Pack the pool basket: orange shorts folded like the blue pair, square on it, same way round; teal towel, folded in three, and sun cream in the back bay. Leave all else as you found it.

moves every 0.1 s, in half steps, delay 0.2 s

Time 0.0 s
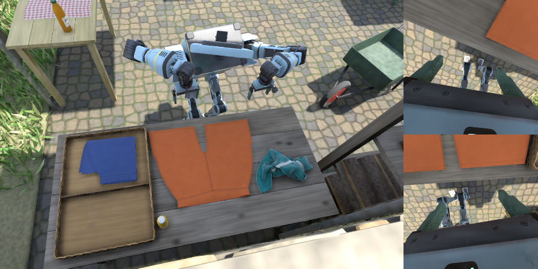C562 R496761438500600500406500466110e430714478 L603774463500600500406500465110e658739513

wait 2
R500502500 L500502500
Re498492499 Le502494501
Re497484498 Le502488501
Re497480498 Le503486502
Re497480498 Le503486502
Re497478498 Le502484504
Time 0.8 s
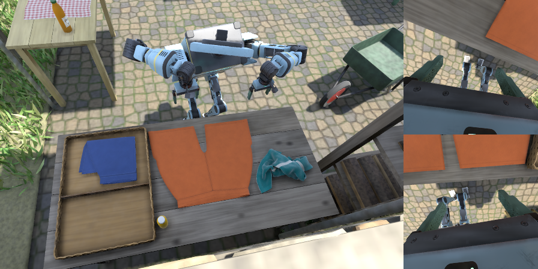C562 R496761438500600500406500466110e430712477 L603774463500600500406500465110e658737513

Re498474496 L500502500e503482502
Re498472496 Le503480502
R500502500e498470496 L500502500e502478504
Re499470494 Le502478504
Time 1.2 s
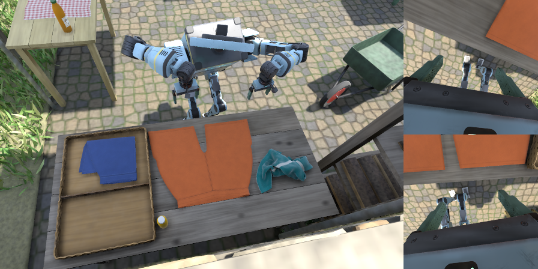C562 R496761438500600500406500466110e429706477 L603774463500600500406500465110e659733514

Re499468494 Le503478502
Re499468494 Le503476502
Re499468494 Le502476501
Re502468494 Le502476501
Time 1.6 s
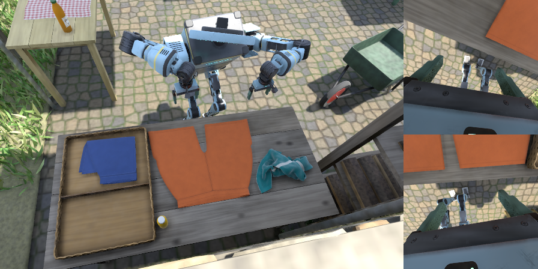C562 R496762438500600500406500466110e429699476 L603774463500600500406500465110e659728515

R500500497e502468494 Le500476503
Re502468494 L499500502e500478503
Re503468492 Le500476503
Re503470492 Le500478503
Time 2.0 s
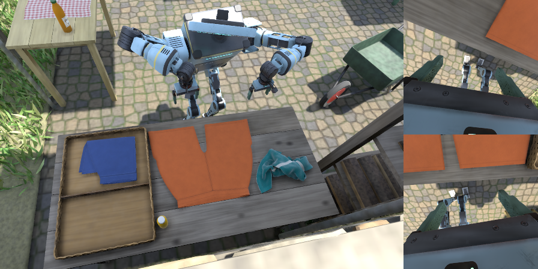C562 R496762438500600500406500466110e429692474 L603774463500600500406500465110e660723515

R500498500e502474494 L500500500e499480502
Re502478497 Le499484502
Re501484498 L500498500e499488502
R500498500 L500496500e499488502
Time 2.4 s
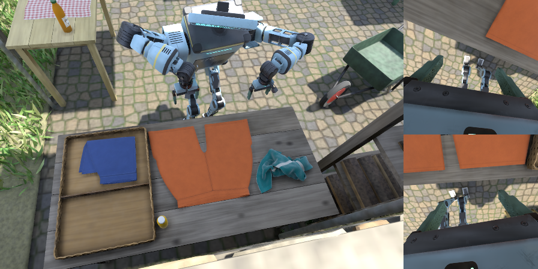C562 R496762438500600500406500466110e430686473 L603775463500600500406500465110e659718515

hold
hold
hold
hold
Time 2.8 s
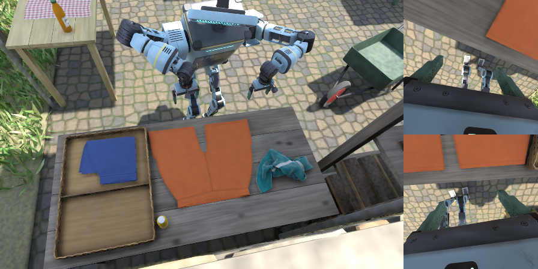C562 R496762438500600500406500466110e430685473 L603774463500600500406500465110e659717516

B501499500
B508496503
B519490507
B531484511
B541478515
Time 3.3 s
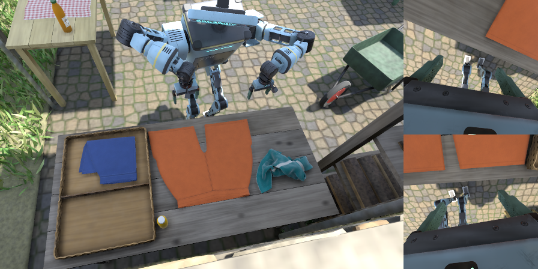C562 R497761437500600499406500466110e431685468 L603774462500600499407500464110e659717513

B549474518
B554472519
B555472519
B553473519
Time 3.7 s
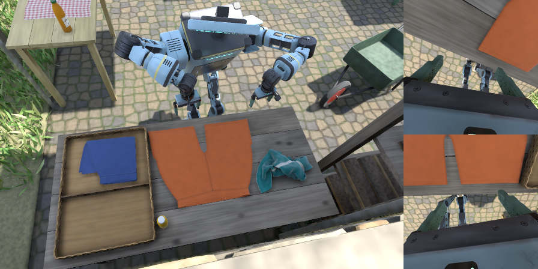C562 R500761413500600500408500461110e432685440 L605774444500600499408500460110e658717497

B549475518
B543478516
B534482512
B523488508
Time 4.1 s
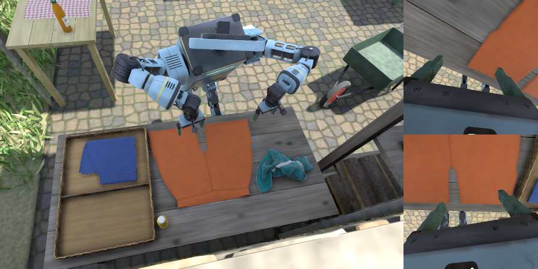C562 R505762386500600500410500456110e436685411 L608774422500600500411500455110e659717479

B511494504
hold
hold
hold
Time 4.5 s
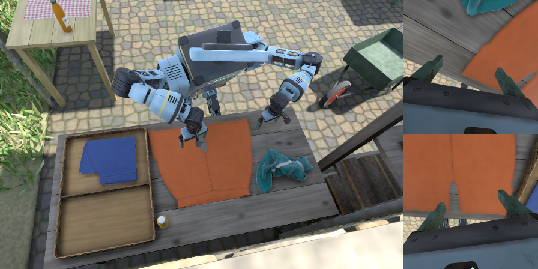C562 R508762375500600500411500454110e438685402 L610774414500600500412500453110e659717474

hold
hold
hold
hold
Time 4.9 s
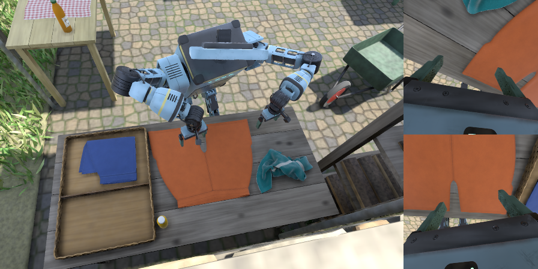C562 R507761377500600500411500454110e438685402 L610774415500600500412500453110e659717474

hold
R498500499
R494498495498502499500
R491496493498504499500
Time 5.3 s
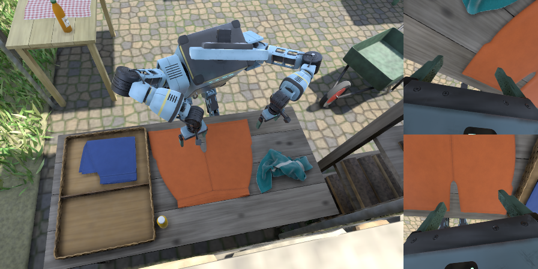C562 R507761376500600500411500454110e437685402 L610774415500600500412500453110e659717474

R486494489498508499500
R481492485497510498500
R475490483495510496500e476504517
R471488482495512496500e474504520
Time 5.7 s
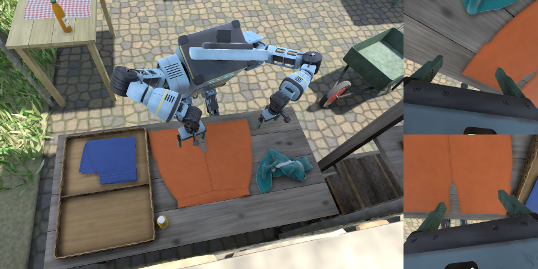C562 R504760374502600498409501459110e434686404 L610774415500600500412500453110e659717474

R466488479497514495500e470508519
R463488476497516495500
R460490476495518493500
R459492478495518493500e462522523
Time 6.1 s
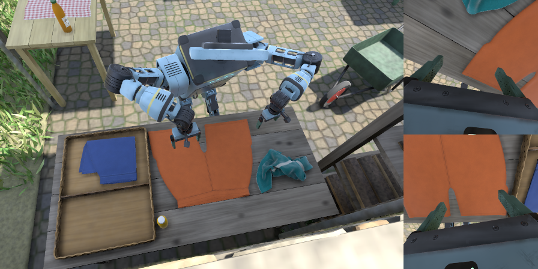C562 R497758369505600495405503469110e427688408 L610774415500600500412500453110e659717474

R456492478496520492500e460522525
R453494479497520490500e459530524
R453498479497520490500e456536524
R455502483499520489500e461540520
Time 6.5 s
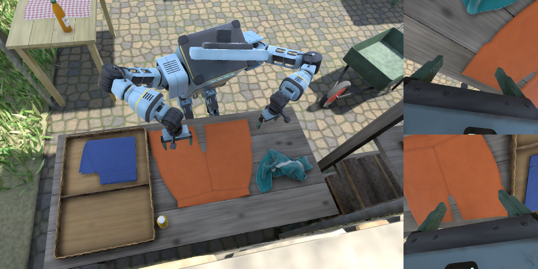C562 R487756365511599491402509483110e418694413 L610774415500600499412500453110e659717474

R460504484499518489500e462544519
R461510485501518488500
R468516485503518487500
R475520486503516487500e472556506
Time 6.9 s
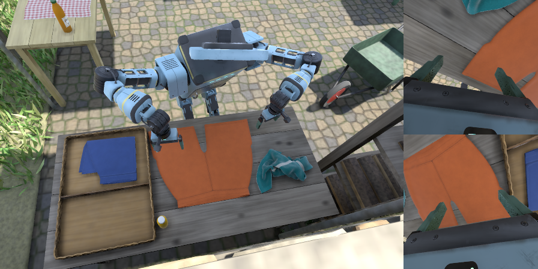C562 R478757361518598489402518497110e409704417 L610774415500600500412500453110e659717474

R481524488503512487500e477562500
R490526487504512488500e482566494
R500528487505510487500e489566489
R509530489507506488500e496564482
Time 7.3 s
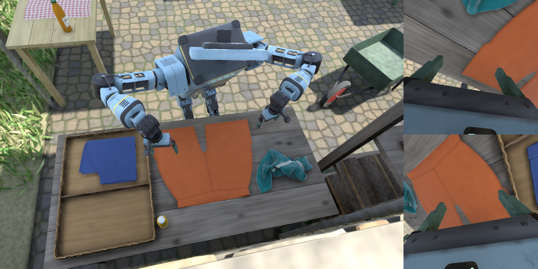C562 R474762358527596489404528508110e404718417 L610774415500600500412500453110e659717474

R519528489506504489500e504560475
R528528487505502491500e508558471
R537524488503498492500
R544522489503496492500e522552459
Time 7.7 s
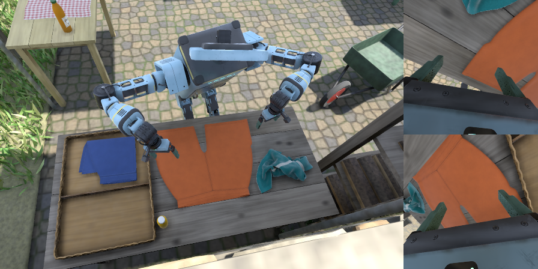C562 R478769355535593492407535513110e404731413 L610774415500600500412500453110e659717474

R551520489504496495500e528544458 Le499498502
R557514489501494498500e534534453
R560508491500490500500e537522453
R562504492499490502500e543518452
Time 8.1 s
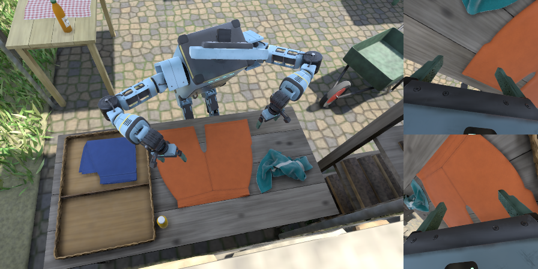C562 R489773353538592496408538510110e410741403 L610774415500600500412500453110e659717474

R562498492495490503500e544508453
R563496494495490506500e546500454
R561490494494490508500e547492456
R559488496491490508500e546486460
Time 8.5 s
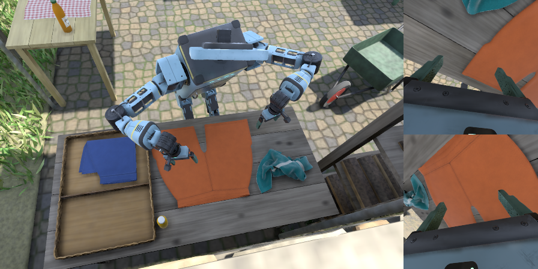C562 R503773352536593497407536501110e420743393 L610774415500600500412500453110e659717474

R554486496490490510500e551482461
R549482495490492510500e546474467
R546482496489492511500e546466470
R542478495487492513500e544468473
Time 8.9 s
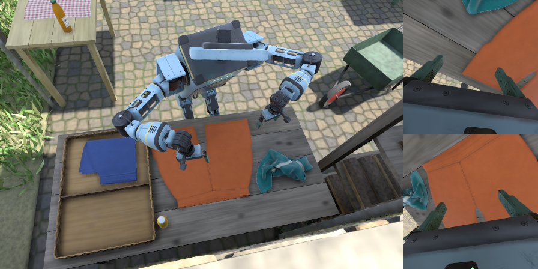C562 R515770351529595492404529492110e431739385 L610774415500600500412500453110e659717474

R536478496487494513500e540466478
R532478495487496513500e536464483
R526476495486496512500e537464486
R524478496486496512500e531464489
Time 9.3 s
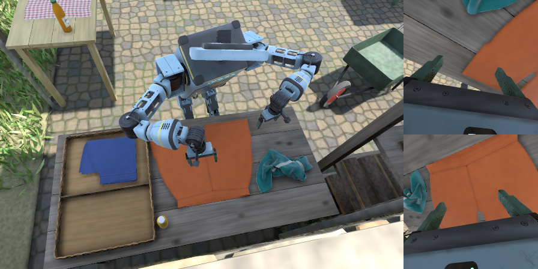C562 R524765350520597484403518485110e440731379 L610774415500600500412500453110e659717474

R519480495487498510500e530468491
R518478494488498509500e525466497
R515482494488498509500e522468497
R511482496491500508500e522474497
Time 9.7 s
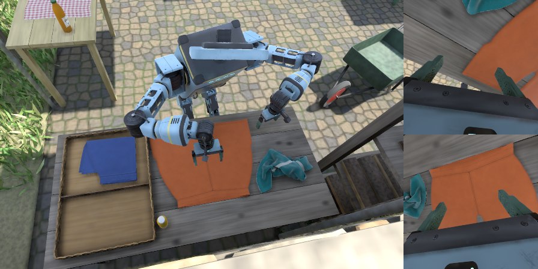C562 R528760348513596475402508482110e447723378 L610774415500600500412500453110e659717474

R508482496492500507500e516476500
R505488497492500507500e510482500
R504492498493500505500e510486500
R504494498
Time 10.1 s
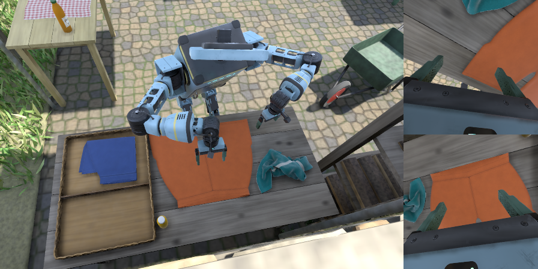C562 R530757348508595468402502481110e451718377 L610774415500600500412500453110e659717474

R501496498497500500500
hold
hold
hold
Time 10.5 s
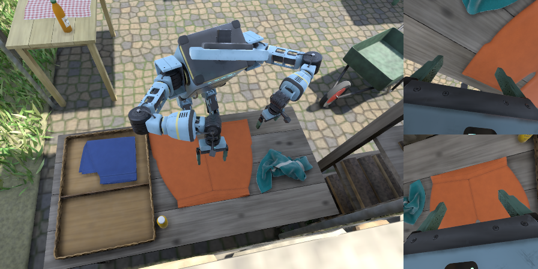C562 R531756347506594466402500481110e451717378 L610774415500600500412500453110e659717474

R515514494502500501495 L495510506500502500495
R527528488503500500489 L487520513500504500489
R538540484 L484526518500506500500
R542544482502500501492 L480528520500508500492
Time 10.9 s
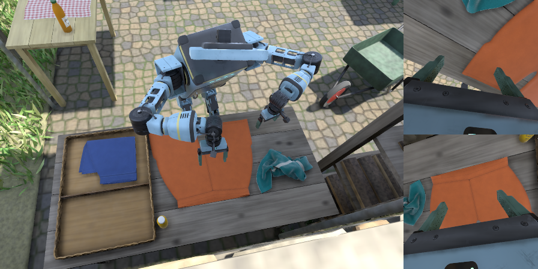C562 R534759346506594467402500481099e454718376 L609776416500600500411500454099e659718474

R548550481502500501500 L477530523500510500500
R553554478503500500491 L476534524500510500491
R555558475503500500500e556520490 L475538526500510500500
R557560476503500500491e557518492 L473538527502510501491
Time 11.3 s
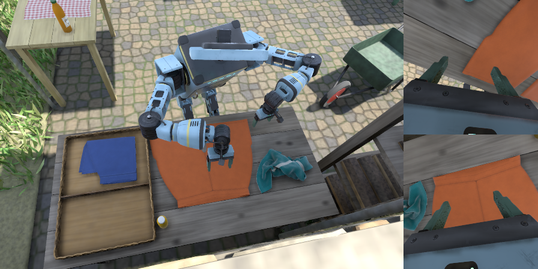C562 R544770342506595469402500481082e464723373 L604783421500600500408500461082e660721474

R558562477503500500500 L472540529502510501500
R560562476503500500491 L472540529499510502491
R558564474 L472540529500510500500
R558560474503500500492 L473538527500512500492
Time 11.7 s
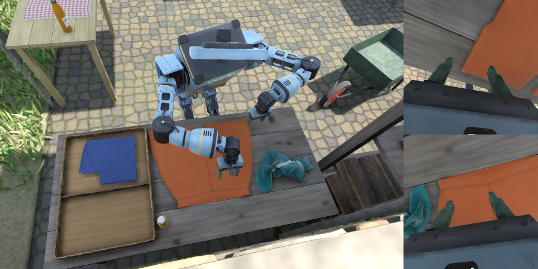C562 R557783337505596472402500481064e478728372 L598792427500600500405500468064e659725472

R556558478 L475538526500510500500e493512487
R553554478502500501494 L476534524500510500494
R550550478 L477532523500508500500
R545550482503498500495 L479532524502508501495
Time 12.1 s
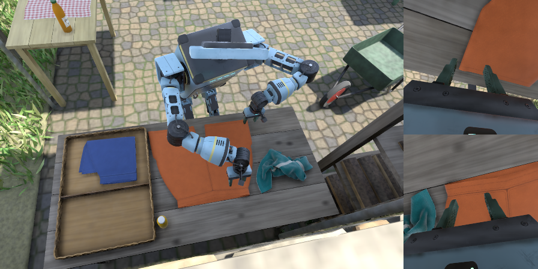C562 R569796332505596473402500481050e494735373 L592800433500600500403500475050e658728469

R538538484 L481526518502508501500
R531532486 L485520513500506500500
R519518492 L491512508
R507506498
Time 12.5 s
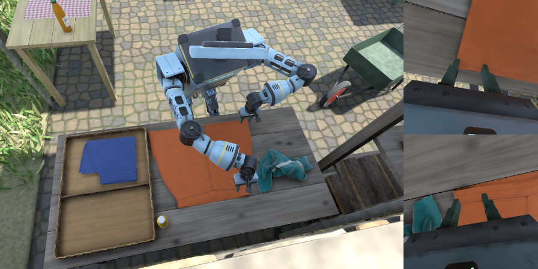C562 R577805328505597475402500481045e506742377 L588806437500600500402500481045e656732466

hold
hold
R501510498 L503510502
R504520498500502500500 L503522505
R505528497 L504532508499500502500
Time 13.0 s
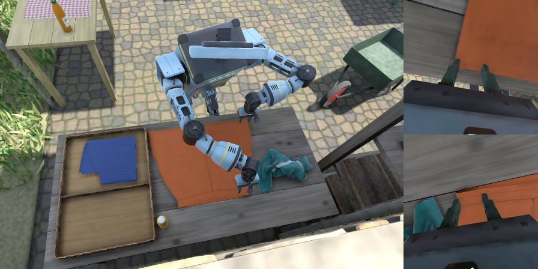C562 R578806328505597475402500480045e508743378 L588806437500600500402500481045e656733466

R505530497 L504534508
R505530497 L504532508
R505524497 L503526505
L503516502
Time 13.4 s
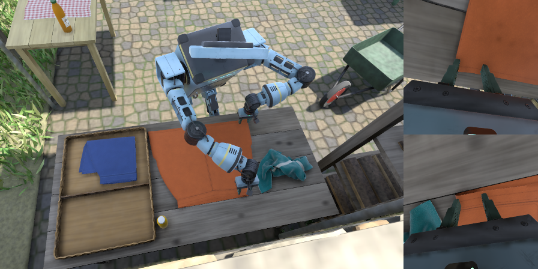C562 R579813328505597475402500481045e511746380 L589813439500600500402500481045e657737467

R502504501
hold
hold
hold
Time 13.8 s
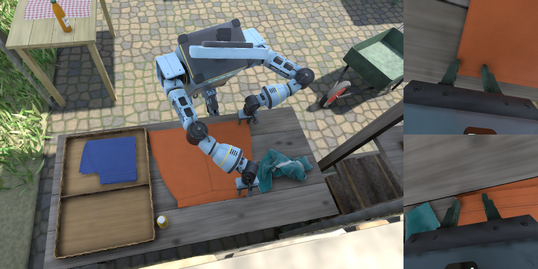C562 R580815327505597475402500481045e512747381 L589816439500600500402500481045e657739467

R500504500 L500502500
R498506499 L500504500
R501506498 L500504500
R501506498 L500504500
R501506498 L500506500
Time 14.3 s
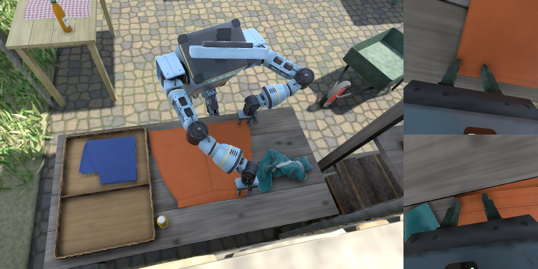C562 R580816327505597475402500481045e512748381 L589817439500600500402500481045e657739467

R500506497 L498506499
R500506497 L500504500
R500508497 L500506500
R501508498
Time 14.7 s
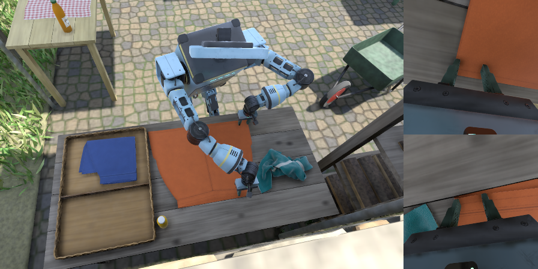C562 R580817327505597475402500481045e513749381 L589818439500600500402500481045e657740467

R501506498 L500504500
R501506498
R501508498
hold
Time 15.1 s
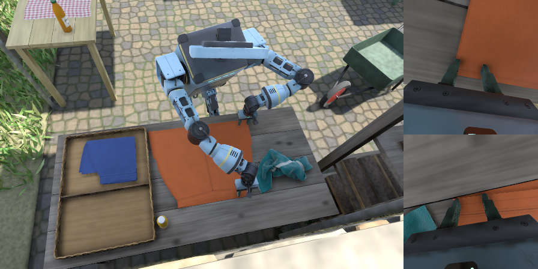C562 R580818326505597475402500481045e514750382 L589818439500600500402500481045e657740467

hold
R500506497500500500496 L500504500500500500496
L497504500
R497506498501500498492 L497506500500500500492
L496506499
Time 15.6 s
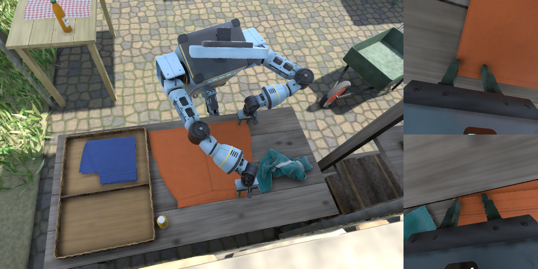C562 R580818326505597475402500481041e514750382 L589818439500600499402500481041e657740467

R497506498500500500497 L497504500502500501496
R494508498 L496504499
R494508498500500500496 L497506500501502498496
R492508497 L496506499
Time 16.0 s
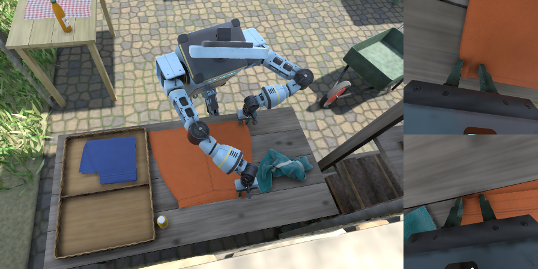C562 R580818326505597475402500481034e513750382 L588818439499600499402499481033e657740467

R494508498500500500496 L496504499500500500496
R492508497
R494508498500500500496 L497506500502500501497
R492508497 L494506501
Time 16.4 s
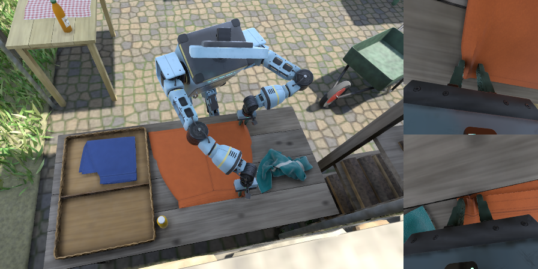C562 R579818326506597475402501481026e512750381 L587818439500600499402500481026e656740466

R494508498500502503496 L494506501501500498496
R494508498
R494508498500500500496 L497504500502500501496
R492508497 L494506501
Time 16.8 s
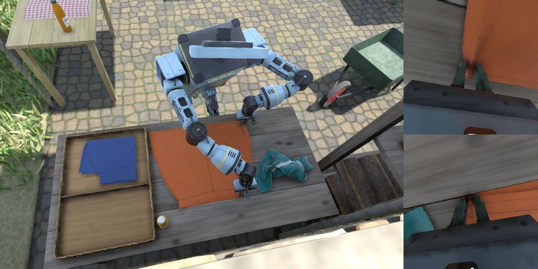C562 R578818326505597475402500482018e512750381 L587818439500600499402500481019e655740465

R492508497500500500496 L494506501500500500496
hold
R492508497500500500497 L497506500501502498496
L496506502
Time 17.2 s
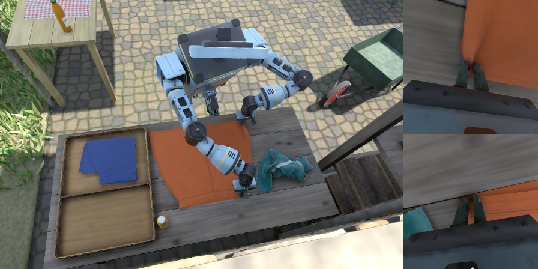C562 R577818326506597475402501481011e510750380 L586818438500600499402499481012e655740464

R492508497500500503497 L494506501502500501497
R492508497
L497506500
hold
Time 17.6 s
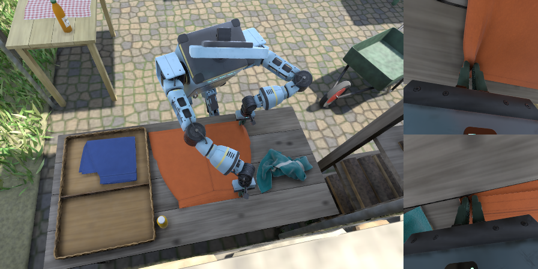C562 R577818326505597475402501481007e510750380 L585818438500600499402499481007e655740464

R494508498
hold
hold
hold
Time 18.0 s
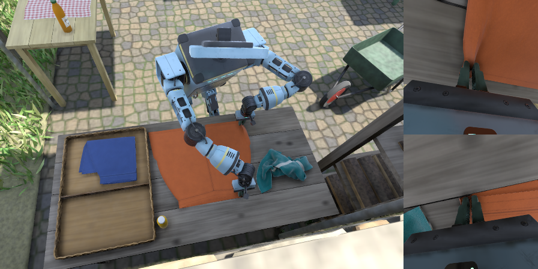C562 R576818326505597475402500481006e509750380 L585818438499600500402499481007e655741464

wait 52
R494504498499502502500 L496494502
R492498497 L494482501500502500500
R492492497500502503490 L493474499500504503500
R492486497500504503500 L491468498
R494480498 L491462498500502503490
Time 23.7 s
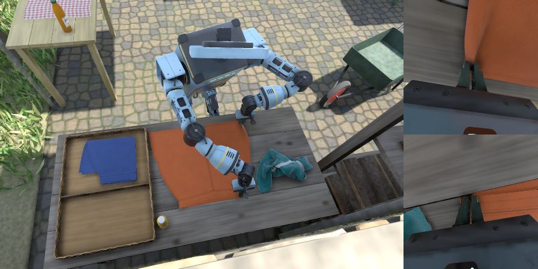C562 R576818325504597475402500482005e508749379 L584815438499600500402499482006e655739464

R493478499499502502500 L488460499500504503500
R491478498499502502500 L488458499
R491478498499502504500 L487458497499504502500
R491478498499504504500 L482456496500504503500
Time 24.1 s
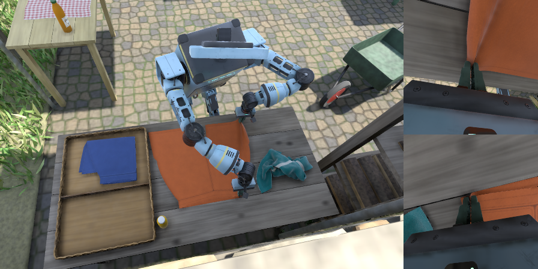C562 R574814325502597474401498484004e507746378 L582806438497600499401497484004e654734463

R491478498 L481456495
R488476499499502502500 L479456494500502503500e490470490
R487478497499502502500 L477456494e489470489
R487480497500504503500 L475458496499504502500e487474487
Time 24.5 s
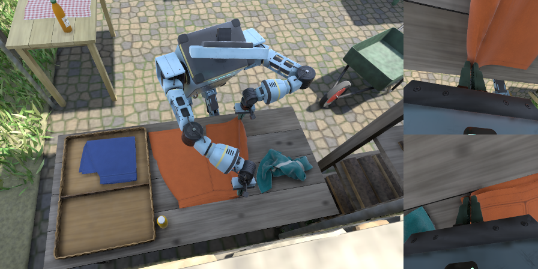C562 R572809325500596473401496486004e505744377 L579797437496600500401495486004e653728461

R487478497 L474460495499504502500e485476486
R487480497499502502500 L474464495500502503500e481476485
R487482497499502502500 L474466495500502503500
R488486499500502503500 L474468495
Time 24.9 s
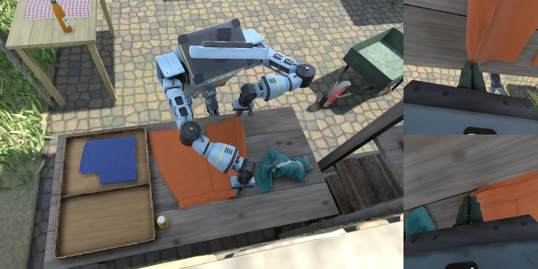C562 R569804324498596473401495488004e502741376 L573787436494600499401494488004e649723458

R488486499 L477470494499502502500
R490486497 L478476496
R491488498500502500500 L482482496500502503500
R496494499 L490488497
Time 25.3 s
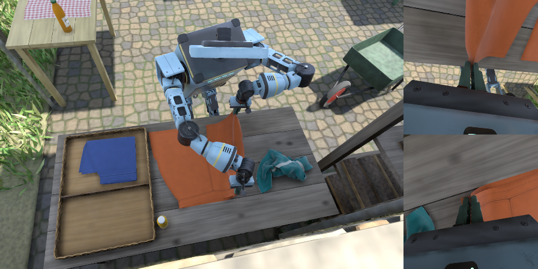C562 R567800324497596473401494489004e500739375 L567781435492600498401492490004e645719455

hold
hold
hold
hold
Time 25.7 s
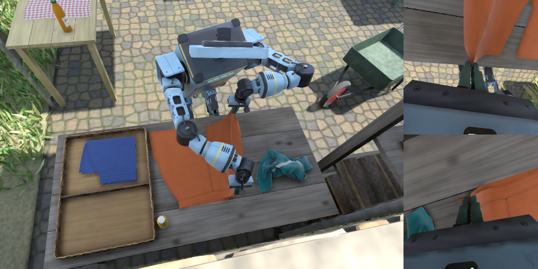C562 R566799324497596473401494490004e500739375 L566779434491600499401491490004e644719455

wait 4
B499498501
B497495503
L499500502 B496491504
B496488505
B495485507
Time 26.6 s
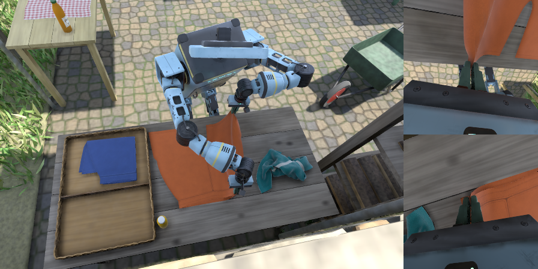C562 R566799324497596473401493489004e499739375 L565779434491600499401491490004e643719456

B493482508
B492480509
B491477510
B491475512
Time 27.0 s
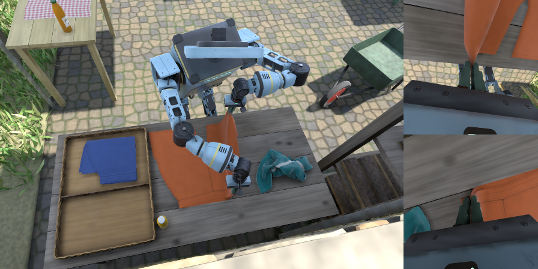C562 R562799324497596473401493487004e494739373 L559779434491600499401491488004e636719457

B490473513
B489470514
B488468514
B488467515
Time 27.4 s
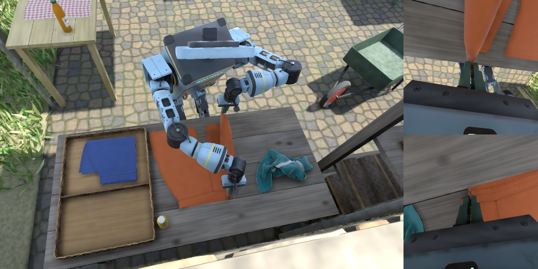C562 R556799324498596473402494484004e486739370 L549779434491600498402491484004e625719460

B487465516
B487464517
B486463517
B486462517
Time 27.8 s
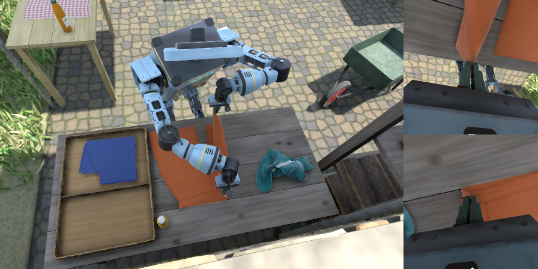C562 R549799323499596473402494479004e476739366 L536779433491600498403491479004e610719463

B486461518
B486460518
R500500500 B485460518
B485461518
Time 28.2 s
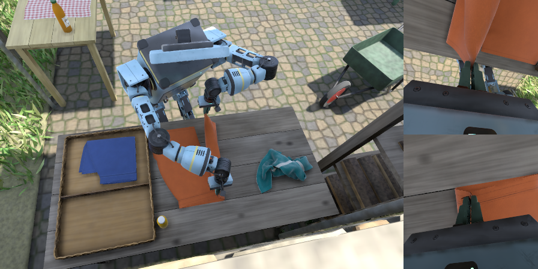C562 R540799322501596473404494474004e465739361 L522779431492600497404491474004e594719465

B485461518
B486461518
B486462517
B487463517
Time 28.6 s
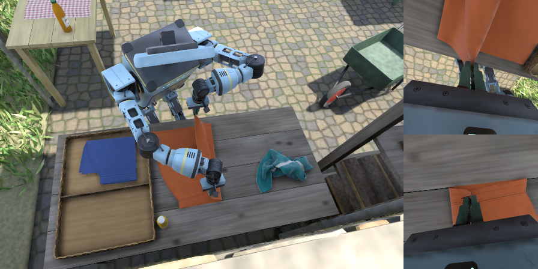C562 R532799321502596473405494469004e455739356 L507779429492600497405491469004e578719466

B487465516
B488466516
B488468515
B489470514
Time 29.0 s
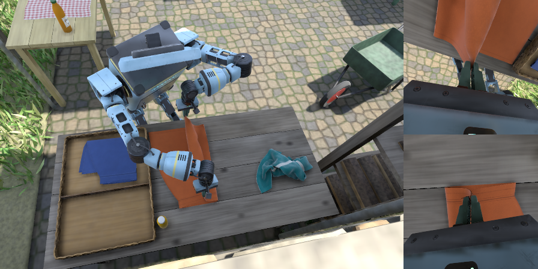C562 R524799319504596473407494464004e445739350 L494779426492600496407491464004e563719466

B489472512
B490474512
B491476511
B492479510
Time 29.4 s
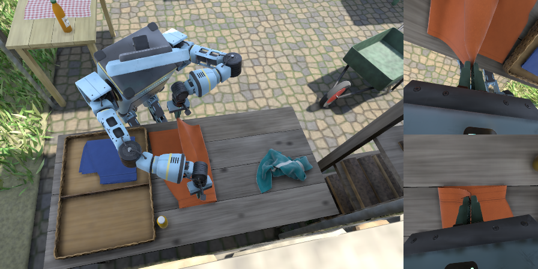C562 R517799317505596473408494460004e438739345 L483779423492600496409491460004e551719466

B493482508
B494484507
B495487506
B496490505
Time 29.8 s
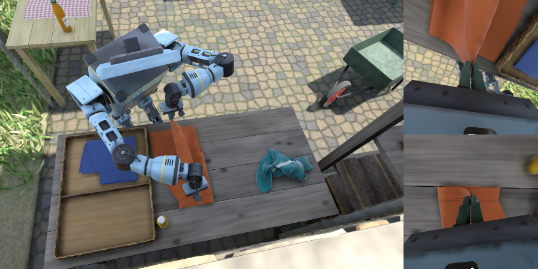C562 R513799316506596474410494458004e433739342 L476779420492600496410491458004e543719466

L500500500500498500500 B498493503
hold
hold
hold
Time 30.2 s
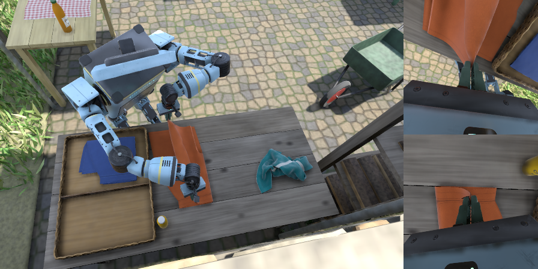C562 R511799315506596474410494456004e432739341 L472779419493600496411491456004e540719465

hold
hold
hold
hold
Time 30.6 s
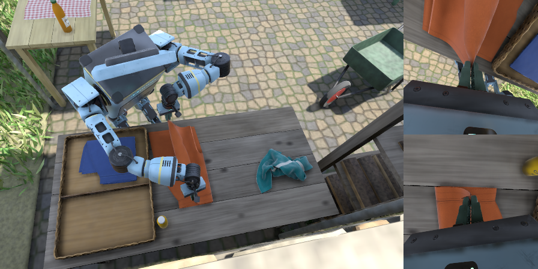C562 R511799315506596474410494456004e432739341 L473779419492600496411491456004e540719465

hold
hold
Le503512500
Le505534497
Le505538497
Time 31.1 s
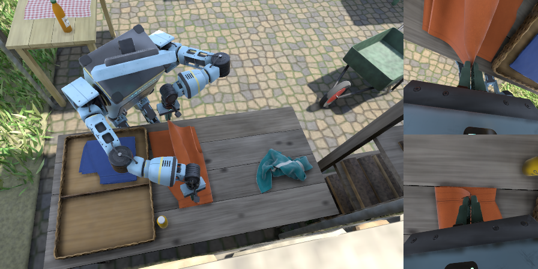C562 R511799315506596474410494456004e432739341 L473779419493600496411491456004e540720465

L498502499e499530492
R497504498501502496500 L492508497501502496500e492516481
R492510497502504491500 L485516496502504491500
R492508494503506490500 L481518492503504490500
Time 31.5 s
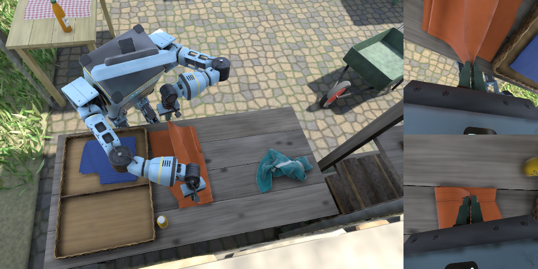C562 R511800315507596474410495457004e431739340 L472780419494600496410493457004e540726463

R491512495504506488500 L481522492504504488500
R492512497504506485500 L479524494504504488500
R492514497504506485500 L479528494504506488500
R491514495504506485500 L478532493504506485500
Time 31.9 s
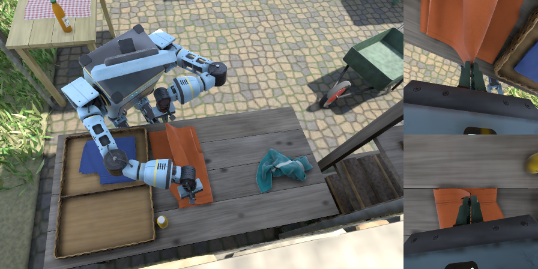C562 R510802314515596476408504461004e425741336 L468784417502600499409502460004e534726454

R491514495505506484500 L478534493504506485500
R491514495505508484500 L479534491504506485500
R492514497505508484500 L479536494505506487500
R494516495506506482500 L481538495505506487500
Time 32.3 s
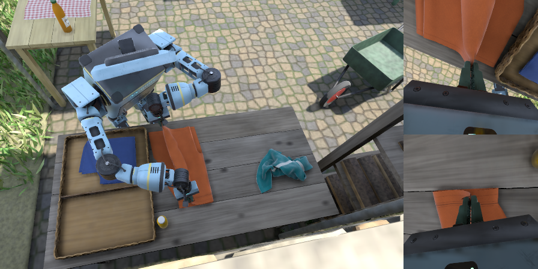C562 R507805313524595478407516467004e417744332 L463792415513599502408513464004e526727444

R494518495506506482500 L482538494504508485500
R494516495504508482500 L483538492504508485500
R494514498504506482500 L484538495504506488500
R494514498505506484500 L487540497504506488500
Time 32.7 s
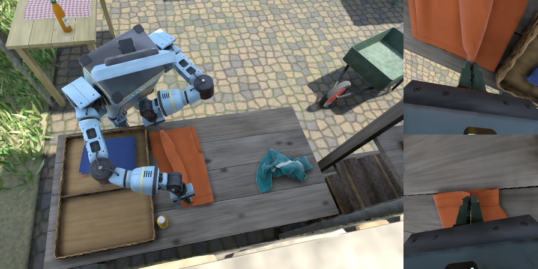C562 R506809312535592480408529472004e410748330 L459800414524597505408524470004e517731435

R494514498507506485500 L488538499504506488500
R497512498505504487500 L490534497503506490500
R497510498504504488500 L491532498503504490500
R498508499503504490500 L493528499502504491500
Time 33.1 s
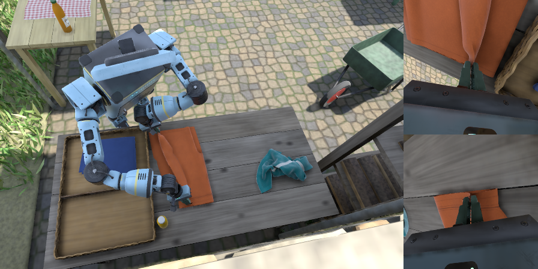C562 R505812312544588483411540477004e404751329 L456809413532595506409533475004e510734430

R498508499502502491500 L494522498502504494500
hold
hold
hold
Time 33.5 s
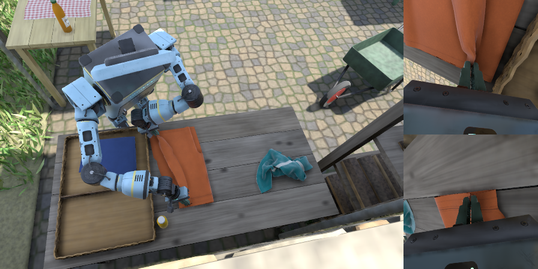C562 R504813312549585483414546479004e401753328 L455813413537593507410537477004e505737427

R500500500500502500521 L499500502500500500516
hold
L500500500
hold
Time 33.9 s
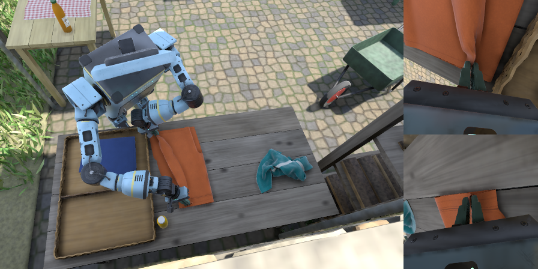C562 R504813312549585483413546480020e401753328 L455813413537593507410537477020e505737427

hold
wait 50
Le503516502
Le508534506
Le509540507
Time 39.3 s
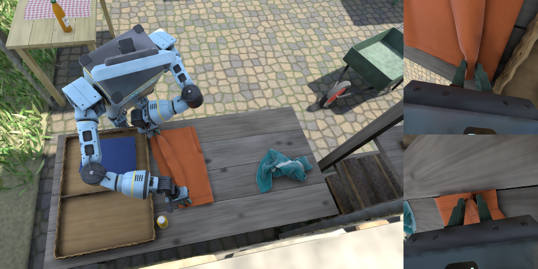C562 R505813312549585483413546480025e401753328 L455813413537593507410537477020e506738427

R491500498e491492495 L493498499
R481500495 L486496499
R472496493501498498500 L481492495
R470498497 L481488495
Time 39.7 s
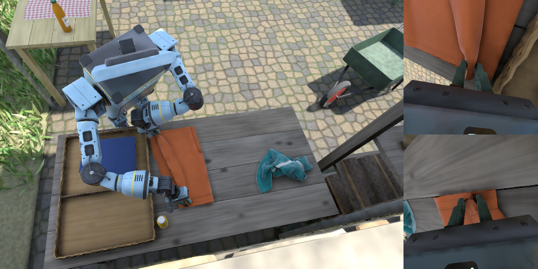C562 R503813312549585483413546480025e399752327 L454813413536593507410537477020e506743428

R469496494 L484482498
R471494495 L490478500
R471484498 L493472499e498494499
R473472499 L496468499e502502501
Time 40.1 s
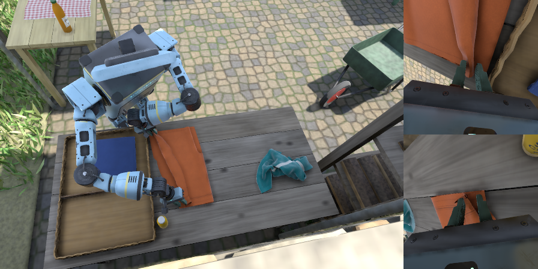C562 R497812310550585484414546480025e392752326 L451810412537593507410537477020e503742426

R480464502 L498466499e500490500
R489462507 L500466500499500502500e504476501
R494460508499500504500 L503466500498500503500e506464502
R496462512499500507500 L506468499499500504504e513454505
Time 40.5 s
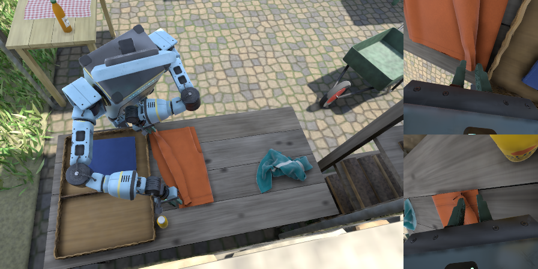C562 R492806310550585484414547480025e387748325 L450803412536593507410537477020e504739426

R499464514501498508500 L507468498499500507500e514460508
R499464514501498511503 L507470498500500510500
R499464514500498513500 L508470496499500512500
R500466516500498513500 L510472497497500513504
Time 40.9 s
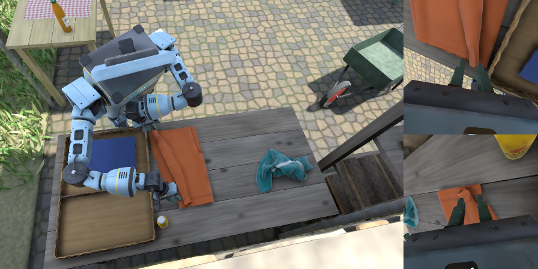C562 R491798313545588484412542479026e389744325 L451795412532594506408533477024e507732428

R505468517500500516500 L510474497497500513500
R506472518500500516500 L511478499499500512500
R506474515500498513500 L511480499497500510500
R506478512501498511503 L510484497497500510500
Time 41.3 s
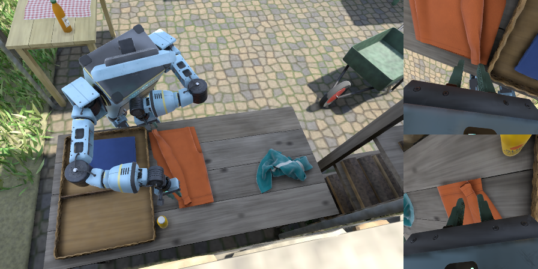C562 R491790316536592484408532479028e395739325 L453789411523597504406523477028e514730433

R505484509501500508500 L506490499
L503496500
hold
hold
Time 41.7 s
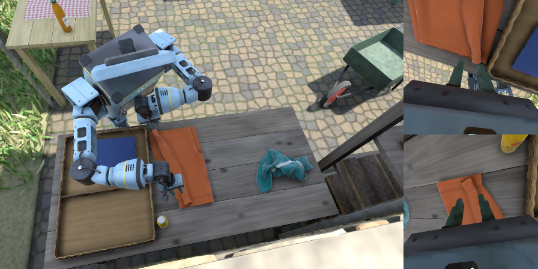C562 R493786319529594485406526478031e399737326 L455786411517598503404517477028e518730435

hold
hold
R502500507499494502500
R503500515500488503504
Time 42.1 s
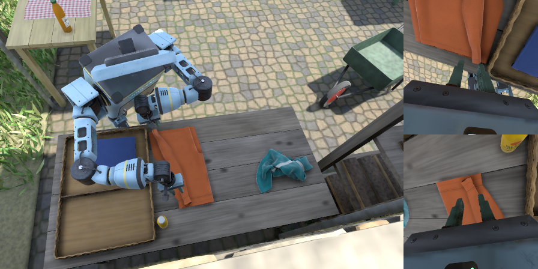C562 R493786319529594485406526478031e399737326 L455786411518598503404518476028e518730435

R507502521501484506500
R507502523501482506504e513492503
R506502525501480506500
R507500526501480506504
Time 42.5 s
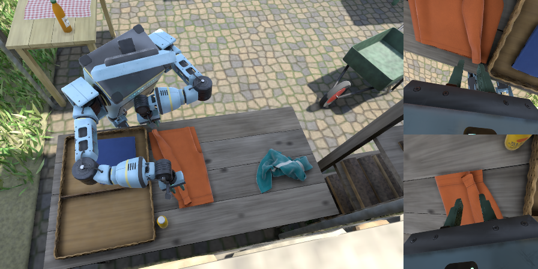C562 R494787323527595488408522468039e401736326 L455786411518598503404518476028e518730435

R507502526502478507500
R506502528501476506503
R507504531501476506500
R508504532499474507505
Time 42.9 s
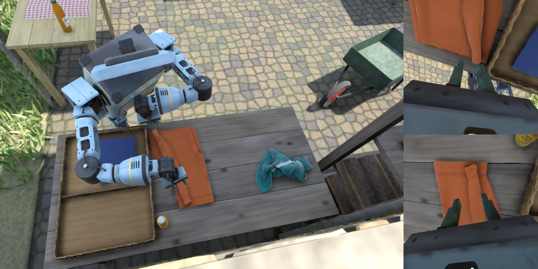C562 R495787329525597493414519453046e404736327 L455786411518598503404518476028e517730435

R509504530499474507500
R508506532499474507504
R505506532499472507500
R505506532499472507504
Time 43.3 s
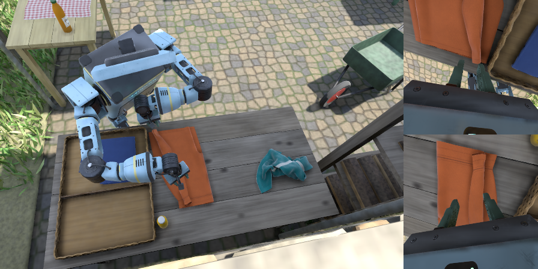C562 R497788336520598497424514437055e408737328 L455786411518598503404518476028e517730435

R508508532501472506500e524496508
R508510532501470506504
R508508532499470507500
R505510532499470507504
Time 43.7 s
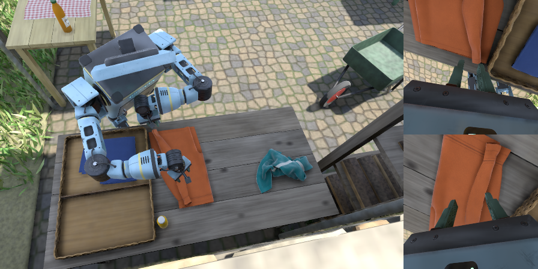C562 R498789343516599501439511421063e413736330 L455786411518598503404518476028e517730435

R505510532498470506500
R507512531498470506504
R507512531498468506500
R507514531498470506503
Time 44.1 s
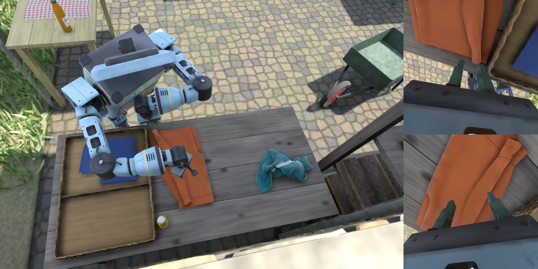C562 R500792350510599503458507409071e418737332 L455786411518598503404518476028e517730435

R505514529498470503500
R505514526498470503503
R505514526496472505500e520498510
R505514526496472505503e521496512
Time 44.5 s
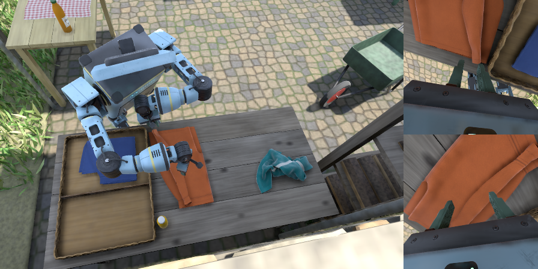C562 R501795356506600503480504402077e422739335 L455786411518598503404518476028e517730435

R505514526498472503500
R504516524498474503503
R504518524498474503500
R504516521498474503500
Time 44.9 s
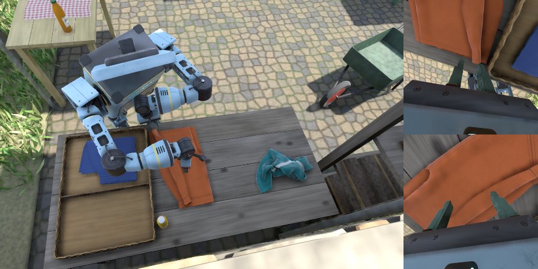C562 R502798362502600502501501400083e427739337 L455786411518598503404518476028e518730435

R503516522498476503500
R504518521498478503504
R504526518499478502500
R502534517500478500500
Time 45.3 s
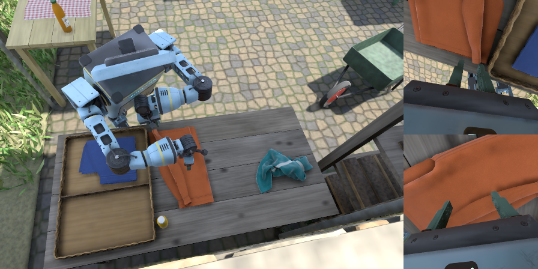C562 R503802367500600500520500402087e430741340 L455786411518598503404518476028e517730435

R500540516500480500500
R502540514500482500503
R503538512500484500500e507512508
R504532511500486500500
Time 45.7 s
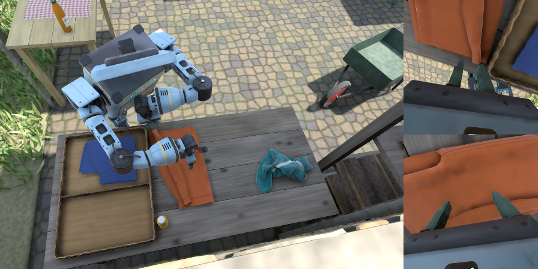C562 R503810370499600500535500406090e432745341 L455786411518598503404518476028e517730435

R502520507
R499508502500498500500
hold
hold
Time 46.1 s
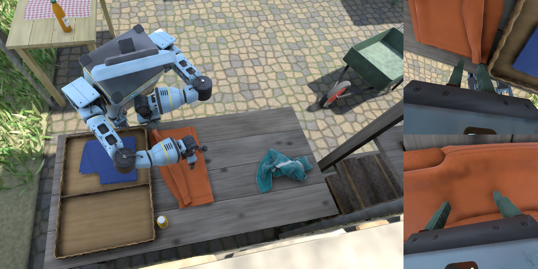C562 R503815372499600500541500409090e433747342 L455786411518598503404518476028e517730435

hold
R500500500
R500502500
R500504500
R500504500
R500504500
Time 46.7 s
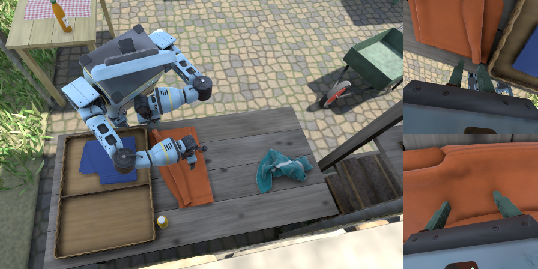C562 R503815372500600500541500409090e433747342 L455786411518598503404518476028e517730435

hold
R500502500
R500502500
R500504500
hold
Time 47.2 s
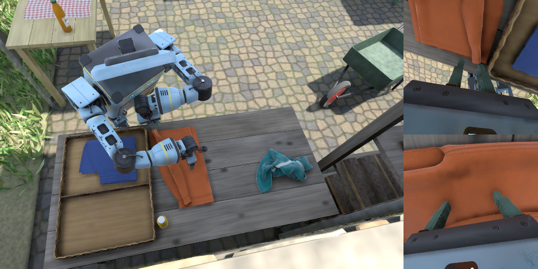C562 R503816372500600500541500409090e433747342 L455786411518598503404518476028e518730435

hold
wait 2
R500502500
hold
R500504500
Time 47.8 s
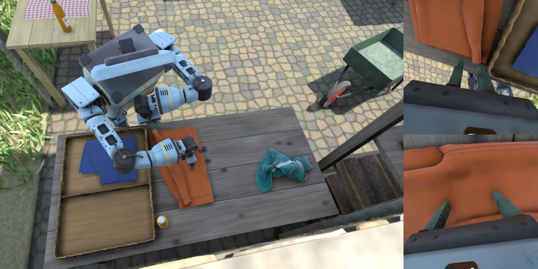C562 R503816372500600500541500409090e433747343 L455786411518598503404518476028e517730435

hold
R500504500
hold
R500504500
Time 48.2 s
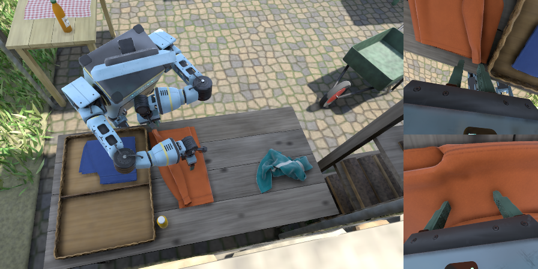C562 R503817372500600500541500409090e433748343 L455786411518598503404518476028e517730435

hold
R499504502
hold
R500502500
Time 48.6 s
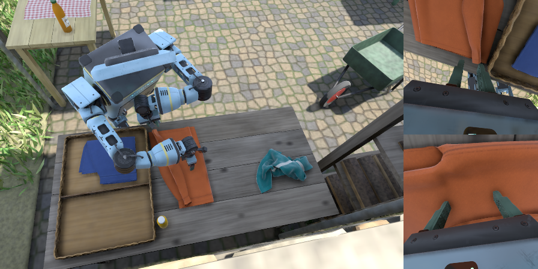C562 R503817372500600500541500409090e433748343 L455786411518598503404518476028e517730435

hold
R500502500
hold
hold
hold
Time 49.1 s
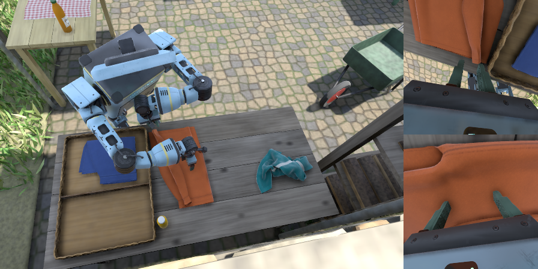C562 R503818372500600500541500409090e433749343 L455786411518598503404518476028e517730435

R497498498501500498500
R491494495
R485496493
R482498491
R482500491
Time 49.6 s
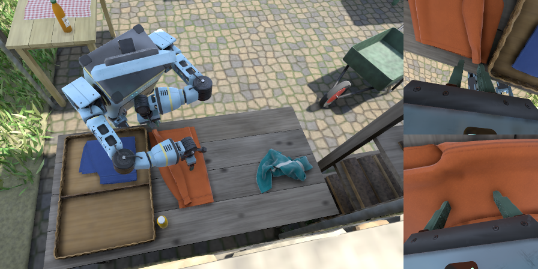C562 R502817371500600500541500409090e431748341 L455786411518598503404518476028e518730435

R480500490
R477500490
R476500489
R476500489
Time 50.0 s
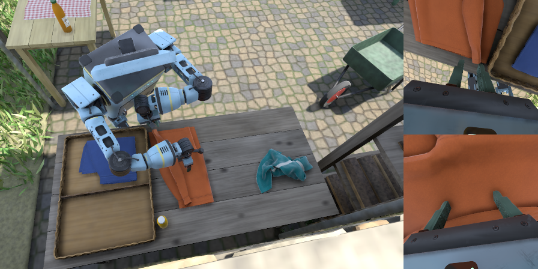C562 R498817369500600500541500409090e426748338 L455786411518598503404518476028e518730435

R475500490
R475500490
R474500487
R475500490
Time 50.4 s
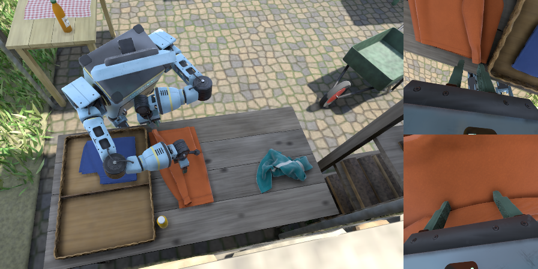C562 R492817367500600500541500409090e421748335 L455786411518598503404518476028e517730435

R475500490
R476502492
R477502490
R479500491
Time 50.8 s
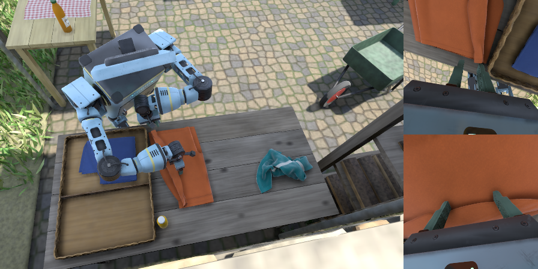C562 R487817364500600500541500409090e416748332 L455786411518598503404518476028e518730435

R481498492e482492491
R482500494e486492492
R487500495
R492500497
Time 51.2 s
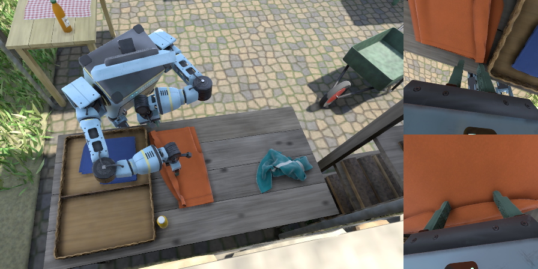C562 R482817362500600500541500409090e412747330 L455786411518598503404518476028e518730435

hold
hold
hold
R491500498
R482500496
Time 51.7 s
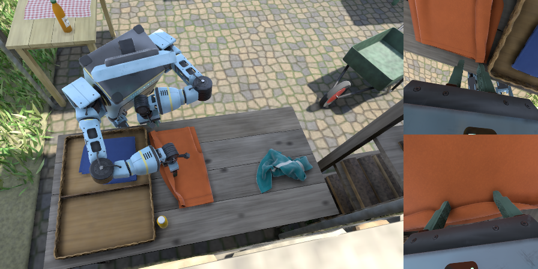C562 R481817362500600500541500409090e411747330 L455786411518598503404518476028e518730435

R477500494
R475500493
R473500492
R471500492
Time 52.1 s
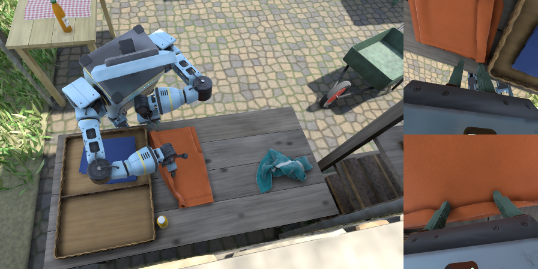C562 R477817361500600500541500409090e407747328 L455786411518598503404518476028e518730435

R468500493
R467500494
R467500494
R465498496
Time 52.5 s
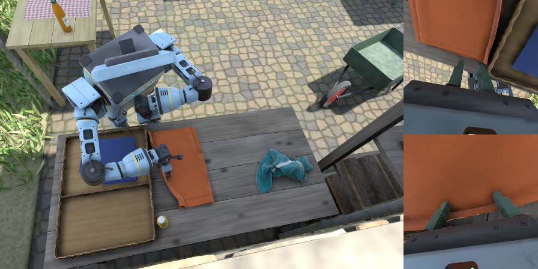C562 R470817359500600500541500409090e400747327 L455786411518598503404518476028e518730435

R465490496
R468484498499500502497
R480480502499502502500
R492476507
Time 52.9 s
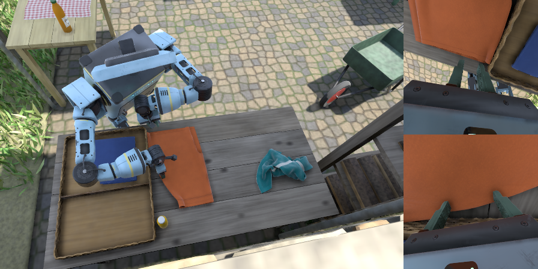C562 R463815358500600500541500409088e393745325 L455786411518598503404518476028e518730435

R499472507500504500500e501480498
R499470507500506500500
R499470507500508500500
R499470507502510501495
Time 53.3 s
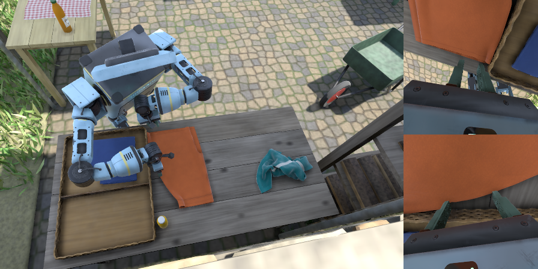C562 R461810359500600499538499408087e393742325 L455786411518598503404518476028e518730435

R501468506500510500500
R503468505500508500497
R503470505500508500500
R502474504500508500500
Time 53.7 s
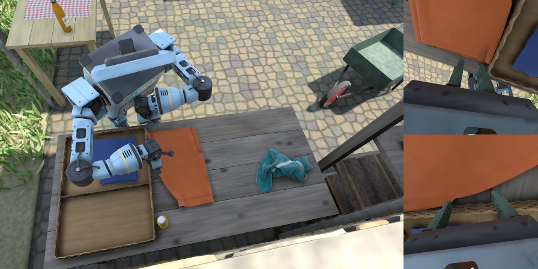C562 R461803361500600500532500405080e393739325 L455786411518598503404518476028e518730435

R500486503
hold
hold
hold
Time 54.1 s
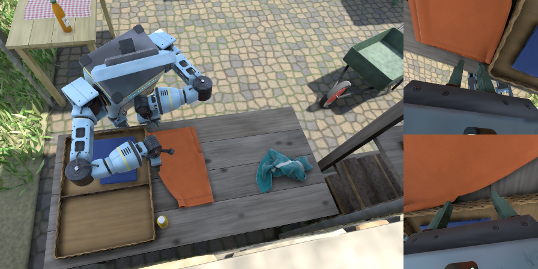C562 R462799361500600500528500404080e393738325 L455786411518598503404518476028e518730435

B500501499
B499504495
B497508489
B495513484
B494517479
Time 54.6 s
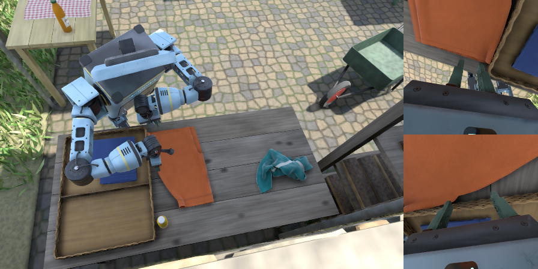C562 R461799362500600500526500403080e392738327 L455786411518598503404518478028e518730435

B492521474
B491524469
B491528465
B490531461
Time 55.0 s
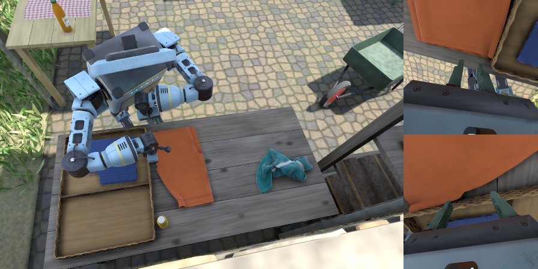C562 R456799367500600500519500402080e385738337 L454786417518598501403518485028e519730436

L502500501 B489533458
B488535456
B488536454
B487537452
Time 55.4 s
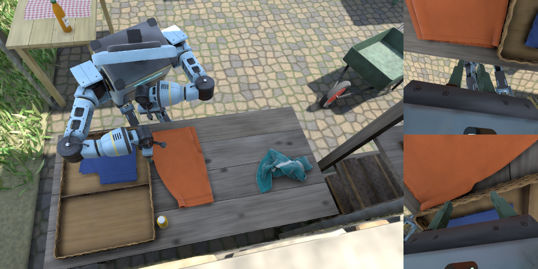C562 R450799376500600500506500400080e375738355 L454786426518598499402518498028e521730436

R501500498 B487538451
B487538451
B488538452
B488537454
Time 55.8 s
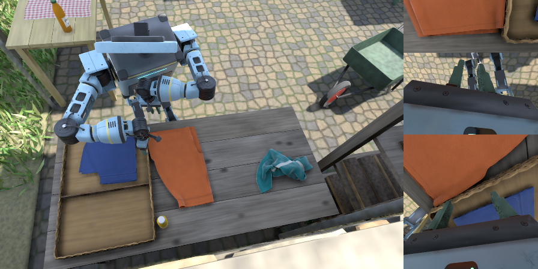C562 R444799387500600500491500400080e367738378 L455786436517598496402518512028e522730436

B488535456
B489533458
B490531460
B491528464
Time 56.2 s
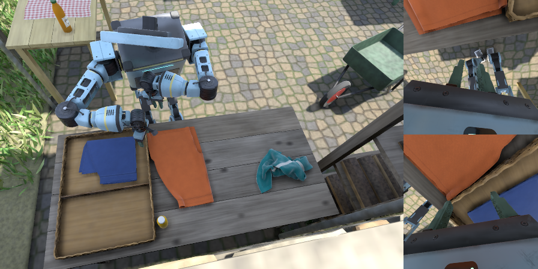C562 R440799399500600500478500403080e362738400 L458786445517598494405518526028e525730436

B491525469
B492521473
B494517478
B495513483
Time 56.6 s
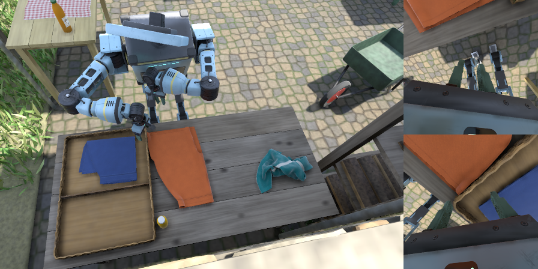C562 R438799407500600500468500405080e361738416 L461786452516598492408518535028e526730436

B497509488
B498505494
hold
hold
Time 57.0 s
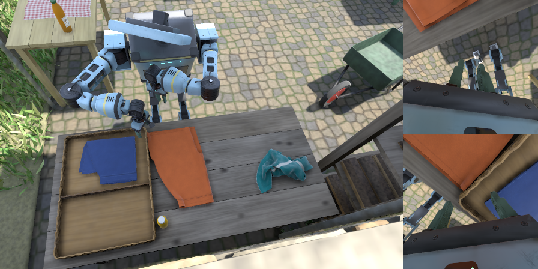C562 R438799410500600500465500406080e361738422 L462786454516598492409518538028e527730436

hold
R502498494500498500500 L511498489500494503504
R505494491500498500497 L523498480499488504506
R507494488501496498500 L530498475501484506500
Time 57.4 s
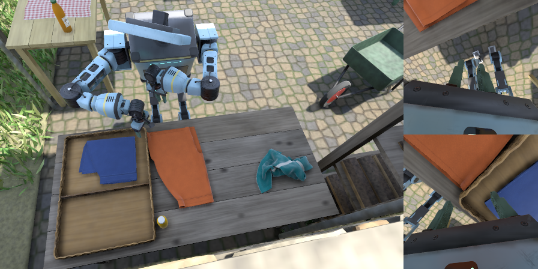C562 R438799410500600500465500406080e361738422 L463786453515599492409517537032e528730436

R507494485 L531496471501482506503
R505494484498496499500 L533496467501482506500
R506492482498496499500 L536496467501480506500
R506494482501494498500 L537496466501478506500
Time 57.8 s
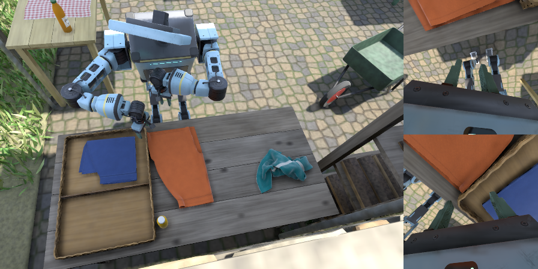C562 R439797407501600500468500405077e362737421 L469786447512599494404513525037e539731437

R506494482501494498497 L538496464501478506506
R508494481500494500500 L540498462499478507500
R510494480498494499500 L540498462501476508503
R510494480500494497500 L541498461501474508500
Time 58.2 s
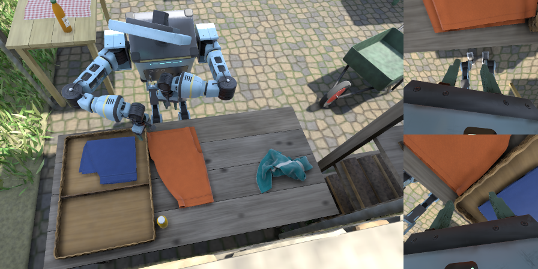C562 R441796403501600500472501404074e364737420 L478785439508600496401508508043e551732440

R509496479501494498500 L540498458501472506503
R509496479501494498500 L540498458501472506500
R509496479500494497497 L539498457499472507503
R510496477500494497500 L538498458499472507500
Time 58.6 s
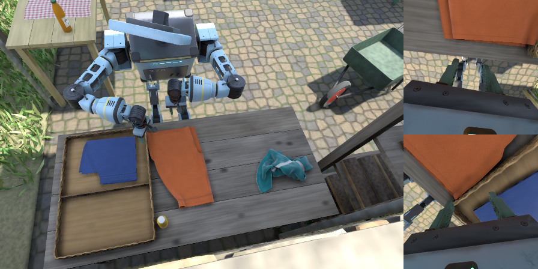C562 R443795398503600501476502403074e367737419 L487784430503600498401502488049e561734444

R510496477498492499500 L538498458501470506500
R510498477498492499500 L536500457502470507500
R510498477500492497500 L533500457501470506505
R510498477501492498500e515494494 L530500458501470506500
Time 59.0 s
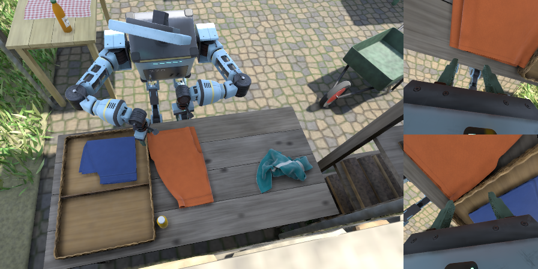C562 R445794393504600501482501402071e369737418 L495784421497600499406497466052e569735448

R510498477500492497500 L528498458502468504500
R513498477500492497500 L525500458502468504500
R510500477500492497500 L521500460500468503504
R510500477498492499500 L518502461502468501500e500494500
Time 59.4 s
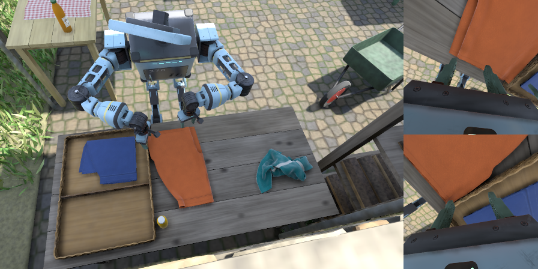C562 R448794388506600501488502401071e372737417 L501784412494600499417495445057e572736450

R512500479498492499500 L515502461502468501500
R512500479500492497500 L512504461500468503500
R512502479500492497500 L512506461500470503503
R513502480500492497500 L511510463502470501500
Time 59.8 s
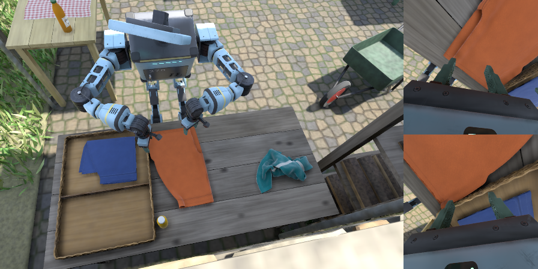C562 R450794383507600501494502400071e375737416 L505784403492600499433494426061e571736450

R515504481500492497500 L511512466503468502500
R515506481500492497500 L510514467503468502500
R516506482498492499500 L510516467502470501503
R516508482498492499500 L509518469502472501500
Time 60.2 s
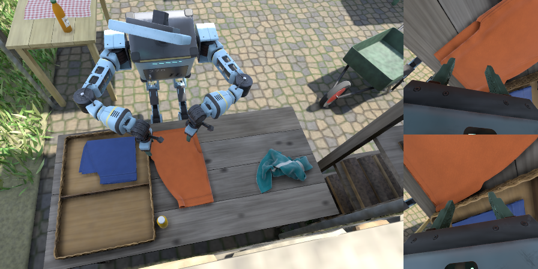C562 R453795379509600502501502400071e379738414 L508787396491600499453495412064e569737448

R517508485500494497500 L511520470502472501500
R517508485500494497500 L509520472502472501500
R517510485500492497500 L507520475502472504500
R515512487498492499500 L506522477502474504500
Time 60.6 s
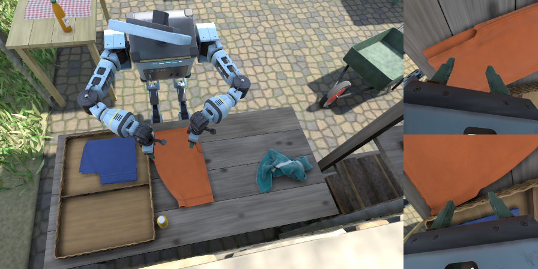C562 R457796376510599502506502400071e384739413 L510791389490600499473496404067e567739447

R515510487498494499500 L506522477502474501503
R515510487500494497500 L504520478502476501500
R514510488500494497500 L505520481502476501500
R515510491498494499500 L504520482502478501500
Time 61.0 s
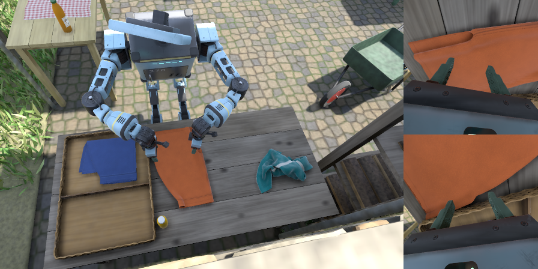C562 R460799373512599503511501401071e388741413 L511795384488599498493498400070e564742446

R515510491498494499500 L502520484502480501500
R513510490500494497500 L501518486502480501500
R512508491500494497500 L501518488502482501500
R511508493e515496497 L501516488500484503500
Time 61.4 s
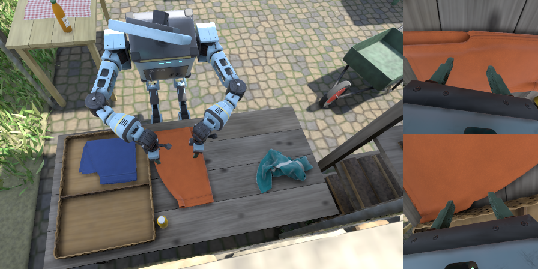C562 R463801371513599503516501401071e391743412 L512800380487599498509499400070e562744445

R509508492498496499500 L500514490500486503500
R507504495 L499506494502492501500
hold
hold
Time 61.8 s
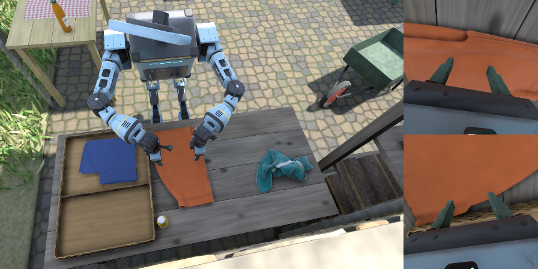C562 R465803369514599503519500402071e394742412 L512803379486599498519500402070e561746445

hold
R502516501 L500516500
R502532501 L500532500
R504546501502500501500 L500544500498500499500
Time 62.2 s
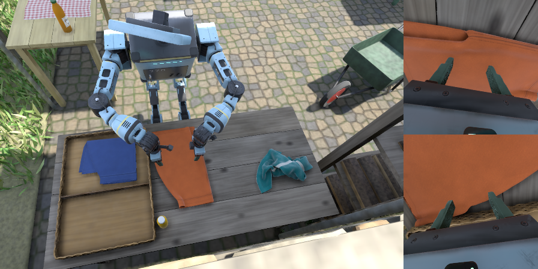C562 R465804369514599502519500402071e394743412 L512804378486599498519500402070e561746445

R504548501 L500546500
R503546502 L502542501
R503536500 L500536500
R503522500 L500520500
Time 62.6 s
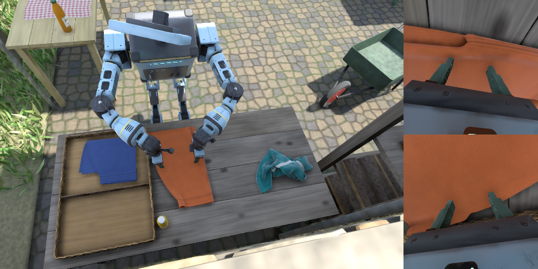C562 R466814370513599503519501402071e396748413 L512813379487599497519500402070e560751445

hold
L500500500
hold
L500502500
R500502500 L500504500
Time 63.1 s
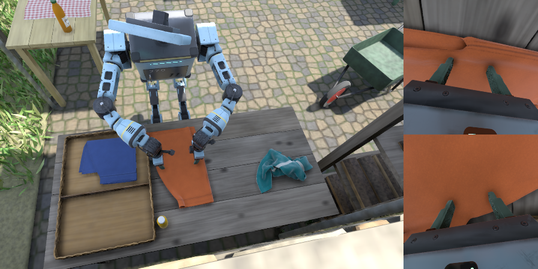C562 R466816370514599503519500402071e396750413 L512816378487599497519500402070e559752445

R500506500 L500506500
R500508500 L500506500
R500508500 L500508500
R503508500
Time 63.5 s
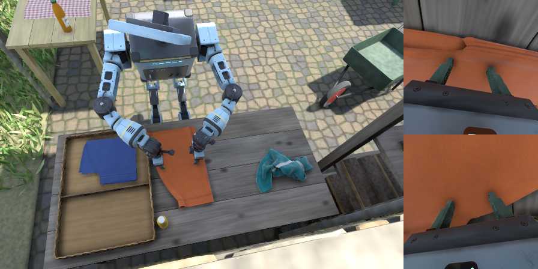C562 R466817370514599503519500402071e397750413 L512816378487599497519500402070e559753445

R503508500500500500497
R501508498500500500496 L500508500
R500508500
hold
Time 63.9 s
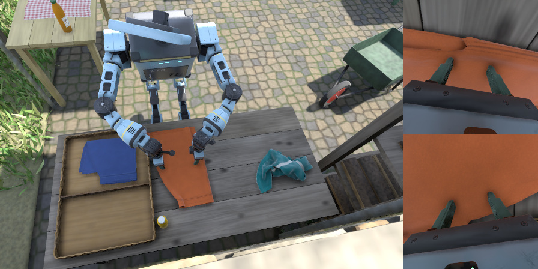C562 R467819370514599503519500402068e397751413 L512816378487599497519500402070e559753445

hold
hold
R500506500500500500496 L500506500500500500493
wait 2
L500508500
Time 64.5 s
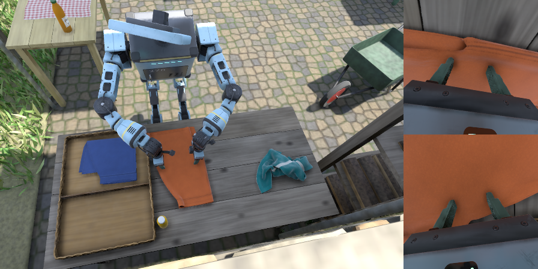C562 R467819370514599503519500402064e397751413 L512816378487599497519500402064e559753445

R498508499502502501494 L500508500500500500494
hold
R500508500500500500500
hold
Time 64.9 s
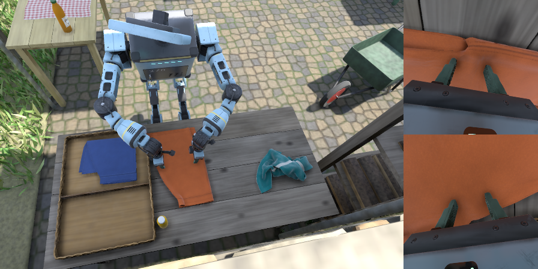C562 R467819370513599503519500402058e397751413 L512816378487599497519499402058e559753445

R498506499500500500494 L500506500500500500494
hold
R498508499
L500508500
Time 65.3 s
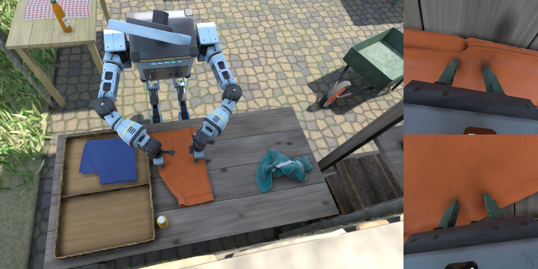C562 R467819370513599503519500402052e397751413 L512816379487599497519499402052e559753445

R498508499500500500493 L500508500500500500494
hold
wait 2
R498508499502500501494 L501508498502500501494
hold
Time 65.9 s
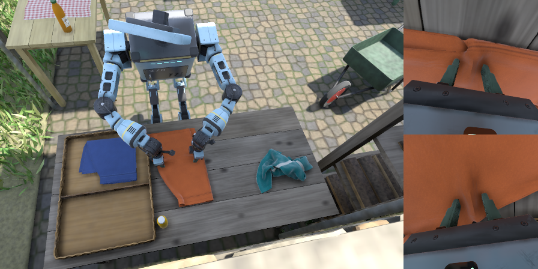C562 R467819370514599502519500402046e397751413 L512816379487599497519499402047e559753445

R501508498500500500500 L500508500500500500500
hold
R498508499500500500494 L500508500500500500493
hold
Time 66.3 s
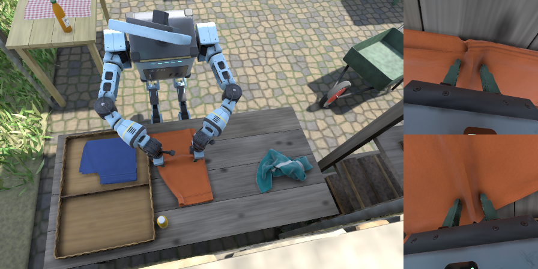C562 R467819370513599503519500402040e397751413 L511816378486599497519499402041e559753445

hold
hold
R498508499500500500494 L501508498500500500494
hold
hold
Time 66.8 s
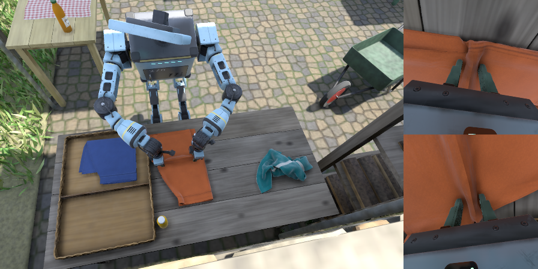C562 R467819370513599503519500402030e397751413 L511816378486599497519499402029e559753445

hold
R498508499502500501493 L502508501500500500494
hold
hold
hold
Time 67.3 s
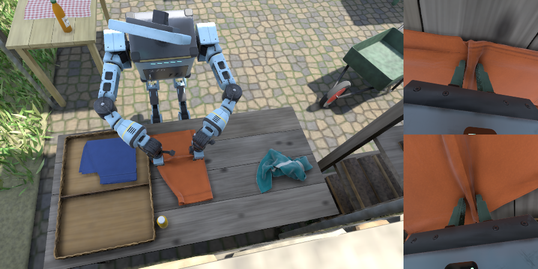C562 R467819370513599503519501402023e398751413 L511816378486599496519499402023e559753445

R498508499500500500494 L500508500501500498493
hold
L501508498
hold
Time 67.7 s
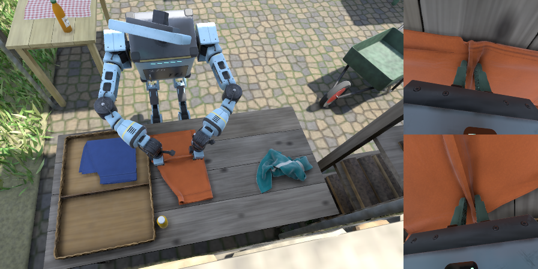C562 R467819370513599503519500402018e397751413 L511816379487599497519499402017e559753445

R500508497500502500493 L501508498502500501494
hold
R498510499500500500500 L500508500500500500500
hold
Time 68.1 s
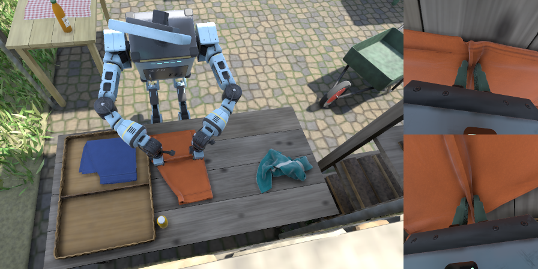C562 R467818370513599503519500402013e397751413 L511816378486599497519500402015e559753445

R498508499500500500494 L501508498500500500493
hold
hold
hold
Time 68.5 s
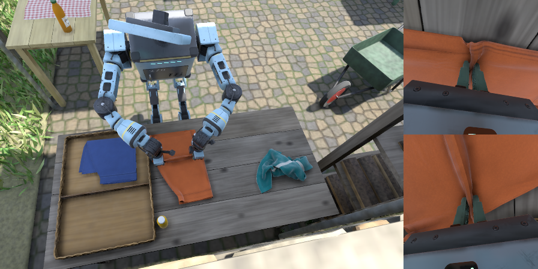C562 R467818370514599503519500402011e397751413 L511816378486599497519499402008e559753445

R498510499500500500495
hold
R497510498499500502495
R497508498500502503495
R498510496502502501495
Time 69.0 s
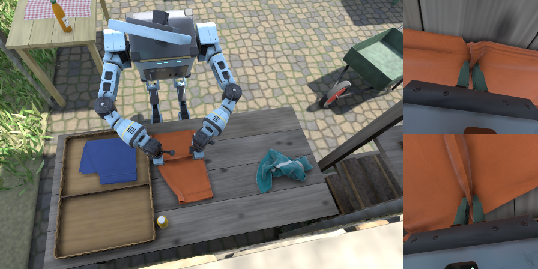C562 R467818370514599503519500402009e397751413 L511816378486599497519499402008e559753445

R500510497500500500500
hold
R497508498
hold
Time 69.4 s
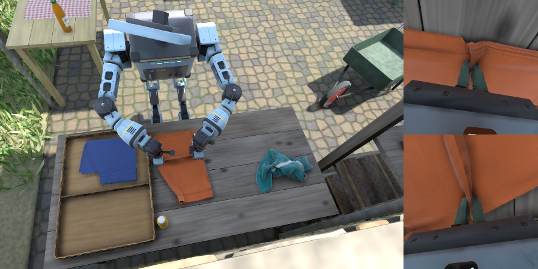C562 R467818370514599503519501402009e397751413 L511816378486599497519499402008e559753445

hold
hold
hold
hold
hold
hold
hold
hold
hold
R497508498
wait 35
R498500496 L503500500
R498492493499502502500 L504490501
R499484494 L504480501
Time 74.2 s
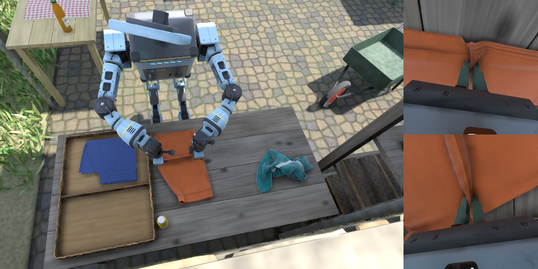C562 R467817370514599503519501402008e397751413 L511816378486599497519499402008e559753445

R497476498499500502500 L504474501
R497468498 L506470499501500498500
R498464499 L506466499
R498462499 L504464501
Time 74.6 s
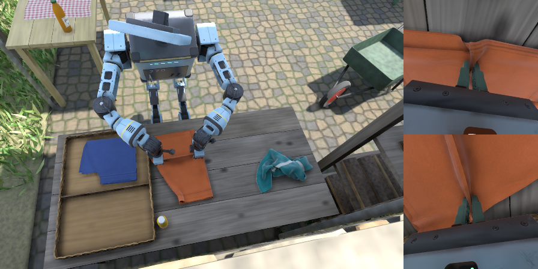C562 R467812370514599502519500402007e396748413 L512811379486599497519500402008e560750445

R497462500 L504464501
R497460500 L506462499
R498460499 L506462499
R498460499 L504462501
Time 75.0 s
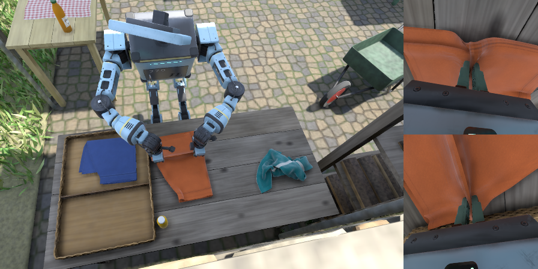C562 R467804370514599502519500402007e396745412 L512803379486599497519500402008e561746445

R498460499e500474497 L504462501
R498460499 L503462500
R498462499 L504464501
R500464500 L503468500
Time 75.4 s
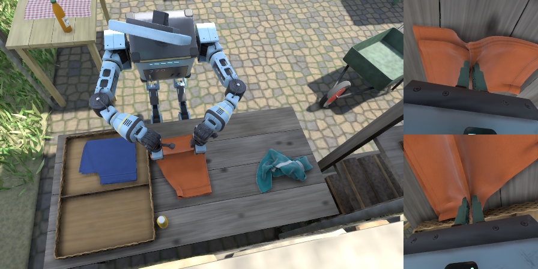C562 R468796370513599502519500402007e396740412 L513795379486599497519500402008e562743445

R502468501 L503472500
R500472500 L503474500
R499478502 L503478500
R500486500 L502486501
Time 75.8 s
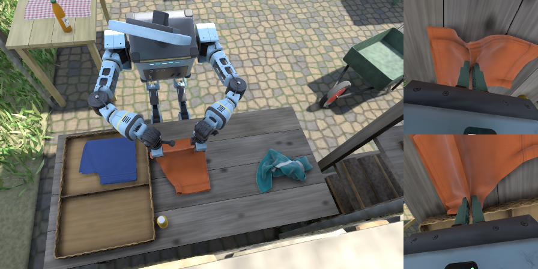C562 R468789370513599502518500402007e396737412 L513789379487599497519500402008e562739445

hold
hold
hold
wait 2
R499488502 L501488498
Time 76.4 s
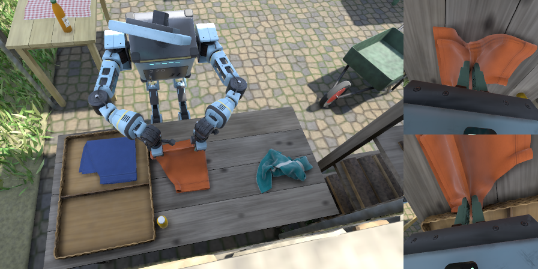C562 R468788370513599502518500402007e396736412 L513787379487599498519500402008e562739445

R499474502 L501476498
R498466499 L500468500
R500464500 L500464500
R500460500 L501460498
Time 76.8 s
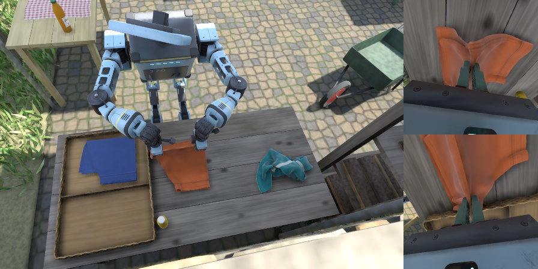C562 R468783370513599502518500402007e396734412 L513783378487599497519500402008e562737444

R498454499e504472501 L500456497
R498452499e507468501 L500454497
R500450500 L500452497
R501450498501498498500 L500450497
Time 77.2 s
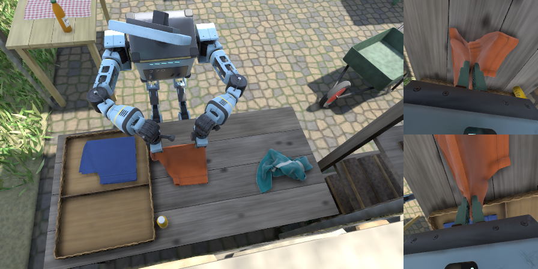C562 R468774369513599502518500402007e397729412 L513774378487599497519500402008e561732444

R500448497 L501448496
R501448498 L501446496
R502446497499500502500 L501448496499500502500
R502446494496500499500 L501448493496500499500
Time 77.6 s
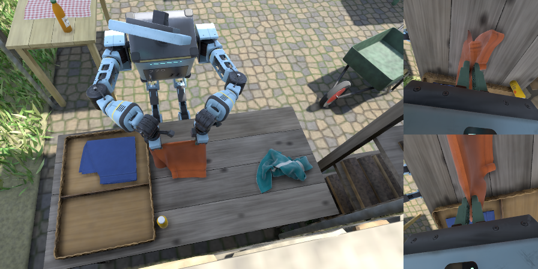C562 R468762369514599503519500402007e399724412 L513762377487599498519500402008e558726443

R502446491494500498500 L501448488494500498500
R500448487491500498500 L501450486491500498500
R502450484488500499500e507468508 L502452484488500499500
R504454482488500499500e505470509 L505454484487500497500
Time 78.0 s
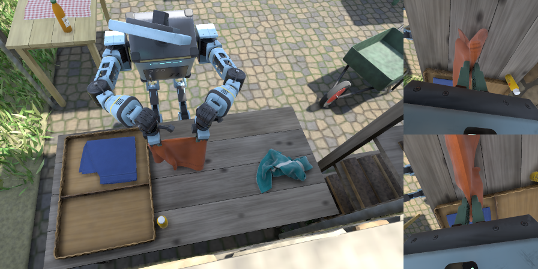C562 R469751367515599498519496402007e402718413 L513751375487599493519496402008e556720443

R504456482487500497500e505474507 L506454482487500497500
R502464484487500497500e505480504 L504464482487500497500
R504460482487500497500 L504460482487500497500
R504468485488500499500 L503468487490500497500
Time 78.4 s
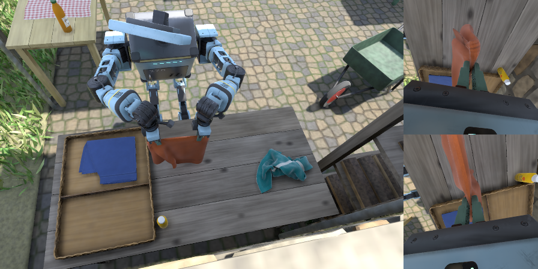C562 R470741363516598489519486403007e403712415 L514742371489598484519486403008e554715444

R503474487491500498500 L503474487491500498500
R501484493494500498500 L501486493494500498500
hold
L500498500
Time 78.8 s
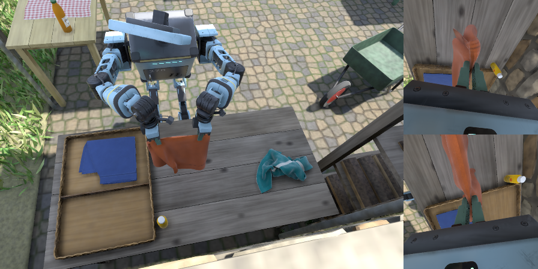C562 R470736360517597483519480404007e404709416 L515736369490597477518479404008e553712444

hold
hold
hold
hold
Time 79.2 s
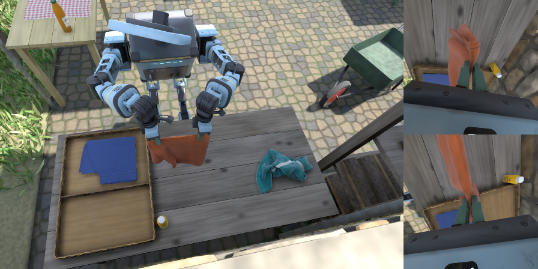C562 R470736360518597482519479404007e404709416 L515736369491597477518479404008e553712444

hold
hold
hold
hold
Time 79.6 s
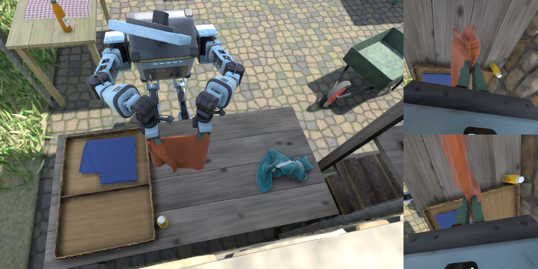C562 R470736360517597482519479404007e404709416 L515736369491597477518479404008e553712444

hold
hold
hold
hold
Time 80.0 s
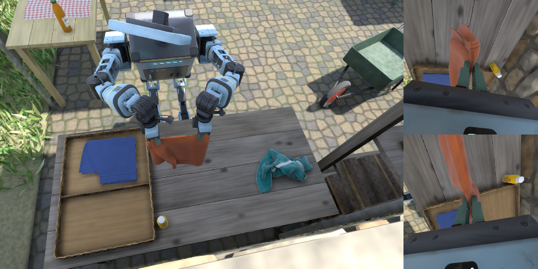C562 R470736360517597483519479404007e404709416 L515736369491597477518479404008e553712444

hold
hold
hold
hold
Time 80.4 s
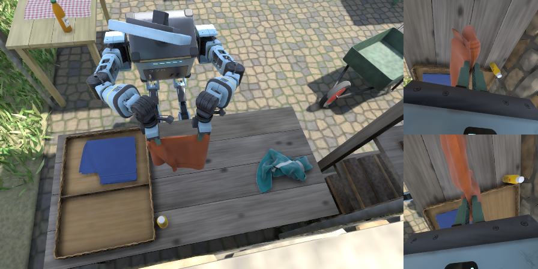C562 R470736360517597483519479404007e404709416 L515736369491597477518479404008e553712444

hold
hold
hold
hold
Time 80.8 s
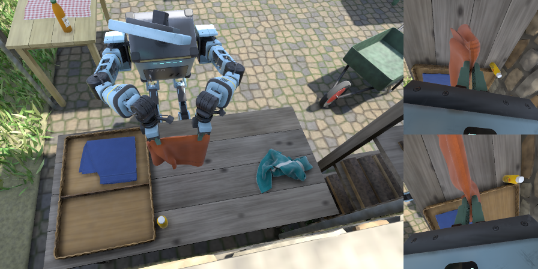C562 R470736360517597483519479404007e404709416 L515736369491597477518479404008e553712444

hold
hold
hold
hold
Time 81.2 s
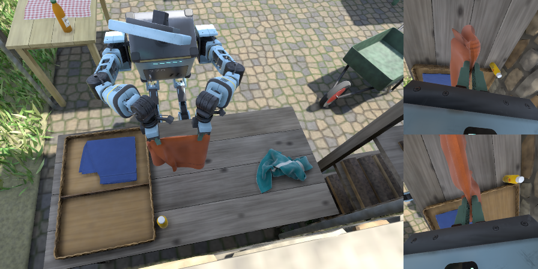C562 R470736360517597482519479404007e404709416 L515736369491597477518479404008e553712444

hold
hold
hold
hold
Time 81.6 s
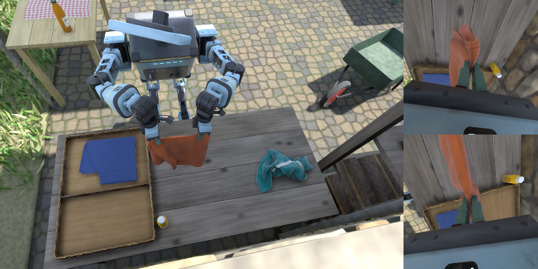C562 R470736360517597483519479404007e404709416 L515736369491597477518479404008e553712444

hold
hold
hold
hold
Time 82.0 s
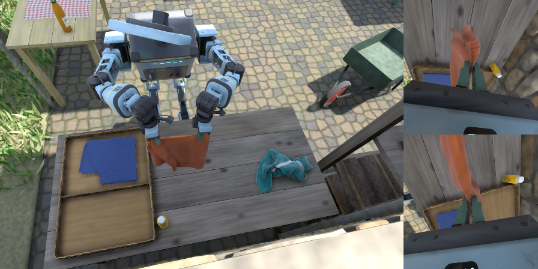C562 R470736360517597482519479404007e404709416 L515736369491597477518479404008e553712444

hold
hold
hold
hold
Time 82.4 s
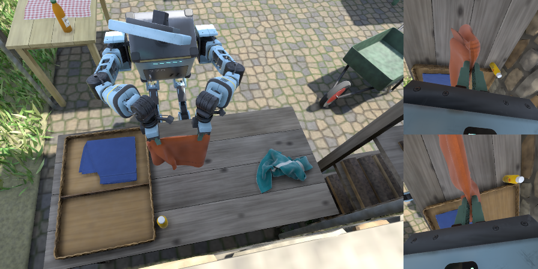C562 R470736360517597483519479404007e404709416 L515736369491597477518479404008e553712444

hold
hold
hold
hold
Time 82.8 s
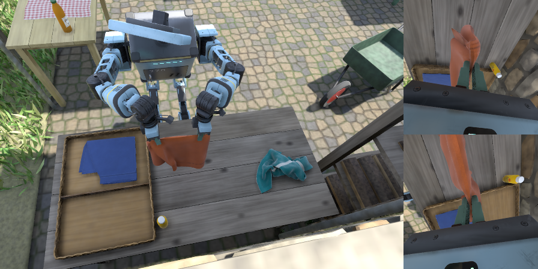C562 R470736360517597482519479404007e404709416 L515736369491597477518479404008e553712444

B500499500
B500496500
B500492500
B500488500
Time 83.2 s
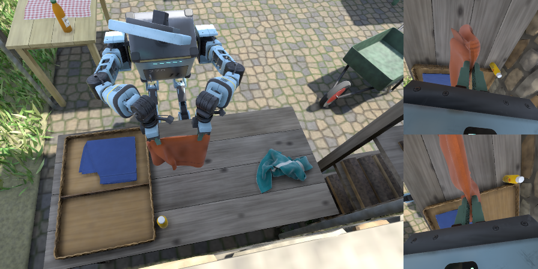C562 R470736360517597482519479404007e403709416 L514736368490597477518479404008e552712444

B500485500
B500482500
B500479500
B500476500
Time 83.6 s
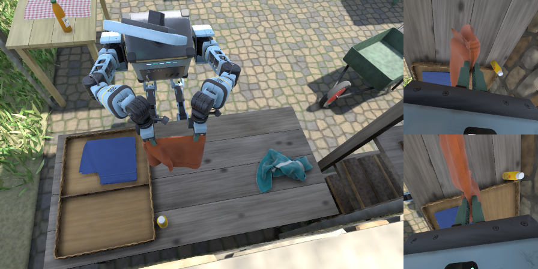C562 R464736359517597482519479404007e397709414 L508736367490597477518479404008e546712443

B499473500
B499471500
B500469500
B500467499
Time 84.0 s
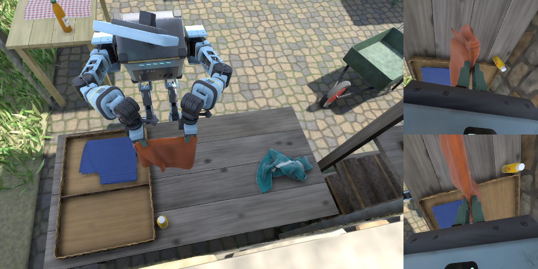C562 R452736357517597483519479404007e386709412 L496736365490597477518479404008e535712441

B500465499
B500463500
B500462500
B499462500
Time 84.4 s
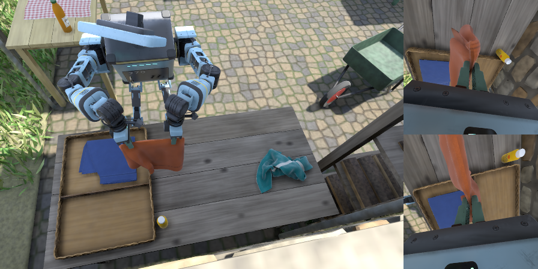C562 R437736354517597482519479404007e371709409 L481736362490597477518479404008e520712438

B499462500
B500461500
B500461500
B500462500
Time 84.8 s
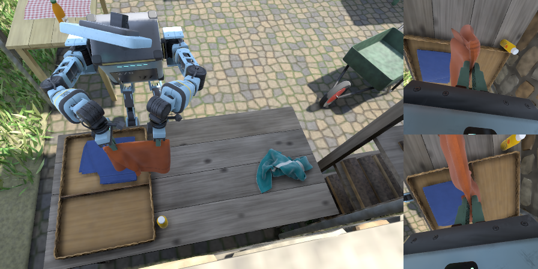C562 R420736351517597482519479404007e354709406 L465736359490597477518479404008e503712435

B500463500
B500464500
B500465500
B500467500
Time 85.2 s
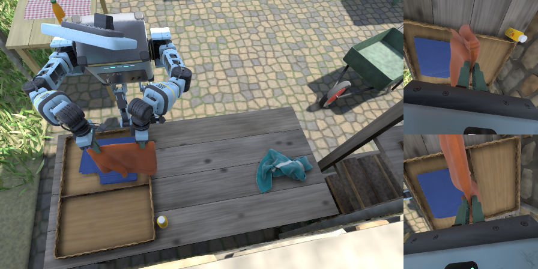C562 R404736348517597482519479404007e338709403 L448736356490597477518479404008e487712432

B499469500
B499471500
B500474500
B500476500
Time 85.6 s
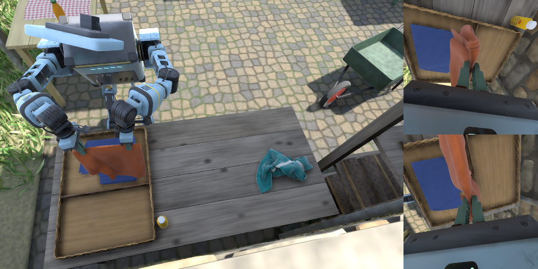C562 R390736345518597483519479404007e324709401 L435736354491597477518479404008e473712429

B500479500
B500482500
B500485500
B500489500
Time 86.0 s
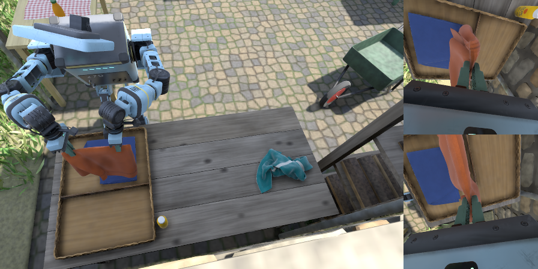C562 R381736344518597483519479404007e315709399 L425736352491597477518479404008e464712427

B500492500
hold
B500499500
hold
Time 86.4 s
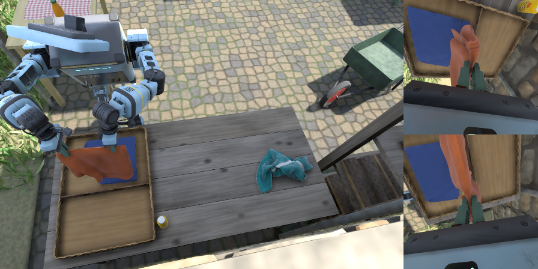C562 R377736343518597483519479404007e311709398 L422736351491597477518479404008e460712427

hold
hold
hold
hold
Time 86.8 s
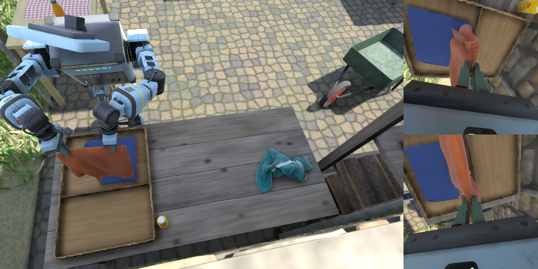C562 R378736343517597482519479404007e311709398 L422736351490597477518479404008e461712427

hold
hold
hold
hold
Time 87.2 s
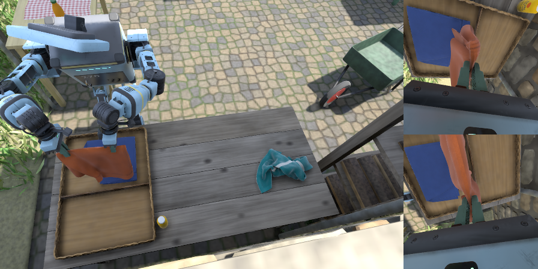C562 R378736343517597482519479404007e311709398 L422736351490597477518479404008e461712427

hold
hold
hold
hold
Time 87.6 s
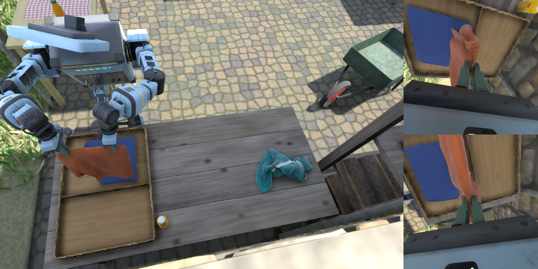C562 R378736343517597482519479404007e311709398 L422736351490597477518479404008e461712427

hold
hold
R499498492497500500500 L501500493497500500500
R500498484494500498500 L500500484494500498500
R500500480491500498500 L499500479494500498500
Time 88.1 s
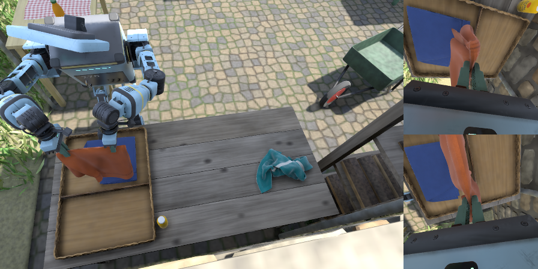C562 R377736343517597482519479404007e311709398 L422736351490597477518479404008e460712427

R498500476493500499500 L500498477491500498500
R498500476493500499500 L501498476491500498500
R500500474491500498500 L501500476491500498500
R500502474490500497500 L500502474491500498500
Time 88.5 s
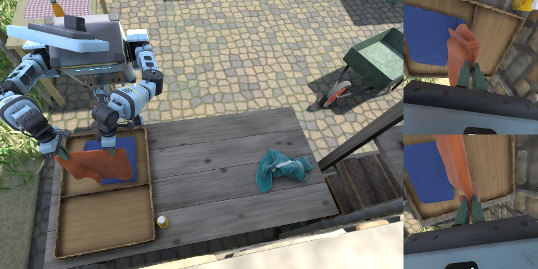C562 R377736338518596478518474405007e312710398 L422736346492596472518474405008e458712426

R499502472491500498500 L501502473491500498500
R499502472491500498500 L502504471491500498500
R502504471491500498500 L502504471488500499500
R502504471490500497500 L502504471488500499500
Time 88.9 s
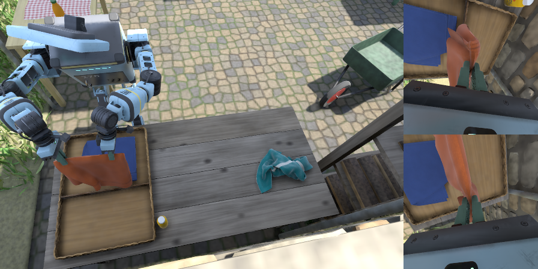C562 R377737332520594472518468407007e314711398 L422737340493594466518468407008e455712425

R502504471490500497500 L502504471491500498500
R501504470488500499500 L502506471491500498500
R503506470490500500500 L502506471491500498500
R505508468491502498500 L506508469490500497500
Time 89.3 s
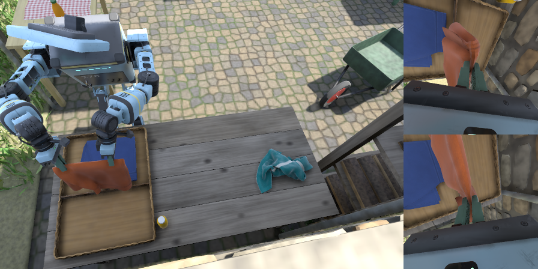C562 R378738326521591465518461409007e315712398 L422738334494591460517461409008e452713424

R506510467490500497500 L507510468488500499500
R506516467490500497500 L505516468488500499500
R505520468488500499500 L505520468491500498500
R505522474491500498500 L504522475494500498500
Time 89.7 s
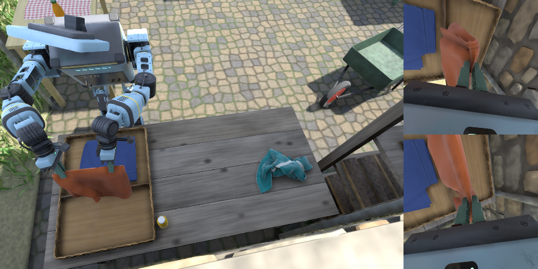C562 R379740319522588459517455412007e319714398 L424740327494588453517454413008e450715423

R504524482494500498500 L504524485494500498500
R501528493 L502528497
R498530503e477510494 L501532506
R497532510 L497534510
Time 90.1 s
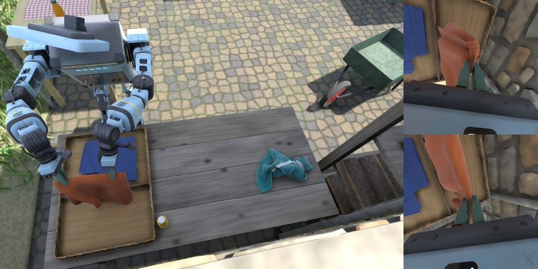C562 R380746314523586455517450415007e319718397 L424746322496586449516450415008e450719422

R496534515 L496532515
R496532518 L498532519
R496526518 L498526519
R497514513 L497514513
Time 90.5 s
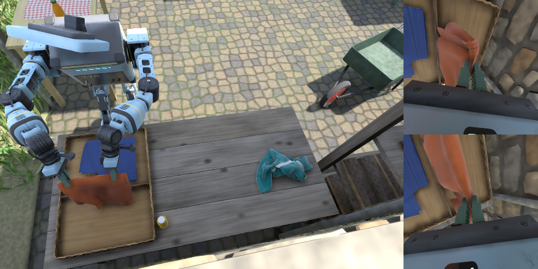C562 R379753316523586454517450415007e312721396 L424753325496586449516450415008e456723423

hold
hold
hold
hold
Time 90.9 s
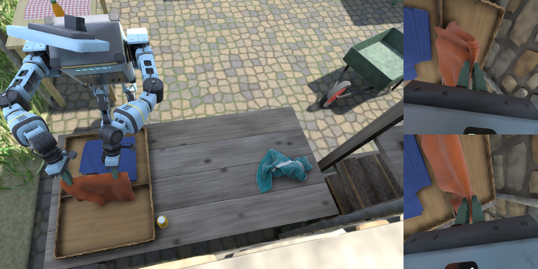C562 R379756318524586454517450415007e310722395 L423756327496586449516450415008e458724423

hold
hold
R497510510499502502500 L499510512
R496520522 L497520523500500503500
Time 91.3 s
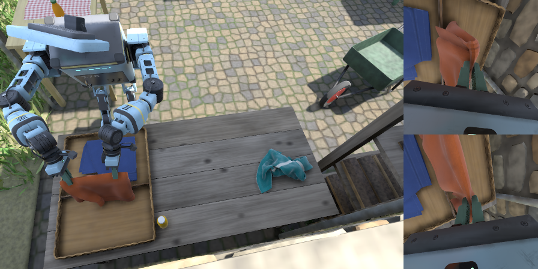C562 R379756318524586454517450415007e310722395 L423756327496586449516450415008e458724423

R495524526 L498524529
R496522528 L496522528
R493524528 L495524529
R493524528 L495524526
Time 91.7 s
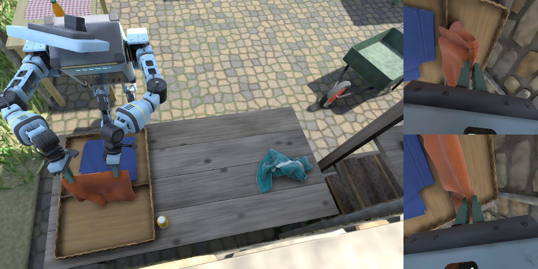C562 R378760323523586454516450415007e304724395 L423760332495586449517450415008e465726425

R495522526 L496522525
R496522525e482500501 L497522526
R496522525 L495522526
R493520525 L495520526
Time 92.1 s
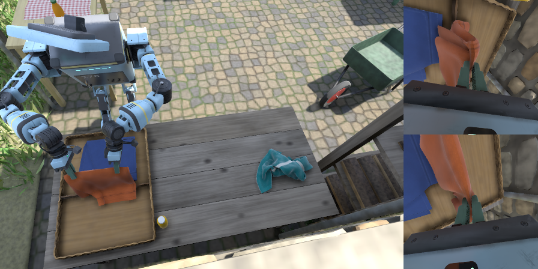C562 R377765329523586454516450415007e299726395 L421765337495586449517450415008e470729427

R493520525 L495520526
R494518523 L496518525
R496516525 L496516525
R496514525 L496514525
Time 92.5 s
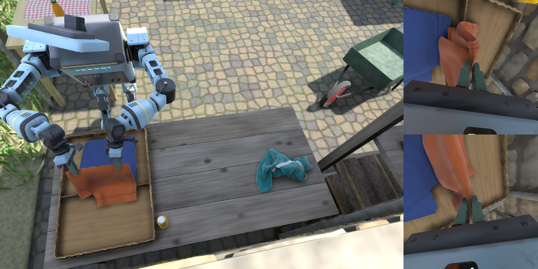C562 R376769334523586454516450415007e294728396 L420770343495586449517450415008e474731429

R494514523 L496512525
R494512523 L496512525
R494510523 L496510525
R496510522 L497510523
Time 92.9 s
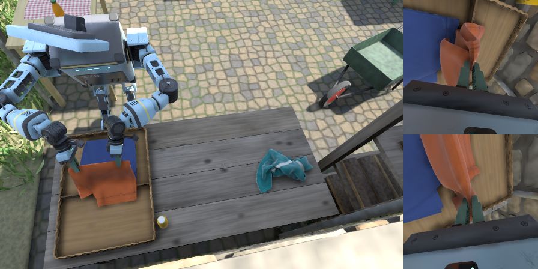C562 R375773339523586454516450415007e291729396 L419773348495586449517450415008e477732431

R496510522 L497510520
R496510522 L497508520
R495508519 L497506520
R496506518 L498506519
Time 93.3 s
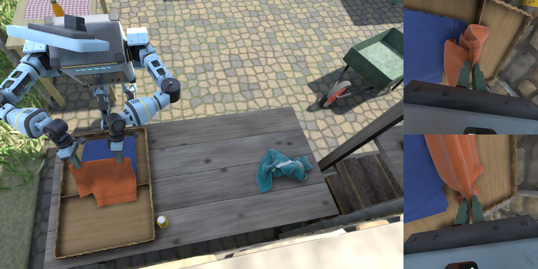C562 R374775344523586454516450415007e288730397 L418775353495586449517450415008e479733432

R496506518499500502500 L498506516
R496506515 L496504515
R498504509 L498502509
hold
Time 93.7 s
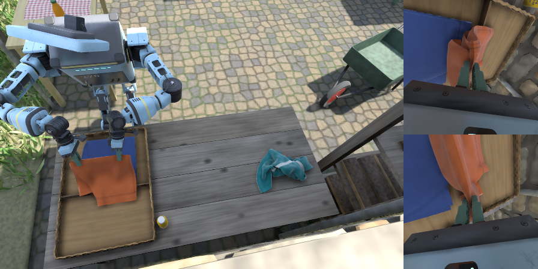C562 R373776348523586453516449415007e286731397 L418776357495586449517450415008e480734433

hold
hold
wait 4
R499502507 L498502509
R496506515 L498506516
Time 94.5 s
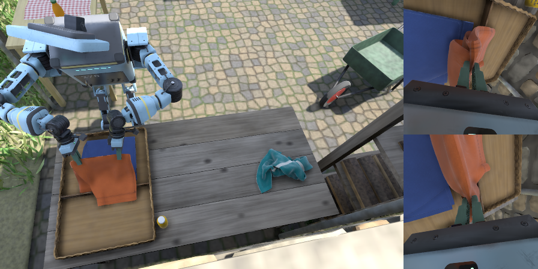C562 R373777349523586453516450415007e286731397 L418777358495586449517450415008e480734434

R495508519 L497510520
R496510522e493496502 L497510520
R496512525 L497512523
R496512525 L496512525
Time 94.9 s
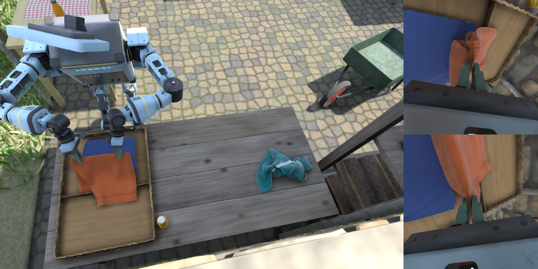C562 R373778352523586453516449415007e285731398 L417778361495586449517450415008e482735435

R493514525 L495514526498500499500
R493514528 L495514529
R495516529 L495516529e508500506
R495518529498500499500 L495516529498500499500
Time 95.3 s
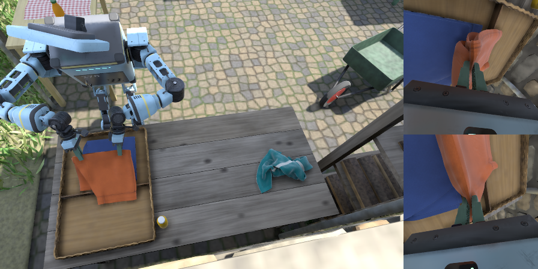C562 R371781358523585453516449415007e282732399 L416781366496585448516449415008e484736436

R492518529 L494516531
R494518531497500500500 L494518531
R494518531 L495520532498500499500
R494520531 L495522532
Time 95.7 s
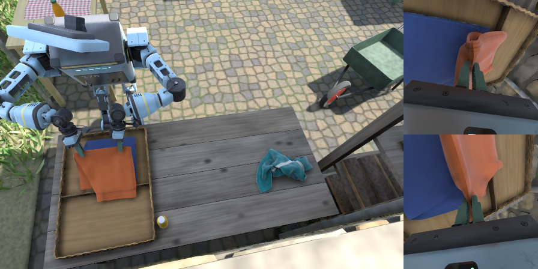C562 R370785364523585453516449416007e280734399 L414785373496585447516449416008e485737437

R494522531 L495520532497500500500
R494522531497500500500 L494520531
R494522531 L494522531
R493522528498500499500 L494522531498500499500
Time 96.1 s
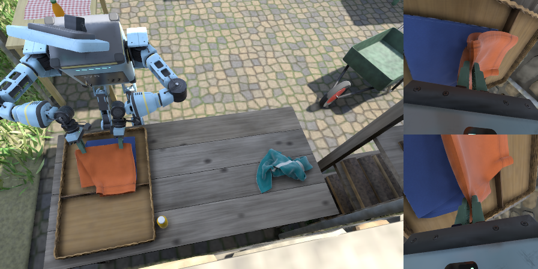C562 R369790371523585452516448416007e278737400 L413790380496584446516447417008e487740439

R495522526498500499500e496508502 L495522529
R495522529497500500500 L496524528497500500500
R496522528496500499500 L496522528497500500500
R496524525 L496520528496500499500e499508502
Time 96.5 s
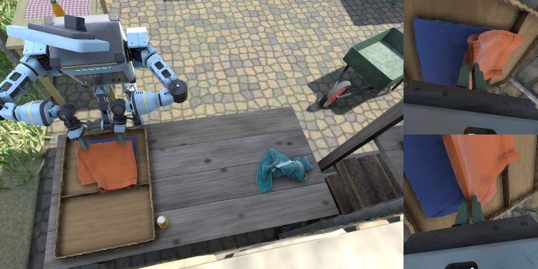C562 R368794377524584450516446417007e277740400 L412795386497583445516446417008e487744439

R494524523497500500500 L496522525
R494522523497500500500 L494522523498500499500
R496520522497500500500 L497522523498500499500
R495520519497500500500 L497520520
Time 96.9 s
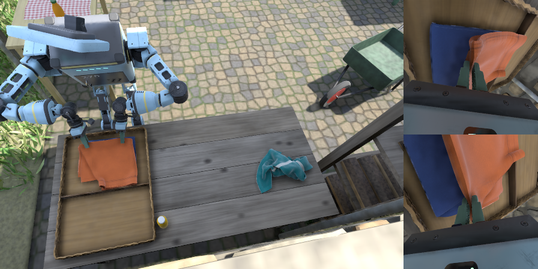C562 R367799383524582448516444419007e277743401 L411800391497582443516444419008e487747440

R496518518 L496518518497500500500
R496516518497500500500 L496516518
R498514516496500499500 L498514516498500499500
R497512513 L497512513498500499500
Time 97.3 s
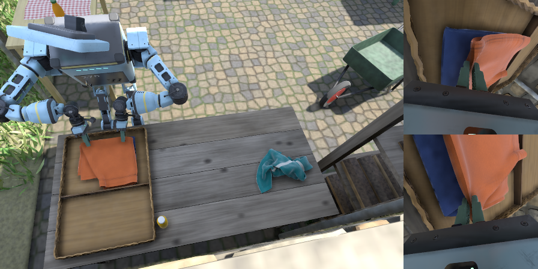C562 R366804387524581447516443419007e277747401 L410804395497581441515442420008e487750440

R498508506 L498508509
hold
R500500500
hold
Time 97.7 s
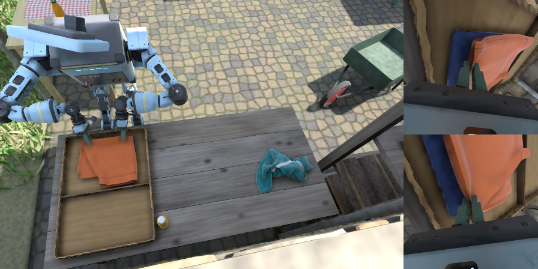C562 R365806389525580446516442420007e277748401 L410806398498580441515441420008e487752440

R499500502
R498502506 L501502506
R499504512 L500504513
R499506514 L499506517
R498508516502502501500 L500506516502500501500
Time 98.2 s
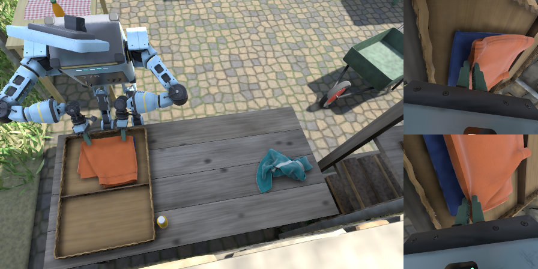C562 R365806390525580446516442420007e277749402 L410807399497580441515442420008e487752441

R498508516 L500504516
R497506513 L500504513
L501504508
hold
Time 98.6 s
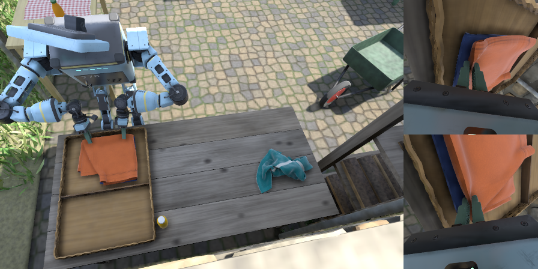C562 R365808394524581446515442420007e278751401 L410808402497581441515442420008e487754441

R500500500
R500500500500500500500
R500500500501500498523 L500500500500498500522
hold
hold
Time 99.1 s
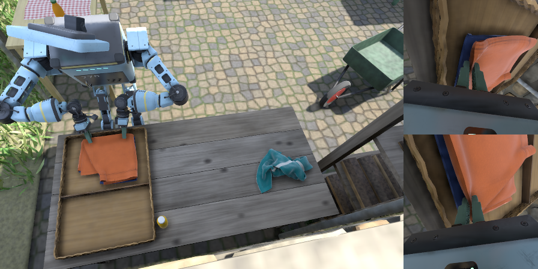C562 R365808394524581447515442420007e278751402 L410808402497581441516442420009e487754442

R500500500
hold
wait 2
R498490509502500501500 L498490509503502500500
R498478516503498502500e504480495 L496478515506502499500
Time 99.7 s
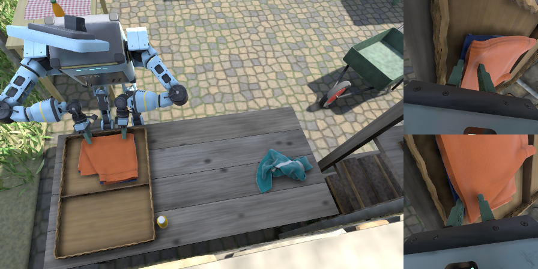C562 R365808394524581447515443419030e278751402 L410808402497581441516442420030e487754441

R499470517506498502500e502474494 L498470516507500501500
R498468516508500503500e501476496 L496468515509500502500
R498464509509500502500e497474498 L498466509510500503500
R500462503512500501500e497468498 L499462502512500501500
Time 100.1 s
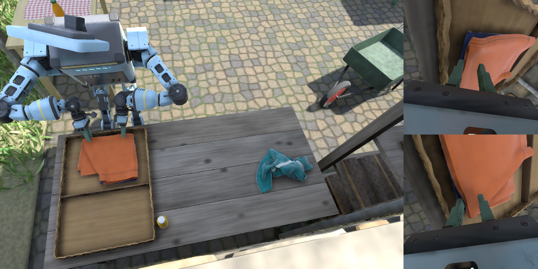C562 R365803397524583450516446418030e278746401 L409803405497583444516446418030e487750441

R501462498516500502500 L500462497516500502500
R501458496518500504500 L499458494518500504500
R501458493519500505500 L502458491519500502500
R502456491519500505500 L503456490519500502500e502462497
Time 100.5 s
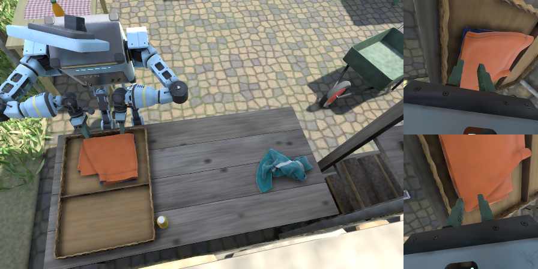C562 R364795397522588458517454413030e277739400 L409795406495588453517455412030e488744440

R501456488518500504500 L503456487518500504500e501464498
R503454487516500502500 L502456484518500504500
R504454482516500502500 L504456482516500502500
R506456479516500502500 L503456480516500502500
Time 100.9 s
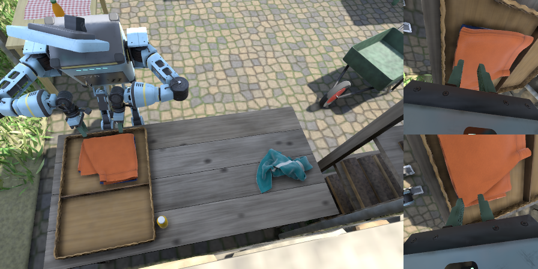C562 R365785395519594470518467407030e277733400 L409785403493594466518468407030e488736440

R507458478516500502500 L504456475515500504500
R506458477514500501500 L505458474513500503500
R504460475513500503500 L505462474512500501500
R505462474512500501500 L504464472512500501500
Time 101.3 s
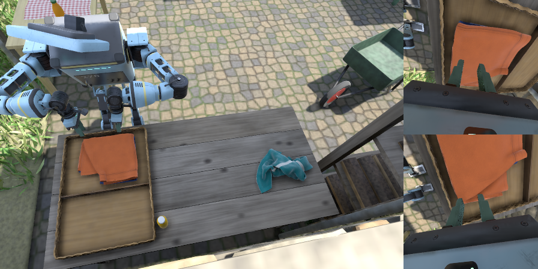C562 R366776390517597482519479404030e279729400 L410775399490597477518479404030e486732438

R505466474509500502500e515480497 L504466472512500501500
R505470474509500502500e515482497 L505470474509500502500
R506472477509500502500e515486497 L504474478507500501500
R505478481507500501500 L505478481506500502500
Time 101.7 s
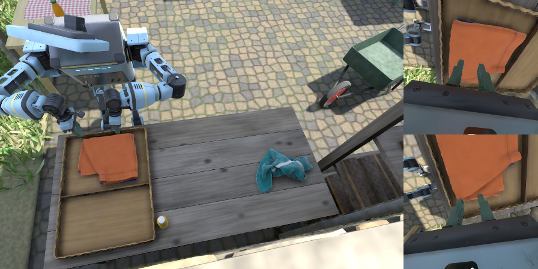C562 R367768385516598490519487403030e282725399 L411768393489598486518488402030e483729436

R501488488 L501488488
hold
hold
L500500500
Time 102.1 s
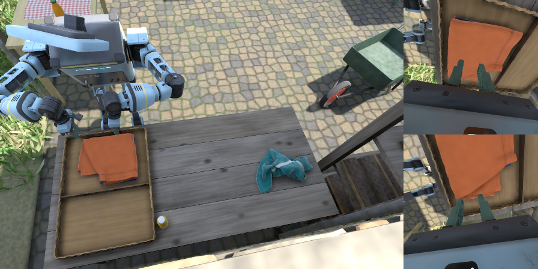C562 R368764381515599495519492402030e284724399 L412764390487599490518492402030e482727435

L503500500
R503502492499504502500 L507498501501504498500
R508504483497510500500 L512496501500508497500
R510506480497514500500 L514496501500510497500
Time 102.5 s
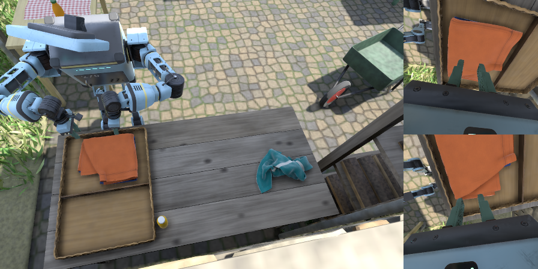C562 R368764381515599494519491402030e285724399 L412764390488599489518492402030e482727435

R510506480497514500497 L517496501501512498503
R513506477497514500500 L517494501502514497500
R513508477498516499500 L517494501501514496500
R514508475497518498500 L519494502500516497500
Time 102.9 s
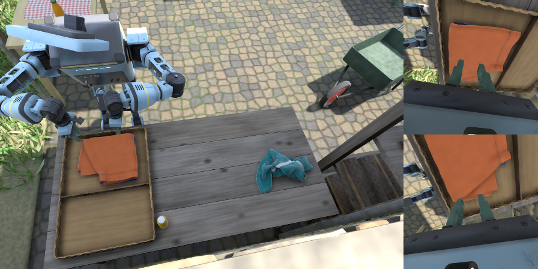C562 R370765377514599491509489401027e288724398 L415763390489599491509492401033e484727436

R513508474496518499500 L522494502500516497500
R515510474497518500500 L522494502501518498500
R518512474497520500500 L522492502501518498503
R517512472496522499500 L522492502501518496500
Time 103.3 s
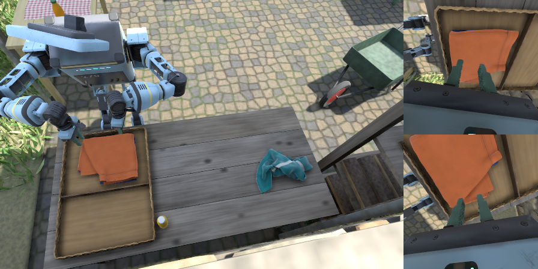C562 R373767371513598487496487401027e292724397 L419761390490599492497492400033e486726438

R517510472497522498497 L522492502501518496500
R517512472497522498500e524500496 L522492502501520498500
R519514472497522498500e522496497 L522494502501520498500
R519514472497522498500 L523492500501520496500
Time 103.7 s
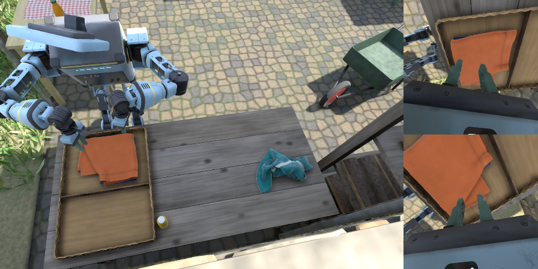C562 R377769365511598483479485403024e297725396 L424759391491599495483493402036e487726440

R518514474497524498500 L522490502501522496503
R520518475497524498500 L520492503501522498500
R521518476497524498497 L520492500501522498503
R520518475498524499500 L520494500501522498500
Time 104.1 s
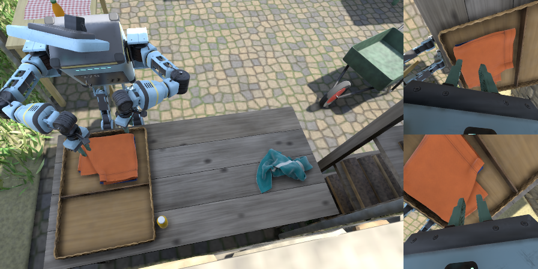C562 R381773360510597479463484409024e303726395 L429758391493600497467495406039e489726441

R518518476500526497500 L520492500501522498500e507490508
R520518478498526496500 L520492500502524497500e507478511
R520520480498524496500 L517492501502524497503e504478508
R520518480500524497500 L517492501501522498500e507484511
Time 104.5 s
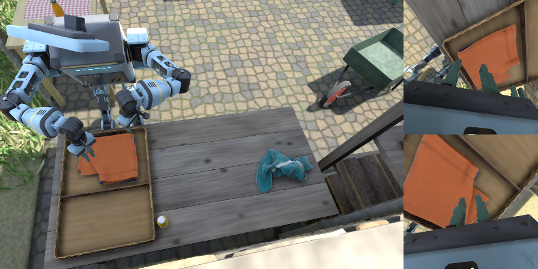C562 R385777354507597476446484418021e309728395 L433756391493600499451496413040e490724443

R520520480500524497500 L517494501501522498500
R521520483500526497500 L517492501501522498500
R521522486499526494497 L517492501501522498500e505492504
R523520487499528494500 L516492500501524498500e504488508
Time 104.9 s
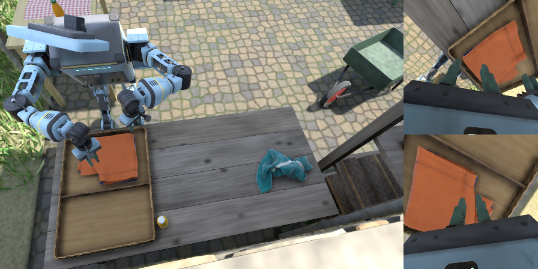C562 R390781350505597475431485429021e317730395 L437754392495600501436498423043e491721444

R524518488501530493500 L514494501501524498503e502484507
R526520490499530492500 L514494501501522498500e504486508
R527520491499530492500 L516492500502520501500
R527522491499528492500 L513494500502520501500e500490503
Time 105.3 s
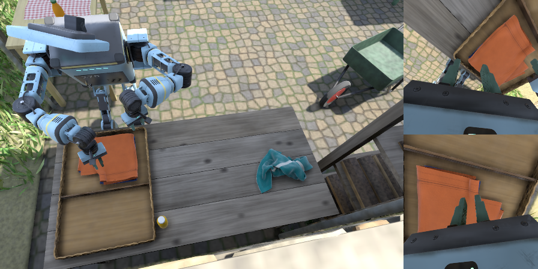C562 R395785347504596474416489446018e324733396 L441753392496600503424499435046e492718446

R526522493499528492500 L513494500503520500500e501486506
R523522493499526492500 L513492500501520498500e501486506
R521526493499522492500 L512496501501520498503e502496504
R519522492498518493500 L510494500500520500500e500492503
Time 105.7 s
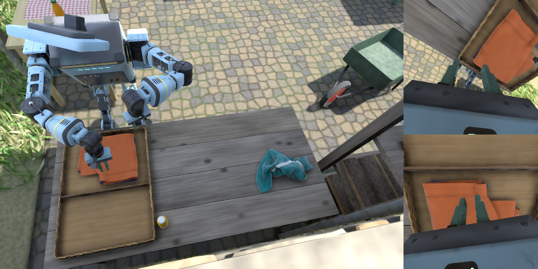C562 R401790346504596473406494466018e330736397 L444751392497600505415500448046e492716447

R516526492499514494500 L510496500503518500500e500494503
R515526491499510494500 L508494499503518500500e499492502
R509530492500508497497 L507496501503516500500
R506528489 L507494501502516501500
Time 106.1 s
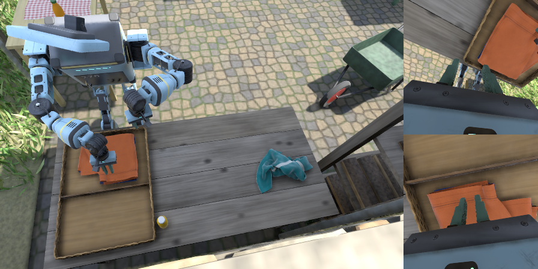C562 R405796344505596471402499478018e335740399 L446750392498600506408501461049e492715447

R505532491500502500500 L507496501502516501500e501490506
R505534491 L506496499500514500500
R502538491 L504496498500512500500e498486503
R500538490 L504496498502512501500
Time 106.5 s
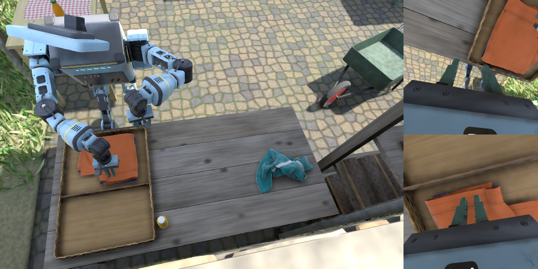C562 R406803342505596471402499481015e339744400 L447749392498600508404500473049e492713448

R501536493 L504498501503510500500
R501522496
L500500500500502500500
hold
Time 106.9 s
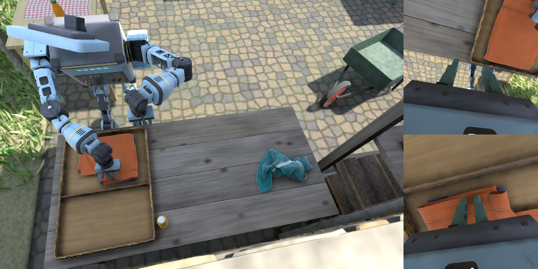C562 R406811341505596471402499481015e342747402 L448749392499600509402501480049e492712448

R500500500
hold
R500502500
R500504500
R501504498
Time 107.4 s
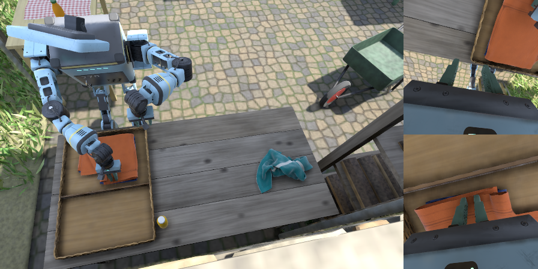C562 R406811340505596471402499481015e342747402 L448749392499600509402501481049e492712448

R501504498
R500506497
R498504499
hold
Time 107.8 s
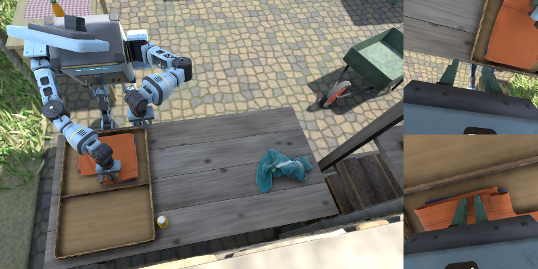C562 R406811340505596471402499481015e342748402 L448749392499600509402501481049e492712448

hold
R501504498
hold
hold
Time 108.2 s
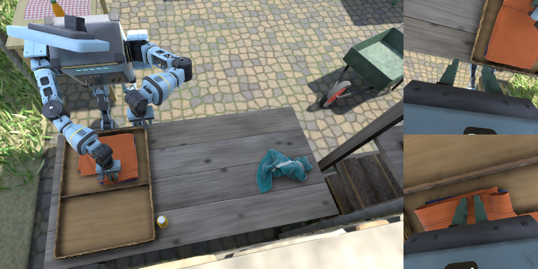C562 R406811340505596471402499481015e342748402 L448749392499600509402501481049e492712448

hold
hold
R498504499
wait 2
R498504499500500500507
R497506498
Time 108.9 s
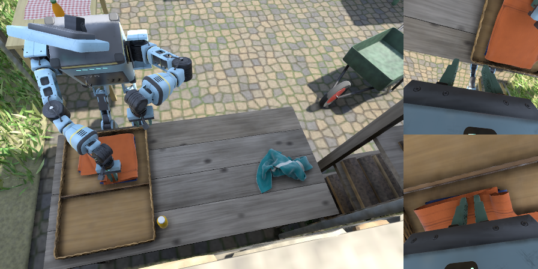C562 R406811340505596471402499481015e342748402 L448749392499600509402501481049e492712448

R494506498500500500507
R490504497
R490504497500502500507
R488506499
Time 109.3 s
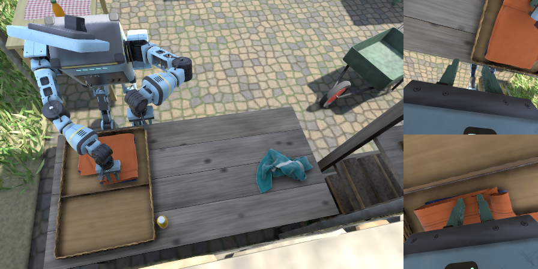C562 R406811340505596471402500481029e341748402 L448749392499600509402501481049e492712448

R488506499500500500507
R487504497
R490504497502500501507
R490506497
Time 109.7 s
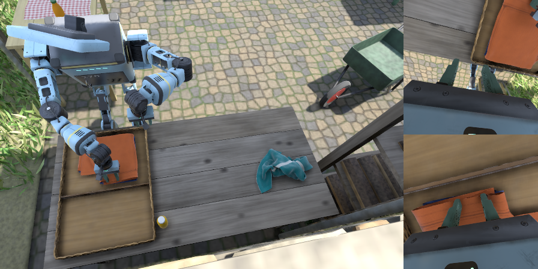C562 R404811340506595471402500481042e338748401 L448749392499600509402501481049e492712448

R490506497500500500507
R487504497
R488504499502500501507
R490506497
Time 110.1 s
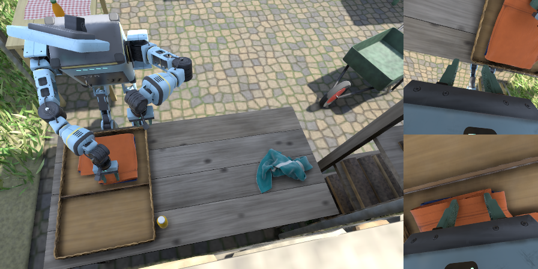C562 R402811339506595471402500481056e336748400 L448749392499600509402500481049e492712448

R491506498500500500507
R487504497
R488504499500500500507
R490506497500502503500
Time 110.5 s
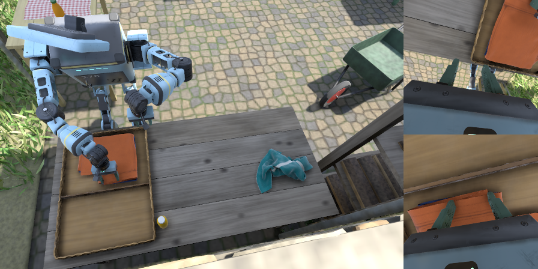C562 R401811339506596471402500481069e334748399 L448749392499600509402501481049e492712448

R491506498500502503507
R490504497
R491506498500500500497
hold
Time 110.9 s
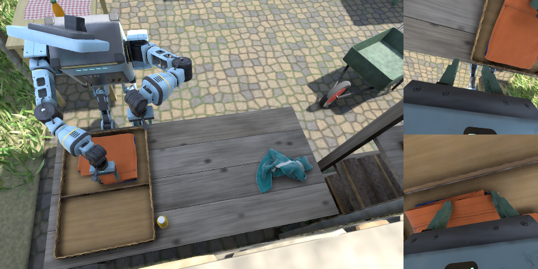C562 R399811339505596471402500481084e333748399 L448749392499600509402501481049e492712448

R494504498
hold
hold
hold
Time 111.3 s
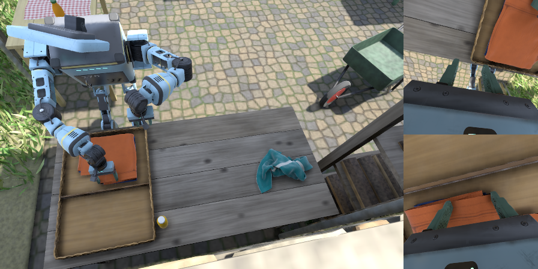C562 R398811339506596471402501481081e332748399 L448749392499600509402501481049e492712448

hold
R496504499500500503503
hold
R496494499
R496478505500500503497
R497458508
R496446512
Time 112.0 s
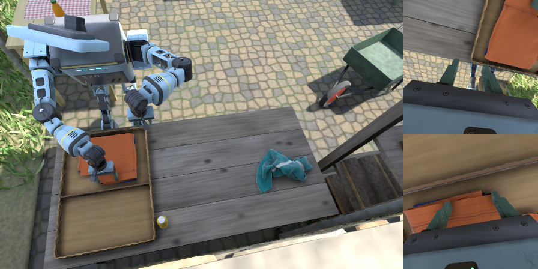C562 R398810339505596471402500481084e331747398 L448749392499600509402501481049e492712448

R492440517503500502500
R490434520506500502500
R486428522510500500494e481458492
R479426524513500503500e481456495
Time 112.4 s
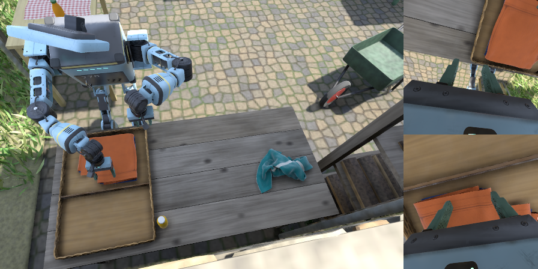C562 R397798342504596473402499481081e327741397 L448749392499600509402501481049e492712448

R477426530515500504495e482460496
R474428533516500502500e477464497
R470428535516500502496
R467430535516500502500
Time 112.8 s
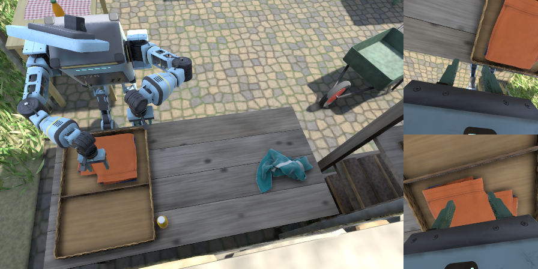C562 R392782347502598482402499481070e323732395 L448749392499600509402501481049e492712448

R468434538515500504495
R465438539515500504500
R464440540513500503496
R461444540513500503500e469470501
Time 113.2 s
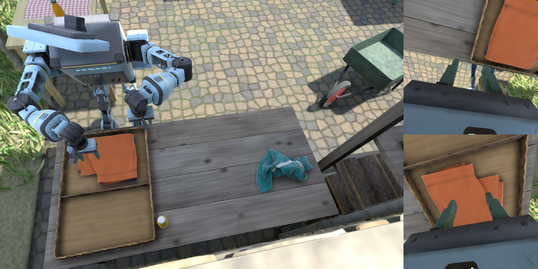C562 R385767355500600493402499481061e317726395 L448749392499600509402501481049e492712448

R462450539513500503496e465456506
R464456536513500503500e467448510 Le500500500
R469460534512500501497e469452511
R471468531510500503500e470462512
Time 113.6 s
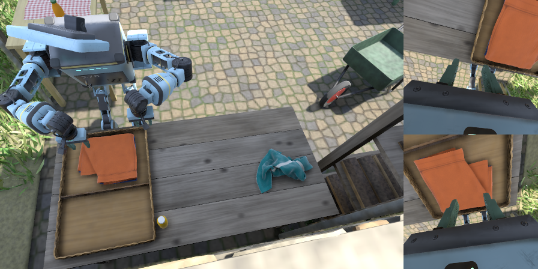C562 R377755364499600502402499481053e309717396 L448748392499600509402500481049e492712448

R478476521509500502500e480472510
R490490510504500501500e495486503
hold
hold
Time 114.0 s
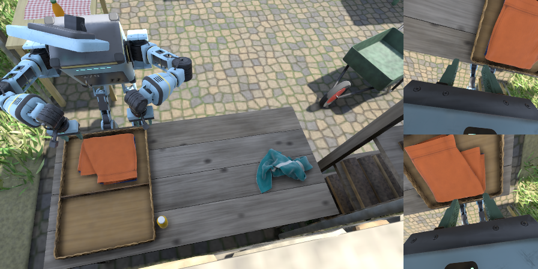C562 R371749369497600509402499481050e304711398 L448749392499600509402501481049e492712448

hold
hold
B500502500
B501503500
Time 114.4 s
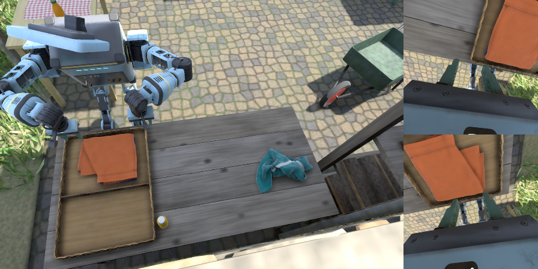C562 R371749369497600509402499481050e305711398 L448749392499600509402501481049e492712448

B501505500
B501507500
B501508500
B502510500
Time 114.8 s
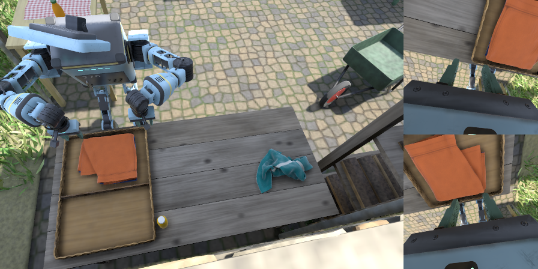C562 R373749369497600509402499481050e307711398 L450749392499600509402501481049e494712448

B502511500
B502513500
B502514500
B503516500
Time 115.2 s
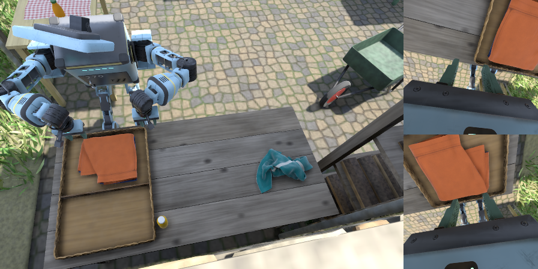C562 R378749369497600509402499481050e312711398 L455749392499600509402501481049e499712448

B503518500
B503519500
B503520500
B504522500
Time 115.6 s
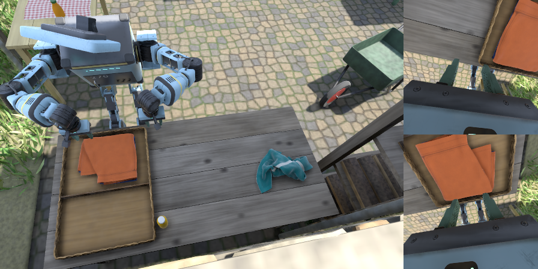C562 R386749369497600509402499481050e319711398 L463749392499600509402501481049e507712448

B504524500
B504525501
B505526501
B505527500
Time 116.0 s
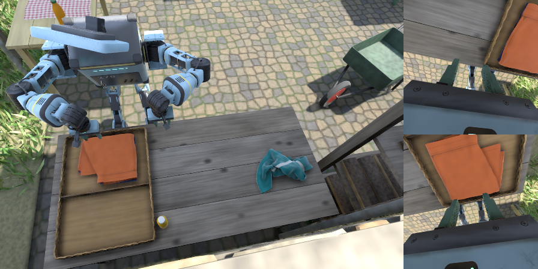C562 R396749370497600509402499481050e330711399 L473749392499600509402501481049e517712449

B505528500
B505529500
B505531500
B505532500
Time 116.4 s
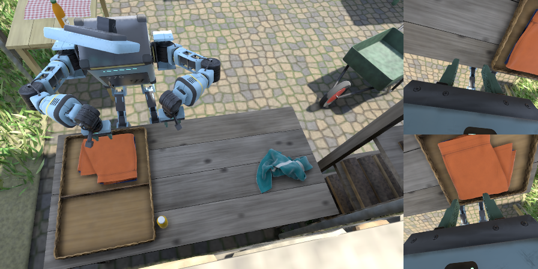C562 R409749370497600509402499481050e342711399 L486749393499600509402501481049e529712449

B505533500
B506534500
B506534500
B506535500
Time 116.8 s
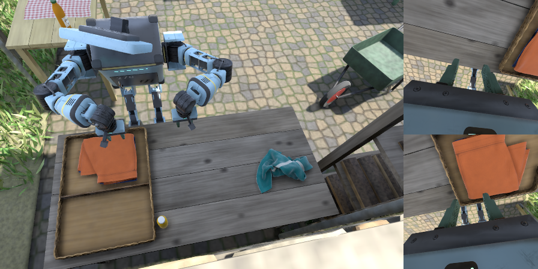C562 R423749370497600509402499481050e357711399 L500749393499600509402501481049e544712450

B506536501
B506537501
B506538500
B507539500
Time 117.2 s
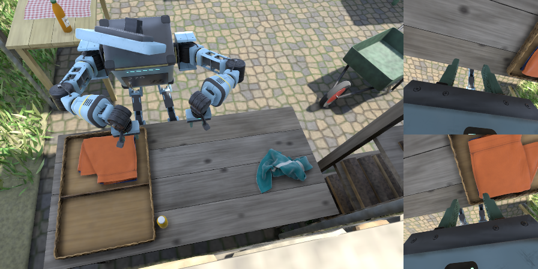C562 R440749371497600509402499481050e373711400 L517749394499600509402501480049e560712450

B507539500
B507539500
B507539500
B507540500
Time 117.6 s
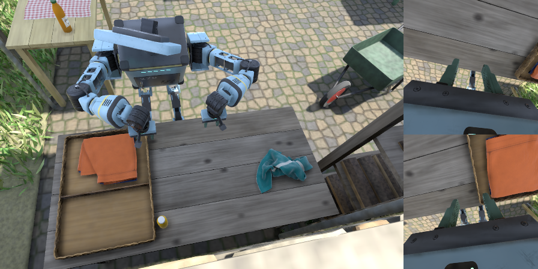C562 R457749371497600509402499481050e390711400 L534749394499600509402501480049e578712451

B506540500
B506541500
B507541501
B507541501
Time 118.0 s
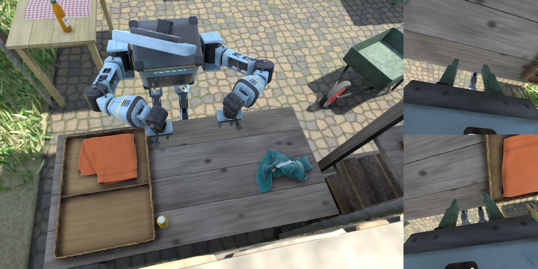C562 R475749372497600509402499481050e408711401 L552749395499600509402501480049e595712451

B507541500
B507541500
B507540500
B507540500
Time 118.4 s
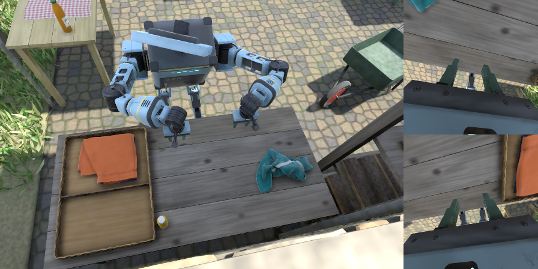C562 R493749372497600509402499481050e427711401 L570749395499600509402501480049e614712452

B507540500
B507540500
B507540500
B506539501
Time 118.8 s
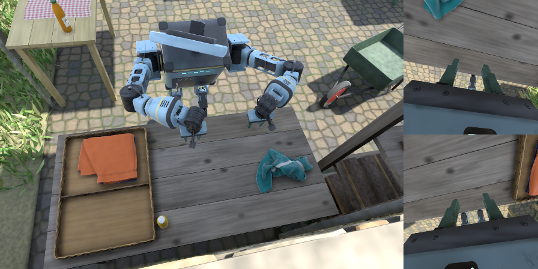C562 R511749373497600509402499481050e445711401 L588749396499600509402501480049e632712452

B506538501
B507538500
B507538500
B506537500
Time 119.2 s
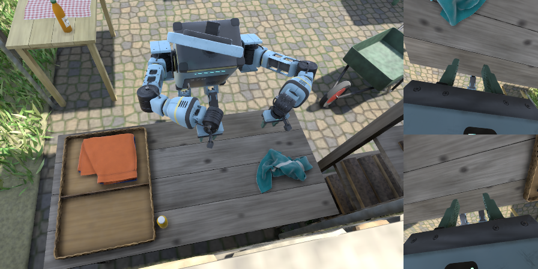C562 R529749373497600509402499480050e462711402 L606748397499600509402501480049e649712453

B506536500
B506535500
B506534500
B505533500
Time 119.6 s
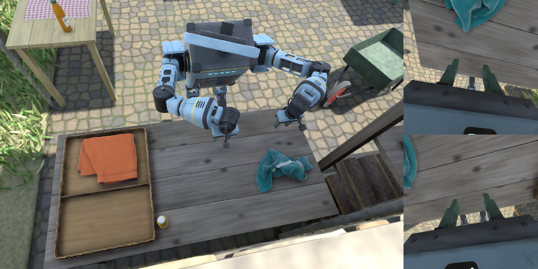C562 R545749374497600509402499480050e478711402 L622749397499600509402501480049e665712453

B505532500
B505531501
B505530501
B505529500
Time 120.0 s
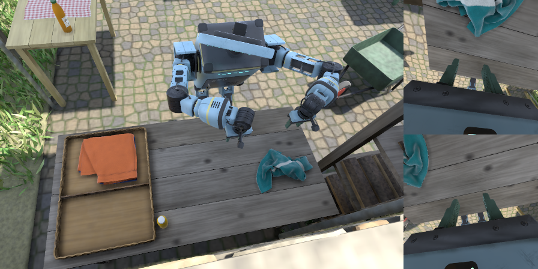C562 R560749374497600509402499480050e493711403 L636749398499600509402501480049e680712454

B505528500
B505526500
B504525500
B504524500
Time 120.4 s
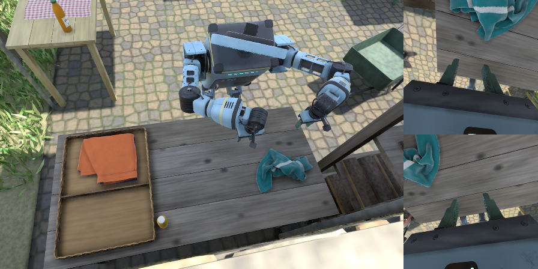C562 R572749375497600509402499480050e505711403 L649749398499600509402500480049e692712455

B504523500
B504521500
B503519500
B503518500
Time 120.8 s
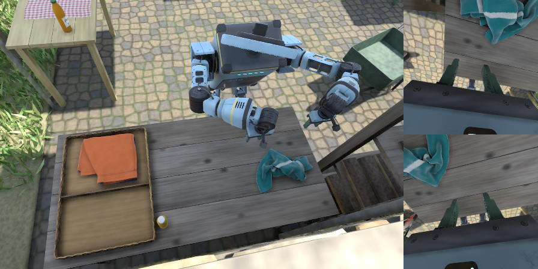C562 R582749375497600509402499480050e516711403 L659749398499600509402500480049e702712455

B503517500
B503515500
B502514500
B502512500
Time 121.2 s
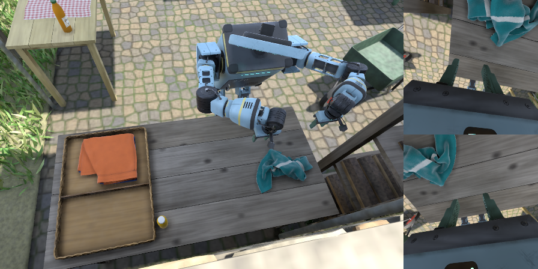C562 R590749375497600509402499480050e523711404 L667749398499600509402500480049e710712455

B502510500
B501509500
B501508500
B501506500
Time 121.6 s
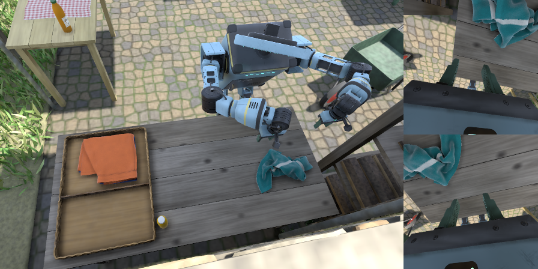C562 R595749375497600509402499480050e528711404 L671749399499600509402501480049e715712455

B501504500
hold
hold
hold
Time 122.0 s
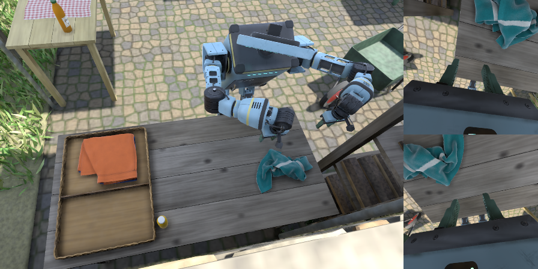C562 R597749375497600509402499480050e530711404 L673749399499600509402500480049e717712455

hold
hold
B502499502
B511495511
B525489524
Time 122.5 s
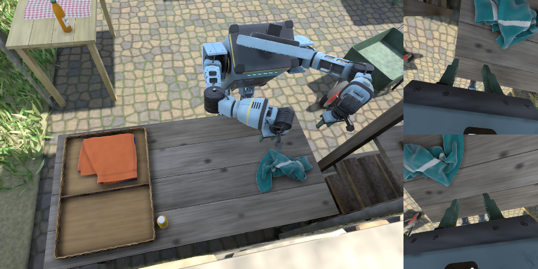C562 R597749375497600509402499480050e530711403 L673749399499600509402501480049e717712455

B534486532
B532486530
B520491519
hold
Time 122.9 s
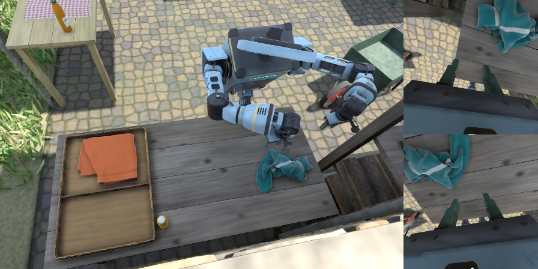C562 R604749364496600509404499473050e536711386 L679749393498600509404501473049e718712453

hold
hold
hold
hold
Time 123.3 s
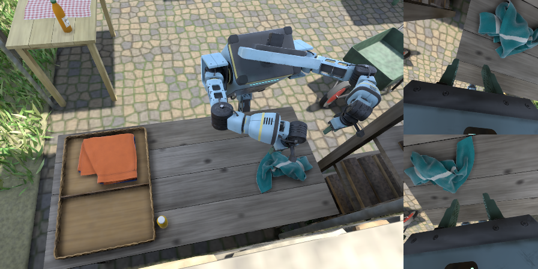C562 R607749362496600508404499471050e537711384 L681748393498600508404500471049e719712452

hold
hold
R498504496497494498500 L494506501497502500500
R496510489494488498497 L488516499496504499500
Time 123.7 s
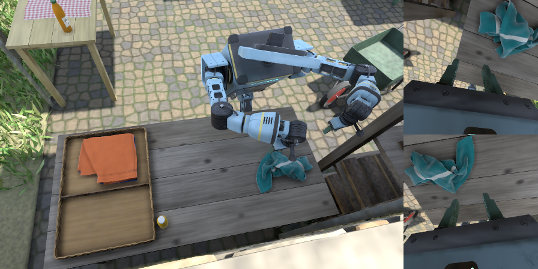C562 R606749361496600508404499471050e537711384 L681749392498600509404501471049e718712452

R494514488494484498500 L484522500496506499500
R494516488494482495500 L483522502494508501500
R495518486492480494500 L483524502493508502500
R494520485491478495500 L482526501494508501497
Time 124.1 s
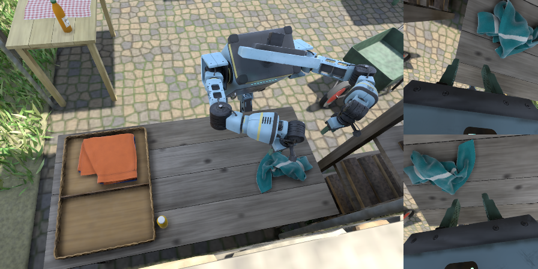C562 R606751359498600504407499462047e535712383 L678752392499600506403500474049e719714453

R495522483491476495500 L479530501493508499500
R494522482492474494497 L477530500492510501496
R494524482491474493500 L476532502492510501500
R495528481491474493500 L476532502492510501500
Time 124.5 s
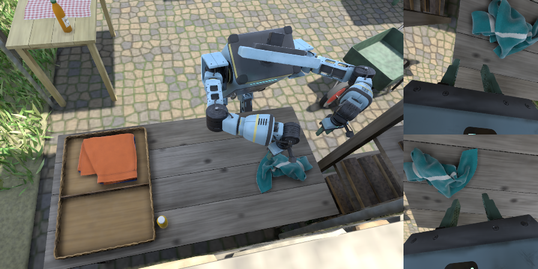C562 R605756356502600498415500447047e531716382 L674758392498600500402499481045e720717453

R495528481492472494500 L474534500490510500500
R496530482493470492500e481516498 L474536500490510500497
R498532480493470492500 L473536502492512501500
R496534479493470492497 L473536502492512501500
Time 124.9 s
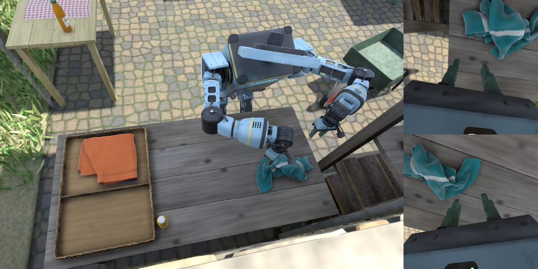C562 R603762352508599493429501430044e526720381 L668766392498600494401497488041e721720452

R496534479493468492500 L472538501490512500500e500508497
R496534479495468493500 L472536501490512500497e498508496
R496536482495468493500 L470536502490512500500
R499538482495470493500 L470538502492510501500
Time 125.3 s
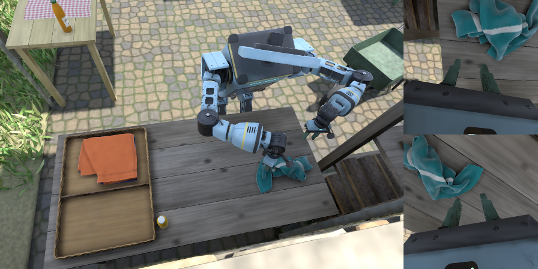C562 R603769347516598491447501415041e522725381 L662774392497599487400497498038e721723451

R499538482497470495500 L472538501492510501500
R499538482497468495497 L473538502490512500497
R499538482498468493500 L473536502490512500500
R499538482498470493500 L473534502492512501500
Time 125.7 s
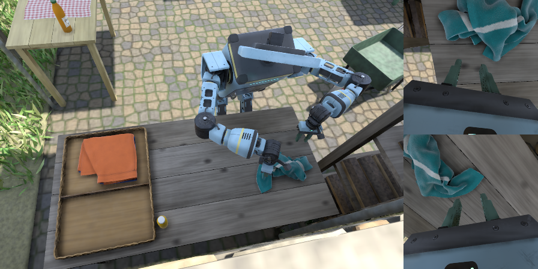C562 R602777344522597493469500405041e520731381 L656782393496598480400497506035e720727449

R499540482498472493500 L473532502492510501500
R501540483499472494500 L475534503492510501497
R501540486499472494500e506518499 L476532502490510500500
R503538487499472494500 L477530500492510501500
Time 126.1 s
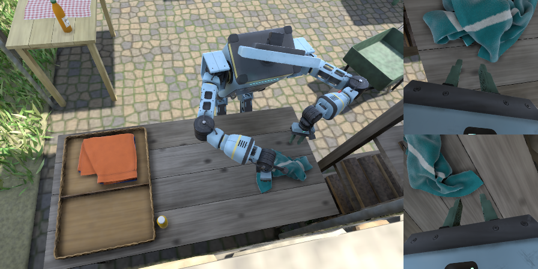C562 R602786340528596497491500400038e520738381 L650789393494596474401498515032e719732447

R501536486499474494500 L477528500492508501500
R501534486501476496500 L479528501493508499500
R500532487501478496500 L480524502494508501500e493508492
R500532490501480496497 L483522502494508501497
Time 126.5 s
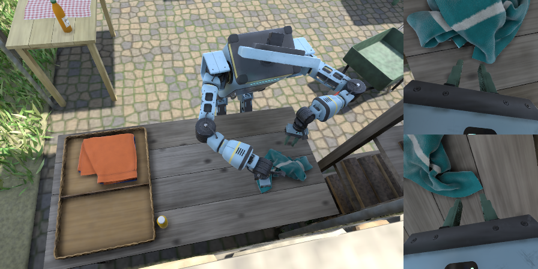C562 R602795337531595504512500401038e523742381 L645796393492594468402499522033e717736445

R502528491500482497497 L484520500494506501500
R502524491500484497500 L486516502494506501500
R501512496 L492510501
hold
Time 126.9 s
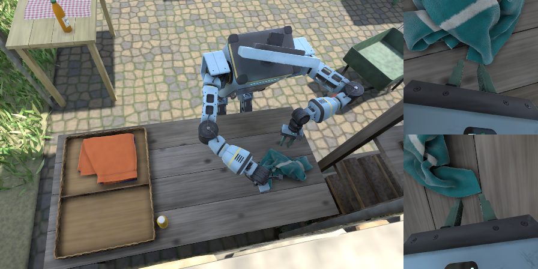C562 R602801334533594509527500404035e527746381 L641801393490593465404500527030e716738444

R500500500 L500500500
hold
hold
hold
R504512501500496500500 L499512494500502500500
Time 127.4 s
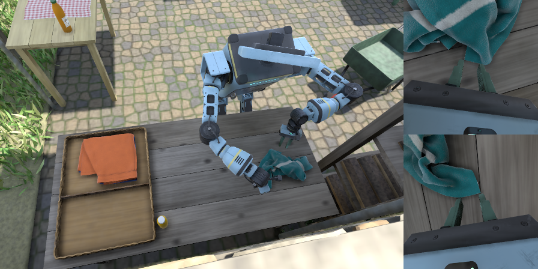C562 R603802334533594510529500404035e527746381 L641802393489593464404500528030e716738444

R509524502500492500500 L500524487500504500503
R513536503500492500500 L497534485500506500500
R515540504499494502500 L494536485500506500500
R515542504499494502500 L491538485500504500500
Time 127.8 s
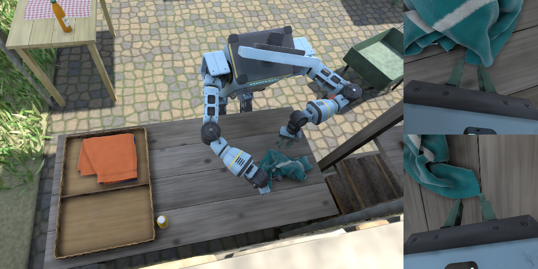C562 R604807334533594511533500406035e530749381 L640806391488593464405500531033e715741443

R515540504500496500500 L489536489500502500500
R512536504 L486532492
R509530505 L487526495
R506516502
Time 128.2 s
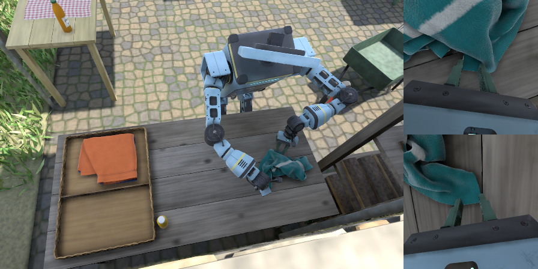C562 R607816336532594512536500407035e534753382 L638814388488593465405500532033e712745441

L498504499500500500497
R500500500
hold
hold
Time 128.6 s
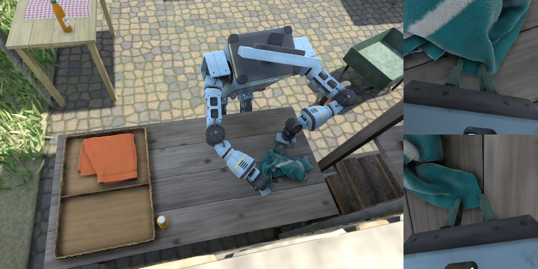C562 R608818336532594512536500407035e535754382 L637816388488593465405500532030e711747440

hold
R500502500
R502504501 L498502499
R503506500 L498504499500500500503
R503508500 L498506499
R502508501 L500506497
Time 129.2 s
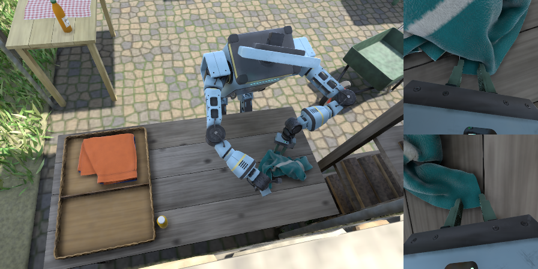C562 R608818336532594512536500407035e535755382 L637816388488593465405500532032e711747440

R503508502 L501504498500500500497
L500506500
hold
R502508501
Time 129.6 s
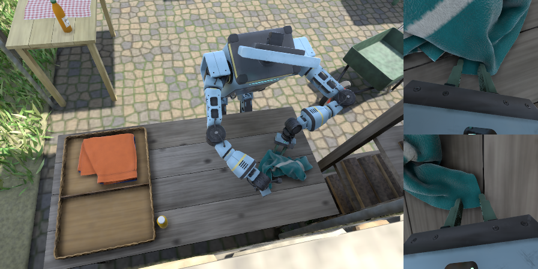C562 R608819336532594512536500407035e535755382 L637816388488593464405500532030e711747440

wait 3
L501506498500500500503
hold
hold
L500506500501500498497
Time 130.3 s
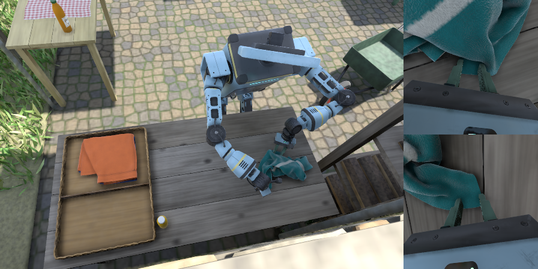C562 R608819336532594512536500407035e536755382 L637816388488593464405500532032e711747440

hold
L501506498
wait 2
R502508501500500500495 L501506498500500500497
hold
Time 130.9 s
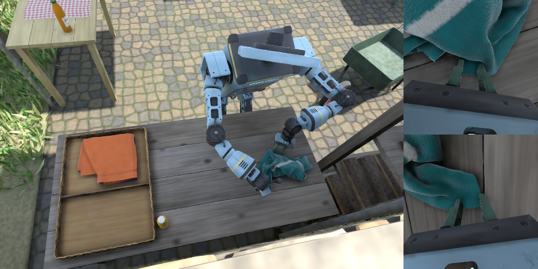C562 R608819336532594512536500407035e536755382 L637816388488593464405500533029e711747440

hold
hold
R502508501500500500494 L501506498500500500496
hold
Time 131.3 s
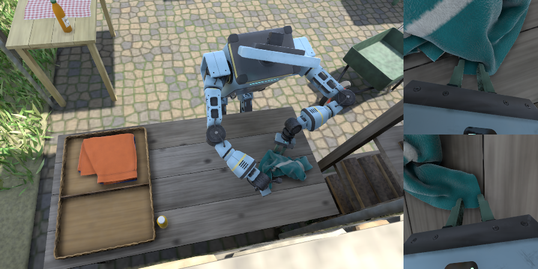C562 R608819336532594512536500407030e535755382 L637816388488593464405500533027e711747440

hold
R500510500
R500510500502500501494 L501508498501500498494
hold
L501506498
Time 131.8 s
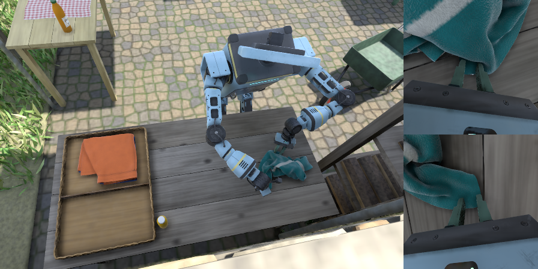C562 R609819336532594512535500407019e536755382 L637816387488593464405500533017e711747440

hold
R500508500500500500494 L501506498500500500495
hold
R500510500 L500508500
hold
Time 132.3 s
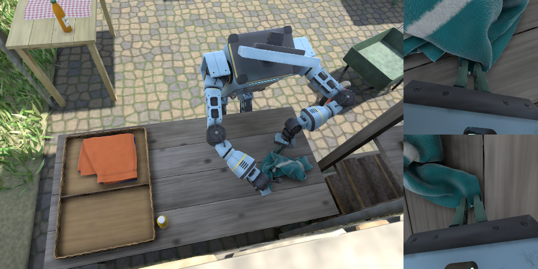C562 R609818336532594512535500407013e536755382 L637816387488593464405500533013e711747440

R500510500499500502493 L502506501503500500493
R500510500499500502493 L500508500503500500493
L501508498
R498510499502498501500
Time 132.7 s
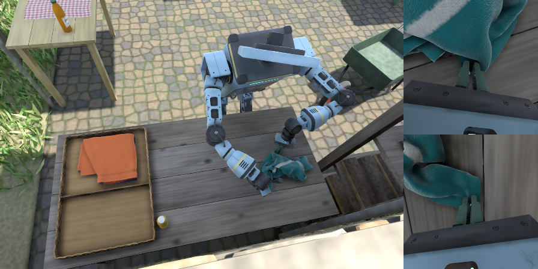C562 R609818336532594511535499406005e535755382 L637816387488593465405500533009e711747440

L503506500500500500500
hold
L501508498
hold
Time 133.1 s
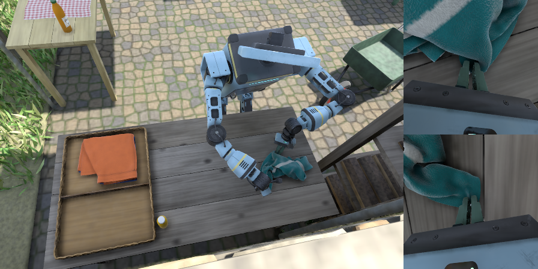C562 R609818336532594512536500407005e536755382 L637816387487593464405500533009e711747440

R500512500
hold
hold
R500510500
hold
hold
hold
L501506498
hold
hold
hold
hold
L501508498
hold
hold
L501506498
hold
hold
hold
L501508498
hold
hold
hold
L503506500
hold
L501508498
hold
hold
hold
hold
R500512500
hold
R500510500
hold
hold
hold
hold
L500506500
hold
L501508498
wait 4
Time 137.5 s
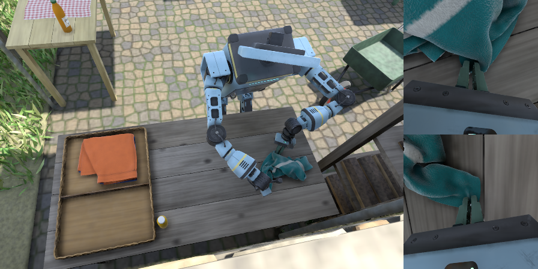C562 R609819336532594512536500407005e536755382 L637816387488593464405500533009e711747440

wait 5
R496496502500504500500 L501498498
R493482502500508500500 L500490500
R492468501500510500500 L498482499
R492458504500512500500 L498474499
R491458505502512501500 L500472500
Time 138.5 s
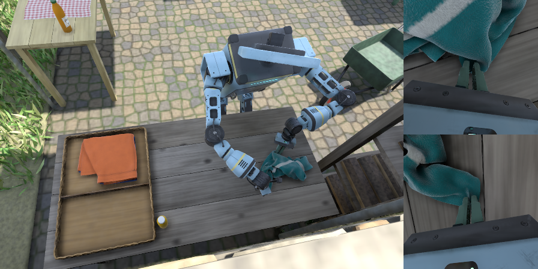C562 R608815336532594511532500405005e532753382 L637814387488593465405500532009e711746440

R489460504502514501500 L500472497
R488460503501516498500 L498470496
R486458502501516498500 L497468498
R485456503500518500500 L498466496
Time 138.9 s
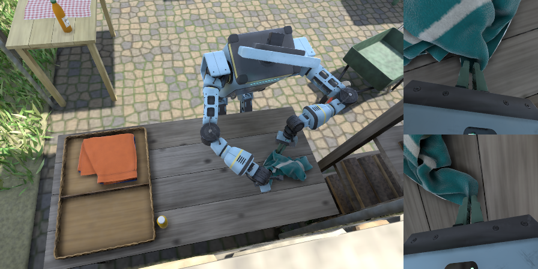C562 R606806337533594507521500402005e526750381 L636808387488593465405500533009e711743439

R485456506500520500500e466474501 L499464494500498500500
R483458505501520498500e465472503 L498464493500496500500
R483456505501520498500e469478504 L498464493498496499500
R483456505500520497500e469478504 L497462490498496499500
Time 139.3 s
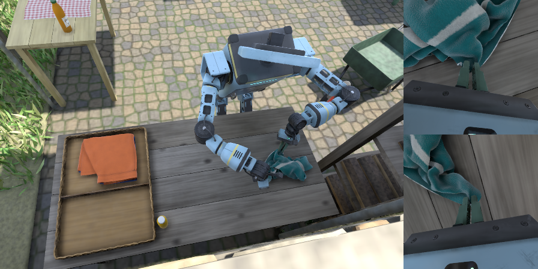C562 R602796338535594502507500400005e519744381 L636800386488593464405500531009e711738439

R482458506498520499500e472480503 L497462490500496500500
R481458505500522500500 L499462489500494500500
R481460505501522498500 L497462488498492499500
R479464504500522497500 L498464486497492500500
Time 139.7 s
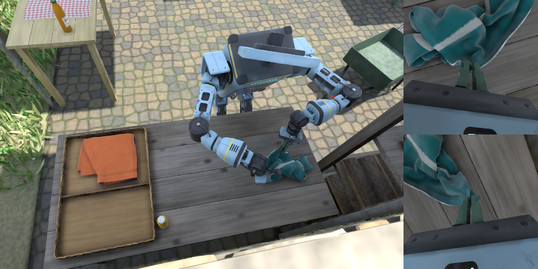C562 R598786339536593496491499400005e513740382 L636791384490592463404500528009e710734438

R479466504500524497500 L498464486499492502500
R481468505500524497500 L501464486499492502500
R481470505500522497500 L498466486498492499500
R481474505500522497500 L500468484498490499500
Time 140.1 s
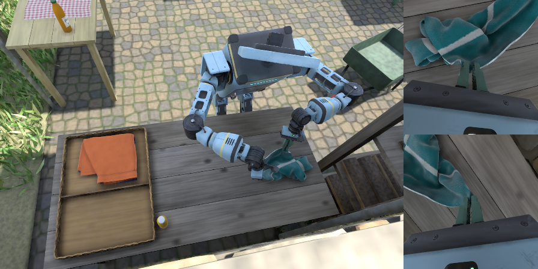C562 R594779340536592489473499404005e507737384 L635783381492592462402500522009e709730437

R481476505500520497500 L498468483497490500500
R482480504500520497500 L498470486499492502500
R482484504500520497500 L498472486499492502500
R482488504498518499500 L500474487497492500500
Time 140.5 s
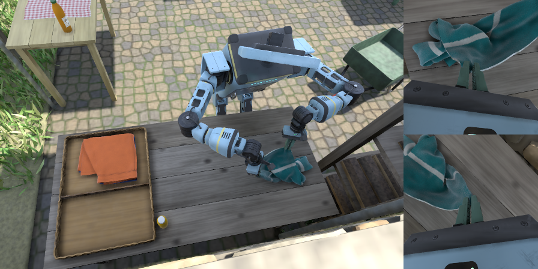C562 R590773341536592483458500409005e502735386 L635776378494591460401500515009e706726435

R483488502498516499500 L500476487497492500500
R485490503501516498500 L500478487497492500500
R488494503501514498500 L499482489500494500500e492484497
R493498502e492492504 L499490494500496500500e493484499
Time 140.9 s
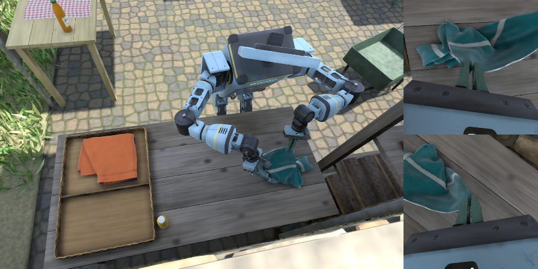C562 R586770341535591478446500416005e498734388 L635771375496591458400500509009e705724434

R497500500500502500500 Le500498500
hold
hold
hold
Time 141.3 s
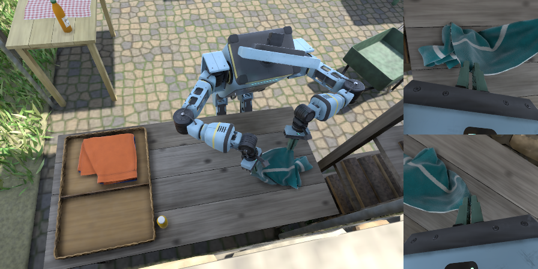C562 R585770342535591477444500417005e497734388 L635770374497591458400500507008e704723434

hold
hold
hold
hold
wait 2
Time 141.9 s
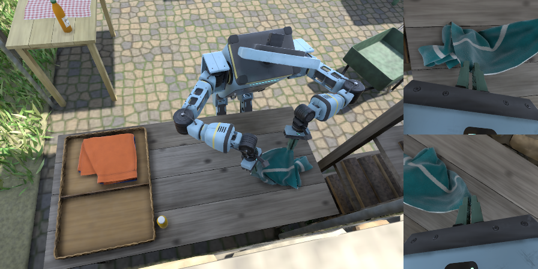C562 R585770342535591477444500417005e497733388 L635770374497591458400500507008e704722434

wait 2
R500488500498506499500 L505488494498498499500
R498476499497512498500 L508474486497496500500
R498468499497516498500 L511464483494494501500
R498468499497518498500 L514464483494494501500
R500462497495518496500 L516458480494494501500
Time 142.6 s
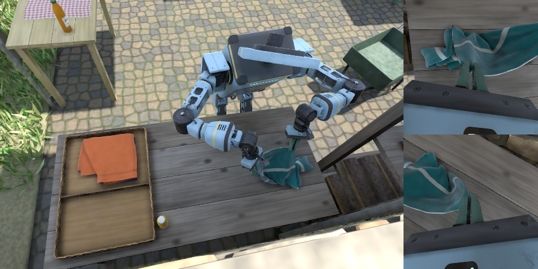C562 R585766341534590473438500422005e497732388 L636765372498590456400500504008e704720435

R498458496497520495500e496474505 L516454480493494499500
R497454498497520495500e500474503 L514450478493492499500
R497450498495520496500e502480501 L516448477493492499500
R497452498495522496500e506482499 L516448477493492499500
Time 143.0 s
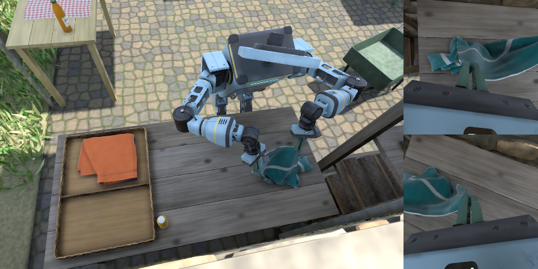C562 R584756341533588465427500432005e497727389 L640754367501587451400500499008e704715436

R497442495494522495500e507470501 L517440475493492499500
R498440496494520495500 L516438477493494499500
R497442498494520495500 L514440475493494499500
R497438495492520497500 L513436474490494500500
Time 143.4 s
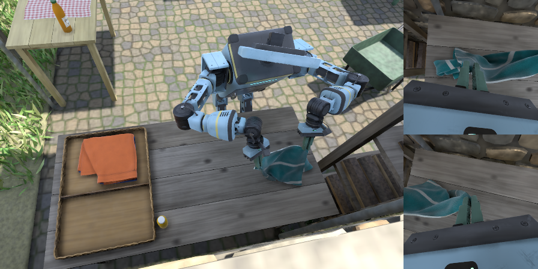C562 R584745340529585456417500444005e498722389 L643742362504585447400500494008e702710436

R497436495492518497500 L511434476490494500500
R495436496492518497500 L510434477491494498500
R495434496492516497500 L509436479491494498500
R497434495492516497500e515466504 L509434479491494498500
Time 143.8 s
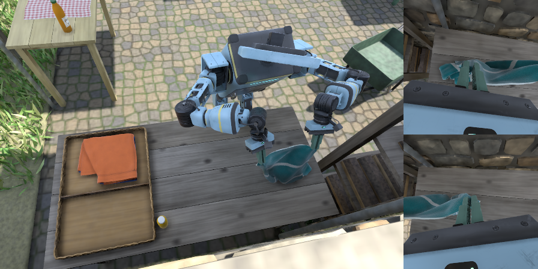C562 R583731339525582448410500457005e501716389 L646728357506581442401500489008e699705437

R498434493492516497500e515460507 L509434479491496498500
R498434493491514498500 L508436481493496499500
R498434493491512498500 L508438481493496499500
R498436493492512497500 L506442482491496498500
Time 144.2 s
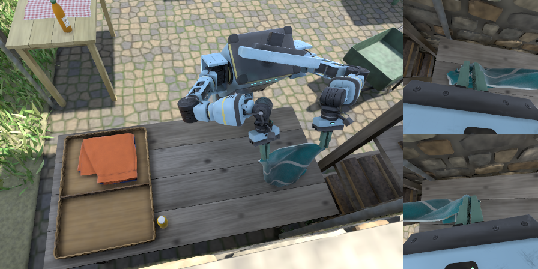C562 R582716337520578440405500467005e504708390 L648714353509578438401500486008e694699437

R497436490492512497500 L505442484491496498500
R499440492493510499500 L504444485493496499500
R498444493493508499500 L505446487493498499500
R498446493494508498500 L506452489494498498500
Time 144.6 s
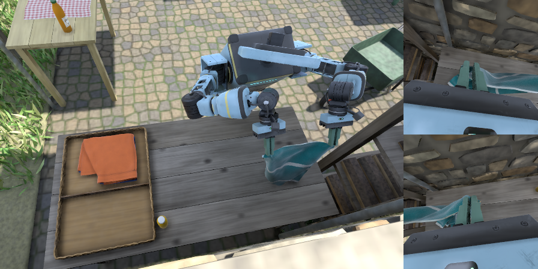C562 R582702336516574435403500476004e509701391 L649701349512574434402500483008e689694437

R498450493494506498500 L505456491496498499500
R499456494494504498500e513474510 L502462491496498499500
R499464494496504499500 L502466491496498499500
R500478497 L501480496
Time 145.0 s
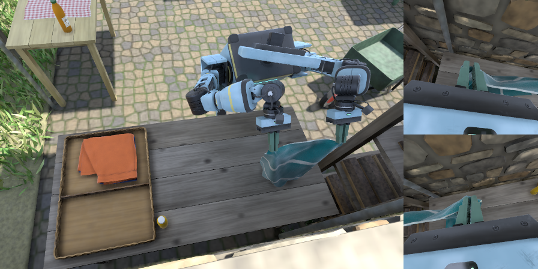C562 R582692334514571431402500480004e513696392 L650692347513572432402500481008e685690437

L501494498
hold
hold
hold
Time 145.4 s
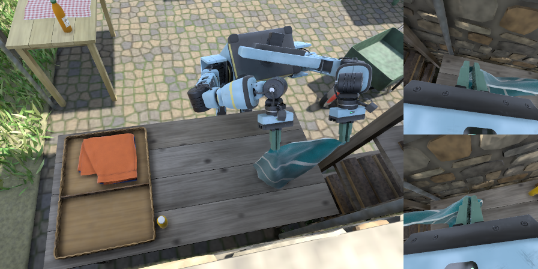C562 R582689334514571430402500481004e514694393 L650689346514571431402500481008e683689437

hold
hold
hold
hold
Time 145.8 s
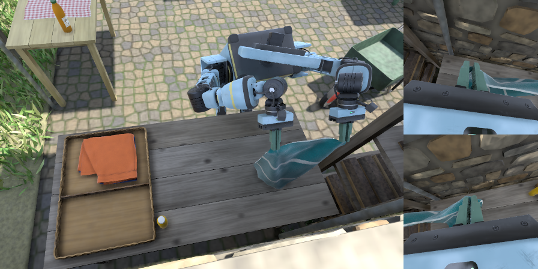C562 R582689334514571430402500481004e514694393 L650689346514571431402500481008e683689437

hold
hold
hold
hold
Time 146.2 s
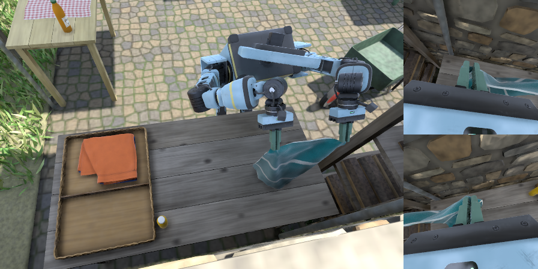C562 R582689334514571430402500481004e514694393 L650689346514571431402500481008e683689437

hold
hold
hold
hold
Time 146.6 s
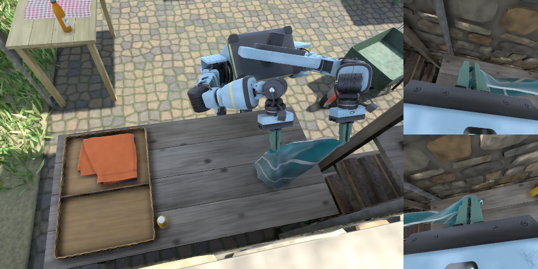C562 R582689334514571430402500481004e514694393 L650689346514571431402500481008e683689437

hold
hold
hold
hold
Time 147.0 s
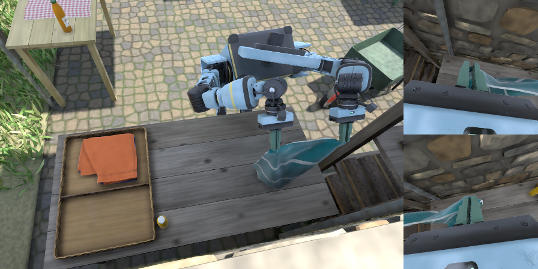C562 R582689334514571430402500481004e514694393 L650689346514571431402500481008e683689437

hold
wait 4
R498482499496500499500 L502482501496500499500
R498462499491500498500 L502462501491500498500
R497448500488500499500 L503446502488500499500
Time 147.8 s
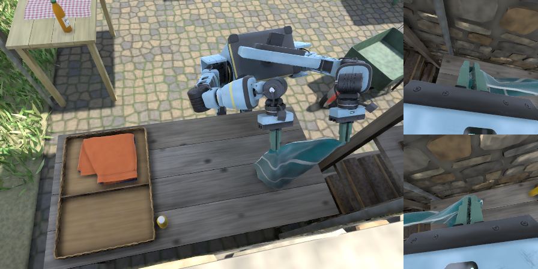C562 R581688333514570430402500481004e514694393 L650688346514570430402500481008e683688437

R497442500487502497500 L503440502487500497500
R497436500487502497500 L504436501485502496500
R496434499487500497500 L503434500484502498500
R497434498484500498500e508472519 L504434501486500499500
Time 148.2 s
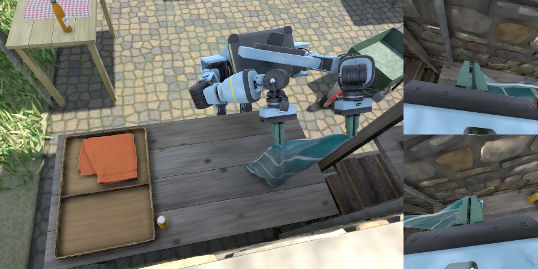C562 R581675333514563424402500482004e516690395 L651675347515563424402501481008e681684440

R497438498484500498500 L503436502487500497500
R497446500488500499500 L503446502487500497500
R499456502491500498500 L502456501490500497500
R498476499494500498500 L503476500
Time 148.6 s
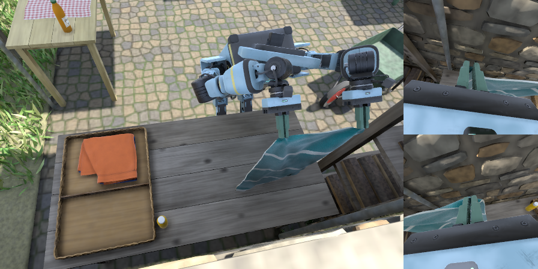C562 R580662333516555418402500481005e519684399 L652662347515555418402500482008e677680442

R498492499 L500492500497500500500
hold
hold
hold
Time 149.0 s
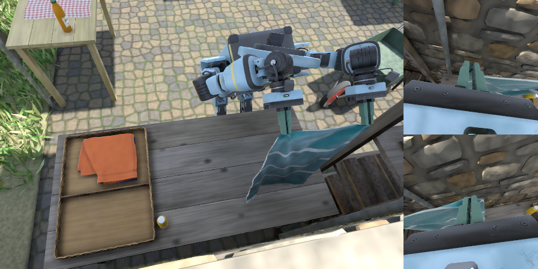C562 R580659333516553417402500481005e519683400 L652659347516552416402500482008e676679442

hold
hold
hold
hold
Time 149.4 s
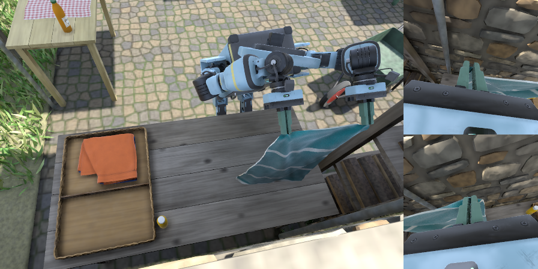C562 R580659333516553416402500481005e519683400 L652659347516552416402500482008e676679442

hold
hold
hold
hold
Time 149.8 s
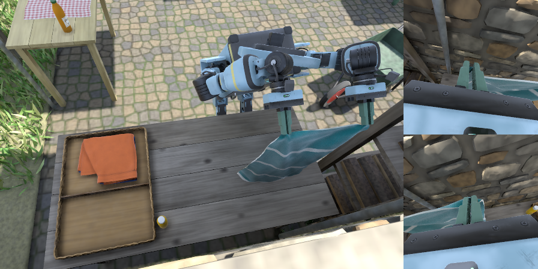C562 R580659333516553417402500481005e519683400 L652659347516552416402500482008e676679442

hold
hold
hold
hold
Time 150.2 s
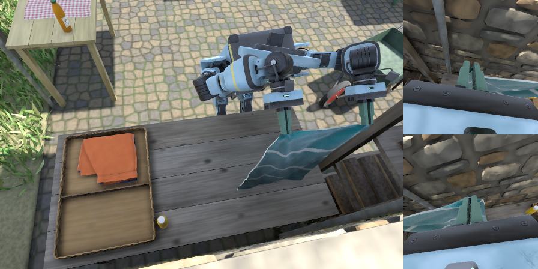C562 R580659333516553417402500481005e519683400 L652659347516552416402500482008e676679442

hold
hold
hold
hold
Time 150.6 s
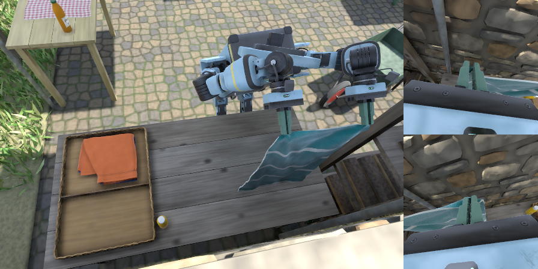C562 R580659333516553417402500481005e519683400 L652659347516552416402500482008e676679442

hold
hold
hold
hold
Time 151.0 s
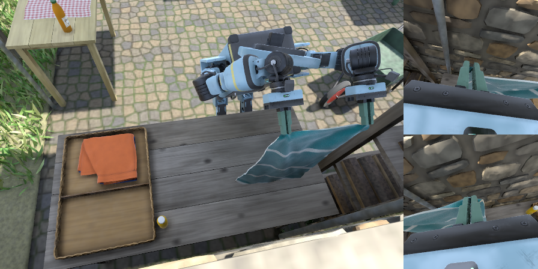C562 R580659333516553417402500481005e519683400 L652659347516552416402500482008e676679442

hold
hold
hold
hold
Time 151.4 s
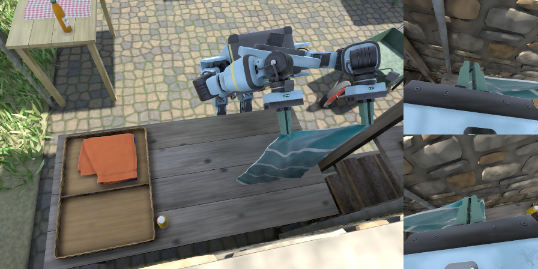C562 R580659333516553417402500481005e519683400 L652659347516552416402500482008e676679442

hold
hold
hold
hold
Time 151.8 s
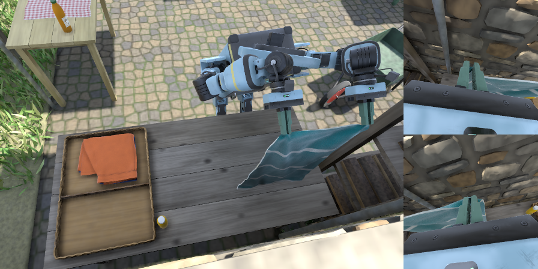C562 R580659333516553417402500481005e519683400 L652659347516552416402500482008e676679442

hold
hold
hold
hold
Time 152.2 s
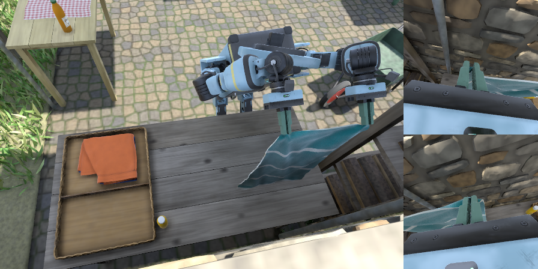C562 R580659333516553417402500481005e519683400 L652659347516552416402500482008e676679442

hold
hold
hold
hold
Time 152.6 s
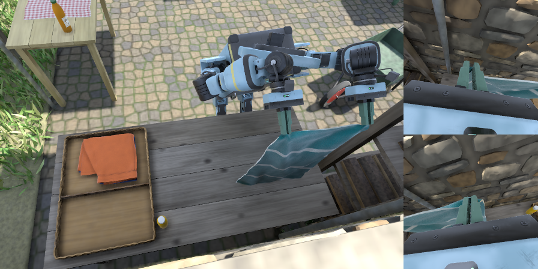C562 R580659333516553417402500481005e519683400 L652659347516552416402500482008e676679442

hold
hold
hold
hold
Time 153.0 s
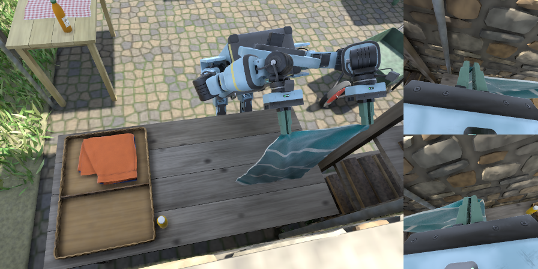C562 R580659333516553417402500481005e519683400 L652659347516552416402500482008e676679442

hold
hold
hold
hold
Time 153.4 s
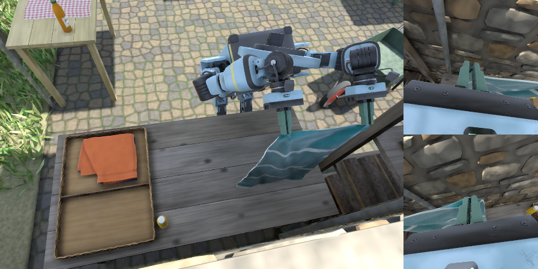C562 R580659333516553417402500481005e519683400 L652659347516552416402500482008e676679442

hold
hold
hold
B500498500
B499495500
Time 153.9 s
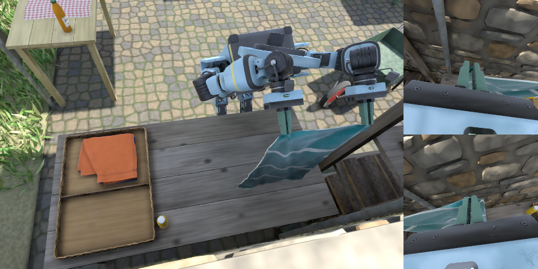C562 R580659333516553417402500481005e519683400 L652659347516552416402500482008e676679442

B499490500
B498486500
B498482500
B498478500
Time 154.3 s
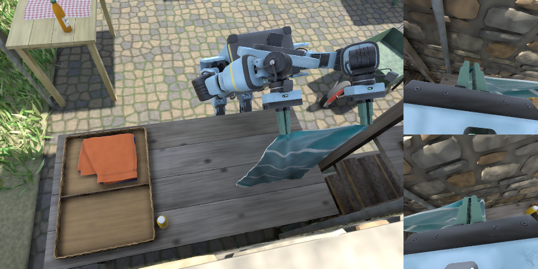C562 R578659333516553416402500481005e515683399 L649659347516552416402500482008e672679442

B497474501
B497471501
B497468500
B496466500
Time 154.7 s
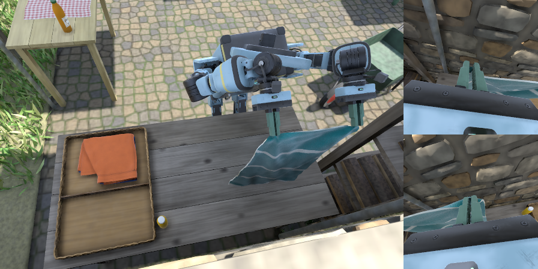C562 R568659331516553417402500481005e505683397 L640659345516552416402500481008e662679440

L498500499 B496465501
B496464501
B496463500
B496463500
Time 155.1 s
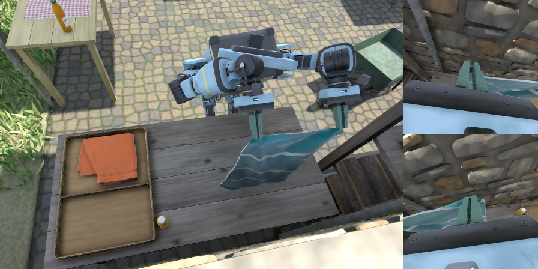C562 R553659328516553417402500481005e490683394 L624659342516552416402500481008e647679437

B496463501
B496464501
B496465501
B496467500
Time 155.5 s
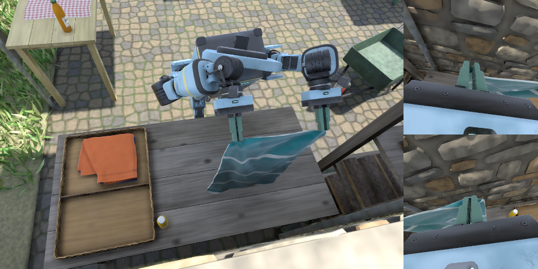C562 R537659325516553417402500481005e474683391 L608659339516552416402500481008e631679434

B497470500
B497473500
B497476501
B498480501
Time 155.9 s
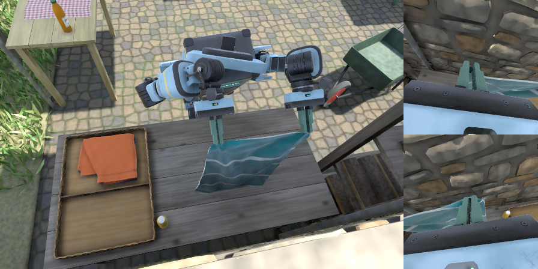C562 R523659322517553417402500481005e460683388 L594659336516552416402500481008e617679432

B499484500
B499488500
B499492500
hold
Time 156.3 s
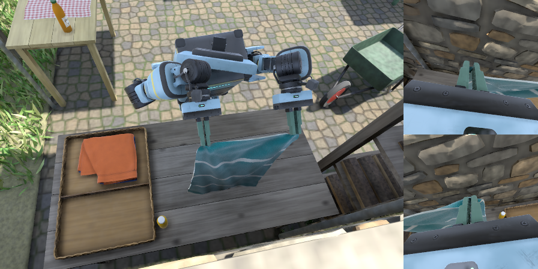C562 R515659320517553417402500481005e453683386 L586659335516552416402500481008e610679430

hold
hold
hold
hold
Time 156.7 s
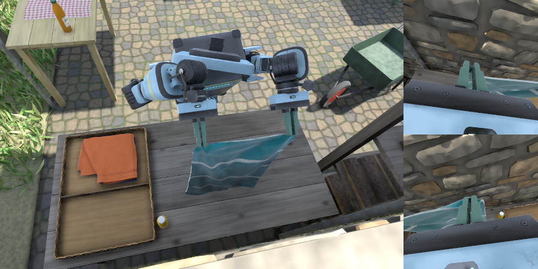C562 R514659320517553417402500480005e452683386 L585659335516552416402500481008e609679430

hold
hold
hold
hold
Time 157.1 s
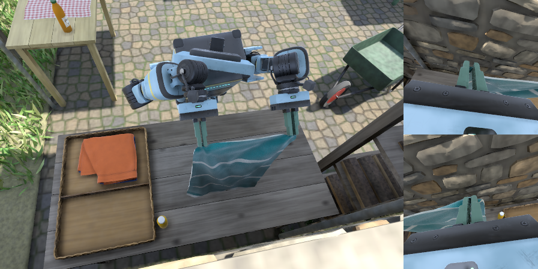C562 R514659320517553417402500481005e452683386 L585659335516552416402500481008e609679430

hold
hold
hold
hold
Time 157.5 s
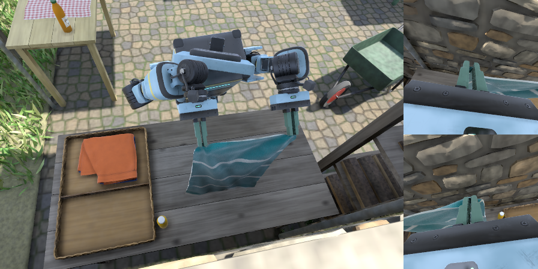C562 R514659320517553417402500481005e452683386 L585659335516552416402500481008e609679430

hold
hold
hold
hold
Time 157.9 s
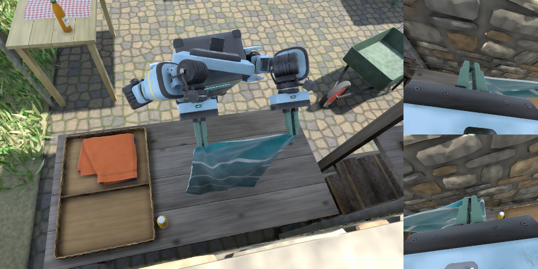C562 R514659320517553417402500481005e452683386 L586659335516552416402500481008e609679430

hold
hold
hold
hold
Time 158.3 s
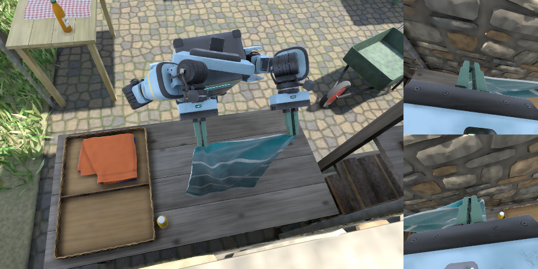C562 R514659320517553417402500481005e452683386 L586659335516552416402500481008e609679430

hold
R509500492 L509500492
R518500484 L518500484
R524502478 L523504477
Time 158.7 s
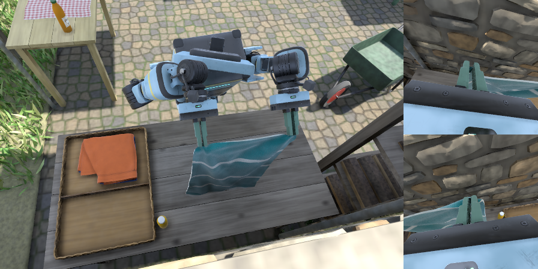C562 R514659320517553417402500481005e453683386 L586659335516552416402500481008e609679430

R526502477 L526504477
R524504478 L524504478
R523506480 L523504480
R523508480 L523506477
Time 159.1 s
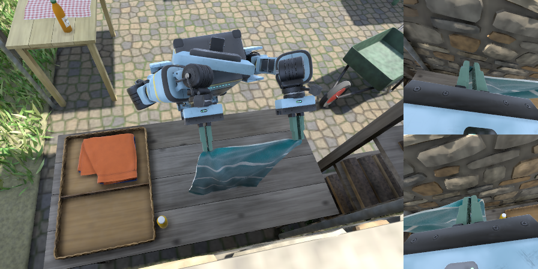C562 R519659315516553417402500481005e459683385 L591659330516553416402500481008e608681428

R523508480 L524510478
R525510481 L523512480
R522512484 L521512483
R518514486 L518512486
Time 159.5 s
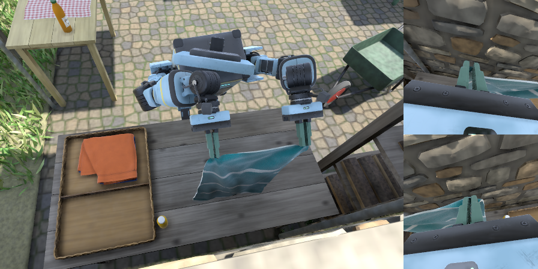C562 R524661311516553417402500481005e465684385 L596661325516553417402500481008e607682426

R514516488500502500500 L516516490
R511518493 L512518491
R508518496 L509518495
R504522501 L504522501503500500500
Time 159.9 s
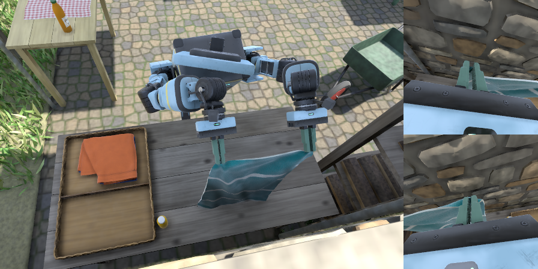C562 R528665308516553417402500481005e468685383 L600665322516553416402500481008e609684425

R501530506503500500500 L501530506504500501500
R497538510507500501500e479510494 L498536509506500502500
R496542512509500502500 L499542512506500502500
R496540515506500502500 L498542516507502501500
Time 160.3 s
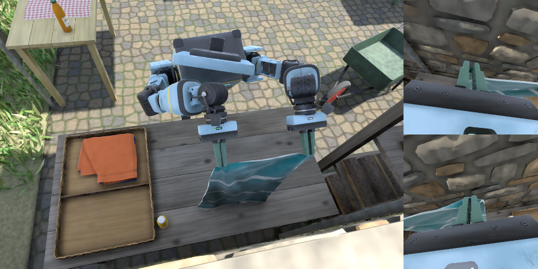C562 R529671309516554417402500481005e464688381 L601670322516554418402500481008e614687426

R496538515507500501500 L496538518507502501500
R496534518509500502500 L495534519509500502500
R496530522509500502500 L496530522509500502500
R495526529506500502500 L495528526507500501500
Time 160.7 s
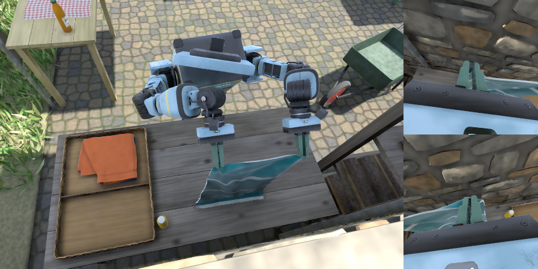C562 R528679312515559421402500481005e460691380 L600679326515559420402500481008e621690427

R494524531506500502500 L494526531506500502500
R494524533509500502500 L494524533508500503500
R494522533509500502500 L494520533509500502500
R494514521 L497512520
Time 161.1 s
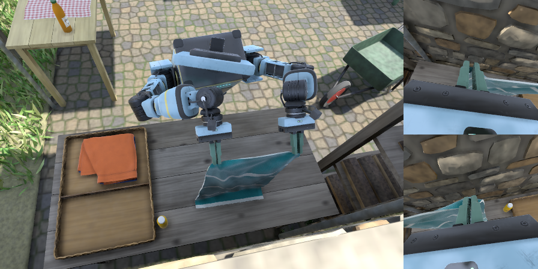C562 R527685318515563424402500481005e457693379 L599685332515563423402500481008e627691429

R497504508 L497504508
hold
hold
hold
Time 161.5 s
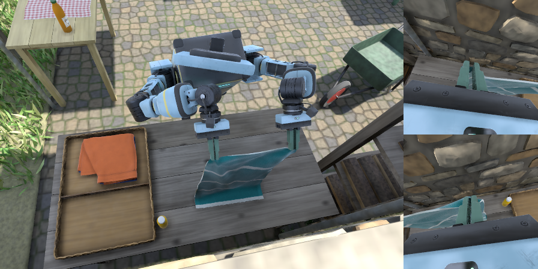C562 R526687322514565426402500481005e455694379 L598687335514565425402500481008e628692430

hold
hold
hold
hold
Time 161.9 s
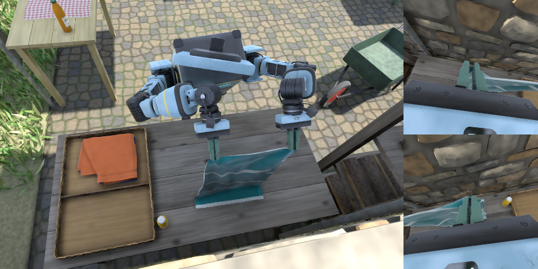C562 R526687322514565426402500481005e455694379 L598687335514565426402500481008e628692430

R498508516504500501500 L496508518504500501500
R494518533507502501500e485498503 L494518533506500502500
R492520542507502501500 L494520541506500502500
R492520542507500501500 L494520541507500501500
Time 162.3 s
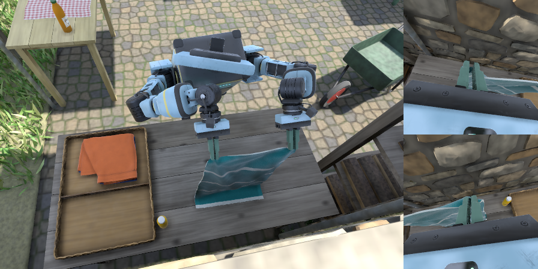C562 R526689324514567427402500481005e454693379 L597689338514567427402500481008e630692431

R493524538509500502500 L492522539509500502500
R491524534509500502500 L492524537509500502500
R494524533509500502500 L494524533509500502500
R495524532506500502500 L495524532509500502500
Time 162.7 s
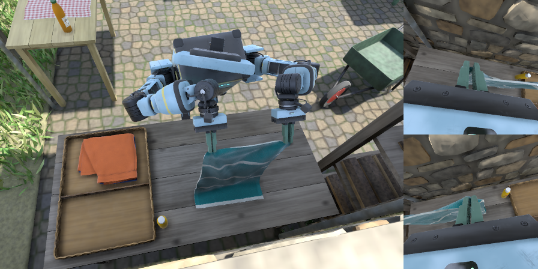C562 R524693333513571431402500481005e450695379 L596693347513571430402500481008e634693434

R494526531506500502500 L495524529507500501500
R493526528509500502500 L495524529507500501500
R493524528509500502500 L495524529507500501500
R496522528507500501500 L493524528506500502500
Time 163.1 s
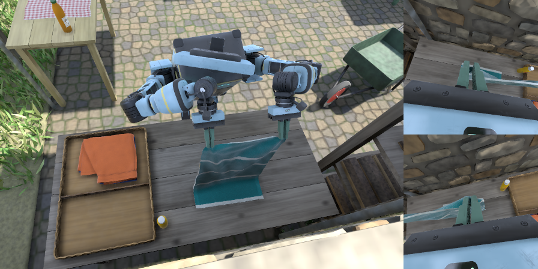C562 R523699340513574434402500481005e448696378 L595699353513574434402500481008e638694436

R496522528506500502500e489498504 L493524528506500502500
R495524526506500502500e485492509 L496522528509500502500
R495522526507500501500e484490510 L496522525
R494522523507500501500e487494507 L494522523506500502500
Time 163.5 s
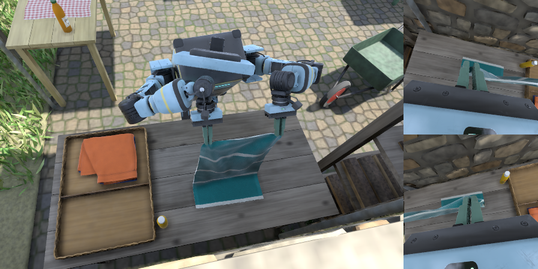C562 R522704346512578438402500481005e446696379 L593704359512578438402500481008e640696437

R496520522506500502500 L496522522507500501500
R497520520506500502500 L497520520507500501500
R497520520506500502500 L497520520506500502500
R495518519504502501500 L497518520504500501500
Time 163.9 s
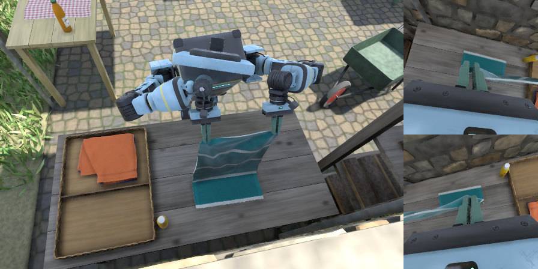C562 R521709351511581442402500481005e444696380 L592709364512581442402500481008e642697438

R496518518504502501500 L495516519504500501500
R498516516506500499500 L496516518504500501500
R498514516504500501500 L499514514504500501500
R497512513504500501500 L497512513504500501500
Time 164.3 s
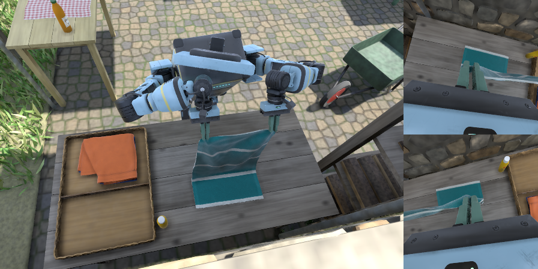C562 R520713355510583445402500482005e443697379 L591713369511583445402500481008e644698439

R499508507 L498508509
hold
hold
R500500500
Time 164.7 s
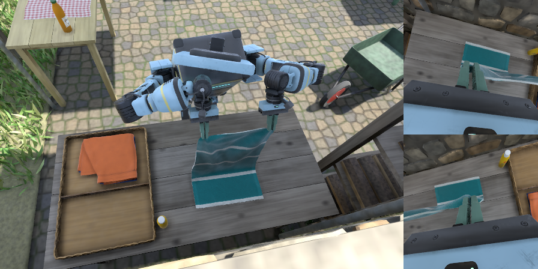C562 R520715357510584447402500482005e443698379 L591715371510584447402500481008e644699440

hold
hold
hold
hold
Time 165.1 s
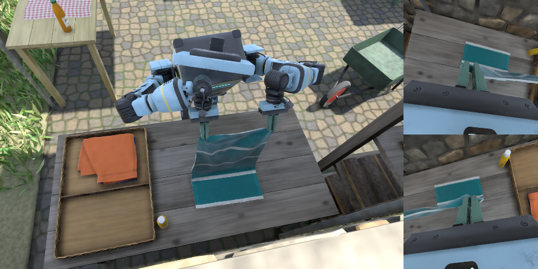C562 R520715357510584447402500482005e443698379 L591715371510584447402500481008e644699440

B492501500
B477503500
B462504500
B453505499
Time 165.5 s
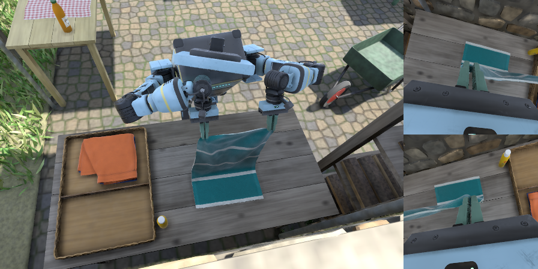C562 R520716358510584447402500482005e442698383 L591716372510584447402500481008e644699444

B453506499
B461505500
B476503500
hold
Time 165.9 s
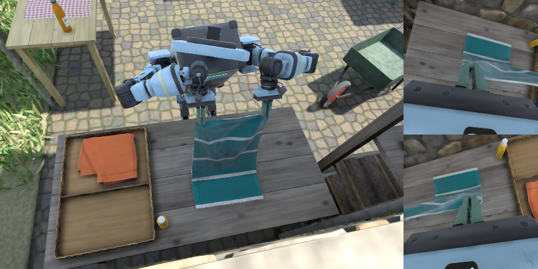C562 R515714380510584446402500482005e438698403 L587714393510584446402500481008e640699463

hold
hold
hold
hold
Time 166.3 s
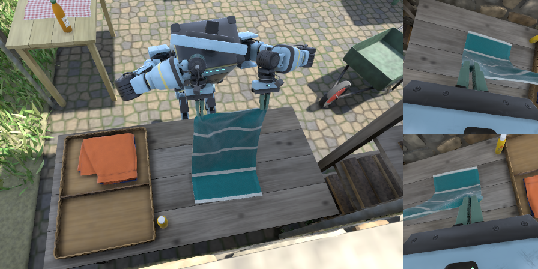C562 R515715382510584447402500482005e438698405 L586715396510584447402500481008e640699464

hold
hold
hold
hold
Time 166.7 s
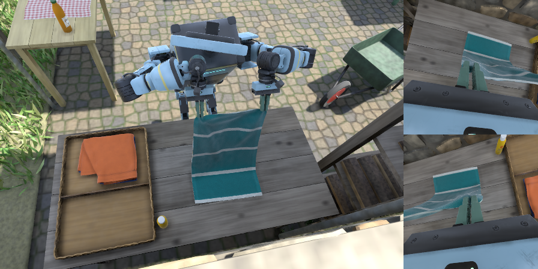C562 R515715382510584447402500482005e438698405 L586715396510584447402500481008e640699464

hold
hold
hold
hold
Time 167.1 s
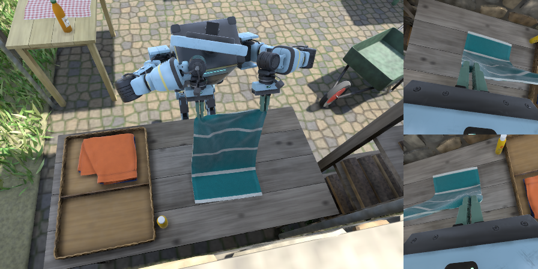C562 R515715382510584447402500482005e438698405 L586715396510584447402500481008e640699465

hold
hold
hold
hold
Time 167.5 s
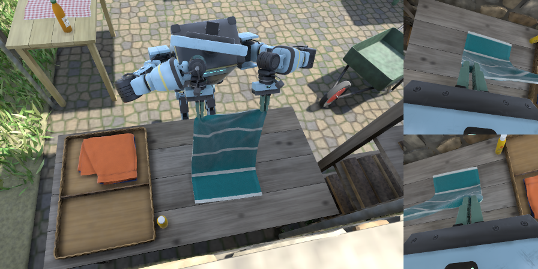C562 R515715382510584447402500482005e438698405 L586715396510584447402500481008e640699465

hold
hold
hold
hold
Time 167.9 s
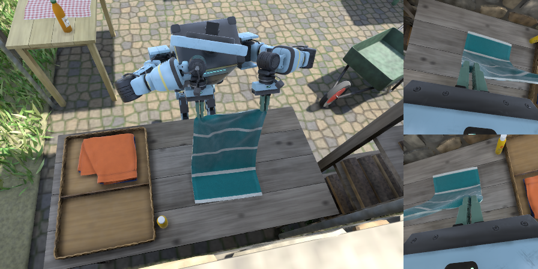C562 R515715382510584447402500482005e438698405 L586715396510584447402500481008e640699465

hold
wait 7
R499508507502500501500 L499508507503500500500
R496518515504500501500e491496505 L498518516504500501500
R495524519507500501500e486488512 L497524520506500502500
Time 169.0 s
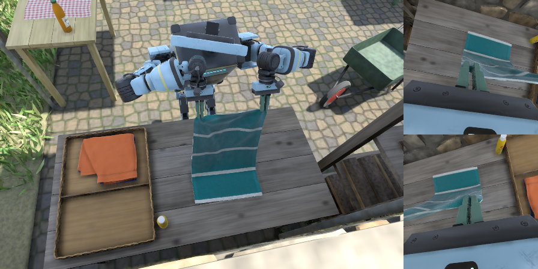C562 R515715382510584447402500482005e438698404 L586715396510584447402500481008e640699465

R496526522507500501500 L496526522507500501500
R496528525509500502500 L495528526509500502500
R495532526509500502500 L495530526509500502500
R493534528509500502500 L495532526509500502500
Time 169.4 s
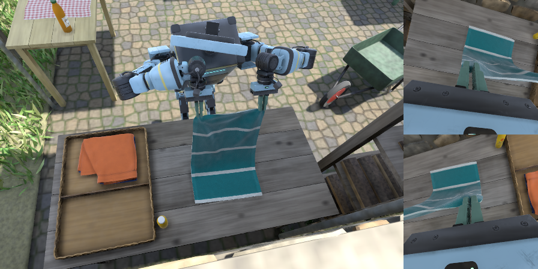C562 R514720387510587451402500481005e435698406 L585721401510587451402500481008e642701465

R492536529510500503500 L495536529512500501500
R492536529510500503500 L495538532512500501500
R494538531510500503500 L494540533510500503500
R495540532512500501500 L494540533510500503500
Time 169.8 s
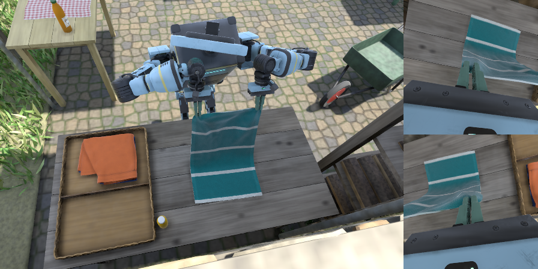C562 R513728393508590457402500481005e434700405 L584728407509590457402500481008e643704466

R494542533512500501500 L493540532512500501500
R493542532510500503500e494510498 L493542532512500501500
R493544532510500503500e496510499 L494544533512500501500e512512504
R494542533512500501500 L494542536510500503500e509510507
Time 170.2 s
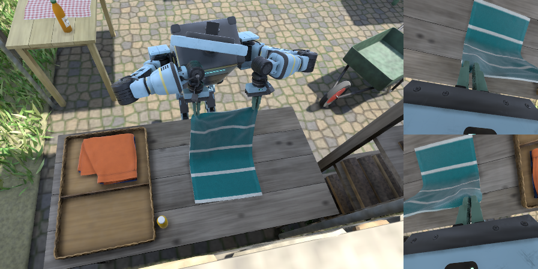C562 R511737400507593465402500481005e433703404 L583737414507593465402500481008e645708466

R496542535512500501500 L493540535510500503500
R494544533510500503500 L494544533512502501500
R493544532510500503500 L494544533512500501500
R494540531512500501500 L494540533510500503500
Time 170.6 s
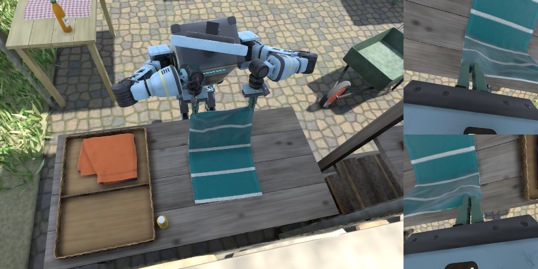C562 R510746408505596472402500481005e433706402 L581746421506596472402500481008e647711467

R495540529512500501500 L494540531510500503500
R495540526510500503500 L495540526510500503500
R496540522510500503500 L496540522512500501500
R497538520512500501500 L497538520512500501500
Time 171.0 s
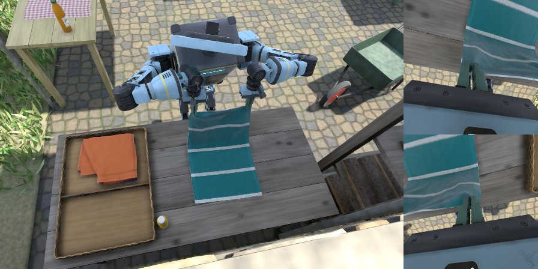C562 R509756414504598480402500481005e433711401 L580756428504598480402500481008e649715467

R496536518512500501500 L496536518512500501500e504514498
R496534515510500503500 L498534516510500503500e504514501
R497532513510500503500 L496532515510500503500e501512498
R500528513509500502500 L499528512510500503500e501512498
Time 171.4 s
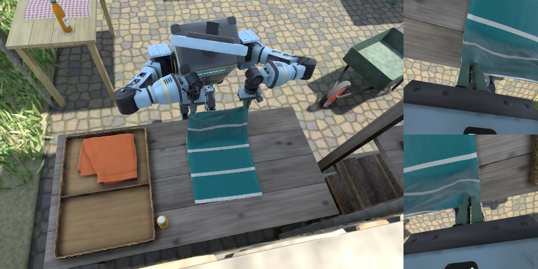C562 R508764418502599488402500481005e433715399 L579764432503599488402500481008e649719466

R500524510507500501500 L498522509509500502500e502514497
R498514506 L498514506
R499506502503500500500
R500500500
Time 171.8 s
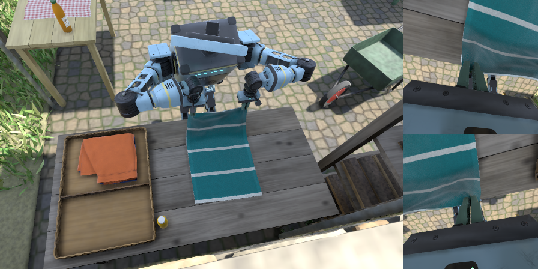C562 R507770421501600494402500481004e433719398 L579770435501600495402500481008e650721466

hold
hold
hold
hold
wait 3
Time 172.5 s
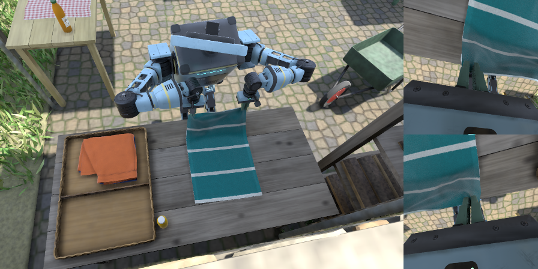C562 R507770421501600495402500481004e433719398 L579770435501600495402500481008e650721466

hold
R501504493502502501500 L502502491503502500500
R501506483504502501500 L502504481504502501500
R500508477507502501500 L503506474506502502500
R501510476507502501500 L503506474507502501500
R503512474509502502500 L504508472507502501500
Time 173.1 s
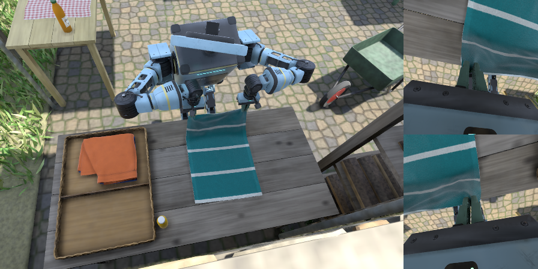C562 R507771418501600498402500482004e432721398 L579771431500600498402500482008e649722464

R503512474509504502500 L503510470507502501500
R502514471509504502500e497506500 L505512468507502501500
R503516470509502502500 L505512468509502502500
R503516470509500502500 L503514467509502502500
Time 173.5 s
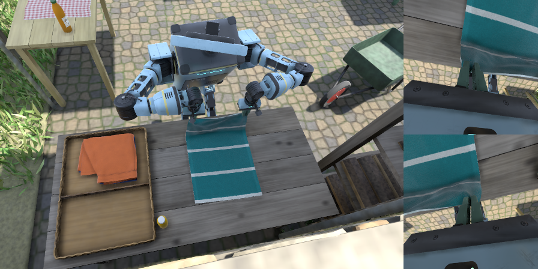C562 R508774412499600505401500484005e431723398 L580773425500600504401500484008e647724461

R503518470509500502500 L504516465509502502500
R505520468510500500500 L504518465509502502500
R506522467512500501500 L506520467510500500500
R507524465510500503500 L507522465510500500500
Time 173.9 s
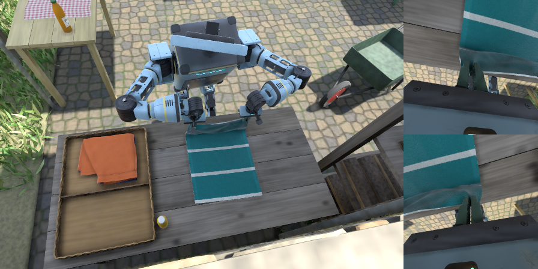C562 R509778405498599512401500485005e432727398 L581776417498599511401500485008e644727457

R507526465509502502500 L507524465510500503500
R506526467510502500500 L507528465510500503500
R505528468510500500500 L506530467510500500500e477512477
R505530468510500503500 L505532468510500500500e476512476
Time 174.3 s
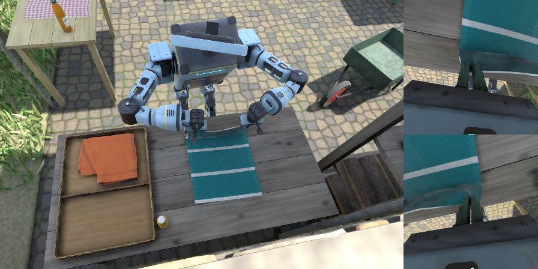C562 R510784398497598520401500485005e435731396 L583781410497598519401500485008e640731452

R506530469510500503500 L507532468512500501500e476514479
R508528471510500500500 L508532471512500501500
R507530472510500500500 L504532472512500501500
R504532475512500501500 L504534475512500501500
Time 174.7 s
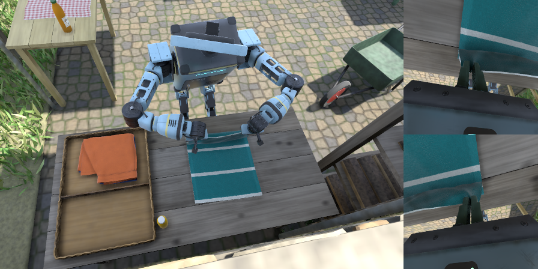C562 R512790391495596528401500485005e439735395 L584788403496596528401500485008e634734447

R504530478512500501500 L504532475512500501500
R504532478512500501500 L504532478512500501500
R503532480512500501500 L503532480510500503500
R502530481512500501500 L505532481512500501500
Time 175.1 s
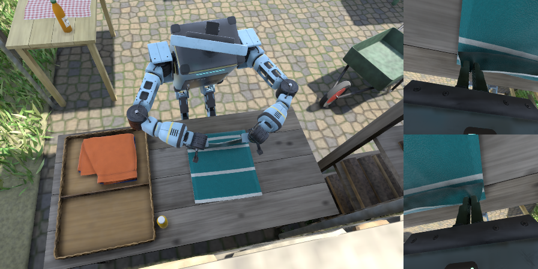C562 R512797386494593537401500485004e443740394 L585795397494593537401500485008e628739443

R504530482512500501500 L504532482510500500500
R502530484509500502500e526512495 L502532484510500500500
R503530487509500502500 L504528485509500502500
R503526487509500502500 L501526488509500502500
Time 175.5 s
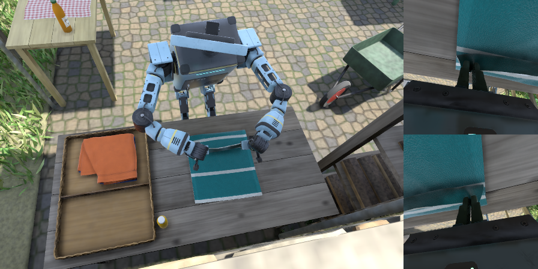C562 R513804382493589545401500485004e449744393 L586802394493589545401500485008e620743439

R503524490509500502500 L501526488507500501500
R503522490507500501500 L503524490507500501500
R501520493504500501500 L502520491507500501500
R501510496 L501512496
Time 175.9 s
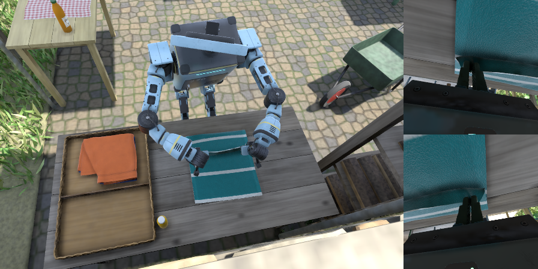C562 R514810380492586551401500485004e454747393 L586808391492586550401500485008e613747436

R501502498502500501500
R500500500
hold
hold
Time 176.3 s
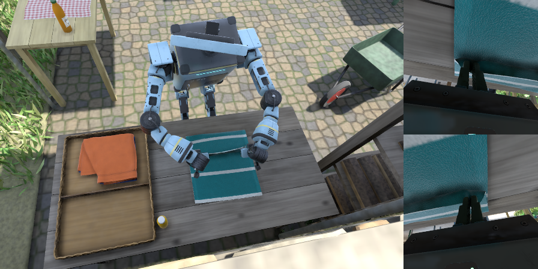C562 R514811379491585552401499485004e455748393 L586810391492585552401500485008e610749435

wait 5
R501500496498500499500 L500500497
R501502493 L499502494
R501504493498500499500 L499502494497500500500
R501504493498500499500 L498504493
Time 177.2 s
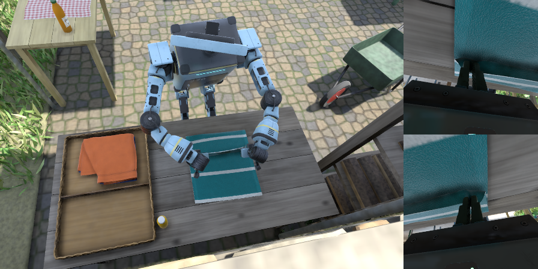C562 R514811379492585551401500485004e455748393 L586810390492585552401500485008e610749435

R503502492496500499500 L501502493497500500500
R502502494 L499502494498500499500
L501502496498500499500
hold
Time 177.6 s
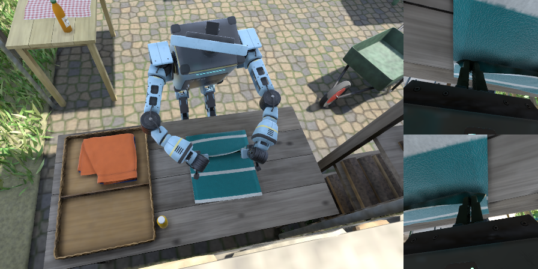C562 R514812377493587550401500485004e456748393 L586810389492586550401500485008e609749434

L500500500
hold
hold
R500500500500500500525 L500500500500500500522
hold
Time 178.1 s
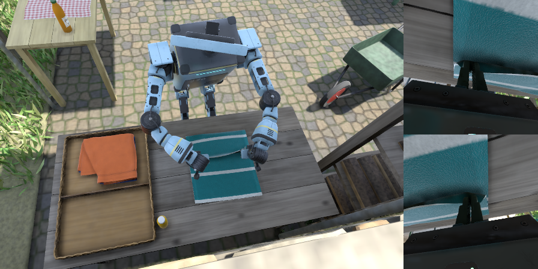C562 R514812377492587549401500485004e456748393 L586810388492586550401500485008e609749434

hold
hold
hold
hold
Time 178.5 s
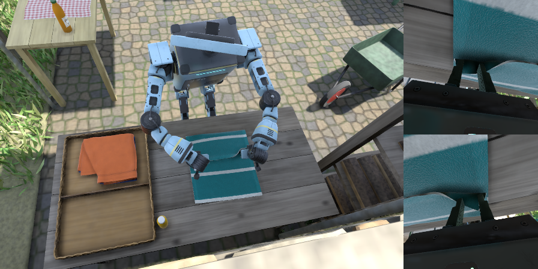C562 R514812377492587550401500485029e456748393 L586810388492586550401500485030e609749434

hold
R498494493496500499500 L502494494496500499500
R495488486491500498504 L503488487490500500503
R495484481486500499500 L504484482486500499500
R496482479484500498500 L506482479484500498500
R497478478482500496500 L508478476482500496500
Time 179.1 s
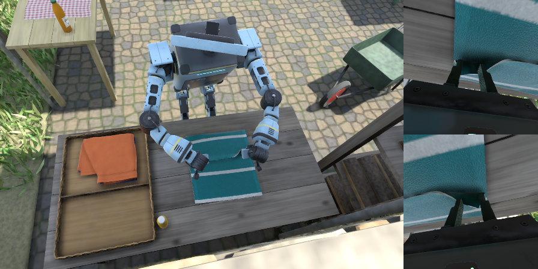C562 R513810374493590544401500485033e454746393 L587808386493589544401500485033e611747435

R498476473481502498500 L508476473481500498500
R501472470480500497500 L508472471480500497500
R502470468480500497500e491470498 L509472469480500497500
R503468467478500498500 L507468468478500498500
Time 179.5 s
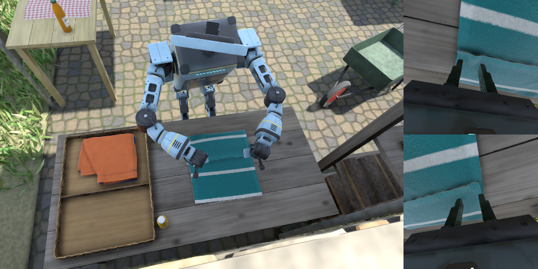C562 R513804368495595531401500485033e450742393 L589803380495595531401500485033e615742436

R503466467478500498500 L507468465478500498500
R506468467480500497500 L506466464480500497500
R507468465481500495500 L504468465480500497500
R507470468482500496500 L506470467481500498500
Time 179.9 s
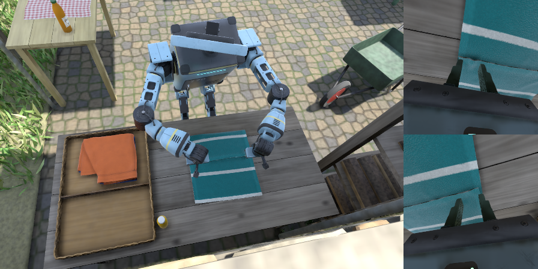C562 R514797361497599515401500485033e449736393 L590796373497599516401500485033e617737437

R506470469484500498500 L506472469482500496500
R508474473486500499500 L504474472485500496500
R507480478488500499500 L503478477488500499500
R504488488493500499500 L503488487
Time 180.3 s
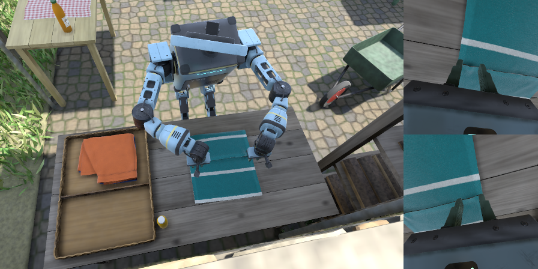C562 R516791354500600503401500485033e449733393 L591790366500600503401500485033e618734437

R501496496 L501496496497500500500
hold
hold
hold
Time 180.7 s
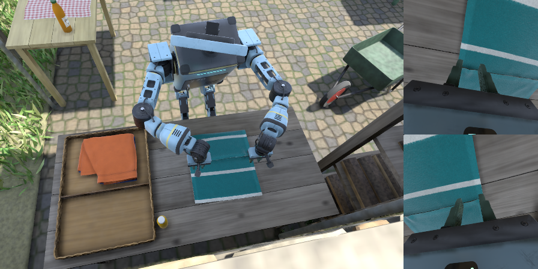C562 R516789353500600500401500485033e450732393 L591788364500600500401500485033e618733437

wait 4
B504501498
B516504491
R501502498 B531507483
B544509476
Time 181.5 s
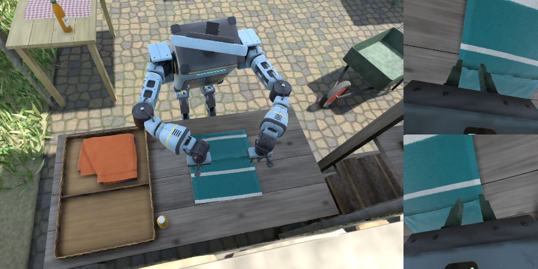C562 R515789351500600500401500486033e450732391 L591787362500600499401500486033e619733434

B550511473
B547510474
B538508479
B524505486
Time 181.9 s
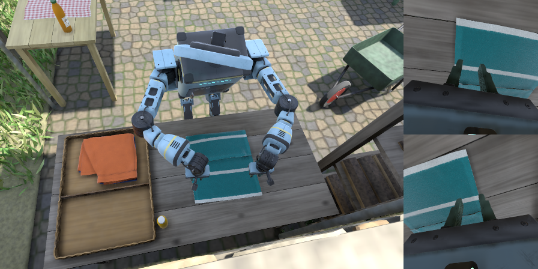C562 R514790332500600500400500493033e450732379 L590788337499600500400499493033e622733408

hold
hold
R499496507
hold
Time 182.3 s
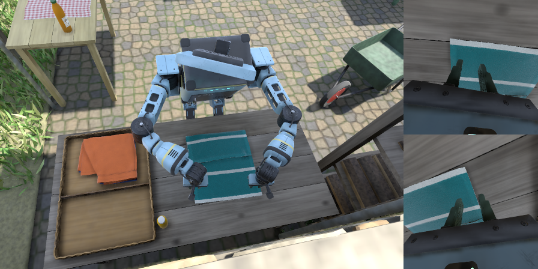C562 R512790327500600500400500496033e450732375 L588788331500600500400500496033e623733400

hold
hold
hold
hold
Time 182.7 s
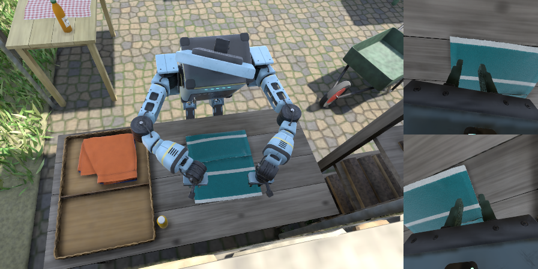C562 R512790328500600500400500496033e450732375 L588788331500600500400500496033e623733400

hold
hold
R506514492500498500500 L508514499500498500500
R512528484500496500500 L517530498500494500500
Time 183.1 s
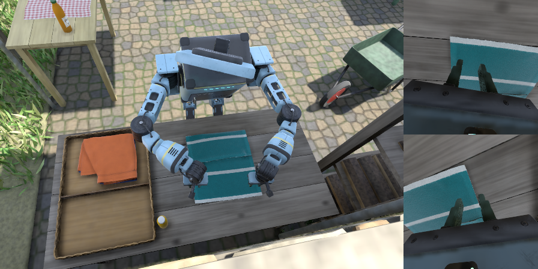C562 R512790328500600500400500496033e450732375 L588788331500600500400500496033e623733400

R517542478500496500500 L525544497500492500500
R518546474500494500503 L529548495500492500503
R518548474500494500500 L529548495500490500500
R518548476498494499500 L528548497500490500500
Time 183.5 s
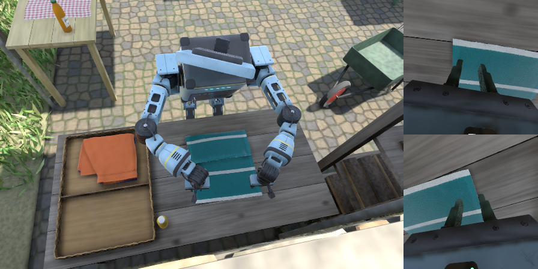C562 R516798323500600501400500492036e457737373 L593796330500600500400500491036e624737401

R517542478 L525542497500492500500
R515534481500496500500 L522534497501494498500
R509518489 L512520497
L503508500
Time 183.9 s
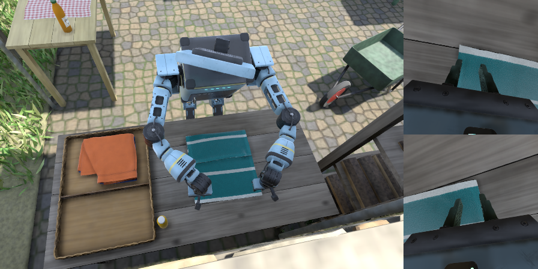C562 R519807319500600501401500488036e464742373 L599805330500600500401500484036e625742401

hold
hold
R500500500
hold
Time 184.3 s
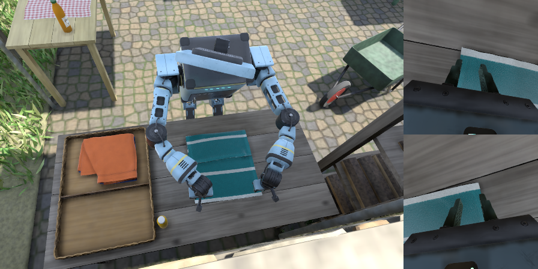C562 R520808318500600501401500488036e465742373 L599806330500600500401500484036e625742401

R500506500 L500506500
R500518497 L500516500
R501528496 L500528500
R501534496497500500500 L500534497499498502500
R501536496e507512501 L500534497
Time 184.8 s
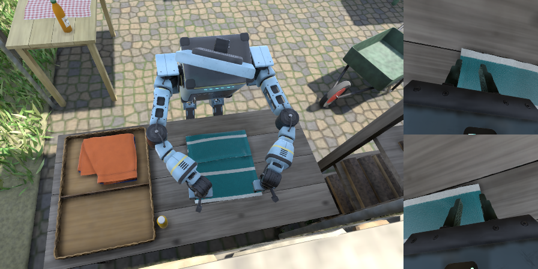C562 R520811318500600501401500488036e466744373 L599810329500600500401500484036e624744401

R499532494e510510500 L500528497
R501520496 L498520499
R500510500 L500512500
R500502500
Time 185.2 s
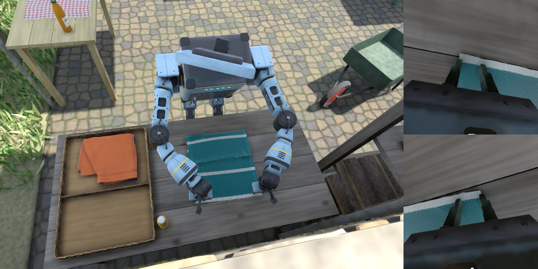C562 R520817317500600499401500488036e468747373 L599816329499600500401499483036e623747401

L500498500500500500497
L500498500500500500509
hold
hold
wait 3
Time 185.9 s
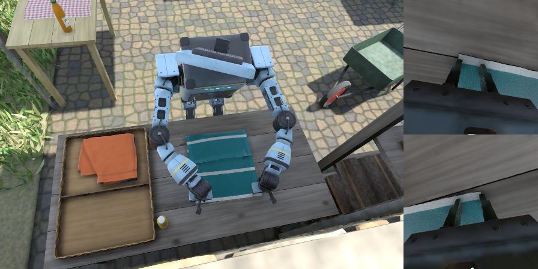C562 R520818317500600499401500488036e468747373 L599816329500600500401499483035e623748401

R500502500 L500502500
R500504500 L500504500
R500508500 L500508500
R500508500 L500508500
R500506500500500500497 L500508500
R500508500
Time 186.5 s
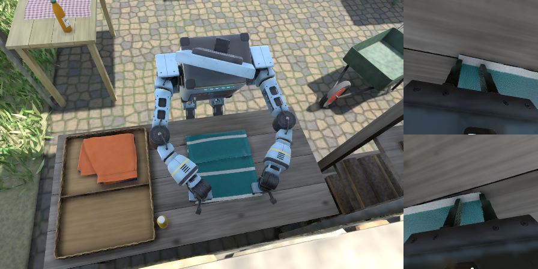C562 R520819317500600499401500488036e468748373 L599817329499600500401499483035e622748401

hold
L500508500
R500508500
hold
R500508500502500501503
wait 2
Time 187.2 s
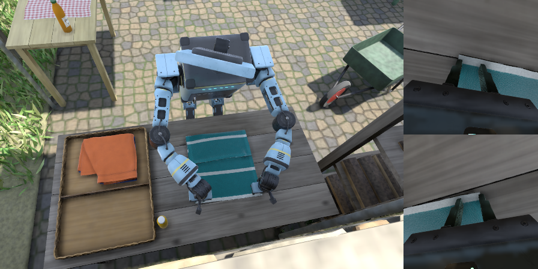C562 R520819317500600499401500488036e468748373 L599817329499600500401499483035e622748401

R500508500500500500497
hold
R500508500500500500490
hold
R498508499500500500509
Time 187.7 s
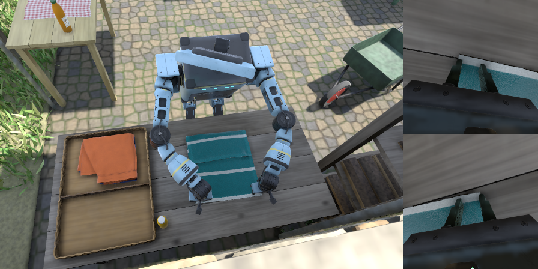C562 R520819317500600499401500488027e468748373 L599817329499600500401499483035e622748401

hold
hold
hold
R500508500502500501495 L500508500500500500494
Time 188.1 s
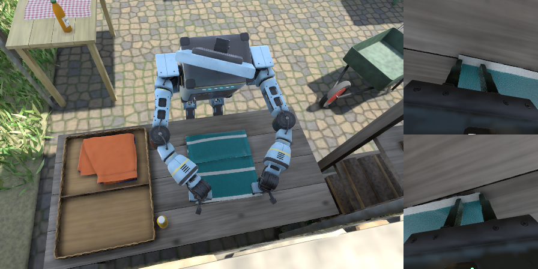C562 R520819317500600499401500488035e468748373 L599817329499600500401499483035e622748401

R502508501 L497508500
R504508501500500500494 L496508499501500498492
R507508501 L493508499
R506508499500500500493 L493508499500500500494
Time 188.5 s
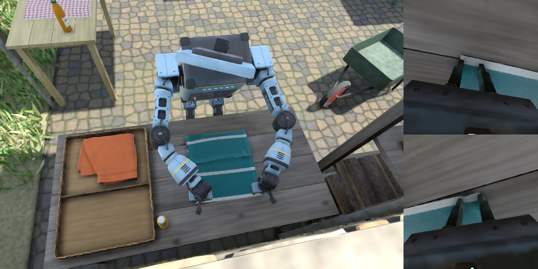C562 R520819317500600499401500488025e469748373 L599817329500600500401500483024e622748401

R507508501 L491508498
R506508502502500501495 L494508498500500500494
R507508501 L491508498
R506508499500500500493 L493508499500500500494
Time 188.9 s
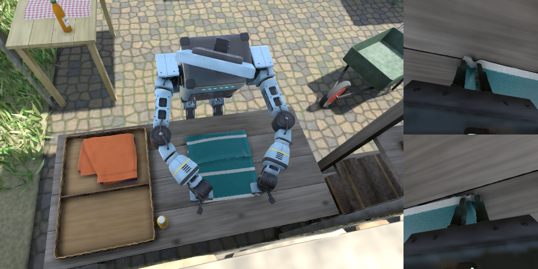C562 R522819317500600499401500488013e470748373 L597817329500600499401500483013e621748401

R509508502500500500493 L491508498502502501494
R509508502 L491508498
L491508498500500500500
hold
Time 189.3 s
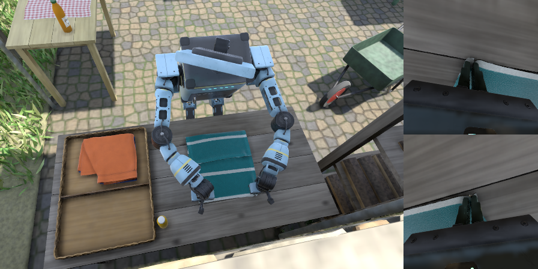C562 R523819317500600499401500488005e471748373 L596817328500600500401500484006e620748400

hold
hold
R503496502500498500500 L499496502
R503484505498496499500 L498484506498502499500
R502472507497496498500 L498474509496502499500
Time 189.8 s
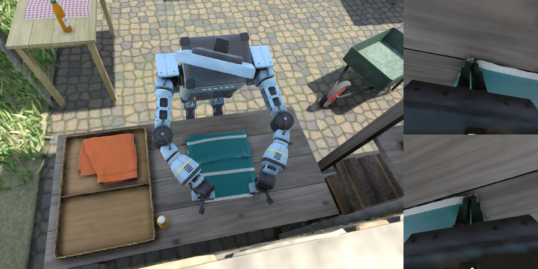C562 R523819318500600499401500487005e471748373 L596816328500600499401500483005e620748400

R500464510496496499500 L499466512
R499460512496498499500 L499462514496500499500
R499458512494498498500 L499460514494500501500
R498456516493500499500 L499458517493500499500
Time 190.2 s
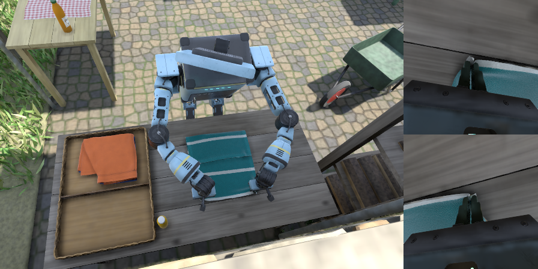C562 R524811320501600496401500485005e466744373 L595809331501600496401500484005e627744402

R497456520493500499500 L497456520493500499500
R496454525493500499500e468468503 L494456523493500499500
R493456525491500498500 L496456525491500498500
R493458528491500498500 L495456526491502498500
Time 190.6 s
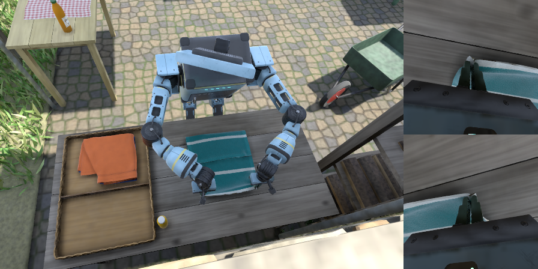C562 R523802324502600490401500484005e458738373 L595800335501600490401500484005e634738405

R494460531490500500500 L495458529490502500500
R494462531490500500500 L494464531490500500500
R494464531490500497500 L494466531490500497500
R493470532490500497500 L494468531490500497500
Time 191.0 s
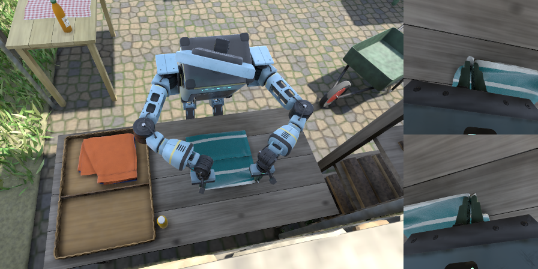C562 R522792330503598482401500484005e451733375 L593791341502598482401499485005e642733410

R493472532490500500500 L494470531490500500500
R495476532490500500500 L495476532491500498500
R497480530491500498500 L497480530491500498500
R495484526493500499500e481484508 L495482526493500499500
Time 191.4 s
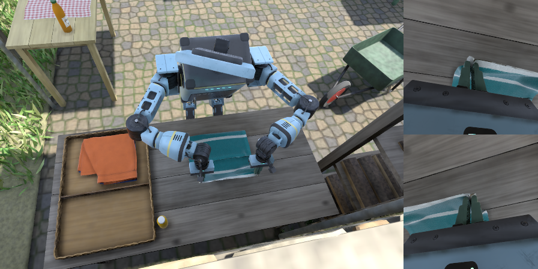C562 R520786337504597474401500484005e444730377 L592784348504597474401500485005e647730414

R493486522494500501500 L496486522494500501500
R497492513497500500500 L497494513
hold
hold
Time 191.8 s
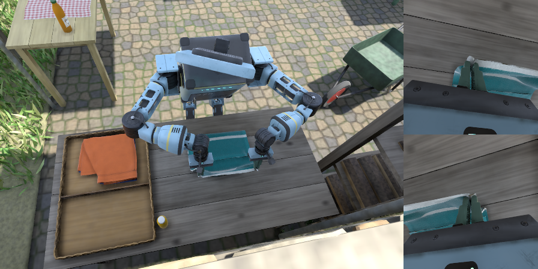C562 R519783342505595470401500484005e441728378 L591781353504595470401499485005e650728416

R500502500
hold
hold
L500500500498500499500
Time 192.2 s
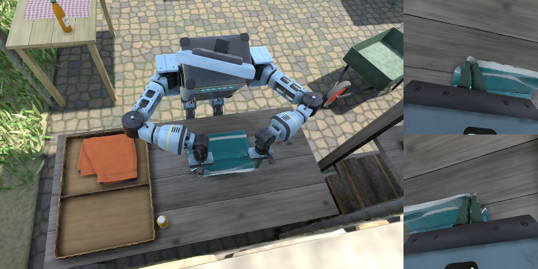C562 R519783342505595470401500484005e441728378 L591781353504595470401500485005e650728416

hold
B497500500
B487500500
B473501500
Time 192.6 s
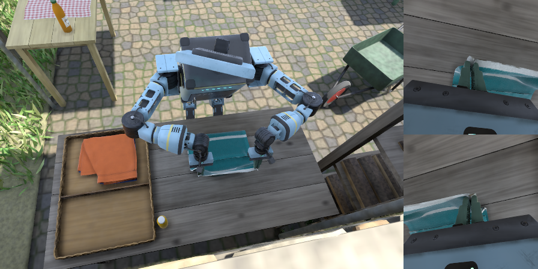C562 R519783342505595470401500484005e441728378 L591782353505595470401500485005e650728417

B459501500
B449502499
B443502499
B442502499
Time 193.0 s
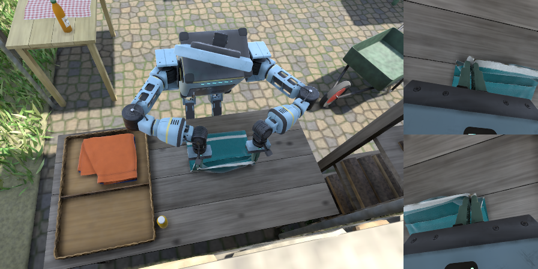C562 R517783358505595470401500484005e439728394 L588782369505595470401500485005e647728432

B446501500
B455501500
B466501500
B480501500
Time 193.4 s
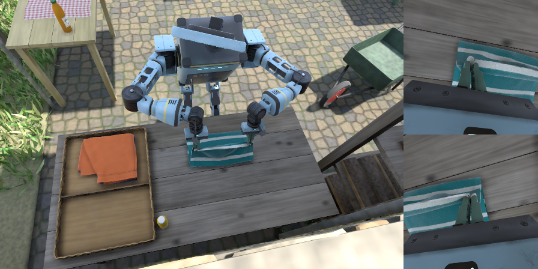C562 R513783382505595470401500484005e435728418 L584781393505595469401500485005e643728456

hold
hold
hold
hold
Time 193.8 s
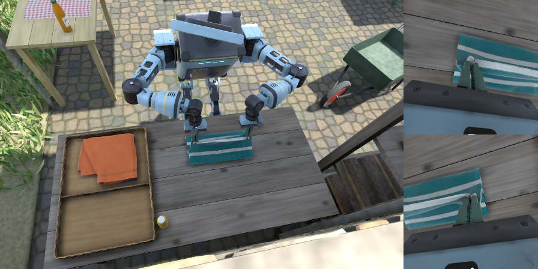C562 R512783386505595470401500484005e434728423 L584781397505595469401500485005e643728461

hold
hold
hold
hold
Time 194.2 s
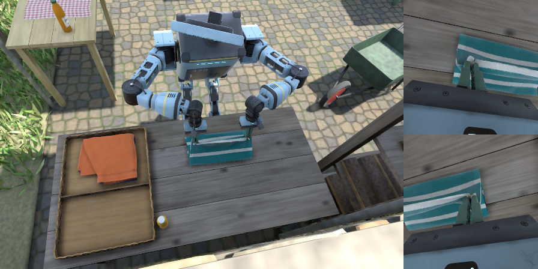C562 R512783386505595470401500484005e434728423 L584781397505595470401500485005e643728460

hold
hold
hold
hold
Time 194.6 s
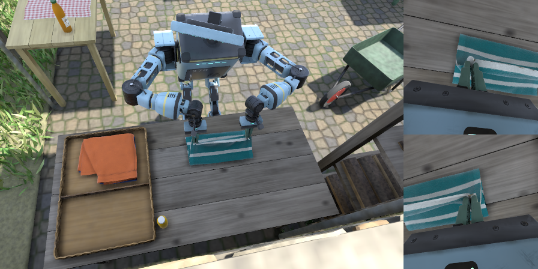C562 R512783386505595470401500484005e434728423 L584781397505595470401500485005e643728461

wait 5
R499506504496500499500 L501506506496500499500
R498510509491500498500 L500510513491500498500
R497516513488500499500 L498514519488498499500
R498518516486498499500 L497516520487498497500
R498520519484498498500 L498522522486500499500
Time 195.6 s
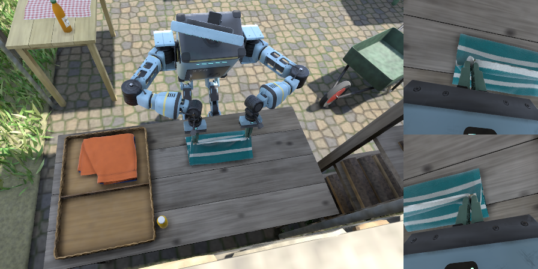C562 R512784387506594466401500484005e433729423 L584783399505594465401500485005e644729462

R498522519484500498500 L497524523484500498500
R497528520484500498500 L497526523482498496500
R497530520481500498500 L497528523482498496500
R497530520481500498500 L496532525482500496500
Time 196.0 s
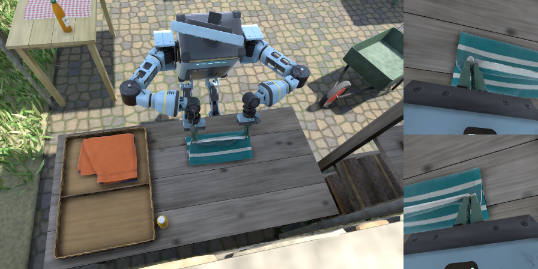C562 R512789392508589455401500484005e430732424 L583788404508589455401500484005e647733464

R497530520481500498500 L496530525482500496500
R494534521481500498500 L497532523481500498500
R494534521482500496500e499524502 L497534523481500498500
R497534520482500496500 L498534522482500496500
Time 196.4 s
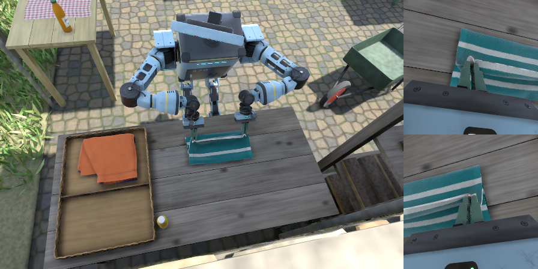C562 R511796396509582443401500483005e429738425 L583794409510582443401500483005e649738466

R498534519482500496500 L497534520484500498500
R496534518484500498500 L495532516486500499500
R496530515486500499500 L495530516487500497500
R497526513488500499500 L497526513487500497500e494520498
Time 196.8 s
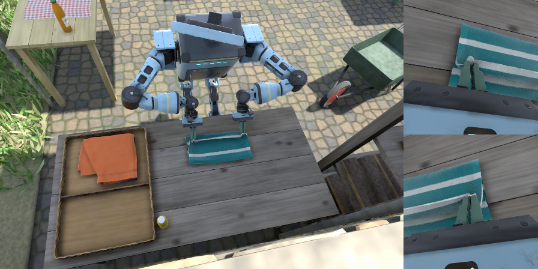C562 R510803401512573433401500483005e429745425 L582802413511573433401500483005e649746467

R499524512490500500500 L499522512490500497500
R499514507 L498512506
hold
L500500500
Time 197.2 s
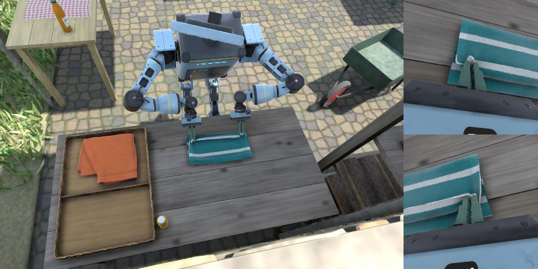C562 R509809404512567427401500483005e431750425 L581807416513567427401500483005e647749466

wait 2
L500500500499500502500
hold
R498498499 L500500500500500500500
R502488491 L503488492
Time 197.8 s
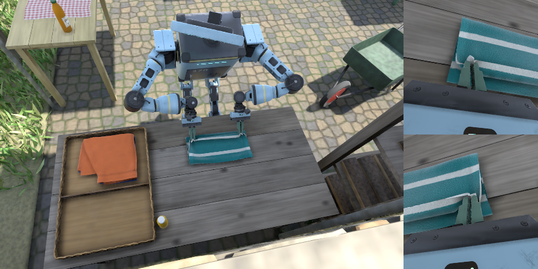C562 R509809404512567427401500483005e430750425 L581807416513567427401500483005e648750466

R505474484501500498500 L505472481503500500500
R506466477503500500500e495468496 L507466475504500501500
R504464475503500500500 L507466475
R507468478503498500500 L507470478502500501500
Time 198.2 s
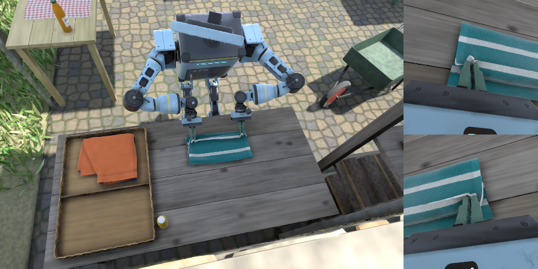C562 R510804400512568428401500483005e430746425 L582803413512568428401500483005e648746466

R505476481 L508476481
R504484485 L505484487
R502494491 L503492492
R500506500 L501506498
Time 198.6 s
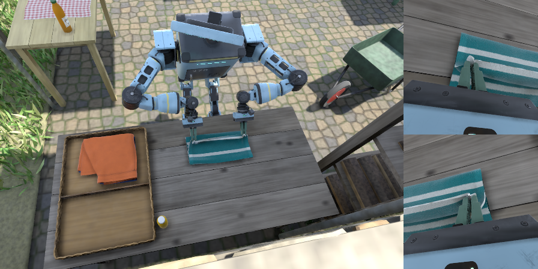C562 R511799396513569429402500482005e429742425 L583797409512569428401499483005e649742467

R499516504 L499518504
R498528509497500500500 L498528509498500499500
R498534509e506520499 L497534510
R497536510496500499500e504522501 L496536512496500499500
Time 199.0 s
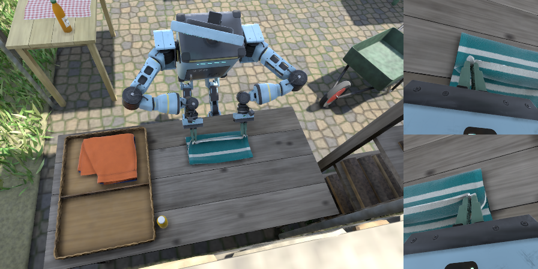C562 R511802397513568428402500482005e430744425 L583801409512568428401500483005e649744467

R497534513e504522501 L497534513
R498522509e504514501 L498522509
hold
R500500500
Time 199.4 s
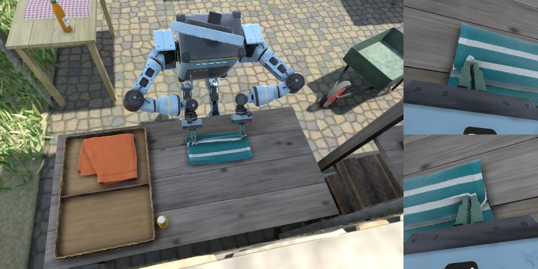C562 R511809399513567427402500482005e431748425 L583807412512567427401500483005e648749467

hold
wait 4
R500490497 L501490498
R502480494503502500500 L502480494502500501500
R502476491504502501500 L502476491504500501500
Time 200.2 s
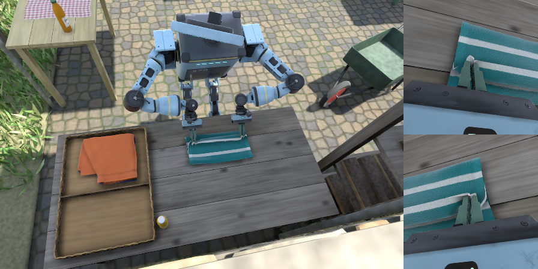C562 R511808399513567427402500482005e430748425 L583807411512567427401500483005e648749467

R503476490506500502500 L503474490507498501500
R503472487507500501500 L503472487507498501500
R503470487507500501500 L503470487506500502500
R503468487507500501500e501470498 L504468485507500501500
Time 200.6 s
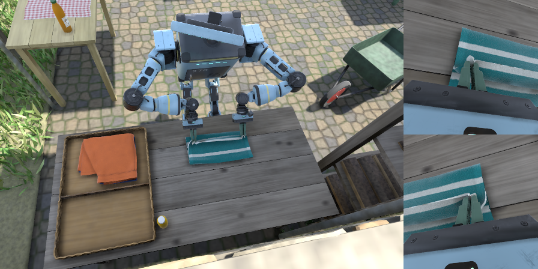C562 R511802396512570430401500483005e430744424 L583801409513570430402500482005e649744467

R504468485509500502500 L504468482507500501500
R504468482509500502500 L502468481509500502500
R503468480509500502500 L504468478509500502500
R504466475509500502500 L504466475510500500500
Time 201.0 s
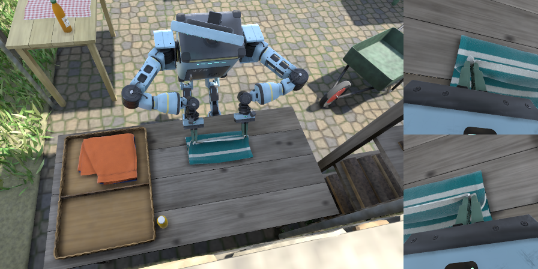C562 R512795393511574434401500483005e430738424 L584794406512574434402500482005e649739466

R507466472512500501500 L507466472512500501500
R507464465513500503500 L507464465513500503500
R508462461516500502500e514470495 L508464461516500502500
R509462459516500502500e517468495 L509464456516500502500e483466486
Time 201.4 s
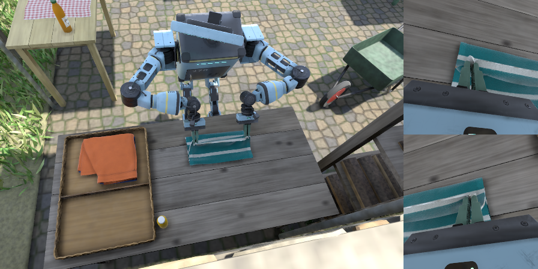C562 R513788387510580441401500483005e431733424 L585786399510580441402500482005e648733465

R508464458516500502500e519474495 L509466456516500502500e481468485
R507468462514500501500e519480495 L508470461513500503500e484478488
R506478469512500501500 L506478469510500503500e486488489
R503486480 L505486481e491494493
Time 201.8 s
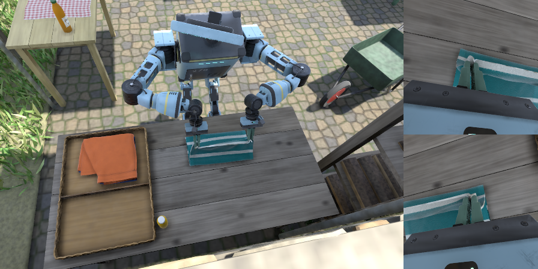C562 R515780378509587451401500483005e435727423 L587779390508587451402500483005e645727463

L501496496501500498500e497498498
R497510510497500500500 L497508510497500498500e503504502
R494520523493500499500 L496518522493500499500e509510507
R493532532488500499500 L494532533490500500500
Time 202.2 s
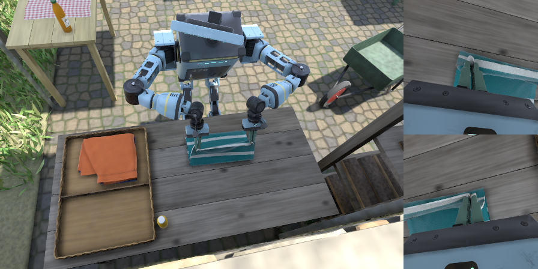C562 R515779376508588452401500483005e436726422 L587778389509587452402500483005e644726462

R493538538488500499500 L494538541488500499500
R492540539487500497500 L494538541487500497500
R492542539487500497500 L492542539487500497500
R493540535488500499500 L493542535488500499500
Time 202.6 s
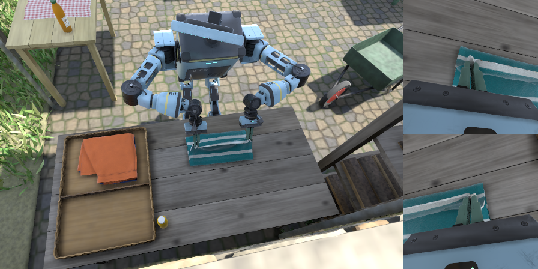C562 R514787384510583445401500483005e432731423 L586785397510583445402500482005e647731465

R494536531488500499500 L494536531488500499500
R495536526488502499500 L496534528490500497500
R496534522490502500500e501520498 L496532525490500497500
R497532520490500500500e501518498 L496532522491500498500
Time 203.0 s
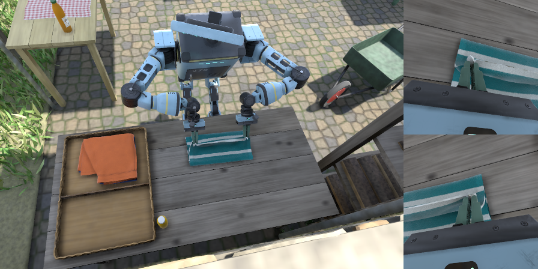C562 R512795391511577437401500483005e430737424 L585794404511577438402500483005e649737466

R496530518491500498500e502524501 L495530519490500500500
R498530516491500498500e502524501 L498530516491500498500
R498530516490500500500e503524500 L498528516491500498500
R496528515491500498500e504522501 L496528515491500498500
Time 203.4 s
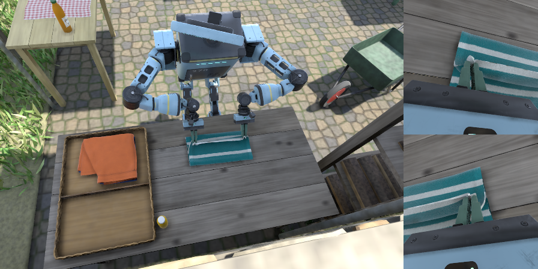C562 R512802395512573432401500483005e431742424 L584800408512572432402500482005e649742466

R496524512491500498500e502522501 L497524513491500498500
R497522510493500499500 L497522510493500499500
R498520509494500501500 L498520509496500499500
R499510504 L501512506
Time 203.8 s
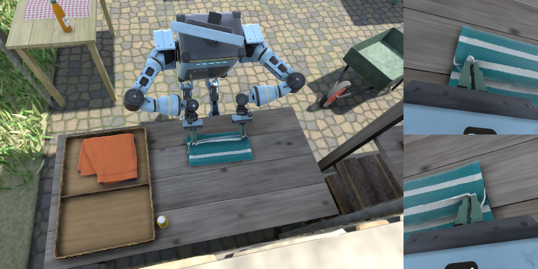C562 R511808398512568428401500483005e431747424 L583806411513568428402500482005e648748467

L500504503498500499500
L500500500
hold
hold
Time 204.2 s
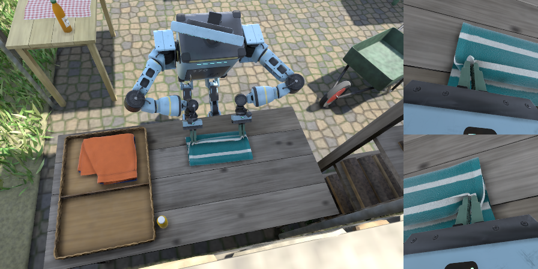C562 R511809399512567427401500483005e432748424 L583808411513567427402500482005e648749467

hold
hold
R500500497
hold
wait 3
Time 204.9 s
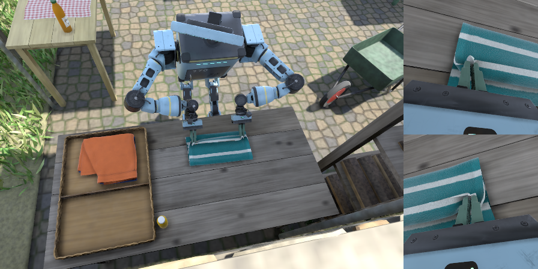C562 R511809398512567427401500483005e431748424 L583808411513567427402500482005e648749466

R499504504498500499500 L499502504
R499506512 L499504512
R498508516 L498508516497500500500
R498506516497500500500 L498508516e500502500
R498506516 L497506513e499488494
R499506514 L497504510e496480489
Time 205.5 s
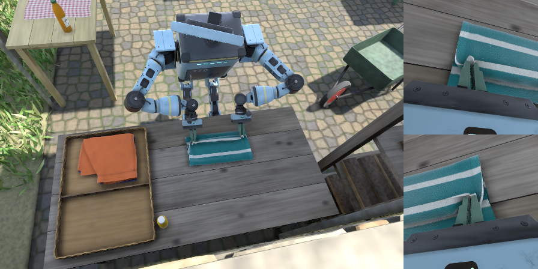C562 R511810401513566426401500483005e432750425 L583809414513566426402500482005e648750467

R499504507 Le495486491
hold
L502500501
L502500501500502500500
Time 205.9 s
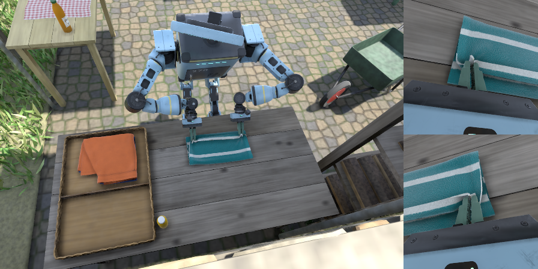C562 R510811403513566426401500483005e432751425 L582809415513566426402500482005e647747465

hold
hold
hold
hold
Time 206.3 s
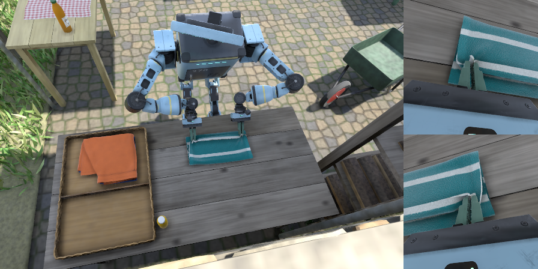C562 R510811403513566426401500483005e432751425 L582809416512566426401500483005e647747466

hold
R500500500498498499525 L500500500500500500525
hold
R500500500500500500500
R500500500
hold
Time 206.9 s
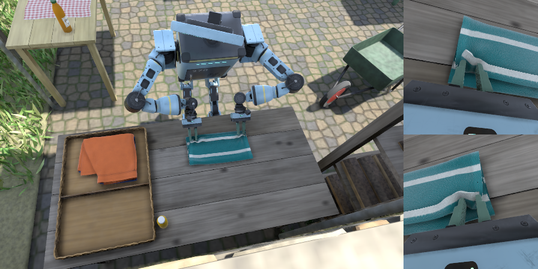C562 R510811403514565425402500482030e431751425 L582809416512566426401500483030e647747466

hold
hold
hold
hold
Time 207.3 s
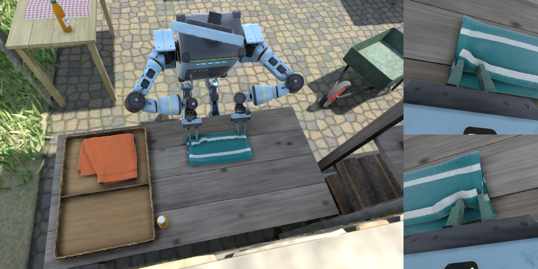C562 R510811403513565425402500483030e432751425 L582809416512566426401500483030e647747466

hold
R493496512504500501507 L499496514504498501507
R487490523509500502514 L497490526509498502514
R485486529513500503500 L497484533512500501500
R487484530515500504500e489478501 L498484532514500501500
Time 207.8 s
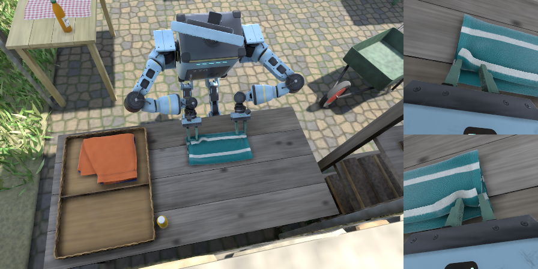C562 R509810406513568428402500483044e430750425 L582808418512568428402499482044e648747466

R489482524516500502500e492472501 L499482524516500502500
R492480517518500504500e489474501 L499480517518500504500
R496478515520500503500e492476501 L497478513519500502500
R499476514520500503500e493472499 L497476510519500502500
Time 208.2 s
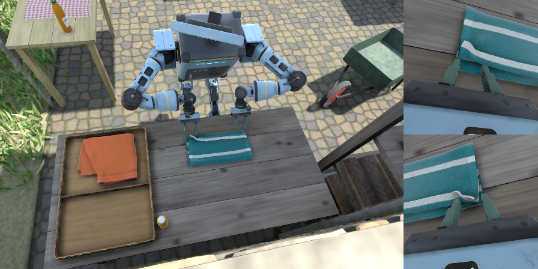C562 R506806411511576436402500483044e427745426 L582804424511576436402500483044e649742467

R497476510520500503500 L498474509520500503500
R499472507520500503500 L499474507520498503500
R499474507520500503500 L498476506520500503500
R499476504520500503500 L500476503520500503500
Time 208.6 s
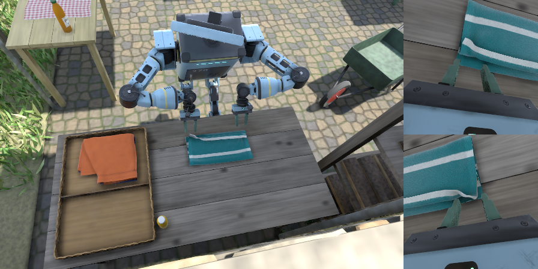C562 R506800413509585449402500483044e426739426 L581799426509585449402500482044e650736467

R500476500520500503500 L502476501520500503500
R501476498520500503500 L501478498520500503500
R502478497520500503500 L501478496520500503500
R501482496518500504500 L501480493518500504500
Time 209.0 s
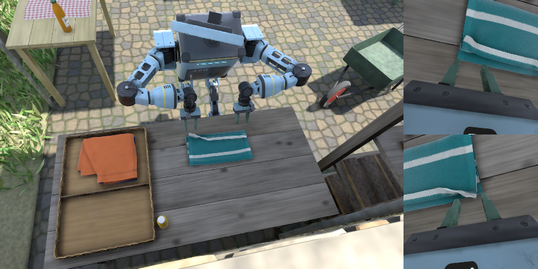C562 R506795413507592462402500483044e425735426 L581794427507592462402500483044e651731468

R502482494516500502500 L502482491516500502500
R503484492516500502500 L502486491516500502500
R502486491513500503500 L501486493513500503500
R501488493512500501500 L501490493509500502500
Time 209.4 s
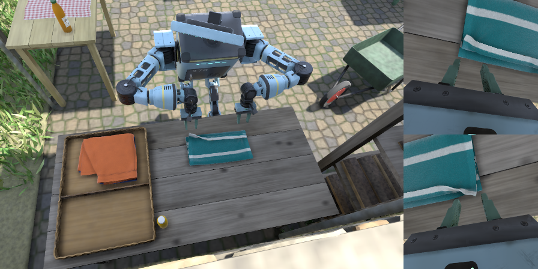C562 R506791412505597475401500483044e426732426 L581790425504597475401500483044e650728468

Re503490500 L501494496506500499500
L501498498503500500500
R500500500
hold
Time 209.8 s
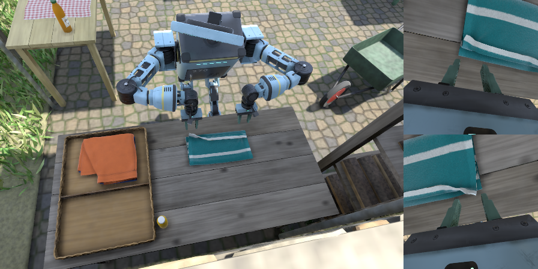C562 R506790411504598480402500483044e427731426 L581788424504598480401500483044e649728467

R502500497500500500512 L500500497500500500512
R511504489504500501500 L495504486503498500500e492496491
R522506479506500502524 L490506474506498502517e481494482
R528510471507498501500 L488510463509498502500e476502476
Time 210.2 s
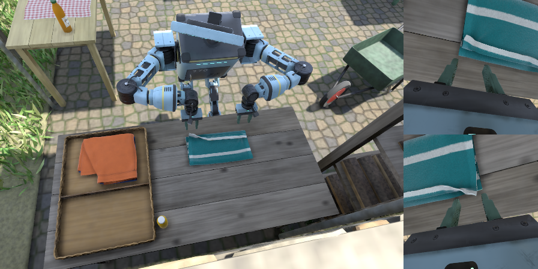C562 R507790410504598481401500483056e428731425 L581788423504598480402500482056e648728466

R531514466509498502512 L489516459509500502512
R532518462509500502500 L489520456509500502500
R532520459507500501508 L490520454507498501508
R529526459507498501500 L493526454506498502500
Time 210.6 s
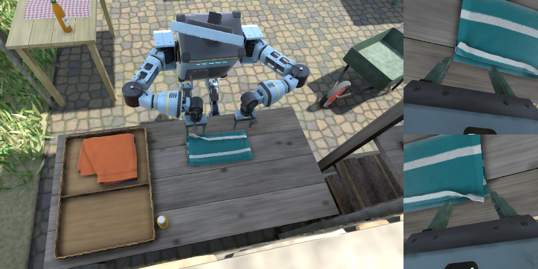C562 R514793403502599487402500482081e436732422 L579791414502599487402500482081e643729461

R526528457504498501500 L496530454504500501500
R522532456503500500500 L501532453
R517536455 L504534455500500500500
R512538456500500500500e528516494 L506538459
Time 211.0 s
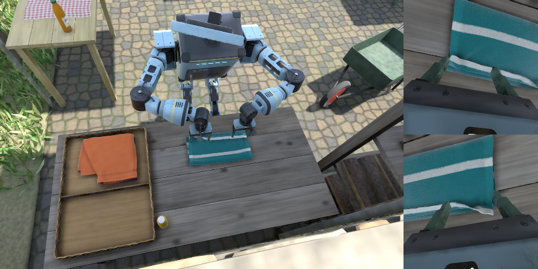C562 R520799394502600492402500481089e444736419 L578798404502600491402500481089e637733456

R508542461e524516496 L507542465
R504544475e514520498 L504542478
R500544490e507522501 L502540491
R497538500e502518501 L499536504
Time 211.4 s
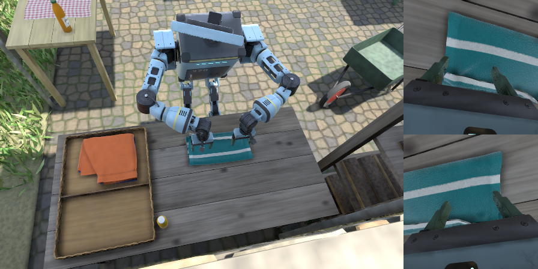C562 R522808386501600492402500481089e449741418 L579806397502600491402500481089e634738453

R499532507 L498530509
R501520506 L499520507
hold
R499500502
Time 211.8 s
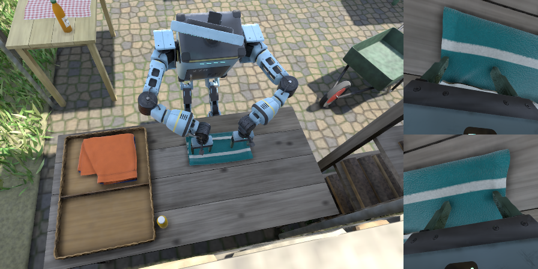C562 R522815386501600492402500481089e450744418 L579813398502600491402500481089e633741453

hold
hold
R499500507 L498500506
R497500513 L497500513
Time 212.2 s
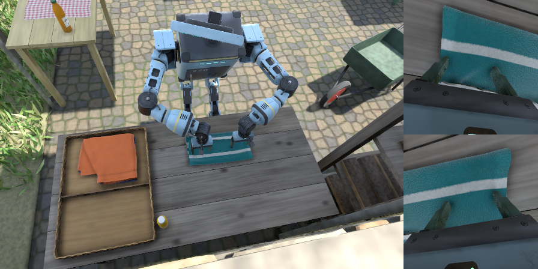C562 R522815387501600491402500481089e450744418 L579813398502600491402500481089e633741453

R496502518 L496500518
R497502520 L497500520502500501500
R496502522 L496502522
R494500523 L496502525
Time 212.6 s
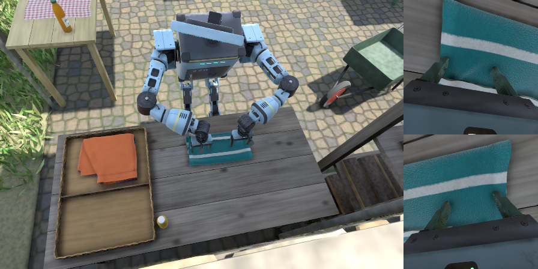C562 R521815390502600491402500481089e448744419 L578813401502600491402500481089e635741454

R495500526 L495500526
R496500528 L493500528
R495502529 L493500528
R495500529 L495500529e509490505
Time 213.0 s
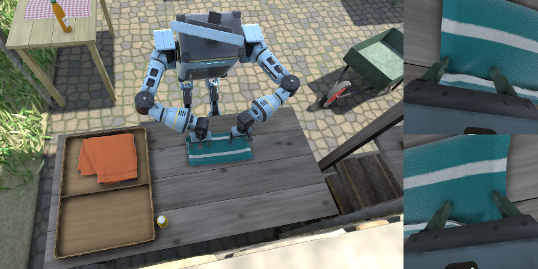C562 R520815396502600491402500481089e445744419 L577813407501600491402500481089e637741456

R494500531e489494501 L494500531e506492505
R494498531 L494498531
R495496532 L495496532
R494496533 L496496535
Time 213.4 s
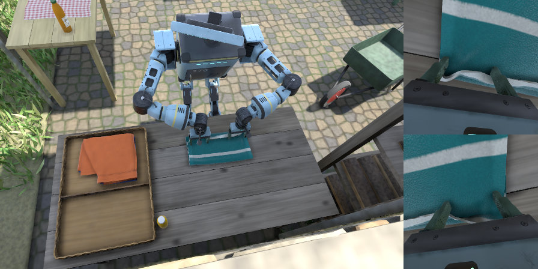C562 R519815402502600491402500481089e443744420 L576813413501600491402500481089e639740457

R494494533 L494492533
R491492534 L493492532
R493492535 L493490535
R493488535 L493488535
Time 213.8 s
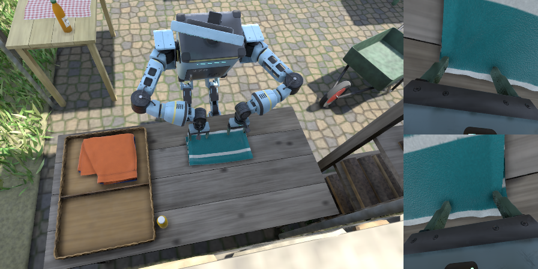C562 R517814410502600491402500481089e440744421 L574812421501600491402500481089e641740459

R495486529 L495486529
R497484520 L496484522
R497482513 L497482513
R498480509 L499480507
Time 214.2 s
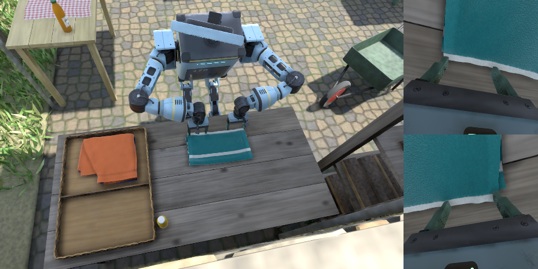C562 R516811416502600491402500481089e438743421 L573809427501600491402500481089e642738460

R499478507e498480499 L498476506
R499474507 L498474506
R499472504 L499474504
R499472504 L500472503
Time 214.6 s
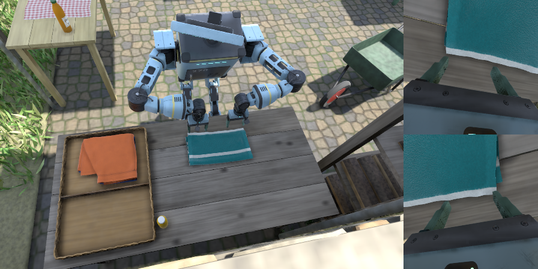C562 R516806418502600491402500481089e438739421 L573804429501600491402500481089e643736460

R499472504 L500472503
R500472503 L500472503e497478500
R499472502 L499472502
R499472502 L499474502
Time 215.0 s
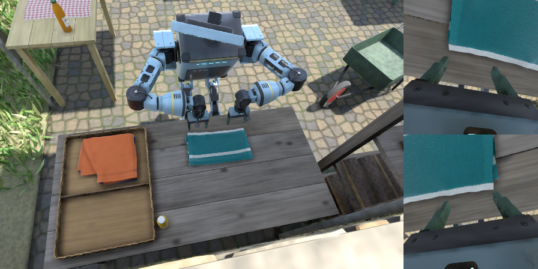C562 R516800419502600492402500482089e437736421 L573797429501600491402500481089e643732461

R500476500 L500476500
R500480500 L500478500
R500488500 L500486500
hold
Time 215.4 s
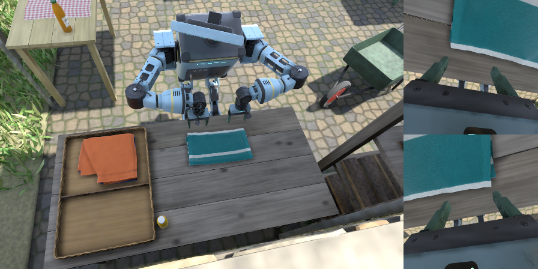C562 R515794419502600492402500482089e437733421 L573792430501600491402500481089e644729461

hold
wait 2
R494508488493498499492 L507512491494500498491
R488520476486498499481 L514524483487500497481
R487530472482500496500 L519532479482500496500
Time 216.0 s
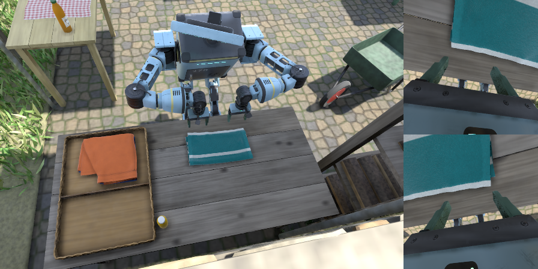C562 R515794418502600491402500481086e436733422 L573792429502600491402500481089e644729461

R486536469482500496495 L520536478482500496495
R488540470484500498500 L517542478485500496500
R493544474488500499500e493516502 L513546480488500499500
R496546479 L508546483
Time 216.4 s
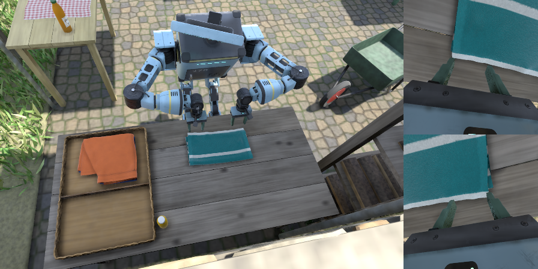C562 R512801412504598478402500481065e433737423 L577799425504598479402500481065e646733463

R501542483 L508544486
R501538488498500499500 L503538490e494514495
R501534493 L501532493
R499518494 L500518497
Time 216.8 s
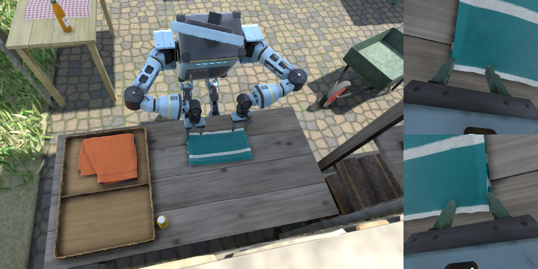C562 R512810408504597475402500481065e433742423 L579809421505597475402500481065e645738463

hold
R500500500
hold
hold
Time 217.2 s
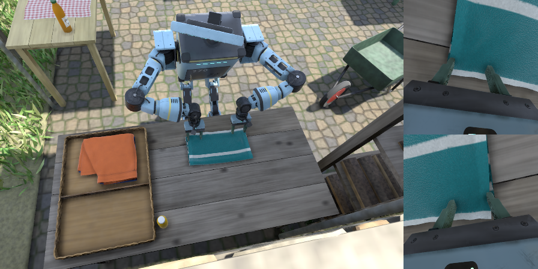C562 R512814407505597474402500481065e433743423 L579812420505597475402500481065e645739462

hold
L501500498
R501504498 L501504498
R501506498 L501506498
R501508498 L498506499
R500508497 L498506499
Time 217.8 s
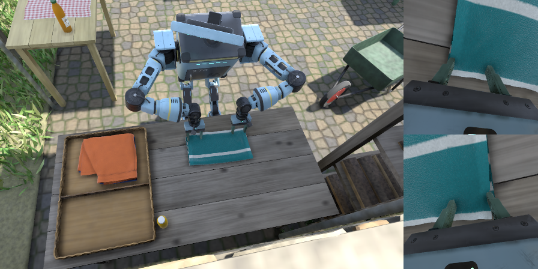C562 R512815407505597474402500481065e433744423 L579813420505597475402500481065e645740462

R498508499 L501508498
R498506499 L501506498
R501508498 L501506498
R500508497 L498506499
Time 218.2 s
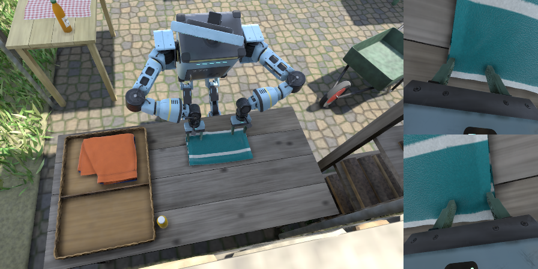C562 R512816406505596474402500481065e434744423 L579814420505597475402500481065e645741462

L500508497
R500506497 L501508498
hold
hold
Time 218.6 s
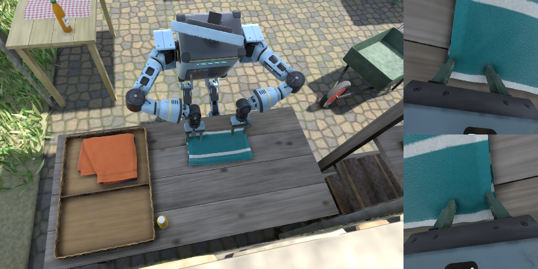C562 R512816406505596474402500481065e434745423 L579815420505597475402500481065e645741462

hold
R501506498500500500494 L500504497500500500493
R503506500 L497504498
R506508499500500500490 L494506498500500500494
R506506499 L494506498
R507506501500500500493 L494506498501500498494
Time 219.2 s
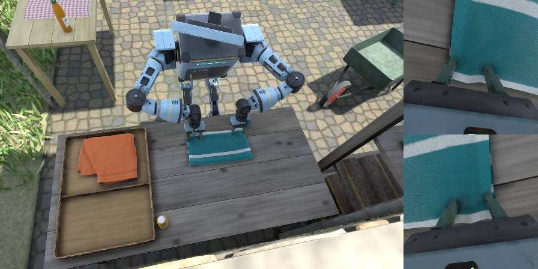C562 R513817406505596474402500480054e434745423 L578815419505597475402500481054e644741462

R507506501 L492506497
R507506501502500501494 L492506497500500500493
R509506502 L492506497
R507508501500500500494 L494506498500500500495
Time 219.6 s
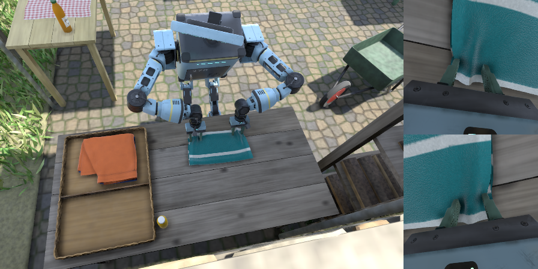C562 R514817406505596474402500481042e436745422 L577815419505597475402500481041e643742460

R507508501 L494506498
R507506501500500500493 L494506498500500500493
R509508502 L491506498
R507508501501500498494 L494508498500500500494
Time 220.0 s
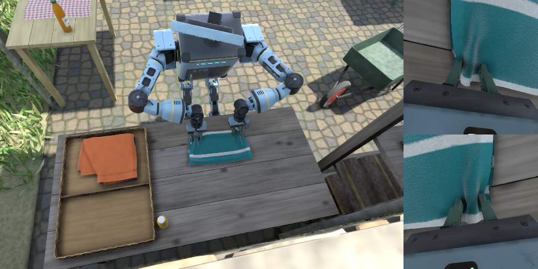C562 R515817407505596474402499481030e437745422 L576815419505597475402500481030e642742460

R507508501 L491506498
R507508501502500501493 L493506499502500501494
R509506502 L492508497
R507506501500500500491 L494508498500502500491
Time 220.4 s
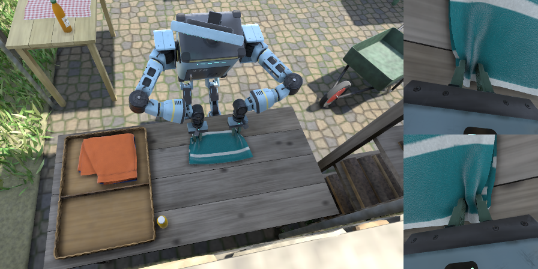C562 R516817407505596474402500481019e438746421 L574815418505597475402500481018e641742459

R506508502501500498491 L496506499500502500491
R504508501501500498494 L497506500500500500495
R504508501500500500494 L497508500500500500495
R502508501500500500494
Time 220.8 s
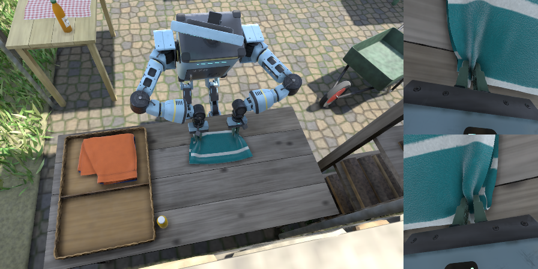C562 R518817407505596474402500481011e439746421 L573815418505597475402500481009e640742458

R502508501503500500494
R499510502503500500495
R499510502500500500495
hold
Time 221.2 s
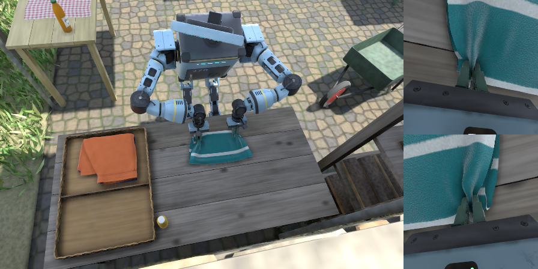C562 R518816407505596474402500481009e439746421 L573815418505596474402500481009e640742458

hold
R499500502 L500498500
R499492502503498500500 L498488499502500501500
R500482500 L500480497
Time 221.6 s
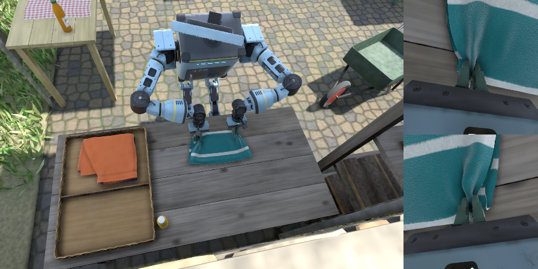C562 R518816407505596473402500481009e439746421 L573815418505596474402500481009e640742458

R501474498502500501500 L501472496502500501500
R501468496503500502500 L501466496503500500500
R501466496504500501500 L502466494503500500500
R502464494506500499500 L501466493504500501500
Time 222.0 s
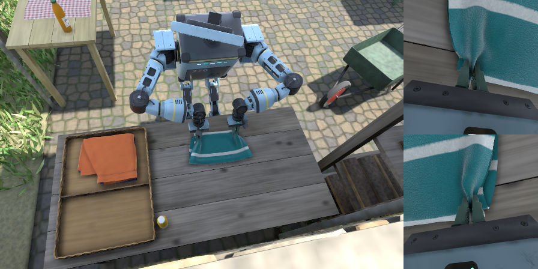C562 R518812407505597475402500481008e439743421 L573810417504597475402500481009e641739458

R502466494507500501500e501476498 L501464493507498501500
R502466491506500502500 L502464491507498501500
R502466491506500502500 L503466490507500501500
R502470491509500502500 L503470490509500502500
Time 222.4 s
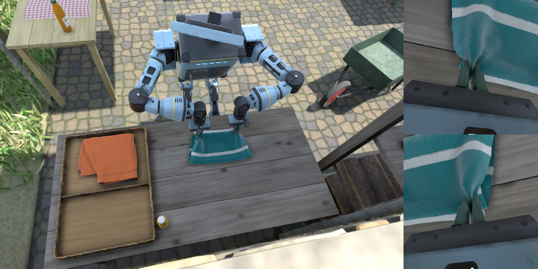C562 R518804405504598479402500481008e439738421 L574802416504598479402500481009e640735458

R502472491509500502500 L503472490509500502500
R502476491507500501500 L502476491507500501500
R502480494507498501500 L501480493507500501500
R501488496
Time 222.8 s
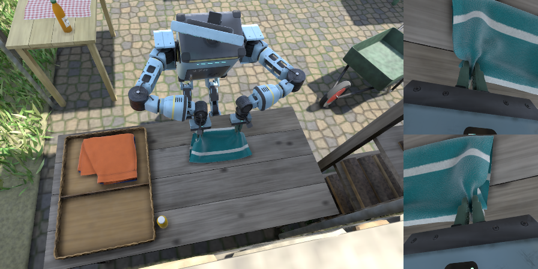C562 R519798403503599485402500481008e440736420 L574796414502599485402500481008e640732458

hold
L500500500
hold
hold
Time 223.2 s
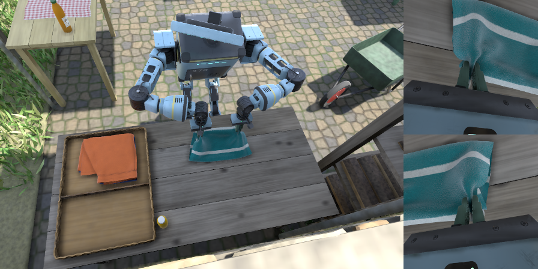C562 R519796402503599487402500480008e441735420 L574794413502599487402500481008e640731458

hold
R500492497 L501492496
R501482493 L502482494
R502472491502502501500 L502474491501500498500
R503470490 L503470490503500500500
R501468488 L503466490
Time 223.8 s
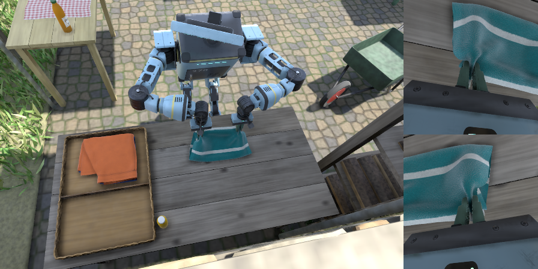C562 R519792401502599488402500481008e441734420 L574790412502599488402500481008e639730458

R503464487503500500500e506478499 L503464487
R503460487e506474499 L503462487e494476501
R501460486 L503460487501500498500
R501458486 L504458485
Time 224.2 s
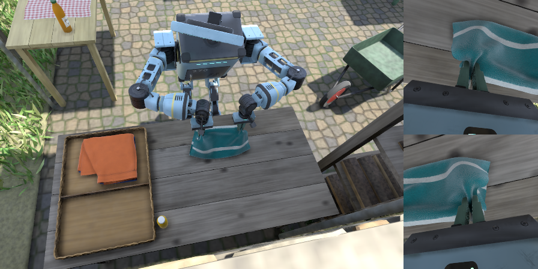C562 R520784398502599489402500481008e442729420 L575783409502599489402500481008e638726457

R503456487 L502458484
R504454485 L502456484
R504456485 L504456485
R501456486 L504456485
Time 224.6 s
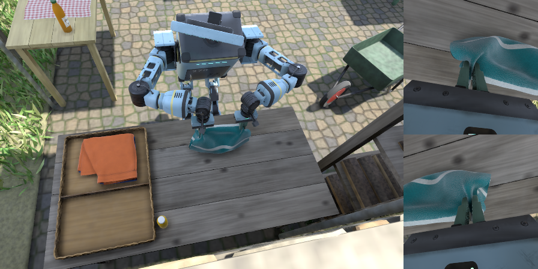C562 R520775395502599489402500481008e444725420 L575773406502599489402500481008e637721457

R501456486 L502454484
R503456487498500499500 L503458487
R504458485497500500500e509474502 L503458487498500499500
R503462487497500500500e510474503 L503460487e494486501
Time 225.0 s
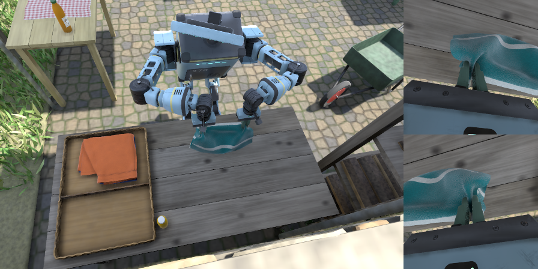C562 R521765392502599489402500481008e446721420 L576764403502599489402500481008e635717457

R501462488 L503462487497500500500e490478500
R500468490498500499500 L503468490
R503466490 L501466488497500498500
R503472492497500500500 L502474491
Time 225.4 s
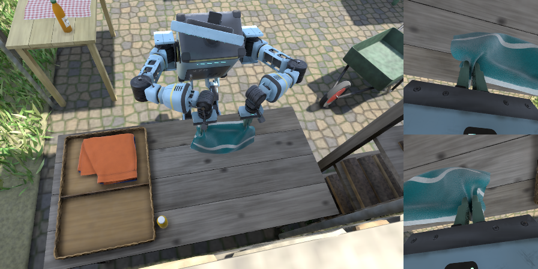C562 R521757389503599487402500482008e447716421 L577755400502599488402500482008e633713457

R502476494 L501478493497498500500
R501486496 L501488496
L501496498500500500500
hold
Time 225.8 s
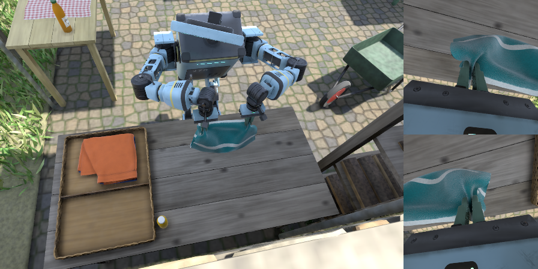C562 R522752388502599486402500482008e449714421 L577751399503599486402500481008e632711457

hold
hold
hold
hold
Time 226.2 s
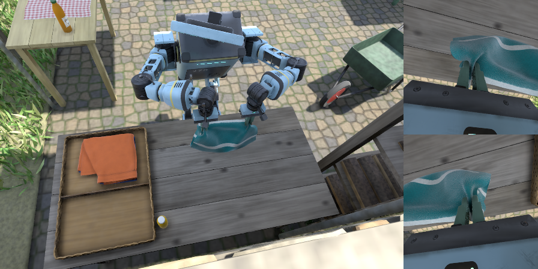C562 R522752388502599486402500482008e449714421 L577751399503599486402500481008e632711457

hold
hold
hold
hold
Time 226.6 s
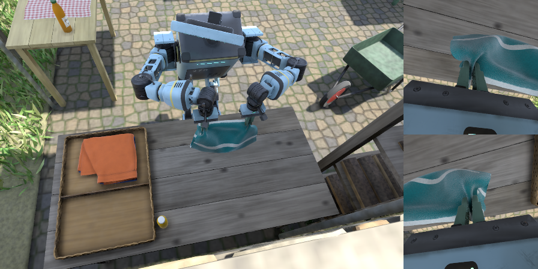C562 R522752388502599486402500482008e449714421 L577751399503599486402500481008e632711457

hold
hold
hold
hold
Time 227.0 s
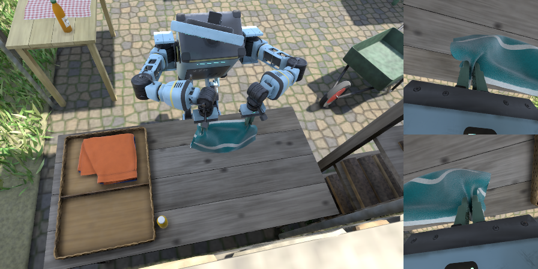C562 R522752388502599486402500482008e449714421 L577751399503599486402500481008e632711457

hold
hold
hold
hold
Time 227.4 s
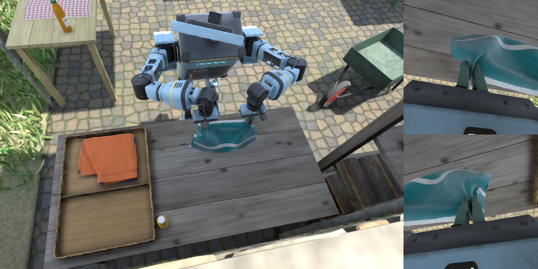C562 R522752388502599486402500482008e449714421 L577751399503599486402500481008e632711457

hold
hold
hold
hold
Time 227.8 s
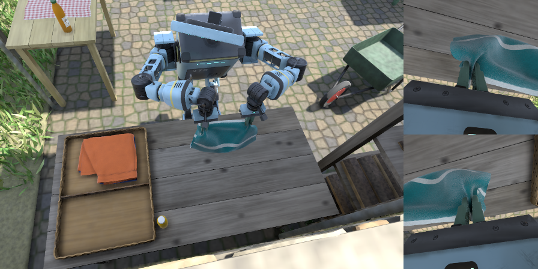C562 R522752388502599486402500482008e449714421 L577751399503599486402500481008e632711457

hold
B500499500
B501497500
B502495500
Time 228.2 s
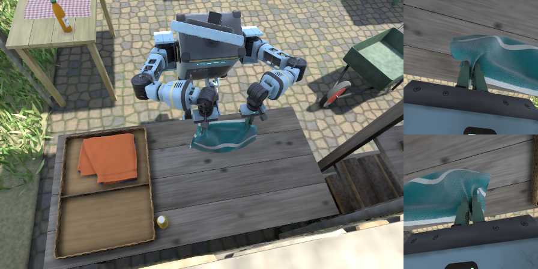C562 R522752388502599486402500482008e449714421 L577751399503599486402500481008e632711457

B502492500
B502489500
B503487500
B504485500
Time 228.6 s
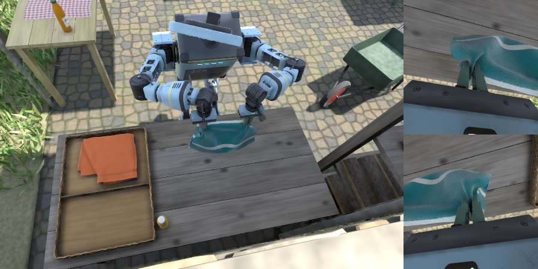C562 R519752386502599486402500482008e446714420 L574751397502599486402500481008e629711455

B504482500
B505480500
B505478500
B505475500
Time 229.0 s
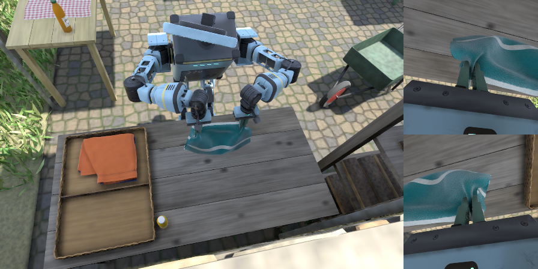C562 R511752383502599486402500482008e439714416 L567751394503599486402500481008e621711452

B506473500
B507472500
B507470500
B507468500
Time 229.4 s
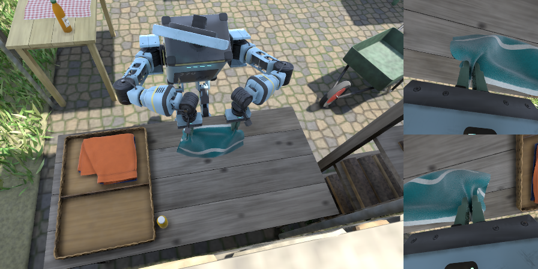C562 R500752378502599486402500482008e428714412 L556751389503599486402500481008e611711447

B508467500
B508466500
B508464500
B509463500
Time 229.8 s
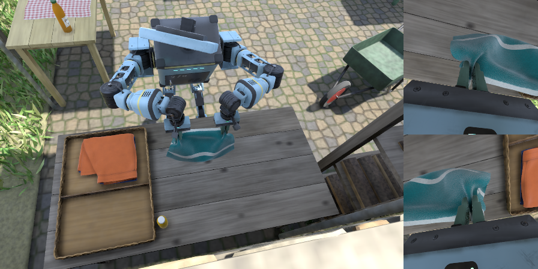C562 R487752372502599486402500482008e414714406 L542751383503599486402500481008e597711441

B509462501
B509462501
B509461500
B509461500
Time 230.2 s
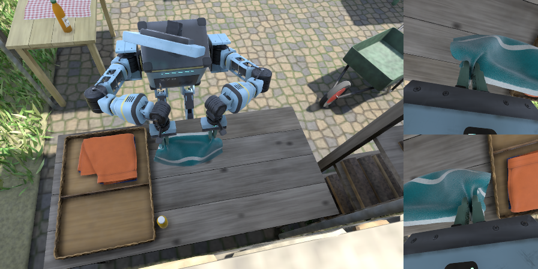C562 R472752365502599486402500481008e399714399 L527751377503599486402500481008e582711435

B509460500
B510460500
B510460500
B509461500
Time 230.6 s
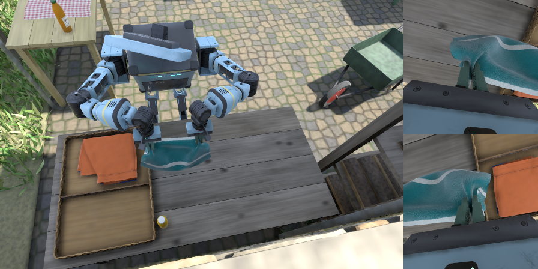C562 R455752358502599486402500481008e382714392 L510751369503599486402500481008e565711427

B509461500
B509462500
B509462500
B508463500
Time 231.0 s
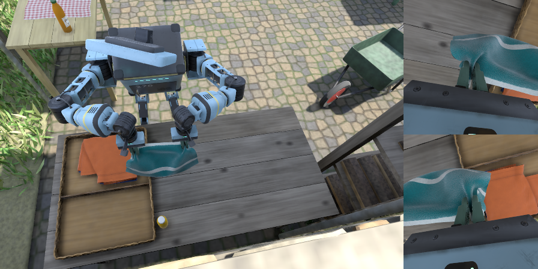C562 R439752351502599486402500481008e366714384 L494751362503599486402500481008e549711420

B508464500
B508466500
B508467500
B507468500
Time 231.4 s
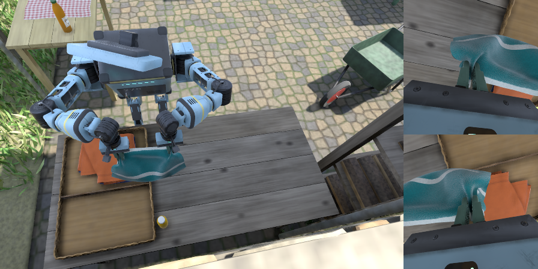C562 R424752345502599486402500481008e351714378 L479751356503599486402500481008e534711414

B507470500
B507472500
L502498501 B506474500
B506476500
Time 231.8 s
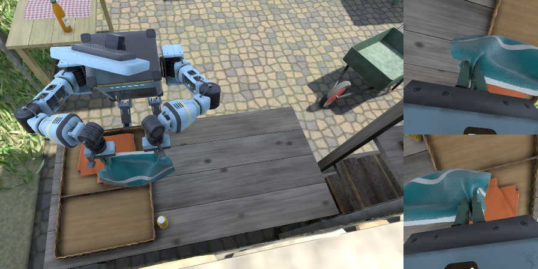C562 R412752339502599486402500481008e339714372 L467751350503599486402500481008e522711408

B505478500
B505480500
B504482500
B503484500
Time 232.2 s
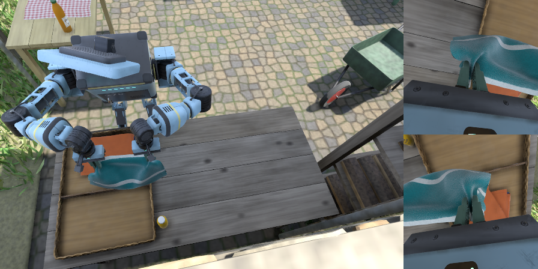C562 R402752335502599486402500481008e330714368 L458750346503599486402500481008e512711404

B503487500
B503490501
B502492500
B501495500
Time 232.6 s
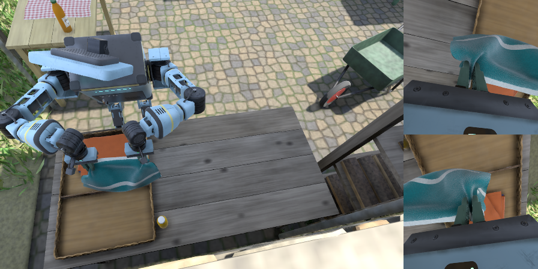C562 R397752332503599486402500481008e324714366 L452750344503599486402500481008e507711402

B501497500
hold
hold
B500499500
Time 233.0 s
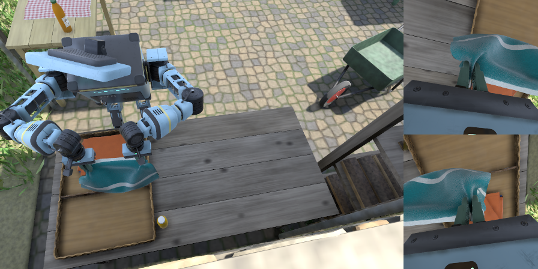C562 R395752332502599486402500481008e323714365 L451750343503599486402500481008e505711401

B500497500
B501496500
B501495500
B501495500
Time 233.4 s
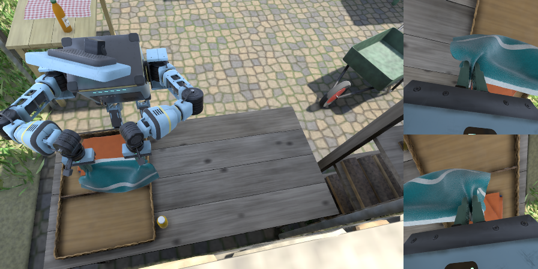C562 R395752331502599486402500481008e322714365 L450750343503599486402500481008e505711401

B501494500
B502493500
B502492500
R498500499 B502492500
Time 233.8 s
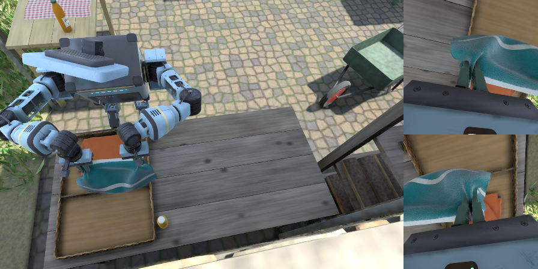C562 R392752330502599486402500481008e319714364 L448750342503599486402500481008e502711400

B502492500
B502491500
B502490500
B502490500
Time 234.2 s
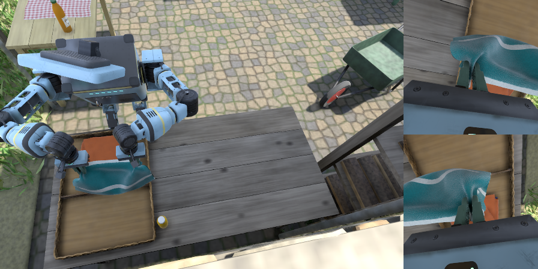C562 R389752329502599486402500481008e316714362 L444750340503599486402500481008e499711398

B502490500
B503490500
B503490500
B502490500
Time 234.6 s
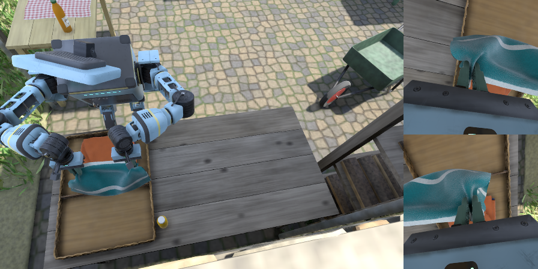C562 R384752327502599486402500481008e312714360 L440750338503599486402500481008e494711396

B502490500
B502490500
B503490500
B503490500
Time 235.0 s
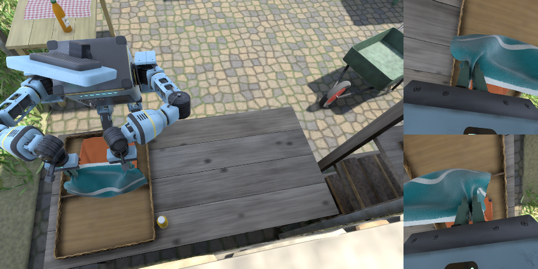C562 R380752325502599486402500481008e307714358 L436750336503599486402500481008e490711394

B502490500
B502491500
B502492500
B502492500
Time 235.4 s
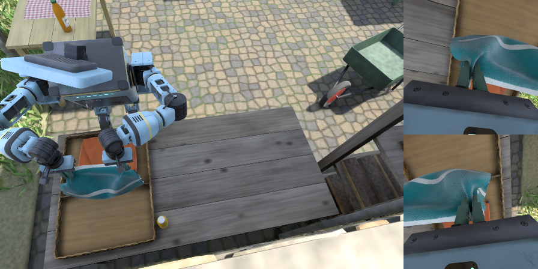C562 R376752323502599486402500481008e303714357 L432750334503599486402500481008e486711393

B501493500
B501493500
B501494500
B502495500
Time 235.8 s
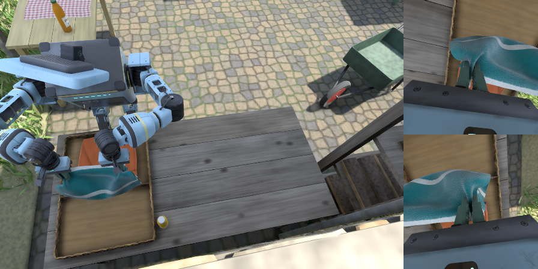C562 R373752322502599486402500481008e300714355 L429751333503599486402500481008e483711391

B501496500
B501497500
B501498500
B500498500
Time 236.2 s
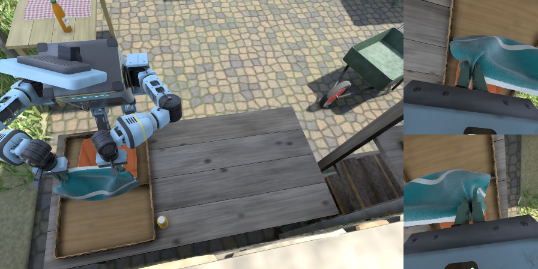C562 R372752321502599486402500481008e299714354 L427751332503599486402500481008e482711390

hold
hold
hold
hold
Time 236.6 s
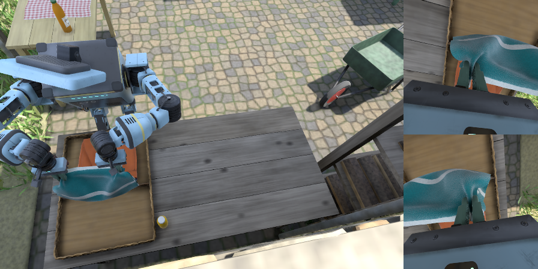C562 R371752321502599486402500481008e298714354 L426750332503599486402500481008e481711390

hold
hold
hold
hold
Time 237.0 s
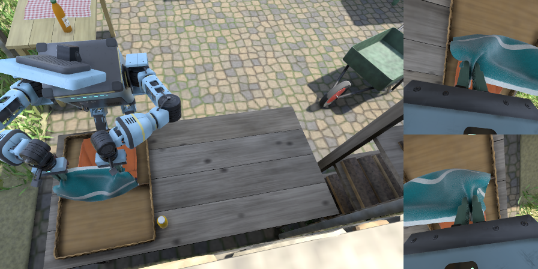C562 R371752321502599486402500481008e298714354 L426750332503599486402500481008e481711390

hold
hold
hold
hold
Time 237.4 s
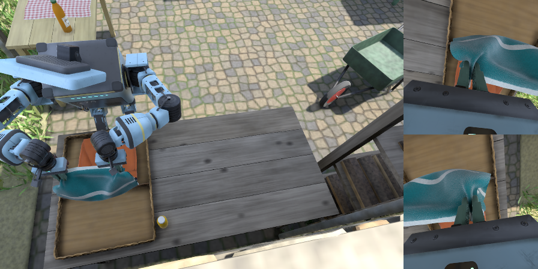C562 R371752321502599486402500481008e298714354 L426750332503599486402500481008e481711390

hold
hold
hold
hold
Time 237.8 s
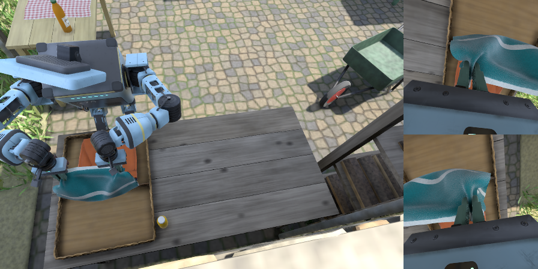C562 R371752321502599486402500481008e298714354 L426750332503599486402500481008e481711390

hold
hold
hold
hold
hold
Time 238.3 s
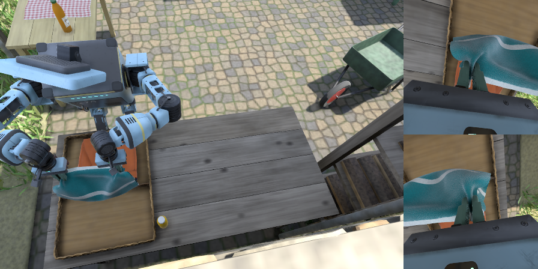C562 R371752321502599486402500481008e298714354 L426750332503599486402500481008e481711390

R498500486497500500500 L498500486498500499500
R497500472496500499500 L497500472496500499500
R496502464494500498500 L496502464494500498500
R496502459492500497500 L496504459491500498500
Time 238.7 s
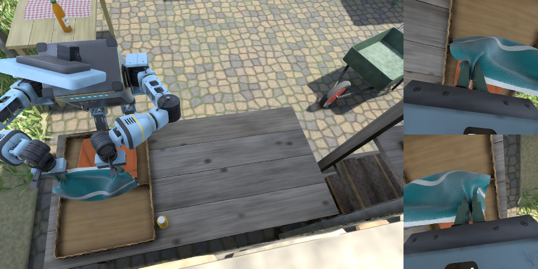C562 R371752318502599485402500481008e299714354 L426750329503599485402500481008e479711389

R497504455491500498500 L496504456491500498500
R497506452491500498500 L497506452491500498500
R497508449491500498500 L497508449491500498500
R498510448491500498500 L499510446491500498500
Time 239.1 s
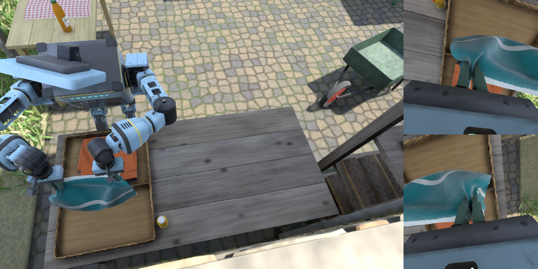C562 R370753308504598479402500481008e300716354 L425751320504598479402500481008e475712386

R499510446488500499500e512500497 L501512447490500497500
R500510444488500499500 L499512446490500497500
R502512446490500497500 L502512446488500499500
R503516447490500497500 L503516447488500499500
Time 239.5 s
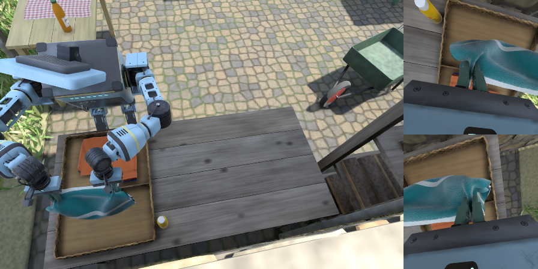C562 R370755297505596472402500481008e302717353 L425754308505596473402500481008e469714383

R505516448488500499500 L505516448490500497500
R505516448488500499500 L507516449490500497500
R507518449491500498500 L507520452490500497500
R507522452491500498500 L507522452491500498500
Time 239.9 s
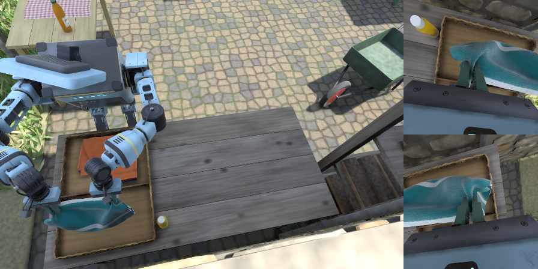C562 R371759285506594465402500481008e307720352 L426758296507594466402500481008e463717380

R508524458491500498500 L507524455491500498500
R508524461491500498500 L506524459491500498500
R508524463491500498500 L507524465491500498500
R507524468491500498500 L507522468493500499500
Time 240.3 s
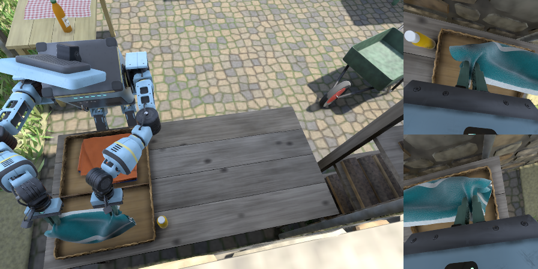C562 R372764276508591460402500481008e313724351 L428763287508591460402500481008e457721377

R507522472 L507520472493500499500
R506518477496500499500 L504518478494500498500
R503508487 L505510487
hold
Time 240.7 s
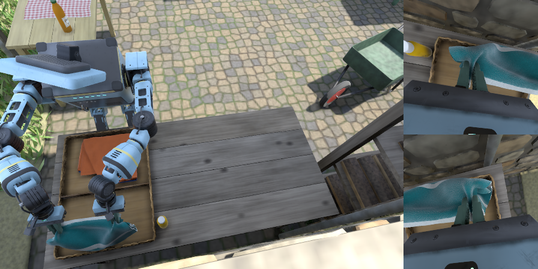C562 R374769269508589456402500481008e317727351 L429768280508589456402500481008e454724376

hold
R500500500
hold
hold
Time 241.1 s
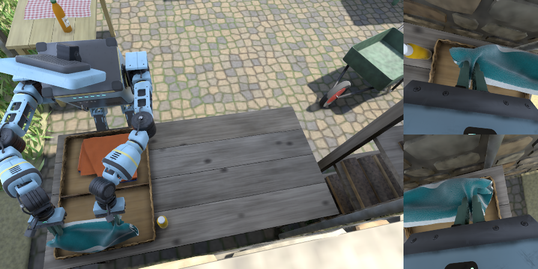C562 R374769269508589456402500481008e317727351 L429768280509589455402500481008e453725376

hold
hold
hold
hold
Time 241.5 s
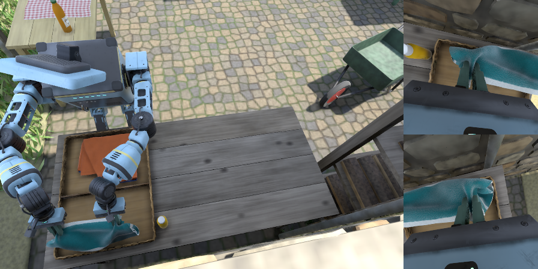C562 R374770269508589456402500481008e318727351 L429768280509589455402500481008e453725376

hold
hold
hold
hold
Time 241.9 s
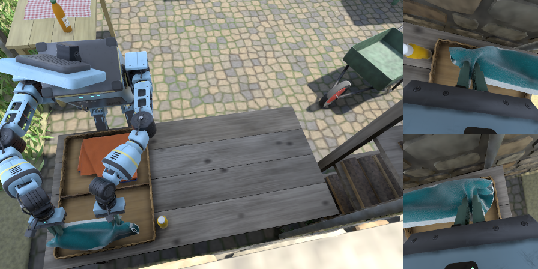C562 R374770269508589456402500481008e318727351 L429768280509589455402500481008e453725376

hold
hold
hold
hold
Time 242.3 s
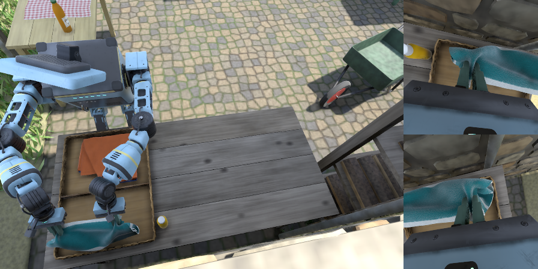C562 R374770269508589456402500481008e318727351 L430768280509589455402500481008e453725376

hold
hold
hold
hold
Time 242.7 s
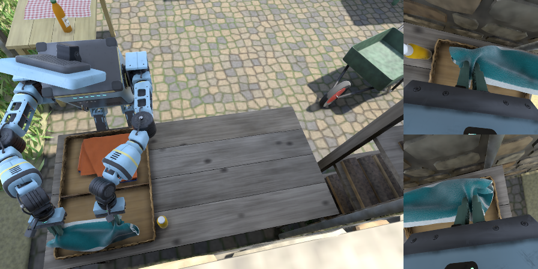C562 R374770269508589456402500481008e318727351 L430768280509589455402500481008e453725376

hold
hold
hold
hold
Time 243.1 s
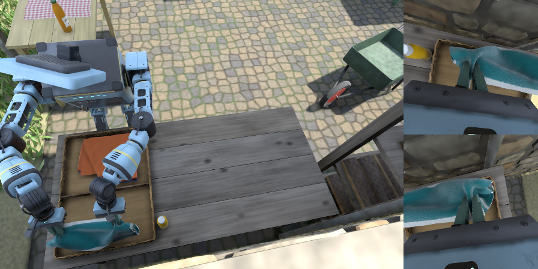C562 R374770269508589456402500481008e318727351 L429768280509589455402500481008e453725376

hold
hold
hold
hold
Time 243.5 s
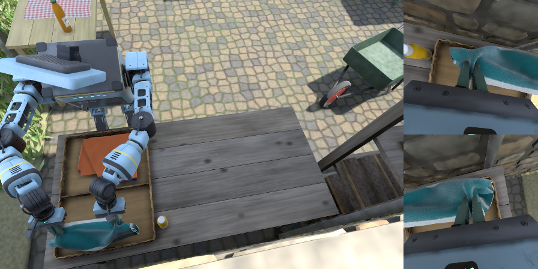C562 R374770269508589456402500481008e318727351 L429768280509589455402500481008e453725376

hold
hold
hold
hold
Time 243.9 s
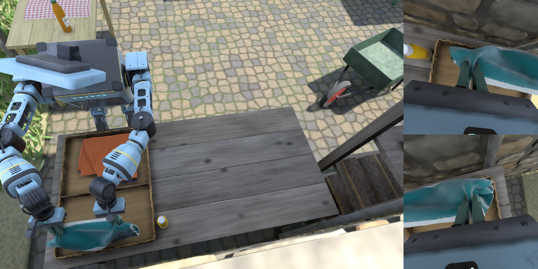C562 R374770269508589456402500481008e318727351 L429768280509589455402500481008e453725376

hold
hold
hold
hold
hold
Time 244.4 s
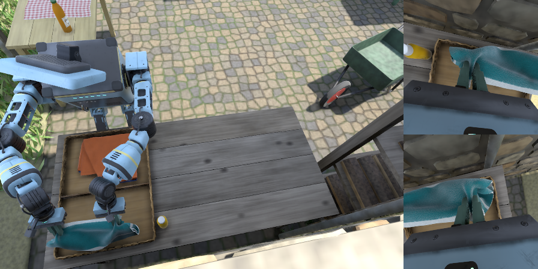C562 R374770269508589456402500481008e318727351 L429768280509589455402500481008e453725376

R500506500 L499506502
R502512501 L499514502
R500518503e493502499 L500518503
R499518502 L500518503
R498518503 L499518504
R499520504 L499518504502500501500
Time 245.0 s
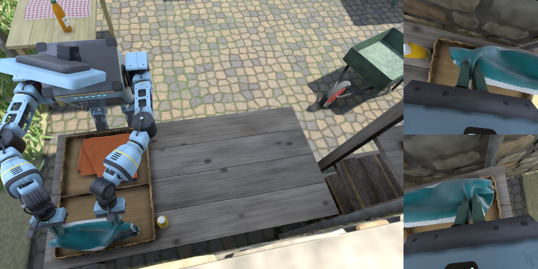C562 R374773269508589456402500481008e317728350 L429771280509589456402500481008e454727376

R499522507 L501522506
R499522507503500500500 L499522507
R498520509 L498522509
R498522509 L497522510503500500500
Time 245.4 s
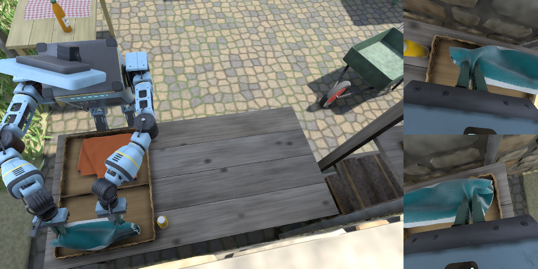C562 R374777270509589456402500481008e315730350 L429776281508590456402500481008e456729376

R497522513502500501500 L497522513
R498522516504500501500 L498520516504500501500
R498520519 L497520520
R497520523504500501500 L496520522504500501500
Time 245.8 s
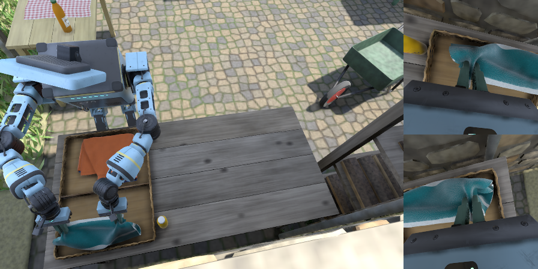C562 R373782273508590457402500481008e313733350 L429780284508590458402500481008e458730376

R493520525504500501500 L496520525504500501500
R493520525504500501500 L496520528504498501500
R495520526504500501500 L495522526504500501500
R495520526504500501500e484500500 L495520526504500501500
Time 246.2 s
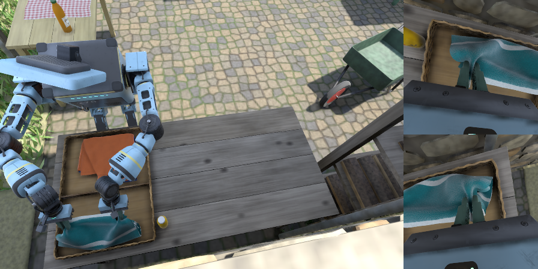C562 R372786278508591460402500481008e309735350 L428785289507592460402500481008e462732377

R496522525504500501500 L496520525504500501500
R497522523504500501500 L496522525504500501500
R494524523504500501500 L496524525504500501500
R494522523504500501500 L494522523504500501500
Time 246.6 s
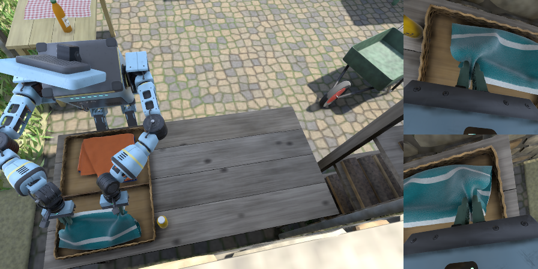C562 R371791283507593463402500481008e305735350 L427789294507593463402500481008e466733379

R494522523504500501500 L496520522504500501500
R496522522504500501500 L497520523504500501500
R496520522504500501500 L497522523504500501500
R496520522504500501500 L496522522
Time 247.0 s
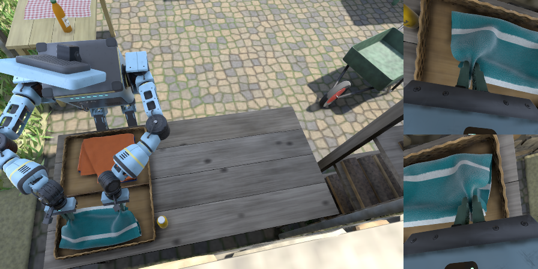C562 R370796288506594466402500481008e303738351 L426794299506594466402500481008e468735380

R497520520 L494520521503500500500
R497522520503500500500 L497520520504500501500
R495520519504500501500 L498520519504500501500
R496520518504500501500 L496520518504500501500
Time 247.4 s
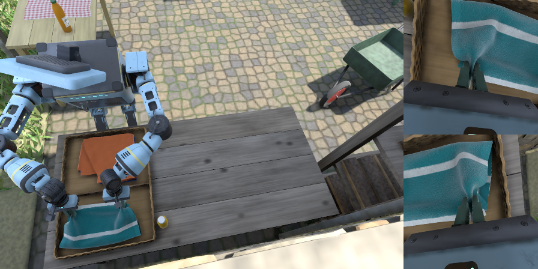C562 R370800293506595468402500481008e300740351 L424799304506595468402500481008e470737380

R498520516504500501500 L496520518
R498520516 L498520516504500501500e505500504
R498518516503500500500 L496518515
R497516513504500501500 L496514512503500500500
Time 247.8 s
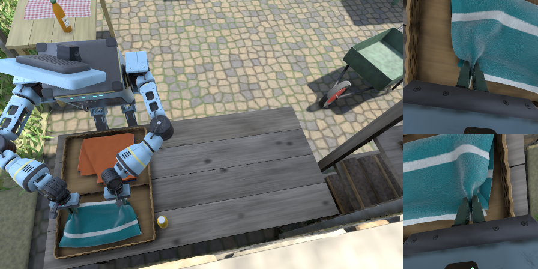C562 R369805297505596471402500481008e299742351 L424804308505596471402500481008e471738381

R496516512 L497516513
R499514512503500500500e498500499 L499514512503500500500
R497514510503500500500 L500514510504500501500
R498512509 L498512509
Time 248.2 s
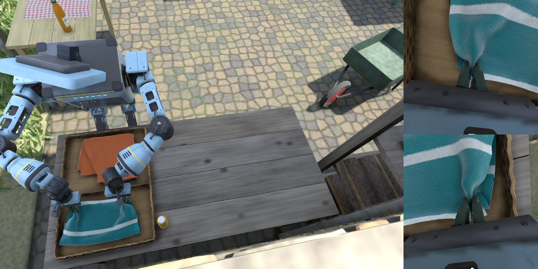C562 R368809300505596473402500481008e298743352 L423807311505596473402500481008e472739381

L499506504
hold
hold
hold
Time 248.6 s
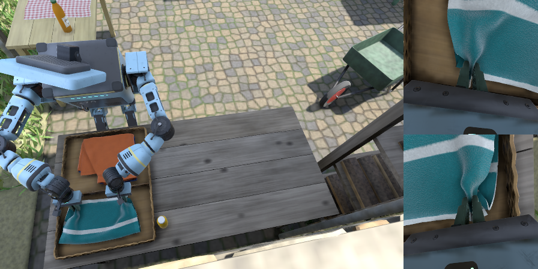C562 R368811301505596474402500481008e298743352 L423809312505597474402500481008e472740381

hold
hold
R502500501
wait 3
R501502506 L499502504
R500504510502500501500 L500506510
R499506512 L500508513
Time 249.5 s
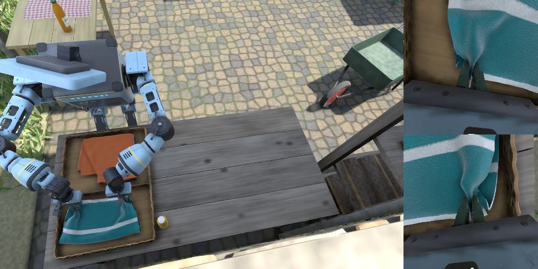C562 R368811301505596474402500481008e298743352 L423809312505597474402500481008e472740381

R500508513 L502508514
R500508513 L500506513
R499506512 L500506510
L499504507
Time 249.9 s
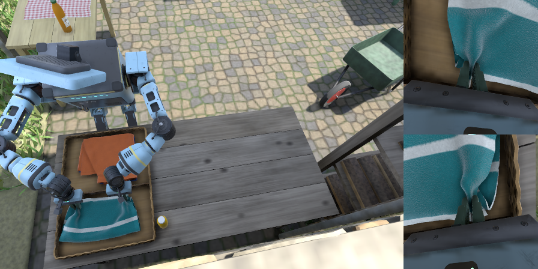C562 R368812304505597475402500481008e297744352 L423810315505597474402500481008e474741382

hold
hold
hold
hold
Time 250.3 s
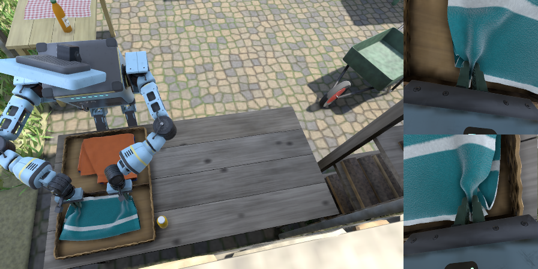C562 R368812305505597475402500481008e297744352 L423811316505597474402500481008e474741382

R500502500 L501502498
R500504500 L501504498
R501504498 L498506499
R501504498 L498504499
R500504500
L501504498
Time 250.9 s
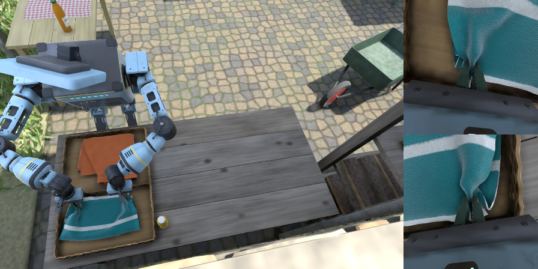C562 R368813305505597475402500481008e297745352 L423812316505597474402500481008e474741382

R498504499
hold
L500502500
R500504500
hold
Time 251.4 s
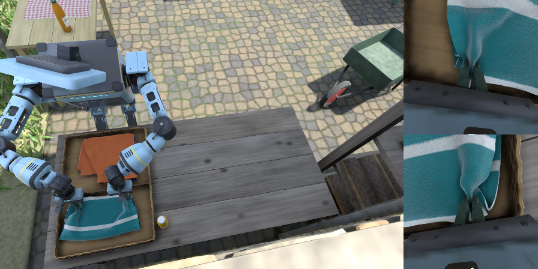C562 R368813305505597475402500481008e297745352 L423812316505597474402500481008e474741382

hold
R498504499500500500510 L501502498500500500509
R497504498500500500509 L503502500
R494504498502500501516 L507502501502500501507
R491504498 L509502502
R490502497500500500523 L510502500500500500506
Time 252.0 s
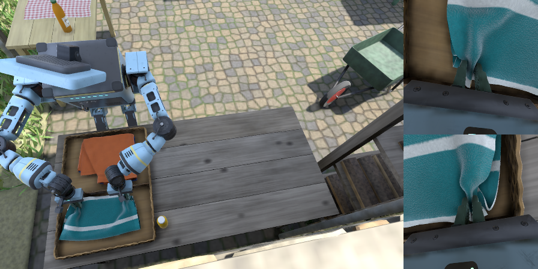C562 R368813305505597474402500481008e297745352 L424812316505597474402500481024e475741382

R490502497 L507502501
R490502497500500500522 L507502501500500500507
R491500498 L507502501
R493502499500500500507 L507502501500500500507
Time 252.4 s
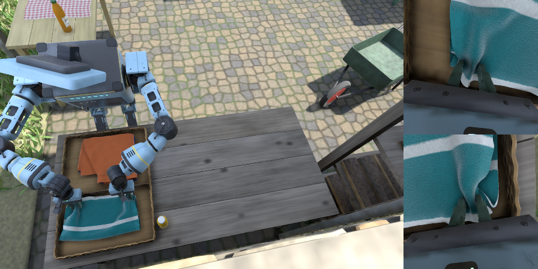C562 R366813304505597475402500481037e295745353 L425812316505597475402500481036e476742383

R494502498 L509502502
R492502497500500500507 L509502502500500500507
R490504497 L509504502
R491504498500500500507 L507504501500500500507
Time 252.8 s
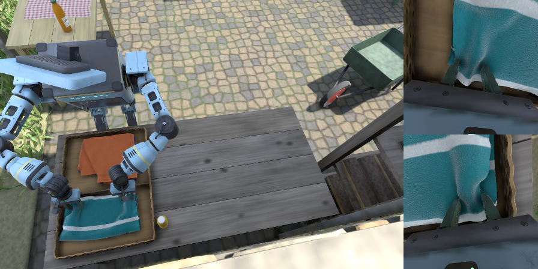C562 R364814304505597475402500481051e294745353 L427813316504597475402500481050e477742384

R491502498 L507502501
R494502498502500501507 L507502501500500500507
R494502498 L510502500
R494502498 L507504501
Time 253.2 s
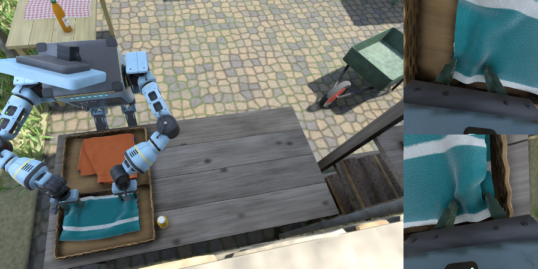C562 R362814303505597475402500481065e292745353 L429813317504597474402499481064e478742385

L506502499
L503502500
hold
hold
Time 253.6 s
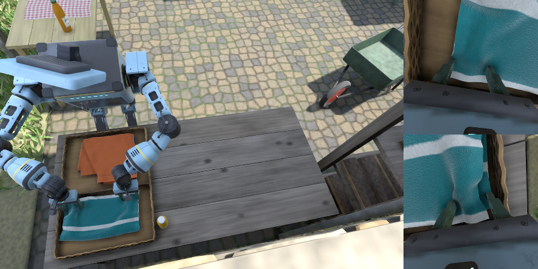C562 R361814303505597475402500481065e292745353 L430813317504597474402499481065e479742385

R498490503 L502488504
R498480506498500499500 L499474507501498498500
R499470507 L498462509
R498466509 L497456510500500497500
R499462507 L501450508
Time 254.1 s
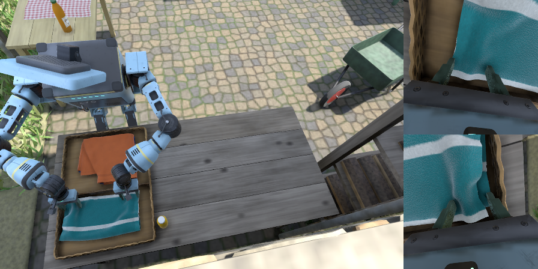C562 R361811304505597475402500481065e290744354 L430809318505597475402500480065e480739385

R502458507 L504448508
R505454507502498501500 L509448507
R506454505504498501500 L515446510500500500503
R506454505506500502500e511472496 L519444512497500500500
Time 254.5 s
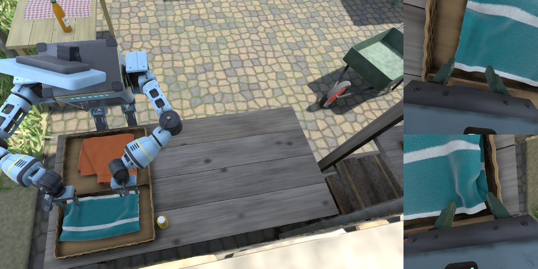C562 R361802305505597475402500481065e289740354 L430798320506596474402501481065e483733387

R508454506509500502500e514470495 L525444514
R511454509512500501500 L530446513496500499500
R511454509513500503500 L535448514496500499503
R511456509513500503500 L536450516496500499500
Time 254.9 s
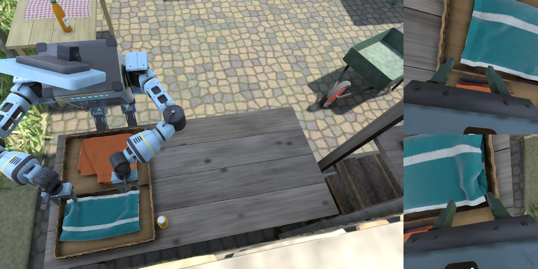C562 R363792307504598480402500481065e292734353 L435786323506596473402500481068e488727391

R511458509515500504500 L537456514
R511460509515500504500 L537460514496500499500
R512466507514500501500 L537462511496500499504
R511470506513500503500 L534468511496500499500
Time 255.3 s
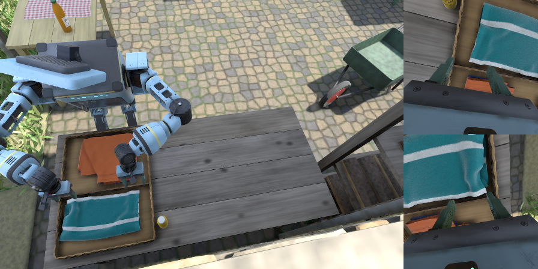C562 R365782309502600490402500481065e297730352 L443776326506595470402500481071e495723398

R508474506510500503500 L528476509
R505486504506500502500 L516486505498500499500
R502498501503500500500
L500500500
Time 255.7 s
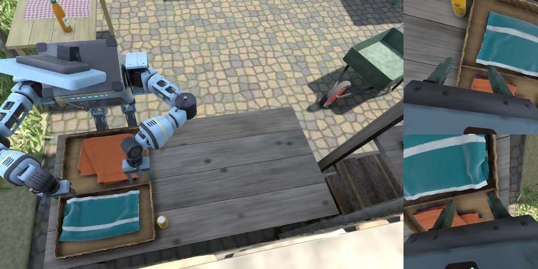C562 R367776310500600499402500481065e301728351 L450769328507594467402500481075e499722403

hold
L502502497
L511510486494500498500e500498503
L522518472487500497500
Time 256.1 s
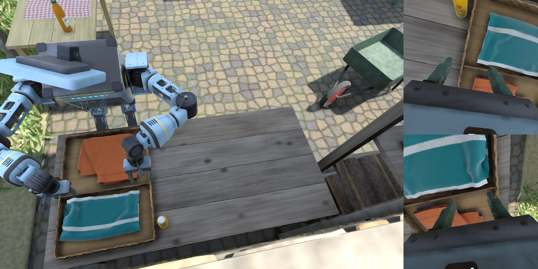C562 R367776310500600500402500481065e301728351 L450769328507594467402501481075e499722403

L531524461482500496500
R500500500 L537530453480500497500
L539532447477502497500
L542532444475502496500
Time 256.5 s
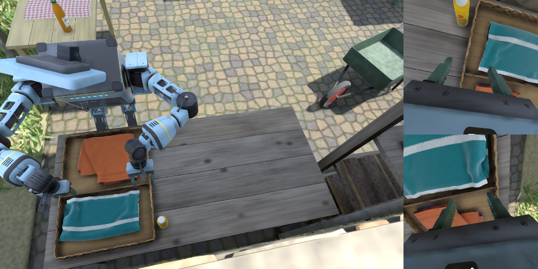C562 R367777310500600500402500481065e301728351 L455773322509590457402501481075e501725404

L544532443475500496500
L543532445475500496500
L539532447475500496500
L537530450477500497500
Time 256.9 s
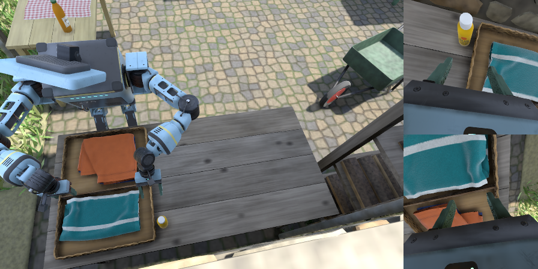C562 R367776310500600500402500481065e301728351 L465780309511581442402500481075e502731404

L532524456480500497500
L526518467484500498500
L514510483491500498500
L505504494
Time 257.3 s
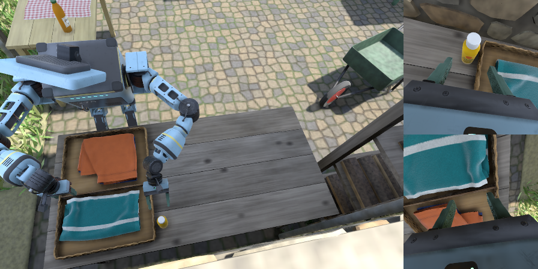C562 R367776310500600500402500481065e301728351 L473786299514570430402500481075e502737404

hold
hold
L499508489500500500497
L499516479
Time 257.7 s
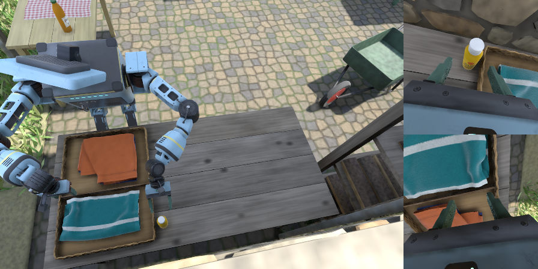C562 R367776310500600500402500481065e301728351 L474787298514568428402500481075e502737404

L499522472500500500496
L500526467498500499496
L503530464e476510476
L506530464
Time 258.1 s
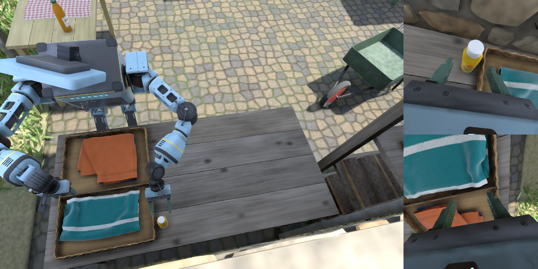C562 R367776310500600500402500481065e301728351 L474791293514568428402500481068e498740400

L507528465
L505530468
L505528474
L504522478500502500497
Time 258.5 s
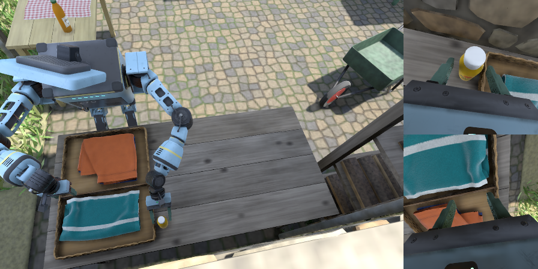C562 R367776310500600500402500481065e301728351 L475797285514568428402500481068e492743394

hold
L501504498
hold
L500500500
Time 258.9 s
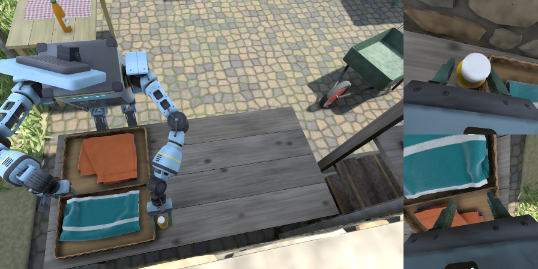C562 R367776310500600500402500481065e301728351 L476801281514568428402500482065e489745392

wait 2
L500500500500498500497
hold
L500500500500500500497
hold
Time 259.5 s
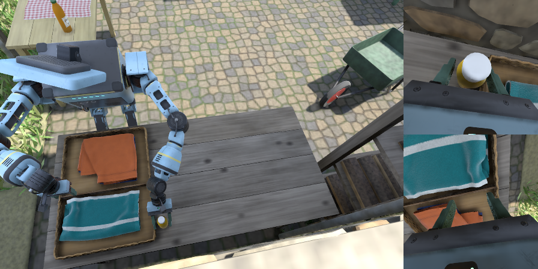C562 R367776310500600500402500481065e301728351 L476801281514568428402500481062e489745392

L500500500500500500497
hold
L500500500500500500497
hold
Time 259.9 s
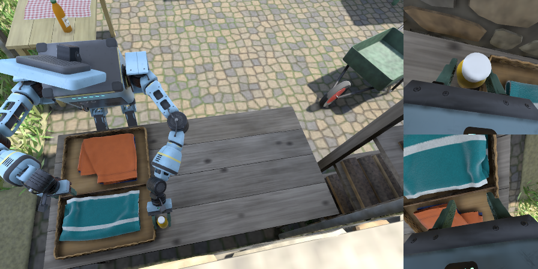C562 R367776310500600500402500481065e301728351 L476801281514568428402500481056e489745392

L500500500500500500497
hold
L500500500500500500497
hold
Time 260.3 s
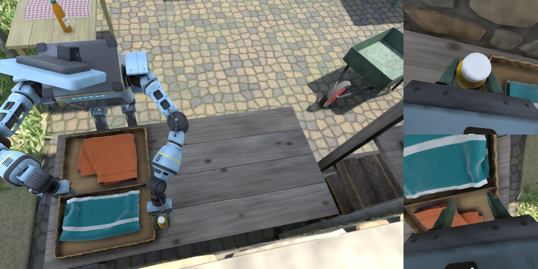C562 R367776310500600500402500481065e301728351 L476801281514568428402500481050e489745392

L500500500500500500497
hold
L500500500500500500497
hold
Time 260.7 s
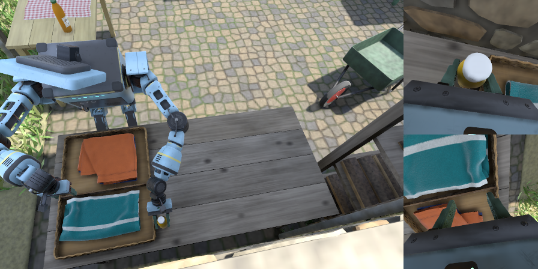C562 R367776310500600500402500481065e301728351 L476801281514568428402500481045e489745392

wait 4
L500490500
L502482501
L503474500
L503472500
L501466498
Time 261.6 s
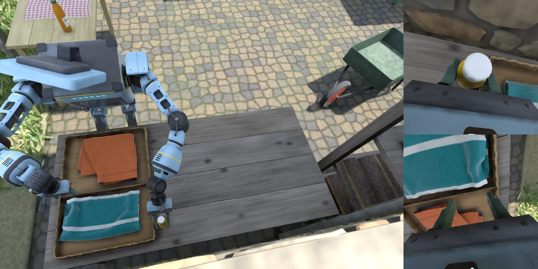C562 R367776310500600500402500481065e301728351 L476798281514568428402500481045e490743392

L500466500502500501500
L498462499
L498458496
L495460493
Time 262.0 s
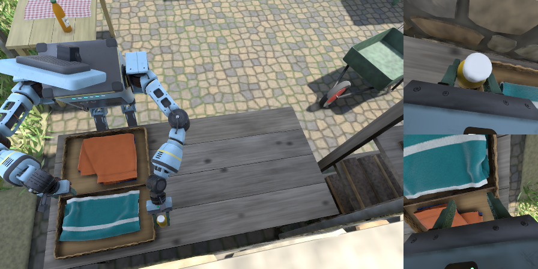C562 R367776310500600500402500481065e301728351 L476791281514569429402500481045e491740393

L491466493
L485476490
L477490487
L468498483
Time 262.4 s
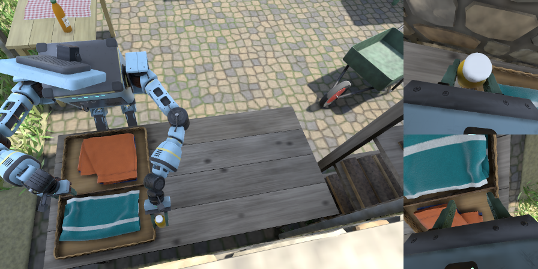C562 R367776310500600500402500481065e301728351 L474784279514569429402500481045e489736392

L462498480
L460498479
L462498480
L467500484
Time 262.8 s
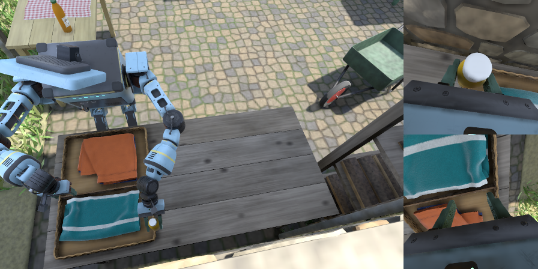C562 R367776310500600500402500481065e301728351 L467783275514569429402500481045e483737387

L471500485
L477506487
L482514491
L487518495
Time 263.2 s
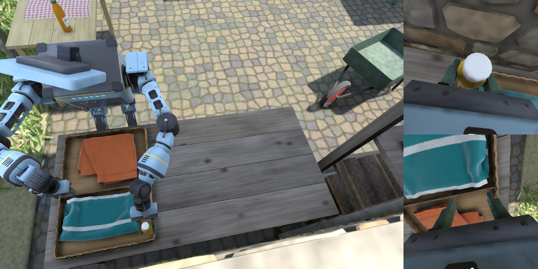C562 R367776310500600500402500481065e301728351 L460784272514569429402500481045e477737383

L489518494
hold
L498504499
L500498500
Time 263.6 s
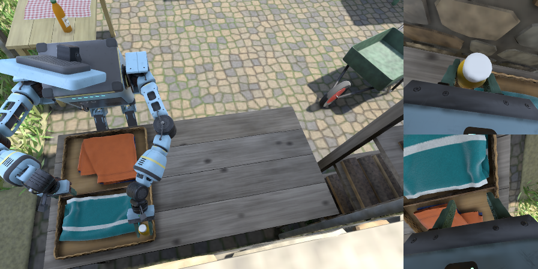C562 R367777310500600500402500481065e301728351 L458788270514569429402500481045e474739382

hold
L500500500
L500510500
L500520500
L501528498497500500500
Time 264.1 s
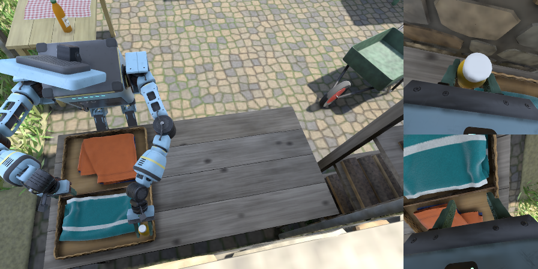C562 R367776310500600500402500481065e301728351 L458788270514569429402500481045e474740382

L501530498
L500528500
L498522499
L498512499
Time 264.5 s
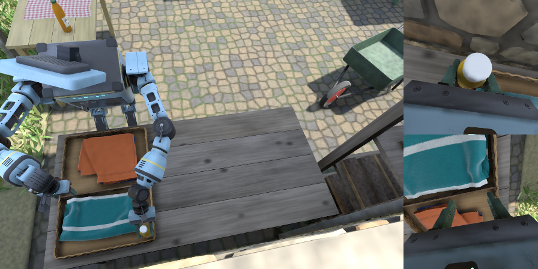C562 R367777310500600500402500481065e301728351 L458795270514568428402500481045e473743382

hold
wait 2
L502500501
L502502501
L500502500
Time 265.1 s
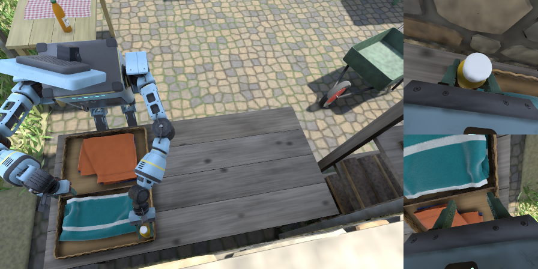C562 R367776310500600500402500481065e301728351 L458797270514568428402500481045e473744382

L500502500
L500502500
L500504500
hold
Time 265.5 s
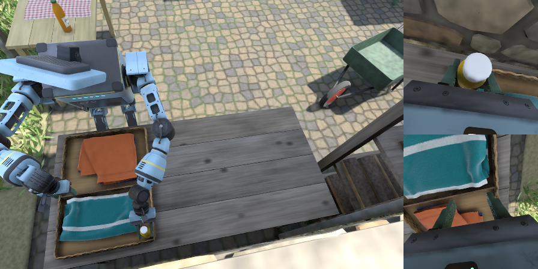C562 R367776310500600500402500481065e301728351 L458797270514568428402499481045e472745382

L499502502
L500502500
L500504500
hold
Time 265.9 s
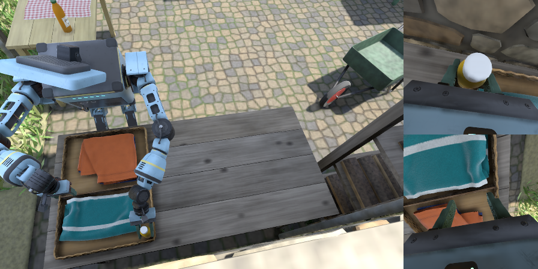C562 R367776310500600500402500481065e301728351 L458798270514568428402500481045e472745382

L500502500
L500502500
L500502500
L502502501
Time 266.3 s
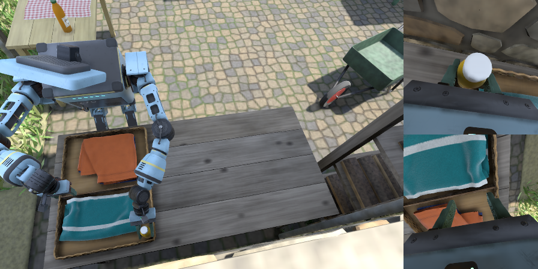C562 R367776310500600500402500481065e301728351 L458799270514568428402499481045e472746382

hold
L500504500
L500506500
L500500500
hold
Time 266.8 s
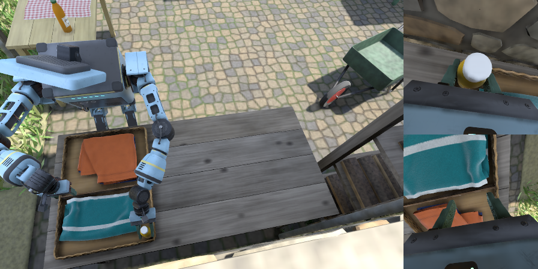C562 R367776310500600500402500481065e301728351 L458799270514568428402500481045e472746382

hold
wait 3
L500500500500500500525
hold
hold
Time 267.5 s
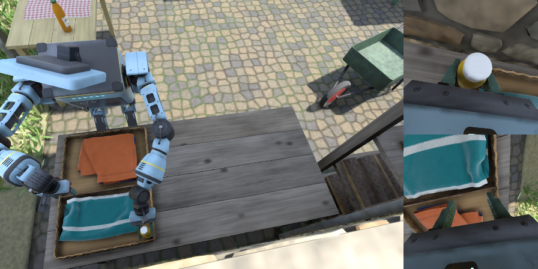C562 R367776310500600500402500481065e301728351 L458799270514568428402500481053e472746382

hold
hold
hold
L497488510
L494476523
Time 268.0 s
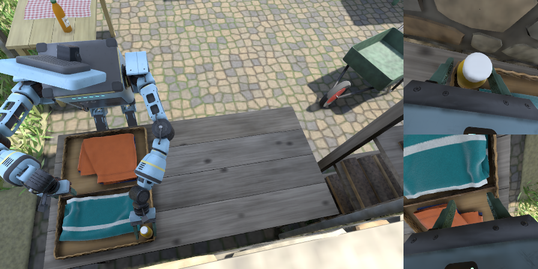C562 R367776310500600500402500481065e301728351 L458799270514568428402500481070e472746382

L494466531
L491466534501500498500
L492462537
L494462541500500500503
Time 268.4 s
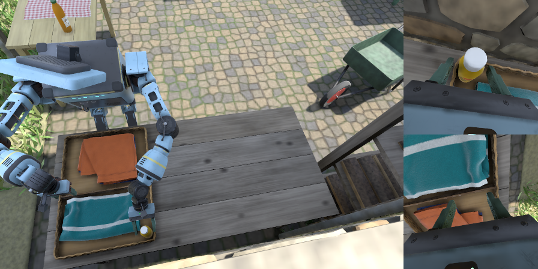C562 R367776310500600500402500481065e301728351 L457792276514568428402500481070e479741385

L496460545502500501500
L493464548
L492466552503500500500
L495466555503500500500
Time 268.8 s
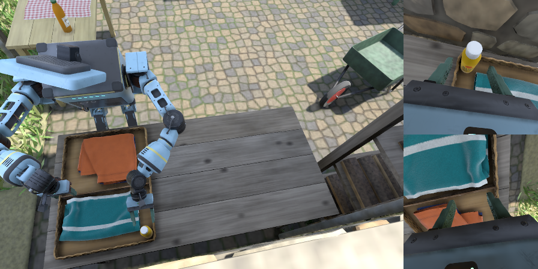C562 R367776310500600500402500481065e301728351 L455784285514568428402500481073e487736390

L500466558506500502500
L502468562509500502503
L502468565512500501500
L504468566513500503500
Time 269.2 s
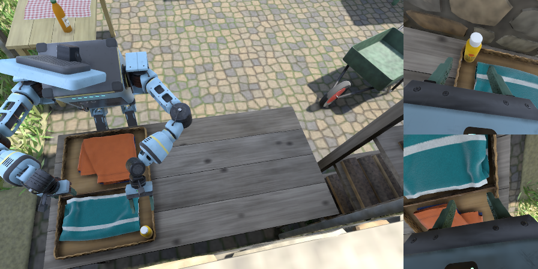C562 R367776310500600500402500481065e301728351 L454777298513571431402500481076e495731397

L508470567516500502500
L511472570518500504504
L513474574520500503500
L515476575522500504500e524474537
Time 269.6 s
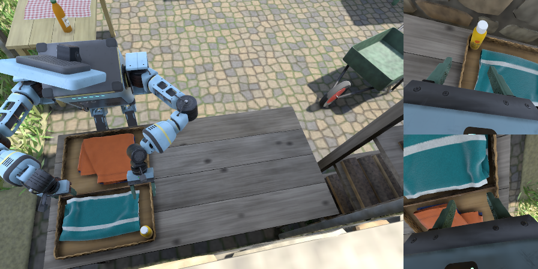C562 R367776310500600500402500481065e301728351 L456770314512578438402500481080e501726404

L516478574522500504500
L517480572523500503505
L519486570525500504500
L520486569525500504500
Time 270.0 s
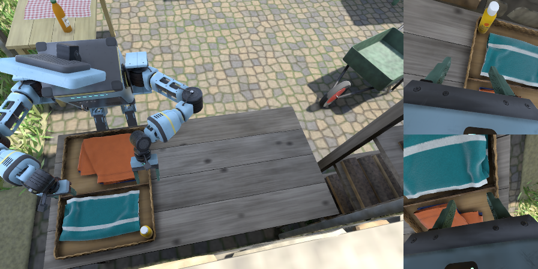C562 R367777310500600500402500481065e301728351 L459765330510587452402501481085e507722413

L520488569525498504500
L519488566523498506503
L519492560523500506500
L518494555522500504500
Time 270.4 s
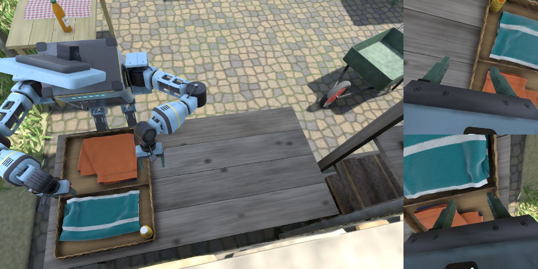C562 R367776310500600500402500481065e301728351 L463762345507594468402500481088e511721420

L517496549519500502500
L515496542516500502500
L509498525510500503500
L504500508504500501503
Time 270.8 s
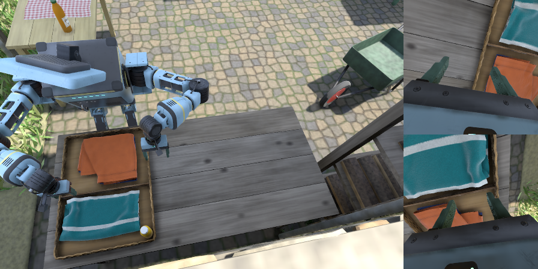C562 R367776310500600500402500481065e301728351 L467761356504598481402500481088e513721425

hold
hold
hold
hold
R509516492496500499487
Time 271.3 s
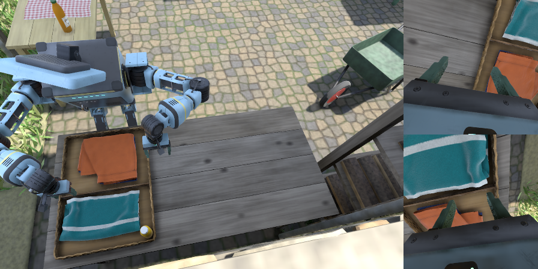C562 R367776310500600500402500481065e301728351 L467761357503599483402500481091e513721425

R518532484491500498472
R523546480491500498500
R526554477488500499477
R524562476488500499500
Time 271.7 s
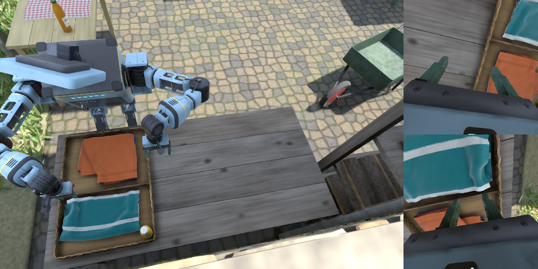C562 R370782307501600495402500481037e304731351 L467761357503599483402500481091e513721425

R521564476490500497494
R517566478491500498500
R512568481
R510566485
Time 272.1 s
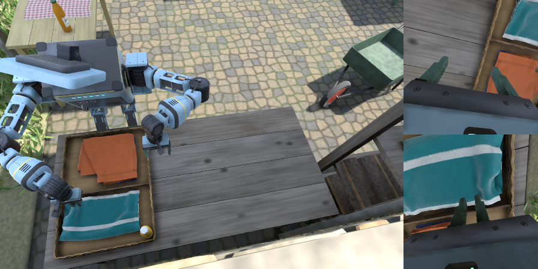C562 R375796302502599488402500481018e308738350 L467761357503598483402500481091e513721425

R505560487498500499500e513526500
R503552490 Le499494502
R501542493
R500522497
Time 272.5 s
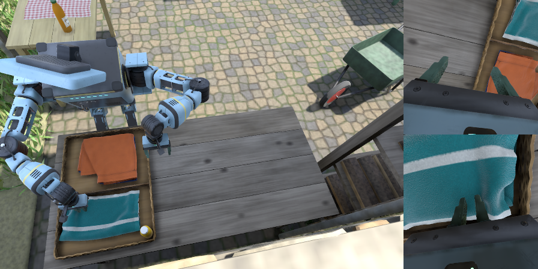C562 R376810299503599487402500481018e311745350 L467761357503599483402500481091e513721425

R498508499
hold
hold
hold
R500502500
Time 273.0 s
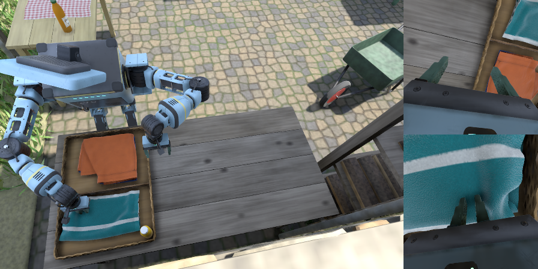C562 R376813299503599486402500481018e312746350 L467761357503598483402500481091e513720426

hold
R500504500
R500504500
R500504500
hold
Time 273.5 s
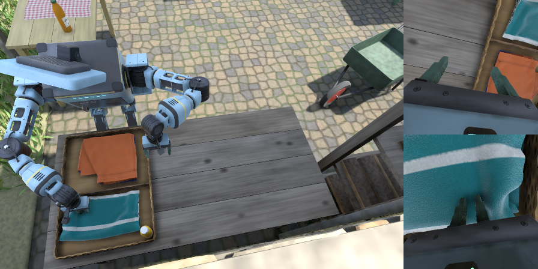C562 R376814299503599487402500481018e312747351 L467761357503598483402500481091e513720426

R500504500
hold
R501504498
hold
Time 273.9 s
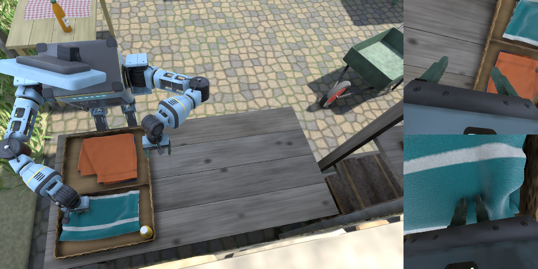C562 R376814299503599487402500481018e312747351 L467761357503598483402500481091e513720426

R500504500
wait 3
R498502499500500500507
R496502499
R491502498500500500514
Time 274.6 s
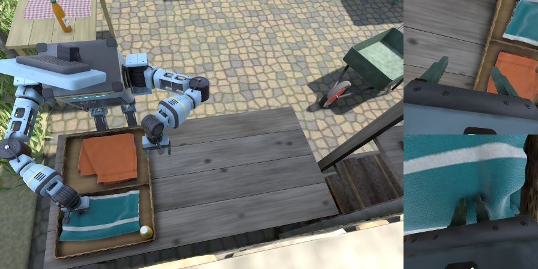C562 R376815299503599486402500481019e312747351 L467761357503598483402500481091e513720426

R491502498
R490504497500502500507
R490504497
R490502497500500500508
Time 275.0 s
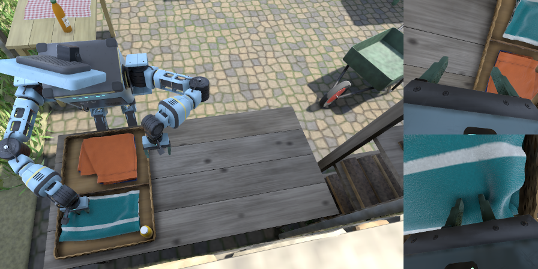C562 R375815298503599486402500481039e311747351 L467761357503598483402500481091e513720426

R490502497
R491502498499500502508
R491504498
R490504497500500500507
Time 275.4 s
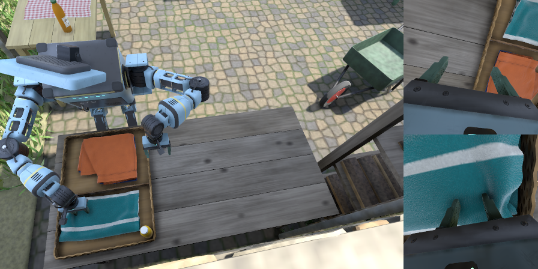C562 R373814298503599486402500481054e309747351 L467761357503598483402500481091e513720426

R487502497
R487502497502500501508
R490504497
R491504498500500500508
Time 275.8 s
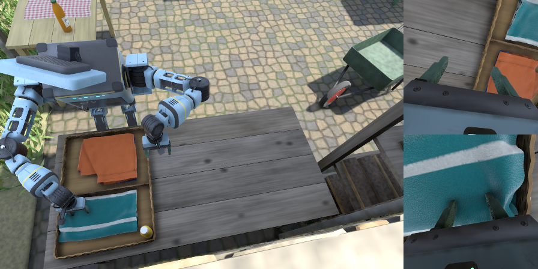C562 R371815298503599486402500481068e308747351 L467761357503598483402500481091e513720426

R490502497
R490502497500500500508
R488504499
R488504499499500502508
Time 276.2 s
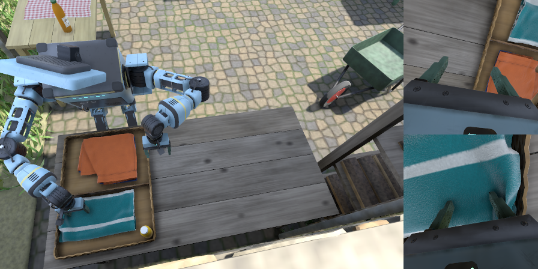C562 R370814297503599486402500481083e307747351 L467761357503598483402500481091e513720426

R488502496
R488502496500502500508
R487504497
R487504497
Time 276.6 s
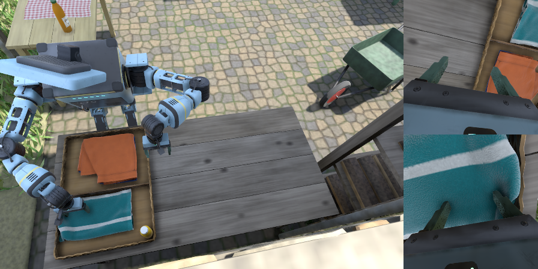C562 R368814297503599486402501481097e305747351 L468761357503598483402500481091e513720426

R490504497500500503500
hold
hold
hold
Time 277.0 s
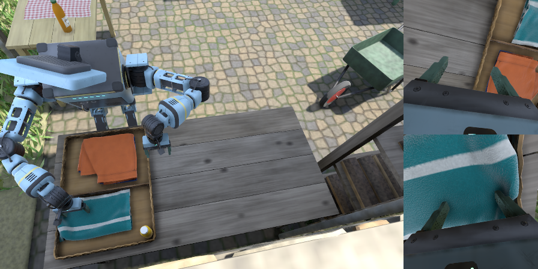C562 R368815297503599486402500481097e305747351 L468761357503598483402500481091e513720426

R494504498
R498504499
R503504500
R506504499
R508504499
R510504500
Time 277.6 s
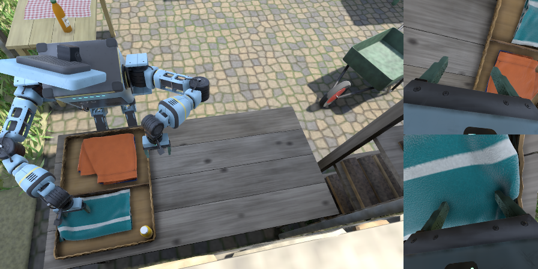C562 R368815297503599486402500481097e306747351 L467761357503598483402500481091e513720426

R510504500
R512502501
R513502503
R513504503
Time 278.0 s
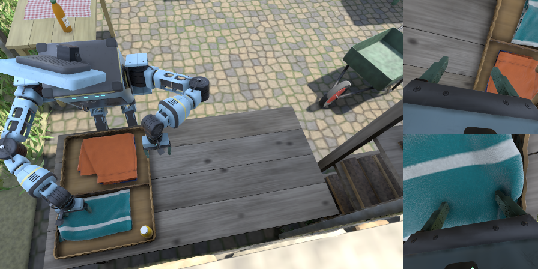C562 R370815297502599486402499481098e308748351 L467761357503598483402500481091e513720426

R512504501
R512502501
R512502501
R513504503
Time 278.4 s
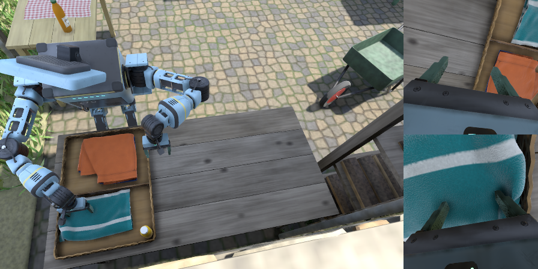C562 R372815298502599486402499481098e310748351 L467761357503598483402500481091e513720426

R513504503
R513502503
R514502501
R514502501
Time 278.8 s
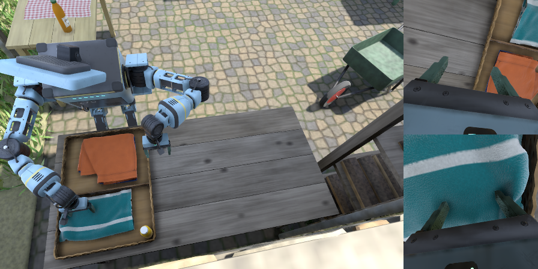C562 R374815298502599486402499481098e311748351 L467761357503598483402500481091e513720426

R512504501
R512504501
R513502503
R513502503
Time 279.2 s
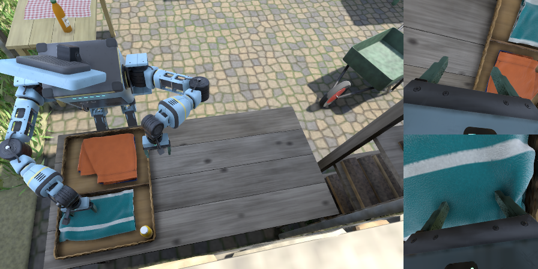C562 R376815298502599486402499481098e313748351 L467761357503598483402500481091e513720426

R513504503
R512504501
R509502502
hold
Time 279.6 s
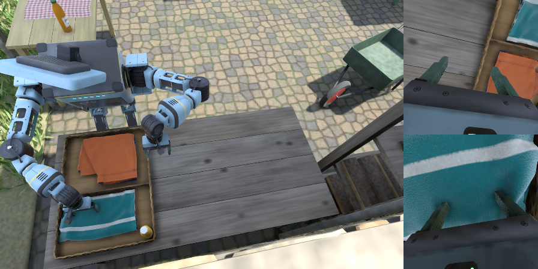C562 R379815299502599486402499481098e315748351 L467761357503598483402500481091e513720426

hold
hold
R504504501
R509504502
R512504501
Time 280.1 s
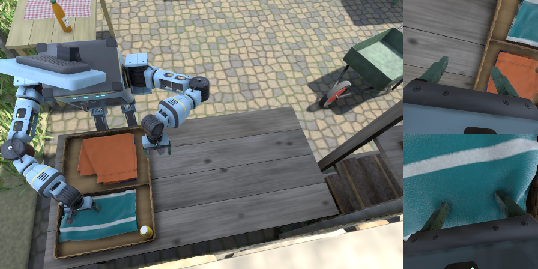C562 R379815299502599486402499481098e315748351 L467761357503598483402500481091e513720426

R512504501
R512504501
R512504501
R512504501
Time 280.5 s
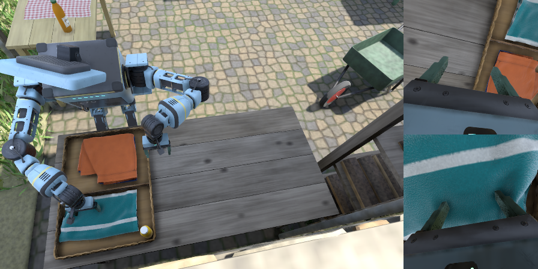C562 R381815299502599486402499481098e317748351 L467761357503598483402500481091e513720426

R513504503
R513504503
R512504504
R510504503
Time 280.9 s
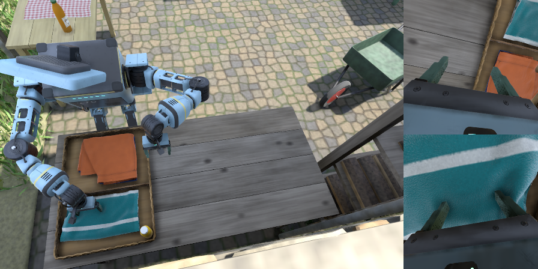C562 R383815299502599486402499481098e319749351 L467761357503598483402500481091e513720426

R512504501
R512504501
R512504501
R509504502
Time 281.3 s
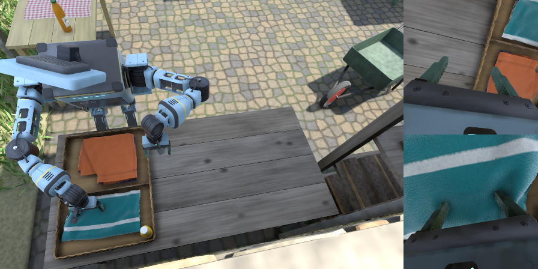C562 R385815300502599486402499481098e321749351 L467761357503598483402500481091e513720426

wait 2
R504506501
hold
R504504501
R503500502
R503486502
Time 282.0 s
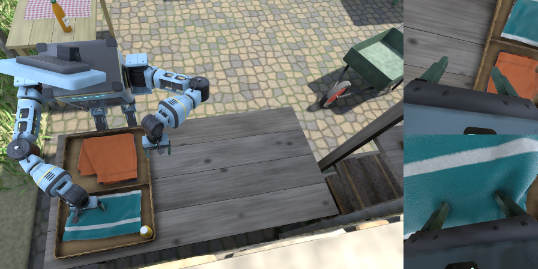C562 R385815300502599486402499482098e321749351 L467761357503598483402500481091e513720426

R502470501501498498500
R500458503
R496452505
R494450511
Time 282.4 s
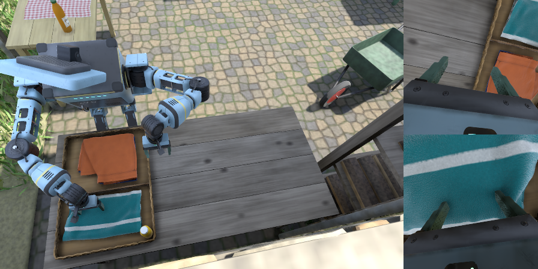C562 R386809300503599487402500481098e320746351 L468761357503598483402500481091e513720426

R492448514
R491446518503500500500e478468498
R487442523504500501503e476464499
R483442532504500501500
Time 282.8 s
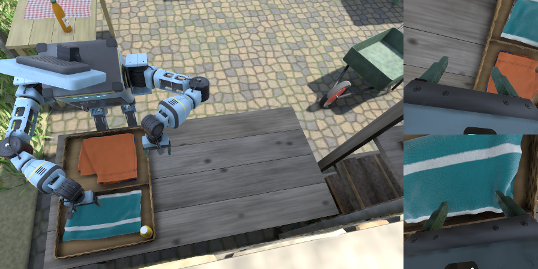C562 R384798303503599487402501481098e316741350 L467761357503598483402500481091e513720426

R480442538504500501500
R481440541504500501500
R481444544506500502503
R478446544506500502500
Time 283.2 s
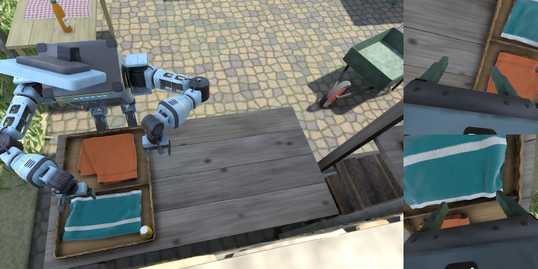C562 R380785311503599490402501481101e309734350 L467761357503598483402500481091e513720426

R478448544
R478450544504500501500e469472507
R480452545507500501500e475474506
R480456545e478478506
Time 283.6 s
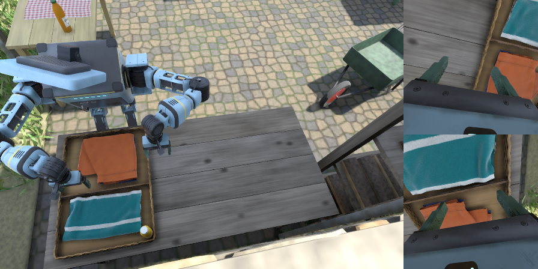C562 R375773320502600493402500481104e302729351 L467761357503598483402500481091e513720426

R480462545506500502504e474482507
R481462544
R481468544504500501503
R482470542504498501500
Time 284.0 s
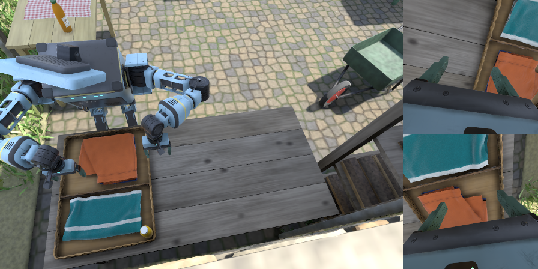C562 R371764330501600496402501481108e297724352 L467761357503599483402500481091e513720426

R483474538504500501500e484474508
R487478533504500501500
R489482527504500501500
R493492515
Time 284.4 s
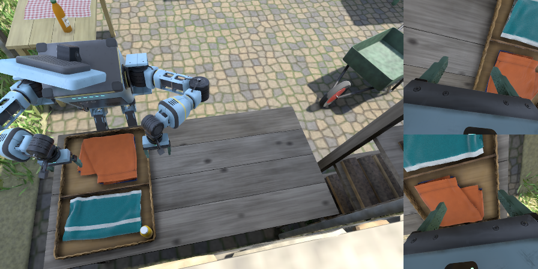C562 R367758338501600499402501481109e293720354 L467761357503599483402500481091e513720426

R498498503
hold
hold
B498500500
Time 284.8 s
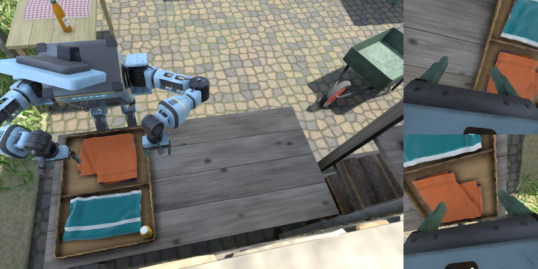C562 R366757340501600500402501481109e292720354 L467761357503598483402500481091e513720426

B490500500
B476500500
B462500500
B450500500
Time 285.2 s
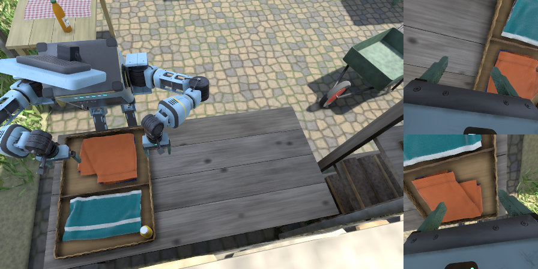C562 R366758343500600501402501481109e291720359 L467762360503599484402500481091e512720430

B444500499
B442500499
B445500500
B451500500
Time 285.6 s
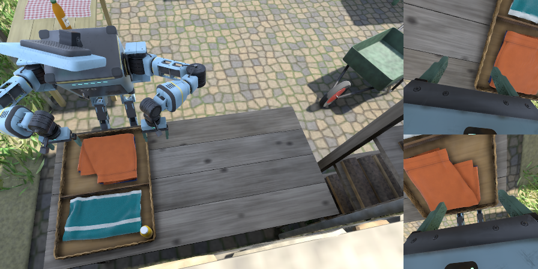C562 R361757368500600500402501481109e286720382 L462761385503598483402500481091e508720453

B462500500
B476500500
B491500500
hold
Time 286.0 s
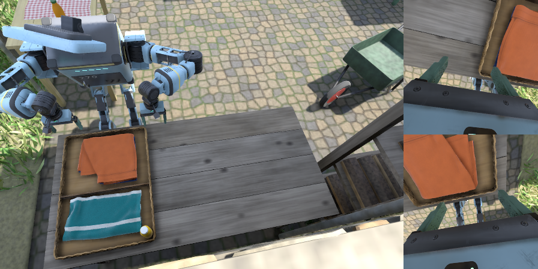C562 R358756386501600500402501481109e283720399 L459761403504598483402500481091e505720470

hold
hold
hold
hold
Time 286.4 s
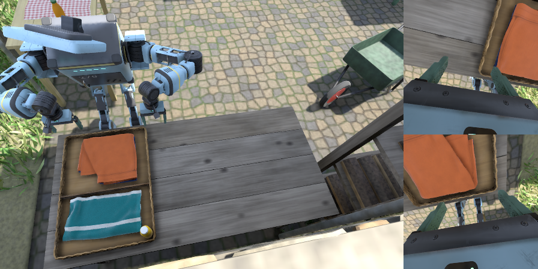C562 R358757384500600500402501481109e283720399 L459761401503599483402500481091e505720470

hold
hold
hold
hold
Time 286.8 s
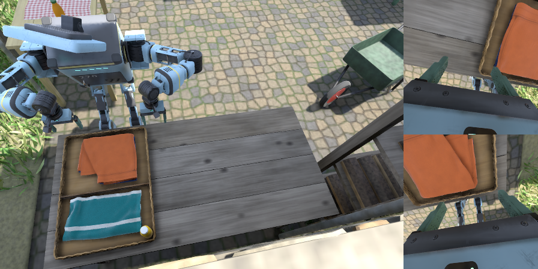C562 R358757385500600500402501481109e283720399 L459761402503599483402500481091e505720470

hold
hold
hold
hold
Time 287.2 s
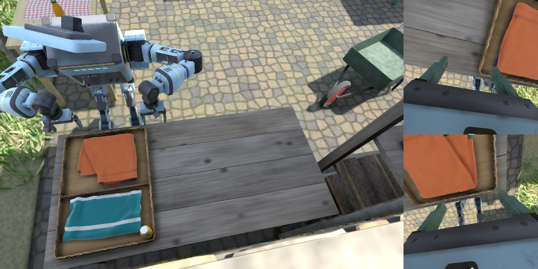C562 R358757385500600500402501481109e283720399 L459761402503598483402500481091e505720470

hold
hold
hold
hold
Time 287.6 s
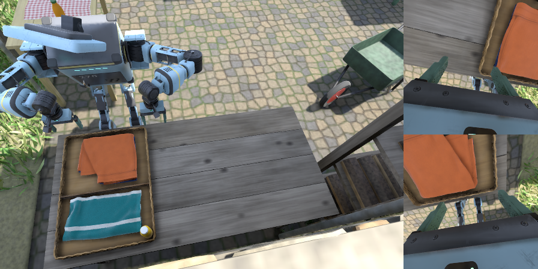C562 R358757385500600500402501481109e283720399 L459761402503598483402500481091e505720470

hold
hold
hold
hold
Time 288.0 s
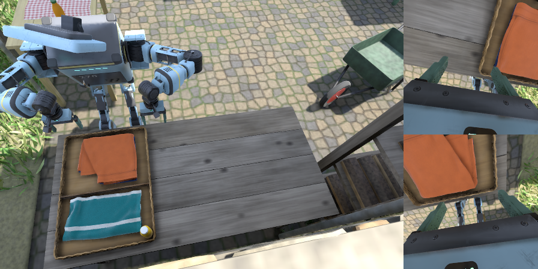C562 R358757385500600500402501481109e283720399 L459761402503598483402500481091e505720470

done
